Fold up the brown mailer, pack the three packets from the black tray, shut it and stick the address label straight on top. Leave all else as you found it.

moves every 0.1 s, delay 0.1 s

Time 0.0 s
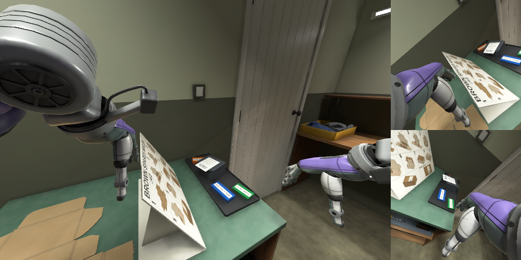C520 R567572312500600500474500597096t515488623i521606624m504606625r487607622e620565247 L461551309500600500526500403096t515512623i521394624m504394625r487393622e398518257 E485519

hold
R500497500 L500497500e500502502
R500491500e499496502 L500491500e501505507
R500484500e498491503 L500484499e502503509
R500478500501500500500e498484503 L500477499501500500500e504497508
R500472500e499478504 L500472499e506493507
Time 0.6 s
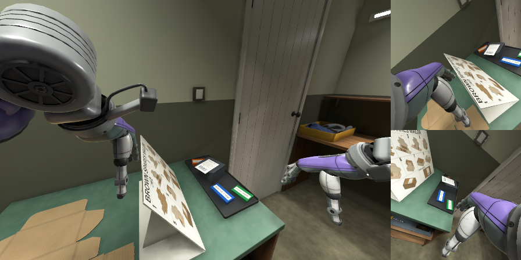C520 R566572314500600501474499597096t515488623i521606624m504606625r487607622e619567250 L461550310500600501526501403096t515512623i521394624m504394625r487393622e399525262 E485519

R500470499e500476504 L500471500e506490506
R500472500e500475502 L500473500e506487504
R500479500e500479499 L500478500e505487502
R500477500e500478499 L500477500e505486501
R500478500e500478498 L500478500e505487500
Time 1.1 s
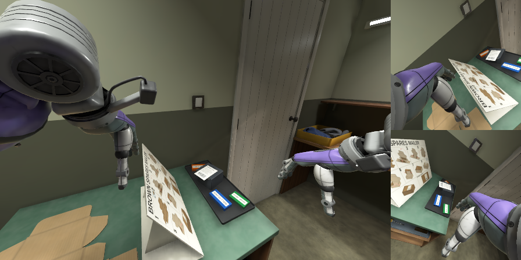C520 R565570317500600501474499597096t515488623i521606624m504606625r487607622e617567255 L460548314500600501526501403096t515512623i521394624m504394625r487393622e401531267 E485519

R500481500e500479497 L500482500e505490500
R500487500e499483496 L500488501e505494499
R500495501499500500500e499492497 L500496502499500500500e505503501
R500501501 L500502501e504508503
hold
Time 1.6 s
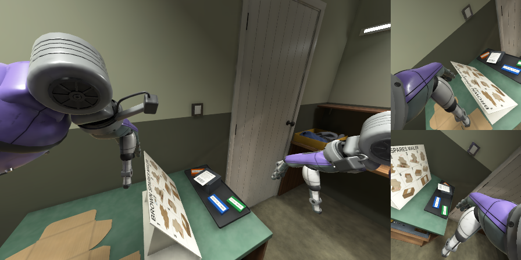C520 R564575321500600500474500597096t515488623i521606624m504606625r487607622e616570258 L459553318500600500526500403096t515512623i521394624m504394625r487393622e402539271 E485519

L500498500
hold
hold
B499501500
B498505502
B496509504
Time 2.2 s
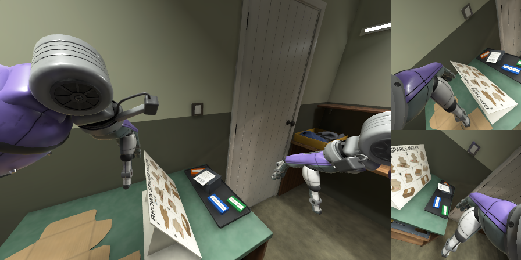C520 R564575321500600500474500597096t515488623i521606624m504606625r487607622e616570257 L459553318500600500526500403096t515512623i521394624m504394625r487393622e402540271 E485519

B494514505
B493518506
B491522508
B489526510
R499499499 B488529511
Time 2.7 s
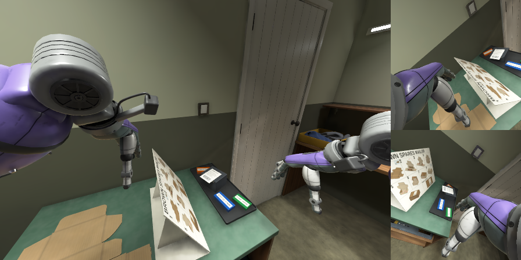C520 R564575321500600500474500597096t515488623i521606624m504606625r487607622e614570257 L459553318500600500526500403096t515512623i521394624m504394625r487393622e401540269 E485519

B486531512
B485534513
B484536514
B484536514
B484537514
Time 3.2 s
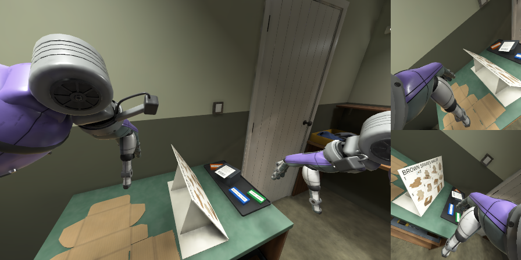C520 R564574321500600500474500597096t515488623i521606624m504606625r487607622e614570257 L459553318500600500526500403096t515512623i521394624m504394625r487393622e400540269 E485519

B485537514
B485536513
L500500500 B485535513
B485534513
B486532513
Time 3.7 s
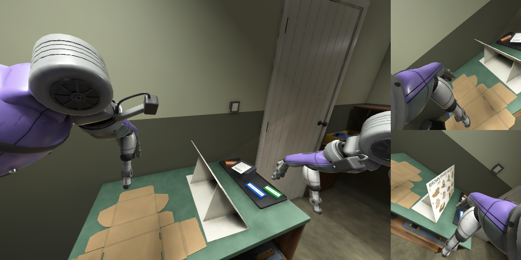C520 R564575321500600500474500597096t515488623i521606624m504606625r487607622e614570257 L459553318500600500526500403096t515512623i521394624m504394625r487393622e401540269 E485519

B487529511
B489525509
B490522508
B492518507
B494514506
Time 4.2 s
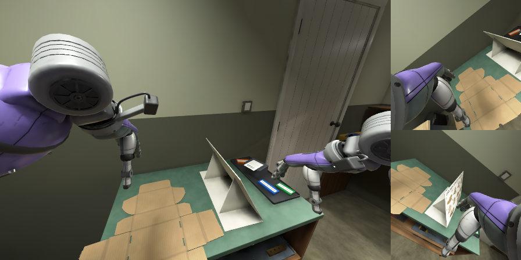C520 R564574321500600500474500597096t515488623i521606624m504606625r487607622e616570257 L459553318500600500526500403096t515512623i521394624m504394625r487393622e403540271 E485519

B496510504
B498505502
hold
hold
hold
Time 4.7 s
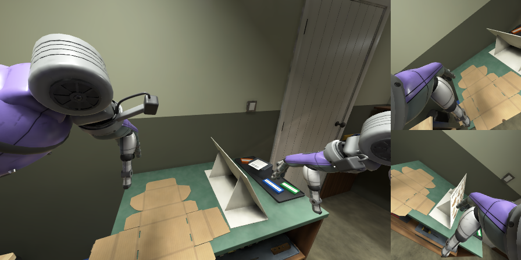C520 R564574321500600500474500597096t515488623i521606624m504606625r487607622e616570257 L459553318500600500526500403096t515512623i521394624m504394625r487393622e403540271 E485519

hold
hold
E504509
E516533
E531565
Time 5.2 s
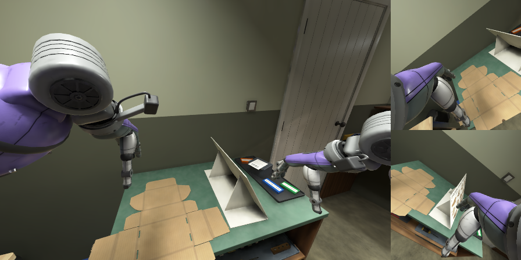C520 R565574321500600500475500597096t515488623i521606624m504606625r487607622e616570257 L459553318500600500525500403096t515512623i521394624m504394625r487393622e403540271 E485519

E544591
E549601
E543589
E529559
hold
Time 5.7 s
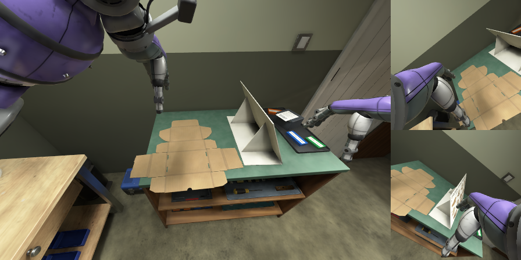C547 R584563304500600500496500600096t515488623i521606624m504606625r487607622e620559231 L480542324500600500504500400096t515512623i521394624m504394625r487393622e415529291 E498546

hold
hold
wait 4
Lt500503499i500496498m500499499
Lt499510495i500488494m500492496r500496498
Lt499517490i500481487m500484490r500492495
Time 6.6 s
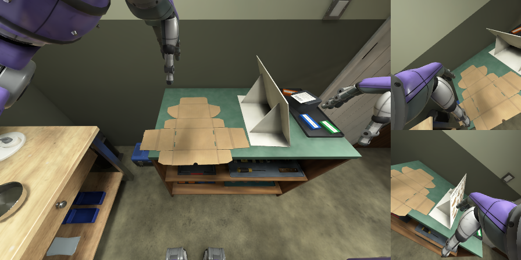C551 R586562302500600500500500600096t515488623i521606624m504606625r487607622e620557227 L483540325500600500500500400096t515514623i521394624m504393625r487393622e417527294 E500550

Lt502519486i500479485m500483488r500483489
Lt500514489m500485488r500481486
Lt500508493i500493493m500490492
Lt498503497i500497497r500493494
Lt499501498r500497497
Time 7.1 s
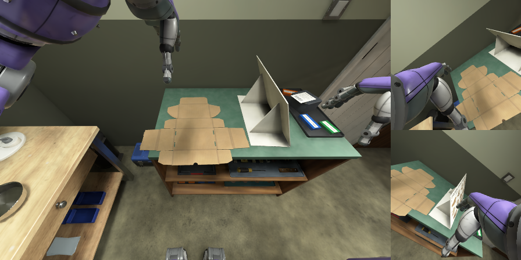C551 R586562302500600500500500600096t515488623i521606624m504606625r487607622e620557227 L483540325500600500500500400096t515536608i521371608m504371609r487371606e417527294 E500550

Lt500501499
Rt500497499i500504498m500501499
Rt499490495i500512494m500508496r500504498
Rt500482489i500518489m500512492r500509495
Rt501481487i500522484m500519487r500518488
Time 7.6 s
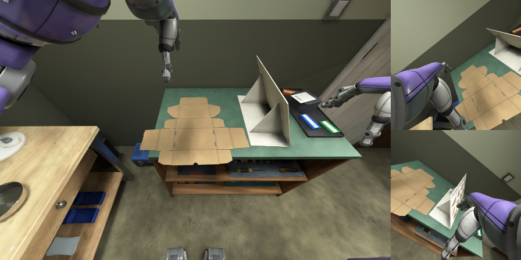C551 R586562302500600500500500600096t514477618i521613621m504613621r487611620e620557227 L483540325500600500500500400096t515537607i521370607m504370608r487369604e417527294 E500550

Rt504486488m500513490r500519486
Rt501493493m500511491r500513490
Rt501497496i500503496m500506495r500507494
Rt498499498
hold
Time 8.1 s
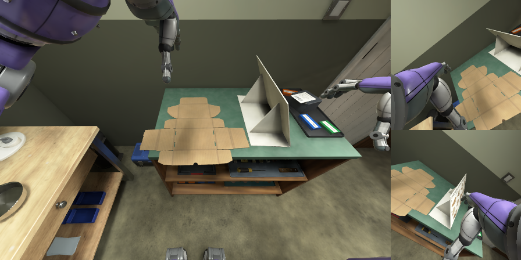C551 R586562302500600500500500600096t516464606i521630607m504630608r487631605e620557227 L483540325500600500500500400096t515537607i521370607m504370608r487369604e417527294 E500550

R499501500
R498503501499500501500
R495505502499501502500e498504505
R492508504498501503500e497508509
R488510506497501503500e497509512
R485512507497501503500e496509514
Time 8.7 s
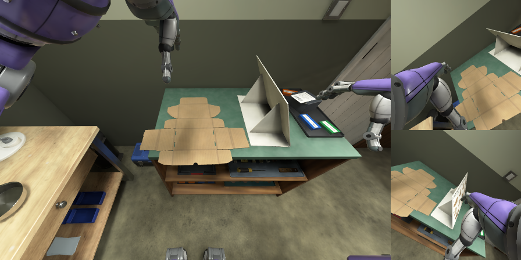C551 R583565303497600497501503600096t515464606i521630607m504630608r487631605e619560231 L483540325500600500500500400096t515537607i521370607m504370608r487369604e417527294 E500550

R481513507497500503500e494510517
R477513508496500504500e493510520
R475512509496500503500e492508523
R473512509497499502500e491506525
R471511509497499501500e491505527
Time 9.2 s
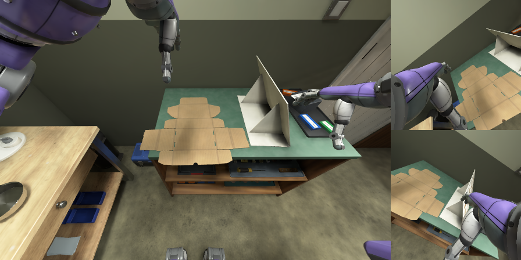C551 R571572307491599490501510600096t515464606i521630607m504630608r487631605e615564242 L483540325500600500500500400096t515537607i521370607m504370608r487369604e417527294 E500550

R470509509497499500500e490502528
R470506508498498499500e490499528
R473505507498498498500e491497526
R475505505498498497500e491496524
R479503504499498497500e492494520
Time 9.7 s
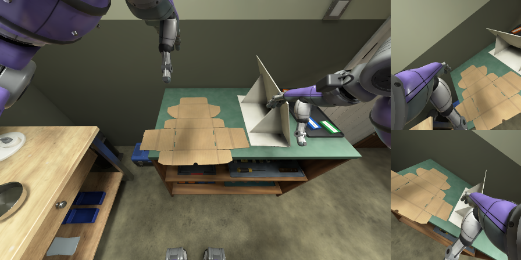C551 R557575311493599485498515599096t515464606i521630607m504630608r487631605e611564254 L483540325500600500500500400096t515537607i521370607m504370608r487369604e417527294 E500550

R482503503500498497500e494493517
R486502503500499497500e495494514
R491501502500499497500e496495510
R495500501e498496506
R497501500
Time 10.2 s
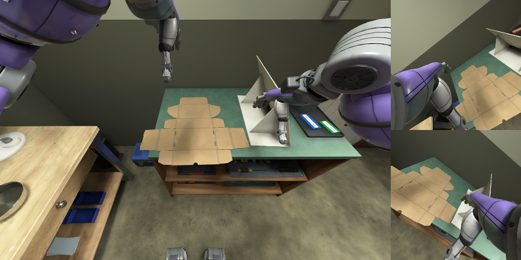C551 R549577312500599484497516599096t515464606i521630607m504630608r487631605e607561263 L483540325500600500500500400096t515537607i521370607m504370608r487369604e417527294 E500550

R499500500
hold
hold
R500502501 L498503500
R500512508e503496497 L487518500498500500500e480501490
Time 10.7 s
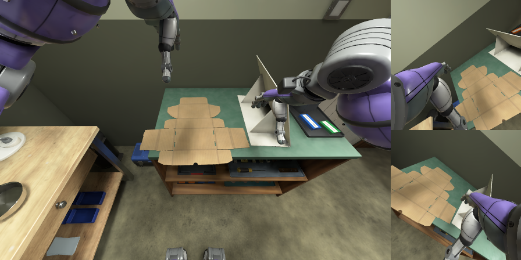C551 R548577312500599484496516599096t515464606i521630607m504630608r487631605e607560264 L483540325500600500500500400096t515537607i521370607m504370608r487369604e417527294 E500550

R500522515e503498496 L475535501497499500500e463500480
R499527518e499506498 L469543502496499500500e459502475
R499528519 L469544502496499500500e465511477
R500529520 L470545504496499500500e471520479
R499528519 L473544505496500500500e475523480
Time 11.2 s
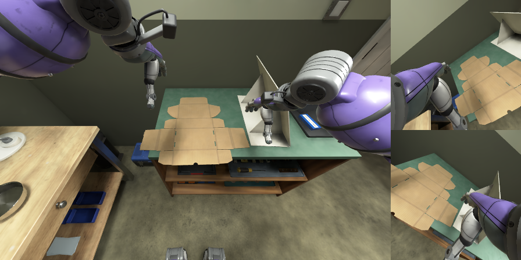C551 R548591322500599484496516599096t515464606i521630607m504631608r487631605e606564263 L468563326500600493502493400096t515537606i521370607m504370608r487369604e398532283 E500550

R499529518 L474546506497500500500e479525481
R499528518 L475546507497499500500e483526482
R500528519e490516502 L477547508497499500500e487523483
R500527519 L479547509498499500500
R499528518 L481549511498499500500
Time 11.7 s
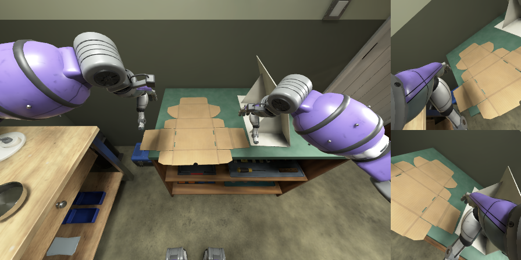C551 R547605331500599483496517599096t515464606i521630607m504631608r487631605e602569264 L456586329500599487502487401096t515537606i521370607m504370608r487369604e391543275 E500550

R499528518 L483549512
R500529519 L487550513499500500500
R500528519 L489550514499500500500
R499528519 L493550515e507516502
R499529518 L496551517e511517506
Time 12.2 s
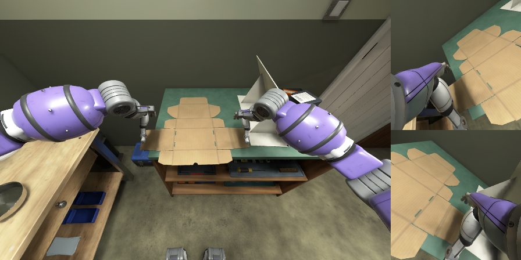C551 R547622343500599483496517599096t515464606i521630607m504631608r487631605e594577267 L448615337500599484503484401096t515537606i521370607m504370608r487369604e391555272 E500550

R500528518 L498548523
R500526517 L500542525
R500516511 L501524517
L501507507
hold
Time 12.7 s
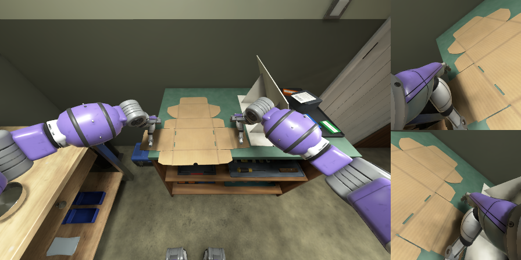C551 R547632349500599484496516599096t515464606i521630607m504631608r487631605e589580270 L447632346500599484503484401096t515537606i521370607m504370608r487369604e397562275 E500550

hold
L500500500
hold
R500500501
hold
hold
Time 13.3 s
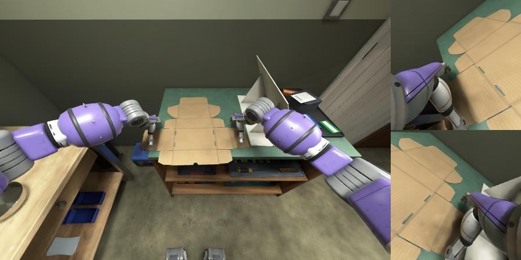C551 R547632349500599484496516599096t515464606i521630607m504631608r487631605e589580270 L447632346500599485503485401096t515537606i521370607m504370608r487369604e397562275 E500550

hold
R500511499 L500511499
R499521497 L499521497
R499522497 L499522497
R500515498 L500515499
R500510498 L501509499
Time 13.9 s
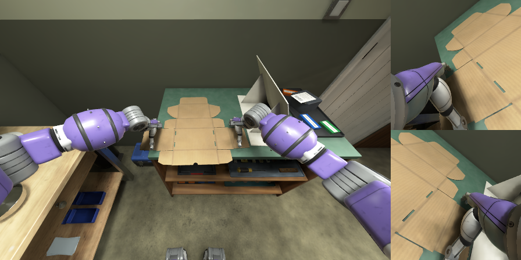C551 R547639349500599484496516599096t515464606i521630607m504631608r487631605e588582269 L447639345500599485503485401096t515537606i521370607m504370608r487369604e398565275 E500550

hold
hold
hold
R500502499 L500501498498500500500m501501501
R501501495m501499502 L500501495
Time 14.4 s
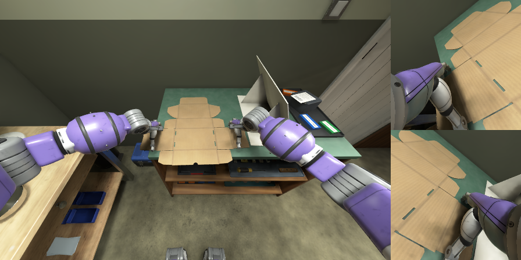C551 R546641348500599485496515599096t515464606i521630607m504631607r487631605e588583268 L447641345500599486503486401096t515537606i521370607m504368607r487369604e399566275 E500550

R501501484499501500500 L500500486m501503502
R500501472 L500500475499501500500e488496489
R500501465499501500500m500496502 L499501470e486495487
R500501464498502500500m500496502 L500501470499501500500m500503502
R500501466e516497482 L500501470499502500500
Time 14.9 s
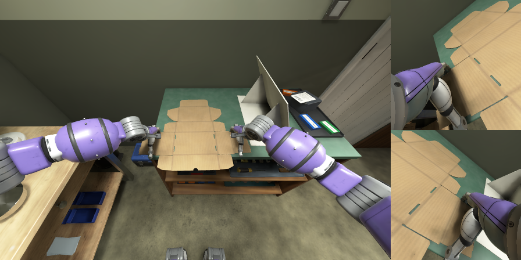C551 R546641335500599486498514599096t515464606i521630607m505631608r487631605e595584259 L447641333500599486502486401096t515537606i521370607m505369608r487369604e393565269 E500550

R500501468498501500500m500496502 L500501472
R500502479 L500501482
R501502491 L500501493m500503501
Rm499497501 L500501499
hold
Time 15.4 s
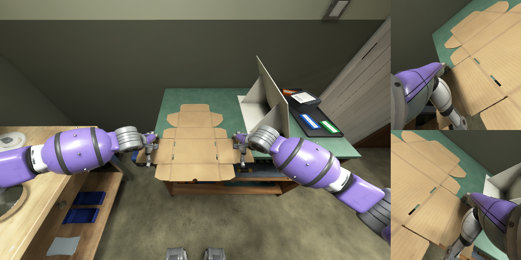C551 R547641326500599486499514599096t515464606i521630607m505631608r487631605e599583254 L447641326500599486501486401096t515537606i521370607m504369608r487369604e390565265 E500550

R500500499m499497502 L500499499m499503502
R500492501501501500500 L500491501501500500500
R498485502504501500500m499497502 L499484505504501499500
R485484496506500500500m500501499 L496485513507505499500m500499500
R469489487506500500500m500502499 L492492518509509500500m500498499
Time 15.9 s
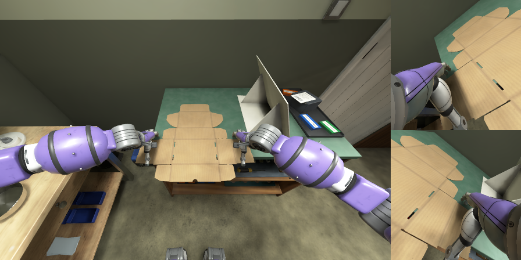C551 R544636326500600491500509600096t515464606i521630607m503628609r487631605e599583253 L446636328500600491497491400096t515537606i521370607m504372610r487369604e388563264 E500550

R458494482505500500500 L488497522509513499500
R454497482503499500500m500501499 L485499523507516499500
R451500482502499500500e472520509 L484500522505517499500m500499499
R451500483502500500500e468519510 L484501522504517498500
R449500485502500500500e462520510 L484502523504518498500
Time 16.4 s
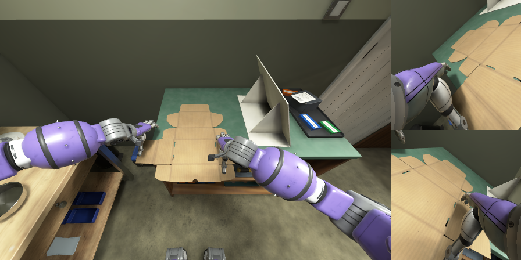C551 R519634316500600498499502600096t515464606i521630607m504630608r487631605e585593256 L439635340501600503468503405096t515537606i521370607m504370608r487369604e386559263 E500550

R451501489502500500500e460517509 L485501523504518498500
R455503494502499500500e462514509 L486501522503516499500
R462503499e467509509 L488500520503513499500e507497511
R464504501501500500500 L489501519502513499500e509511507
R462506503502500500500 L489501521502515499500e513521507
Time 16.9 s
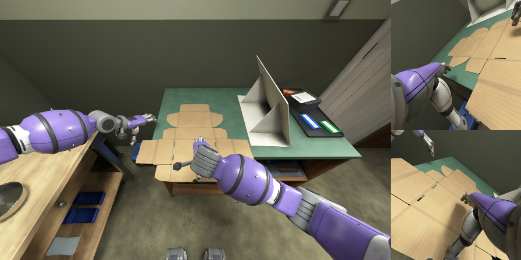C551 R495635314500600501499499600096t515464606i521630607m504630608r487631605e566600261 L431636352505600508443509418096t515537606i521370607m504370608r487369604e389557269 E500550

R460509503502500500500 L489502523502517498500
R462513504 L489502523502517498500
R468516504501500500500 L490501523502516498500
R479518502 L494501516501511499500
R492517501 L498501507501505500500
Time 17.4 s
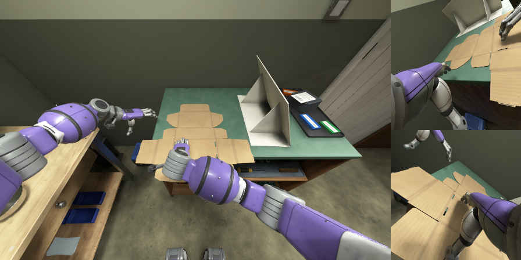C551 R478643315501600503499497600096t515464606i521630607m504630608r487631605e549602262 L427636364512599508423514438096t515537606i521370607m504370608r487369604e404566279 E500550

R499512500501500501500
Rt500500501
Rm501499502
Rt501501501m501499503
Rt501501501
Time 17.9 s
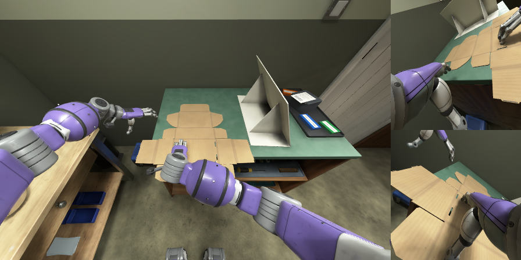C551 R477644316500600505499495600096t514463606i521630607m503632606r487631605e549603261 L426636364511599509423514438096t515537606i521370607m504370608r487369604e404566279 E500550

Rm502498503
Rm502497503
Rt502501501
Rm502496504
Rm502495504
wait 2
R501507499505500500500m502494504e504500498
R501508499513500500500
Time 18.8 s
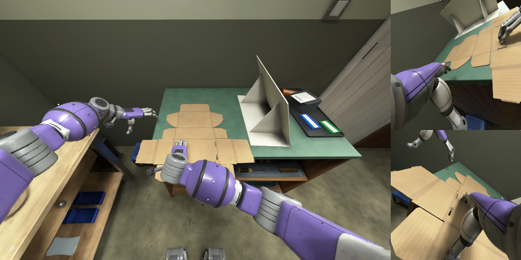C551 R477645316500600510500490600096t515463606i521630607m504632608r487631605e549603261 L426636364511599509423514438096t515537606i521370607m504370608r487369604e404566279 E500550

R501508499516499500500 L500500501
R501508498517499500500
R501508499518500500500m501494503
R500508500517500500500
R500508500515500500500m500494502
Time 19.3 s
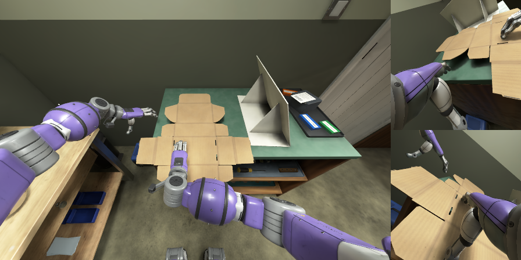C551 R477647317500591542499458591096t515463606i521630607m504631608r487631605e551606255 L426636364511599509423514438096t515537606i521370607m504370608r487369604e405566280 E500550

R501508500513500500500e499501497 L502501500
R501506500508500500500e500500499 L515505500499502500500
Rt501501502 L530509499499503501500
Rm500493503 L537510500499504501500
L537508500500505501500
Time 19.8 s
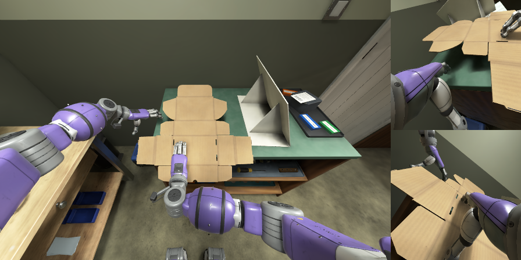C551 R477647317499584554499446584096t515464607i521630607m504631607r487631605e551606254 L437639364510599507420513441096t515537606i521370607m504370608r487369604e408568281 E500550

Rt501501501 L533506501500505501500
Rm500493504 L530503501500505500500
L527501503500505500500
R501504501498500500500t500501500 L525501503500505500500
R502504501492500500500 L516500503500504499500
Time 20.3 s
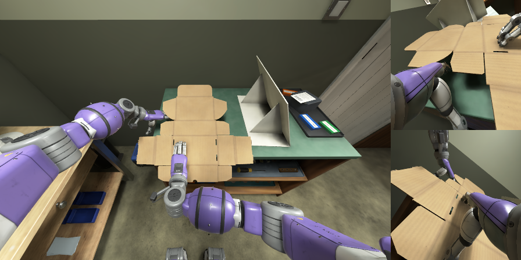C551 R477647317499585553499447585096t515464606i521630607m504631607r487631605e551606254 L453641365510599506415512449096t515537606i521370607m504370608r487369604e416570285 E500550

R502503501485500500500 L505499502501503498500
R502502502482500499500 L500498502501502498500
R502503502481500499500m502493505 L501498502501502499500
R502504502480500500500 L501497503501502499500
R502505501480500500500t499502501e498495512 L500497503500502498500
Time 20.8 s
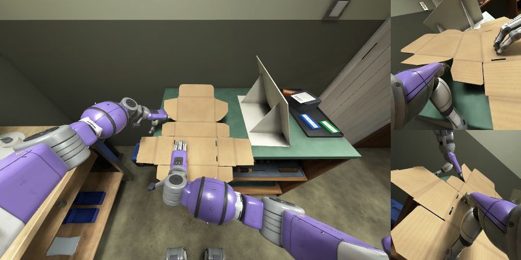C551 R477646317500595531500469595096t516463606i521630607m503630607r487631605e551606256 L455640366513599507413515453096t515537606i521371607m504370608r487369604e418570286 E500550

R502505501479499499500 L500498502500502498500
R501506501480499499500 L501497502501503498500i501499499
R501507500485499500500t499502502m503493506 L502491498503507494500
L503486494504512490500i501498498
L502485488503516492500
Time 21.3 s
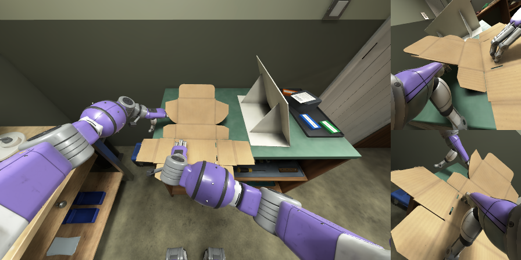C551 R477645316500600508500492600096t516464606i521630607m502631607r487631605e549603261 L455636365523597509410525464096t515537606i521372608m504370608r487369604e420570287 E500550

Rm504492506 L502486484502517496500
Rm505492506 L503487480500518501500i502497498e490491500
Rt498502501 L504490479499517505500i502497498e486489499
L505494479498514510500e484490497
R502510499496499500500m505491506 L506496479498511514500e483489496
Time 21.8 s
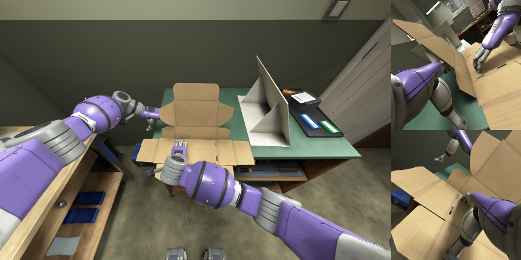C551 R477645316500600508500492600096t515464606i521630607m503631607r487631605e548603261 L457630355523597503403524490096t515537606i520369606m504370608r487369604e416567287 E500550

R502512499499499500500m505491506 L508496479499507517500e480486495
R502514499501498500500t499501502m505491506 L509497478499502518500i502500500e479484494
R502515499502498499500 L508498477499498517500
R501515499502498499500 L506498477499496516500i502501500
R501514499501498500500 L504502475499494514500i503501501
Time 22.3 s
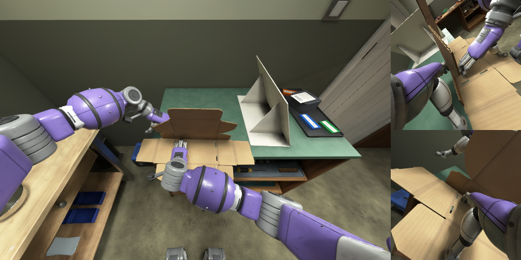C551 R477647317500598518500482598096t515464606i521630607m504631608r487631605e549604259 L460628342490599499401490494096t515537606i520369606m504369608r487369604e405558284 E500550

R501512499499498500500m505491506 L503504476499493511500
R501511499 L502503485499496506500
Rm505490506 Li505501501
Rt499501501m505489506 L500502499499501501500i506501501
Li507501501
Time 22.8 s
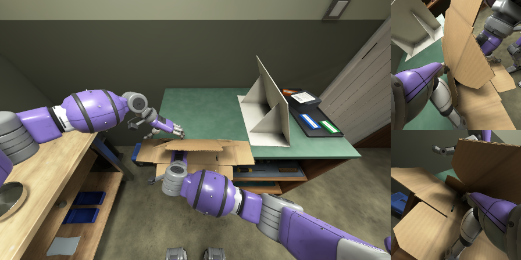C551 R477648317500598521500479598096t515464607i521630607m504632608r487631605e550605258 L460628335480598498403480486096t515537606i517370606m504369608r487369604e401556282 E500550

Rt499501500 Li507501502
L499502501499503499500i508501502
R501507499494499500500m504488506 L497499507500507494500i509502502
R501505499492499500500 L494497514501509488500i509502502
R501504499491498499500 L492501520501504485500
R501503499491498499500 L489507524501497484500
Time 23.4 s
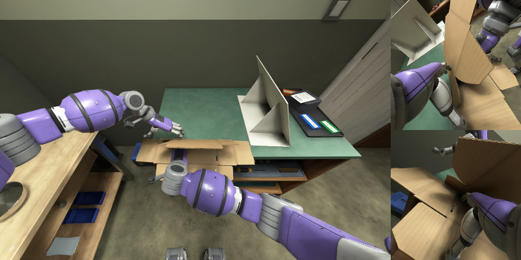C551 R477647317500598518500482598096t515463605i521630607m505631608r487631605e549604259 L459628339492600500401492493096t515537606i525370607m504369608r487369604e402559281 E500550

R500503499491498500500t500502502m504488506 L486509526502490487500i502502501
R500502499491499500500m503488506 L482508526502487490500e503509498
R500502498491499500500 L471508521501488495500e500504498
R500502498491498500500 L464508515501490498500i499500500e497502496
Rm503488505 L474505507i495499499
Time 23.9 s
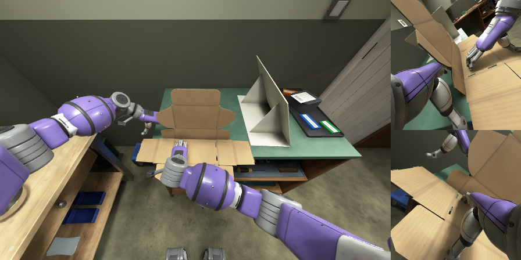C551 R477645316500600509500491600096t515464607i521630607m505631608r487631605e549603261 L449632351510599502404510475096t515537606i528372608m504369608r487369604e403564280 E500550

Rt501500500 L491503502500498500500i497499499
Rt500499499 Li496499499
Li497499500
hold
Rm502489506
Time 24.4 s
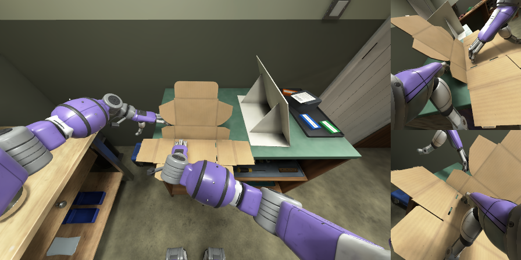C551 R477645316500600507500493600096t515464606i521630607m505630608r487631605e549603261 L445633352510599503405511471096t515537606i522370607m504369608r487369604e403564279 E500550

hold
R500503497t500502503i500497503m501492506r500497503 L496499500
R500493497496496500500t500508507i500491507m500490508r500491507 L478495498500497502500
R501483498496492500500t500512509i500488510m500487510r500487510e509493510 L462491493499493503500
R504483501497487499500t500511508i500488509m499488509r500487509 L468493480497489501500
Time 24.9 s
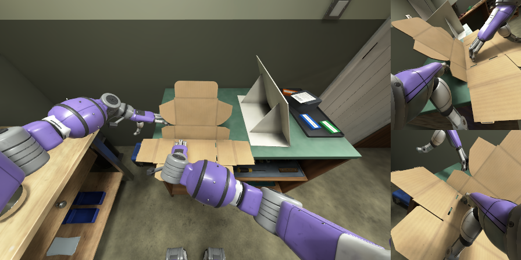C551 R477643316500600506497494600096t515467609i521626610m505626612r487627608e549603261 L440632352509600503405509470096t515537606i520370607m504369608r487369604e400563278 E500550

R508487503498483500500i500488508m499489508r500488508 L484497467496486499500
R513492505499481500500t501504503i500487508m500489507r500488507 L498502455493487497500
R515493507499481500500t500503502i500488506m500488504r500489505 L506504449492490495500e472489465
R515495508499482500500t500504502i500488504m500489502r500489502 L508507447491492494500
R516496508499482500500t500507504i500496502m500496501r500496501 L509506447492492494500
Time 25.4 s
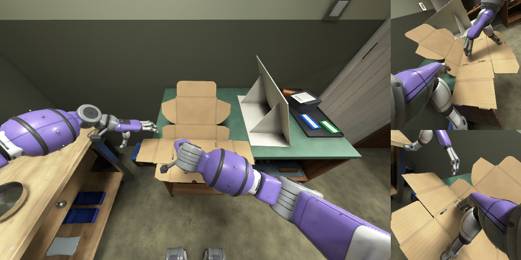C551 R483636318499600503464497593096t515480619i521605624m504605625r487605621e564596268 L434631329512599494415508448096t515537606i520370607m504369608r487369604e381556257 E500550

R517497509499482500500t500509504i500497500m500496500r500496500 L510506446493493494500
R517498509499482500500t500512504i500498500m500498500e526480508 L511507446494493494500
R517498509500482500500t500505501i500495501m500497500r500498500e524479509 L512507448495494495500
R517498510500482500500t500517504i500490502m500494501 L514508447497494496500
R516499509499482500500t500502501i500501500m500500501 L516508448498494497500
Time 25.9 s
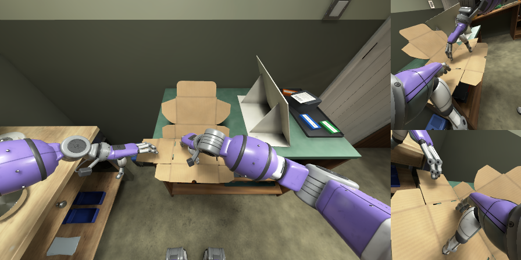C551 R492635323499600502434498575092t515492624i521598626m504599625r487600622e578586272 L440634300523596486424509436096t515537606i520370607m504369608r487369604e374551240 E500550

R515498509499483500500m500502500 L517507451499495497500
R512499508499486500500 L516506461499497497500
R508500505500490501500t500498499 L514505473499498498500
R507500504500492500500 L512505479499498499500
R506500504500493500500 L512504479499498499500
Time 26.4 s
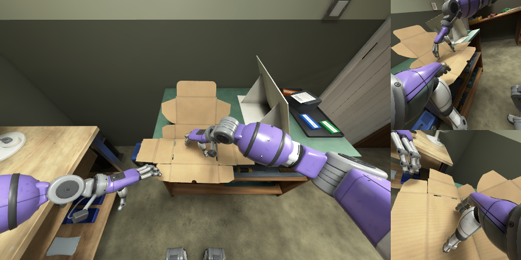C551 R499634327498600501417498556090t515494625i521599626m504600626r487600622e583579275 L449638279529595487430511430096t515537606i520370607m504369608r487369604e372548233 E500550

R506500504500493500500 L513504481
R505500504499493500500 L515506486501499500500
R505500504499493500500 L516507489
R504500503500493500500 L515507490501499501500
R505500504500493500500 L515507491
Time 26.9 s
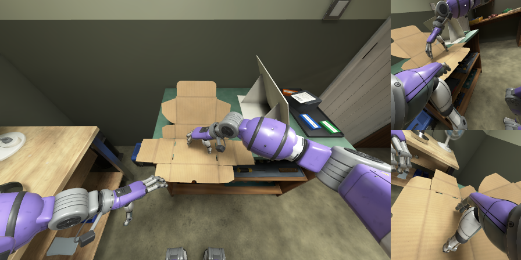C551 R501634329498600501410498543091t515494624i521599626m504600626r487600622e584577277 L456640270529595488431512428096t515537606i520370607m504369608r487369604e374555230 E500550

R505501504500492500500 L519508490502499503500
R506502506500488499500 L530515490507499508500
R507504508500483499500 L539520491511498512500
R506507510500482500500 L540521494513497514500
R505511508500485501500 L534517496511498513500
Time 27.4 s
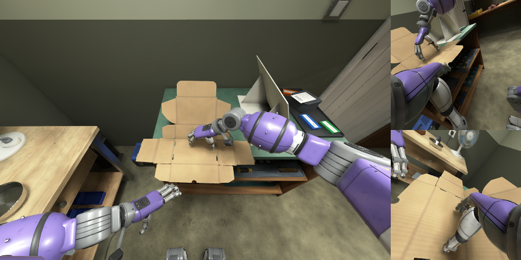C551 R505635332499600500402499522091t515494624i521599626m504600626r487600622e581575280 L471648266517599499432511428096t515537606i521370607m504369608r487369604e384579220 E500550

R503514505500492500500e491502504 L520509498507499508500
R501514501e495502502
R499509500
hold
Rt500503501
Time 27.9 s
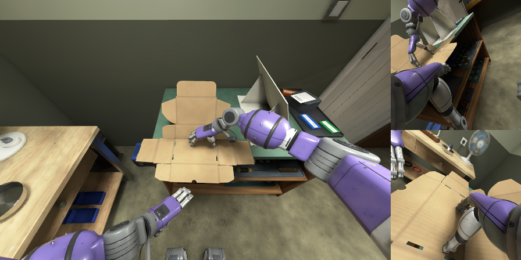C551 R505639335498600501401498512092t515492624i521599626m505598625r487600622e579575282 L478652265507599508432511428096t515537606i521370607m504369608r487369604e391586217 E500550

Rm499502501
R502508499t499504501 L503504502
Rt499504501m499503501 L511514505
Rt499505501 L520522509
Rm498503501 L526521513
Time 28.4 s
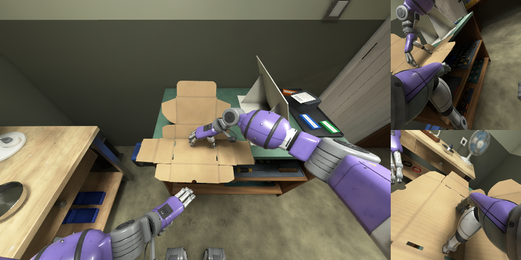C551 R505639335498600501401498512092t515493624i521599626m505598625r487600622e579575282 L483657267507599508432511428096t515537606i521370607m504369608r487369604e396592218 E500550

L529515517e527523515
Rt499505501 L529507521
L525497522
L514479513
Rt501505501m499502501 L505463509500499500500
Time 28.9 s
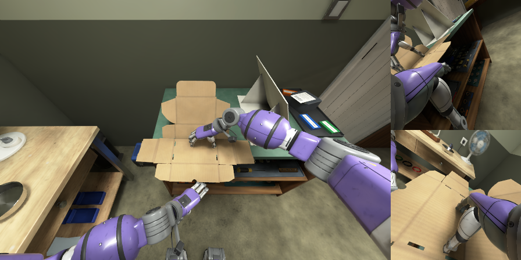C551 R505639335498600501401498512091t511494624i521599626m503600625r487600622e579575282 L496658275507599508431510428096t515537606i521370607m504369608r489371606e407601225 E500550

Rm500502501 L501457511
Rt506505501 L501458516498498501500r498497498
Rm501502501 L502458521497497501500
Rt507506501 L502463525497496502500r498496497e510502531
Rt508506501m501501501 L503469528496494504500e518504535
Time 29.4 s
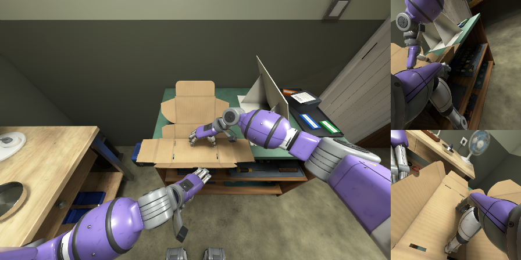C551 R505639335498600501401498511091t511494624i521599626m503600625r487600622e579575282 L497637284504600504434506425096t515537606i521370607m504369608r488371606e409601236 E500550

Rm501501501 L505477530495493505500r497496497
Rt508506502m502500501 L506486532495492504500
L506496532496491503500r497495496
Rt508506502 L505503531497491502500r497494496
Rm501500500 L503509526497494502500r497493495
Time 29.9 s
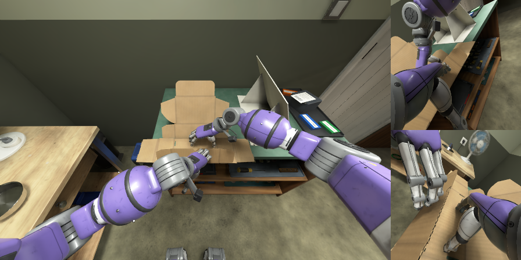C551 R505639335498600502401498512091t514494624i521599626m504600626r487600622e579575282 L500632299498600496445495416096t515537606i521370607m504369608r488371605e422603250 E500550

Rm501500500 L501513522496497503500r497494496
L500513517497498503500
Rt507505501 L498513511497499502500r495492496
Rm502499501 L497506502r494493497
Rt507504501 L496496490499501500500m500499500
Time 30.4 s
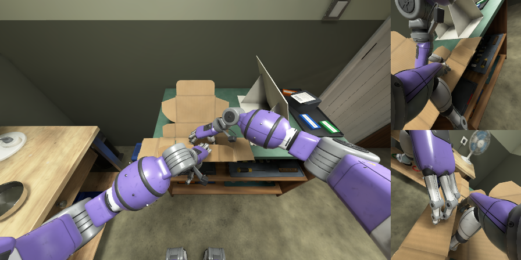C551 R506639335499600501401498512090t515495625i521599626m504601625r487600622e579575282 L501634305496600495447494415096t515537606i521370607m504370608r490372604e425603254 E500550

Rm501498501 L493489480501503498500r493492496
R501509497499500500500 L487492471502504497500r495495497
L479499467502505498500r498498499
Rm500498500 L471502470501505499500r499501501e460486475
Rt505504501 L471502477500504499500r500502502e461482479
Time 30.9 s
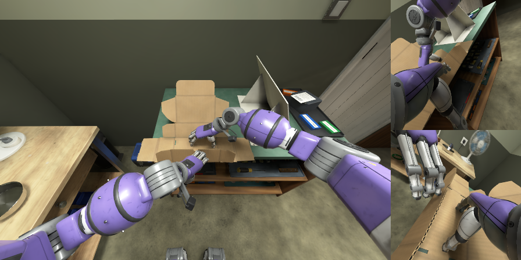C551 R505639335498600501401498511091t516495625i521599626m505600625r487600622e579575282 L494631291499600500441500419096t515537606i521370607m504369608r484363601e415602244 E500550

Rt504504501 L484502488r502503502
Rm500498501 L495501496r503504502
Lr503504502
R501508497t504505501
Rm499497501
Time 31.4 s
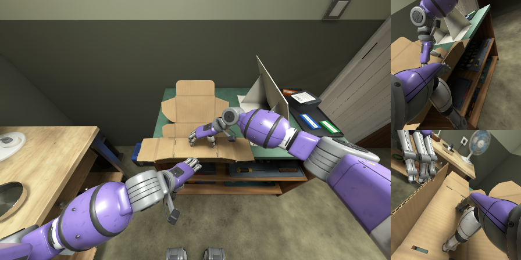C551 R505639335498600501401498511091t516494625i521599626m505600625r487600622e578575282 L488632287500600500439500420096t515537606i521370607m504369608r487369604e404597238 E500550

Rt503504501
L494501501499498499500t500496504i501506505m500504504r500504504
L477504501497492495500t500490508i501511509m500510508r500509508
L462507502496487492500t500488509i500514511m500512510r500512510
Rt503505501 L457507502496485490500t500490507i500514509m500512509r500513509
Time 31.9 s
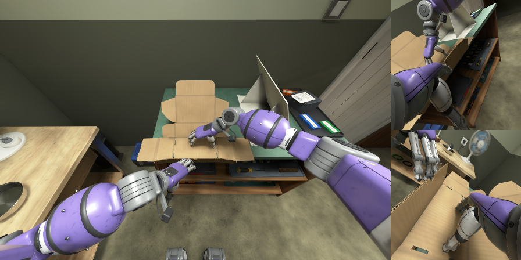C551 R505639335498600501401498511091t516494625i521599626m504600625r487600622e578575282 L479633287507600497449501414096t515528614i521380616m504378615r487377612e396592232 E500550

Rm500497501 L460505503495486489500t500493504i500514508m500512508r500513508
L462503504495486489500t500495503i500513507m500513507r500513507
Rt503505501 L464503505496486488500t500496502i500511504m500513504r500511504
L468502507496487487500t500496502i500511502m500512502r500511502
Rt502505501 L472501510496488487500t500493504i500509501m500511501r500511501
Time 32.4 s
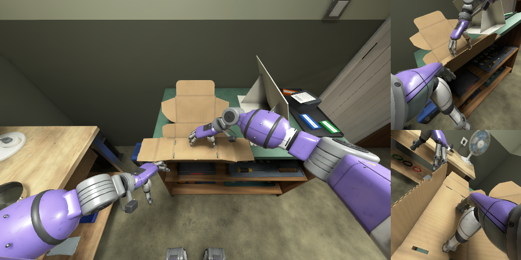C551 R505639335498600501401498511091t516494624i521599626m504600625r487600622e579575282 L460635289530595493473502404096t515519619i521400625m504398625r487397621e381573222 E500550

L475500515496489486500t500492504i500511500m500512500r500513500
L477499521496489485500t500489504i500512500m500512500r500512500
L479498528497489485500t500487502i500511500m500512500r500512500
L486499532498490486500i500505500m500505500r500505500
L502500534499491488500t500489500i500505500m500505500r500505500
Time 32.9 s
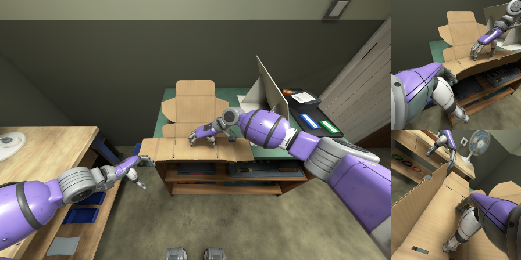C551 R505639335498600501401498511091t515494624i521599626m504600625r487600622e579575282 L449634301556583497493500400072t515503624i521416625m504415625r487415622e377565225 E500550

L517502534499493491500t500488500i500503500m500504500r500504500
L523502534500496495500t500488500r500503500e519532519
L522501535500498497500t500495500i500504500
Rm500496501 L515497536t501500500i500501500
Rt502506500m500496500 L511495535t500501500i500499500
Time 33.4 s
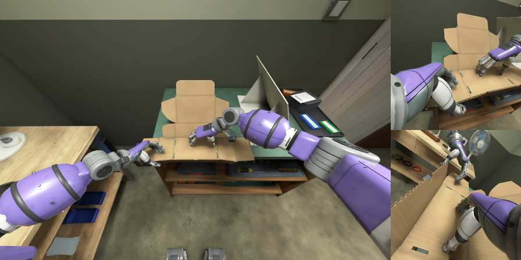C551 R505639335498600501401498511091t515494624i521599626m504600625r487600622e579575282 L459633320565576500500500400056t515491624i521421625m504419625r487418622e386579236 E500550

L515494532t501488499i500505499m500503499r500506500
Rt501506501 L523495524t502477498i500511499m500506499r500507500
L530496514t503476497i500512498m500506499
L531498503t501504501i500494501m500497501r500496500
Rt501507502 L530501493t501514502i500489501r500494500
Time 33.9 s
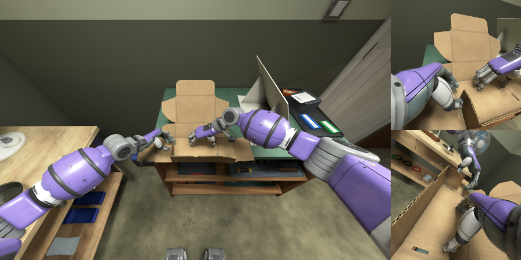C551 R505639335498600501401498511091t515494624i521599626m504600625r487600622e578575282 L471631330564576500500500400032t515473623i521429624m504424625r487424622e396588245 E500550

L524503488t500519502
Rm501496502 L513502491t501513500
hold
hold
Rt501507501 L500501500t500502500
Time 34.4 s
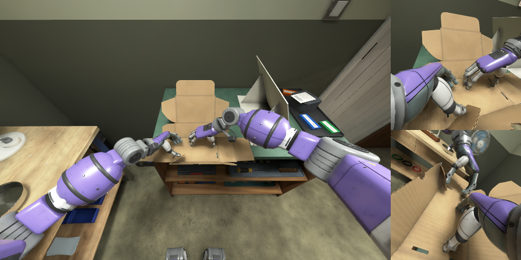C551 R505639335498600501401498511091t515494624i521599626m504600626r487600622e579575282 L478631327564577500501500400058t515492625i521419625m504419626r487419622e399592244 E500550

Lt500500499
Lt500499500
Lt500498500
Rm500495500 Lt500498500
L501501500t500498500
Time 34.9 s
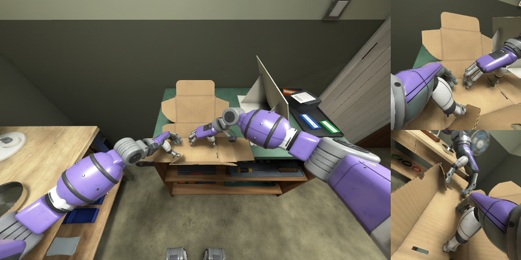C551 R505639335498600501401498511091t515494624i521599626m504600626r487600622e579575282 L478631327564577500500500400056t515490624i521419625m504419626r487419622e399592244 E500550

Lt500498500
Lt500498500
L500501501t500498500
hold
Lt500499500
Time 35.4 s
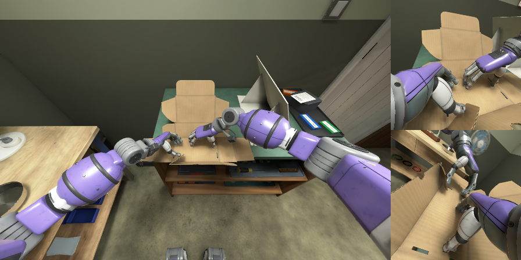C551 R505639335498600501401498511091t515494624i521599626m504600625r487600622e579575282 L478631327564577500500500400053t515487624i521419625m504419626r487419622e400592244 E500550

L499500501
L484501504
Rt501508502m501495501 L464502508
L453502513499500501500
L452501518497500503500
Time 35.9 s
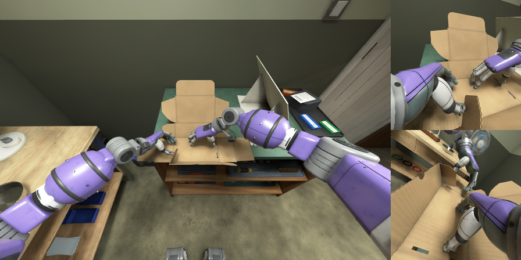C551 R505639335498600501401498511091t515494625i521599626m504599625r487600622e579575282 L465632330564577500500499400052t515487624i521419625m504419626r487419622e393585244 E500550

L457500525496500504500
L464501529497500504500t500501500
L472503534
L485505535
Rt500508501 L502504530502500498500
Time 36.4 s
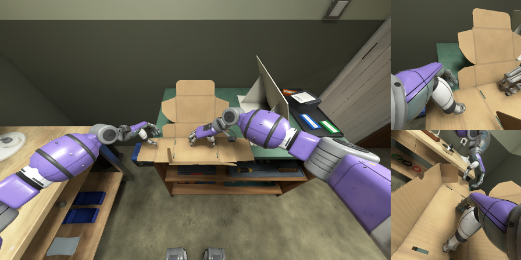C551 R505639335498600501401498511090t515494625i521599626m504600625r487600622e579575282 L448633346560580496500495400053t515487624i521419625m504419626r487419622e393580254 E500550

Rt500507501 L517504521505499495500
L522502503504499496500
L521499486
L517493477
L515489474e487495484
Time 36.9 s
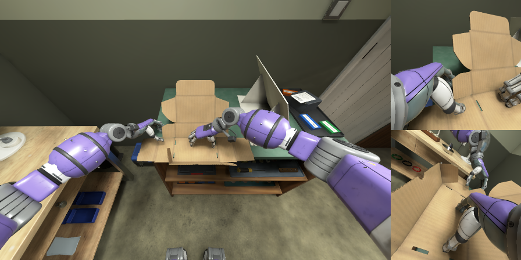C551 R505639335498600501401498512091t515494624i521599626m504599625r487600622e579575282 L457633346564577500501500400053t515487624i521418625m504419626r487419622e397583256 E500550

Rm500495502 L518487478i500501500
L526488483
L531494493i501503500
Rm500495501 L533500502
L530506510
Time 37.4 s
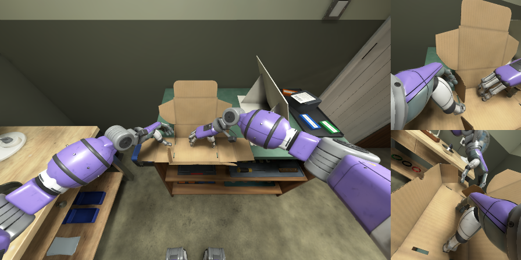C551 R505639335498600501401497512090t515494624i521599626m504599626r487600622e579575282 L471628339564577501501500400053t515487624i521420625m504419626r487419622e398586252 E500550

L525511515
L514508511
Rm501496500 L504504505i500499500
L483503498i500499500
L461503494i500499500m500499500
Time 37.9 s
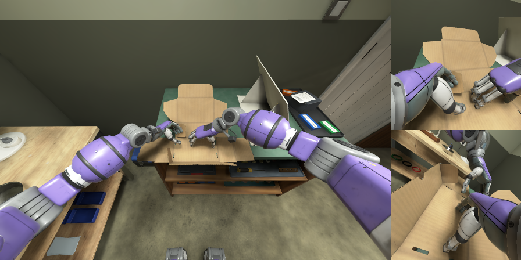C551 R505639335498600501401498512090t515494624i521599626m504599626r487600622e579575282 L477631342564577500501500400052t515487624i521420625m504420625r487419622e404590256 E500550

L450501492500500501500
L449499492500500503500
L467499495
L486500499500500501500
Rm500496501
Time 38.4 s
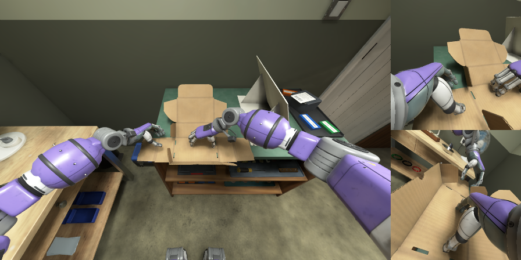C551 R505639335498600501401498512090t515494624i521599626m504599625r487600622e579575282 L455631339562579501501500400053t515487624i521420625m504419625r487419622e391580249 E500550

hold
Rt500506501
L500500499t500501500i500498500m500499500r500498500
L498500489500500502500t500507500i500492500m500493500r500493500
L495501477501500504500t500512500i500487500m500488500r500488500
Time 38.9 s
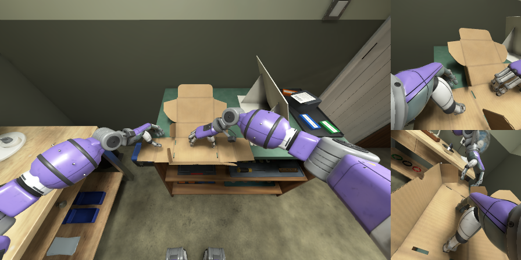C551 R505639335498600501401498511090t515494624i521599626m504599625r487600622e578575282 L454631337561579501501500400057t515489624i521417625m504417625r487416622e390580247 E500550

L493501470501500504500t500516500i500484500m500484500r500484500
L492501469501500504500t500517499i500487500m500483500r500483500
L494501469502500505500t500517496i500484496m500483497r500485498
L495501468503500505500t500516494i500483493m500483494r500485495
L495502468503500505500t500516492i500482490m500484492r500485492e489489476
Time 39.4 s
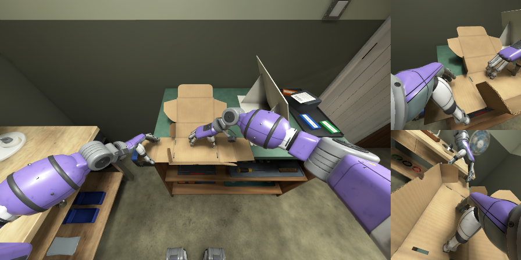C551 R505639335498600501401498511090t515494624i521599626m504599625r487600622e578575282 L451632320553584504501504400096t515515621i521391622m504390623r487391620e383575233 E500550

L495503469503500506500t499517490i500483488m500482488r500485490
Rm501496501 L498504469503500507500t497516488i500485488m500489491r500486489
L501505470504500507500t500510491m500490492
L502506470505499507500t501505495r500493494
L503507470505499508500t502502498r500496497
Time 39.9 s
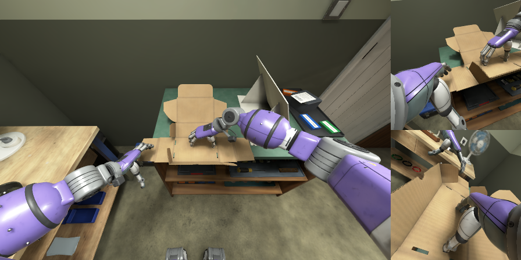C551 R505639335498600501401498512090t515494624i521599626m504599625r487600622e579575282 L449633302542590512501512401096t514536607i522371607m504371609r487372606e381574218 E500550

L506514467508499510500m500499499
L509522463511498512500
Rm500497501 L508531471514497512500
L507539484516496511500
L506544497515497508500
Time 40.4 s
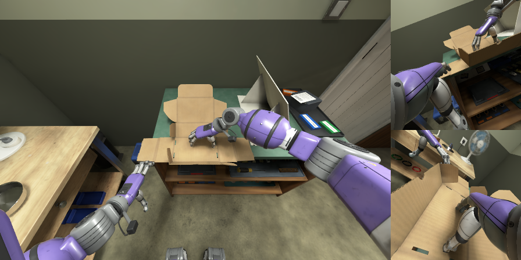C551 R505639335498600501401498512090t515494624i521599626m504599625r487600622e579575282 L452647288523591534502534406096t515537606i522370607m504370608r487369605e403588189 E500550

L505547507514498506500
L504534515509499504500
Rt501506501 L503515519
L500503523
Rm501496500 L499500524
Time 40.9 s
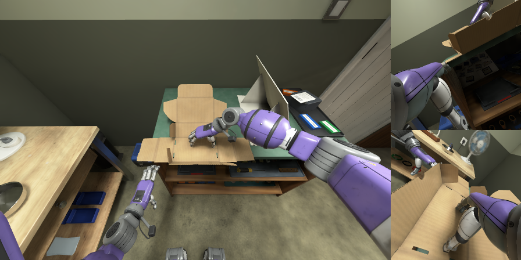C551 R505639335498600501401498511090t515494624i521599626m504599625r487600622e579575282 L454660296517587546501547412096t515537606i522370607m504370608r487369605e425600188 E500550

L500491517
L501480508
L501473502500501500500m500499499e471489506
L502472501499503500500e464485511
L503470502496507500500e452480522
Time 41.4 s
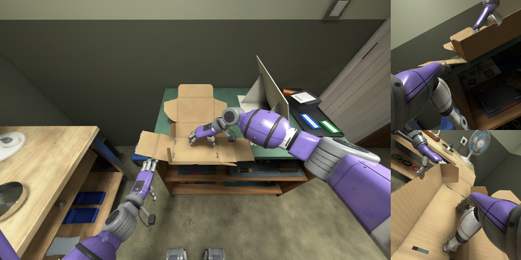C551 R505639335498600501401498512090t515495624i521599626m504599625r487600622e578575282 L454650301518587545499546411096t515537606i521372608m504370608r487369605e412597194 E500550

L503472501493511501500i500497498e443473535
L502474501491514504500e441466546
L499475503490515507500i500497498e448461551
Rt500507502 L498478504490516508500
L497478505491516509500i501498498
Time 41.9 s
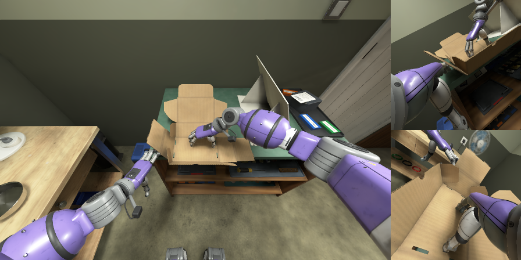C551 R505639335498600501401498512090t515494624i521599626m504599625r487600622e579575282 L454637301518595526474530408096t515537606i520370607m504369608r487369605e385580217 E500550

Rm500497502 L501483508494515507500
Rt500507501 L509490510498515503500
L518497510501512500500
Rt500505501m500498501 L524502508502509499500
Ri500498500m500498500 L513503503i502498500
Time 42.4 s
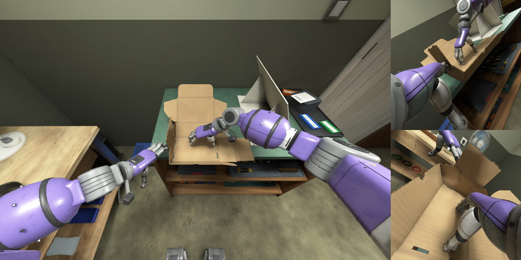C551 R505639335498600501401498512090t515495625i521599626m504599626r487600622e579575282 L460633305517597519451525416096t515537606i520370606m504369608r487369605e382575231 E500550

Rt500508502i500496501 L494501498500498500500
Rt500507501 L481499495499493500500i503498500
Rt500506501 L480500493499491500500
Rt500507501i500498500 L488506493501489498500i502501500
Ri500499500 L497512494503487495500
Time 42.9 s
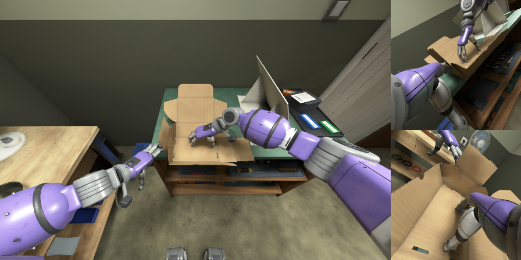C551 R505639335498600501401498511088t515495625i521596626m504599625r487600622e579575282 L454633302516596521462526411096t515537606i522369607m504369608r487369605e381573224 E500550

Rt500506501 L501517495504486494500i501501500
Rt500505501i500501500 L502519496506487494500
Rt500504501 L501520497508487495500i500501500
Ri500501500 L500521498509488495500i499501500
L499515499507492497500
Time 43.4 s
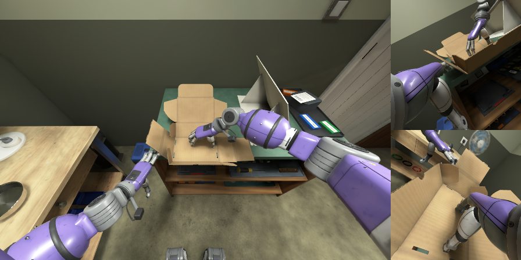C551 R505639335498600501401498511088t515495625i521596626m504599625r487600622e579575282 L454643300520591537488540409096t515537606i522371607m504369608r487369605e397589203 E500550

L500508500
Rt500506501i500499500 L500502501
Rt501507501
hold
Rt500506501 L500500500500499500500
R502505498499500500500t500504501i500501500
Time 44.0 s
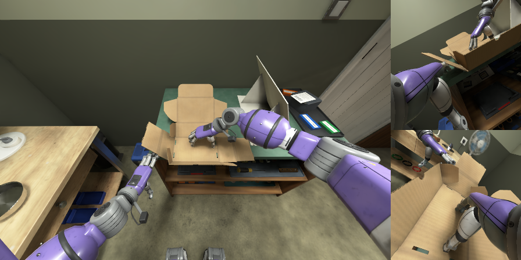C551 R505639335498600501401498511088t515495625i521596626m504599625r487600622e579575282 L454645300520589540491542410096t515537606i522371607m504369608r487369605e401592200 E500550

R504496498497502500500
R506485498495504501500m501498500
R508477499492507503500t501496499i500503499m500501500
R511478498489510504500
R512483498487512505500
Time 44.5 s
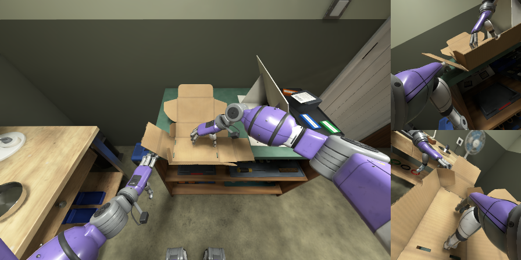C551 R508632333496600491402497520087t515497625i521598626m504598625r487600622e583572281 L454644300520589540492543410096t515537606i522371607m504369608r487369605e401592199 E500550

R511486499487512505500
R511489498486512506500
R512491498487511507500
R512493498488511508500
R512493498488512508500
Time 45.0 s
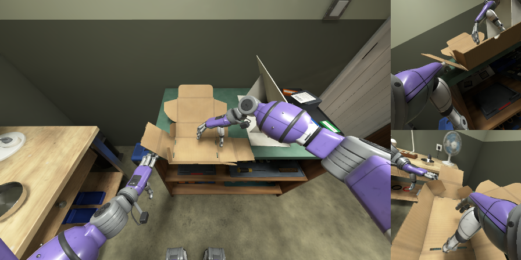C551 R514625332481594471409494541091t515494624i521600625m504599626r487600622e588572278 L454645300520589540492542410096t515537606i522371607m504369608r487369605e401592199 E500550

R511493498489512509500
R512495497489512510500
R512495497490512510500e512501488
R513496497491512510500 Le497499504
R512497497491512510500
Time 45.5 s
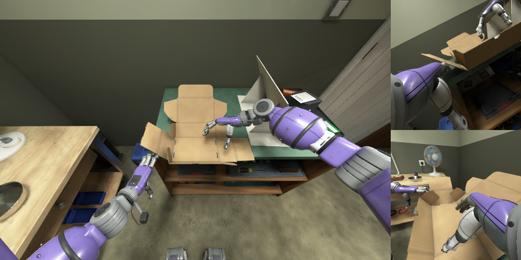C551 R519621330457581460422490562091t515494624i521600625m504599626r487600622e594573271 L454645300520589540492543410096t515537606i522371607m504369608r487369605e401592200 E500550

R513497497491513510500
R513496497493513510500
R514498496494514511500
R514499497494514510500
R515499498495515509500
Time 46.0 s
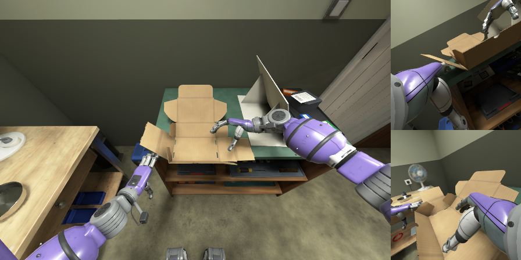C551 R526618329433565464443487581091t515494624i521600625m504599626r487600622e601576260 L454644300520589540492542410096t515537606i522371607m504369608r487369605e400591200 E500550

R516499498496516508500
R517500499496517507500
R518500502496517507500
R518500505496517506500
R518500508495516505500
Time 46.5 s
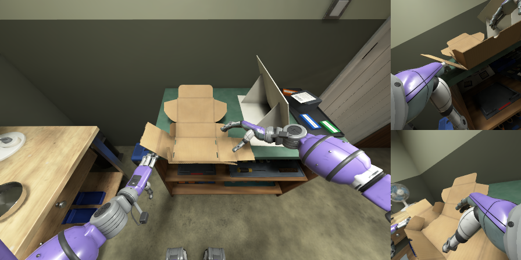C551 R534617330417552482472488595091t515494624i521600625m504599626r487600622e607576248 L454644300520589540492542410096t515537606i522371607m504369608r487369605e400591200 E500550

R518500511494517504500e507494490
R516501512494517504500e507493493
R516500514494517504500
R514501514494517503500
R511500516494517502500
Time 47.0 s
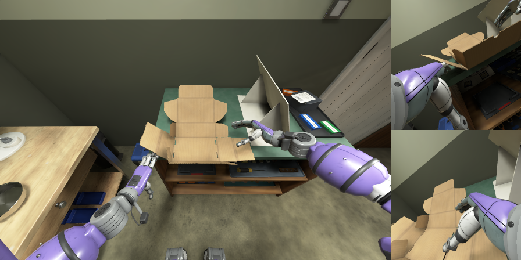C551 R543617337411545505504498600091t515494624i521600625m504599626r487600622e610573245 L454644300520589540492542410096t515537606i522371607m504369608r487369605e400591200 E500550

R507501518494517501500
R506502520493517501500
R504505522493515500500
R504508523493514499500
R504511528491514499500
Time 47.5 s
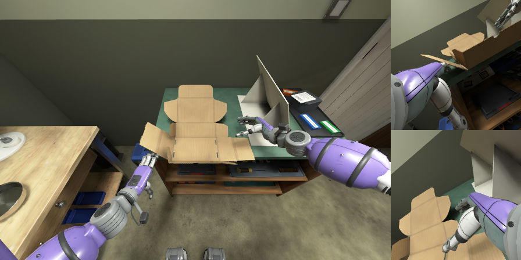C551 R547618349415545526534510594091t515494624i521600625m504599626r487600622e611562256 L454644300520589540492542410096t515537606i522371607m504369608r487369605e400591200 E500550

R504515531489514498500
R502518535487513497500
R501519537487513497500
R502511526491509497500
R502503511
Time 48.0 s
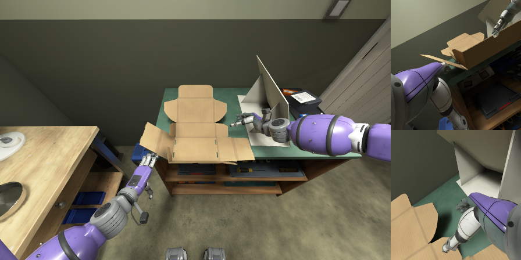C551 R548627367423553536556527579091t515494624i521600625m504599626r487600622e598548279 L454644300519589540492542410096t515537606i522371607m504369608r487369605e400591200 E500550

L501500500
hold
hold
hold
hold
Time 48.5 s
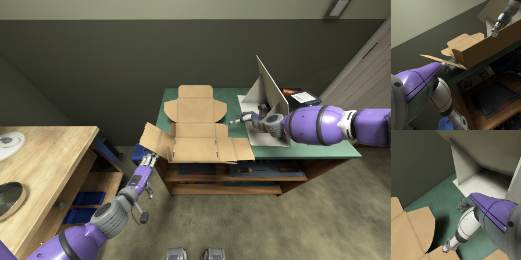C551 R549627368425555536557527577091t515494624i521600625m504599626r487600622e597547281 L454645300520589540492542410096t515537606i522371607m504369608r487369605e400592200 E500550

R499500499
hold
R499501500
hold
hold
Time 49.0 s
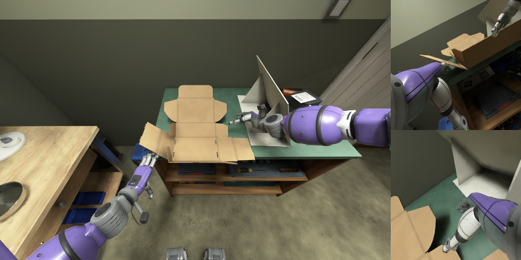C551 R548627368425555536557527577091t515494624i521600625m504599626r487600622e597547281 L454645300520589540492542410096t515537606i522371607m504369608r487369605e400592200 E500550

R486500499496500502500t500504500i500495500m500496500r500496500
R473501499492500504500t500510500i500490500m500490500r500490500
R469501501490500506500t500512500i500488500m500489500r500488500 L499500500
R470501501489501509500t500511500i500495500m500490500r500490500
R474501501489501511500t500504500i500495500m500495500r500495500
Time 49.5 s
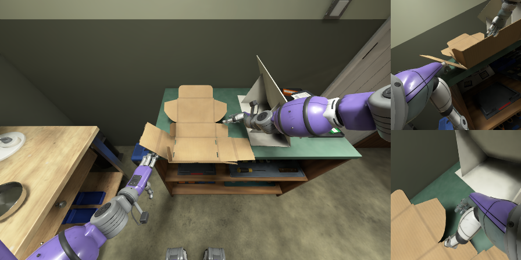C551 R536628367420552529554543572067t515506625i521588625m504588626r488588622e588541289 L454645300520589540492542410096t515537606i522371607m504369608r487369605e401591200 E500550

R474501501490500513500t500499500i500499500m501500500r500497500
R476502500491498513500t500507500i500494500m500498500
R478502501492496513500t500501500i500498500
R480501502494493513500t500505500i500497500e501535491
R485501501496492512500t500499500i500501500
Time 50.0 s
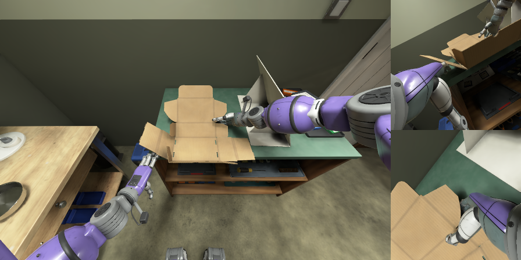C551 R523628367409537518539564566059t515510625i521584625m504584626r488585622e585547290 L454645300520589540492542410096t515537606i522371607m504369608r487369605e400591200 E500550

R495502500497495507500
R499501500499498503500
hold
hold
hold
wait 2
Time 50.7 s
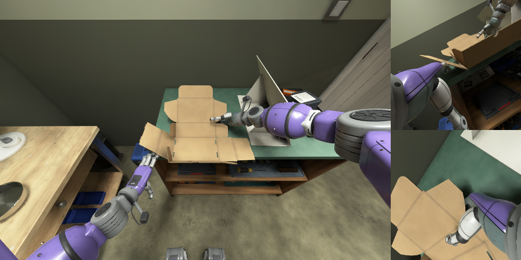C551 R521628367405529511529570566060t515510625i521584625m504584626r488585622e584558287 L454645300520589540492542410096t515537606i522371607m504369608r487369605e400592200 E500550

L500499500
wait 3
Rt500504500i500495500m500495500r500495500
hold
Rt500504500i500495500m500495500r500495500
Rt500504500i500495500m500494500r500495500
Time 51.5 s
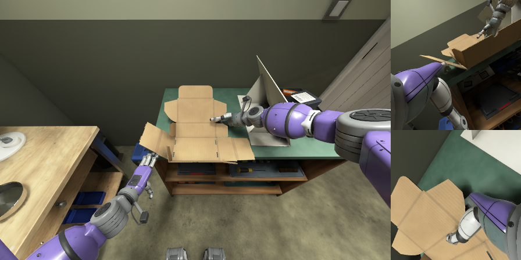C551 R521628367405529511529570566051t515513625i521580625m504579626r488580622e584558287 L454645300520589540492542410096t515537606i522371607m504369608r487369605e400592200 E500550

Rt500504500i500495500m500494500r500495500
Rt500504500i500495500m500494500r500495500
Rt500504500i500495500m500494500r500495500
Rt500505500i500495500m500494500r500495500
Rt500505500i500495500m500494500r500495500
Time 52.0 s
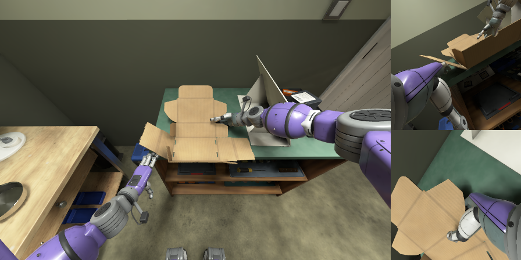C551 R521628367405529511529570566037t515519625i521572625m504570626r488572622e584558287 L454645300520589540492542410096t515537606i522371607m504369608r487369605e400592200 E500550

Rt500505500i500495500m500494500r500495500
Rt499506500i500495500m500494500r500495500
Rt499506500i500495500m500494500r500495500
Rt500506500i500495500m500494500r500495500
Rt500506500i500495500m500494500r500495500
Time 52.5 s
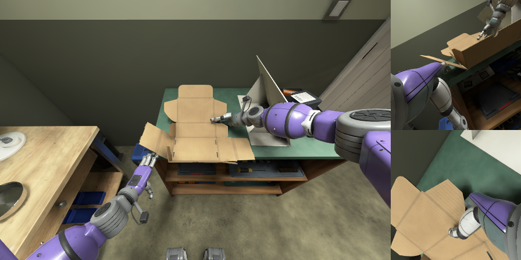C551 R521628367405529511529570566019t515528625i521564626m504560626r488564622e584558287 L454645300520589540492542410096t515537606i522371607m504369608r487369605e400592200 E500550

Rt500506500i500494500m500494500r500495500
Rt500506500i500494500m500494500r500495500
Rt500506500i500494500m500494500r500494500
Rt500506499i500494499m500496499r500494500
Rt500506499i500494499r500494500
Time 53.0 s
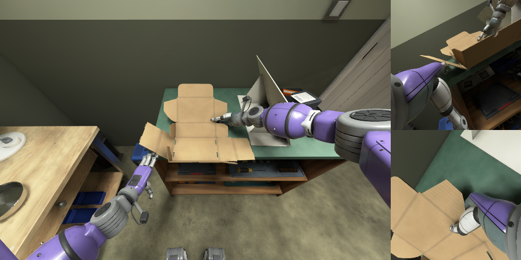C551 R521628367405529511529570566003t515536625i521555626m504552626r488556622e584558287 L454645300520589540492542410096t515537606i522371607m504369608r487369605e400592200 E500550

Rt500507498i500496499m500496499r500493500
Rt502521492i499490496m501492496r500493500
Rt504533484i499483492m501488494r501494497
R501500500t505536480i499481490m501488493r501493496
Rt505535481i500479490m502488494r501494497e502504498
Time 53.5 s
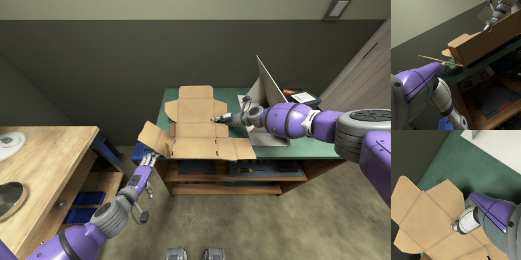C551 R521628367405529511529570566000t515540624i518553625m502549625r488548621e585558287 L454645300520589540492542410096t515537606i522371607m504369608r487369605e400592200 E500550

Ri501478489r500498499
Rt503534481r500499500
hold
hold
Re500504498
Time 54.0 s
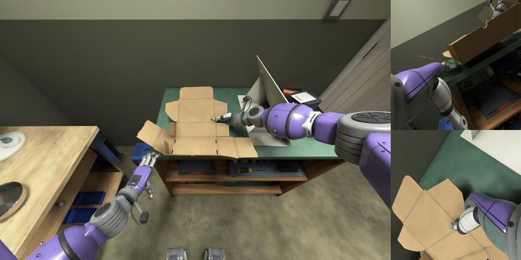C551 R521628367405529511529570566000t517540624i522553625m502549625r487548621e585559286 L454644300520589540492542410096t515537606i522371607m504369608r487369605e400591200 E500550

hold
Rt502534481m503489493r501497499
R500500501
hold
hold
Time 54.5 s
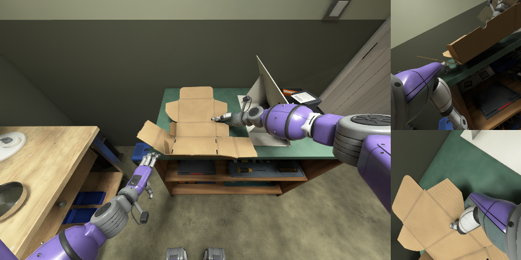C551 R521628368405529511529570566000t518540624i522553625m507550625r488547621e585560286 L454645300520589540492542410096t515537606i522371607m504369608r487369605e400592200 E500550

Rt500534482m498489494
R499499499503499501500
R499497497509496504500
R500496495514494506500
R501496495515494507500e503536477
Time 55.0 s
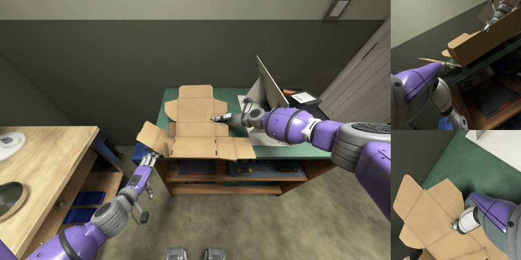C551 R520627366403523509522563575000t518540624i522553625m507550626r488547621e587567281 L454645300520589540492542410096t515537606i521371607m504369608r487369605e400592200 E500550

R500495495515495507500e498537477
R500496494515495506500e494534478 L500500500
R501495493516496504500
R500496491517497503500
R499495491517498502500t499534481i497478488r501497498
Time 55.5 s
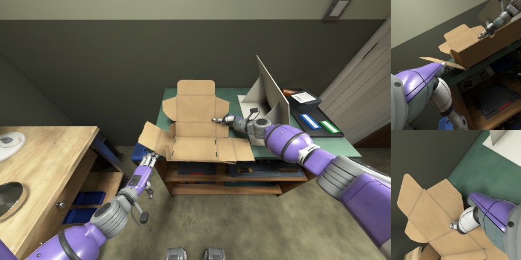C551 R520624363401512506510539591000t518540624i522553625m507550625r488547621e585583270 L454644300520589540492542410096t515537606i521371607m504369608r487369605e400591200 E500550

R498495490517499500500 Li499499500
R499494491517499500500e491522481
R499496490518499500500e487522482
R499497489517499499500r500499499e488518483
R499496488516499499500e491515485
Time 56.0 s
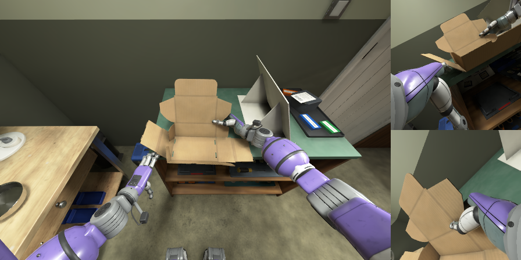C551 R520621358401511508509508599000t518540624i522553625m506549625r488546620e580594261 L454645300520589540492542410096t515537606i520370607m504369608r487369605e400592200 E500550

R499500489512500500500e492512487 Li501500500
R499505492506500500500
R499508495
Rt498534482m499488493
hold
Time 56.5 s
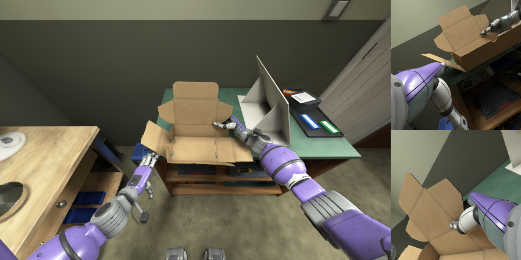C551 R520620355401510509509496600000t518541624i522553625m505550626r488546620e578597257 L454645300520589540492542410096t515537606i521370607m504369608r487369605e400592200 E500550

hold
Rt497532482i497476487m503489494
L498498498499503501500
L493496494498506501500
Rt496532482r500499500 L493491499497509501500
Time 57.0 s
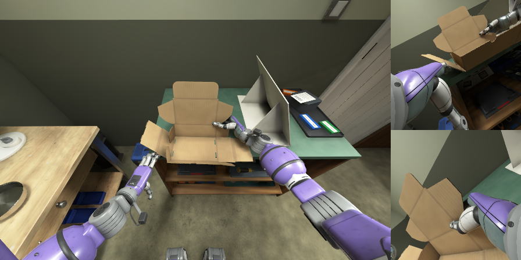C551 R520620355401509509509495600000t518541624i522554625m503549625r488547620e578597257 L453644299520590538488541410096t515537606i521370607m504369608r487369605e396589201 E500550

L497485512494511503500
L500481518492512506500
L498481514491513507500
Rt495532482m502488493r501498499 L497481509493514507500i500499499
L499480508495514506500
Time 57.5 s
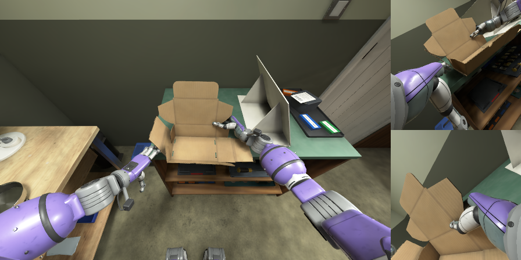C551 R520620355401509509509496600000t518541624i522554625m503549625r488547621e578597257 L452635304518596522463527411096t515537606i521371607m504369608r487369605e380572225 E500550

R500507495502500499500 L504482510500512501500
R500506490509500499500t494532483r500499500 L509487513506508494500
R500505486514500498500e485514486 L510493511507504492500
R500506484515500498500e482514486 L506496505504502495500
R500508487511500499500e486510491
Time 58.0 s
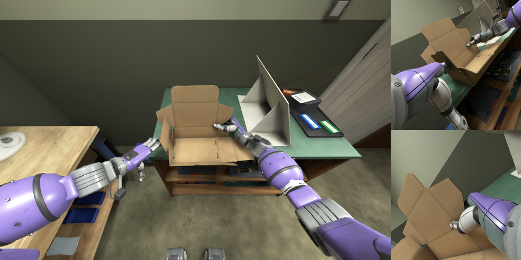C551 R520620350401508511509477597000t518541624i521554625m502549625r488547621e573602252 L455629309526593525454534418096t515537606i520371607m504369608r487369605e379568230 E500550

L500500501i501498499
R500508497500499499500t493532482i497475486m504487492r500498499
hold
hold
hold
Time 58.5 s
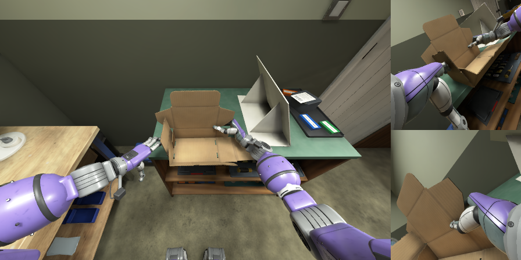C551 R520620349401507511509471595000t518541624i522554625m502549625r488547621e571603251 L455629309526593525454535418096t515537606i520370607m504369608r487369605e379568230 E500550

Rt492531482m503487492r501497499 L509497502502495497500i502499500
L517495504506489495500
L521496503507486495500
L522497503507485496500
L524500502507484497500
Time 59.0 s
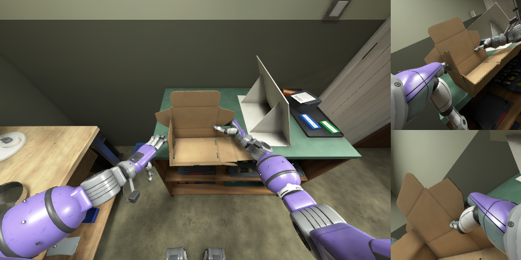C551 R520620349401508511509472595000t518541624i522554625m504549626r488547621e571603251 L463627311527589538473545415096t515537606i521370607m504369608r487369605e390585220 E500550

Rt491531483m501488493 L527502501506484498500
L530504500505484500500e560542476
R499508499 L531506500505485500500e562535479
Rm502487492 L521504501503491500500i505500500e541520487
hold
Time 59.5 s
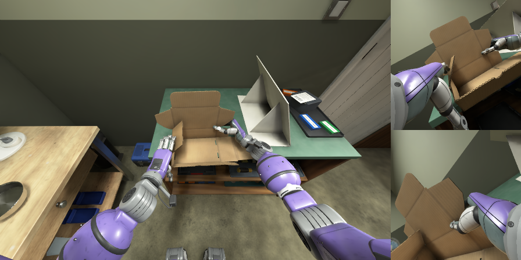C551 R520620349401507511509472595000t517541624i522554625m503549626r488547622e571603252 L476628311517584552497553415096t515537606i519368606m504369608r487369605e418605208 E500550

Li505502501
Ri497475486m500488493 Li505502501
L502501500t500497503i503504504m500503503r500503502
L502498501t500491507i501509508m500509507r500508507
L502494502499500501500t500488509i501513511m500512510r500512510
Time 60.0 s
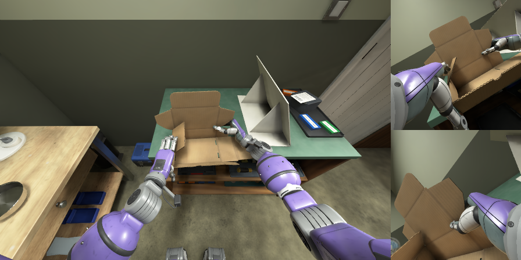C551 R520620349401508511509471595000t517541624i521554625m503549626r488547622e571603252 L476628312517583552497554416096t515533609i520371608m504373611r487373607e418605208 E500550

Rm502487492 L502492503t500490507i501514510m500512509r500511509
L502492503t500493505i501515510m500512508r500512508
L502493503t500495503i502515509m500512507r500512507
L502493503500500501500i502514508m500512505r500512505
L502493504t500497502i502516506m500512503r500512503
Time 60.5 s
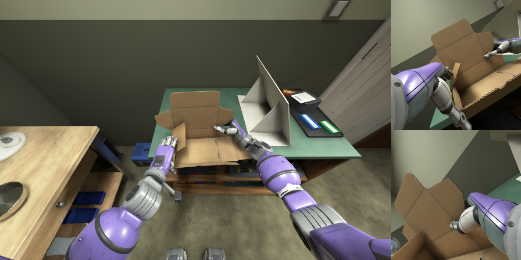C551 R520620349401508511509471595000t517541624i521553625m504549626r488547622e571603252 L476623313516584552498553415096t516521618i519386620m504390623r487390620e418605210 E500550

L502494505499500500500t500495503i502516504m500511501r500510501
L502496506499500500500t500492504m500511500r500511500
L502497505t500494503i501508501m500505500r500505500
L503498504t500501499i501508501m500505500r500505500
Lt500500499i501503501m500501501r500504500
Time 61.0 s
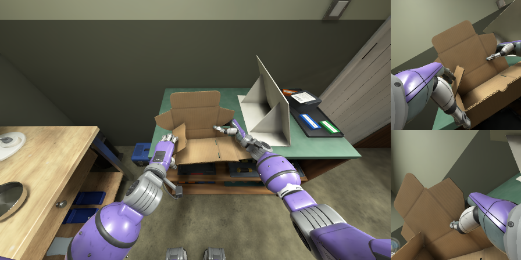C551 R520620349401508511509471595000t517541624i521554625m504549626r488547622e571603252 L477620315515584553499553415095t515515622i519403625m504406625r487405621e419606214 E500550

L503501501500500500500t500485503i501509501m500504500r500505500
Lt500468506i501517502m500508500r500501500
L503502500499500501500t501458504i501523501m500512499r500502500
Lt502467501
L502502500t502478498i501517497m500510498r500505500
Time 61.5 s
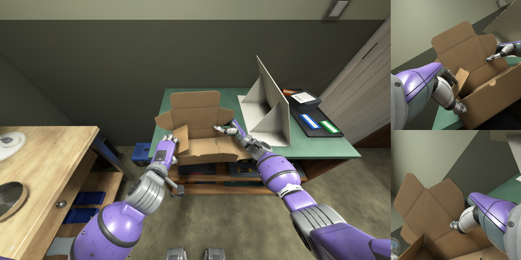C551 R520620349401508511509471595000t517541624i521554625m504549626r488547622e571603252 L477620315514584552499553415053t515485627i520418627m504417625r487410621e420607214 E500550

L502501500500500500500t501489497i501513497m500511499r500510500
L502501500t502486494i500521496m500522499r500514500
Lt501495497i500514499m500516501r500517500
L502501501t500502499i500507500m500508501r500517500
Lt500502500i500503500m500503500r500517500
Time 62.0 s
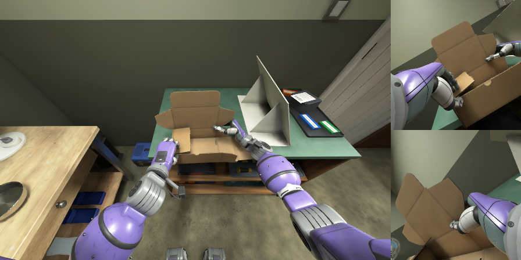C551 R520620349401508511509471595000t517541624i521553625m504549626r488547622e571603252 L478620315514584553499553415021t515474623i521439624m504438625r487431622e421607213 E500550

L502502501t500502500i500501500r500512500
L503503501t500502500i500499500
L503503500t500503500m500501500
Lt500503501
L502504500i500489501m500488501r500487500
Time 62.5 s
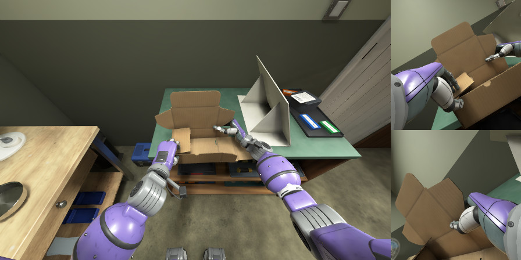C551 R520620349401508511509471595000t517541624i521554625m504549626r488547622e571603252 L479620315514584553499554416025t515478624i521438624m504438625r487443622e422607213 E500550

Lt500506501i500484501m501483500r500481500
L502503501t500511500i500481500m501475499r500478500
Lt500516500i501480500m501477499r500479500
Lt500515500i501480499m500486500r500484500
R500500501500500500500 Lt500509500i501484499r500490500
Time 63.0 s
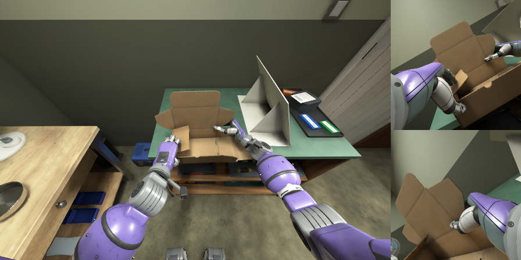C551 R520620349401508511509471595000t517541624i521554625m504549626r488547622e571603251 L479620314514584553499553415065t515492624i521413625m505410624r487415622e422607213 E500550

Li500490499m499500501
Li500496499r500498500
Ri498474486m501488493r500497498 Li500501500
Li500503500
R500502500 Li500504501
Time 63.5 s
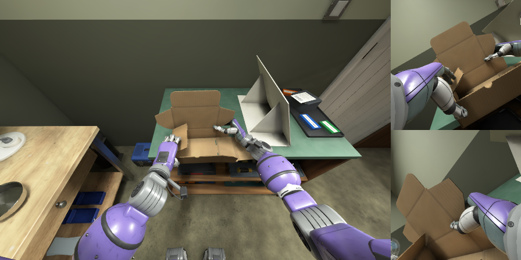C551 R520619349401507512509471595000t516540624i521553625m502549625r487546621e571603251 L479620314514584553499553415079t515498624i521401624m504408625r487408622e422607213 E500550

R499505499499500499500m503486491r501496498 Li500505501
R498510498498499499500 L501501500i500506501
R498511498498499499500 L501502500i501507501
Ri498474485m501488492 Li501507501
R498510499498500498500t503534481i498479490m500489494 Li501507501
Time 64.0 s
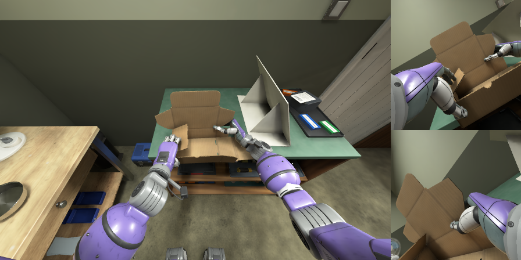C551 R520620349401507511509472596000t517541624i521553625m505549625r487546621e571603252 L479621315514584553499553415076t515498624i521405625m504408625r487408622e422608213 E500550

hold
Li500506501
Ri497478489m497487493
R498506498
Rt498532482i497477488m498487492 L501501503i499504500
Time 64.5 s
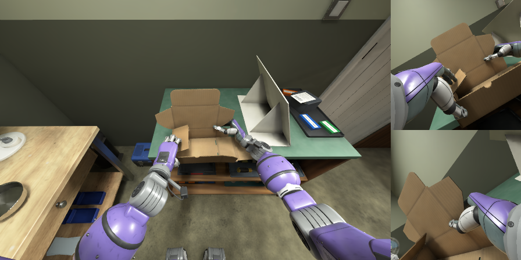C551 R520620349401508511509472596000t521543623i520555626m505550626r487546621e571603252 L479621314514584553499553415074t515498624i522409626m504408625r487408622e422608213 E500550

Rt497530483i499476488 L502502506
L502503507499501501500
L501503507
L501503507499501501500i500499500
Rt496530483r501495498 L501503507498501501500i500498500
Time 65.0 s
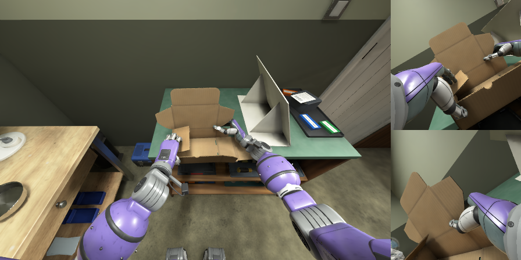C551 R520620349401508511509472596000t521543623i520555626m503549625r488546621e571603252 L480622317514584552497553415073t515498624i520412625m504408625r487408622e423608216 E500550

L501502505
Li501498500
Rt495530483 Li501498500
hold
L500501502t500497501
Rt494530484 L500501504500501500500
L500501507500502500500i501499501
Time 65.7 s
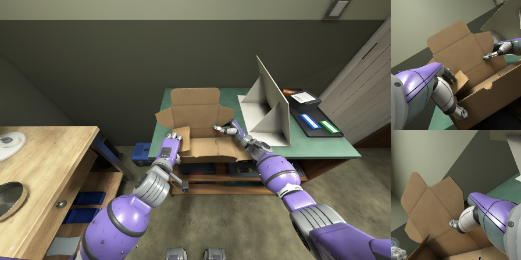C551 R520620349401508511509472596000t521543623i520555626m503549625r487546621e571603252 L480622319514585551497551414076t515500624i521409625m504408625r487408622e422608219 E500550

Lt501497500
Rt493530483 L500501503t501497500
hold
Li500500499
L500501502500501500500
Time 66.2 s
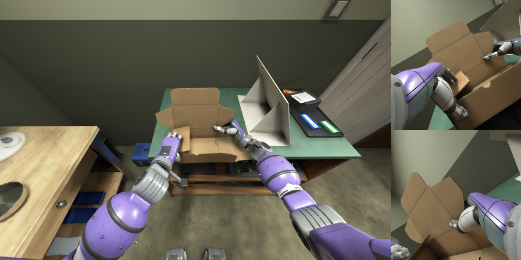C551 R520620349401508511509472596000t520543623i520555626m503549625r487546621e571603252 L480622320515585550495551414076t515498625i522407626m504408625r487408622e422608220 E500550

Rt492530483m502487492 L501503500500506500500i499501499
L501505497499513501500t500497500
L500507496498518501500
Rt491530484m501488493 L499506496497519501500t500499500i500502500m501501500
L497506497496518503500t500502500m501502500
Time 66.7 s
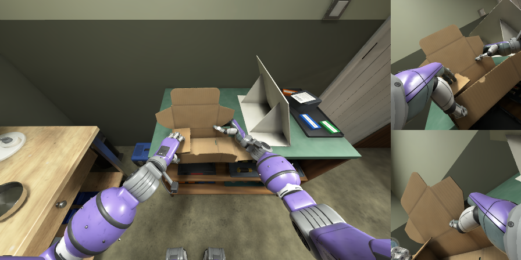C551 R520620349401508511509472596000t520543623i520555626m505549625r487546621e571603252 L480624318523586545477550416074t515496625i521408625m503406625r487408622e412603223 E500550

L496505498496517504500m501504500
Rt490529483i499475487m504486491r502495497 L495504499495517505500m501505500
L495504499494517506500i500500501m501506500
L495504500494517506500m501506500
L495504501494517507500m501506500
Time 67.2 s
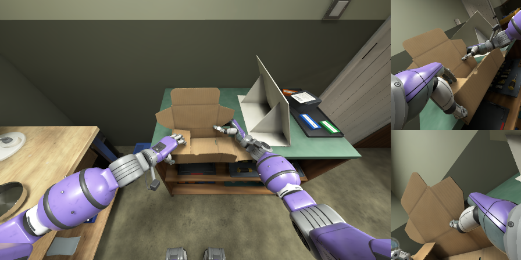C551 R520620349401508511509472596000t520543623i520555626m503549625r488546621e571603252 L478626317527592529445539427075t515498625i521409626m504406625r487407622e391585241 E500550

Rt489529483m502487492 L495504502495516507500m501506500
L495504504495517506500r501501500
L495504505496517506500m500504501
Rm500488493r501496498 L495504506497517506500r500502500
L495504506497517506500m499502501
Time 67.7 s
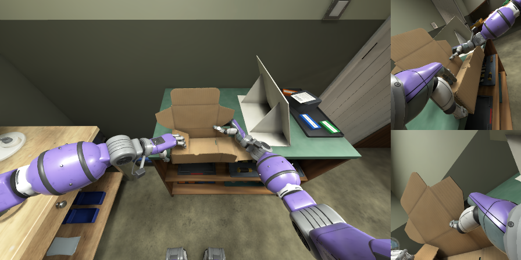C551 R520620349401508511509472596000t520542623i521555626m506549625r488546621e571603252 L475628318522596515421527446073t515498625i521409626m505410626r488408622e387569256 E500550

Rt489530483i498476488m499489494 L495503507497517506500r500501500e504476527
L496503508497517506500m499501500
Rm498490495 L496503509497517506500m499500500r500499500
L496504510497517506500
L496503512497518506500
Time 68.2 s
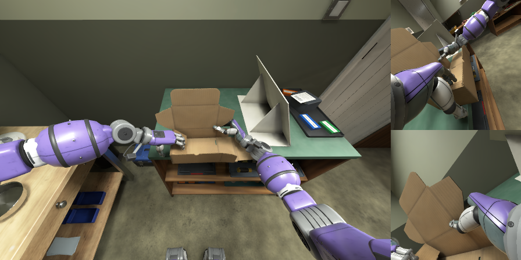C551 R520620349401508511509472596000t520542623i522555626m505550626r488546621e571603252 L472629322515599505405516473074t515498625i521409626m504409626r488408622e390562268 E500550

Ri497477488m500488493 L497503513498517506500m499500500
L497503513499516506500
Ri497476488m502486491r501495497 L497502509499511505500
Rm504484489 Lm499501500
Li500500499m500501499
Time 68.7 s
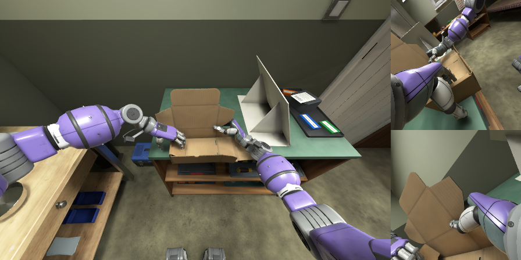C551 R520620349401508511509472596000t520543623i521555626m503549625r488546621e571603251 L470630327507600500400507496075t515498625i521408626m503408626r488408622e397563275 E500550

Rm502486491r501496498
hold
Rm501487492 L500501501500500500500i500501500
Lt500499500i500503501r500502500
L500503501t500496500m500501501r500505500
Rm500488493 L500505500500499501500
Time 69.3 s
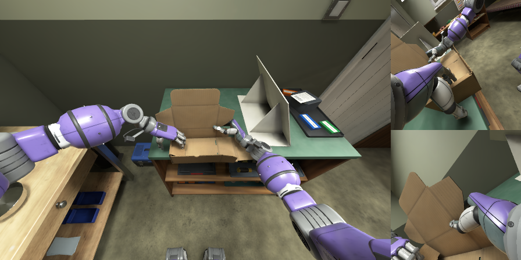C551 R520620349401508511509472596000t520543623i522555626m505550626r488546621e571603252 L470630327507600500400507496074t515497625i521408625m504408625r488410622e397563275 E500550

L500506500t500496500i500501500r500505500
L500506500500499501500t500496500i500499500r499500500
L500507501500499502500t499496500i500499500r500499500
L500507500t499496500r500499500
L500506500500499501500t500496500
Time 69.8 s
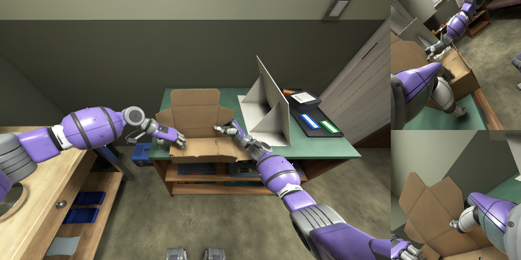C551 R520620349401508511509472596000t520543623i522555626m505550626r488546621e571603252 L470633327505600501400505494067t515491625i521408626m504408626r488411621e398564275 E500550

L500506500500499501500
L501506501t500497500
L500506501499499502500t500497500
L500506500t500497500
L500505501t500497500
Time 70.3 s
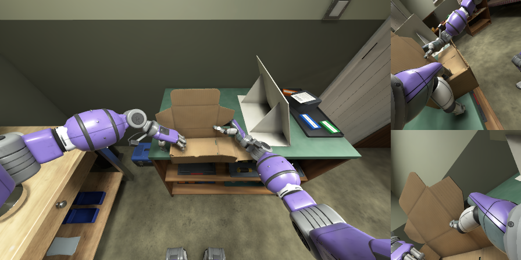C551 R520620349401508511509472596000t520543623i522555626m505550626r488546621e571603251 L470636327503600500400503492063t515486625i521408626m504408626r488411621e399565276 E500550

L500504501500500502500t500497500
L500502501500500504500e502494505
L501500500500500504500t500498500
L501500500500499504500t500498500
L501501501499499504500t500498500
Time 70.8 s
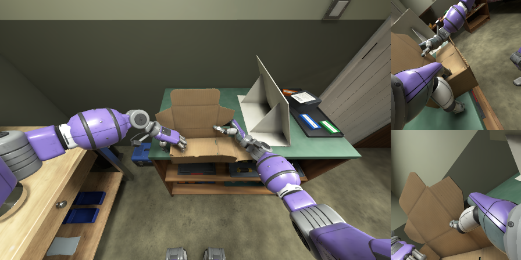C551 R520620349401508511509472596000t520543623i522555626m505550626r488546621e571603252 L470637327497600500400497492060t515483625i521408626m504408626r488411621e400563277 E500550

L501501501499500504500t500498500
L501500501500500504500t500498500
L500500500500500504500t500498500
L500501500499500503500t500498500
L501501501499500503500
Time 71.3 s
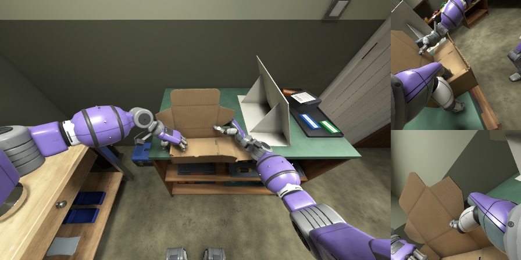C551 R520620349401508511509472596000t520543623i522555626m505550626r488546621e571603252 L471637327490600499401490492057t516480625i521408626m504408626r488411621e402562280 E500550

L501501501500500503500t499498500
L500500500t499498500
Lt500498500
Lt500498500
Lt500498500
Lt500498500
Lt500498500
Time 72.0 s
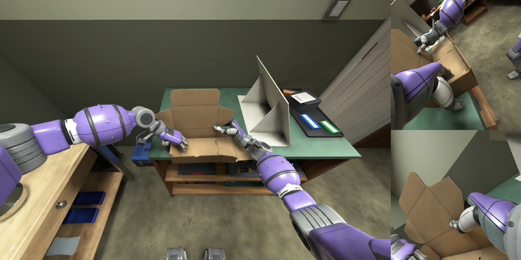C551 R520620349401508511509472596000t520543623i522555626m505550626r488546621e571603252 L471637327488599499401488492052t515475625i521408626m504408626r488411621e402562280 E500550

Lt500498500
L499502500t500497500
hold
L500501501t500498500
Lt500497500
hold
Rt495515494i499487495m500493497r500498499 Lt500497500
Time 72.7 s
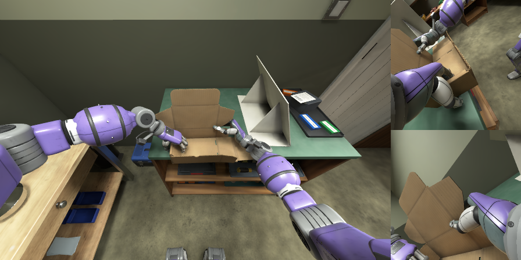C551 R520620349401508511509472596000t520543623i522555626m505550626r488546621e571603252 L471637327488599499401488492048t515472625i521408626m504408626r488411621e402562280 E500550

Rt500501500i500499500m500499500r500499500 Lt500497500
Rt500499500i500501500m500501500r500501500
Rt498498500i499501500m500502500r500502500
Ri499501499m500502499r500502500 Lt499498500
Rt498498499i500502499m500502499r500503500
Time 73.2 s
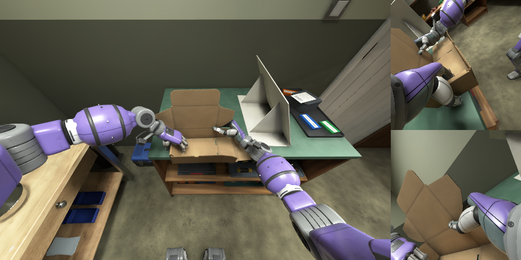C551 R520622348401509511508473596000t520540624i522557626m505553626r488549622e571603251 L471637327488599499401488492044t515468625i521408626m504409625r488411621e402562280 E500550

Rt497490500i500508499m500511499r500511500
Rt496484500i500513499m500512499r500515500 Lt500497500
Rt497481501i500517499m500516500r500518500
Rt498481501i499518500m500515500r500517500 Lt500497500
Ri499511500m500515500r500517500 Lt500501500
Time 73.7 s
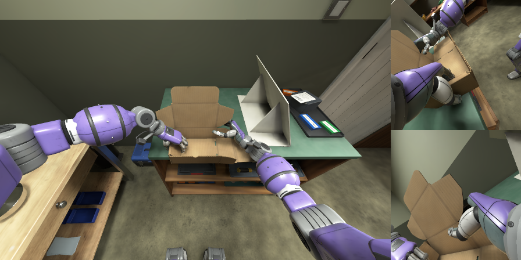C551 R520622348401509511508473596040t516520624i521577625m505571625r488570622e571603251 L471637327488599499401488492042t515465625i521408626m504409626r488411621e402562280 E500550

Rt499493500 Lt501488495i500508500m500504499r500502500
Lt503474488i500516500m500509499r500504500
Lt505466482i499521499m500512499r500506500
L500500500t503475487i499518499r500506500
Lt503477488i499519498m500509499r500506500
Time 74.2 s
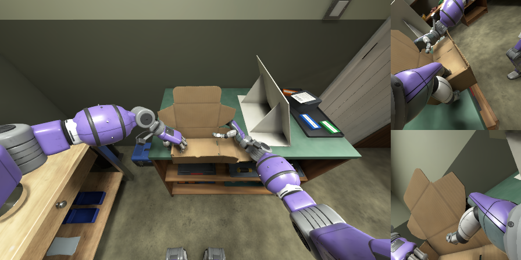C551 R520622348401509511508473596054t515513624i521581625m505581625r488581622e571603251 L470637327488599499401488492022t516453620i521417626m504415625r488415621e402562280 E500550

R499500500m499500500 Lt503478488i500519497m501509498r500506500
R499499501498500501500 Lt503477488i500518496m501508498r500505500
R499498501496500501500 Lt502478489i500516497m500507499r500505500
R498497501496500501500i500499501 Lt501481491i500513497m500505500r500505499
R502498502493499501500 Lr500505499
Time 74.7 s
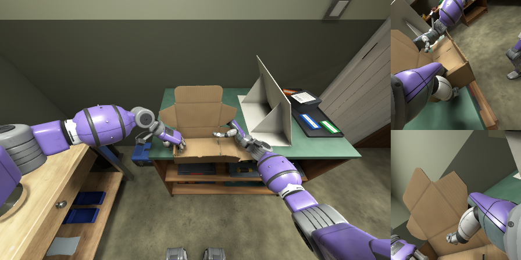C551 R520621349401509511508477597054t515512624i521581625m504581625r488581622e573603251 L470637327488599499401488492005t517446619i521426625m504425624r488424621e402562280 E500550

R509498504488498500500i501499501 Lt501479490i499516496m500507499r500505499
R518499505485498499500 Lt501478490i499517496m500508498
R525499506486498498500
R532499505490498494500i500500499 Lt501478488i500518496m500509498
R539500503495498489500e530477506 L500500500t501477487i500519495m500510497
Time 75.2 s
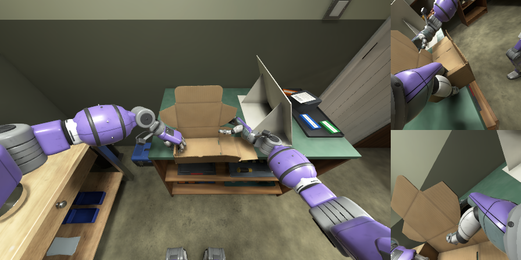C551 R530620351401515504504499600053t515512624i522580626m504581625r488581622e584595254 L470637327488599499401488492004t516445621i520426625m504425624r487424621e402562280 E500550

R543501502498498485500 Lt501476487i500521495m501512497
R543502502499499483500 L500500500500500500500
R533502502500500486500
R516501501500500493500
hold
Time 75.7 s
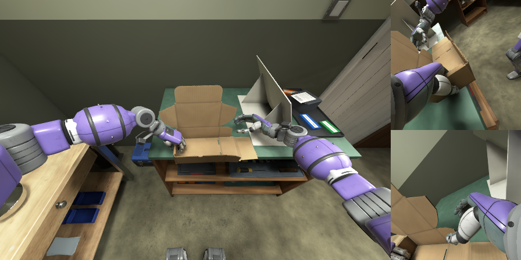C551 R549622352407537502503500600053t515512624i521580625m504581625r488581622e595585256 L470637327488599499401488492004t516445622i521426625m504425625r487425621e402562280 E500550

hold
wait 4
Lt500477487i500521494m500512496
L499500500
L494500499500501500500
L489499498500503500500
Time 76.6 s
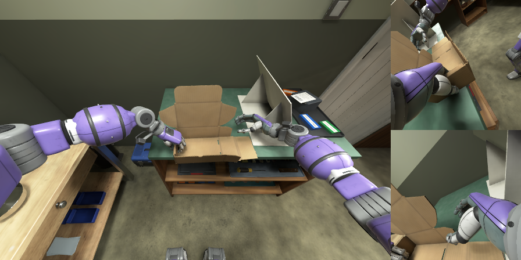C551 R548622352407537502503500600053t515512624i521580625m504581625r488581622e595585256 L469637326488599499401488493004t516445622i521426625m504425625r487425621e402562279 E500550

L486499499500505500500
L486499500500506500500
L486500501500507500500
L487500502500507500500
L491500501t499478487m501512495r501503500
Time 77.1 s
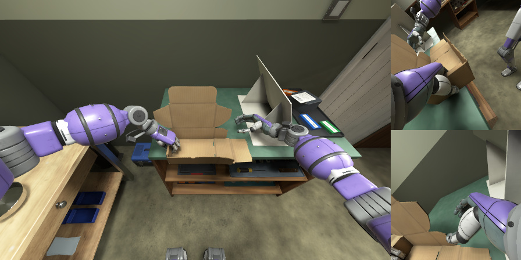C551 R548622352407537502503500600053t515512624i521580625m504581625r488581622e595585256 L463637326488599501401488503004t516445622i521426625m504426625r487426621e400562278 E500550

hold
hold
L500500500500501500500
hold
Lt498478488r500504499
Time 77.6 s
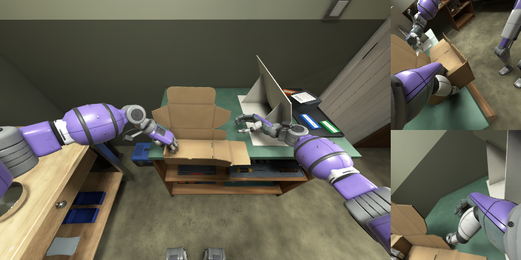C551 R548622352407537502503500600053t515512624i521580625m504581625r488581622e595585256 L461637327488599501401488506004t516445622i521426625m505427624r488427621e399562277 E500550

R500501499500500499500 Lt499483492i499515496m500508497r500503500
R497503495500500494500 Lt499494497i500505499m500503499r500501500
R495506492500500489500 L500499500t500500499i500499500m500499500r500499500
R494508491499500487500 L501494500t500501500i501498500m500498500r500498500
R494508491499500486500 L502486500500499499500t500501500i500498500m500498500r500497500
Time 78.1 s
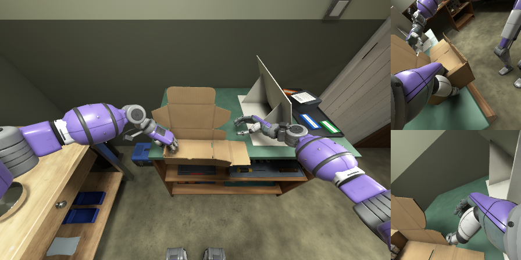C551 R547625349413550502503501600053t515512624i521580625m504581625r488581622e599582253 L461636327488599501401488506008t516448623i521425625m504425624r488426621e399561278 E500550

R494508491500500486500 L506477500500496494500t500502499i500498500m500498500r500497500
R494507491500500487500 L511470501500493490500t500508499i500495500m500495500r500494500e490490495
R496504494500500492500 L515464504500493492500t499519500i500493500m500492501r500493500
L520463509500495495500t499524502i500495500m500494501r500496500
L531480511499496498500t499520502i500499500m500498501r499500500
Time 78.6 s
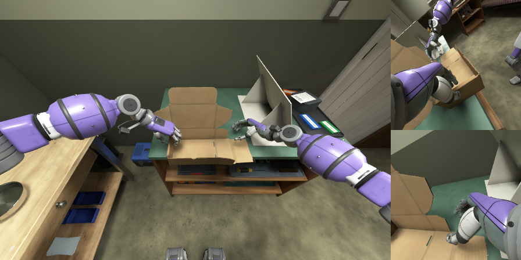C551 R545628346423564502503500600053t515512624i521580625m504581625r488581622e605576253 L468619329500600501400500496032t515465623i521418625m504417625r488418621e396556277 E500550

L540500511i500503500m500502500r500503500
L532524508500499501500i500504500m500503500r500504500
R500500500 L518541505i500505500m500504500r500504500e522517509
L507545502t500501500i500505500m500504500r500504500
L502541501i500505500m500505500r500505500
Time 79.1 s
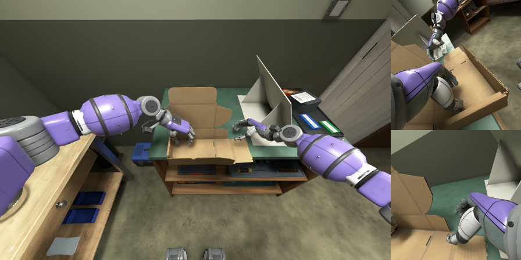C551 R545628346423564502503500600053t515512624i521580625m504581625r488581622e604576253 L482632333499600500400499494039t515476624i521423625m504421625r487423621e409563284 E500550

L500530500i500504500m500505500r500505500
L500520500i500504500m500505500r500504500
L499512499i500503500m500504500
Lm500504500
Lt500492499i499504500m500502500
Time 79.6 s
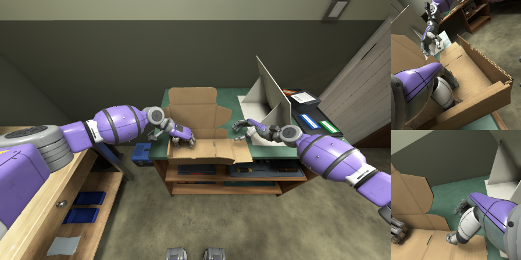C551 R545628346423564502503500600053t515512624i521580625m504581625r488581622e604577254 L483639334500600500400500494035t515478624i522429625m504428625r488429621e411567284 E500550

Lt501482496i499509498m500503499
Lt502475493i499513497m500505498
Lt502480495i499512498
R500500502 Lt499513503i500498501m500498501
R499499502 Li500496502
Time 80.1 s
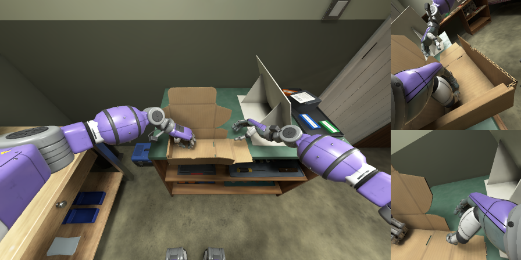C551 R545628346423564502503500600053t515512624i521580625m504581625r488581622e604577253 L484639333501600500400501494008t517457619i521433624m505434623r488429621e411568284 E500550

Li500495502
Lt499510502i500496502m499498501
Lt499509502
Lt499510502
R491504502499499496500 Lt499510502i500496502m500499501
R476511502499496489500 Lt499511502
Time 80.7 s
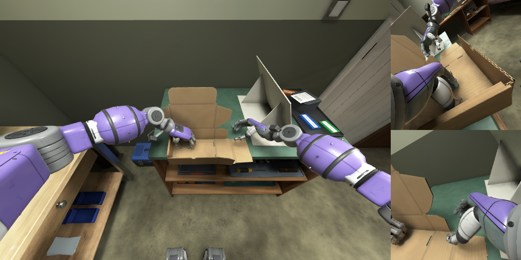C551 R545628346424565502503500600053t515512624i521580625m504581625r488581622e604576255 L483639333501600500400501494027t515472623i521431625m504430625r488429621e411567284 E500550

R470512496500496486500e499487519 Lt499511502i500495502
R474507486500497489500
R483502477500499495500 Lt499510501i500494501
R488500471 Lt499510501
R486499471
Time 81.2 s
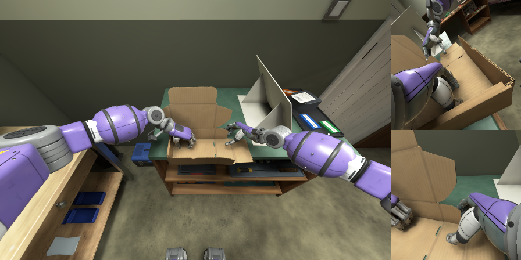C551 R533632338436576499498500600054t515512624i521582625m504581625r488581622e606573255 L483638333501600500400501494031t515476624i521431626m504429626r488429621e411567284 E500550

R478499475500499500500 Li499493500
R471499483
R468500495i500497500
R469501505i500497500 Lm500501500
R472501514i500498501
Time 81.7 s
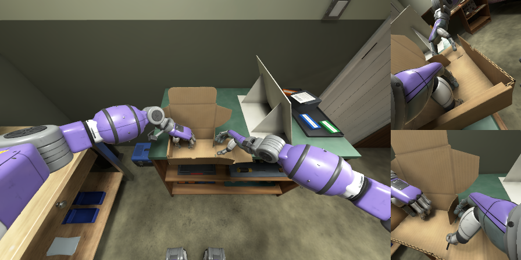C551 R521631329436577498498500600054t515512624i521581625m504581625r488581622e603579252 L483638333500600501400500494033t515477624i521429625m504429625r488429621e411567284 E500550

R480501515
R491501509 Li500496501
R498501503i500501500m501502500
hold
Li501497501
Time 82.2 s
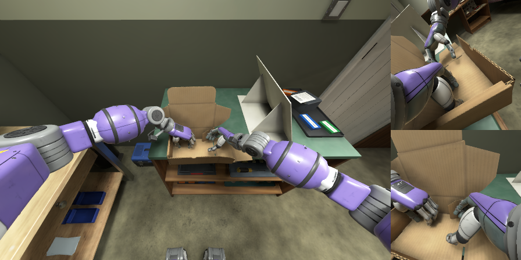C551 R513632333436577498498500600053t515512624i521580626m504579625r488581622e596584256 L483638334500600501400500494033t516478624i520429625m504430625r488429621e411567284 E500550

hold
Rm501503501 Lm500499500
R512501499 Lt498507502
R534501495m501503501
R549501492498500499500m500502500e531469488 Li501497501
R555501492496500497500m499499499e530463491 Lt497508501i501498501
R548502488496500495500e524467489
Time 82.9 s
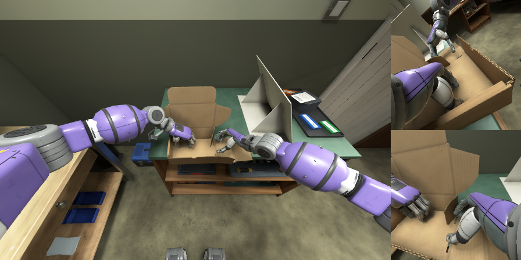C551 R529632330437577497498502600054t515512624i521580626m505582626r488581622e607573252 L483638334499600501400499493033t516477625i521428626m504429625r488429621e411567284 E500550

R539503479497500495500 Li501498501
R523504469499500499500 Lt497507500
R504506465503500504500 Li501498500
R486505473504499505500 L495513497i501498500
R471502491502499504500 Lt496506500
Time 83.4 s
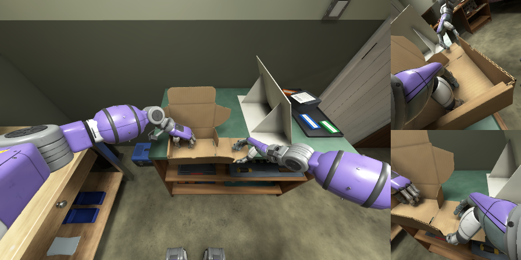C551 R542634316438578497498502600054t515512624i521580626m504581625r488581622e615566240 L483638334500600501400500493033t516478625i521429626m504429625r488429621e411567284 E500550

R471499512
R482497529
R487497535 Li501499500
R483497533 Lt496506500
R475498524t501502500 Li501500500
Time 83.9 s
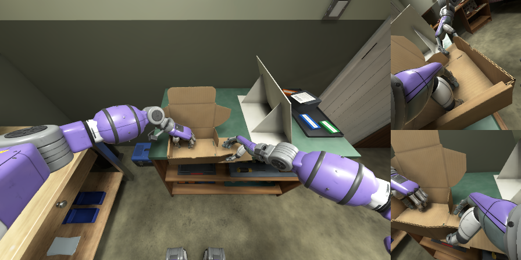C551 R530633326436577497497501600056t514510624i521580626m504581625r488581622e607575250 L483639334500600501400500493034t515478624i521429625m504429625r488429621e411567284 E500550

R469499514t501503500 Li500500501
R467500503t501504500
R468502492t503504500 Lt496504500
R476502489500501500500i500501499
Lt496503501
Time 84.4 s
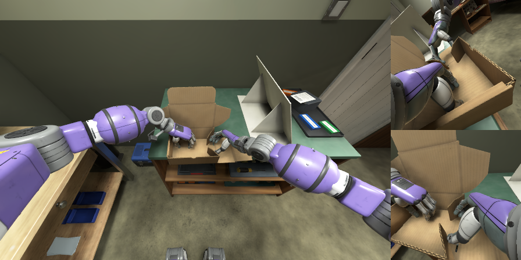C551 R516633329436577497497501600052t514514624i521580626m504581625r488581622e599583253 L483639334501600501400501493034t515479624i521430625m504429625r488429621e411567284 E500550

R509500501
R532499506
R549498510500500499500t501498500e527468499 Lt497503501i501501500
R552497511500500497500t500498500e525465501
R540498509500500497500t499498500
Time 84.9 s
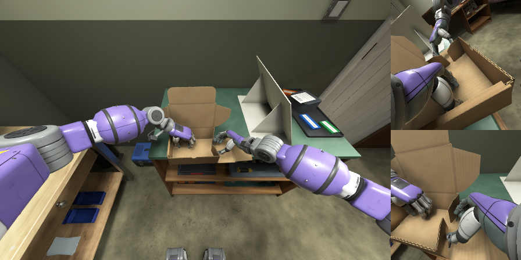C551 R528632330437577498498500600052t516514624i521581625m504581625r488581622e607574252 L483638334500600501400500493034t514478625i521429626m504429625r488429621e411567284 E500550

R520499505 Lt497503500i500501500
hold
Lt497502500i500502500
Lt498502500
hold
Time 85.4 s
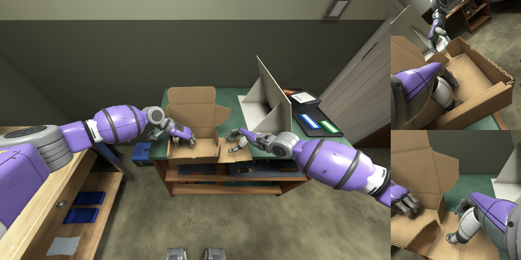C551 R536631332438579498498500600053t515513624i521581625m504581625r488581622e609570251 L483638334500600501400500493034t514478624i521429626m504429625r488429621e411567284 E500550

R499501501
R498502501 Lt498501500
Li500502500
hold
R500501500 Lt498500500i500503499
hold
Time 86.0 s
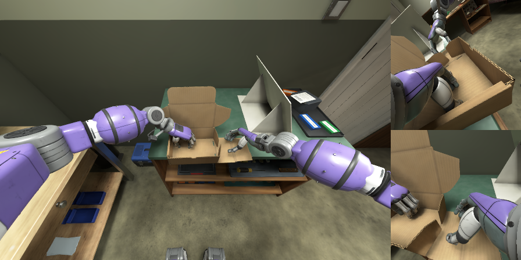C551 R535632331438579498497500600053t515513624i521581625m504581625r488581622e609571251 L483638333500600501400500493034t514478624i521429625m504429625r488429621e411567284 E500550

R501501499500500499500t500497500i500503500m500503500r500503500
R504501490501500497500t500491500i500508500m500508500r500509500 Lt499500501
R507501478502500495500t500486500i500513500m500513500r500514500
R509501473502499494500t500483500i500512501m500516500r500516500 Lt499499501i500504500
R509501473502499494500t500483499i500514500m500517500r500516500 Lm500501500
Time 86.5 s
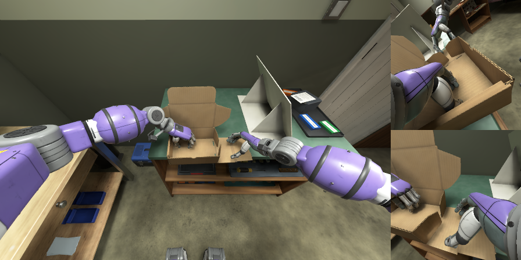C551 R539632323444583500497498600081t515499624i521594625m504594625r488595622e612569245 L483638334499600501400499494032t515476624i521431625m504429625r488429621e411567284 E500550

R508502473503499494500t500484496i500517496m500517497r500516497
R506503472504500494500t500484493i500518492m500517494r500517493
R506503472504500493500t500484491i500519489m500515491r500516491
R505504470504500492500t499484489i500515490m500518488r500515490 Lt499501500
R501508463506500490500t499486489i500514489m500511491r500514489 Li501500501
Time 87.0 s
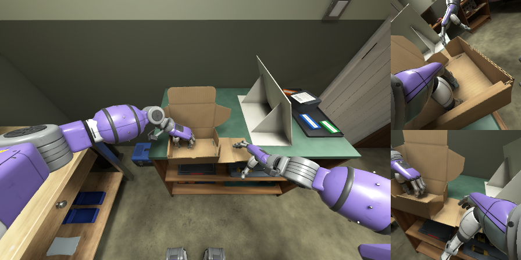C551 R543633308455589506496491600096t515473615i521621615m504621616r488621613e616566232 L483638334499600501400499494031t515476625i521431625m504430625r488429621e411567284 E500550

R496513456510501488500m500509492e498508464
R493519458512502488500t501496495
R492525465513503489500 Lt499500500i500498500
R492534478514503491500
R493542492515503493500
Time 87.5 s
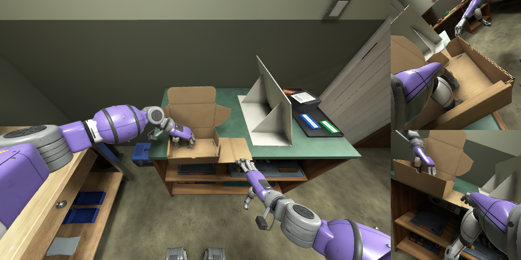C551 R541644289473592529497470595096t516464606i521630607m504630608r488631605e608578209 L483638334500600501400500493031t515476624i521431625m504430625r488429621e411567284 E500550

R494546502515502494500e449543462 Li500498501
R496541510512502495500e451537476 Lm500499500
R497527516507501497500
R498510520 Li500497501
R499500524
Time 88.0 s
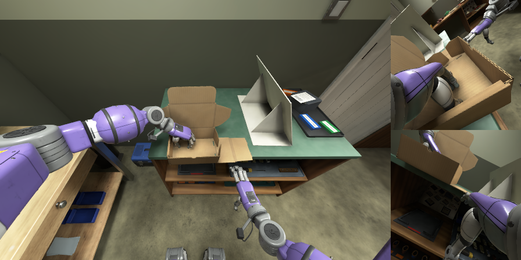C551 R539661295481587546497453588096t516464606i521630607m504630608r488631605e589595199 L483638333500600501400500494031t515476624i521431625m504429625r488429621e411567284 E500550

R499498523 Li500497501
R499490514 Li500496501
R499480505m501501500 Lt500501500
R499476502499498500500 Lt500501501
R498475501498497500500 Li500496501
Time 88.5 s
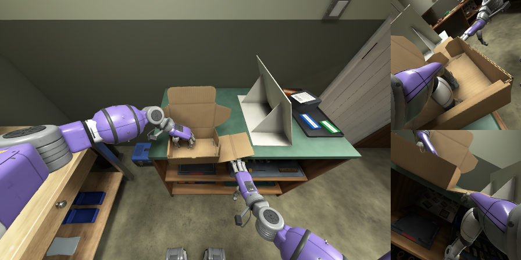C551 R538655301480587545496453588096t516464606i521629607m504629609r488631605e591595205 L483638333500600501400500494031t515476624i521431625m504429625r488429621e411567284 E500550

R497475501497494499500 Lt500502501i500495501
R497474502495490498500i501503498
R498475502492488497500
R500478502491487495500i501503497
R502480503491486493500 Li500495501
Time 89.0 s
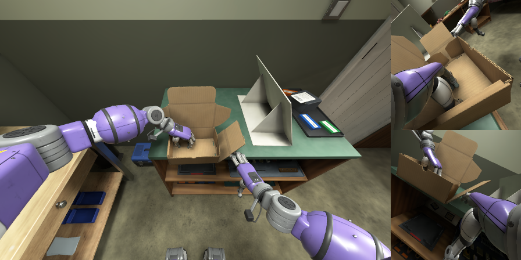C551 R537641301478592531478464591096t516464606i520629607m504631608r488631605e609580220 L483638333500600501400500494031t515476624i521431625m504429625r488429621e411567284 E500550

R502481505492486492500i501502498 Lt500503500
R502482507494486492500 Li500494501
R502484507495487493500i501502499
R501489505497491496500
Lt501503501
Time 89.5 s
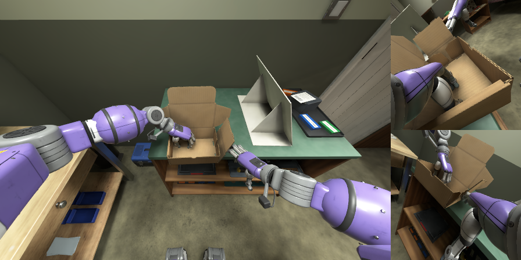C551 R539633303485597518455477586096t516464606i521631606m504631608r488631605e616567233 L483638333500600501400500494031t515476624i521431625m504429625r488429621e411567284 E500550

Ri502501500 Li500493501
R500501501i502500500
R500499502500498500500t499502503i501496503m500497503r500497503
R500489509499492499500t499508508i500490508m500491507r500492507
R500478517498485497500t500511509i500488510m500488510r500488510 Lt501504501i500493502m500501500
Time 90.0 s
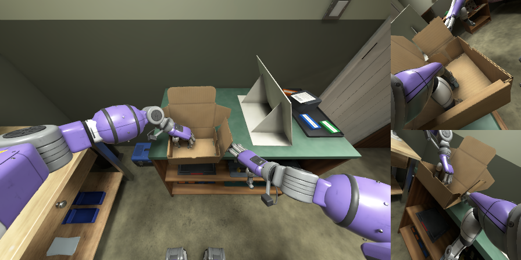C551 R539630304485598516449478584096t515467609i521626610m504627611r488627608e617564236 L483638334500600501400500494031t515476624i521430625m504429625r488429621e411567284 E500550

R499474521498482497500t500510508i500489509m500488509r500487509
R495476521499481498500t500508505i501489508m500488508r500487508
R491477521501481500500t500505503i501488507m500487507r500487507 Li500492501
R487478522501481501500t500504502i501488506m500488505r500489505
R483485520501481501500t500504502i500489503m500488502r500489502 Li500491501
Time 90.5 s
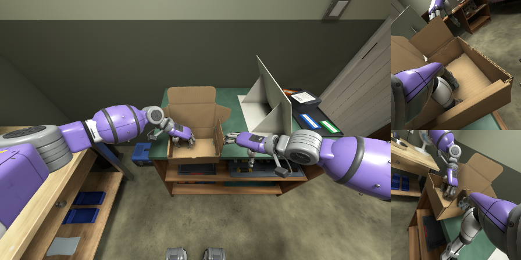C551 R536618314484598511425481564096t515479618i521607623m504609624r488609620e617556246 L483638334500600501400500494031t515476624i521431625m504430625r488429621e411567284 E500550

R480491519502481501500t500506503i500492501m500490501r500489501 Lt501504501
R478496517502481501500t500508504i501497499m500488500r500489500
R477500515502481502500t500510504i501499499m500494500r500495500e483510526
R477504513502481502500t500511503m500495500r500496500 Li500491502
R480508512501481501500t500510502 Lt501505501
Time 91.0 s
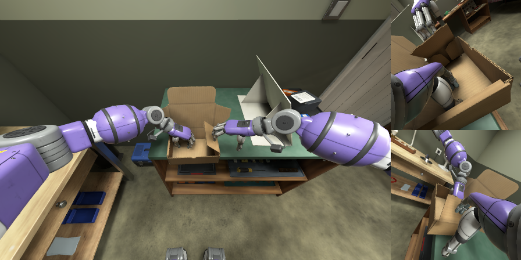C551 R525615323478597508409477533086t515490623i520589625m504593625r488594622e610559260 L483638334500600501400500494031t515476624i521430625m504430625r488429621e411567284 E500550

R482515511500481499500t500507500
R486521511499482498500t500505500 Li500490501
R491524509499485495500t500504500
R498525508500489492500
R505524506500492489500t500502500m500501501
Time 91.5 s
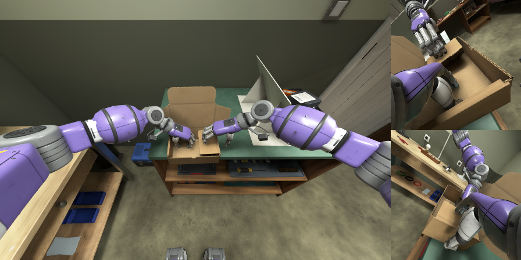C551 R518624327481598500402481502076t515500624i521592625m504591625r488592622e597567273 L483638334500600501400500494031t515476624i521430625m504430625r488429621e411567284 E500550

R509522503500494488500 Lt501506501
R507513502500497492500 Li500490501
R503505501500499497500
Li500490502
R501501501i501499501 Lt501507501
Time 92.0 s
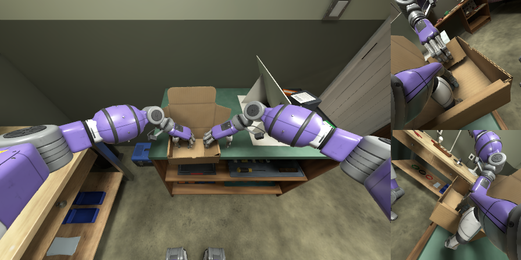C551 R521630328493600500400493495076t515502624i521592625m504593626r488592622e592568277 L483638334500600501400500494031t515476624i521430625m504430625r488429621e411567284 E500550

hold
Rm500499500
R500502501t500503500i500501500m499500500r500498500
R500504501500500499500t500505500m500501500r500495500
R500506501i500501500 Li500489501
R500507501500501499500t500505500i500501500r499500500
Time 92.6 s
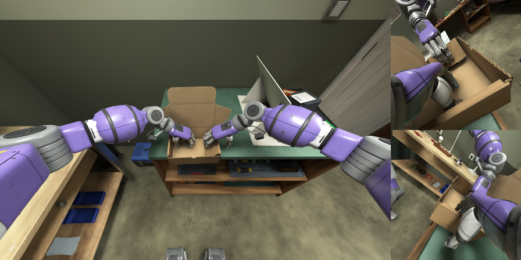C551 R521631328494600500400494495074t515505624i521594626m504594625r488590622e592568277 L483638334500600501400500494031t515476624i521430626m504430625r488429621e411567284 E500550

R500507501500501498500t500504500r500501500
R499506501t500504500r500501500 Lt502507501
R499506501499501499500t500504500i500501500
R500507501499501499500t500504500e499498502
R500507501500501498500t500504500 Li501489501
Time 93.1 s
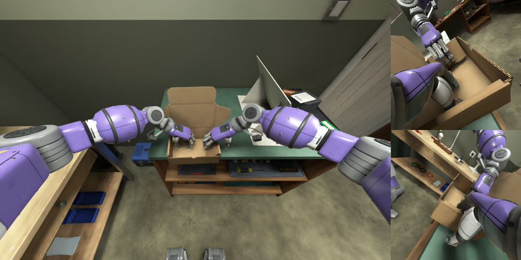C551 R521634328495600500400495496069t515511624i521595626m504594625r488591621e591568278 L483638334500600501400500494031t515476624i521430625m504430625r488429621e411567284 E500550

R500506502i500501500
R500506501500501499500t500503500
R500506501500501499500 Lt501508501
R500506501500501498500t500502500
R499504501500501497500t500502500 Li500490502
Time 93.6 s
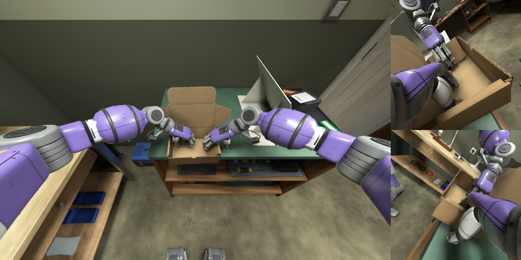C551 R521637328497600500400498498065t515515624i521596626m504594625r488591621e591569278 L483638334500600501400500494031t515476624i522429625m504430625r488429621e411567284 E500550

R499502501500500497500
R499501501500500496500t500502500
R500501501500500496500 Li500490501
R500501501500500496500
R499501501499500496500t499502500
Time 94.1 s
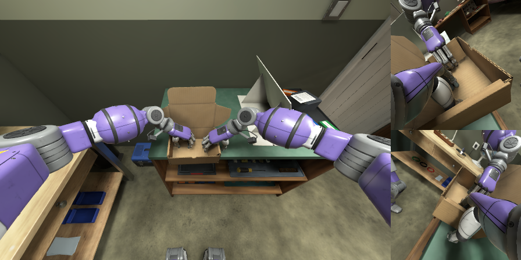C551 R521637328504600501400504498063t516518625i521596626m504594626r488591621e590568279 L483638334500600501400501494033t516478624i521429626m504430625r488429621e411567284 E500550

R499500501499500496500
R499501501500500496500 Li500491501
R499501501500500496500t500502500 Lt500505500
R500501501500500497500
R500501501 Lt500505501
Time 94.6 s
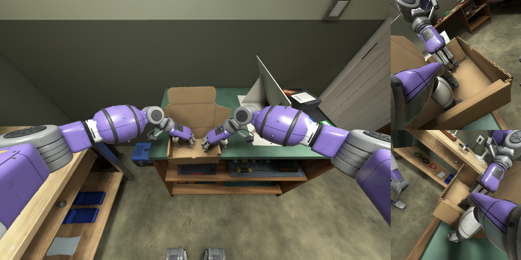C551 R521637328511599501401511498060t515520625i521596626m504594625r488591621e588566281 L483638334500600501400500494033t515478624i521429625m504430625r488429621e411567284 E500550

Rt500501500
Rt500501500 Lt500504501i500492502
hold
Rt500502500 Lt500504501
L498511498t500503501
L498504498
Rt500501500 L499494497
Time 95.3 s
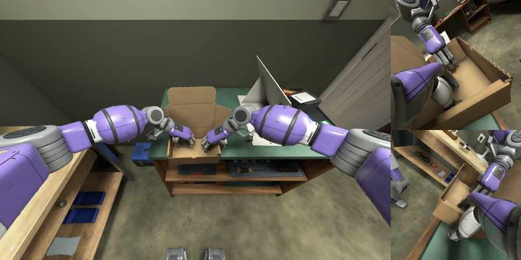C551 R521637328512599501401512498058t515522625i521596626m504594625r488591621e588566281 L483638333500600501400500494033t515478625i521429626m504430625r488429621e411567284 E500550

Rt500501500 L500480497500498501500t500501500
Rt500501500 L499467497500496500500t500497499i500503499e486479500
Rt500502500 L496463495500496499500i500507498
L491463493500497499500i500507498
L481470492500499499500t500499500
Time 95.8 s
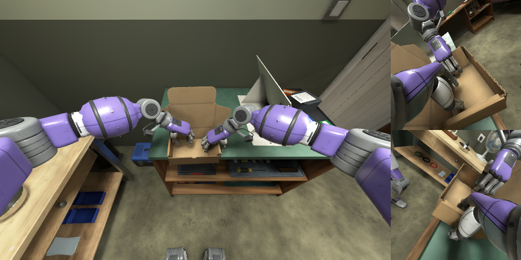C551 R521637328512599501401512498056t515524625i521596626m504593625r488591621e588566281 L481624331500600501401500489034t515478624i521427626m504430625r488429621e403558282 E500550

Rt500502500 L471478492500501498500
L467491491499502498500
Rt500502500 L471500492499502498500
L483502496
Rt500502500 L494501499
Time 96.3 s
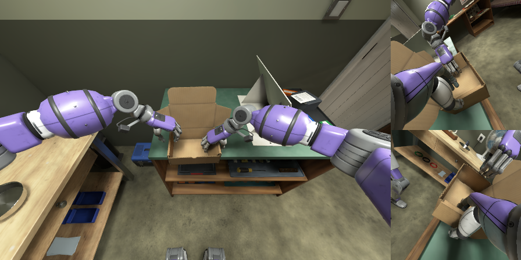C551 R521637328512599501401512498054t515526625i521596626m504593625r488591621e588566281 L468616327503600501401503490032t515477624i521429625m504430625r488429621e393555274 E500550

hold
Rt499502500 L500501500
hold
Rt500502500
Rt500502500
Rt500502500
Rt500502500
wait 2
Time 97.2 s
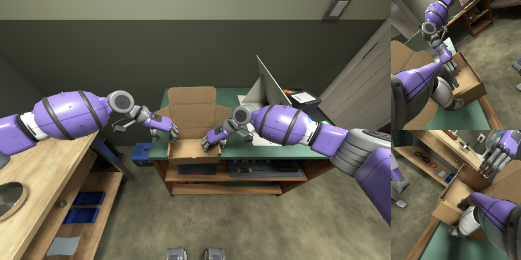C551 R521637328512599501401512498048t515532625i521596626m504593625r488591621e588566281 L466617326503600500401503491032t515477624i521429625m504430625r488429621e392555273 E500550

Rt500501500
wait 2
Rt500501500
Rt500502499i499497501m500498500
Rt500503498i499496501
hold
Rt500503499i500497500m500498500
Rr500498500
Rt500505499i500496500m500498500
Rt501505498
Rt501506498i500496501m500497500r500498500
Rt501507498r500497500
Rt501508498i500495501m500497500
Rt501509497m500497500r500497500
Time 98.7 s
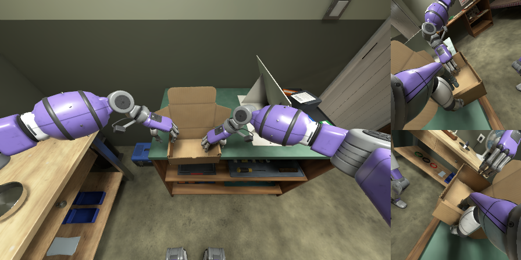C551 R521637328511599501401511498041t516536623i521592627m504590625r488590621e588566281 L466617326503600500400503491032t515477624i521429625m504430625r488429621e392555273 E500550

Rt501510496i500494500
Rt501511496i500493500m500497499
Rt501512495i500493500m500496499
Rt501512495i500493500r500498500
Rt501513495i500493500m500495500r500498500
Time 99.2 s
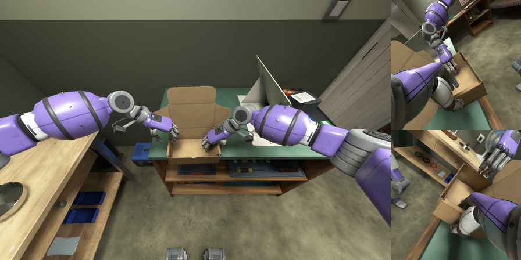C551 R521637328511599500401511498034t516540622i521589626m504589625r488588621e588566281 L466617326503600500400503491032t515477624i521429625m504430625r488429621e392555273 E500550

Rt501512496i500493500m500495500r500498500
Rt501512496i500492500m500495500r500498500
Rt501512496i500491500m500494500r500496500
R500501500500500499500t501512495i500491500m500493499r500496500
Rt501513495i500490499m500493499r500496500
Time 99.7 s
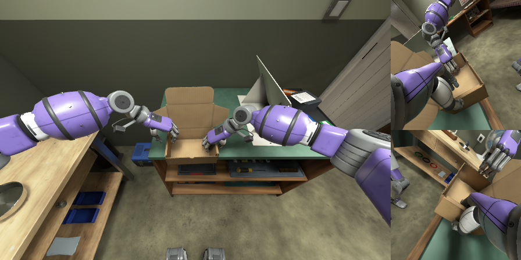C551 R521637328512599500401512498023t516546620i521583626m504583625r488583621e588566281 L466617326503600500400503491032t515477624i521429625m504430625r488429621e392555273 E500550

Rt501514494i500489499m500492499r500496500
Rt501515494i500489499m500492499r500496500
Rt501517493i500489499m500491499r500496500
R499500500t501517492i500488498m500491498r500495500
Rt501516493i500487498m500491498r500495500
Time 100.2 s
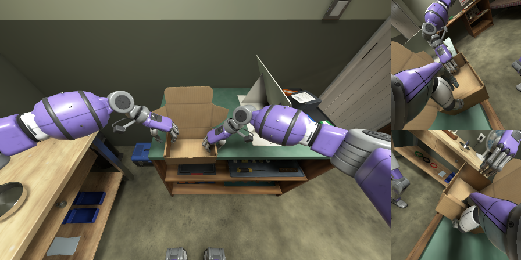C551 R521638328512599500401512498006t516555618i521576625m504576624r488578621e588566281 L466617326503600500400503491032t515477624i521429625m504430625r488429621e392555273 E500550

Rt501513494i500488497m500491498r500496500
Rt502515493i499487497m500491498r500495499
Rt502517492i499485497m500489498
Rt502520490m500489497r500495499
Rt502521489i500484496
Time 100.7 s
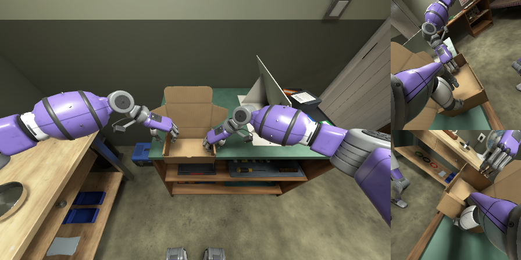C551 R521637328512599500401512498005t516555620i520575625m504574625r488574621e588566281 L466617326503600500400503491032t515477624i521429625m504430625r488429621e392555273 E500550

Rt502521489i500483496m501489497
hold
Rt502521488m501488496
hold
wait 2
R500501506 L500500506
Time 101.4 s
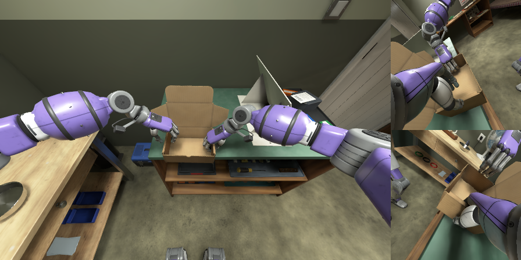C551 R521637328512599500401512498004t516556621i521575625m504575625r488574621e588566281 L466617326503600500401503491032t515477624i521429625m504430625r488429621e392555273 E500550

R500501512 L499500511
R499501517 L499500516e507498508
R499501520500499499500 L500500518500499500500
R500501521 L500500519
R500501520t501521489i500482496r500496499 L500500519500499500500
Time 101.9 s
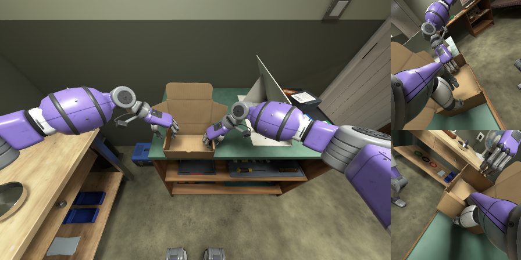C551 R520637336512599500401512497004t516556621i521575625m504574625r488574621e581567285 L466617333503600500401503490032t515477624i521429625m504430625r488429621e397556278 E500550

R500501518500500500500 L499500516
R499501515500499500500 L499500513500499500500
R499501509 L500500508
R500501503t500523487i500480495m500486496
hold
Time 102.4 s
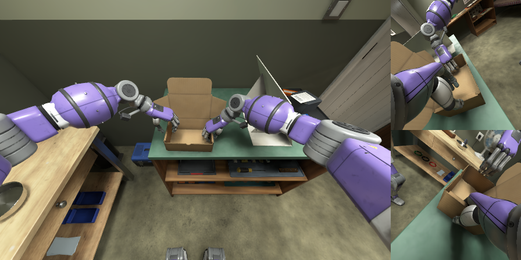C551 R520637343512599500401512496004t516556622i521575625m504574625r487573621e576567288 L466617340504600500401504489032t515477624i521429625m504430625r488429621e400556280 E500550

hold
hold
R502501500500503504500t500512494i500490498m500493498r500498500 L497500502500501500500t500506500i500494500m500493500r500494500
R503501499500506509500t500500499i499500500m500499500r501500500 L494500503500502500500t500512500i500488500m500488500r500488500
R503501499501508511500t500499500i500501500m500501500r500501500 L493501503500503500500t500516500i500484500m500483500r500486500
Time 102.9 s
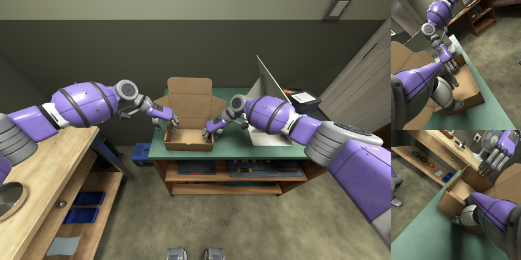C551 R520638343506600500400506500005t516554622i521575625m504574625r488574621e578568286 L465617341504600500401504490043t515482624i521423625m504424625r488423622e400556281 E500550

R503500499501507510500t500499500i500502500m500502500r500502500 L492501504500503500500t500518500i500483500m500483500r500483500
R501500500500504506500t500499500i500503500m500502500r500502500 L493500504500503499500t500518500i500485501m500483500r500484500
R500500500t500498499i500503500m500502500r500502500 L493500504500503499500t500518499i500486500m500483500r500485500
Rt500486499i500508500m500508499r500508500 L492501504500502500500t500517496i500484496m500483498r500482498
Rt500471500i500513500m500513500r500514500 L492501504500502500500t500517493i500483493m500483494r500481494
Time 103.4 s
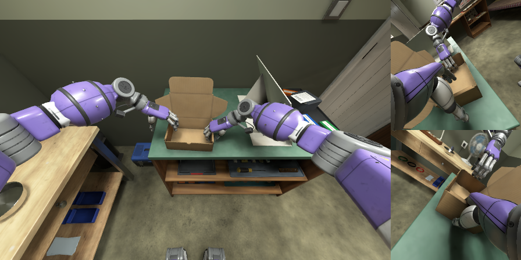C551 R521638343496600500400496507015t516549622i521580625m504579625r488579621e581571283 L461617343505600500400505495096t515511623i521398625m504396625r487397622e401557281 E500550

Rt500467502i500516500m500517500r500517500 L493502504500503500500t500515492i500483491m500487493r500482491
Rt499467502i500517500m500517500r500517500 L493504504500503500500t498516490i500485490m500484489r500484489
Rt499473502i500517498m500517500r500514500 L495511502t499515488i500485489m500485489r500485488
Rt499477501i500516495m500517497r500515497 L498519501i500489491m500488491
Rt500482500i500514493m500516494r500515495 L499527500t501505494e507509502
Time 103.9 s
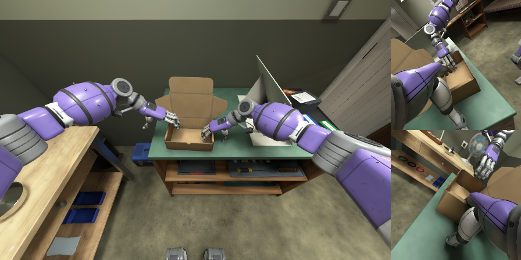C551 R521638343496600500400496507090t515502625i521607624m504606625r487604621e581571283 L458622344505600500400505499096t514535608i521373609m504372610r487371606e404560282 E500550

Rt500483496i500515490m500517489r500515492 L499531501t501502498
Rt500482493i500517487m500514489r500520487 L500534500i500499499
R500501500t500483492i500513489m500514489 L500533500
R499507500t497483490i500508493r500510492 L500526500
R499513500t500484487 L500518500
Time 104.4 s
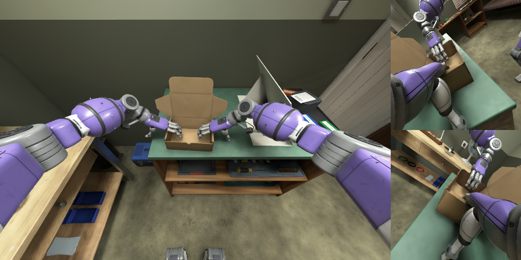C551 R521639343496600500400496507096t514474616i521629608m504629609r487629606e581571283 L457638344505600500400505499096t515536606i521370607m504370609r487369604e410567283 E500550

R500513500e496503501 L500513500
R501511500 L499512499
R501513500 L498515499
R502516500 L498518499
R502516499
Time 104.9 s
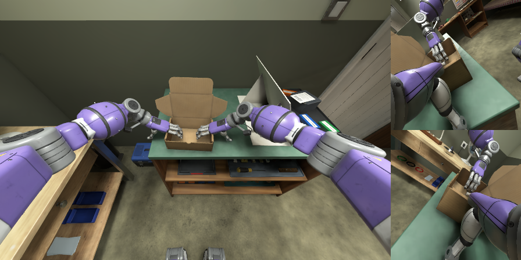C551 R520641344494600501400494507096t515464606i521629607m504631608r487630605e579572284 L458641346507600501400507499096t515536606i521370607m504370609r487369604e412569284 E500550

L496516498499501503500
Lm501499499
Li500501501
hold
hold
R504492499 L495492499
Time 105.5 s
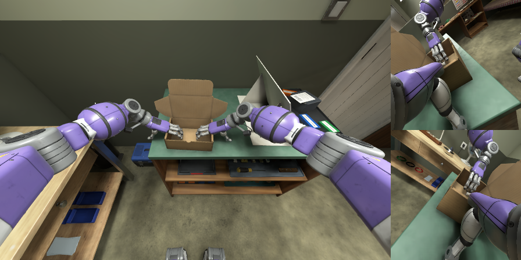C551 R519641344494600501400494507096t515464606i521630607m504631608r487630605e579572284 L459641346507600501400507499096t515536606i521371607m505369608r487369604e412569284 E500550

R504470499 L495468498e479478498
R500451500500502499500 L498447498500498502500m499501500
R500446495500504498500e520472499 L500443493500495502500i500499500
R500454488500509497500e523473496 L500453488500489503500
R499462486499514497500 L499461486499484504500
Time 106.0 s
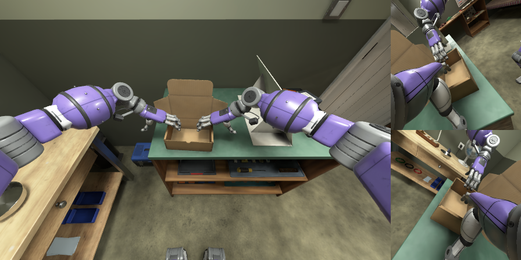C551 R521619341498600501401498514096t515464606i521630607m504631608r487630605e590561282 L457617342502600501400502490096t515536606i521370607m504370608r487369604e398556279 E500550

R503465490499517498500 L499465487499482502500
R510462497499518499500 L500463490500480500500
R520463500499518500500 L500465491500481499500
R530463502499518501500 L499466491499481499500e485480486
R537464503500517501500 L499467492499480499500e487481487
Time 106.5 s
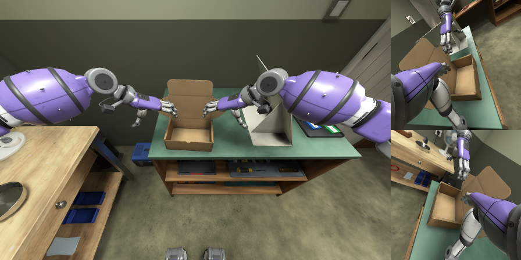C551 R527600338501600500410500543096t515464606i521630607m504631608r487630605e599552278 L457600336500600501409500460096t515536606i521370607m504370608r487369604e389547272 E500550

R540467503500515500500 L499468493500481499500e490483489
R542471503499514500500 L499470494500481499500
R544473504499514500500 L498470494500481499500
R546475504500514500500 L498472494501481499500
R546476504500514500500 L499473495501481498500
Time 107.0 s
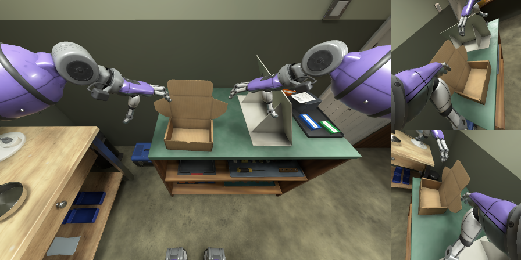C551 R552582340500600500427500569096t515464606i521630607m504631608r487630605e612542264 L456581332501600502432503427096t515536606i521370607m504370608r487369604e383537265 E500550

R548478503500514500500e512487481 L498475495501481498500
R548481504500514500500e510487483 L498477496502481499500
R550483504499515499500 L498479496503481499500
R550488504499515499500 L499481497503481498500
R548502504500516500500 L499484497504481498500
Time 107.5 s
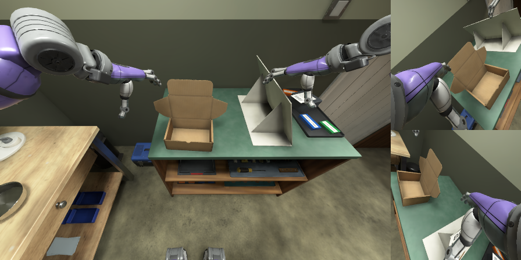C551 R579572343500600500449500586096t515464606i521630607m504631608r487630605e617537255 L455568330503600508463508408096t515536606i521370607m504370608r487369604e382533263 E500550

R544517504500516500500 L499487497505482498500
R538531503500514499500 L498488498505482499500
R528540502500511499500 L498491499505484499500e505493506
R524548502500509499500 L499495500504489499500
R520549502501508500500 L500499500
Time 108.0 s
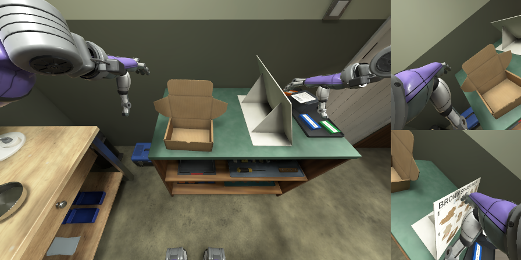C551 R598589344500600499471501596096t515464606i521630607m504631608r487630605e619540249 L454562330502598518492518402096t515536606i521370607m504370608r487369604e383531265 E500550

R517550501501507500500
R515546501500505500500
R508528501500503500500
R502510500
hold
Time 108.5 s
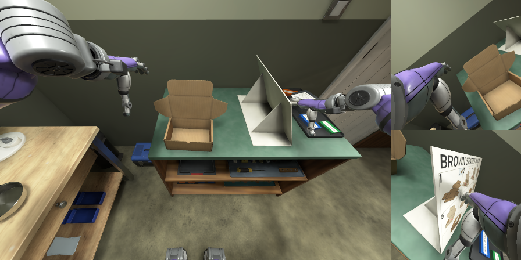C551 R604608345500600500479500598096t515464606i521630607m504631608r487630605e618545249 L454563330502598518492518402096t515536606i521370607m504370608r487369604e383531265 E500550

hold
hold
hold
R501499500
hold
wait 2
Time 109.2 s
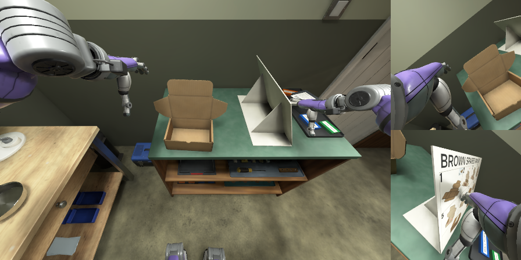C551 R604607345500600500479500598096t515464606i521630607m504631608r487630605e619545249 L454563330502598518492518402096t515536606i521370607m504370608r487369604e383531265 E500550

R500500500 B500499500
B501496500
B503492500
B504488500
B505484500
B506481500
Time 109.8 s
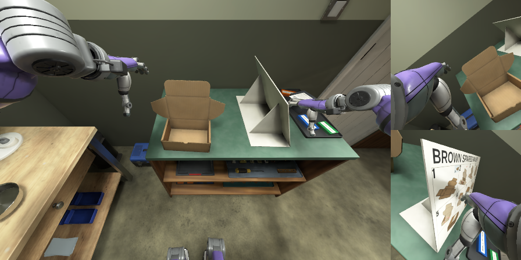C551 R604607345500600500479500598096t515464606i521630607m504631608r487630605e618545249 L454563330502598518492518402096t515536606i521370607m504370608r487369604e382531265 E500550

B507477500
B508474500
B510471500
B510468500
B511466500
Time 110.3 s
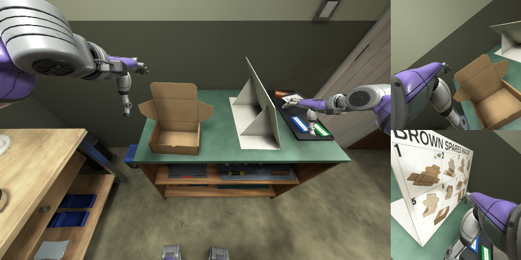C551 R604607345500600500479500598096t515464606i521630607m504631608r487630605e619545249 L454563330502598518492518402096t515536606i521370607m504370608r487369604e383531265 E500550

B511464500
B512463500
B512463500
B512463500
B512462500
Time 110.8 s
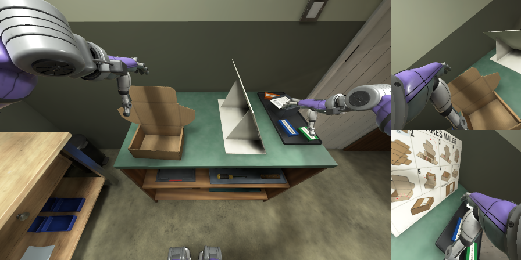C551 R604607345500600500479500598096t515464606i521630607m504631608r487630605e619545249 L454563330502598518492518402096t515536606i521370607m504370608r487369604e383531265 E500550

B511463500
B511464500
B511466500
B511467500
B510469500
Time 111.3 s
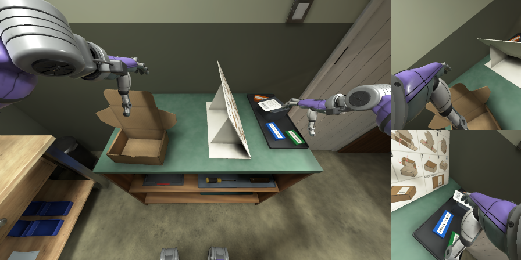C551 R604607345500600500479500598096t515464606i521630607m504631608r487630605e618545249 L454563330502598518492518402096t515536606i521370607m504370608r487369604e383531265 E500550

B509472500
B508475500
B507478500
B506482500
B504485500
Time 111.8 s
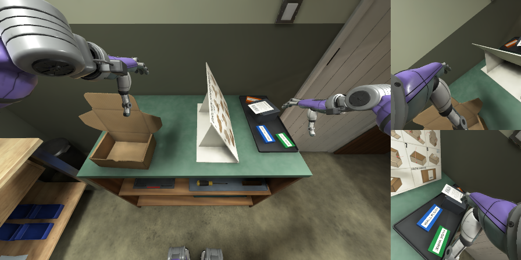C551 R604607345500600500479500598096t515464606i521630607m504631608r487630605e617545249 L454563330502598518492518402096t515536606i521370607m504370608r487369604e382531265 E500550

B503489500
B502493500
hold
hold
hold
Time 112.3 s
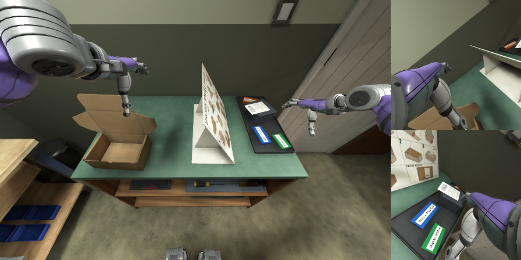C551 R604607345500600500479500598096t515464606i521630607m504631608r487630605e618545249 L454563330502598518492518402096t515536606i521370607m504370608r487369604e383531265 E500550

hold
hold
R498515499t500503503i500497503m500497503r500497502
R496530498500499500500t500508508i500492507m500491507r500492507
R495536497t500512510i500488510m500487510r500488510
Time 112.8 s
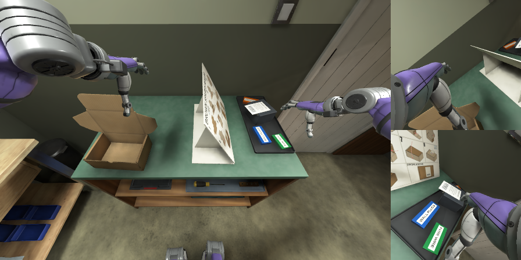C551 R603614344500600500479500598096t515467609i521626610m504627611r487627607e618547250 L454563330502598518492518402096t515536606i521370607m504370608r487369604e383531265 E500550

R496532498500499500500t500510507i500487509m500487509r500489509
R498521498t500508505i500487509m500488508r500488508
Rt500505503i500491506m500490507r500489507
R500501500t500504502i500494503m500495503r500495503
Rt500503502i500496502m500496502r500496502
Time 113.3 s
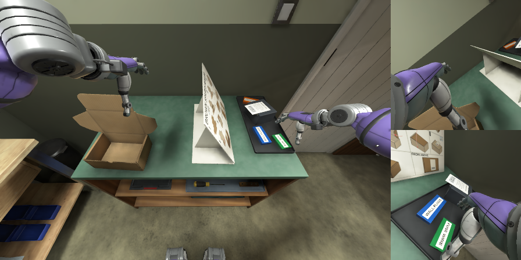C551 R602622343500600499478500597096t515479618i521610622m504610624r487611620e617550251 L454563330502598518492518402096t515536606i521370607m504370608r487369604e383531265 E500550

Rt500505503i500498501
Rt500503502i500496502m500497501
Rt500512503i500489503m500494501
R500502500t500503501i500499500m501500500
R500513500i500504499m500502500
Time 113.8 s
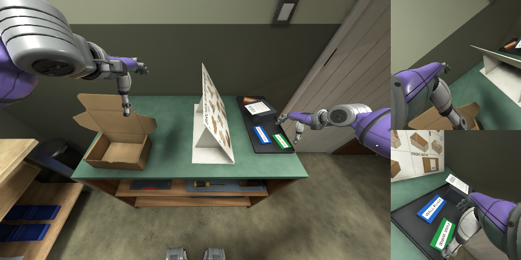C551 R602623343500600500478500598096t515490623i521601625m504604625r488608621e617550251 L454563330502598518492518402096t515536606i521370607m504370608r487369604e383531265 E500550

R501525500
R501528501
R500525501
R500522500
R500518500
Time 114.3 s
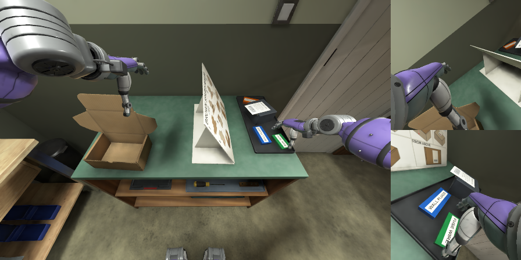C551 R602635344500600499478501597096t515487622i521607624m504607625r488608621e615555253 L454563330502598518492518402096t515536606i521370607m504370608r487369604e383531265 E500550

R501511500
R500503500
hold
hold
Rt500501501i500497501m500496500r500498501
Rt500506503i500492502m500491501r500492501
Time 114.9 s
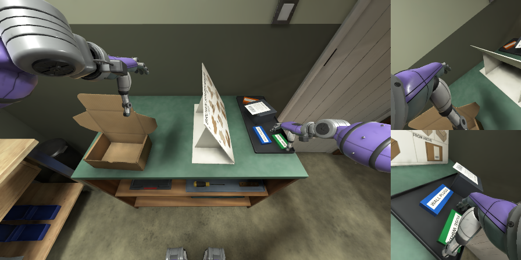C551 R603639344500600500478500597096t515486622i521607624m504608625r488608621e613557254 L454563330502598518492518402096t515536606i521370607m504370608r487369604e383531265 E500550

Rt500511502i500489501m500488500r500488501
Rt500511502i500490501m500488501r500488500
Rt500510500i500489500m500488500r500489500
Rt500511500i500489500m500488500r500489500
Rt500506501i500498500m500501500r500499500
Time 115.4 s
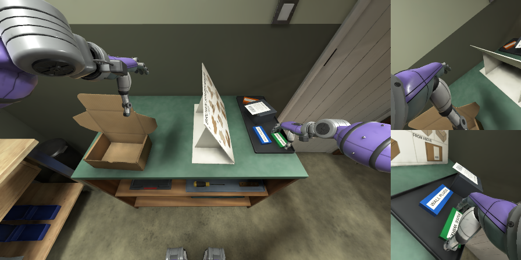C551 R603638344500600500478500597081t515496624i521592625m504592625r488592622e613557254 L454563330502598518492518402096t515536606i521370607m504370608r487369604e383531265 E500550

Rt500515502i500497501m500502500r500499500
Rt499521502i500494501m500501500
Ri500491501m500498500r500498500
Ri500488501m500495501
hold
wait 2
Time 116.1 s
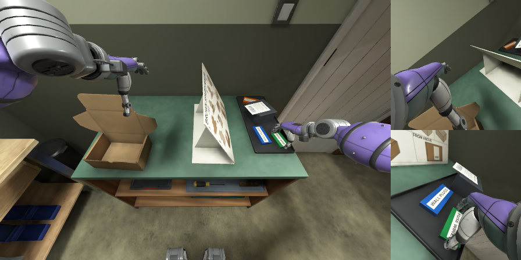C551 R603638344500600500478500598080t515499625i521594626m504594625r487594621e614557254 L454563330502598518492518402096t515536606i521370607m504370608r487369604e383531265 E500550

R500498500
R500479500
R499458501500499500500e509478492
R498448500
R494448499500498500500
R484452498500495500500
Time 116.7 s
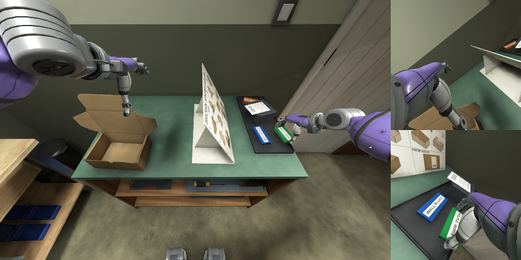C551 R602621344500600500477500597080t515499625i521594626m504594626r487594621e618548250 L454563330502598518492518402096t515536606i521370607m504370608r487369604e383531265 E500550

R472456498500491500500
R463463497499488500500
R459469497499487500500
R456472497500486501500
R455475497500485501500
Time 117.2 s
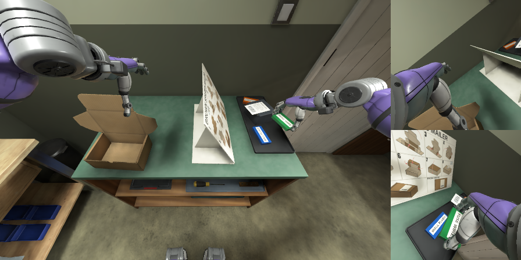C551 R587602342501600500461500592080t515499625i521594626m504594626r487594621e618545250 L454563330502598518492518402096t515536606i521370607m504370608r487369604e383531265 E500550

R453476496500484500500e494496517
R452477496500484500500
R452479496499485501500
R453480496499485501500
R453479496500484500500
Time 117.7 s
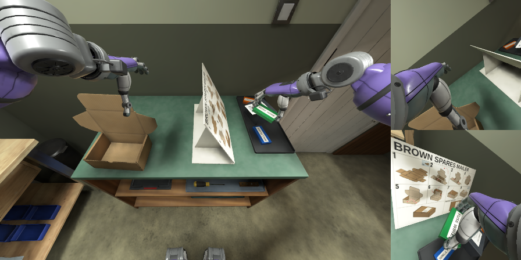C551 R558587340500600500434500575080t515499625i521594626m504594626r487594621e613543261 L454563330502598518492518402096t515536606i521370607m504370608r487369604e383531265 E500550

R453478497500485500500
R452479496500485500500e482495527
R452480496500485501500e480493528
R451480496500484501500
R452482496499484500500
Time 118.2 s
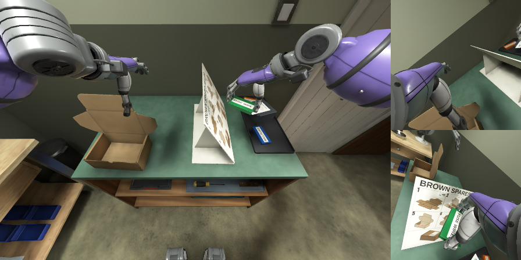C551 R532576337500600500415500553080t515499625i521594626m504594626r487594621e603541276 L454563330502598518492518402096t515536606i521370607m504370608r487369604e383531265 E500550

R451480496500484500500
R451483496500484500500
R450484496500484501500
R449485496500484501500e461491526
R450487496500484500500e460489523
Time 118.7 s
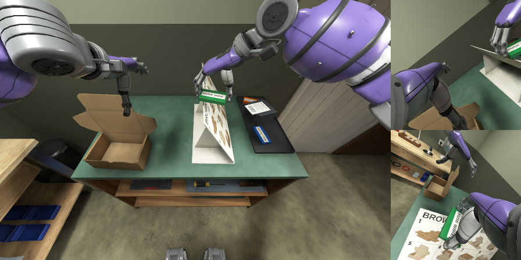C551 R505566335500600499403500524080t515499625i521594626m504594626r487594621e584538291 L454563330502598518492518402096t515536606i521370607m504370608r487369604e383531265 E500550

R452488495501485500500
R470493497500491500500
R490497499500497501500t499518500m500495499r501496501
hold
hold
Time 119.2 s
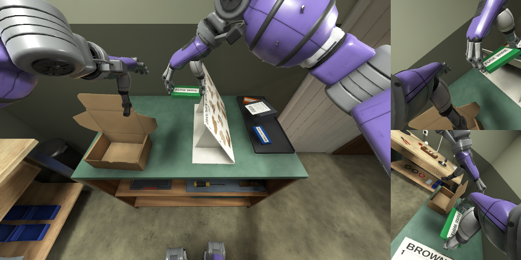C551 R489562333500600500400500507080t515499625i521594626m504594625r487594622e573536297 L454563330502598518492518402096t515536606i521370607m504370608r487369604e383531265 E500550

Rt499519501r500498500
B500502500
B499506500
B498511500
B497515501
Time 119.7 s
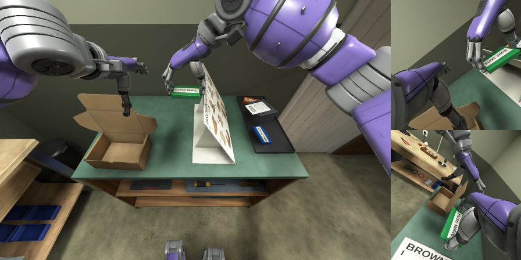C551 R489562333499600500400499507080t514499624i521593626m504594625r488594622e572536297 L454563330502598518492518402096t515536606i521370607m504370608r487369604e382531265 E500550

R498500500500500499500 B497518501
B496522501
Rt501519501i499489500 B495525500
B495528500
B495530501
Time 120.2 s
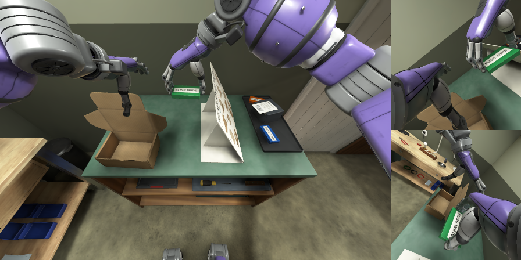C551 R489562333500600500400500507080t514499624i521593625m504594625r488594622e571536296 L454563330502598518492518402096t515536606i521370607m504370608r487369604e381531265 E500550

B494533501
R500500500 B493535501
B493537501
B493538501
B494537501
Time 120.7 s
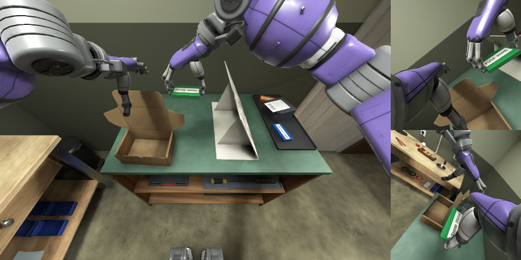C551 R489562333500600500400500507080t514499624i521593625m504594625r488594622e570536297 L454563330502598518492518402096t515536606i521370607m504370608r487369604e381531265 E500550

B494537501
B493538501
B493536501
B493535501
B494533501
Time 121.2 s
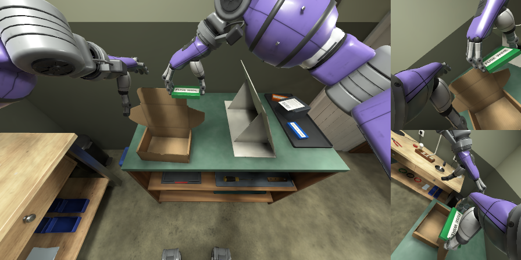C551 R490562333500600500400500507080t514499624i521593625m504594625r488594622e571536297 L454563330502598518492518402096t515536606i521370607m504370608r487369604e381531265 E500550

B495531501
B495529501
B495526501
B496522500
B497519500
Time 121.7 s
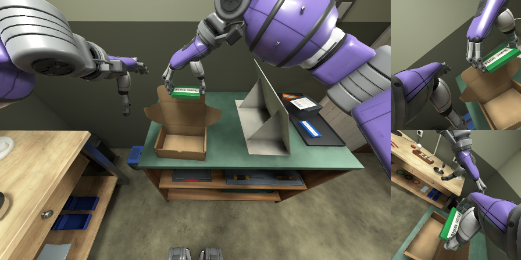C551 R490562333500600500400500507080t514499624i521593625m504594625r488594622e572536297 L454563330502598518492518402096t515536606i521370607m504370608r487369604e382531265 E500550

B497515500
Rt502519501 B498511501
B499507500
hold
hold
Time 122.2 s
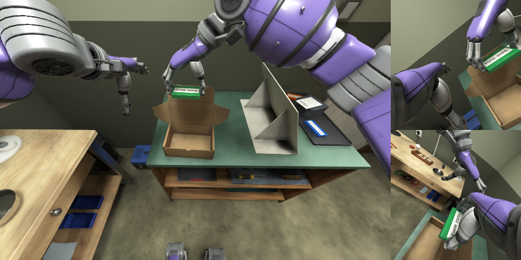C551 R490562333500600500400500507080t516499624i521593625m504594625r488594622e573536297 L454563330502598518492518402096t515536606i521370607m504370608r487369604e383531265 E500550

hold
hold
hold
R500522501t499519501i500489501
R501545501
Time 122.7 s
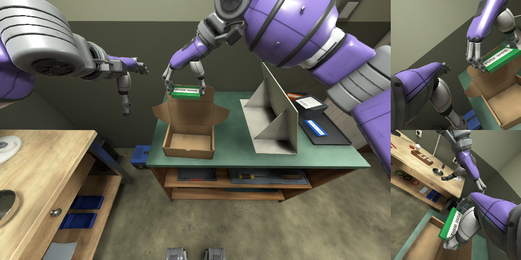C551 R489563334500600500400500507080t516499624i521593625m504594625r488594622e573538297 L454563330502598518492518402096t515536606i521370607m504370608r487369604e383531265 E500550

R502556501
R502552501e505525495
R501552500e504523494
R501552501501501500500
R501552501
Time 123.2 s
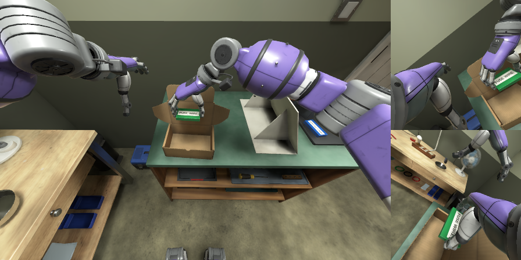C551 R490592334500600500400500507080t515499625i521594625m504594625r488594622e575552294 L454562330502598518492518402096t515536606i521370607m504370608r487369604e383531265 E500550

R501554500
R500549501
R500547500e494520495
R500543499e494517495
R500540500e493518495
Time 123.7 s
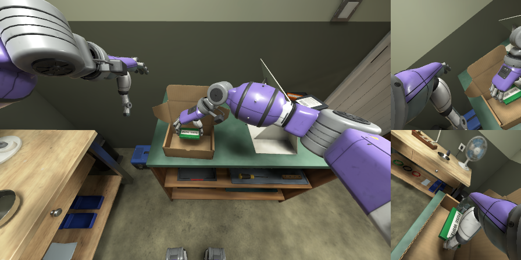C551 R490620334500600500400500508080t515499625i521594625m504594625r488594622e572565290 L454563330502598518492518402096t515536606i521370607m504370608r487369604e383531265 E500550

R500538500e492517495
R500533500
R500526500
R500519499
R500508500
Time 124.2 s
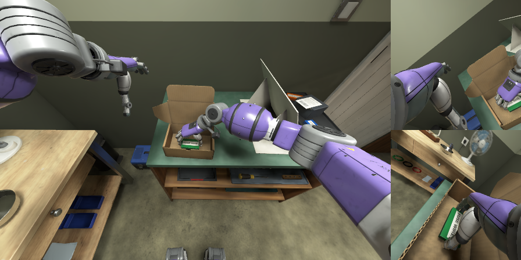C551 R490638334500600500400500508080t515499625i521594625m504594625r488594622e568572288 L454563330502598518492518402096t515536606i521370607m504370608r487369604e383531265 E500550

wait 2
R500501500t499509501i500494501m500498500r500499500
Rt500499500i500499500m500499500r500499500
Ri500501500m500501500r500501500
Rt500499500i500502500m500502500r500502500
Rt500499500i500503500m500503500r500503500
Rt500498500i500503500m500504500r500504500
Rt500494499i500506500m500510500r500507500
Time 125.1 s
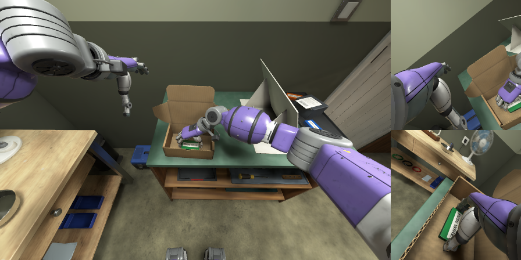C551 R490639334500600500400500508086t515495624i521597625m504595624r488596622e568573288 L454563330502598518492518402096t515536606i521370607m504370608r487369604e383531265 E500550

Rt500496500i500506500m500511501r500506500
Rm500510501
hold
hold
Rm500501500
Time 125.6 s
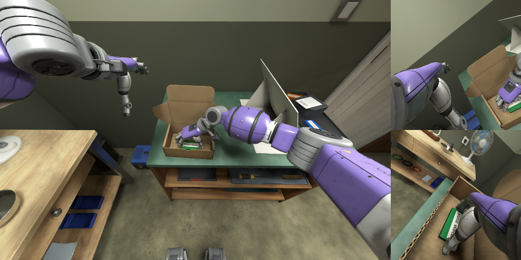C551 R490639334500600500400500508096t515491624i521603625m504606625r487603622e568573288 L454563330502598518492518402096t515536606i521370607m504370608r487369604e383531265 E500550

R500492500
R500477500m500499500
R500464501m500497500
R500461500m500497500
R500462500m500498500e507481507
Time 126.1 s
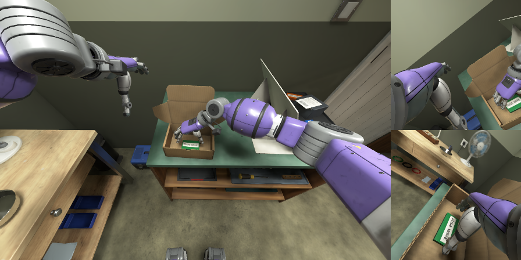C551 R490628334500600501400500508096t515491624i521603625m504604625r487603622e571569289 L454563330502598518492518402096t515536606i521370607m504370608r487369604e383531265 E500550

R499461500e506479507
R500470500m500499500
R500487500
hold
hold
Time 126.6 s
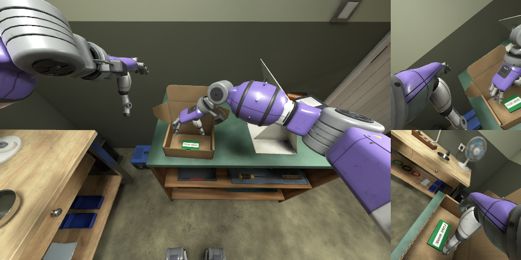C551 R490614334500600500400500508096t515491624i521603625m504603625r487603622e574561291 L454563330502598518492518402096t515536606i521370607m504370608r487369604e383531265 E500550

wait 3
L501499500
hold
L500500500
hold
hold
R516486501500498500500
R531471502500496500500
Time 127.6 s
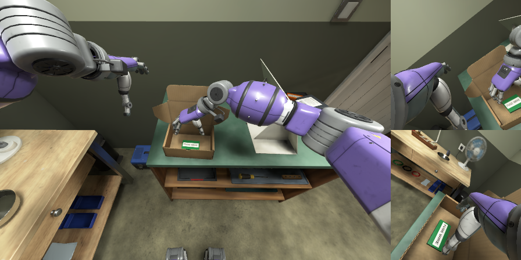C551 R491613334500600500400500507096t515491624i521603625m504603625r487603622e575560291 L454563330502598518492518402096t515536606i521370607m504370608r487369604e383531265 E500550

R538464502500496500500
R537467501499496500500
R537466502499495500500
R536467502499495500500
R536467502500496500500e518481493
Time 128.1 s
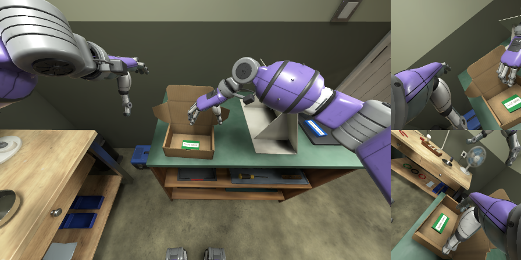C551 R511595335500600500400500499096t515491624i521603625m504603625r487603622e588552287 L454563330502598518492518402096t515536606i521370607m504370608r487369604e383531265 E500550

R537466502500496500500
R537465502499495500500
R536467502499495499500
R537467502500496499500
R537466502500496500500
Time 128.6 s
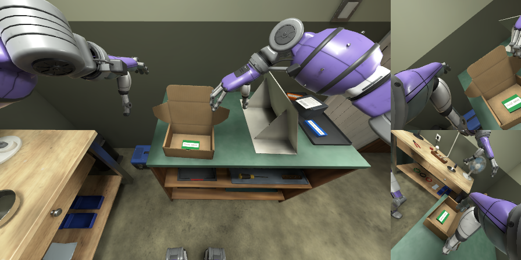C551 R531577336500600500400500490096t515491624i521603625m504603625r487603622e595543283 L454563330502598518492518402096t515536606i521370607m504370608r487369604e383531265 E500550

R537466502499496500500
R534469502499496499500
R520481501
R506494500500499500500e501494500
Re501496500
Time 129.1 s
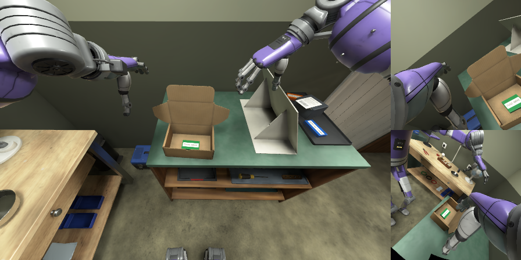C551 R546562337500600500401500485096t515491624i521603625m504603625r487603622e598537282 L454563330502598518492518402096t515536606i521370607m504370608r487369604e383531265 E500550

hold
hold
hold
B500498500
B501496500
B502493500
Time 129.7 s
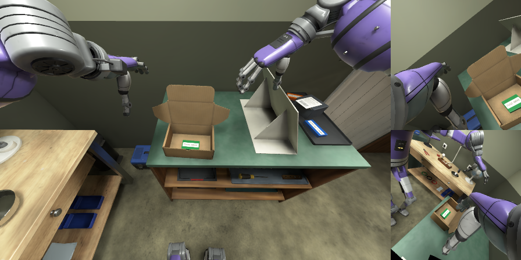C551 R546562337500600500401500484096t515491624i521603625m504603625r487603622e598537282 L454562330502598518492518402096t515536606i521370607m504370608r487369604e384531266 E500550

B502490500
B503487500
B504484500
B504481500
B504479500
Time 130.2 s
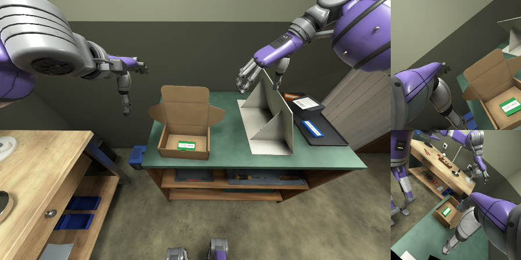C551 R546562337500600500401500484096t515491624i521603625m504603625r487603622e598537282 L454562330502598518492518402096t515536606i521370607m504370608r487369604e383531266 E500550

B505477500
B506474500
B506471500
B506470500
B507468500
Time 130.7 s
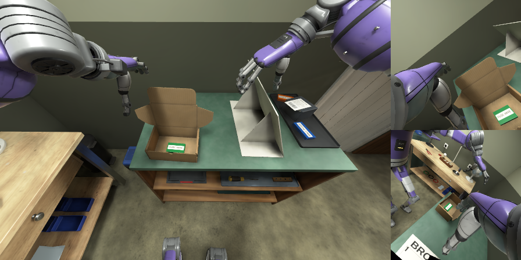C551 R546562337500600500401500484096t515491624i521603625m504603625r487603622e600537282 L454562330502598518492518402096t515536606i521370607m504370608r487369604e385531266 E500550

B507467500
B508465500
B508463500
B508462500
B508462499
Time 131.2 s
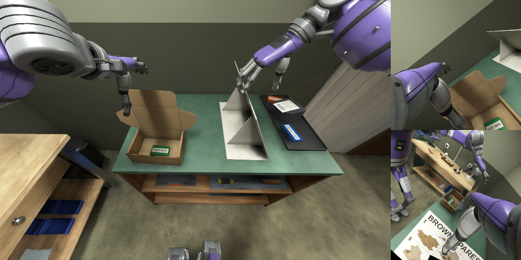C551 R546562337500600500401500484096t515491624i521603625m504603625r487603622e600537282 L454562330502598518492518402096t515536606i521370607m504370608r487369604e385531266 E500550

R500500500 B508462499
B509461500
B509461500
B509460500
B508461500
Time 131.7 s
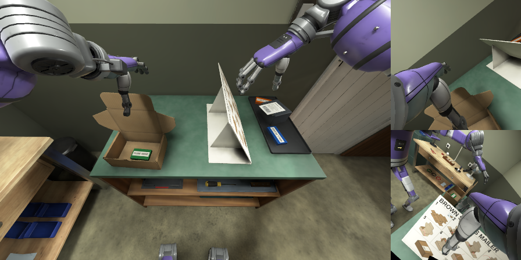C551 R546562337500600500401500484096t515491624i521603625m504603625r487603622e600537282 L454562330502598518492518402096t515536606i521370607m504370608r487369604e385531266 E500550

B508461500
B508462500
B508463500
B508464500
B508465500
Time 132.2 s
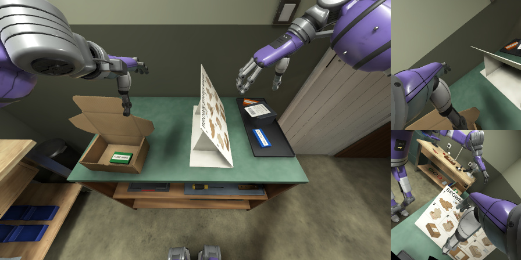C551 R546562337500600500401500484096t515491624i521603625m504603625r487603622e600537282 L454562330502598518492518402096t515536606i521370607m504370608r487369604e385531266 E500550

B507466500
B507468500
B507470500
B506472500
B505475500
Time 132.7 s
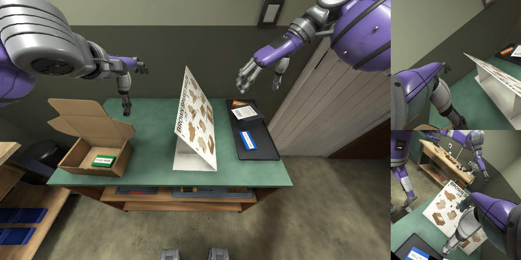C551 R546562337500600500401500484096t515491624i521603625m504603625r487603622e599537282 L454562330502598518492518402096t515536606i521370607m504370608r487369604e384531266 E500550

B505477500
B504479500
B504482500
B503485500
B503488500
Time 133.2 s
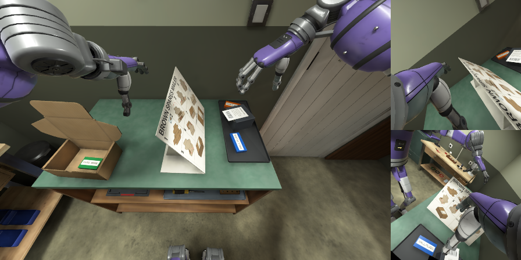C551 R546562337500600500401500484096t515491624i521603625m504603625r487603622e598537282 L454562330502598518492518402096t515536606i521370607m504370608r487369604e383531266 E500550

B502490500
B501494500
B501497500
hold
hold
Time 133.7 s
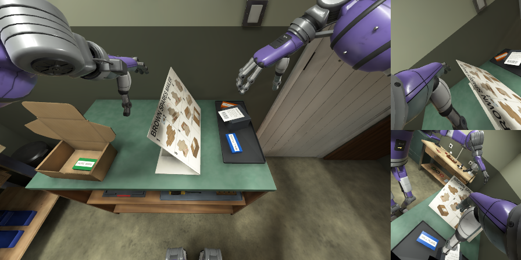C551 R546562337500600500401500484096t515491624i521603625m504603625r487603622e598537282 L454562330502598518492518402096t515536606i521370607m504370608r487369604e383531266 E500550

hold
hold
R499523500t500503500i500499500m500498500r500498500
R498547500t500509500i500493500m500492500r500493500
R499555500t500513500i500488500m500488500r500489500
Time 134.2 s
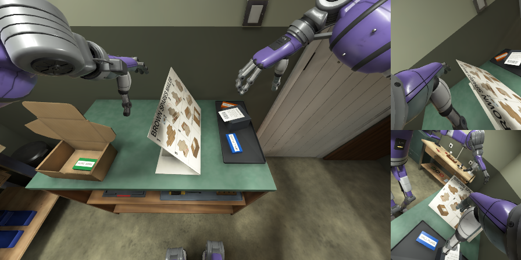C551 R546569337500600500401500484094t515493624i521602625m504601625r488602622e598542281 L454562330502598518492518402096t515536606i521370607m504370608r487369604e383531266 E500550

R498553501t500508500i500491500m500494500r500495500e502520494
R497556500t500510501i500495501m500497500r500494500e500520495
R498554500500501500500t500502500i500498500m500498500r500498500e498521496
R498556500t500507500i500497500r500496500e496522497
R498555500t501516499i500491500m500495500e495522498
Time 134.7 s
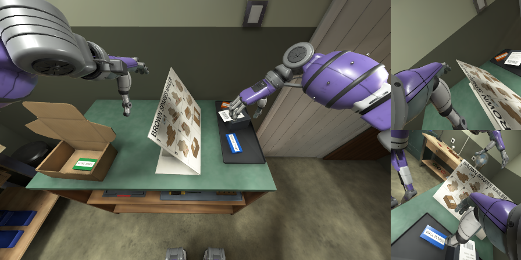C551 R544600337500600499401500485069t515507625i521590626m504592625r488591622e598553279 L454563330502598518492518402096t515536606i521370607m504370608r487369604e383531265 E500550

R498553501t500497500i500500499m500498500e493522499
R498551500i500502500e491521500
R499531500
R499509500i500501500
hold
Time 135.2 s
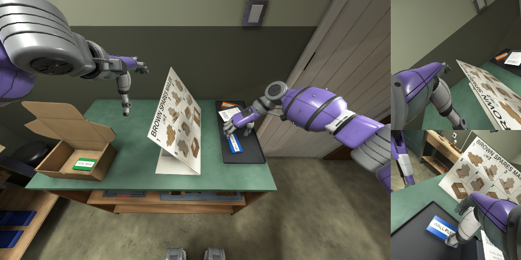C551 R544622337500600499401500485069t515505625i521589626m504589625r488589622e594561278 L454562330502598518492518402096t515536606i521370607m504370608r487369604e383530265 E500550

hold
hold
hold
R501513499t500501500i500499500m500499500
R501527497t500506500i500496500m500498500
R501530497t500501500i500499500m500499500
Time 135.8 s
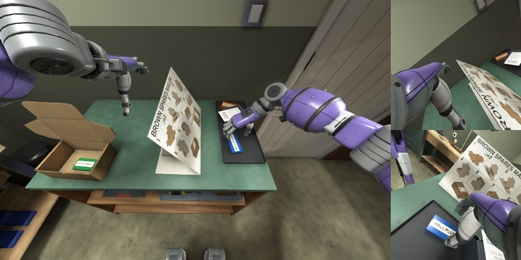C551 R544626337500600500401500485069t515505625i521588625m504589625r488589622e593564278 L454562330502598518492518402096t515536606i521370607m504370608r487369604e383531265 E500550

R500525499t500499500i500501500m500501500
R500521500m500501500
R500518500
R500511500
hold
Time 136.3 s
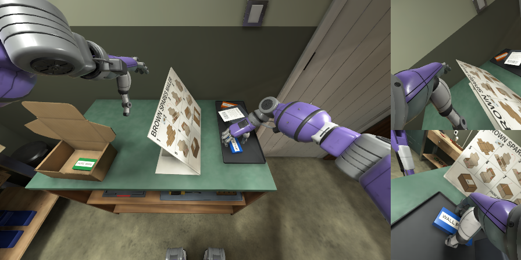C551 R544638336499600500401499485068t515505625i521588625m504588625r488589622e590568278 L454562330502598518492518402096t515536606i521370607m504370608r487369604e383531265 E500550

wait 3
Rt500504500i500494500m500494500r500495500
Rt500510500i500489500m500489500r500489500
Rt500511500i500488500m500488500r500488500
Rt500510500i500488500m500488500r500488500
Rt500510500i500488500m500488500r500488500
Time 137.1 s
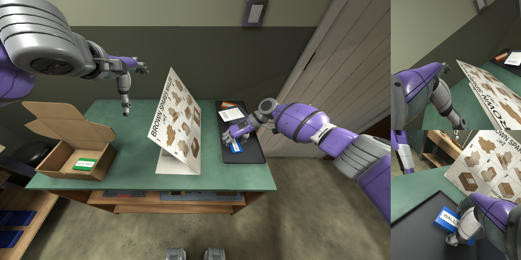C551 R544638336500600500401500485052t515512625i521578625m504579625r488580622e590568278 L454562330502598518492518402096t515536606i521370607m504370608r487369604e383531265 E500550

Rt500501500i500499500m500501500r500495500
Rt500509499i500498499m500501499r500498499
Rt500517497i500496498m500501498r500499499
Rt500519497i500493498m500497499r500498499
Rt500519497i500489498m500494499r500498499
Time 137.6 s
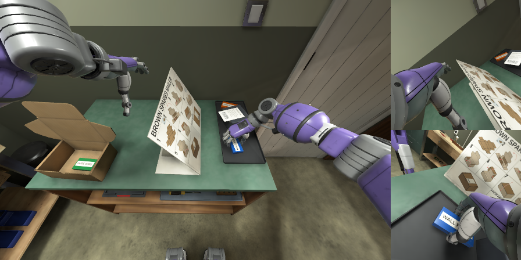C551 R544638336500600500401500485046t516514624i521575625m504575625r487574622e590568278 L454562330502598518492518402096t515536606i521370607m504370608r487369604e383531265 E500550

Rm500493499
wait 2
Rm500495499
R500489500
R500468500
R500451501e515477499
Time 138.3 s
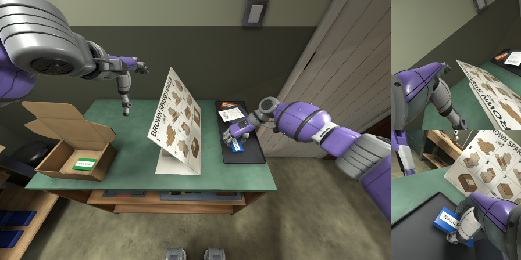C551 R544632336500600500401500485045t516515624i521574625m504574625r487574621e592566277 L454562330502598518492518402096t515536606i521370607m504370608r487369604e383531265 E500550

R499448500500501500500e514475500
R495448501500505500500e513477499
R490453503499511500500
R487458504499515500500
R485465505500517501500
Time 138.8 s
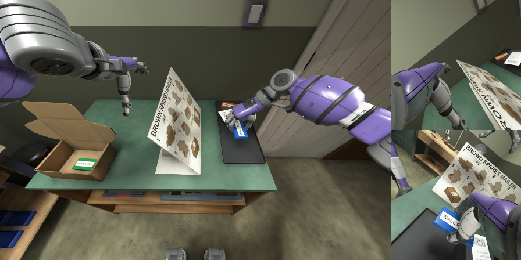C551 R540605337501600500400501500045t516515624i521574625m504574625r487574621e599555277 L454562330502598518492518402096t515536606i521370607m504370608r487369604e383531265 E500550

R485473505500518501500
R485476505500518501500
R485479505500518500500t499518497r501498500
R484480505500519500500
R484482504500518500500
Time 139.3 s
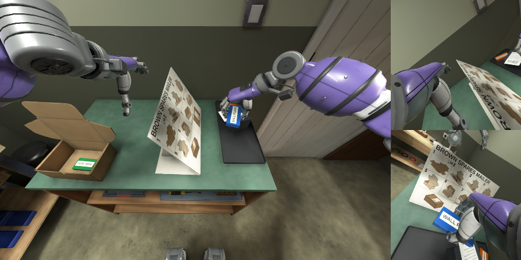C551 R532592340500600500406500534045t515515624i521574625m504574625r488575622e600550277 L454562330502598518492518402096t515536606i521370607m504370608r487369604e383531265 E500550

R484482505500518501500e499488504
R485483505500518501500
R485483505500518500500
R485484505500518500500
R484482505500518500500
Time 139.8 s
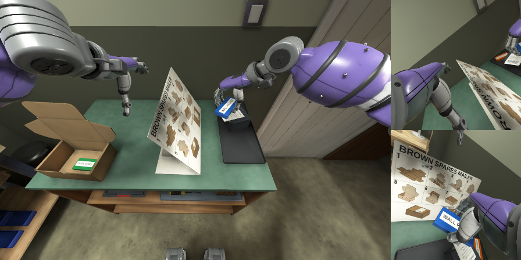C551 R524583343500600500423500563045t515515624i521574625m504574625r488575622e598544280 L454562330502598518492518402096t515536606i521370607m504370608r487369604e383531265 E500550

R484482504500518500500
R485482505500518500500
R485483505500518500500
R484483505500518500500
R485484504500518500500
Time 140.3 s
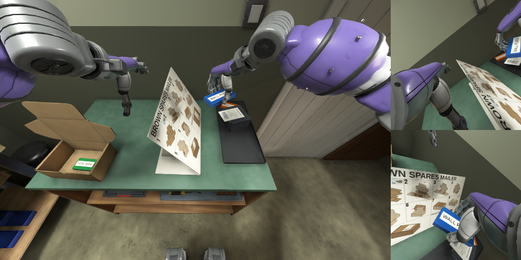C551 R515573346500600500449500586045t515515624i521574625m504574625r488575622e591539287 L454562330502598518492518402096t515536606i521370607m504370608r487369604e383531265 E500550

R485485505501518500500
R485486505501518500500e480487513
R485487505500518500500
R484487505500518500500
R484489505500518500500
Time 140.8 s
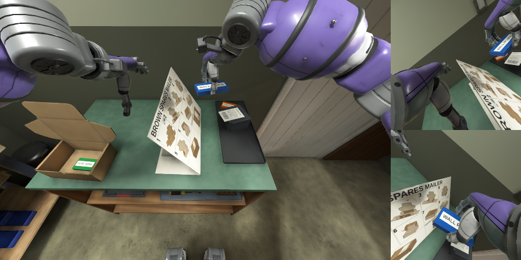C551 R507566348500600500480500598045t515515624i521574625m504574625r488575622e580534294 L454562330502598518492518402096t515536606i521370607m504370608r487369604e383531265 E500550

R484489504500518500500
R485492504500518500500
R488493504500514500500
hold
hold
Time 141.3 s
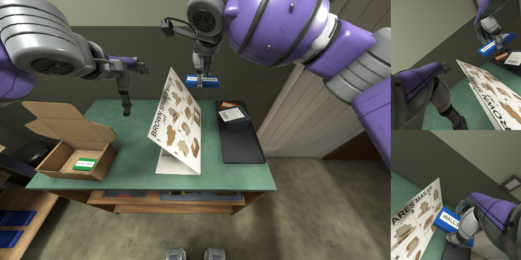C551 R500562350500600500507500600045t515515624i521574625m504574625r488575622e568530298 L454562330502598518492518402096t515536606i521370607m504370608r487369604e383531265 E500550

hold
hold
hold
L499500500
hold
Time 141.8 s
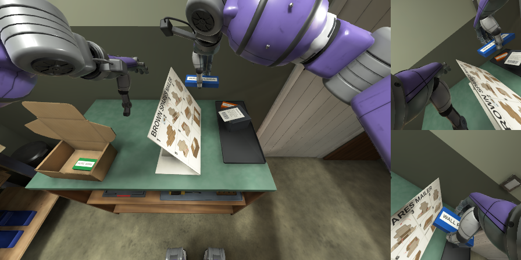C551 R500562350500600500506500600045t515515624i521574625m504574625r488575622e568530298 L454562330502598518492518402096t515536606i521370607m504370608r487369604e383531265 E500550

R500500500
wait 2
B500501500
B499503500
B498505500
B498507500
B497510500
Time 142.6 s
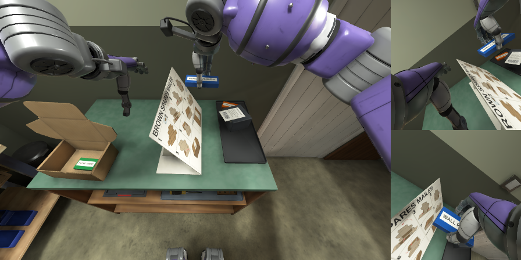C551 R500562350500600500506500600045t515515624i521574625m504574625r488575622e568530298 L454562330502598518492518402096t515536606i521370607m504370608r487369604e383531265 E500550

B496513500
B495516500
B494518500
B494521500
B493522500
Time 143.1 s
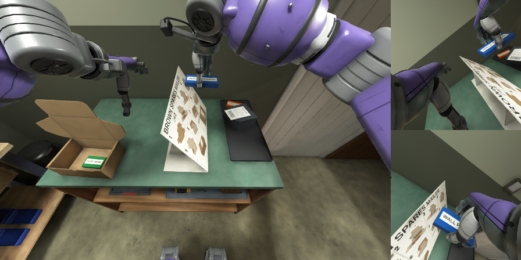C551 R500562350500600500506500600045t515515624i521574625m504574625r488575622e568530298 L454562330502598518492518402096t515536606i521370607m504370608r487369604e383531265 E500550

B492525500
B492527500
B492529499
B491530499
B490532500
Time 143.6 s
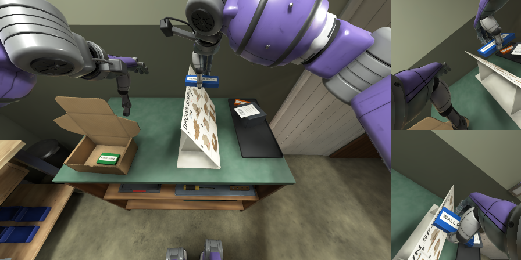C551 R500562350500600500506500600045t515515624i521574625m504574625r488575622e568530298 L454562330502598518492518402096t515536606i521370607m504370608r487369604e383531265 E500550

B489533500
B489535500
B489536500
B489537500
B488538500
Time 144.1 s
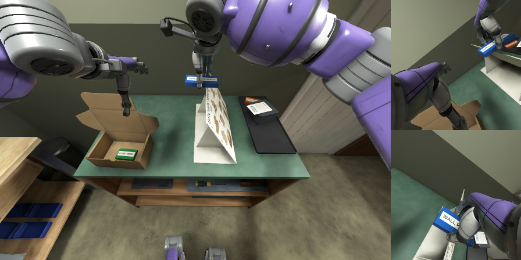C551 R500562350500600500506500600045t515515624i521574625m504574625r488575622e568530298 L454562330502598518492518402096t515536606i521370607m504370608r487369604e383531265 E500550

Rt501518497i499489498m501494498 B488539499
B488540499
B488539500
B487539500
B487540500
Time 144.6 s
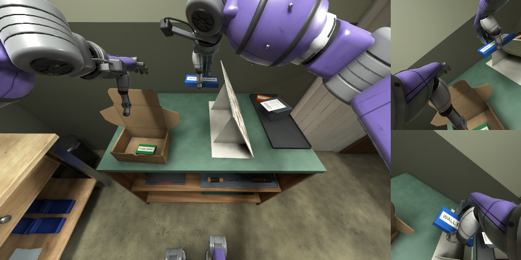C551 R500562350500600500506500600045t516514624i521574625m505574625r488575622e568530298 L454562330502598518492518402096t515536606i521370607m504370608r487369604e383531265 E500550

B488539500
B488539500
B488538500
B489538500
B489537499
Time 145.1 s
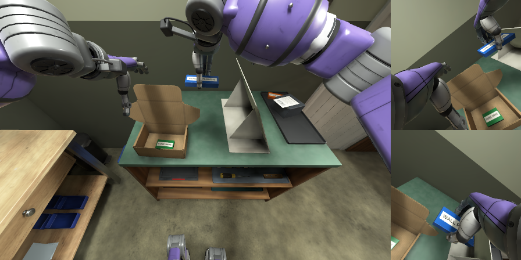C551 R500562350500600500506500600045t516514624i521574625m505574625r488575622e568530298 L454562330502598518492518402096t515536606i521370607m504370608r487369604e383531265 E500550

B489536499
B489535500
B490533500
B490532500
B490530500
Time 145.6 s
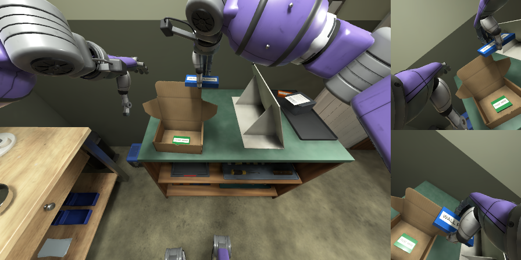C551 R500562350500600500506500600045t516514624i521574625m505574625r488575622e568530298 L454562330502598518492518402096t515536606i521370607m504370608r487369604e383531265 E500550

B491528500
B492527500
B493525500
B493522500
B494520500
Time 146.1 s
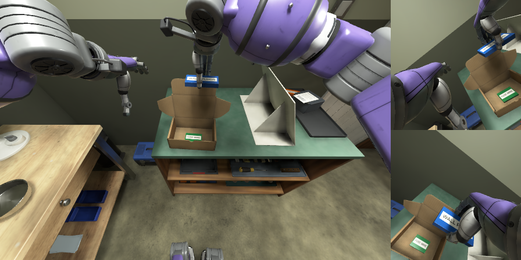C551 R500562350500600500506500600045t516514624i521574625m505574625r488575622e568530298 L454562330502598518492518402096t515536606i521370607m504370608r487369604e383531265 E500550

B495517500
B495515499
B496513499
B497510500
B498507500
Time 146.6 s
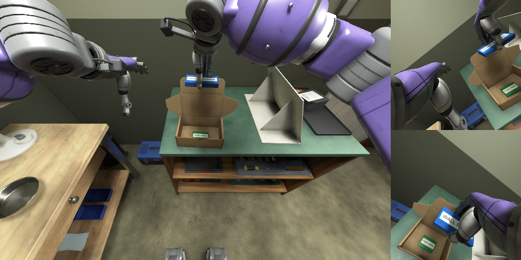C551 R500562350500600500506500600045t516514624i521574625m505574625r488575622e568530298 L454562330502598518492518402096t515536606i521370607m504370608r487369604e383531265 E500550

B498505500
hold
hold
hold
hold
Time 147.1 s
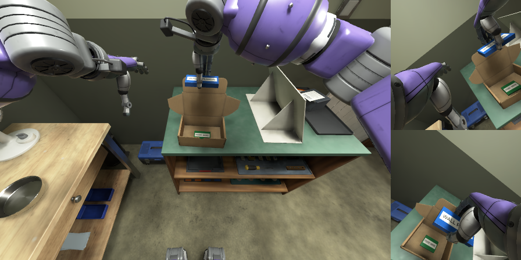C551 R500562350500600500506500600045t516514624i521574625m505574625r488575622e568530298 L454562330502598518492518402096t515536606i521370607m504370608r487369604e383531265 E500550

hold
hold
R501521500
R503543501
R505552501
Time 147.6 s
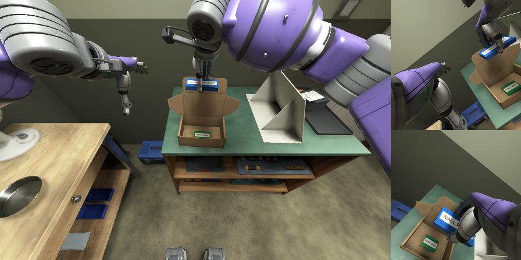C551 R501568350500600500506500600045t516514624i521574625m505574625r488574622e569532298 L454562330502598518492518402096t515536606i521370607m504370608r487369604e383531265 E500550

R504551501e506524497
R503551501e505523496
R503552500e502525496
R502550500e500525496
R502550500e499526495
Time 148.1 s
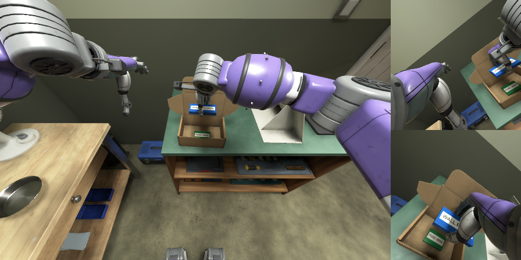C551 R503596351500600500506500600045t516514624i521574625m505574625r488574622e571546296 L454562330502598518492518402096t515536606i521370607m504370608r487369604e383531265 E500550

R501549500e497524495
R501548500e495523495
R500542500e494520496
R500539500e494519496
R500536500e494517496
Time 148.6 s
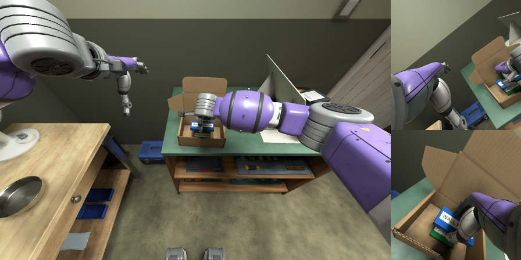C551 R503624351500600500506500600045t516514624i521574625m505574625r488574622e569561293 L454562330502598518492518402096t515536606i521370607m504370608r487369604e383531265 E500550

R500532500
R501526500
R500516500
R500508500
R500503500
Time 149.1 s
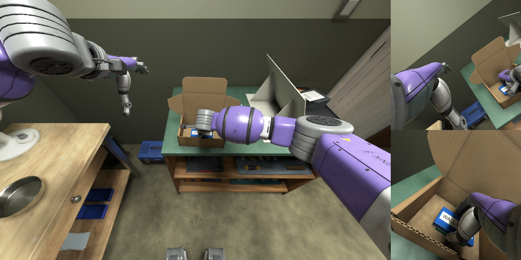C551 R503635351500600500506500600045t515514624i521573625m505574624r488574622e567567292 L454562330502598518492518402096t515536606i521370607m504370608r487369604e383531265 E500550

Rt499518497i500490498m499495499r500498500
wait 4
L501500501
hold
hold
hold
Rt500509499i500495500m500497500r500499500
Rt500499500i500499500m500499500r500499500
Ri500501500m500501500r500501500
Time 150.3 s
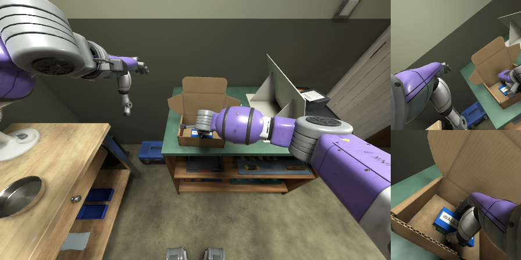C551 R503635351499600500506500600046t515513624i521574625m504574625r488574622e567567292 L454562330502598518492518402096t515536606i521370607m504370608r487369604e383531266 E500550

Rt500499500i500502500m500502500r500502500
Rt500499500i500502500m500503500r500503500
Rt500498500i500503500m500503500r500503500
Rt500495500i500508500m500508500r500509500
Rt500497500i500508500
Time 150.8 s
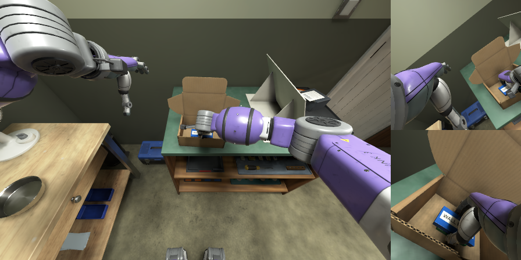C551 R503636351500600500506500600055t515510624i521579625m503579625r488579622e567567291 L454562330502598518492518402096t515536606i521370607m504370608r487369604e383531266 E500550

Rt500499500
hold
hold
hold
R500488500
R500467500
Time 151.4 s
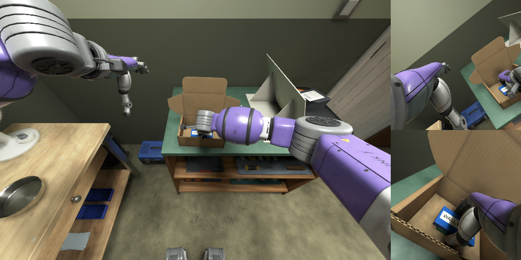C551 R503634351499600500506500600061t515509624i521584625m503584625r488585622e567566292 L454562330502598518492518402096t515536606i521370607m504370608r487369604e383531265 E500550

R500453500e508476507
R500450500e507473508
R500460500
R500481500
R500496500
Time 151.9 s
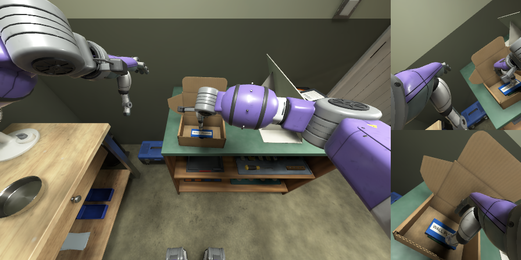C551 R503613351500600500506500600061t515509624i521584625m503584625r488585622e571556294 L454562330502598518492518402096t515536606i521370607m504370608r487369604e383531266 E500550

hold
hold
R520488499500506499500
R540476498500512499500
R549470498500514500500e533483489
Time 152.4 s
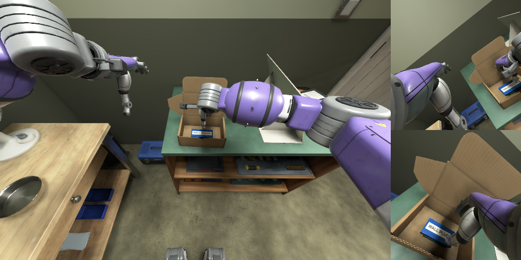C551 R511608350500600500515500599061t515509624i521584625m504584625r488585622e576554293 L454562330502598518492518402096t515536606i521370607m504370608r487369604e383531265 E500550

R549471498500513500500e531482488
R547471498500513500500e529483487
R546471498499514500500e527485486
R547471498499514500500e524485486
R548470498500514500500e524484484
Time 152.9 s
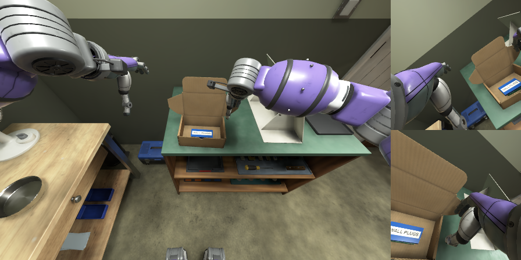C551 R537592350499600500540500592061t515509624i521584625m504584625r488585622e592545285 L454562330502598518492518402096t515536606i521370607m504370608r487369604e383531265 E500550

R547471497500513499500
R547470498499513499500
R548471498499513500500
R546471498500513500500
R546471498500514500500
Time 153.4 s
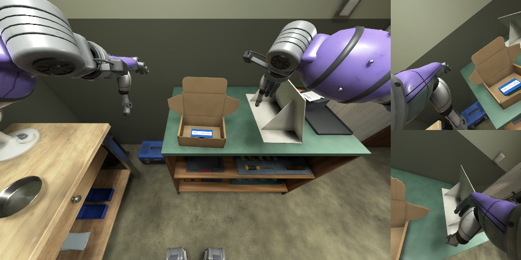C551 R563576348499600500561500579061t515509624i521584625m504584625r488585622e603538276 L454562330502598518492518402096t515536606i521370607m504370608r487369604e383531266 E500550

R546471498500513499500e512485487
R547471498499513499500
R544473498500513500500
R527483498500508500500
R509495499
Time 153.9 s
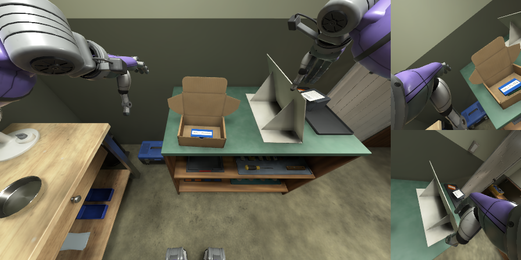C551 R585562347499600500577501564061t515509624i521584625m504584625r488585622e608532270 L454562330502598518492518402096t515536606i521370607m504370608r487369604e383531266 E500550

hold
hold
hold
B500499500
B500497501
B500494503
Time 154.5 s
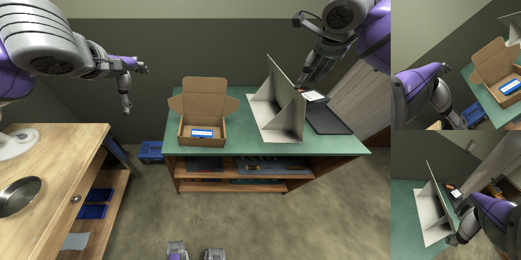C551 R586562347500600500577500564061t515509624i521584625m504584625r488585622e608532270 L454562330502598518492518402096t515536606i521370607m504370608r487369604e383531265 E500550

B501492504
B501490505
B501488505
B501486506
B501484508
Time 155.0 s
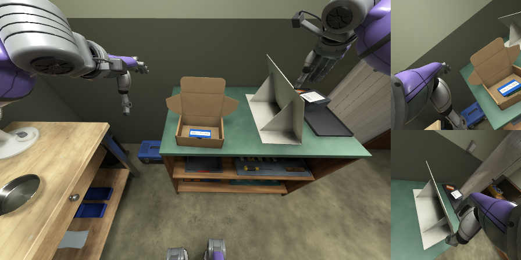C551 R585562347500600500577500564061t515509624i521584625m504584625r488585622e608532270 L454562330502598518492518402096t515536606i521370607m504370608r487369604e383531265 E500550

B501481509
B501479510
B501478510
B501477511
B501475512
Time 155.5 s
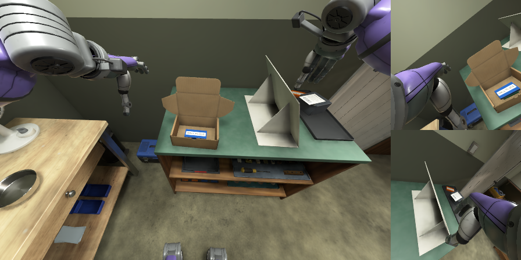C551 R585562347500600500577500564061t515509624i521584625m504584625r488585622e609532271 L454562330502598518492518402096t515536606i521370607m504370608r487369604e384531265 E500550

B502473513
B502470513
B502468514
B502467515
B502467516
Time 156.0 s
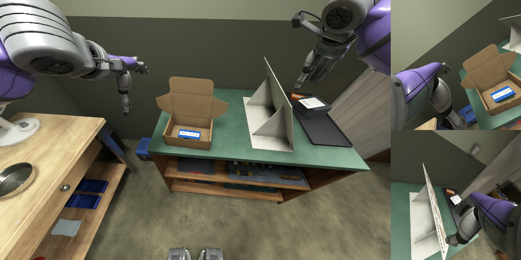C551 R585562347500600500577500564061t515509624i521584625m504584625r488585622e609532271 L454562330502598518492518402096t515536606i521370607m504370608r487369604e385531265 E500550

B502466516
B503464517
B503463517
B502463517
B502461518
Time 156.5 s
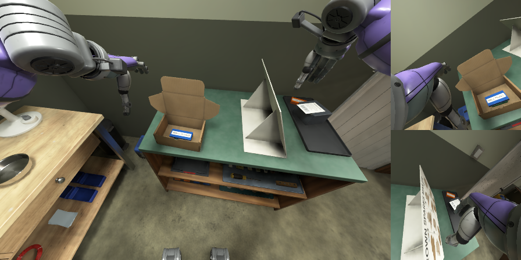C551 R585562347500600500577500564061t515509624i521584625m504584625r488585622e608532270 L454562330502598518492518402096t515536606i521370607m504370608r487369604e383531265 E500550

B503461518
B503461518
B503461518
B503460518
B503459519
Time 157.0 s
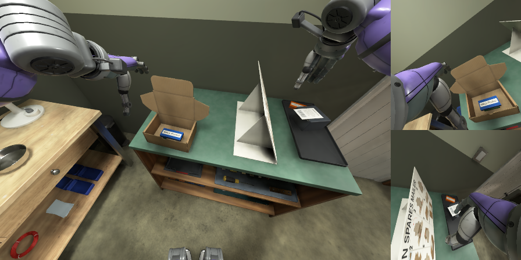C551 R585562347500600500577500564061t515509624i521584625m504584625r488585622e610532271 L454562330502598518492518402096t515536606i521370607m504370608r487369604e385531265 E500550

B502460519
B502460519
B503461518
B503461518
B503460518
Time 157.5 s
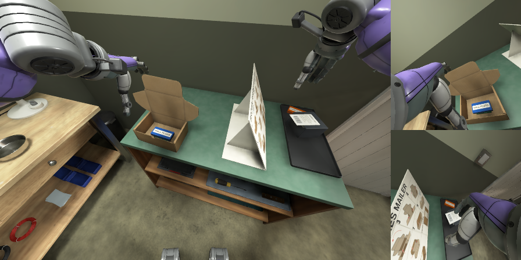C551 R585562347500600500577500564061t515509624i521584625m504584625r488585622e610532272 L454562330502598518492518402096t515536606i521370607m504370608r487369604e385531265 E500550

B502462518
B502463518
B502463517
B503464516
B503465516
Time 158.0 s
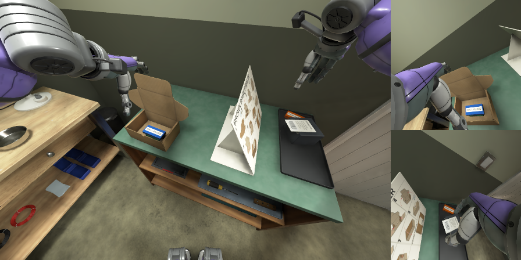C551 R585562347500600500577500564061t515509624i521584625m504584625r488585622e609532271 L454562330502598518492518402096t515536606i521370607m504370608r487369604e385531265 E500550

B502466516
B502468515
B502469514
B502471514
B502472513
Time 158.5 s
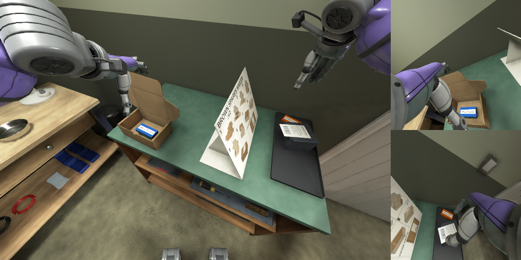C551 R585562347500600500577500564061t515509624i521584625m504584625r488585622e609532271 L454562330502598518492518402096t515536606i521370607m504370608r487369604e384531265 E500550

L499500500 B502473512
B501475511
B501478511
B501479510
B501481509
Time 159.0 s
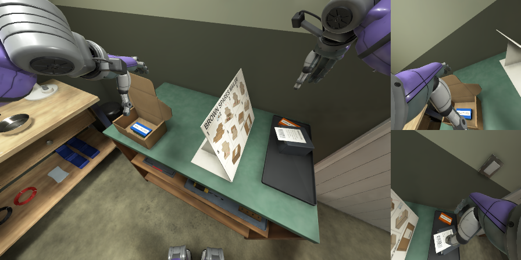C551 R585562347500600500577500564061t515509624i521584625m504584625r488585622e607532270 L454562330502598518492518402096t515536606i521370607m504370608r487369604e383531265 E500550

B501483508
B501485507
B501488506
B501490504
B500492503
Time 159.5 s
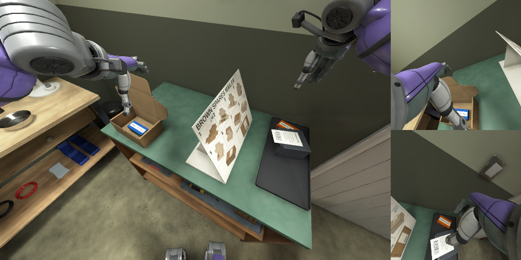C551 R585562347500600500577500564061t515509624i521584625m504584625r488585622e608532271 L454562330502598518492518402096t515536606i521370607m504370608r487369604e383531265 E500550

B500494503
hold
B500499501
hold
hold
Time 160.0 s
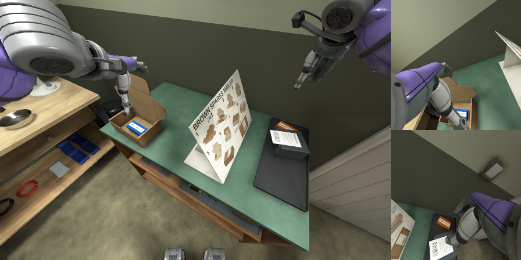C551 R585562347500600500577500564061t515509624i521584625m504584625r488585622e608532270 L454562330502598518492518402096t515536606i521370607m504370608r487369604e383531265 E500550

hold
R512519504t500498500i500502500m500503500r500502500
R523539509t500493500i500507500m500508500r500507500
R528548510
R528547510
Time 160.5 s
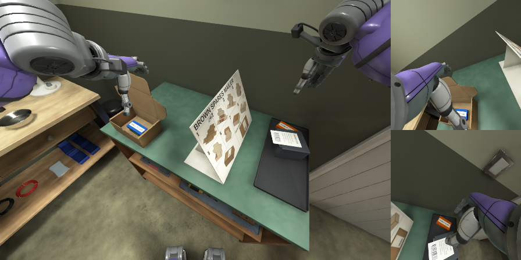C551 R592572350500600500577500564070t515505624i521589625m503589625r488589622e610537268 L454562330502598518492518402096t515536606i521370607m504370608r487369604e383531265 E500550

R528547510
R527546510e501512497
R528547510e499512500
R528546510e497514502
R527546511e495515504
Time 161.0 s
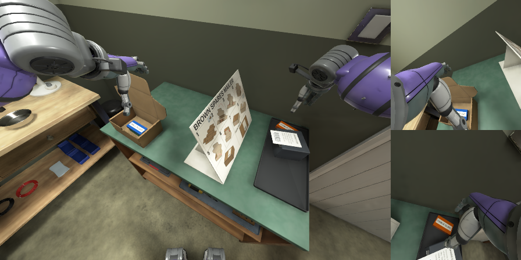C551 R605595355500600499577501564075t515502624i521591625m503592625r488592622e610543267 L454562330502598518492518402096t515536606i521370607m504370608r487369604e383531265 E500550

R527546511e492516507
R528547510e489518509
R525542509e488517510
R516527506
hold
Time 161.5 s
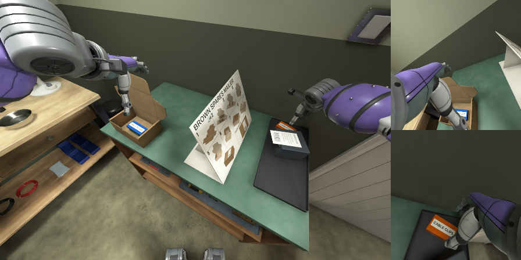C551 R621621360500600499577501564075t515502624i521591625m503592625r488592622e604553272 L454562330502598518492518402096t515536606i521370607m504370608r487369604e383531265 E500550

hold
R499501499
R499503500t500501500i500499500m501499500r500499500
R497514502
R494525504
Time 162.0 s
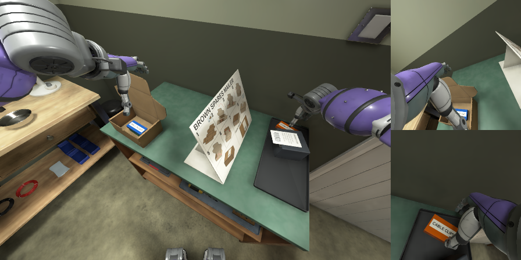C551 R621623361500600500577500564074t515502624i521591625m504592625r488591622e603554272 L454562330502598518492518402096t515536606i521370607m504370608r487369604e383530265 E500550

R494528503
R496526501
R499522500
R500519500
R500510501
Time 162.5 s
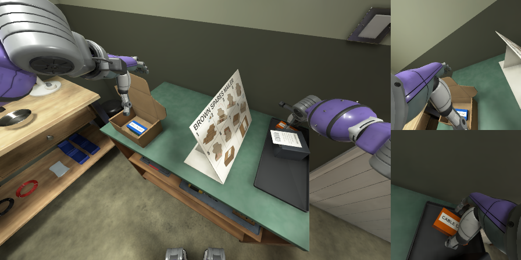C551 R619636362500600500577500564074t515503624i521590625m504591625r488591622e598561276 L454562330502598518492518402096t515536606i521370607m504370608r487369604e383530265 E500550

R500503500
hold
R500501500500499500500
Rm499499501
hold
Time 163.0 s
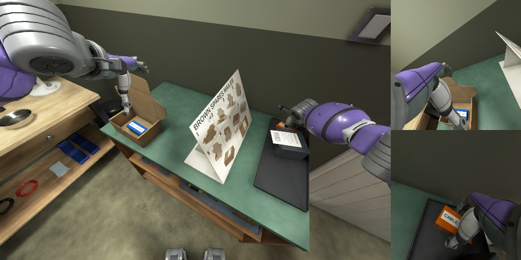C551 R619638362500600500576500565073t515503624i521590625m504591625r488591622e597561276 L454562330502598518492518402096t515536606i521370607m504370608r487369604e383531266 E500550

Rt500503500i500497500m500497501r500498500
Rt500509500i500491500m500491500r500492500
Rt500512500i500488500m500488500r500489500
R500501499t500512500i500488500m500488500r500488500
Rt500511500i500488500m500488500r500488500
Rt500499500i500499500m500498500r500495500
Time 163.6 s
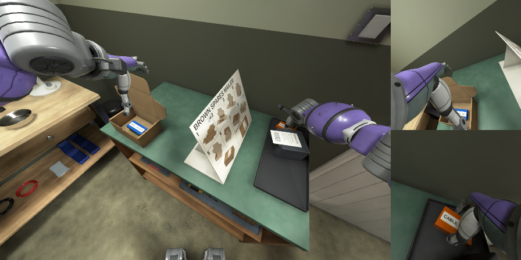C551 R619638362500600500576500565053t515511625i521578626m504578625r488578622e598561275 L454562330502598518492518402096t515536606i521370607m504370608r487369604e383531265 E500550

Rt500507499i500498499r500499499
Rt500516498i500495499m500500499r500499499
Rt500521497i500492499m500498499
Rt500518498r500498500
Rt500519498i500489499m500494500r500498500
hold
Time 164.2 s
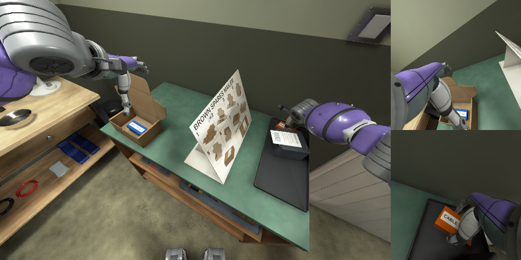C551 R619638362500600500576500564051t515512624i521578625m504579625r487578622e598561275 L454562330502598518492518402096t515536606i521370607m504370608r487369604e383531265 E500550

Rm500494499
hold
R500497500
R500479500
R500457501
R497448500e517474491
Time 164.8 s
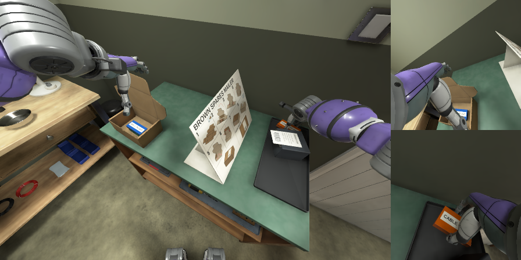C551 R619629362500600500577500564051t515512624i521578625m504578625r487578622e601557273 L454562330502598518492518402096t515536606i521370607m504370608r487369604e383530265 E500550

R492449499500499500500e515474492
R480455498500496500500
R468461496499494501500
R460467495499493501500
R456471495500492500500
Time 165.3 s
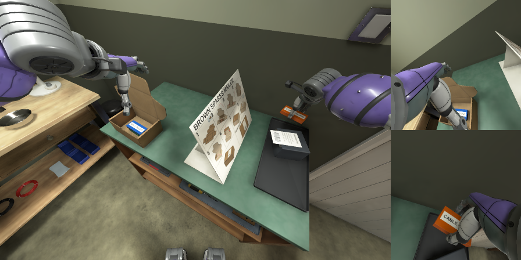C551 R609607360500600500572500569051t515512624i521578625m504578625r487578622e607548270 L454562330502598518492518402096t515536606i521370607m504370608r487369604e383530265 E500550

R454475496500491500500
R452475495499491500500e498491504
R452475495499491501500e496490507
R454475495499491501500e494491509
R453475495499491500500
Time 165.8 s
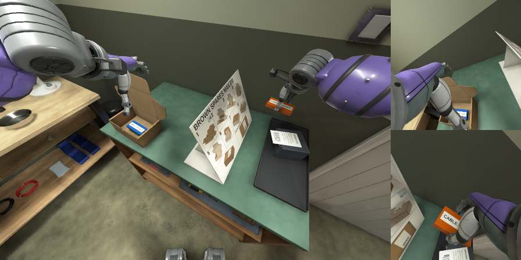C551 R582592357500600500559500581051t515512624i521578625m504578625r487578622e606543272 L454562330502598518492518402096t515536606i521370607m504370608r487369604e383531265 E500550

R452474495500491500500t499519497m501495499
R453476495500491501500
R454477495500492500500
R452476495500491500500e484490518
R453477495499491500500e483488518
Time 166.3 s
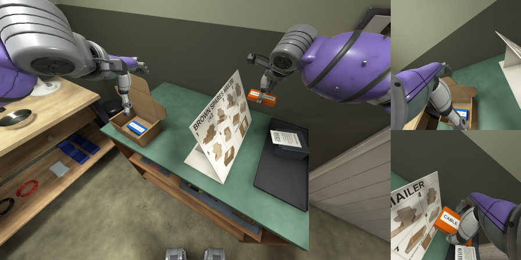C551 R556579354500600501545499589051t515512624i521578625m504578625r487579622e600539279 L454562330502598518492518402096t515536606i521370607m504370608r487369604e383531265 E500550

R452478494499491500500e480489519
R451478494500491501500e477490519
R452479495500491501500e476491518
R452481495499491500500e472490519
R452483495500491500500e471490518
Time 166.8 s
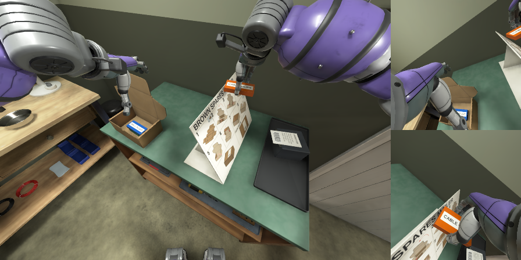C551 R530567351500600500529500596051t515512624i521578625m504578625r487579622e587533290 L454562330502598518492518402096t515536606i521370607m504370608r487369604e383531265 E500550

R450482494500491500500e469490517
R451483494500491500500e469490515
R451484494500491500500e466490514
R449486494500490501500e466490512
R448487494500490501500
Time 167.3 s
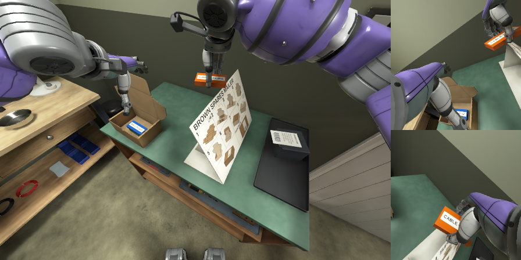C551 R505559348500600500514500599051t515512624i521578625m504578625r487579622e573529296 L454562330502598518492518402096t515536606i521370607m504370608r487369604e383531265 E500550

R449488494500491500500
R452489495500491500500
R471494497
hold
R501500500
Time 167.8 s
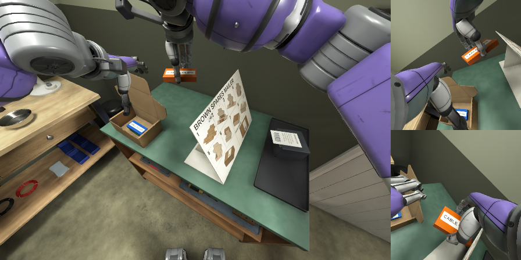C551 R484554345500600499500501600051t515512624i521578625m504578625r487579622e554525301 L454562330502598518492518402096t515536606i521370607m504370608r487369604e383531265 E500550

R501500500t501519498r501497499
hold
B500501499
B500504498
B499506497
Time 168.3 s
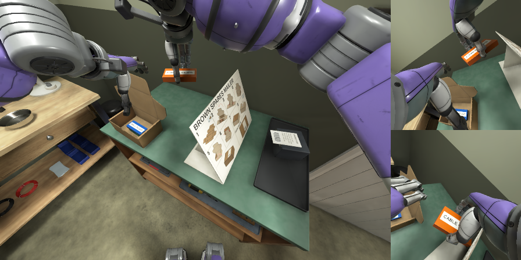C551 R483554345500600500501500600051t515512625i521578625m504578625r488578621e554525301 L454562330502598518492518402096t515536606i521370607m504370608r487369604e383531265 E500550

B499508496
Rt501519497r500498500 B499511494
B499513493
B499515492
B499517491
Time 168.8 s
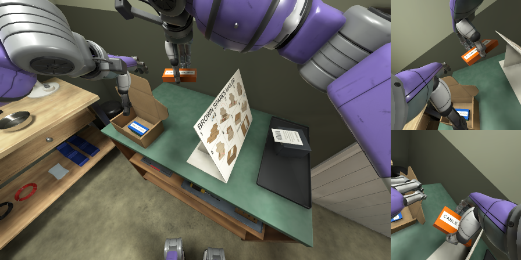C551 R484554345500600500501500600051t515512624i521578626m504578625r488579622e554525301 L454562330502598518492518402096t515536606i521370607m504370608r487369604e383531265 E500550

B499520489
B498522488
B498523487
B498525486
B498527485
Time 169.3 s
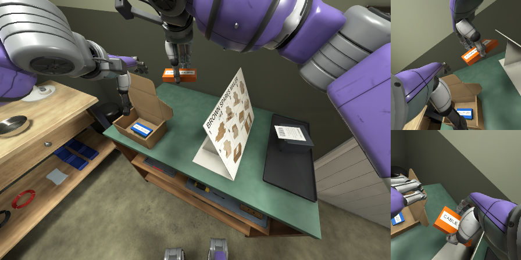C551 R484554345500600500501500600051t515512624i521578626m504578625r488579622e554525301 L454562330502598518492518402096t515536606i521370607m504370608r487369604e383531266 E500550

B498529484
R500500500 B498531483
B498532482
B498534481
B498535481
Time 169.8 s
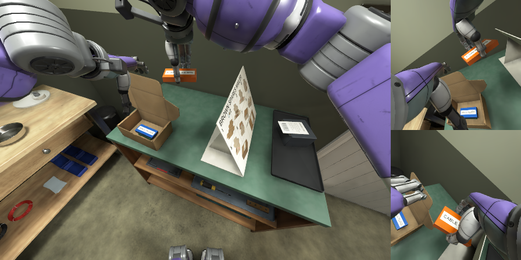C551 R484554345500600500501500600051t515512624i521578626m504578625r488579622e554525301 L454562330502598518492518402096t515536606i521370607m504370608r487369604e383531265 E500550

B498536480
B498537480
B497538480
B497539479
B497539478
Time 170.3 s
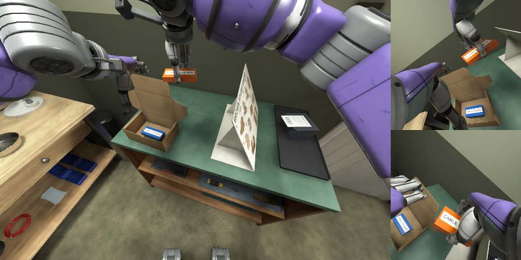C551 R484554345500600500501500600051t515512624i521578626m504578625r488579622e554525301 L454562330502598518492518402096t515536606i521370607m504370608r487369604e383531265 E500550

B498540477
B498540478
B498540478
B497541478
B497541478
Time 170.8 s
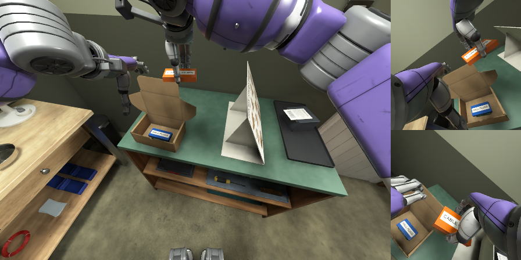C551 R484554345500600500501500600051t515512624i521578626m504578625r488579622e554525301 L454562330502598518492518402096t515536606i521370607m504370608r487369604e383531265 E500550

B497540478
B498539478
B498538479
B498538479
B497537479
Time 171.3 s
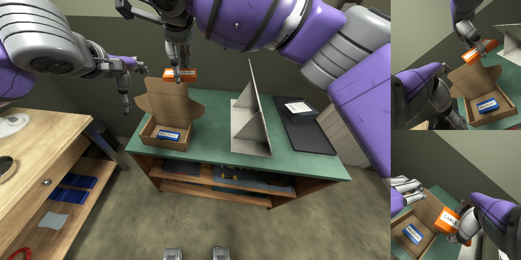C551 R484554345500600500501500600051t515512624i521578626m504578625r488579622e554525301 L454562330502598518492518402096t515536606i521370607m504370608r487369604e383531265 E500550

B497536480
B498535481
B498534482
B498533482
B498532482
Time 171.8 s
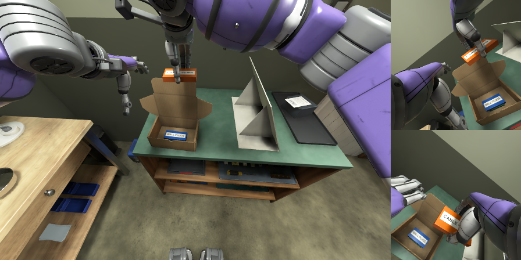C551 R484554345500600500501500600051t515512624i521578626m504578625r488579622e554525300 L454562330502598518492518402096t515536606i521370607m504370608r487369604e383530265 E500550

B498529484
B498527485
B498526485
B498525486
B498522488
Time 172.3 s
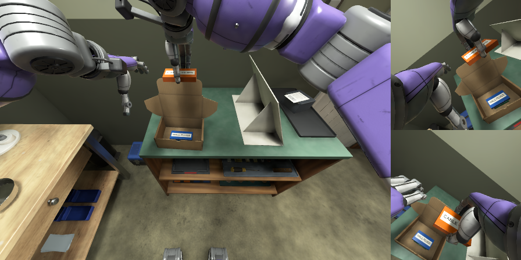C551 R484554345500600500501500600051t515512624i521578626m504578625r488579622e555525301 L454562330502598518492518402096t515536606i521370607m504370608r487369604e383531265 E500550

B498520489
B499518490
B499516491
B499514493
B499512494
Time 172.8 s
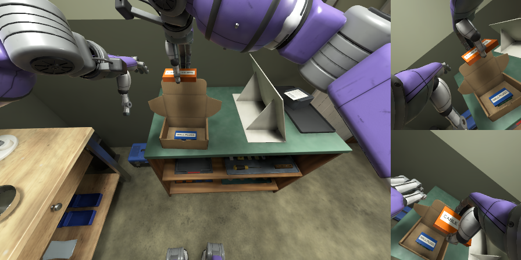C551 R484554345500600500501500600051t515512624i521578626m504578625r488579622e555525300 L454562330502598518492518402096t515536606i521370607m504370608r487369604e383531265 E500550

B499509495
B500506496
B500504497
hold
hold
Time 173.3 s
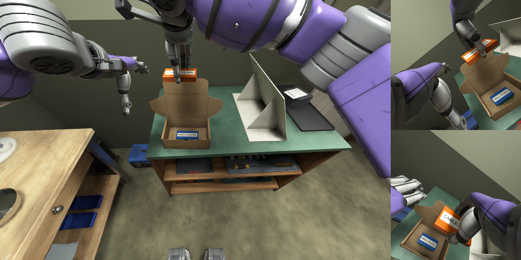C551 R484554345500600500501500600051t515512624i521578626m504578625r488579622e555525300 L454562330502598518492518402096t515536606i521370607m504370608r487369604e383531265 E500550

hold
hold
hold
R500522501
R501544502
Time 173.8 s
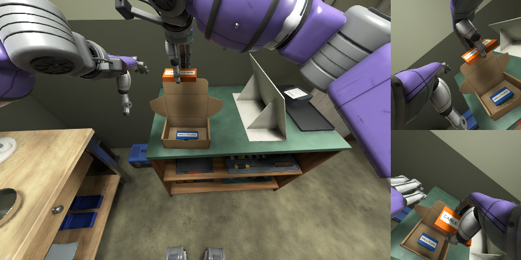C551 R484558346500600500501500600051t515512624i521578626m504578625r488579622e555527301 L454562330502598518492518402096t515536606i521370607m504370608r487369604e383531266 E500550

R502552503
R502551503e504526500
R501552503e504525499
R501552502e502526498
R501551502501501500500e501526497
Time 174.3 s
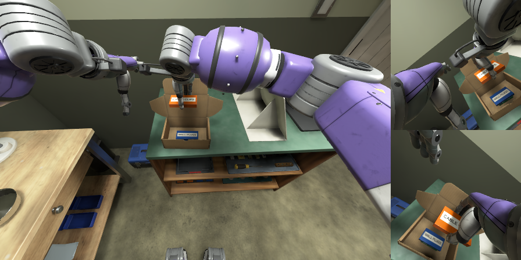C551 R484586347500600500501500600051t515512624i521578626m504578625r488579622e557542300 L454562330502598518492518402096t515536606i521370607m504370608r487369604e383530265 E500550

R501552502e499526496
R500551501500500500500e498526495
R500549501e497525495
R501549500e497525495
R501545500e496523494
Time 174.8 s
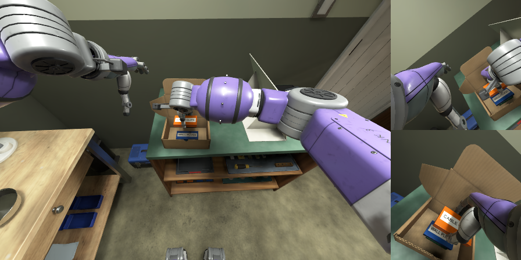C551 R485614348500600500501500600051t515512624i521578626m504578625r488579622e556556298 L454562330502598518492518402096t515536606i521370607m504370608r487369604e383531265 E500550

R500537501e495519494
R500533500e495516495
R500525499
R500517500
R500508500
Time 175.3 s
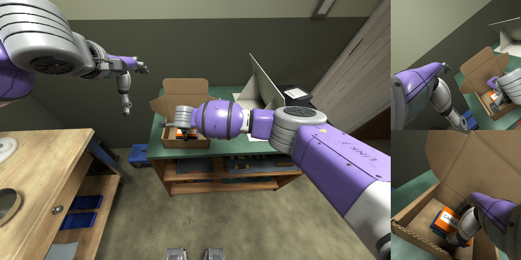C551 R485629348500600500501500600051t515512624i521578626m504578625r488579622e554563296 L454562330502598518492518402096t515536606i521370607m504370608r487369604e383531265 E500550

hold
hold
hold
R500500501t501509499i499494499m500497499r500499500
Rt501500500i500499500m500499500r500499500
Rt500499500i500501500m500501500r500501500
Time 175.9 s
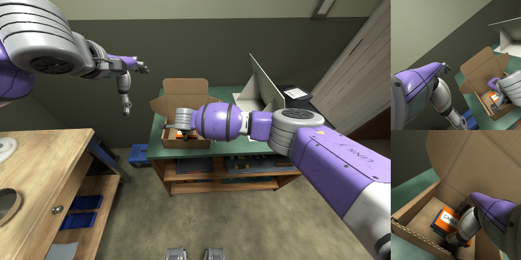C551 R485631348500600500501500600053t516511624i521578625m504578625r488579622e553565295 L454562330502598518492518402096t515536606i521370607m504370608r487369604e383531265 E500550

Rt499499500i500502500m500502500r500502500
Rt499499500i500503500m500503500r500503500
Rt500498500i500503500m500503500r500504500
Rt500495500i500507500m500507500r500507500
Rt500496500r500506500
Rt500498500
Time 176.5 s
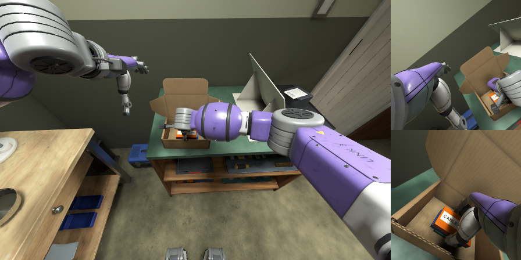C551 R485631348500600500501500600065t515506624i521586626m504586625r488586622e553565295 L454562330502598518492518402096t515536606i521370607m504370608r487369604e383531265 E500550

hold
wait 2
R500491500
R500475500
R501463500e507481506
R500460499e506478507
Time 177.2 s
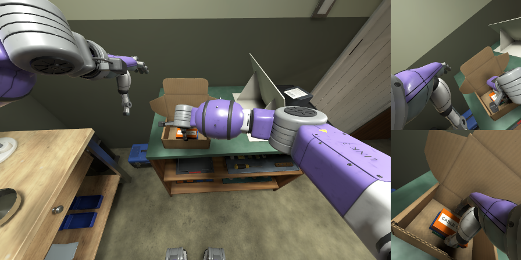C551 R485624348500600500501500600067t515506624i521587626m504587625r488587622e555560297 L454562330502598518492518402096t515536606i521370607m504370608r487369604e383530265 E500550

R500469500e504483505
R500487500
hold
hold
hold
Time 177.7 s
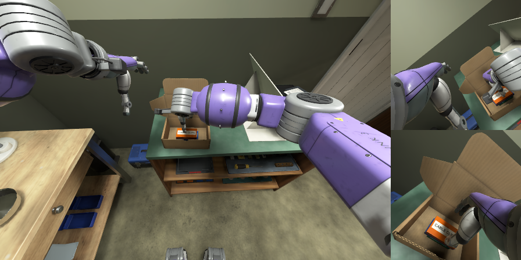C551 R485613348500600500501500600067t515506624i521587626m504587625r488587622e556556298 L454562330502598518492518402096t515536606i521370607m504370608r487369604e383530265 E500550

R501500500
R502500500 B500502500
R504500500 B500504500
R505500499 B501506499
R507500499 B501508499
R510500500 B501510499
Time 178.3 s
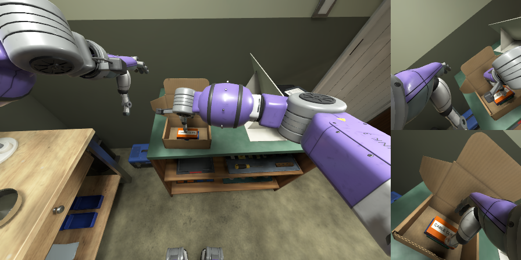C551 R487613348500600500501500600067t515506624i521587626m504587625r488587622e558556298 L454562330502598518492518402096t515536606i521370607m504370608r487369604e383530266 E500550

R512500499 B501512500
R511500498 B501513499
R512500499 B501514499
R514500499 B501515499
R515500499 B501516499
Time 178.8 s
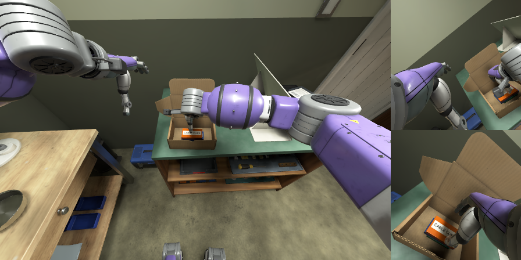C551 R493613347500600500501500600067t515506624i521587626m504587625r488587622e564556296 L454562330502598518492518402096t515536606i521370607m504370608r487369604e382530265 E500550

R514500499500499500500 B501516499
R514500498 B502515499
R515501498e513496496 B502515499
R515501499 B501514499
R513500500 B501514499
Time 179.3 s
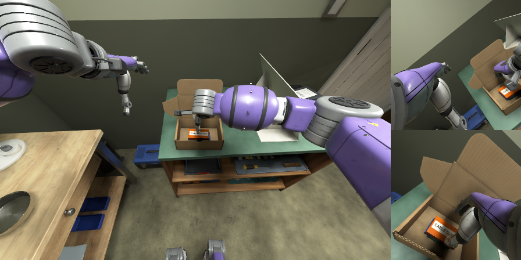C551 R501614346500600500500500600067t515506624i521587626m504587625r488587622e572555294 L454562330502598518492518402096t515536606i521370607m504370608r487369604e382530265 E500550

R511500498 B501512499
R509500499 B501511499
R509500500 B501509499
R507500500 B501507500
R505500499 B500505500
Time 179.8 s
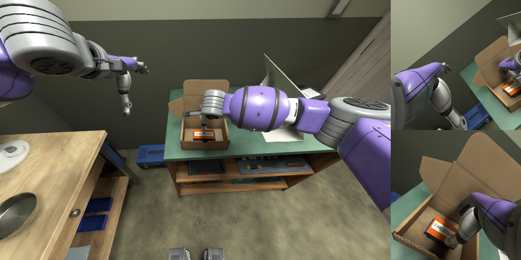C551 R507613346500600500500500600067t515506624i521587626m504587625r488587622e577555292 L454562330502598518492518402096t515536606i521370607m504370608r487369604e383531265 E500550

hold
hold
R501500500
hold
hold
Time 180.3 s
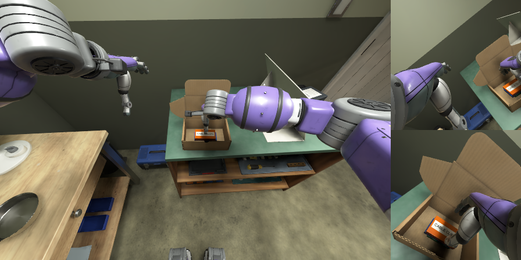C551 R508614346500600500500500600067t515506624i521587626m504587625r488587622e577555292 L454562330502598518492518402096t515536606i521370607m504370608r487369604e383531265 E500550

hold
hold
R519494491500500503500t500502500i500499500m500499500r500499500 L513518501497499500500t500499501i500504503m500501502r500501501
R539489482500500507500t500506500i500495500m500495500r500495500 L526535502495498500500t500494506i500509507m500506506r500507506
R550487482500500509500 L534541503494497501500t500488510i500514511m500512510r500512510
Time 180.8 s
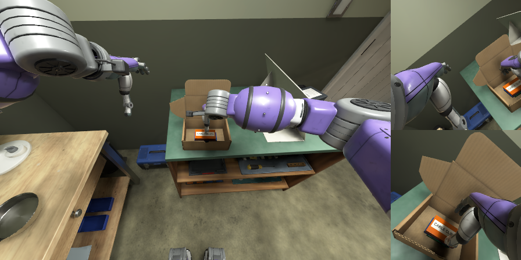C551 R514612343497600500500500600065t515507624i521587626m504587625r488587622e588554286 L458568330502599515493515401096t515536607i521372609m504370609r487370605e388533271 E500550

R549486487500500509500t500501500i500500499m500499500e549486463 L534539504495497501500t500489509i500513510m500512510r500512509
R548485493499500509500t500508500i500496500m500498500 L533539505495498500500t500491506i500514509m500512509r500512509
R549484499499500508500t500501500i500499500 L533538506496498500500t500494503i500515507m500512508r500512508e531515527
R549485507500500508500t500505500i500496500 L534536508496498500500t500496502i500516505m500513505r500512506
R548485514500500507500t499498500i500501500 L536536509497498500500t500496502i500512503m500514503r500513503
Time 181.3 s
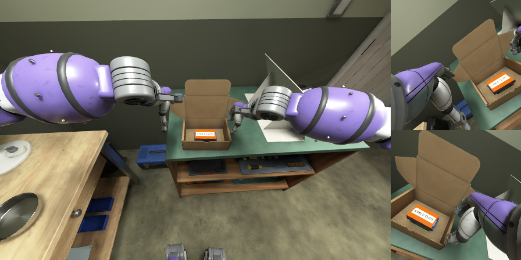C551 R539603339481598500500500600053t515514624i521581625m504582625r488582622e610547266 L476589332500600505498505400096t515521618i521394624m504389624r487389620e404542287 E500550

R545486521500500506500i500501500 L536534509497499500500t500494503i500507501m500512501r500512501
R541487528500500507500i500501500 L537535510498499500500t500492504i500505500m500511500r500512500
R531491535500500509500e497495505 L537533512499499500500t500490504m500505500r500505500e539517514
R523494542500500510500t500499500 L539532513t500489503i500503500m500504500r500504500e541515512
R509498545500500511500 L539527517t500490502e542514509
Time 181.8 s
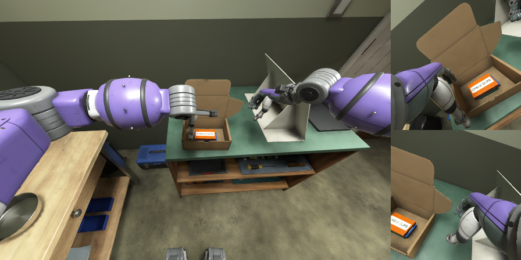C551 R560597354466594500500500600054t515512625i521582625m504582625r488582622e611544265 L496608338500600500500500400089t515510623i521406626m504406625r488405622e425552296 E500550

R498502544500500511500 L537526520t500493501i500501500e541515506
R489505542501501510500 L530533516500500499500t500495500e536518502
R484509536500501507500 L520541510t500496500e527521497
R481514524500500504500 L510539504t500501500e517520495
R478518512 L502533501t500496501i500504500m500502500
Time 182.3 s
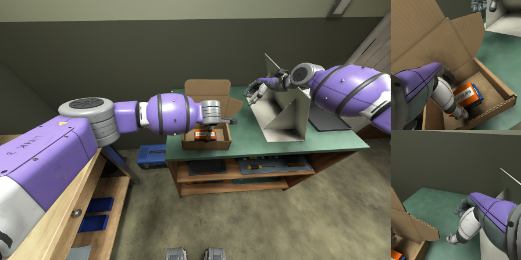C551 R556599376450587500500501600055t515512625i521582625m504582625r488582622e597550280 L512626346500600499500499400077t515500625i521408626m504407625r488407622e443562296 E500550

R478523504 L499528500t500499500i500500499m501500500
R480521502 L499525500t500497500i500501500m500501500
R489515500 L500521500t500491500i500504501m500503500
L500514500t500502499i500499500m500499500
R500500500 L499510499t500501500
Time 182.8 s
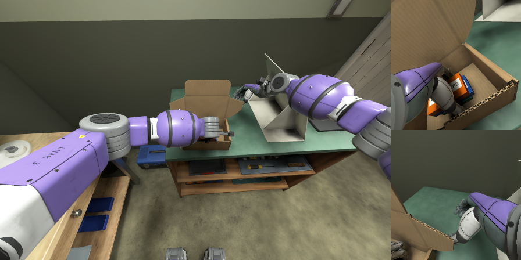C551 R547608378450587500500500600055t515512625i521582625m504582625r488582622e592554283 L513638346501600500500500400073t515498625i521410626m504410625r488407622e445568294 E500550

Lt501501500i501497500
Lm501497501
L499510498i500499500m501496501
Lm501495502
hold
R501500502 Lm501494502
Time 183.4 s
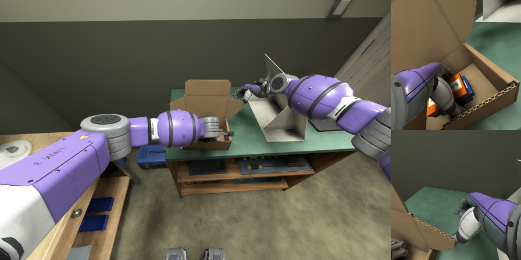C551 R547608378450587500500500600055t515512625i521582625m504582625r488582622e592554283 L513639347501600501500501400075t515499624i521407625m504410625r488407622e445568294 E500550

R501500503 Lt501500500
Lm501493501
Lm501492501
hold
Lm501492501
Lm501491502
hold
R502501495500500502500 Lt502500500
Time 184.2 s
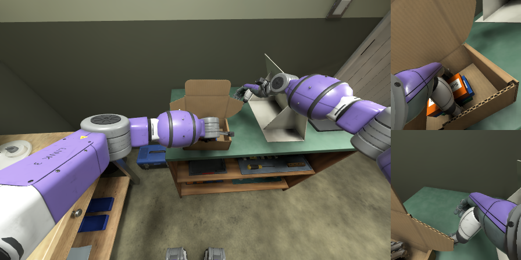C551 R547608378450587500500500600055t515512625i521582625m504582625r488582622e592554284 L513638347500600501500501400075t515498624i521407625m504410625r488407622e445568294 E500550

R502502484500500505500 Lm501490501
R501503476500500508500 Lm501489501
R499503473500500511500
R495503474500500513500 Lm501489501
R489504478500500515500 Lt502501500m501488501
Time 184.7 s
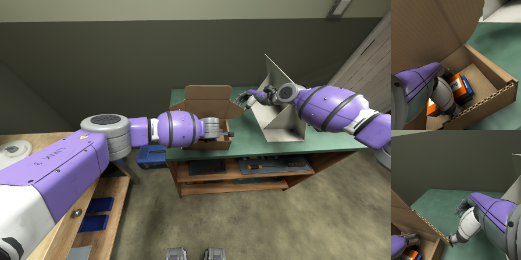C551 R546608366437578501501500600052t514515624i521582625m504582625r488582622e602557273 L513638346500600501500501400075t515498624i521407625m504409625r488407622e445568294 E500550

R485504483500499517500t501496500
R483503487499498518500t502495500
R483503492499498518500t502494500 Lm501489501
R484503498499498519500t503494500
R484502502499496519500 Lt503501500
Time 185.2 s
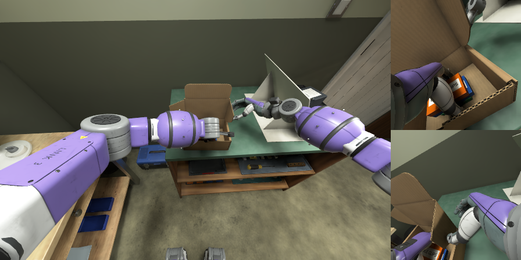C551 R537609360415553498498500600056t514511624i521582625m504582625r488582622e600570267 L513638346500600501500501400076t514498624i521407625m504407625r488407622e445568294 E500550

R484501505499494518500
R482500509499494517500
R480500513499495517500t502500500
R480500517498496514500 Lm500492501
R480500521499498508500t502502500 Lt503501501m500493501
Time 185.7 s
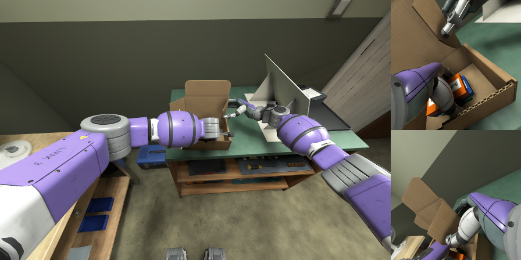C551 R527607364404524488487500599059t515508624i521582625m504582625r488582622e584580275 L513638346500600501500501400077t514498624i521407625m504406625r488407622e445568294 E500550

R482501524499499503500t502503500
R486503527t502504501 Lm500494501
R489504522 Lt504502500
R494503511t501505501 Lt502498500i500502500m500498500
R503501498t500505500 Lt501492501i500505501m500501500
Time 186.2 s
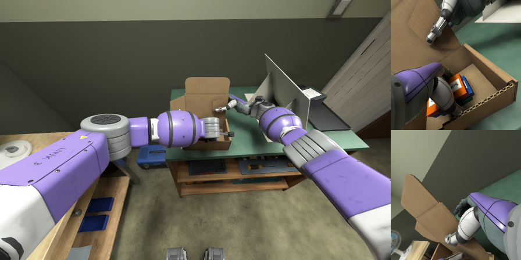C551 R520608373403521486486500599058t517509625i521582625m504582625r488582622e567575288 L513638347501600501500501400077t515499625i521408625m504405625r488407622e445568294 E500550

R511498485t499506500 Lt501487501i500508501m500504500
R517497476 Lt501489500i500504500m500504500
R522498475501501497500 Li500504500
R527501478501503493500t499502499
R528502483501504488500 Lt501491500i500502500
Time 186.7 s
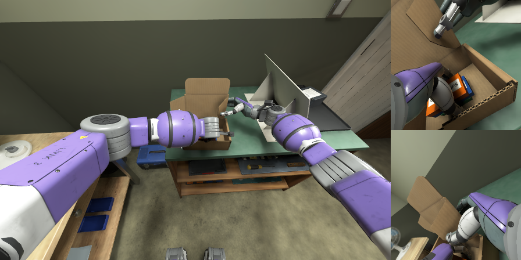C551 R530607362404527489489500599053t516514625i521582625m504582625r488582622e587580272 L513638346501600501500501400074t514497624i521411626m504406625r488407622e445568294 E500550

R526503489501505485500t499499499 Lt501494501i500501500
R521502495501505485500t500497500 Lt501497501i501500500
R519501498501505484500 Lt501498501i500499500
R517500500500505483500
R515500500500505484500e519472498 Lt501499500m500502501
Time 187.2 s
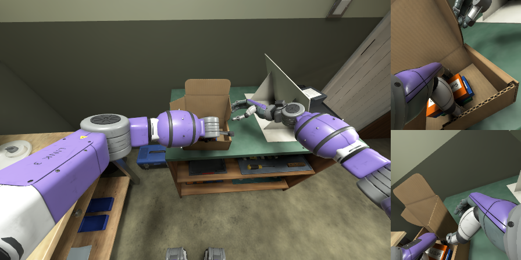C551 R542609359416554499499500600055t515512624i521582625m504582625r488582622e601571265 L513638347501600500500500400074t514497625i521411626m504406625r488407622e445568294 E500550

R509500501500504489500e512479500 Li500498500
R504500501
Lt501500500
Li500498500
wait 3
R499501501
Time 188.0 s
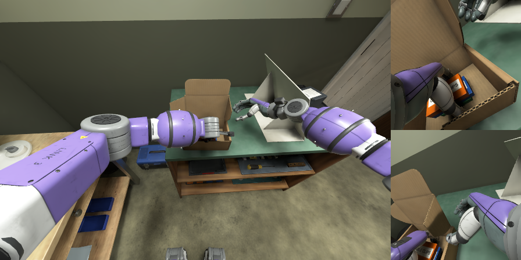C551 R544609359422562502502500600055t515512624i521582625m504582625r488582622e605565265 L513639347501600501500501400075t514498624i521409626m504407625r488407622e445568294 E500550

hold
hold
hold
R500501479500500499500t500496500i500504500m500504500r500503500 L498487498e496491504
R499501457500500498500t500491500i500509500m500509500r500509500 L498464498e491480509
R499499447500500497500t500490500i500510500m500510500r500510500 L500446500t500501500i500499500e489472510
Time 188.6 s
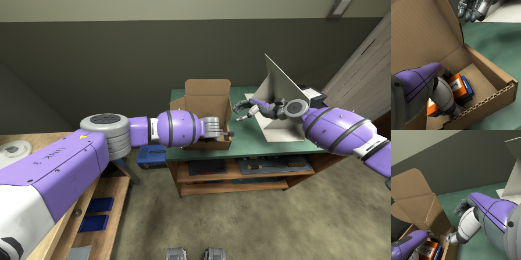C551 R544609355422563501502500600056t515511624i521583625m504582625r488583622e607564262 L512637345500600500500500400075t515498624i521409626m504407625r488407622e444567294 E500550

R497500448500499496500 L499445499e490472509
R494500458499499493500 L492450501501502500500e484474506
R490500465499499490500 L485455501501505500500e477476503
R485498478499499487500 L472460501503508500500e463478498
R482499490499499484500 L461467500504512500500e450481491
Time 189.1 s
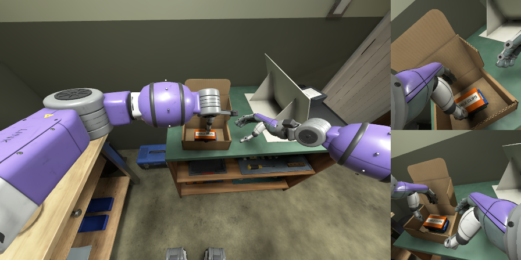C551 R541609329432573501502500600076t515501624i521592625m504592625r488593622e617553247 L508607346501600502495502400075t515498624i521408626m504408626r488407622e431550298 E500550

R480499498499500482500 L453473501505514499500e442484483
R478499500500500482500 L449477502505515498500e440485476
R478499500500499482500 L448482502505516498500e442488470
R477499500500499482500 L446485503505516498500e445490464
R477499500500500482500 L445490504505516497500e451492460
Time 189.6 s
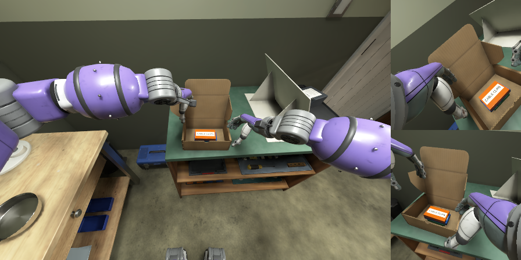C551 R531608328459591500501500600076t515501624i521592625m504592625r488593622e610559259 L482593347505599512468513406075t515498624i521408626m504408626r488407622e400542284 E500550

R477500500499500482500 L445497503505516497500e457492459
R477501501499499483500 L446507502505515497500
R476501503500499483500 L447513503505515498500
R480503515500500485500 L463517507504514497500
R486507529500500488500 L482518514503513496500
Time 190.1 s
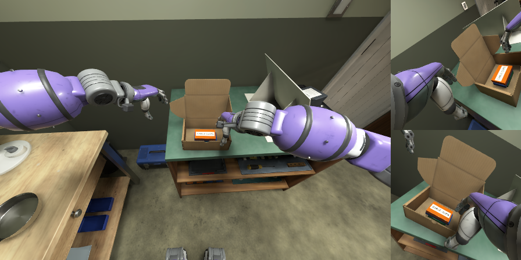C551 R520609329490599500500500600076t515501624i521592625m504592625r488593622e594564278 L453595349515597519444524421075t515498624i521408626m504408626r488407622e383541266 E500550

R486511535500500492500e469500524 L495520521502513495500
R477516532500500496500 L505523529501514494500e521533520
R470523525 L514526529500513494500
R472535516 L523527516500510496500
R481542508 L524520505501505499500
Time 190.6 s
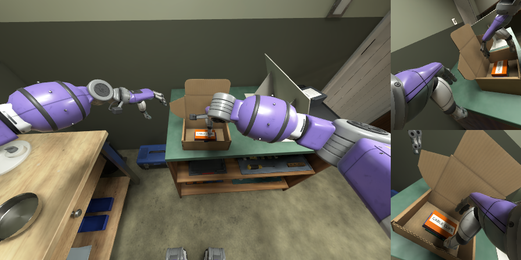C551 R508618345501600500500500600076t515501624i521592625m504592625r488593622e575568287 L455607361529594515429532437075t515499624i521408626m504408626r488407622e395555275 E500550

R492538502 L514510499
R498532500
R500530499e497510495
R500526499
R501520500
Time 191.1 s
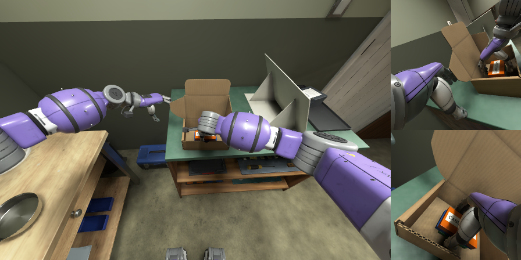C551 R505636346500600500500500600076t515501624i521592625m504592625r488593622e570575286 L460611361529594515428532439075t515499624i521408626m504408626r488407622e396557277 E500550

R501514500 L500500497500502500500
L501501488500506500500
L502502481500511500500
Rm500503501 L504502481500515500500
L505502487500517500500
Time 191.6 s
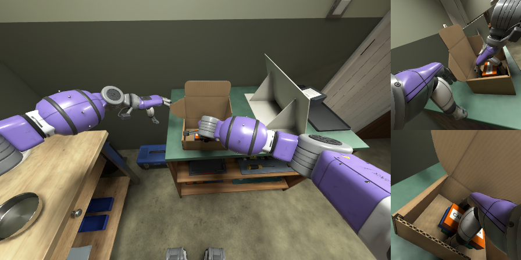C551 R505639347500600501500499600077t515500624i521592625m504590624r488593622e570576286 L461612356531594512421532448076t515499624i521408626m504408626r488407622e395559275 E500550

Rt500502501m500504501 L508501492499518500500
L509500496499518500500e516502515
L511499499500519500500e521500519
R502511498m500505501 L513499501500519500500i502500500
L515501502500519500500
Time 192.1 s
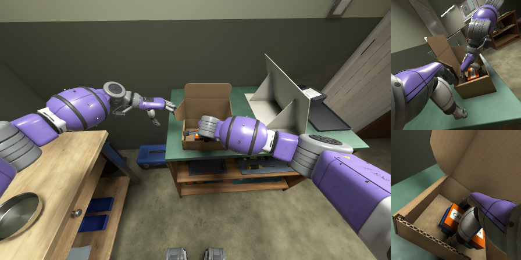C551 R505639347500600500501500600076t515501625i521592625m504591625r488593622e570576286 L465612352533594501408532477075t515499624i520409626m504408626r488407622e404561283 E500550

Rt501502500 L515506500499517500500i502498499
L512514496499513500500
Rm501506502 L508521493499509500500i500499500m500498500
L505524492499505501500
L502523494m500497499
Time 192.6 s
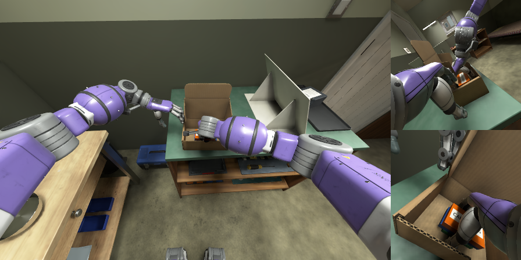C551 R505639347500600501500499600076t515501624i521592625m504591625r488593622e570576286 L471618349533594492406534500075t515499624i522407625m504410626r488407622e416564288 E500550

R501511498m500507501 L500520497499500501500
R501506498m500507501 L500516499m500497500
R501491498m500507501 L500511500
R501474500m500506501
R501461502t500499500m500499500e508482508 Li499501500m499501502
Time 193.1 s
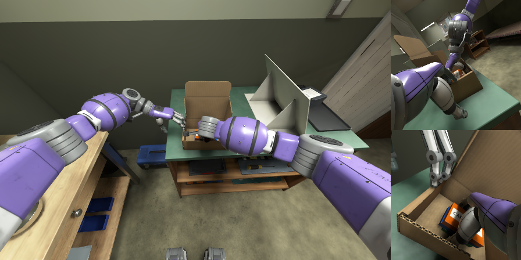C551 R505636346500600500500500600077t515503624i521592625m504597626r488593622e572574286 L471623348535593492406535501077t515499624i522407625m505405624r488407622e417567287 E500550

R501459501m500496499e507480509 Lm499502502
R500461500m500495499e505482507 Lm499503503
R500464501e504484506
R500481501 Lm499503503
Lm499503502
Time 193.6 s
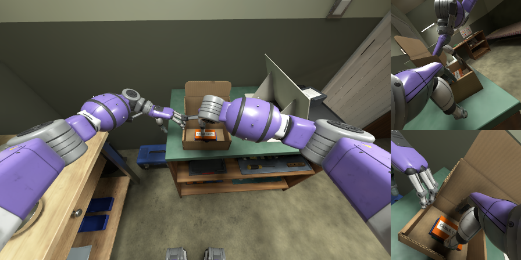C551 R505615346500600501500499600076t515502624i521592625m504593625r488593622e574566290 L471623348535593492407536501077t515499624i521408625m505406625r488407622e417567287 E500550

Lm498504502
hold
R500495499500498500500t500503500i500495500m500496500r500496500
R499476492500492500500t500509500i500490500m500491500r500491500 Lm498504502
R498459488500486500500t500511500i500487500m500488500r500488500 Lm498505502
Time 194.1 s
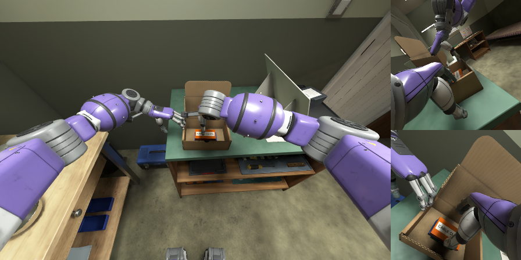C551 R505610344500600500495500600068t515505625i521587625m504588625r488589622e576564290 L471623348536593492407536501076t515499624i521408625m504406625r488407622e417567287 E500550

R498453488499482500500t500511500i500487500m500488500r500488500
R498453492499481500500t500510500i500488500m500488500r500488500e514473503
R499455498499481500500t500510500i500488500m500488500r500488500e511472503
R500459502499482500500t500509500i500495500m500493500r500495500e508476502
R500461504500482500500t500508500i500496500m500495500r500495500e506479502 Lm499505501
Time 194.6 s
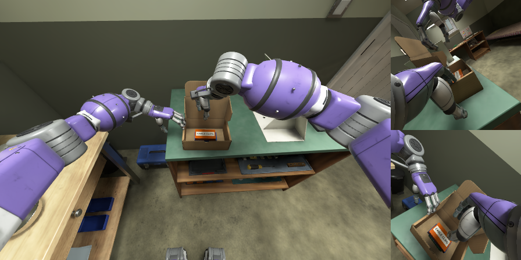C551 R503586341500600500462500592033t515521625i521569625m504570625r488571622e582551291 L471623348536593492407536501076t515499624i521408625m504407625r488407622e417567287 E500550

R500465505500482500500t500504499i500496499m500498499e504482502
R500469506499481500500t499500500i500499500m500499500r500499500e502484502
R499473507499481500500t500502499i500499500m500499500r500499500 Lm499506502
R495478512500482501500t501513497i500494499m500496499
R492482519500482500500t500502500i500500501m500499500
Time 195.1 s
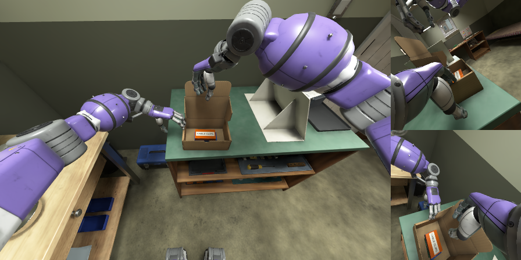C551 R502569344500600500432500574023t516529623i521565625m504567625r488568622e582543293 L471623348536593492407536501076t515499624i521408625m504407625r488407622e417567287 E500550

R490487529500482500500t500505499i500497499m500498499
R489491535500482500500t499494502i500503501m500501501
R490496536500485500500i500502500
R491500536500488500500
R492502535501490500500 Lm498506501
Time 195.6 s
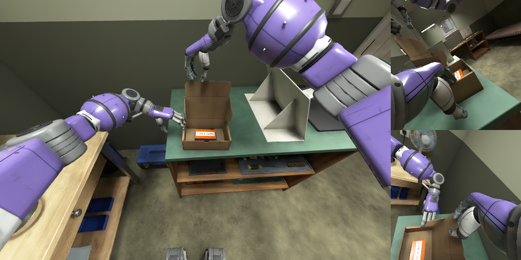C551 R497564361500600499414501551025t515527625i521566625m504567625r488568622e566539299 L471623348536593492407536501076t515499624i521408625m504407626r488407622e417567287 E500550

R494505531501492500500
R498514520501496500500
R500522510
R501526505
R501523503 Lm499507501
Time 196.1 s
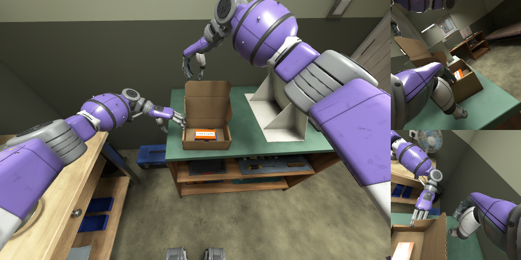C551 R495572370500600500410500544025t515527625i521566625m504567625r488568622e556540301 L471623348536593492407536501076t515499624i521408625m504407625r488407622e417567287 E500550

R501514502
hold
hold
hold
R500505487e516504497
R500509472e530510493
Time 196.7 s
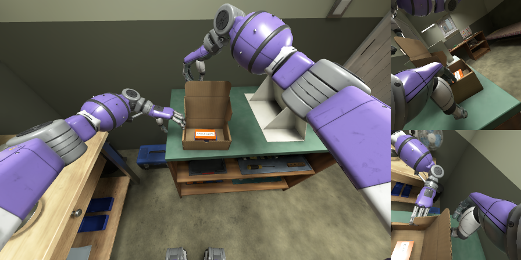C551 R495576368500600500410500544025t515527625i521566625m504567625r488568622e559543300 L472623348536593492407536501076t515499624i521408625m504407625r488407622e417567287 E500550

R501513466 L500511499498499503500
R501515466 L500511499498499501500
R500517468 L499512499499500499500
R500518469 L499513500499500497500
R502522471t502499500 L500514500498499495500
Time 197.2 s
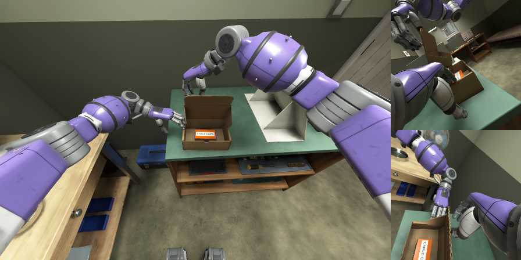C551 R495584350500600501410500544025t513527624i521566625m504567625r488568622e574551295 L471624348542590492409542501076t515499624i521408625m504407625r488407622e419569287 E500550

R503524473t503499500 L501515500498499493500
R503525474 L501514500498500494500
R504525473e517511489 L501513500498500496500m499508501
R505524473 L501511499499500499500
R505523472t502497500 L501510499499500501500
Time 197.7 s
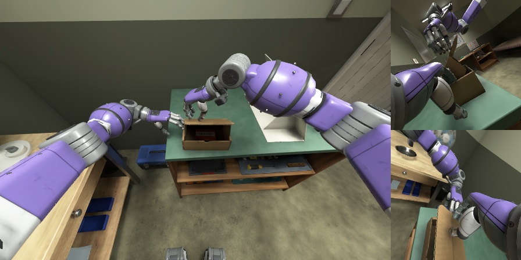C551 R497596334500600501410500544023t515529624i521566625m504567625r488568622e583558288 L472626347556582492418557501076t515499624i521408625m504406625r488407622e427572289 E500550

R503521473 Lm499509501
R504521474 L500509500e510497504
R503521474t501497501
R503521474 L500508500m500510501
R501521475t501498501 Lm500511501
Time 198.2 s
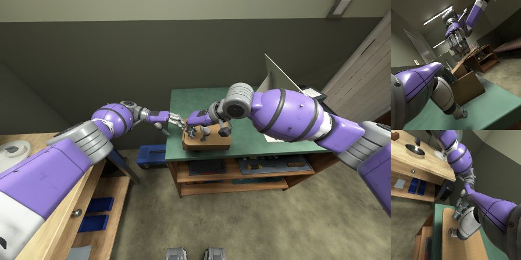C551 R499608319500600500410500544026t516526624i521566625m504567625r488568622e590564281 L471626347557582492418557501077t515499624i521408625m503406625r488407622e430571290 E500550

R499521477
R498523479t501500500
R498526481501500500500t500501500 Lm500512500
R498528488503500501500t499502500
R499529496506500502500
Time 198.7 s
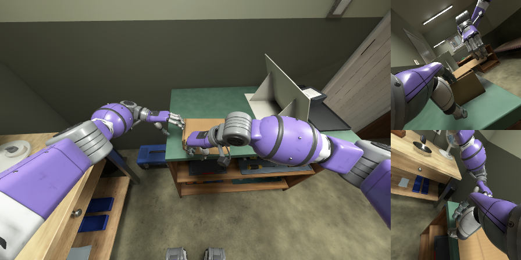C551 R498620308499600503410498544026t516526625i521566625m504566625r488568622e591572275 L471626347557582492418557501077t515499624i521408625m504406625r488407622e430571290 E500550

R500528503508500502500 Lm500513500
R501528506510500502500
R502525510510501502500r499500501
R502519512509501502500r499501501 Lm500513500
R501511510 Li501500500
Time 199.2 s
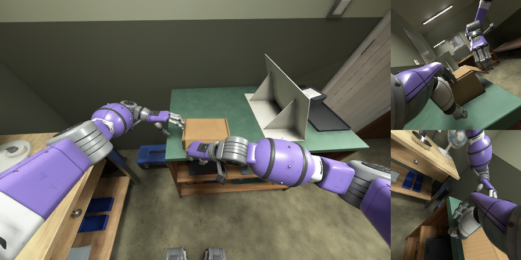C551 R497632311495598519411487543025t516527625i521566625m504566625r488566621e592579269 L472626348557582492418557501076t515499624i521408625m504406625r488407622e430571290 E500550

Rr499503501
R502505504500501500500r499504502 Lm500514500
Rr499505502
R503504504
R503501504498502499500t500504500i500498500m500497500r499502502
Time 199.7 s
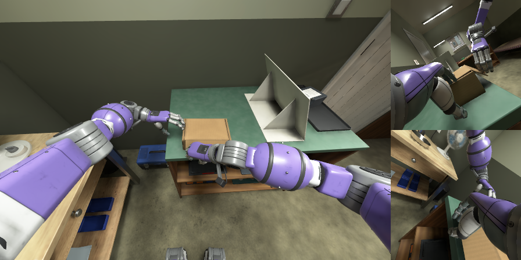C551 R497633312494597523411484543025t515527625i521566625m504566625r488565620e592581267 L472626348557582492418557501076t515499624i521408625m503406625r488407622e430571290 E500550

R503485504494507498500t500506500i500496500m500495500r500498502e500492509
R503467504491512498500i500496500m500495500r500497501e499487514 Lm501515500
R503457504492515500500t500502499i500499500m500499500r500497500
R503458503493516503500t500507498i500497499m500498499
R503462504496517505500t499501500i500498500m500499500
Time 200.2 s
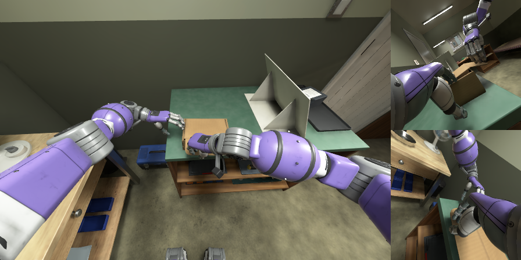C551 R499617313497599512422490562014t516533624i521562625m504562625r488562621e592576271 L472626348557582492418557501076t515499624i522408625m504407625r488407622e430571290 E500550

R502465506499517506500
R502470506501517507500 Lm500515500
R502475506503517507500t500499500
R501483504505516505500 Lm500516499
R500488502505517504500e489509502 L499509499
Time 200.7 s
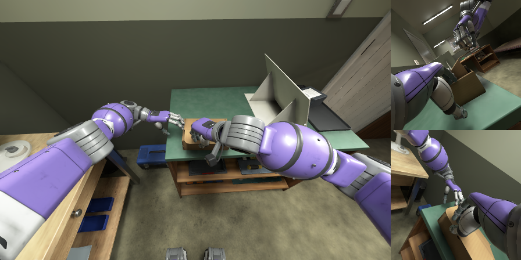C551 R500602315489598517447480582013t515533624i521561625m504561625r488562621e590578271 L472626348557582492418557501076t515499624i522408625m504407625r488407622e430571290 E500550

R499492500506517503500 Lm499516499
R499494500507517503500
R498495500507517502500
R498496500507516502500 Lm500515500
R498497500508516502500
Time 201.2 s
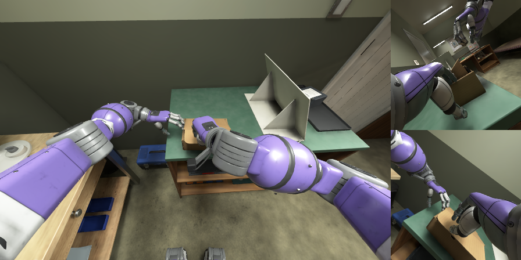C551 R499597315491594532477467591013t515533624i521561625m504561625r488562621e581586272 L472626347557582492418557501076t515499624i522408625m504407625r488407622e430571290 E500550

R498499500509516501500
R497500500509516500500e475512502
R497501500508515500500
R498501501505509500500
hold
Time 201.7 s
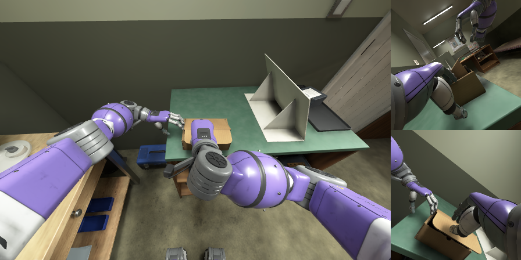C551 R498597316500589547501453589013t515533624i521561625m504561625r488562621e570592271 L472626348557582492418557501076t515499624i522408625m504407625r488407622e430571290 E500550

hold
R500501501500500500500 Lm499516500
hold
Ri500508500
Ri500509500
R500500501i499516502 Lm500516500
Ri500516502
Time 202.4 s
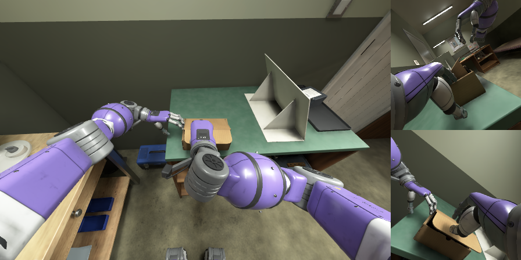C551 R498597316500588547501453588017t515533624i521568625m504561625r488562621e569592271 L472626347557582492418557501076t515499624i522408625m504407625r488407622e430571290 E500550

Ri501516501
Ri501516499
Ri501516498
Ri501516497
Ri501516496
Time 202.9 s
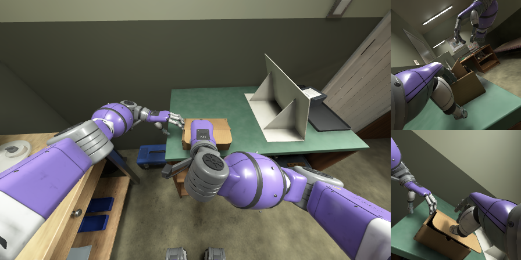C551 R498597316500588547501453588030t515533624i522595626m504561625r488562621e569592271 L472626348557582492418557501076t515499624i522408625m504407625r488407622e430571290 E500550

Ri501516495
Ri501515494
Ri501515493
Ri501514492
R500501501i501512492
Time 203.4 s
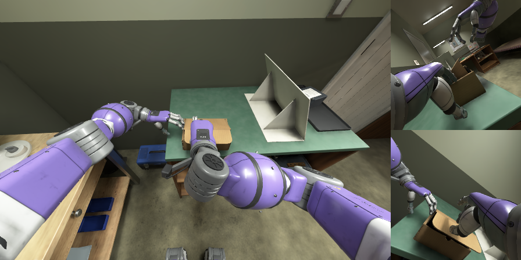C551 R498597316500588547501453588043t515533624i523621617m504561625r488562621e569592271 L472626348557582492418557501076t515499624i522408625m504407625r488407622e430571290 E500550

R501505502497499500500
R501510502496499500500 Lm500517500
R501517499501499500500
R500522496507500500500
R500523495511500500500e509506486
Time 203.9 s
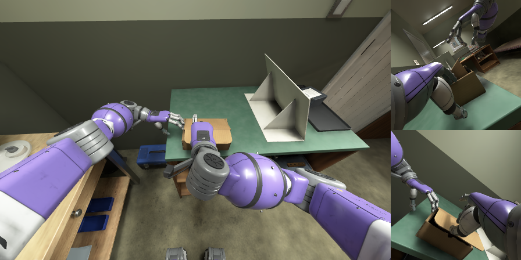C551 R499602315500588547500453588048t515533624i524630610m504561625r488562621e572594268 L472626348557582492418557501076t515499624i522408625m504407625r488407622e430571290 E500550

R500520496513500500500
R500510504508500500500
R500500512
R500489515496500500500
R500483513493500500500
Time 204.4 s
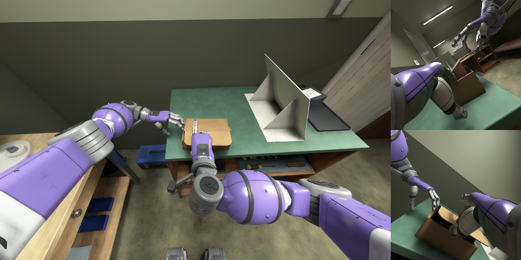C551 R499607317500581558500442581049t515531625i524630610m504561625r488562621e573594266 L472626348557582492418557501076t515499624i522408625m504407626r488407622e430571291 E500550

R500484513497499500500 Lm500517499
R500490512503499500500e501493508
R500497510509500500500e503497503
R500501506512501500500 Lm500516499
R500502503509500500500
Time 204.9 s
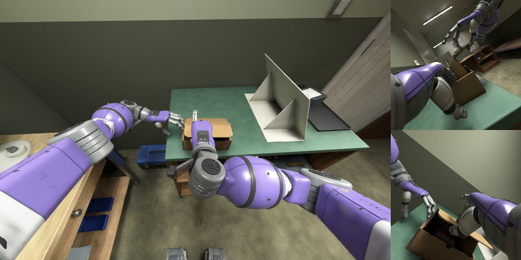C551 R499601322500580559500441580049t515532625i524630610m504561625r488562621e573591270 L472626348557582492418557501076t515499624i522408625m504408625r488407622e430571290 E500550

hold
R500501501
hold
R500500500499500500500
R500499495493500500500
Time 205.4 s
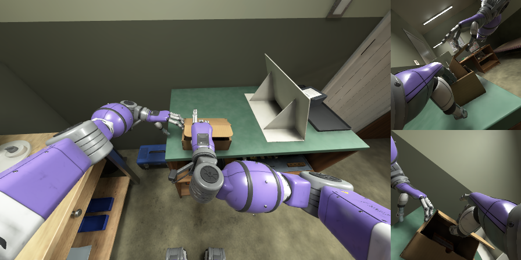C551 R499601323500576566500434576048t515533624i524630610m504561625r488562621e574592268 L472626348557582492418557501076t515499624i522408625m504408625r488407622e430571290 E500550

R501499490487499500500
R501499489485499500500
R501501491485499500500e496497505 Lm499515499
R500505493487499500500
R500508496489500500500
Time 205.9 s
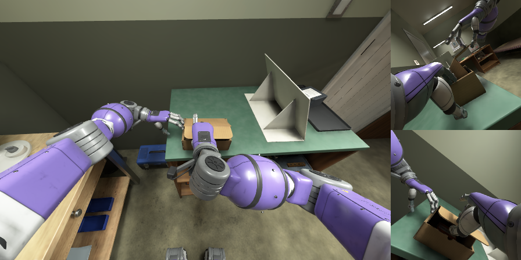C551 R499601317499589546499454589048t515533624i524630610m504561626r488562621e573592270 L472626348557582492418557501076t515499624i522408625m504408625r488407622e430571290 E500550

R500510498491500500500
R500511499493500500500
R500507500496500500500
hold
hold
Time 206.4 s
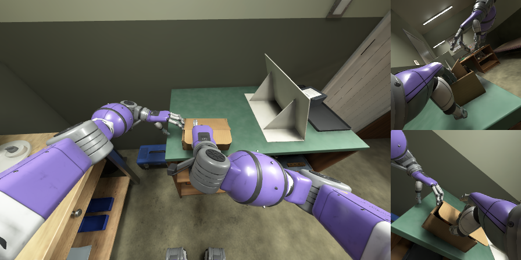C551 R499606316499594535498465594048t515533624i524630610m504561626r488562621e572592269 L472626347557582492418557501076t515499624i522408625m504408625r488407622e430571290 E500550

R499503504506501500500 Lm500515500
R499504507513502500500
R500504506516501500500e505502494
R500504506518500500500e506501494
R500502509519500500500e505502494
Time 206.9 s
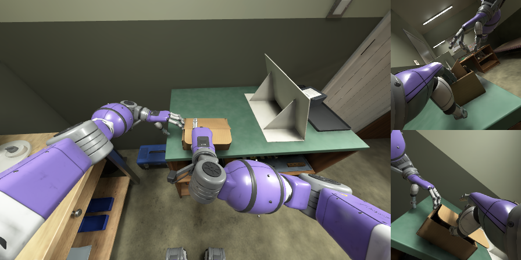C551 R499607318500583555500445583050t515531625i524630610m504561625r488562621e574593267 L472626348557582492418557501076t515499624i522408625m504407625r488407622e430571290 E500550

R500501511518500500500e503502495
R500502513518500500500m500501500e502501497
R501503513517500500500e501501498
R501503509511500500500
hold
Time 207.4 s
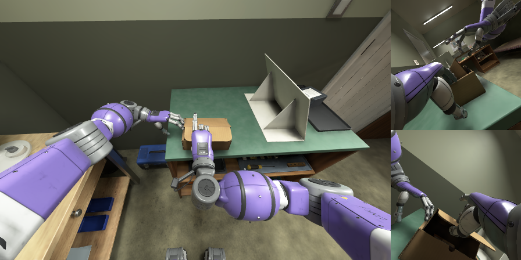C551 R499606324500564577500423564050t515531625i524630610m504561625r488562621e575594265 L472626347557582492418557501076t515499624i522408625m504407625r488407622e430571290 E500550

Rt500501500
hold
R500501501499500500500
R500500494495500500500 Lm500516500
R500499486491500500500
R500498484488500500500
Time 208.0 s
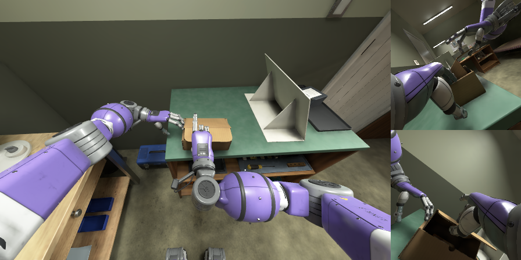C551 R499606321500568574500426568049t515532625i524630610m504562625r488562621e575595264 L472626347557582492418557501076t515499624i522408625m504407625r488407622e429571290 E500550

R500497487486500500500
R500498493484500500500e498497505
R500499499484500500500e497495509
R500499502483500500500
R499501501483500500500 Lm500515499
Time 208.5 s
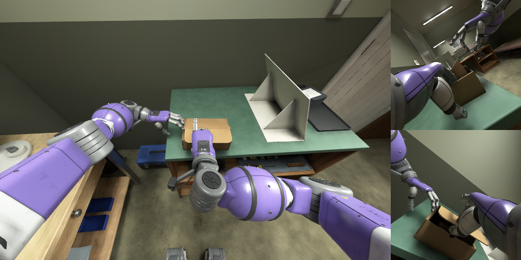C551 R499606316500584554500446584049t515532625i524630610m504562625r488562621e574594266 L472626348557582492418557501076t515499624i522408625m504408625r488407622e430571290 E500550

R499502502484500500500
R500502503484500500500
R500501502490500500500
hold
hold
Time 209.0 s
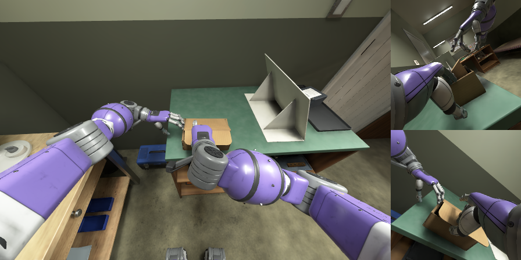C551 R499607316500595532499468595049t515532625i524630610m504561625r488562621e571593269 L472626348557582492418557501076t515499624i522408625m504408625r488407622e430571290 E500550

R500501504
R500502506502500500500
R500502506507500500500
R500502505511500500500e507499497
R500501506512500500500
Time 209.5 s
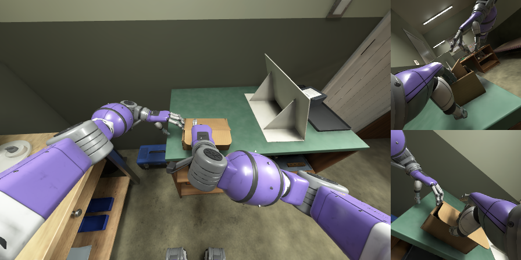C551 R499607318500591540499460591051t515530625i524630610m504561625r488562621e572593268 L472626348557582492418557501076t515499624i522408625m504408625r488407622e430571291 E500550

R500499507511500500500
R500500505507500500500 Lm500515500
hold
hold
R501500505504500500500
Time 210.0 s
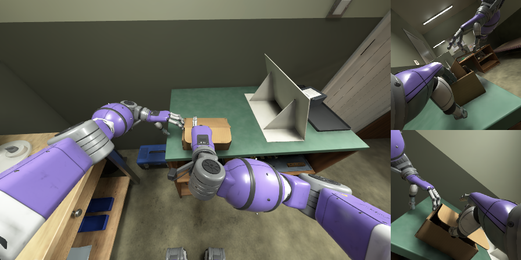C551 R499607320500587550499450587052t515529625i524630610m504561625r488562621e573593267 L472626348557582492418557501076t515499624i522408625m504407625r488407622e431571291 E500550

R501500508508500500500
R500501510511500500500
R500502510514500500500
R500504510515500500500
R500508510514500500500e503501497
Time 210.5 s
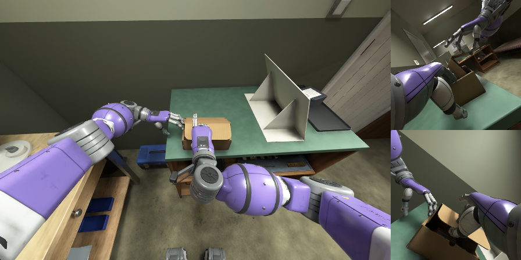C551 R499606324500574567499433574053t514527625i524630610m504560624r488562621e574594265 L472626348557582492418557501076t515499624i522408625m504407625r488407622e430571291 E500550

R500512510510500500500t501505499
R500515510m500502501
R499515510496500501500
R499512511491500501500
R500506509493500500500
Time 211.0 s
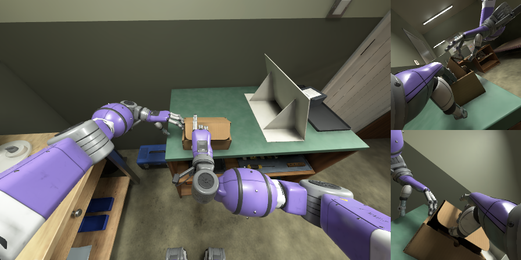C551 R499612327500571570500430571049t515531625i524630610m504559623r488562621e574595264 L472626348557582492418557501076t515499624i522408625m504407625r488407622e430571291 E500550

hold
Lm501516500
hold
R500501503
R500501505499499500500 Lm500516499
R500502509
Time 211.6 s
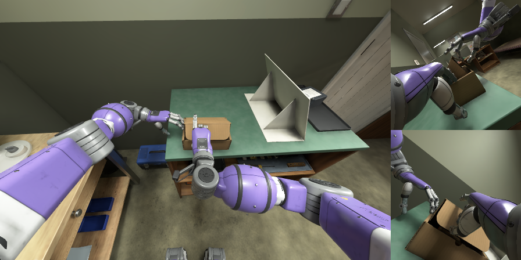C551 R499613329500574567499433574047t515532624i524630610m504557623r488561621e574594265 L472626348557582493418557501076t515499624i522408625m504407625r488407622e431571291 E500550

R501502510
R501502509 Lm500516499
R501505507497500500500
R500510504494500500500
R500513501491500500500e500498503
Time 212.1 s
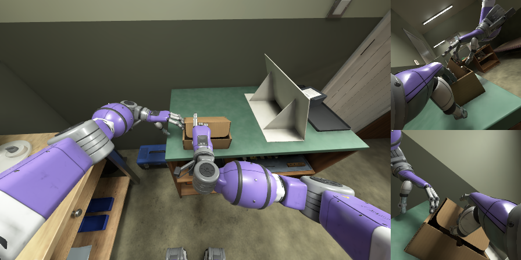C551 R499614331500576564499436576047t515532624i524630610m504558624r488561621e574594266 L472626348557582493418557501076t515499624i522408625m503408625r488407622e430571291 E500550

R499512499489500500500e500497504
R499511498488499500500e500498504 Lm501516500
R499511498486499500500e500498504
R499508497484500500500e499497505
R499503496483500500500e497496507
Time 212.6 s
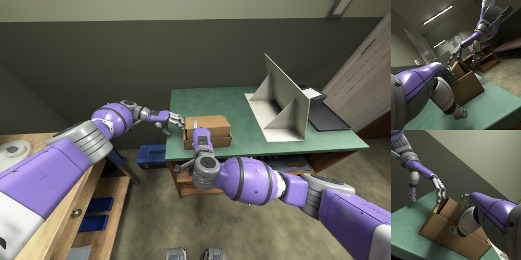C551 R499620328500589546499454589047t515532624i524630610m504558623r488561621e574593268 L472626348557582493418557501076t515499624i522408625m504407625r488407622e430571291 E500550

R499501495482500500500e497495508
R500498493482500500500e496495509
R500496487485499500500e498496506 Lm501517499
R500498481490499500500
R500505482
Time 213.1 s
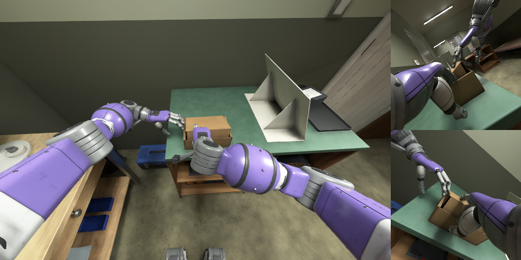C551 R499619320499598521498479598050t515532624i524633608m504562625r488561621e573591270 L472626348557582492418557501076t515499624i522408625m504407625r488407622e430571290 E500550

R500514486i500496504
R500517491i500495505
R500515494
R500513496i500493506
R500512497i501497502
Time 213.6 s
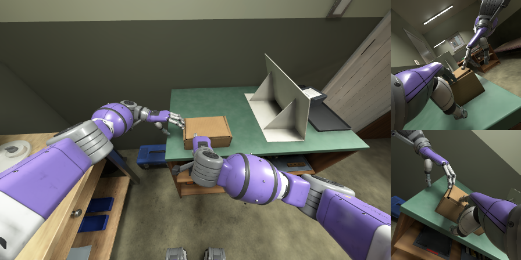C551 R499626315499598520498480598048t515532624i524628612m504562625r488561621e574594266 L472626348557582492418557501076t515499624i522408625m504408625r488407622e430571290 E500550

R500512498500500500500i501503498
R500512499501500500500i501505496
R500509500i500504496
R500504501i500503497
R500493502i500498501e499496506
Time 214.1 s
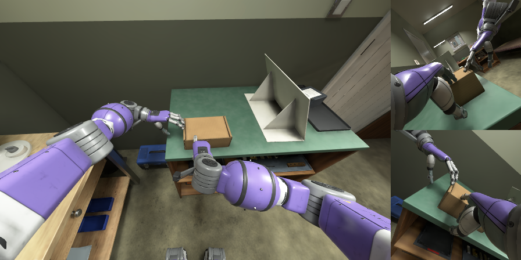C551 R499630314499598522498478598051t515532624i525635606m504562625r488561621e574595264 L472626348557582493418557501076t515499624i522408625m504408625r488407622e430571290 E500550

R500482501i499493506e499494509
R500473496e498495509
R500471491i500497503e497496507
R499480492i500501500
hold
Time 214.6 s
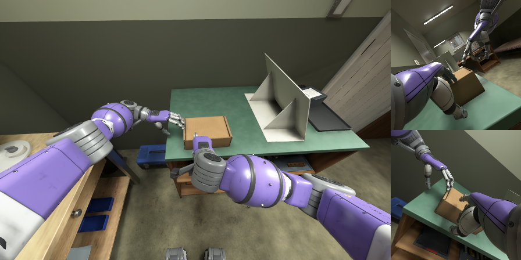C551 R499618311499598521498479598049t515532624i524630611m504562625r488561621e574593267 L472626348557582493418557501076t515499624i522408625m504408625r488407622e430571290 E500550

R500500501
hold
hold
hold
R504490501t500481500i497455514m500515500r500519500 L498496499t500498500i499501500m500505500r500505500
R509480501i497451514 L498483499t500492500i499505500m500504500r500506500
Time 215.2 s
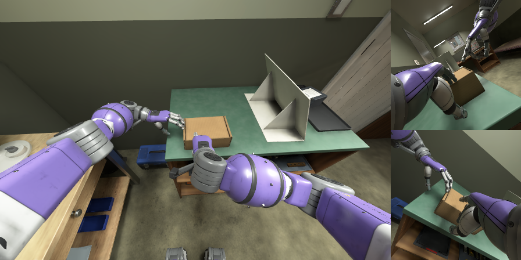C551 R500618311499598520498480598049t515532624i524628612m504562625r488562621e574593268 L472625348557582492418557501075t515499624i521408625m504408625r488407622e427571289 E500550

R510477500m500515500 L498472499m500499500
R523484501 L498464498500497501500t500499500i500501500m500498500r500499500
R541492502e540483489 L496461496500494501500t500503500e458486484
R550497502e551477480 L493469493500490502500
R553498503e552472474 L490481490500485503500
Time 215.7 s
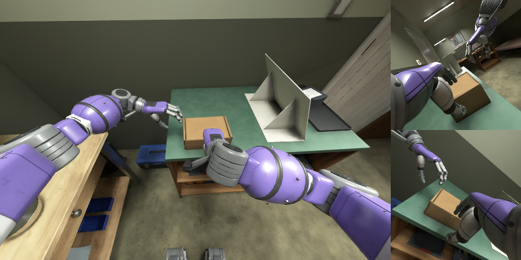C551 R513609312499598521498479598052t515513624i521580625m504580625r488580621e590585264 L470609346554584495416553496068t515495624i521411625m504411625r488411622e406565281 E500550

R552499505e550468471 L488490488500482503500
R552498507e545464470 L487493488500482503500
R551498510e539461471 L488496488500483503500
R551497513e533459472 L489497488500483503500
R546489516502500500500e526460475 L489497489500482503500
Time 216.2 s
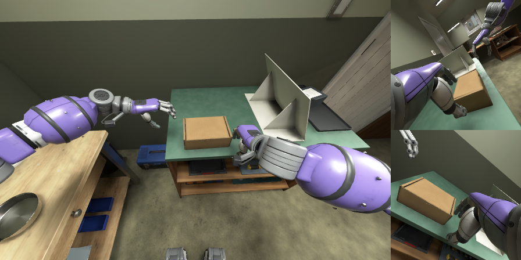C551 R542608316499598520498480598052t515513624i521580625m504580625r488580621e613565248 L464604341546588511418547468069t515495624i521411625m504411625r488410622e387560264 E500550

R538478516506499500500 L489498489500482503500
R526467515510497501500 L489499489499483503500
R517458513513496502500 L489499489499483503500
R511460509514496502500 L490499492499485503500
R506470506511496501500 L493499494499489502500
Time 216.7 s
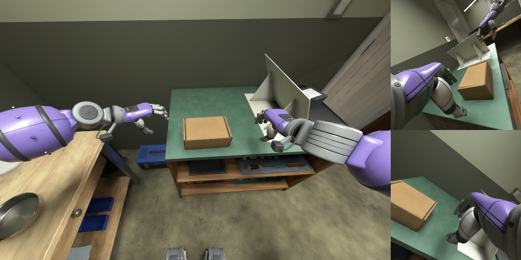C551 R557591325496593536494464593052t515513624i521580625m504580625r488580621e621547238 L457603335535590524430542442069t515495624i521411625m504411625r488410622e379548255 E500550

R505476505509497501500 L495499494499491501500
R505478505508497501500 L495500494499491501500
R507473507511497502500 L495500492498489501500
R511465510514496502500 L491500491498486502500
R514461512516494502500 L488499491498483503500
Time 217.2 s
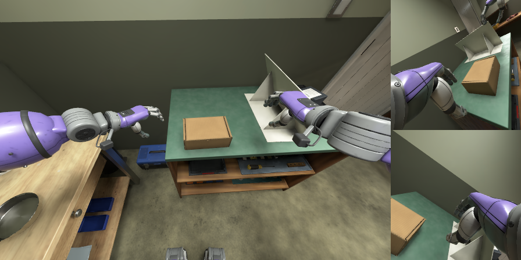C551 R561576329491584553490446584052t515513624i521580625m504580625r488580621e623537231 L454603331528592528442539429069t515495624i521411625m504411625r488410622e376548249 E500550

R515463513517494502500 L488498491498482503500
R516466514518494503500 L489499491498481503500
R515470513517495503500 L489500492498482503500
R511478510512496502500 L489500491498482502500
R505491504506498501500 L489499490498482502500
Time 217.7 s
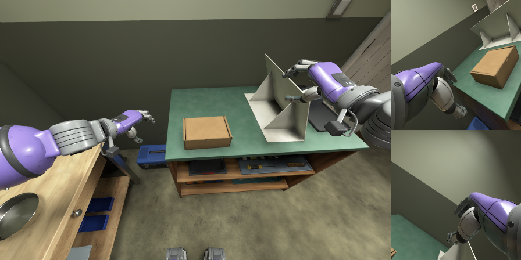C551 R568557337481564575485423562052t515513624i521580625m504580625r488580621e623529226 L447603327513594531467533412069t515495624i521411625m504411625r488410622e375551243 E500550

R501498501 L492500493498487502500e500499502
L497501497499495501500
hold
hold
L500500500499500500500
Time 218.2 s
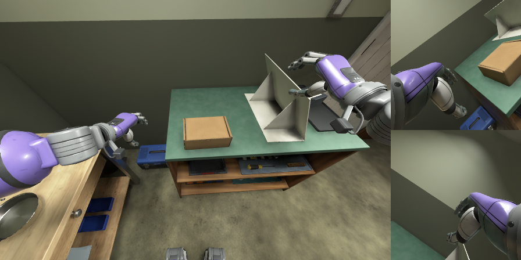C551 R569555337480561576485421559052t515513624i521580625m504580625r488580621e623529225 L444602324506595531480531407069t515495624i521411625m504411625r488410622e375550244 E500550

hold
L500500500500500500500
hold
R500500499
hold
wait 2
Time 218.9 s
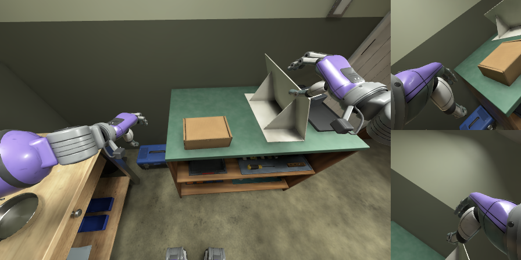C551 R569555337480561576485421559052t515513624i521580625m504580625r488580621e623529225 L444602324507595530480531407069t515495624i521411625m504411625r488410622e375550244 E500550

B500499500
B501497500
B502494501
B502491501
B503488501
B504485501
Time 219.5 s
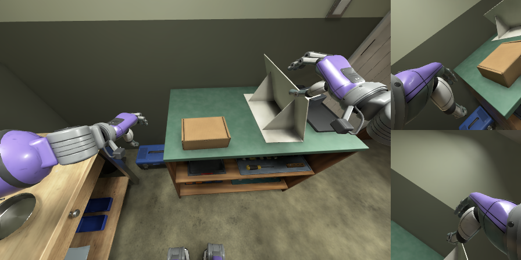C551 R569555337480561576485421559052t515513624i521580625m504580625r488580621e623529225 L444602324507595530480531407069t515495624i521411625m504411625r488410622e375550244 E500550

B505482501
L501500501 B506480502
B506478502
B507475502
B507473502
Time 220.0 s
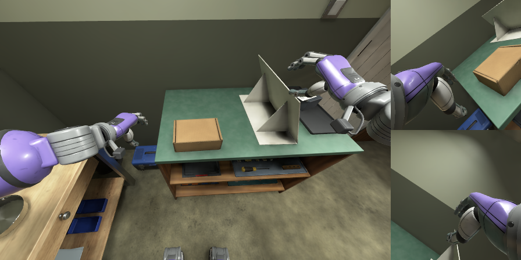C551 R569555337480561576485421559052t515513624i521580625m504580625r488580621e622529225 L444602324507595530480531407069t515495624i521411625m504411625r488410622e374550243 E500550

B508471502
B508469503
B509467503
B510466503
B510465503
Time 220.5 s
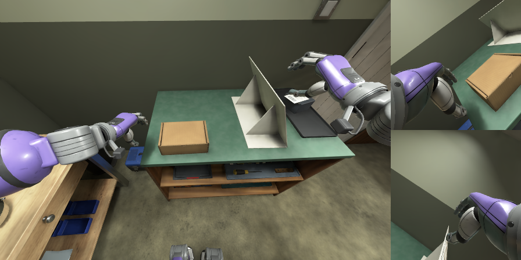C551 R569555337480561576485421559052t515513624i521580625m504580625r488580621e623529225 L444602324507595530480531407069t515495624i521411625m504411625r488410622e375550244 E500550

B510463503
B510462503
B510462503
B511461503
B511461503
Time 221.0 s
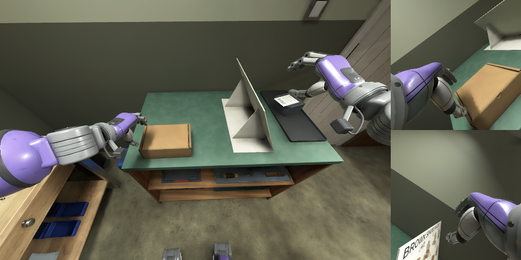C551 R569555337480561576485421559052t515513624i521580625m504580625r488580621e621529225 L444602324506595530480531407069t515495624i521411625m504411625r488410622e373550243 E500550

B511460503
B511460503
B510462503
B510463503
B510463504
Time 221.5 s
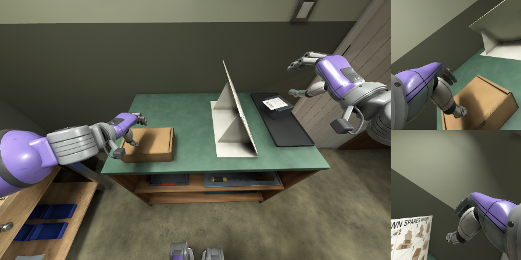C551 R569555337480561576485421559052t515513624i521580625m504580625r488580621e623529225 L444602324506595530480531407069t515495624i521411625m504411625r488410622e375550244 E500550

B510463504
B510464503
B510466502
B509469502
B508471503
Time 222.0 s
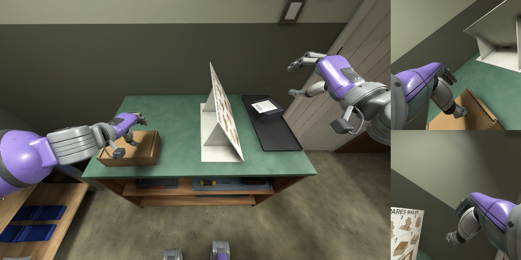C551 R569555337480561576485421559052t515513624i521580625m504580625r488580621e621529225 L444602324506595530480531407069t515495624i521411625m504411625r488410622e373550243 E500550

B507473503
B507474502
B506477501
B505480501
B505482502
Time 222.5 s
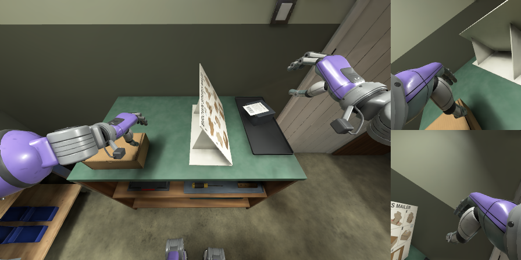C551 R569555337480561576485421559052t515513624i521580625m504580625r488580621e623529225 L444602324506595530480531407069t515495624i521411625m504411625r488410622e375550244 E500550

B504485502
B504487501
B503490500
B502493501
hold
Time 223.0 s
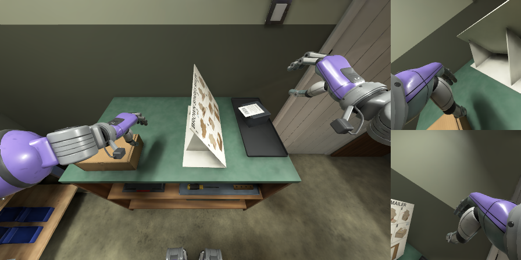C551 R569555337480561576485421559052t515513624i521580625m504580625r488580621e623529225 L444602324506595530480531407069t515495624i521411625m504411625r488410622e375550244 E500550

hold
hold
hold
hold
R498521500
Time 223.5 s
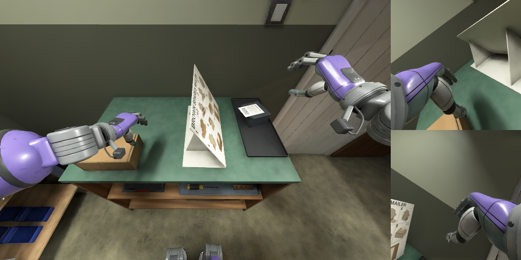C551 R569555337480561576485421559052t515513624i521580625m504580625r488580621e623529225 L444602324507595530480531407069t515495624i521411625m504411625r488410622e375550244 E500550

R494542500500499500500
R493549501
R494549501
R494550500
R495550500
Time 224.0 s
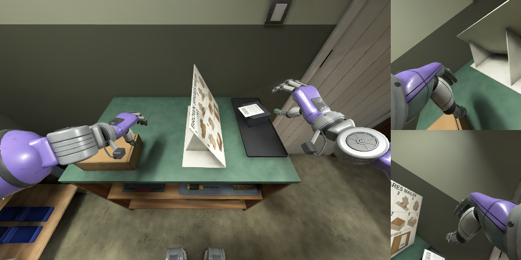C551 R566577337479561576484421559052t515513624i521580625m504580625r488580621e623539231 L444602324506595530480531407069t515495624i521411625m504411625r488410622e375550244 E500550

R496549501500499500500
R497549501
R498549502
R499548506500501500500
R500542518503504501500e484536517
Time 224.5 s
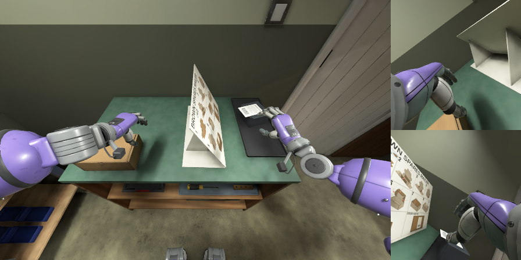C551 R564607339479561576484421559052t515513624i521580625m504580625r488580621e618559238 L444602324506595530480531407069t515495624i521411625m504411625r488410622e375550244 E500550

R501534531506506502500
R501527539508508501500
R501523539508508501500
R501513525506506501500
R501504509
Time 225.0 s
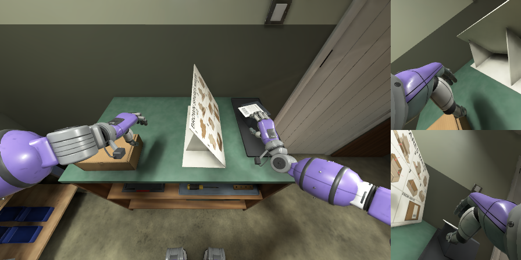C551 R564621356486550585493413549052t515513624i521580625m504580625r488580621e605578249 L444602324506595530480531407069t515495624i521411625m504411625r488410622e375550244 E500550

R501499501
hold
hold
hold
R500501510t500506500i500494500m500495500r500495500
R499502521t500511500i500489500m500489500r500489500
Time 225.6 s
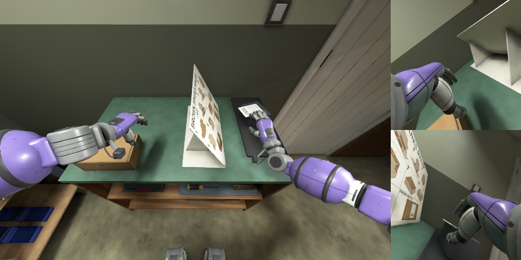C551 R565621357487550586493413549052t515513624i521580625m504580625r488580621e604579250 L444602324507595530480531407069t515495624i521411625m504411625r488410622e375550244 E500550

R497502525t500509499i500495500m500498500r500495500
R497503524t499500500i500499500m500499500
R498503524t500502500i500497500m500497500r500498500
R499502522t501510498i500492498m500495499
R499501513t500501500i500498500m500499500r500499500
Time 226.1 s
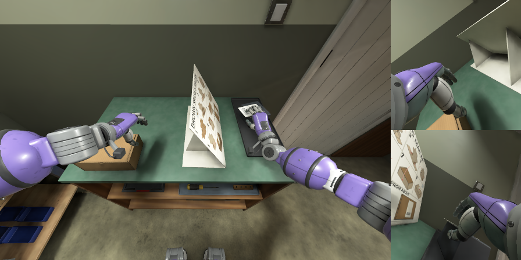C551 R563622370487550586493413549035t515522624i521571625m504572625r488572621e596582260 L444602324506595530480531407069t515495624i521411625m504411625r488410622e375550244 E500550

Rt500503500i500498500m500499500r500499500
R500500500t500512497i500493499m500496499r500499500
Rt500501500i500499500m500499500
Ri500500501m500499501r500498500
Rt499497502i500499501m500497501r500496500
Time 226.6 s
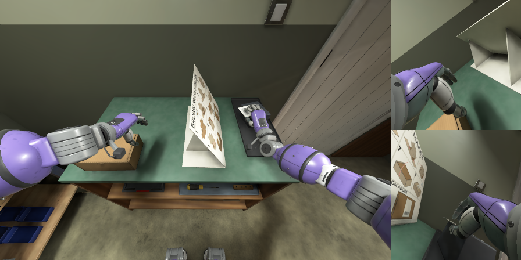C551 R563622372487550586493413549021t515531623i521565625m504569625r488570621e595582260 L444602324507595530480531407069t515495624i521411625m504411625r488410622e375550244 E500550

Ri500496500r500496500
Rt500503501i500494500m500494500r500495500
Rt500504500i500495500m500495500r500496500
Rt500505500i500495500m500495500r500496500
Rt500505500i500494500m500494500r500496500
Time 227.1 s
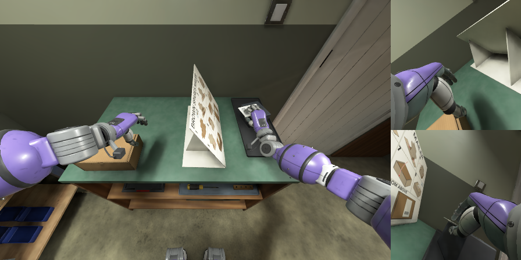C551 R563622372487550586493413549015t515531625i521560626m504562626r488564621e595582260 L444602324507595530480531407069t515495624i521411625m504411625r488410622e375550244 E500550

Rt500505500i500495500m500495500r500496500
Rt500505500i500494500m500494500r500495500
Rt500505500i500495500m500494500r500495500
Rt500505500i500499500m500494500r500495500
Rt500505500i500500499m500499499r500495500
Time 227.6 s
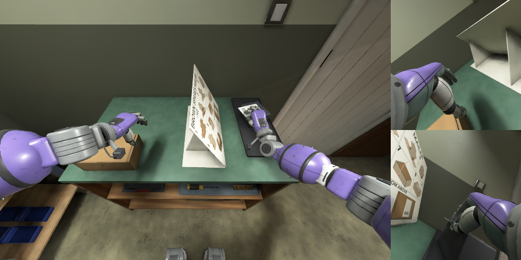C551 R563622372487550586493413549001t515538625i521554626m504555626r488557622e596582260 L444602324507595530480531407069t515495624i521411625m504411625r488410622e375550244 E500550

Rt500506498i500493498m500498498r500491500
Rt501511495i499489496m500495497
Rt502515493i499486495m500493497r500497499
Rr501496498
Rt502516494m501493497
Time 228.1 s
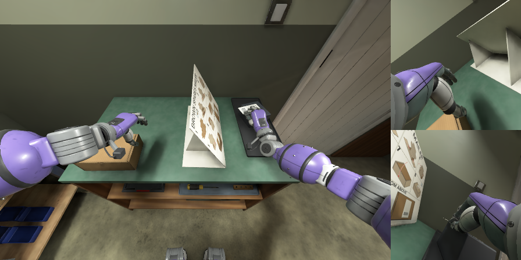C551 R563622372487550586493413549000t515541624i522551626m504554626r487550622e596582261 L444602324507595530480531407069t515495624i521411625m504411625r488410622e375550244 E500550

Rr500497499
R500501500t501515494
R502494500
R504486501
R507480502
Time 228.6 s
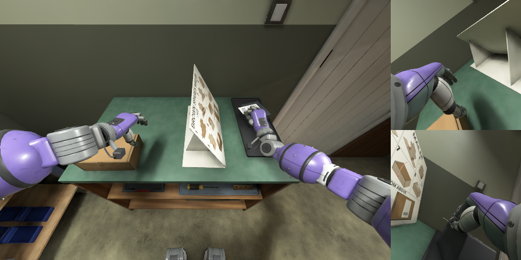C551 R564620372487550586493413550000t516541624i522551626m505553626r487548621e597581260 L444602324507595530480531407069t515495624i521411625m504411625r488410622e375550244 E500550

R510479503
R510481503
R510482503
R510481503
R510481504
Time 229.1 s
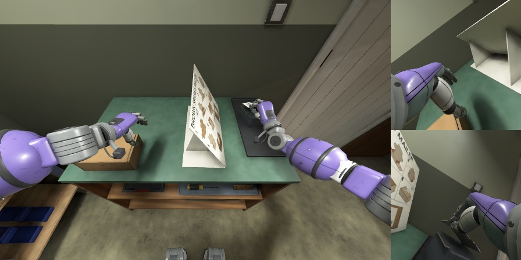C551 R569610374487550586493413550000t516541624i522551626m505553626r487547621e602575258 L444602324507595530480531407069t515495624i521411625m504411625r488410622e375550244 E500550

R510481503
R509483503
R505490502
hold
R500500500
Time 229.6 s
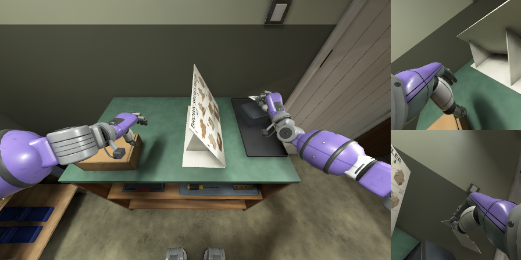C551 R573602375487550586493413549000t516541624i522551626m505553626r487547621e605572258 L444602324507595530480531407069t515495624i521411625m504411625r488410622e375550244 E500550

hold
R498497498e502496500
R486484491e507492495
R472469484e511490491
R465463481e510489493
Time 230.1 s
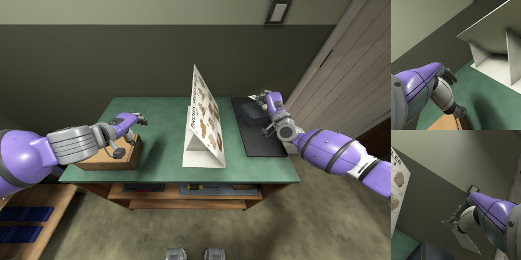C551 R569597373487550586493413549000t516541624i522551626m505553626r487547621e607569256 L444602324507595530480531407069t515495624i521411625m504411625r488410622e375550244 E500550

R465461481e509487497
R466462481
R465463480
R465461480
R464461480
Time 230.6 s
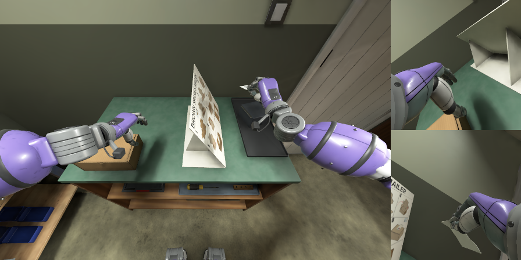C551 R550576362487550586493413549000t516541624i522551626m505553626r487547621e610563256 L444602324506595530480531407069t515495624i521411625m504411625r488410622e375550244 E500550

R464462480e496491514
R466463481t502515494m500495497r501499500
R466462481
R467465482
R479477488
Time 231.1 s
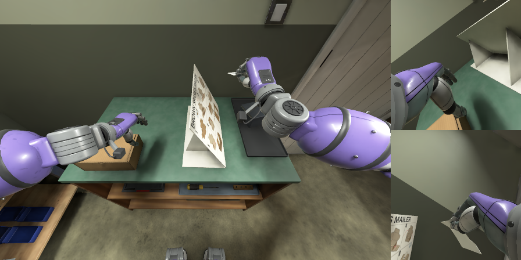C551 R530555351487550586493413549000t516541624i522551626m504553625r488547621e606561266 L444602324506595530480531407069t515495624i521411625m504411625r488410622e375550244 E500550

R493492496
hold
hold
hold
hold
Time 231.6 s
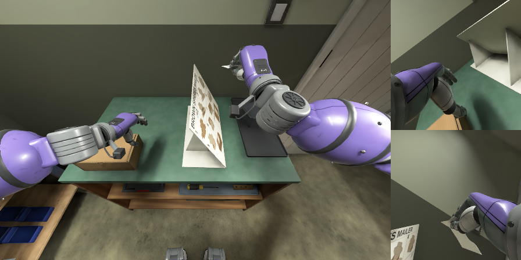C551 R527551349487550586493413549000t516541624i522551626m504553625r488547621e605560267 L444602324507595530480531407069t515495624i521411625m504411625r488410622e375550244 E500550

hold
L499500500
hold
Ri497488495m500495498r500499499
hold
hold
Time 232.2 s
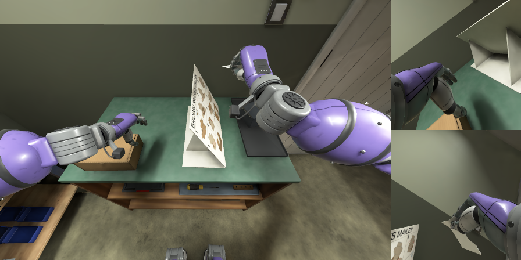C551 R527551349487550586493413549000t515541624i520551626m504553625r488546620e605560267 L444602324507595530480531407069t515495624i521411625m504411625r488410622e375550244 E500550

B500501500
B500503500
B499506500
B498510501
B498513501
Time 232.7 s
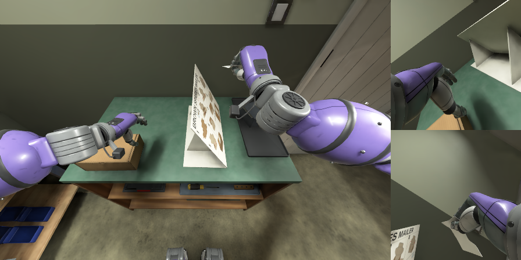C551 R527551349487550586493413549000t515541624i519551626m504553625r488546620e604560267 L444602324506595530480531407069t515495624i521411625m504411625r488410622e374550243 E500550

B498516501
L500500500 B498519500
B498522501
B497524501
B496526501
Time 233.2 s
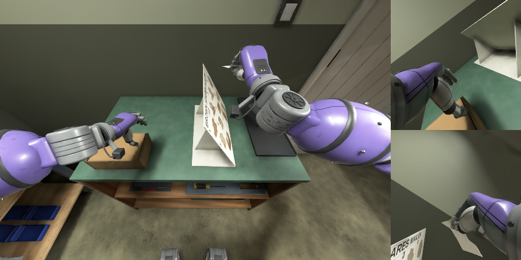C551 R527551349487550586493413549000t515541624i519551626m504553625r488546620e606560267 L444602324506595530480531407069t515495624i521411625m504411625r488410622e376550244 E500550

B496529501
B496531502
B496533502
B496535501
B496536501
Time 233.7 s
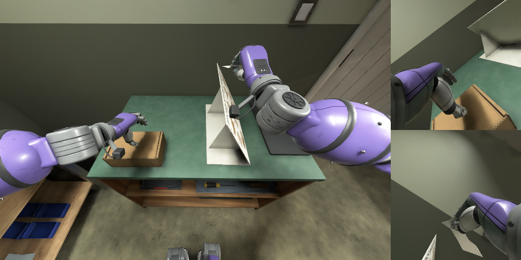C551 R527551349487550586493413549000t515541624i519551626m504553625r488546620e605560267 L444602324506595530480531407069t515495624i521411625m504411625r488410622e375550244 E500550

B495537502
B495538502
B495539502
B495540502
B495539502
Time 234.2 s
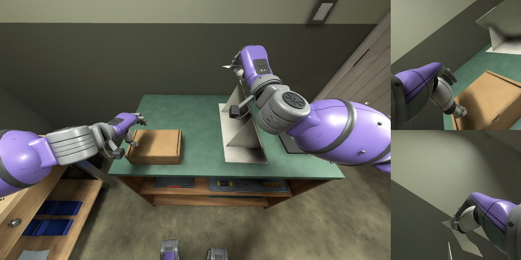C551 R527551349487550586493413549000t515541624i519551626m504553625r488546620e605560267 L444602324507595530480531407069t515495624i521411625m504411625r488410622e375550244 E500550

B495538501
B495539501
B495538502
B495537502
B496536502
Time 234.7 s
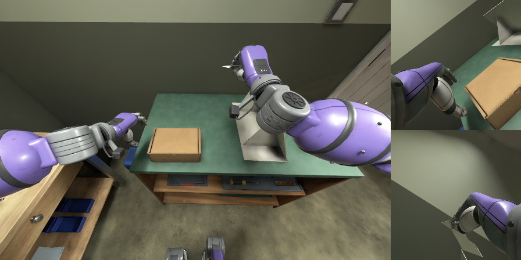C551 R527551349487550586493413549000t515541624i519551626m504553625r488546620e605560267 L444602324507595530480531407069t515495624i521411625m504411625r488410622e375550244 E500550

B496533501
B496532501
B496530501
B496528502
B497525501
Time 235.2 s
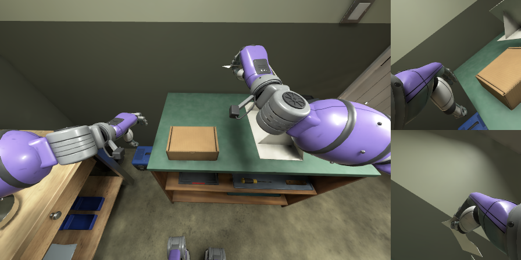C551 R527551349487550586493413549000t515541624i519551626m504553625r488546620e605560267 L444602324507595530480531407069t515495624i521411625m504411625r488410622e375550244 E500550

B497523501
B498520501
B498517501
B498514501
B498511500
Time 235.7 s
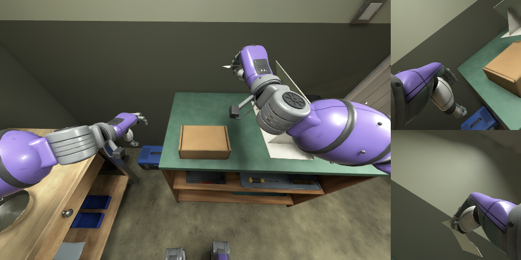C551 R527551349487550586493413549000t515541624i519551626m504553625r488546620e606560267 L444602324507595530480531407069t515495624i521411625m504411625r488410622e376550244 E500550

B499508500
B500505500
Rt502515494m500496498
hold
hold
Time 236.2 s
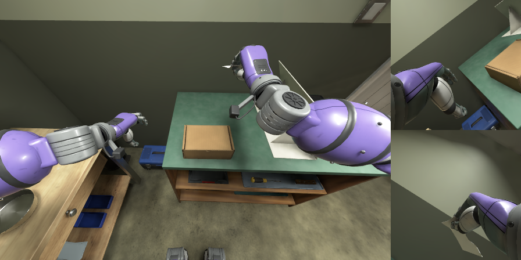C551 R527551349487550586493413549000t515541624i519551626m504553625r488546620e605560267 L444602324507595530480531407069t515495624i521411625m504411625r488410622e375550243 E500550

hold
hold
R498509496499493498500 L521502506497496501500
R497519492498485497500 L542504512493493502500
R497524491498482496500 L552505514491492503500
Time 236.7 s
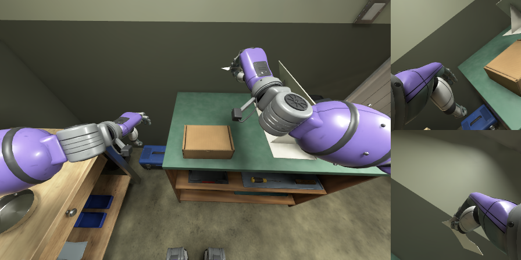C551 R526555347480551583485414549000t515541624i519551626m504553625r488546620e608560263 L453603326504597526485526405069t515495624i521411625m504411625r488410622e381557254 E500550

R497523491499482496500 L551505513491491503500e547528557
R496522491499483496500 L550505512492491502500e551521553
R495523490499482495500 L551504513492492502500
R496523491500482495500 L550505513492492502500
R496521491501482496500 L546504512492492501500
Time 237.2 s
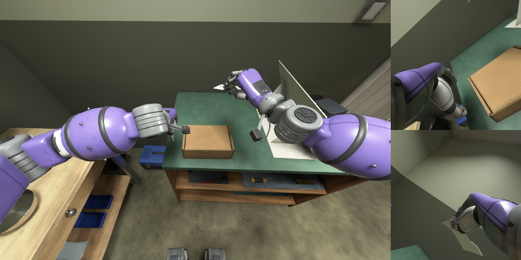C551 R523567342459555573463417542000t515541624i519551626m504553625r488546620e613559254 L479606333497599510500510400069t515495624i521411625m504411625r488410622e409569281 E500550

R495523491501482496500 L530503507
R494523491501482495500
R494522491501483495500 L500500500500500500500
R495524491501483495500e480542488
R496523492502483496500e479537492
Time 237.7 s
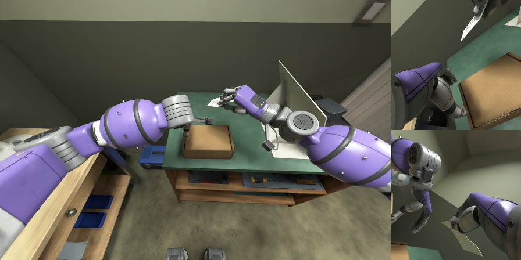C551 R520580336442558557445420524000t515541624i519551626m504553625r488546620e608575247 L487607335496600505504505400069t515495624i521411625m504411625r488410622e418571286 E500550

R496523492503482496500e480528499
R495522491503482496500m500497499r500501500e483520504 L499500500
R495521491503483497500e485514507
R494522491504483497500
R495522492504483497500
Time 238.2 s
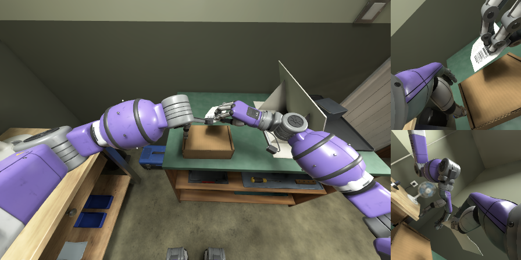C551 R517592331430559540436423499000t515542624i519551626m503553626r488547621e599586249 L487607335496600505504505400069t515495624i521411625m504411625r488410622e418570285 E500550

R495522492504482497500
R494521492504482498500
R494521492504483498500
R495520493504485498500
R497512496503490499500
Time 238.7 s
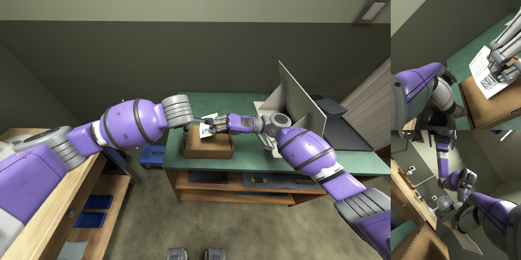C551 R513604326422559521438427472000t515542624i519551626m503553626r488547621e590589258 L487607335496600505504505400069t515495624i521411625m504411625r488410622e418571285 E500550

R499504499
hold
hold
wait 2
L500500501
hold
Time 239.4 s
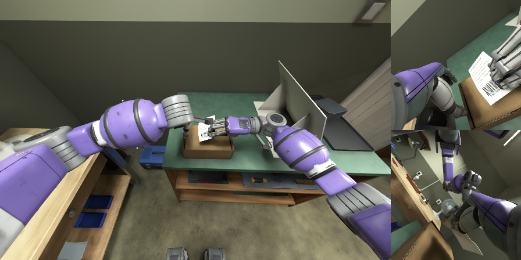C551 R513605325421559519438427470000t515542624i519551626m503553626r488547621e589589259 L487607335496600505504505400069t515495624i521411625m504411625r488410622e418571285 E500550

Rt501514494
hold
hold
R500507500499500498500 L513506500
R500514500498500496500 L525512500e522505507
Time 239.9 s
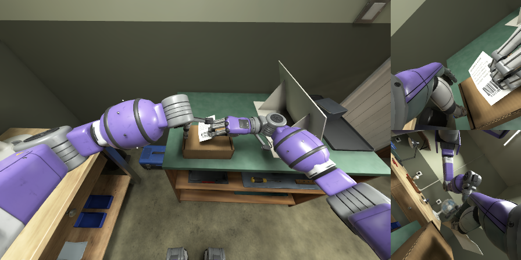C551 R513605325421559519438427470000t514541624i519551626m503553626r488547621e590589259 L487607335496600505504505400069t515495624i521411625m504411625r488410622e418570285 E500550

R501517500497501495500t501509497i501491497m501498499r500501500 L529515500
R501517500497501496500 L527513500
R501515499i501492497 L516508499
R501513500i500494498m500497499 L505503499
R501511500500500503500
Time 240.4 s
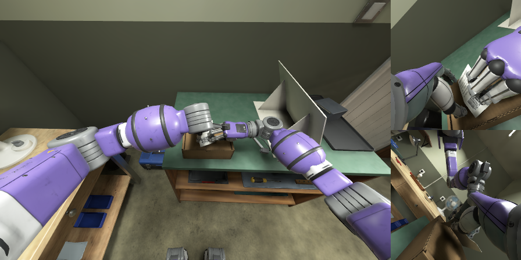C551 R514614325425564517434430473000t515540624i522549625m504554626r488548621e588589259 L499613335496600505504505400069t515495624i521411625m504411625r488410622e429574288 E500550

R501509500500500505500t501512496i499496498m500496498 L501501500
R501505500 L505505500
L509510500
Rt502513495 L507512500
L504513500
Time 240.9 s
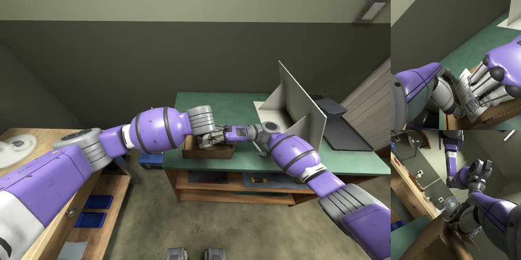C551 R514617325423561517437427473000t514540624i521549625m504553626r488548621e586591259 L502616335496600505504505400069t515495624i521411625m504411625r488410622e432576288 E500550

Rt502514495i499495498 L501512500
L499511499
Rt502516494i499493497 L498509499
Rt501518493i499492496m500497498
hold
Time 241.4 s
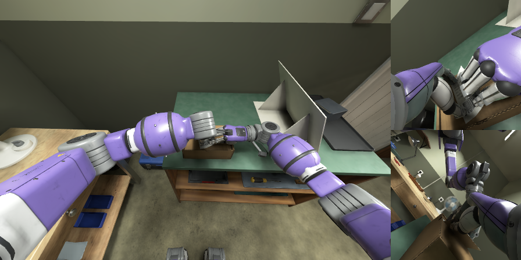C551 R514617325423561517437427473000t515539624i521550625m504550624r488549621e586591259 L503619335497600505504505400070t515495624i521411625m504411625r488410622e432577287 E500550

hold
hold
Li501500500
R501500501 Lt499501500
hold
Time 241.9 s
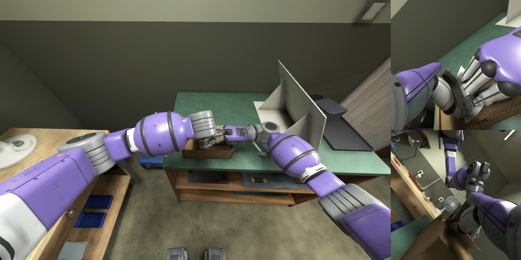C551 R514617325423561517437427473000t515539624i521550625m504550624r488549621e586591259 L503619335497600504504504400070t516495624i521411625m504411625r488410622e432577287 E500550

R500499501 L499507499
hold
hold
L498500499
L496494499e496495502
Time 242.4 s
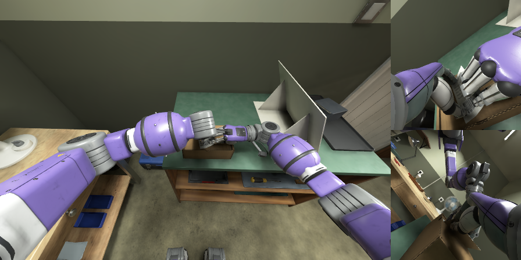C551 R514617325423561517437427473000t515539624i521549625m504550624r488549621e586591259 L503619335497600504504504400069t515495624i521411625m504411625r488410622e432577287 E500550

L492490500e492493502
R500500500i500494497 L489489500e489494501
L484493500e486496498
L482497501e483497496
L481499501e483497495
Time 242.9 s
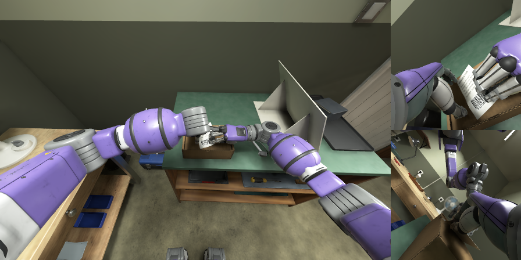C551 R514617325423561517437427473000t515539624i521549625m504550624r488549621e586591259 L496615335496600505504505400070t515496624i522411625m504411625r488410622e425574287 E500550

L482499500
L489499500
hold
hold
hold
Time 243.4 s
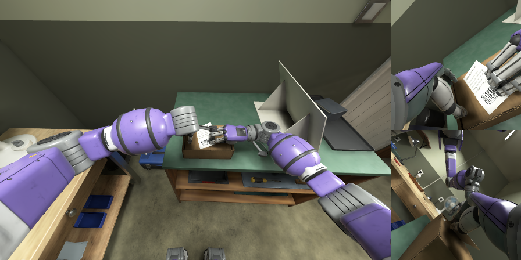C551 R514617325423561517437427473000t515539624i521549625m504550624r488549621e586591259 L491615335497600505504505400070t515496624i522411625m504411625r488410622e421574285 E500550

L499500500
Rt502518493i499495498r500498499
R500500499
hold
hold
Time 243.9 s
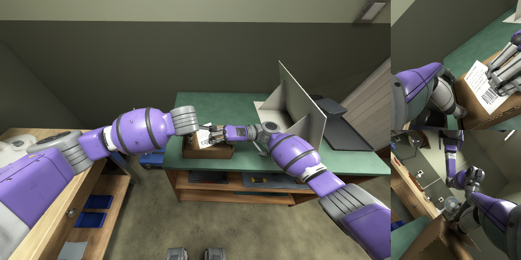C551 R514617325423561517437427473000t515539624i521549625m504550624r488549621e586591259 L491615335496600505504505400070t515496624i522411625m504411625r488410622e421574285 E500550

hold
R500497500
R500493500
R500490500
R500489500
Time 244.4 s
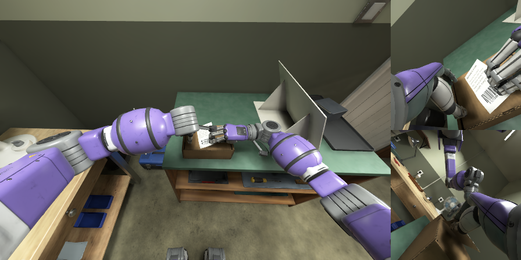C551 R514615325423561517437427473000t515539624i521549625m504550624r488549621e588590259 L491615335496600505504505400070t515496624i522411625m504411625r488410622e421574285 E500550

R500490500
R500492500
R500495500
hold
hold
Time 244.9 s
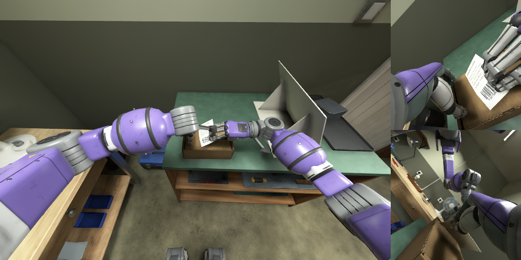C551 R514611325423561517437427473000t515539624i521549625m504550624r488549621e589589259 L491615335496600505504505400070t515496624i522411625m504411625r488410622e421574285 E500550

hold
R498503498500507501500
R497506497500514501500
R498509496500512500500
R500510498500507500500
R500511500
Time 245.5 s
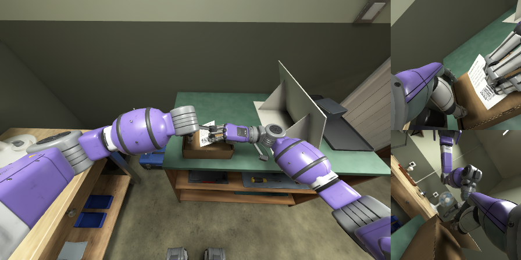C551 R513613325426561528434427482000t515539624i521549625m504550624r488549621e591591252 L491615335496600505504505400070t515496624i522411625m504411625r488410622e421574285 E500550

R500510500
R500507499
hold
R499500500
hold
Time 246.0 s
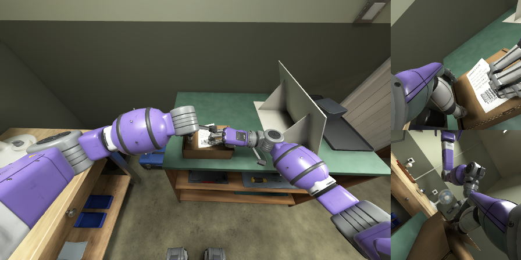C551 R513617324426561530434427484000t515539624i521549625m504550624r488549621e590593250 L491615335496600505504505400070t515496624i522411625m504411625r488410622e421574285 E500550

hold
Rt503518493i500496499r501498499
L506500500
L516501500
L522502500
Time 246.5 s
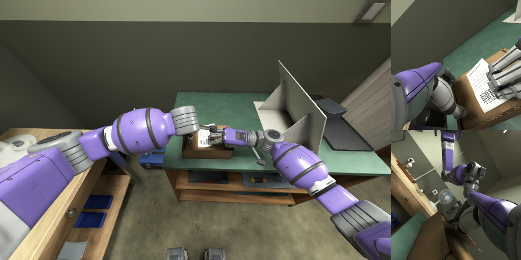C551 R513617324426561530434427484000t515540624i521551626m504550624r488548620e590593250 L492615335496600505504505400070t515496624i522411625m504411625r488410622e424574286 E500550

Ri499493498m500497499r500499499 L523502499
L519504499
L514508500
L508511500
L502512500e501502499
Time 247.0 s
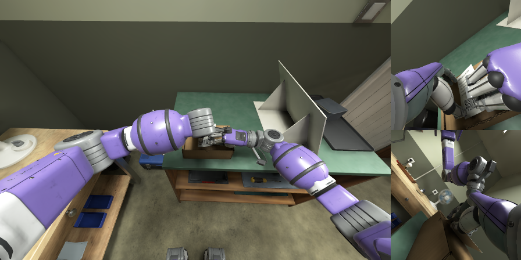C551 R513617324426561530434427484000t516541624i522552626m504551624r488548620e590593250 L502618335496600505504505400070t515496624i522411625m504411625r488410622e432577287 E500550

Rt501516494i499491497m501496498r499500500 L499510500
L498507500t500499500i499500500
Lt500498500
Rm500495498r500501501 Lt500497501
hold
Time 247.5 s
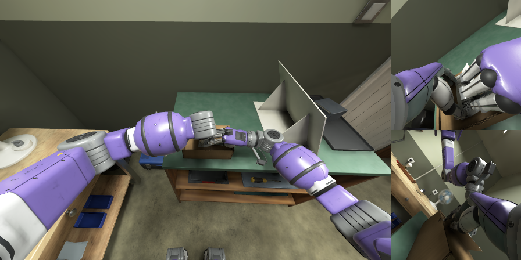C551 R513617325426561530434427484000t516541624i522552626m504551624r487548620e590593251 L503619335497600504504504400072t515497624i521411625m504411625r488410622e432576287 E500550

L498503499
L497498500
L495494500t500498500
L492492500
L493494500t500501500
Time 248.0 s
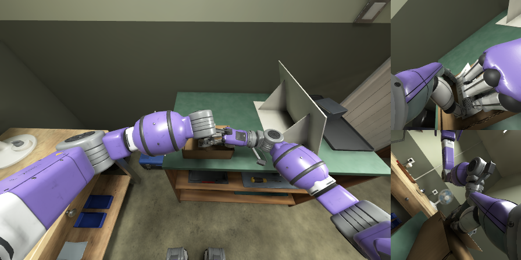C551 R513617324426561530434427484000t516541624i522552626m504550624r488549621e590593250 L501618335497600504504505400069t515494625i521411625m504411625r488410622e430576287 E500550

hold
L499499500
hold
hold
R502497500t500516494m501495497 L497498500
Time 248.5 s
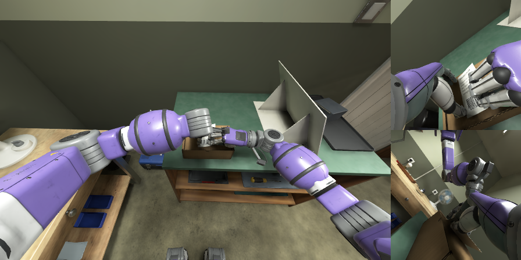C551 R513617324426561530434427484000t516541624i522552626m504550624r488549621e590593250 L500617335496600505504505400070t515496625i521411625m504411625r488410622e429575287 E500550

R503494501500499500500 L495496500
R504493502500497500500 L495496500
R504495502500495500500 L497497501
R502500502500495500500 L500499501
R500504501500495500500 L502502500
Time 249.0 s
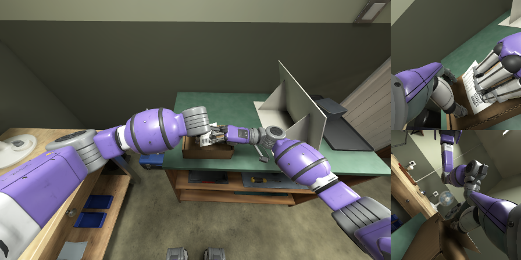C551 R515615325425560526435427480000t516541624i522551626m504550624r488549621e590591254 L498615335496600505504505400070t515496625i521411625m504411625r488410622e428575287 E500550

R499506501 L504503500
R498506501 L504503500
R499505500 L503502500
hold
hold
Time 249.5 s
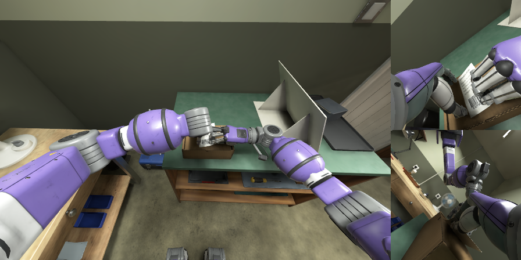C551 R514617325424560523435427478000t516541624i522551626m504550624r488549621e588592255 L500616335496600505504505400070t515496625i521411625m504411625r488410622e429575287 E500550

hold
L504503499
L507506499
L505507500
L501508500
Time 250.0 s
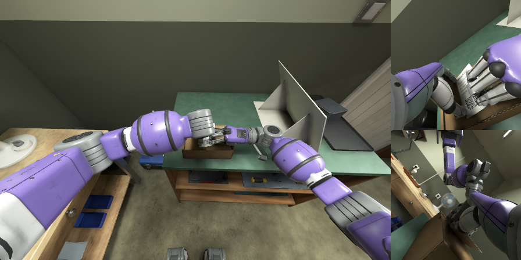C551 R514617325424561523435427478000t516541624i522551626m504551624r488549621e588592255 L501618335496600505504505400070t515496625i521411625m504411625r488410622e431576287 E500550

Rm500494496 L500508500
L499508500
Lt500498500i500502500m500501500
Lt500493500i500505500m500502500
Lt500491500i500505500
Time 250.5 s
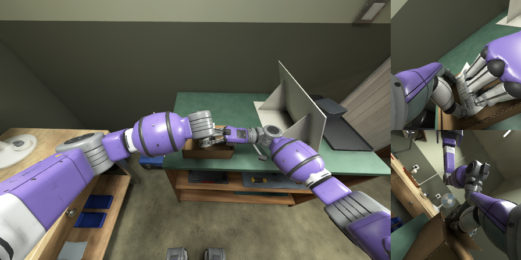C551 R514618325424561523435427478000t516540624i522552626m503550623r488549621e588592255 L502619335497600504504504400069t515496625i521413625m504412625r488410622e431577287 E500550

R500499500 Lt500493500i500503500
Lt500494500i500501500
Rt499512496i499493498m501496498 Lt500496500i500499500m500499500
Rt500504498i500498499m500499499 Lt500497500
Rt500499500i500501500m500501500r500501500 Lt500498500i500498500
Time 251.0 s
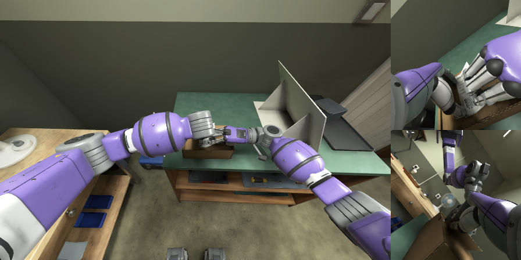C551 R514617325424561523435427478000t516540625i522551626m504550623r488549621e588592255 L502619335497600504504504400068t515496624i521414625m504412625r488410622e431577287 E500550

Rt500499500m500502500r500502500
Rt500499500i500504501m500503501r500503500
Rt500499499i500506501m500503500r500503500 Lt500499500
Rt500496499i500510500m499506500r500507500 Lm500499500
Rt499489499i500512499m500512501r500509500
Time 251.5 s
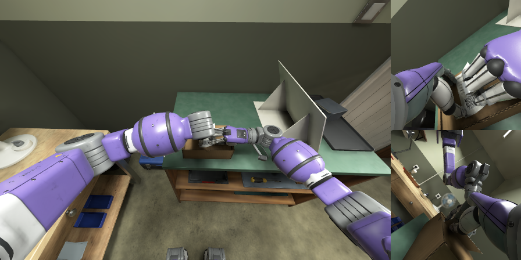C551 R514617325424561523435427478004t516535624i521554627m503554623r488553621e588592255 L502619335497600504504504400068t515496624i521413625m504412625r488410622e431577287 E500550

Rt499486500i500514499m500512502r500513501
Rt498487499i500509499m501509501r500510501
Rt498488500i500504500 Li500498500
Rt498488500m500502500
Rt498489501r500501500
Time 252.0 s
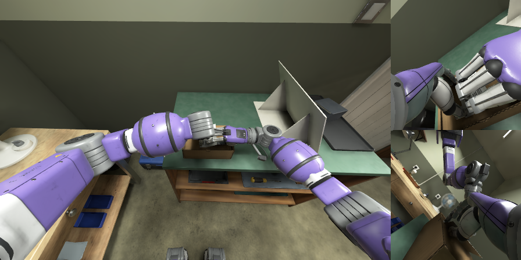C551 R514617325424560523436427478024t516528622i521567625m504566625r488567621e588592255 L502619335497600504504504400069t516496624i521412625m504411625r488410622e431577287 E500550

Rt498489501
R504502502t498489502
R508502502t498489502
R513502501
R515503500500501499500t499490502
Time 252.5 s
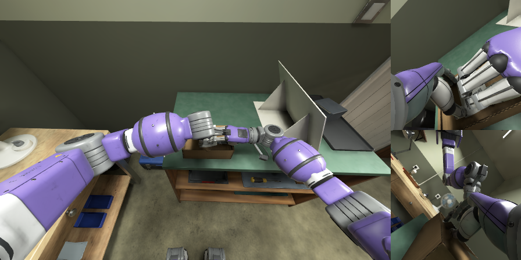C551 R516617325424560523436427478027t513525623i521567625m504567625r488567621e589591255 L502619335497600504504504400069t516496624i521412625m504411625r488410622e431577287 E500550

R516503500500502497500t500491502 L499506500
R516502499501507494500t501490502
R517500499502512491500t502490502
R519498503502513489500t503491502
R518497509502511491500t503492502e515490488
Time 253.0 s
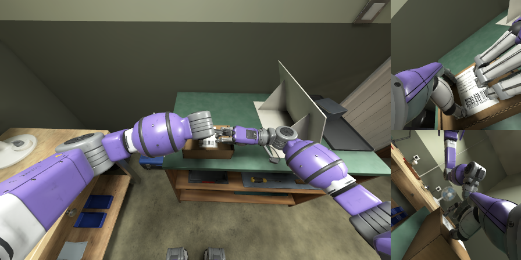C551 R524616325434567534426434485029t513523624i521567625m504567625r488567621e596588249 L502619335497600504504504400069t516496624i521412625m504411625r488410622e431577287 E500550

R513503508501507494500e505497494
R507510504t502497501e500502497
R503510502 Le499499501
Rt501493501
Rt502490501
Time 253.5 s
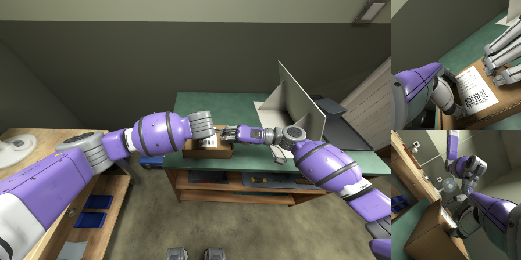C551 R530617328442571540420440490024t515528625i521567625m504567625r488567621e600586246 L502619335497600504504504400069t515495624i521411625m504411625r488410622e431576288 E500550

R499506501
Rt502489501 L500506501500500501500
Rt502488501 L506503503495503502500
Rt503487501 L513500505491505503500
L520500504492504502500t500501500
L525501502i502499501
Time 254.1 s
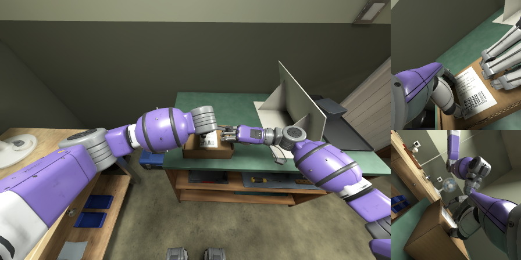C551 R530617328442571540420440490025t514527624i521567625m504567625r488567621e600586246 L505619336494600497500497400069t515495624i519411625m504411625r488410622e437574290 E500550

Rt503487502 L527502501i503499501
Rt503486502 L525503499
L516503489
Rt504486502 L506504479e501503498
Rt504485502 L500504474i501503500
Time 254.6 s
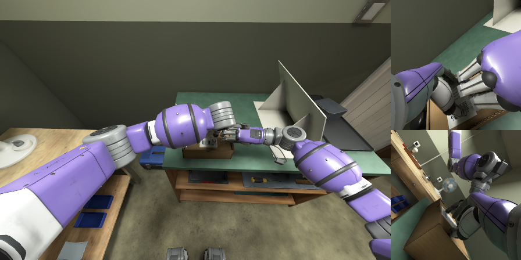C551 R530617328442571540420440490025t515527623i521567625m504567625r488567621e600586246 L516618333494600496499496400071t515496624i522408626m504411625r488410622e445575290 E500550

L499503473
Rt504485502 L500503473i500504500
Rt504484502 L500503474i500504500
L499503474
L498503475i499504500
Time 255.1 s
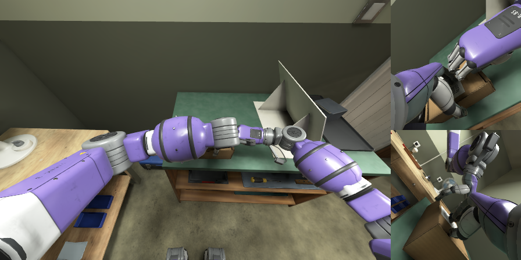C551 R530617328442571540420440490025t515527624i521567625m504567625r488567621e600586246 L516619319494600496499496400070t515496624i522410625m504411625r488410622e443579288 E500550

L491502484
L483502494e484499499
L479502500
Rt504484502 L480502503i499500500
L487501512
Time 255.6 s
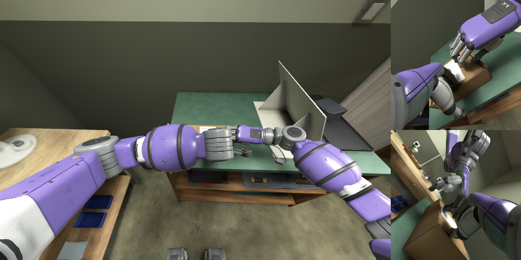C551 R530617328442571540420440490026t515527624i521567625m504567625r488567621e600586246 L509619314494600496499496400069t515496624i522413625m504411625r488410622e435579286 E500550

L495501521i499499500
L499501527i500497500
L500501527
Rt504484502 L500502527i500495500
L500502527i500494500e504491506
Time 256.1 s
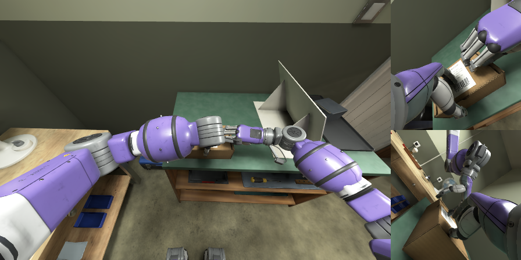C551 R530617328442571540420440490026t515526624i521567625m504567625r488567621e600586246 L507619325494600495499495400068t515496624i521415625m504411625r488410622e435577288 E500550

L500502527
Rt505484502 L500502526i500493500
R500507501 L500502516i501493500
L500503506
Rt505483502
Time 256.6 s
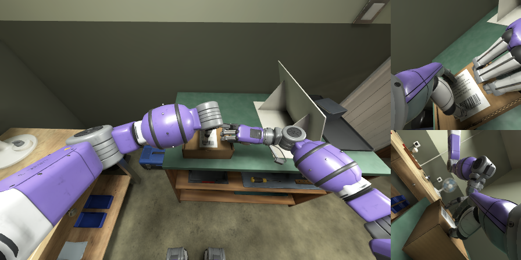C551 R530617328442571540420440490026t515526624i521567625m504567625r488567621e600586246 L507618336494600495499495400070t515496624i520411625m504411625r488410622e437574290 E500550

Li501495500
R500506501 L499501502
R501499501t505482502 L498490502
R502491501 L496477500i500498500
R502483498 L488467494502502500500i500503500
R502479494t501491500 L477465485504505499500i499504500e468487500
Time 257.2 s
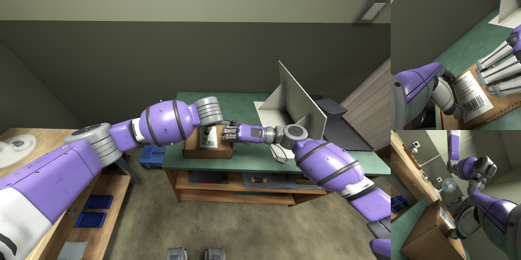C551 R530614327442571540420441491038t519514626i521567625m504567625r488567621e602584245 L505612335494600496499495400072t515496624i521406626m504411625r488410622e434571291 E500550

R501478488t497507499 L467470478507507498500i500504500e455489492
R500478483t496515498 L460477473508509497500i500502500
R500480478t496515498 L458483470508510497500
R500483474 L457487469508510497500
R499484471 L456490469509510496500
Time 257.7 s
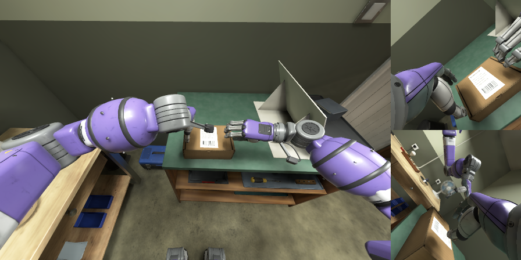C551 R531602319442571540420441491028t515524625i521567625m504567625r488567621e610576238 L486598323499599511484511402070t515496624i521411626m504411625r488410622e405567280 E500550

R499486473t500502500 L459493472508509496500e442483452
R499491483 L474495482505506498500
R500498494 L491499493
hold
L501501502499500500500
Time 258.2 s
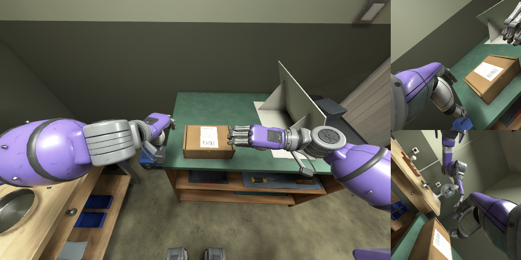C551 R530597310442571540420440491025t515527624i521567625m504567625r488567621e614570233 L473595313505598521474521406070t515496624i521411626m504411625r488410622e389562266 E500550

hold
hold
hold
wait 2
R501500501
hold
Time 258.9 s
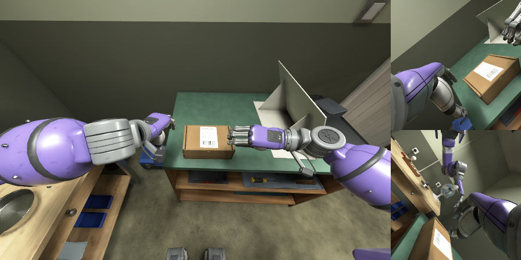C551 R530598310442571540420440491025t515527624i521567625m504567625r488567621e614571233 L473595314505598520474521406070t515496624i521411626m504411625r488410622e389562266 E500550

hold
hold
hold
hold
hold
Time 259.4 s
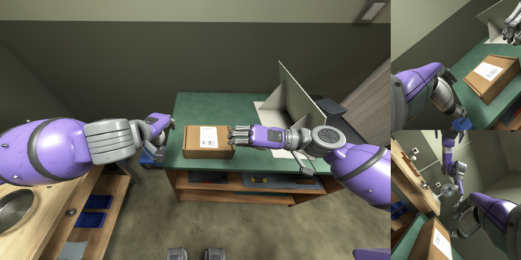C551 R531597310442571540420440491025t515527624i521567625m504567625r488567621e614571233 L473595314505598520474521406070t515496624i521411626m504411625r488410622e389562266 E500550

hold
hold
hold
hold
hold
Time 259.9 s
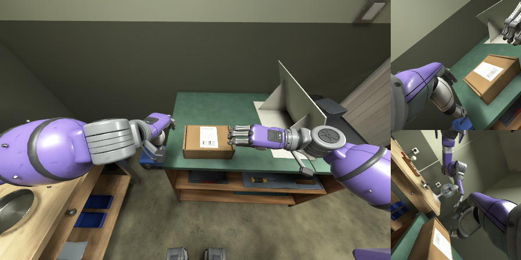C551 R531597310442571540420440491025t515527624i521567625m504567625r488567621e614571233 L473595314505598520474521406070t515496624i521411626m504411625r488410622e389562266 E500550

done
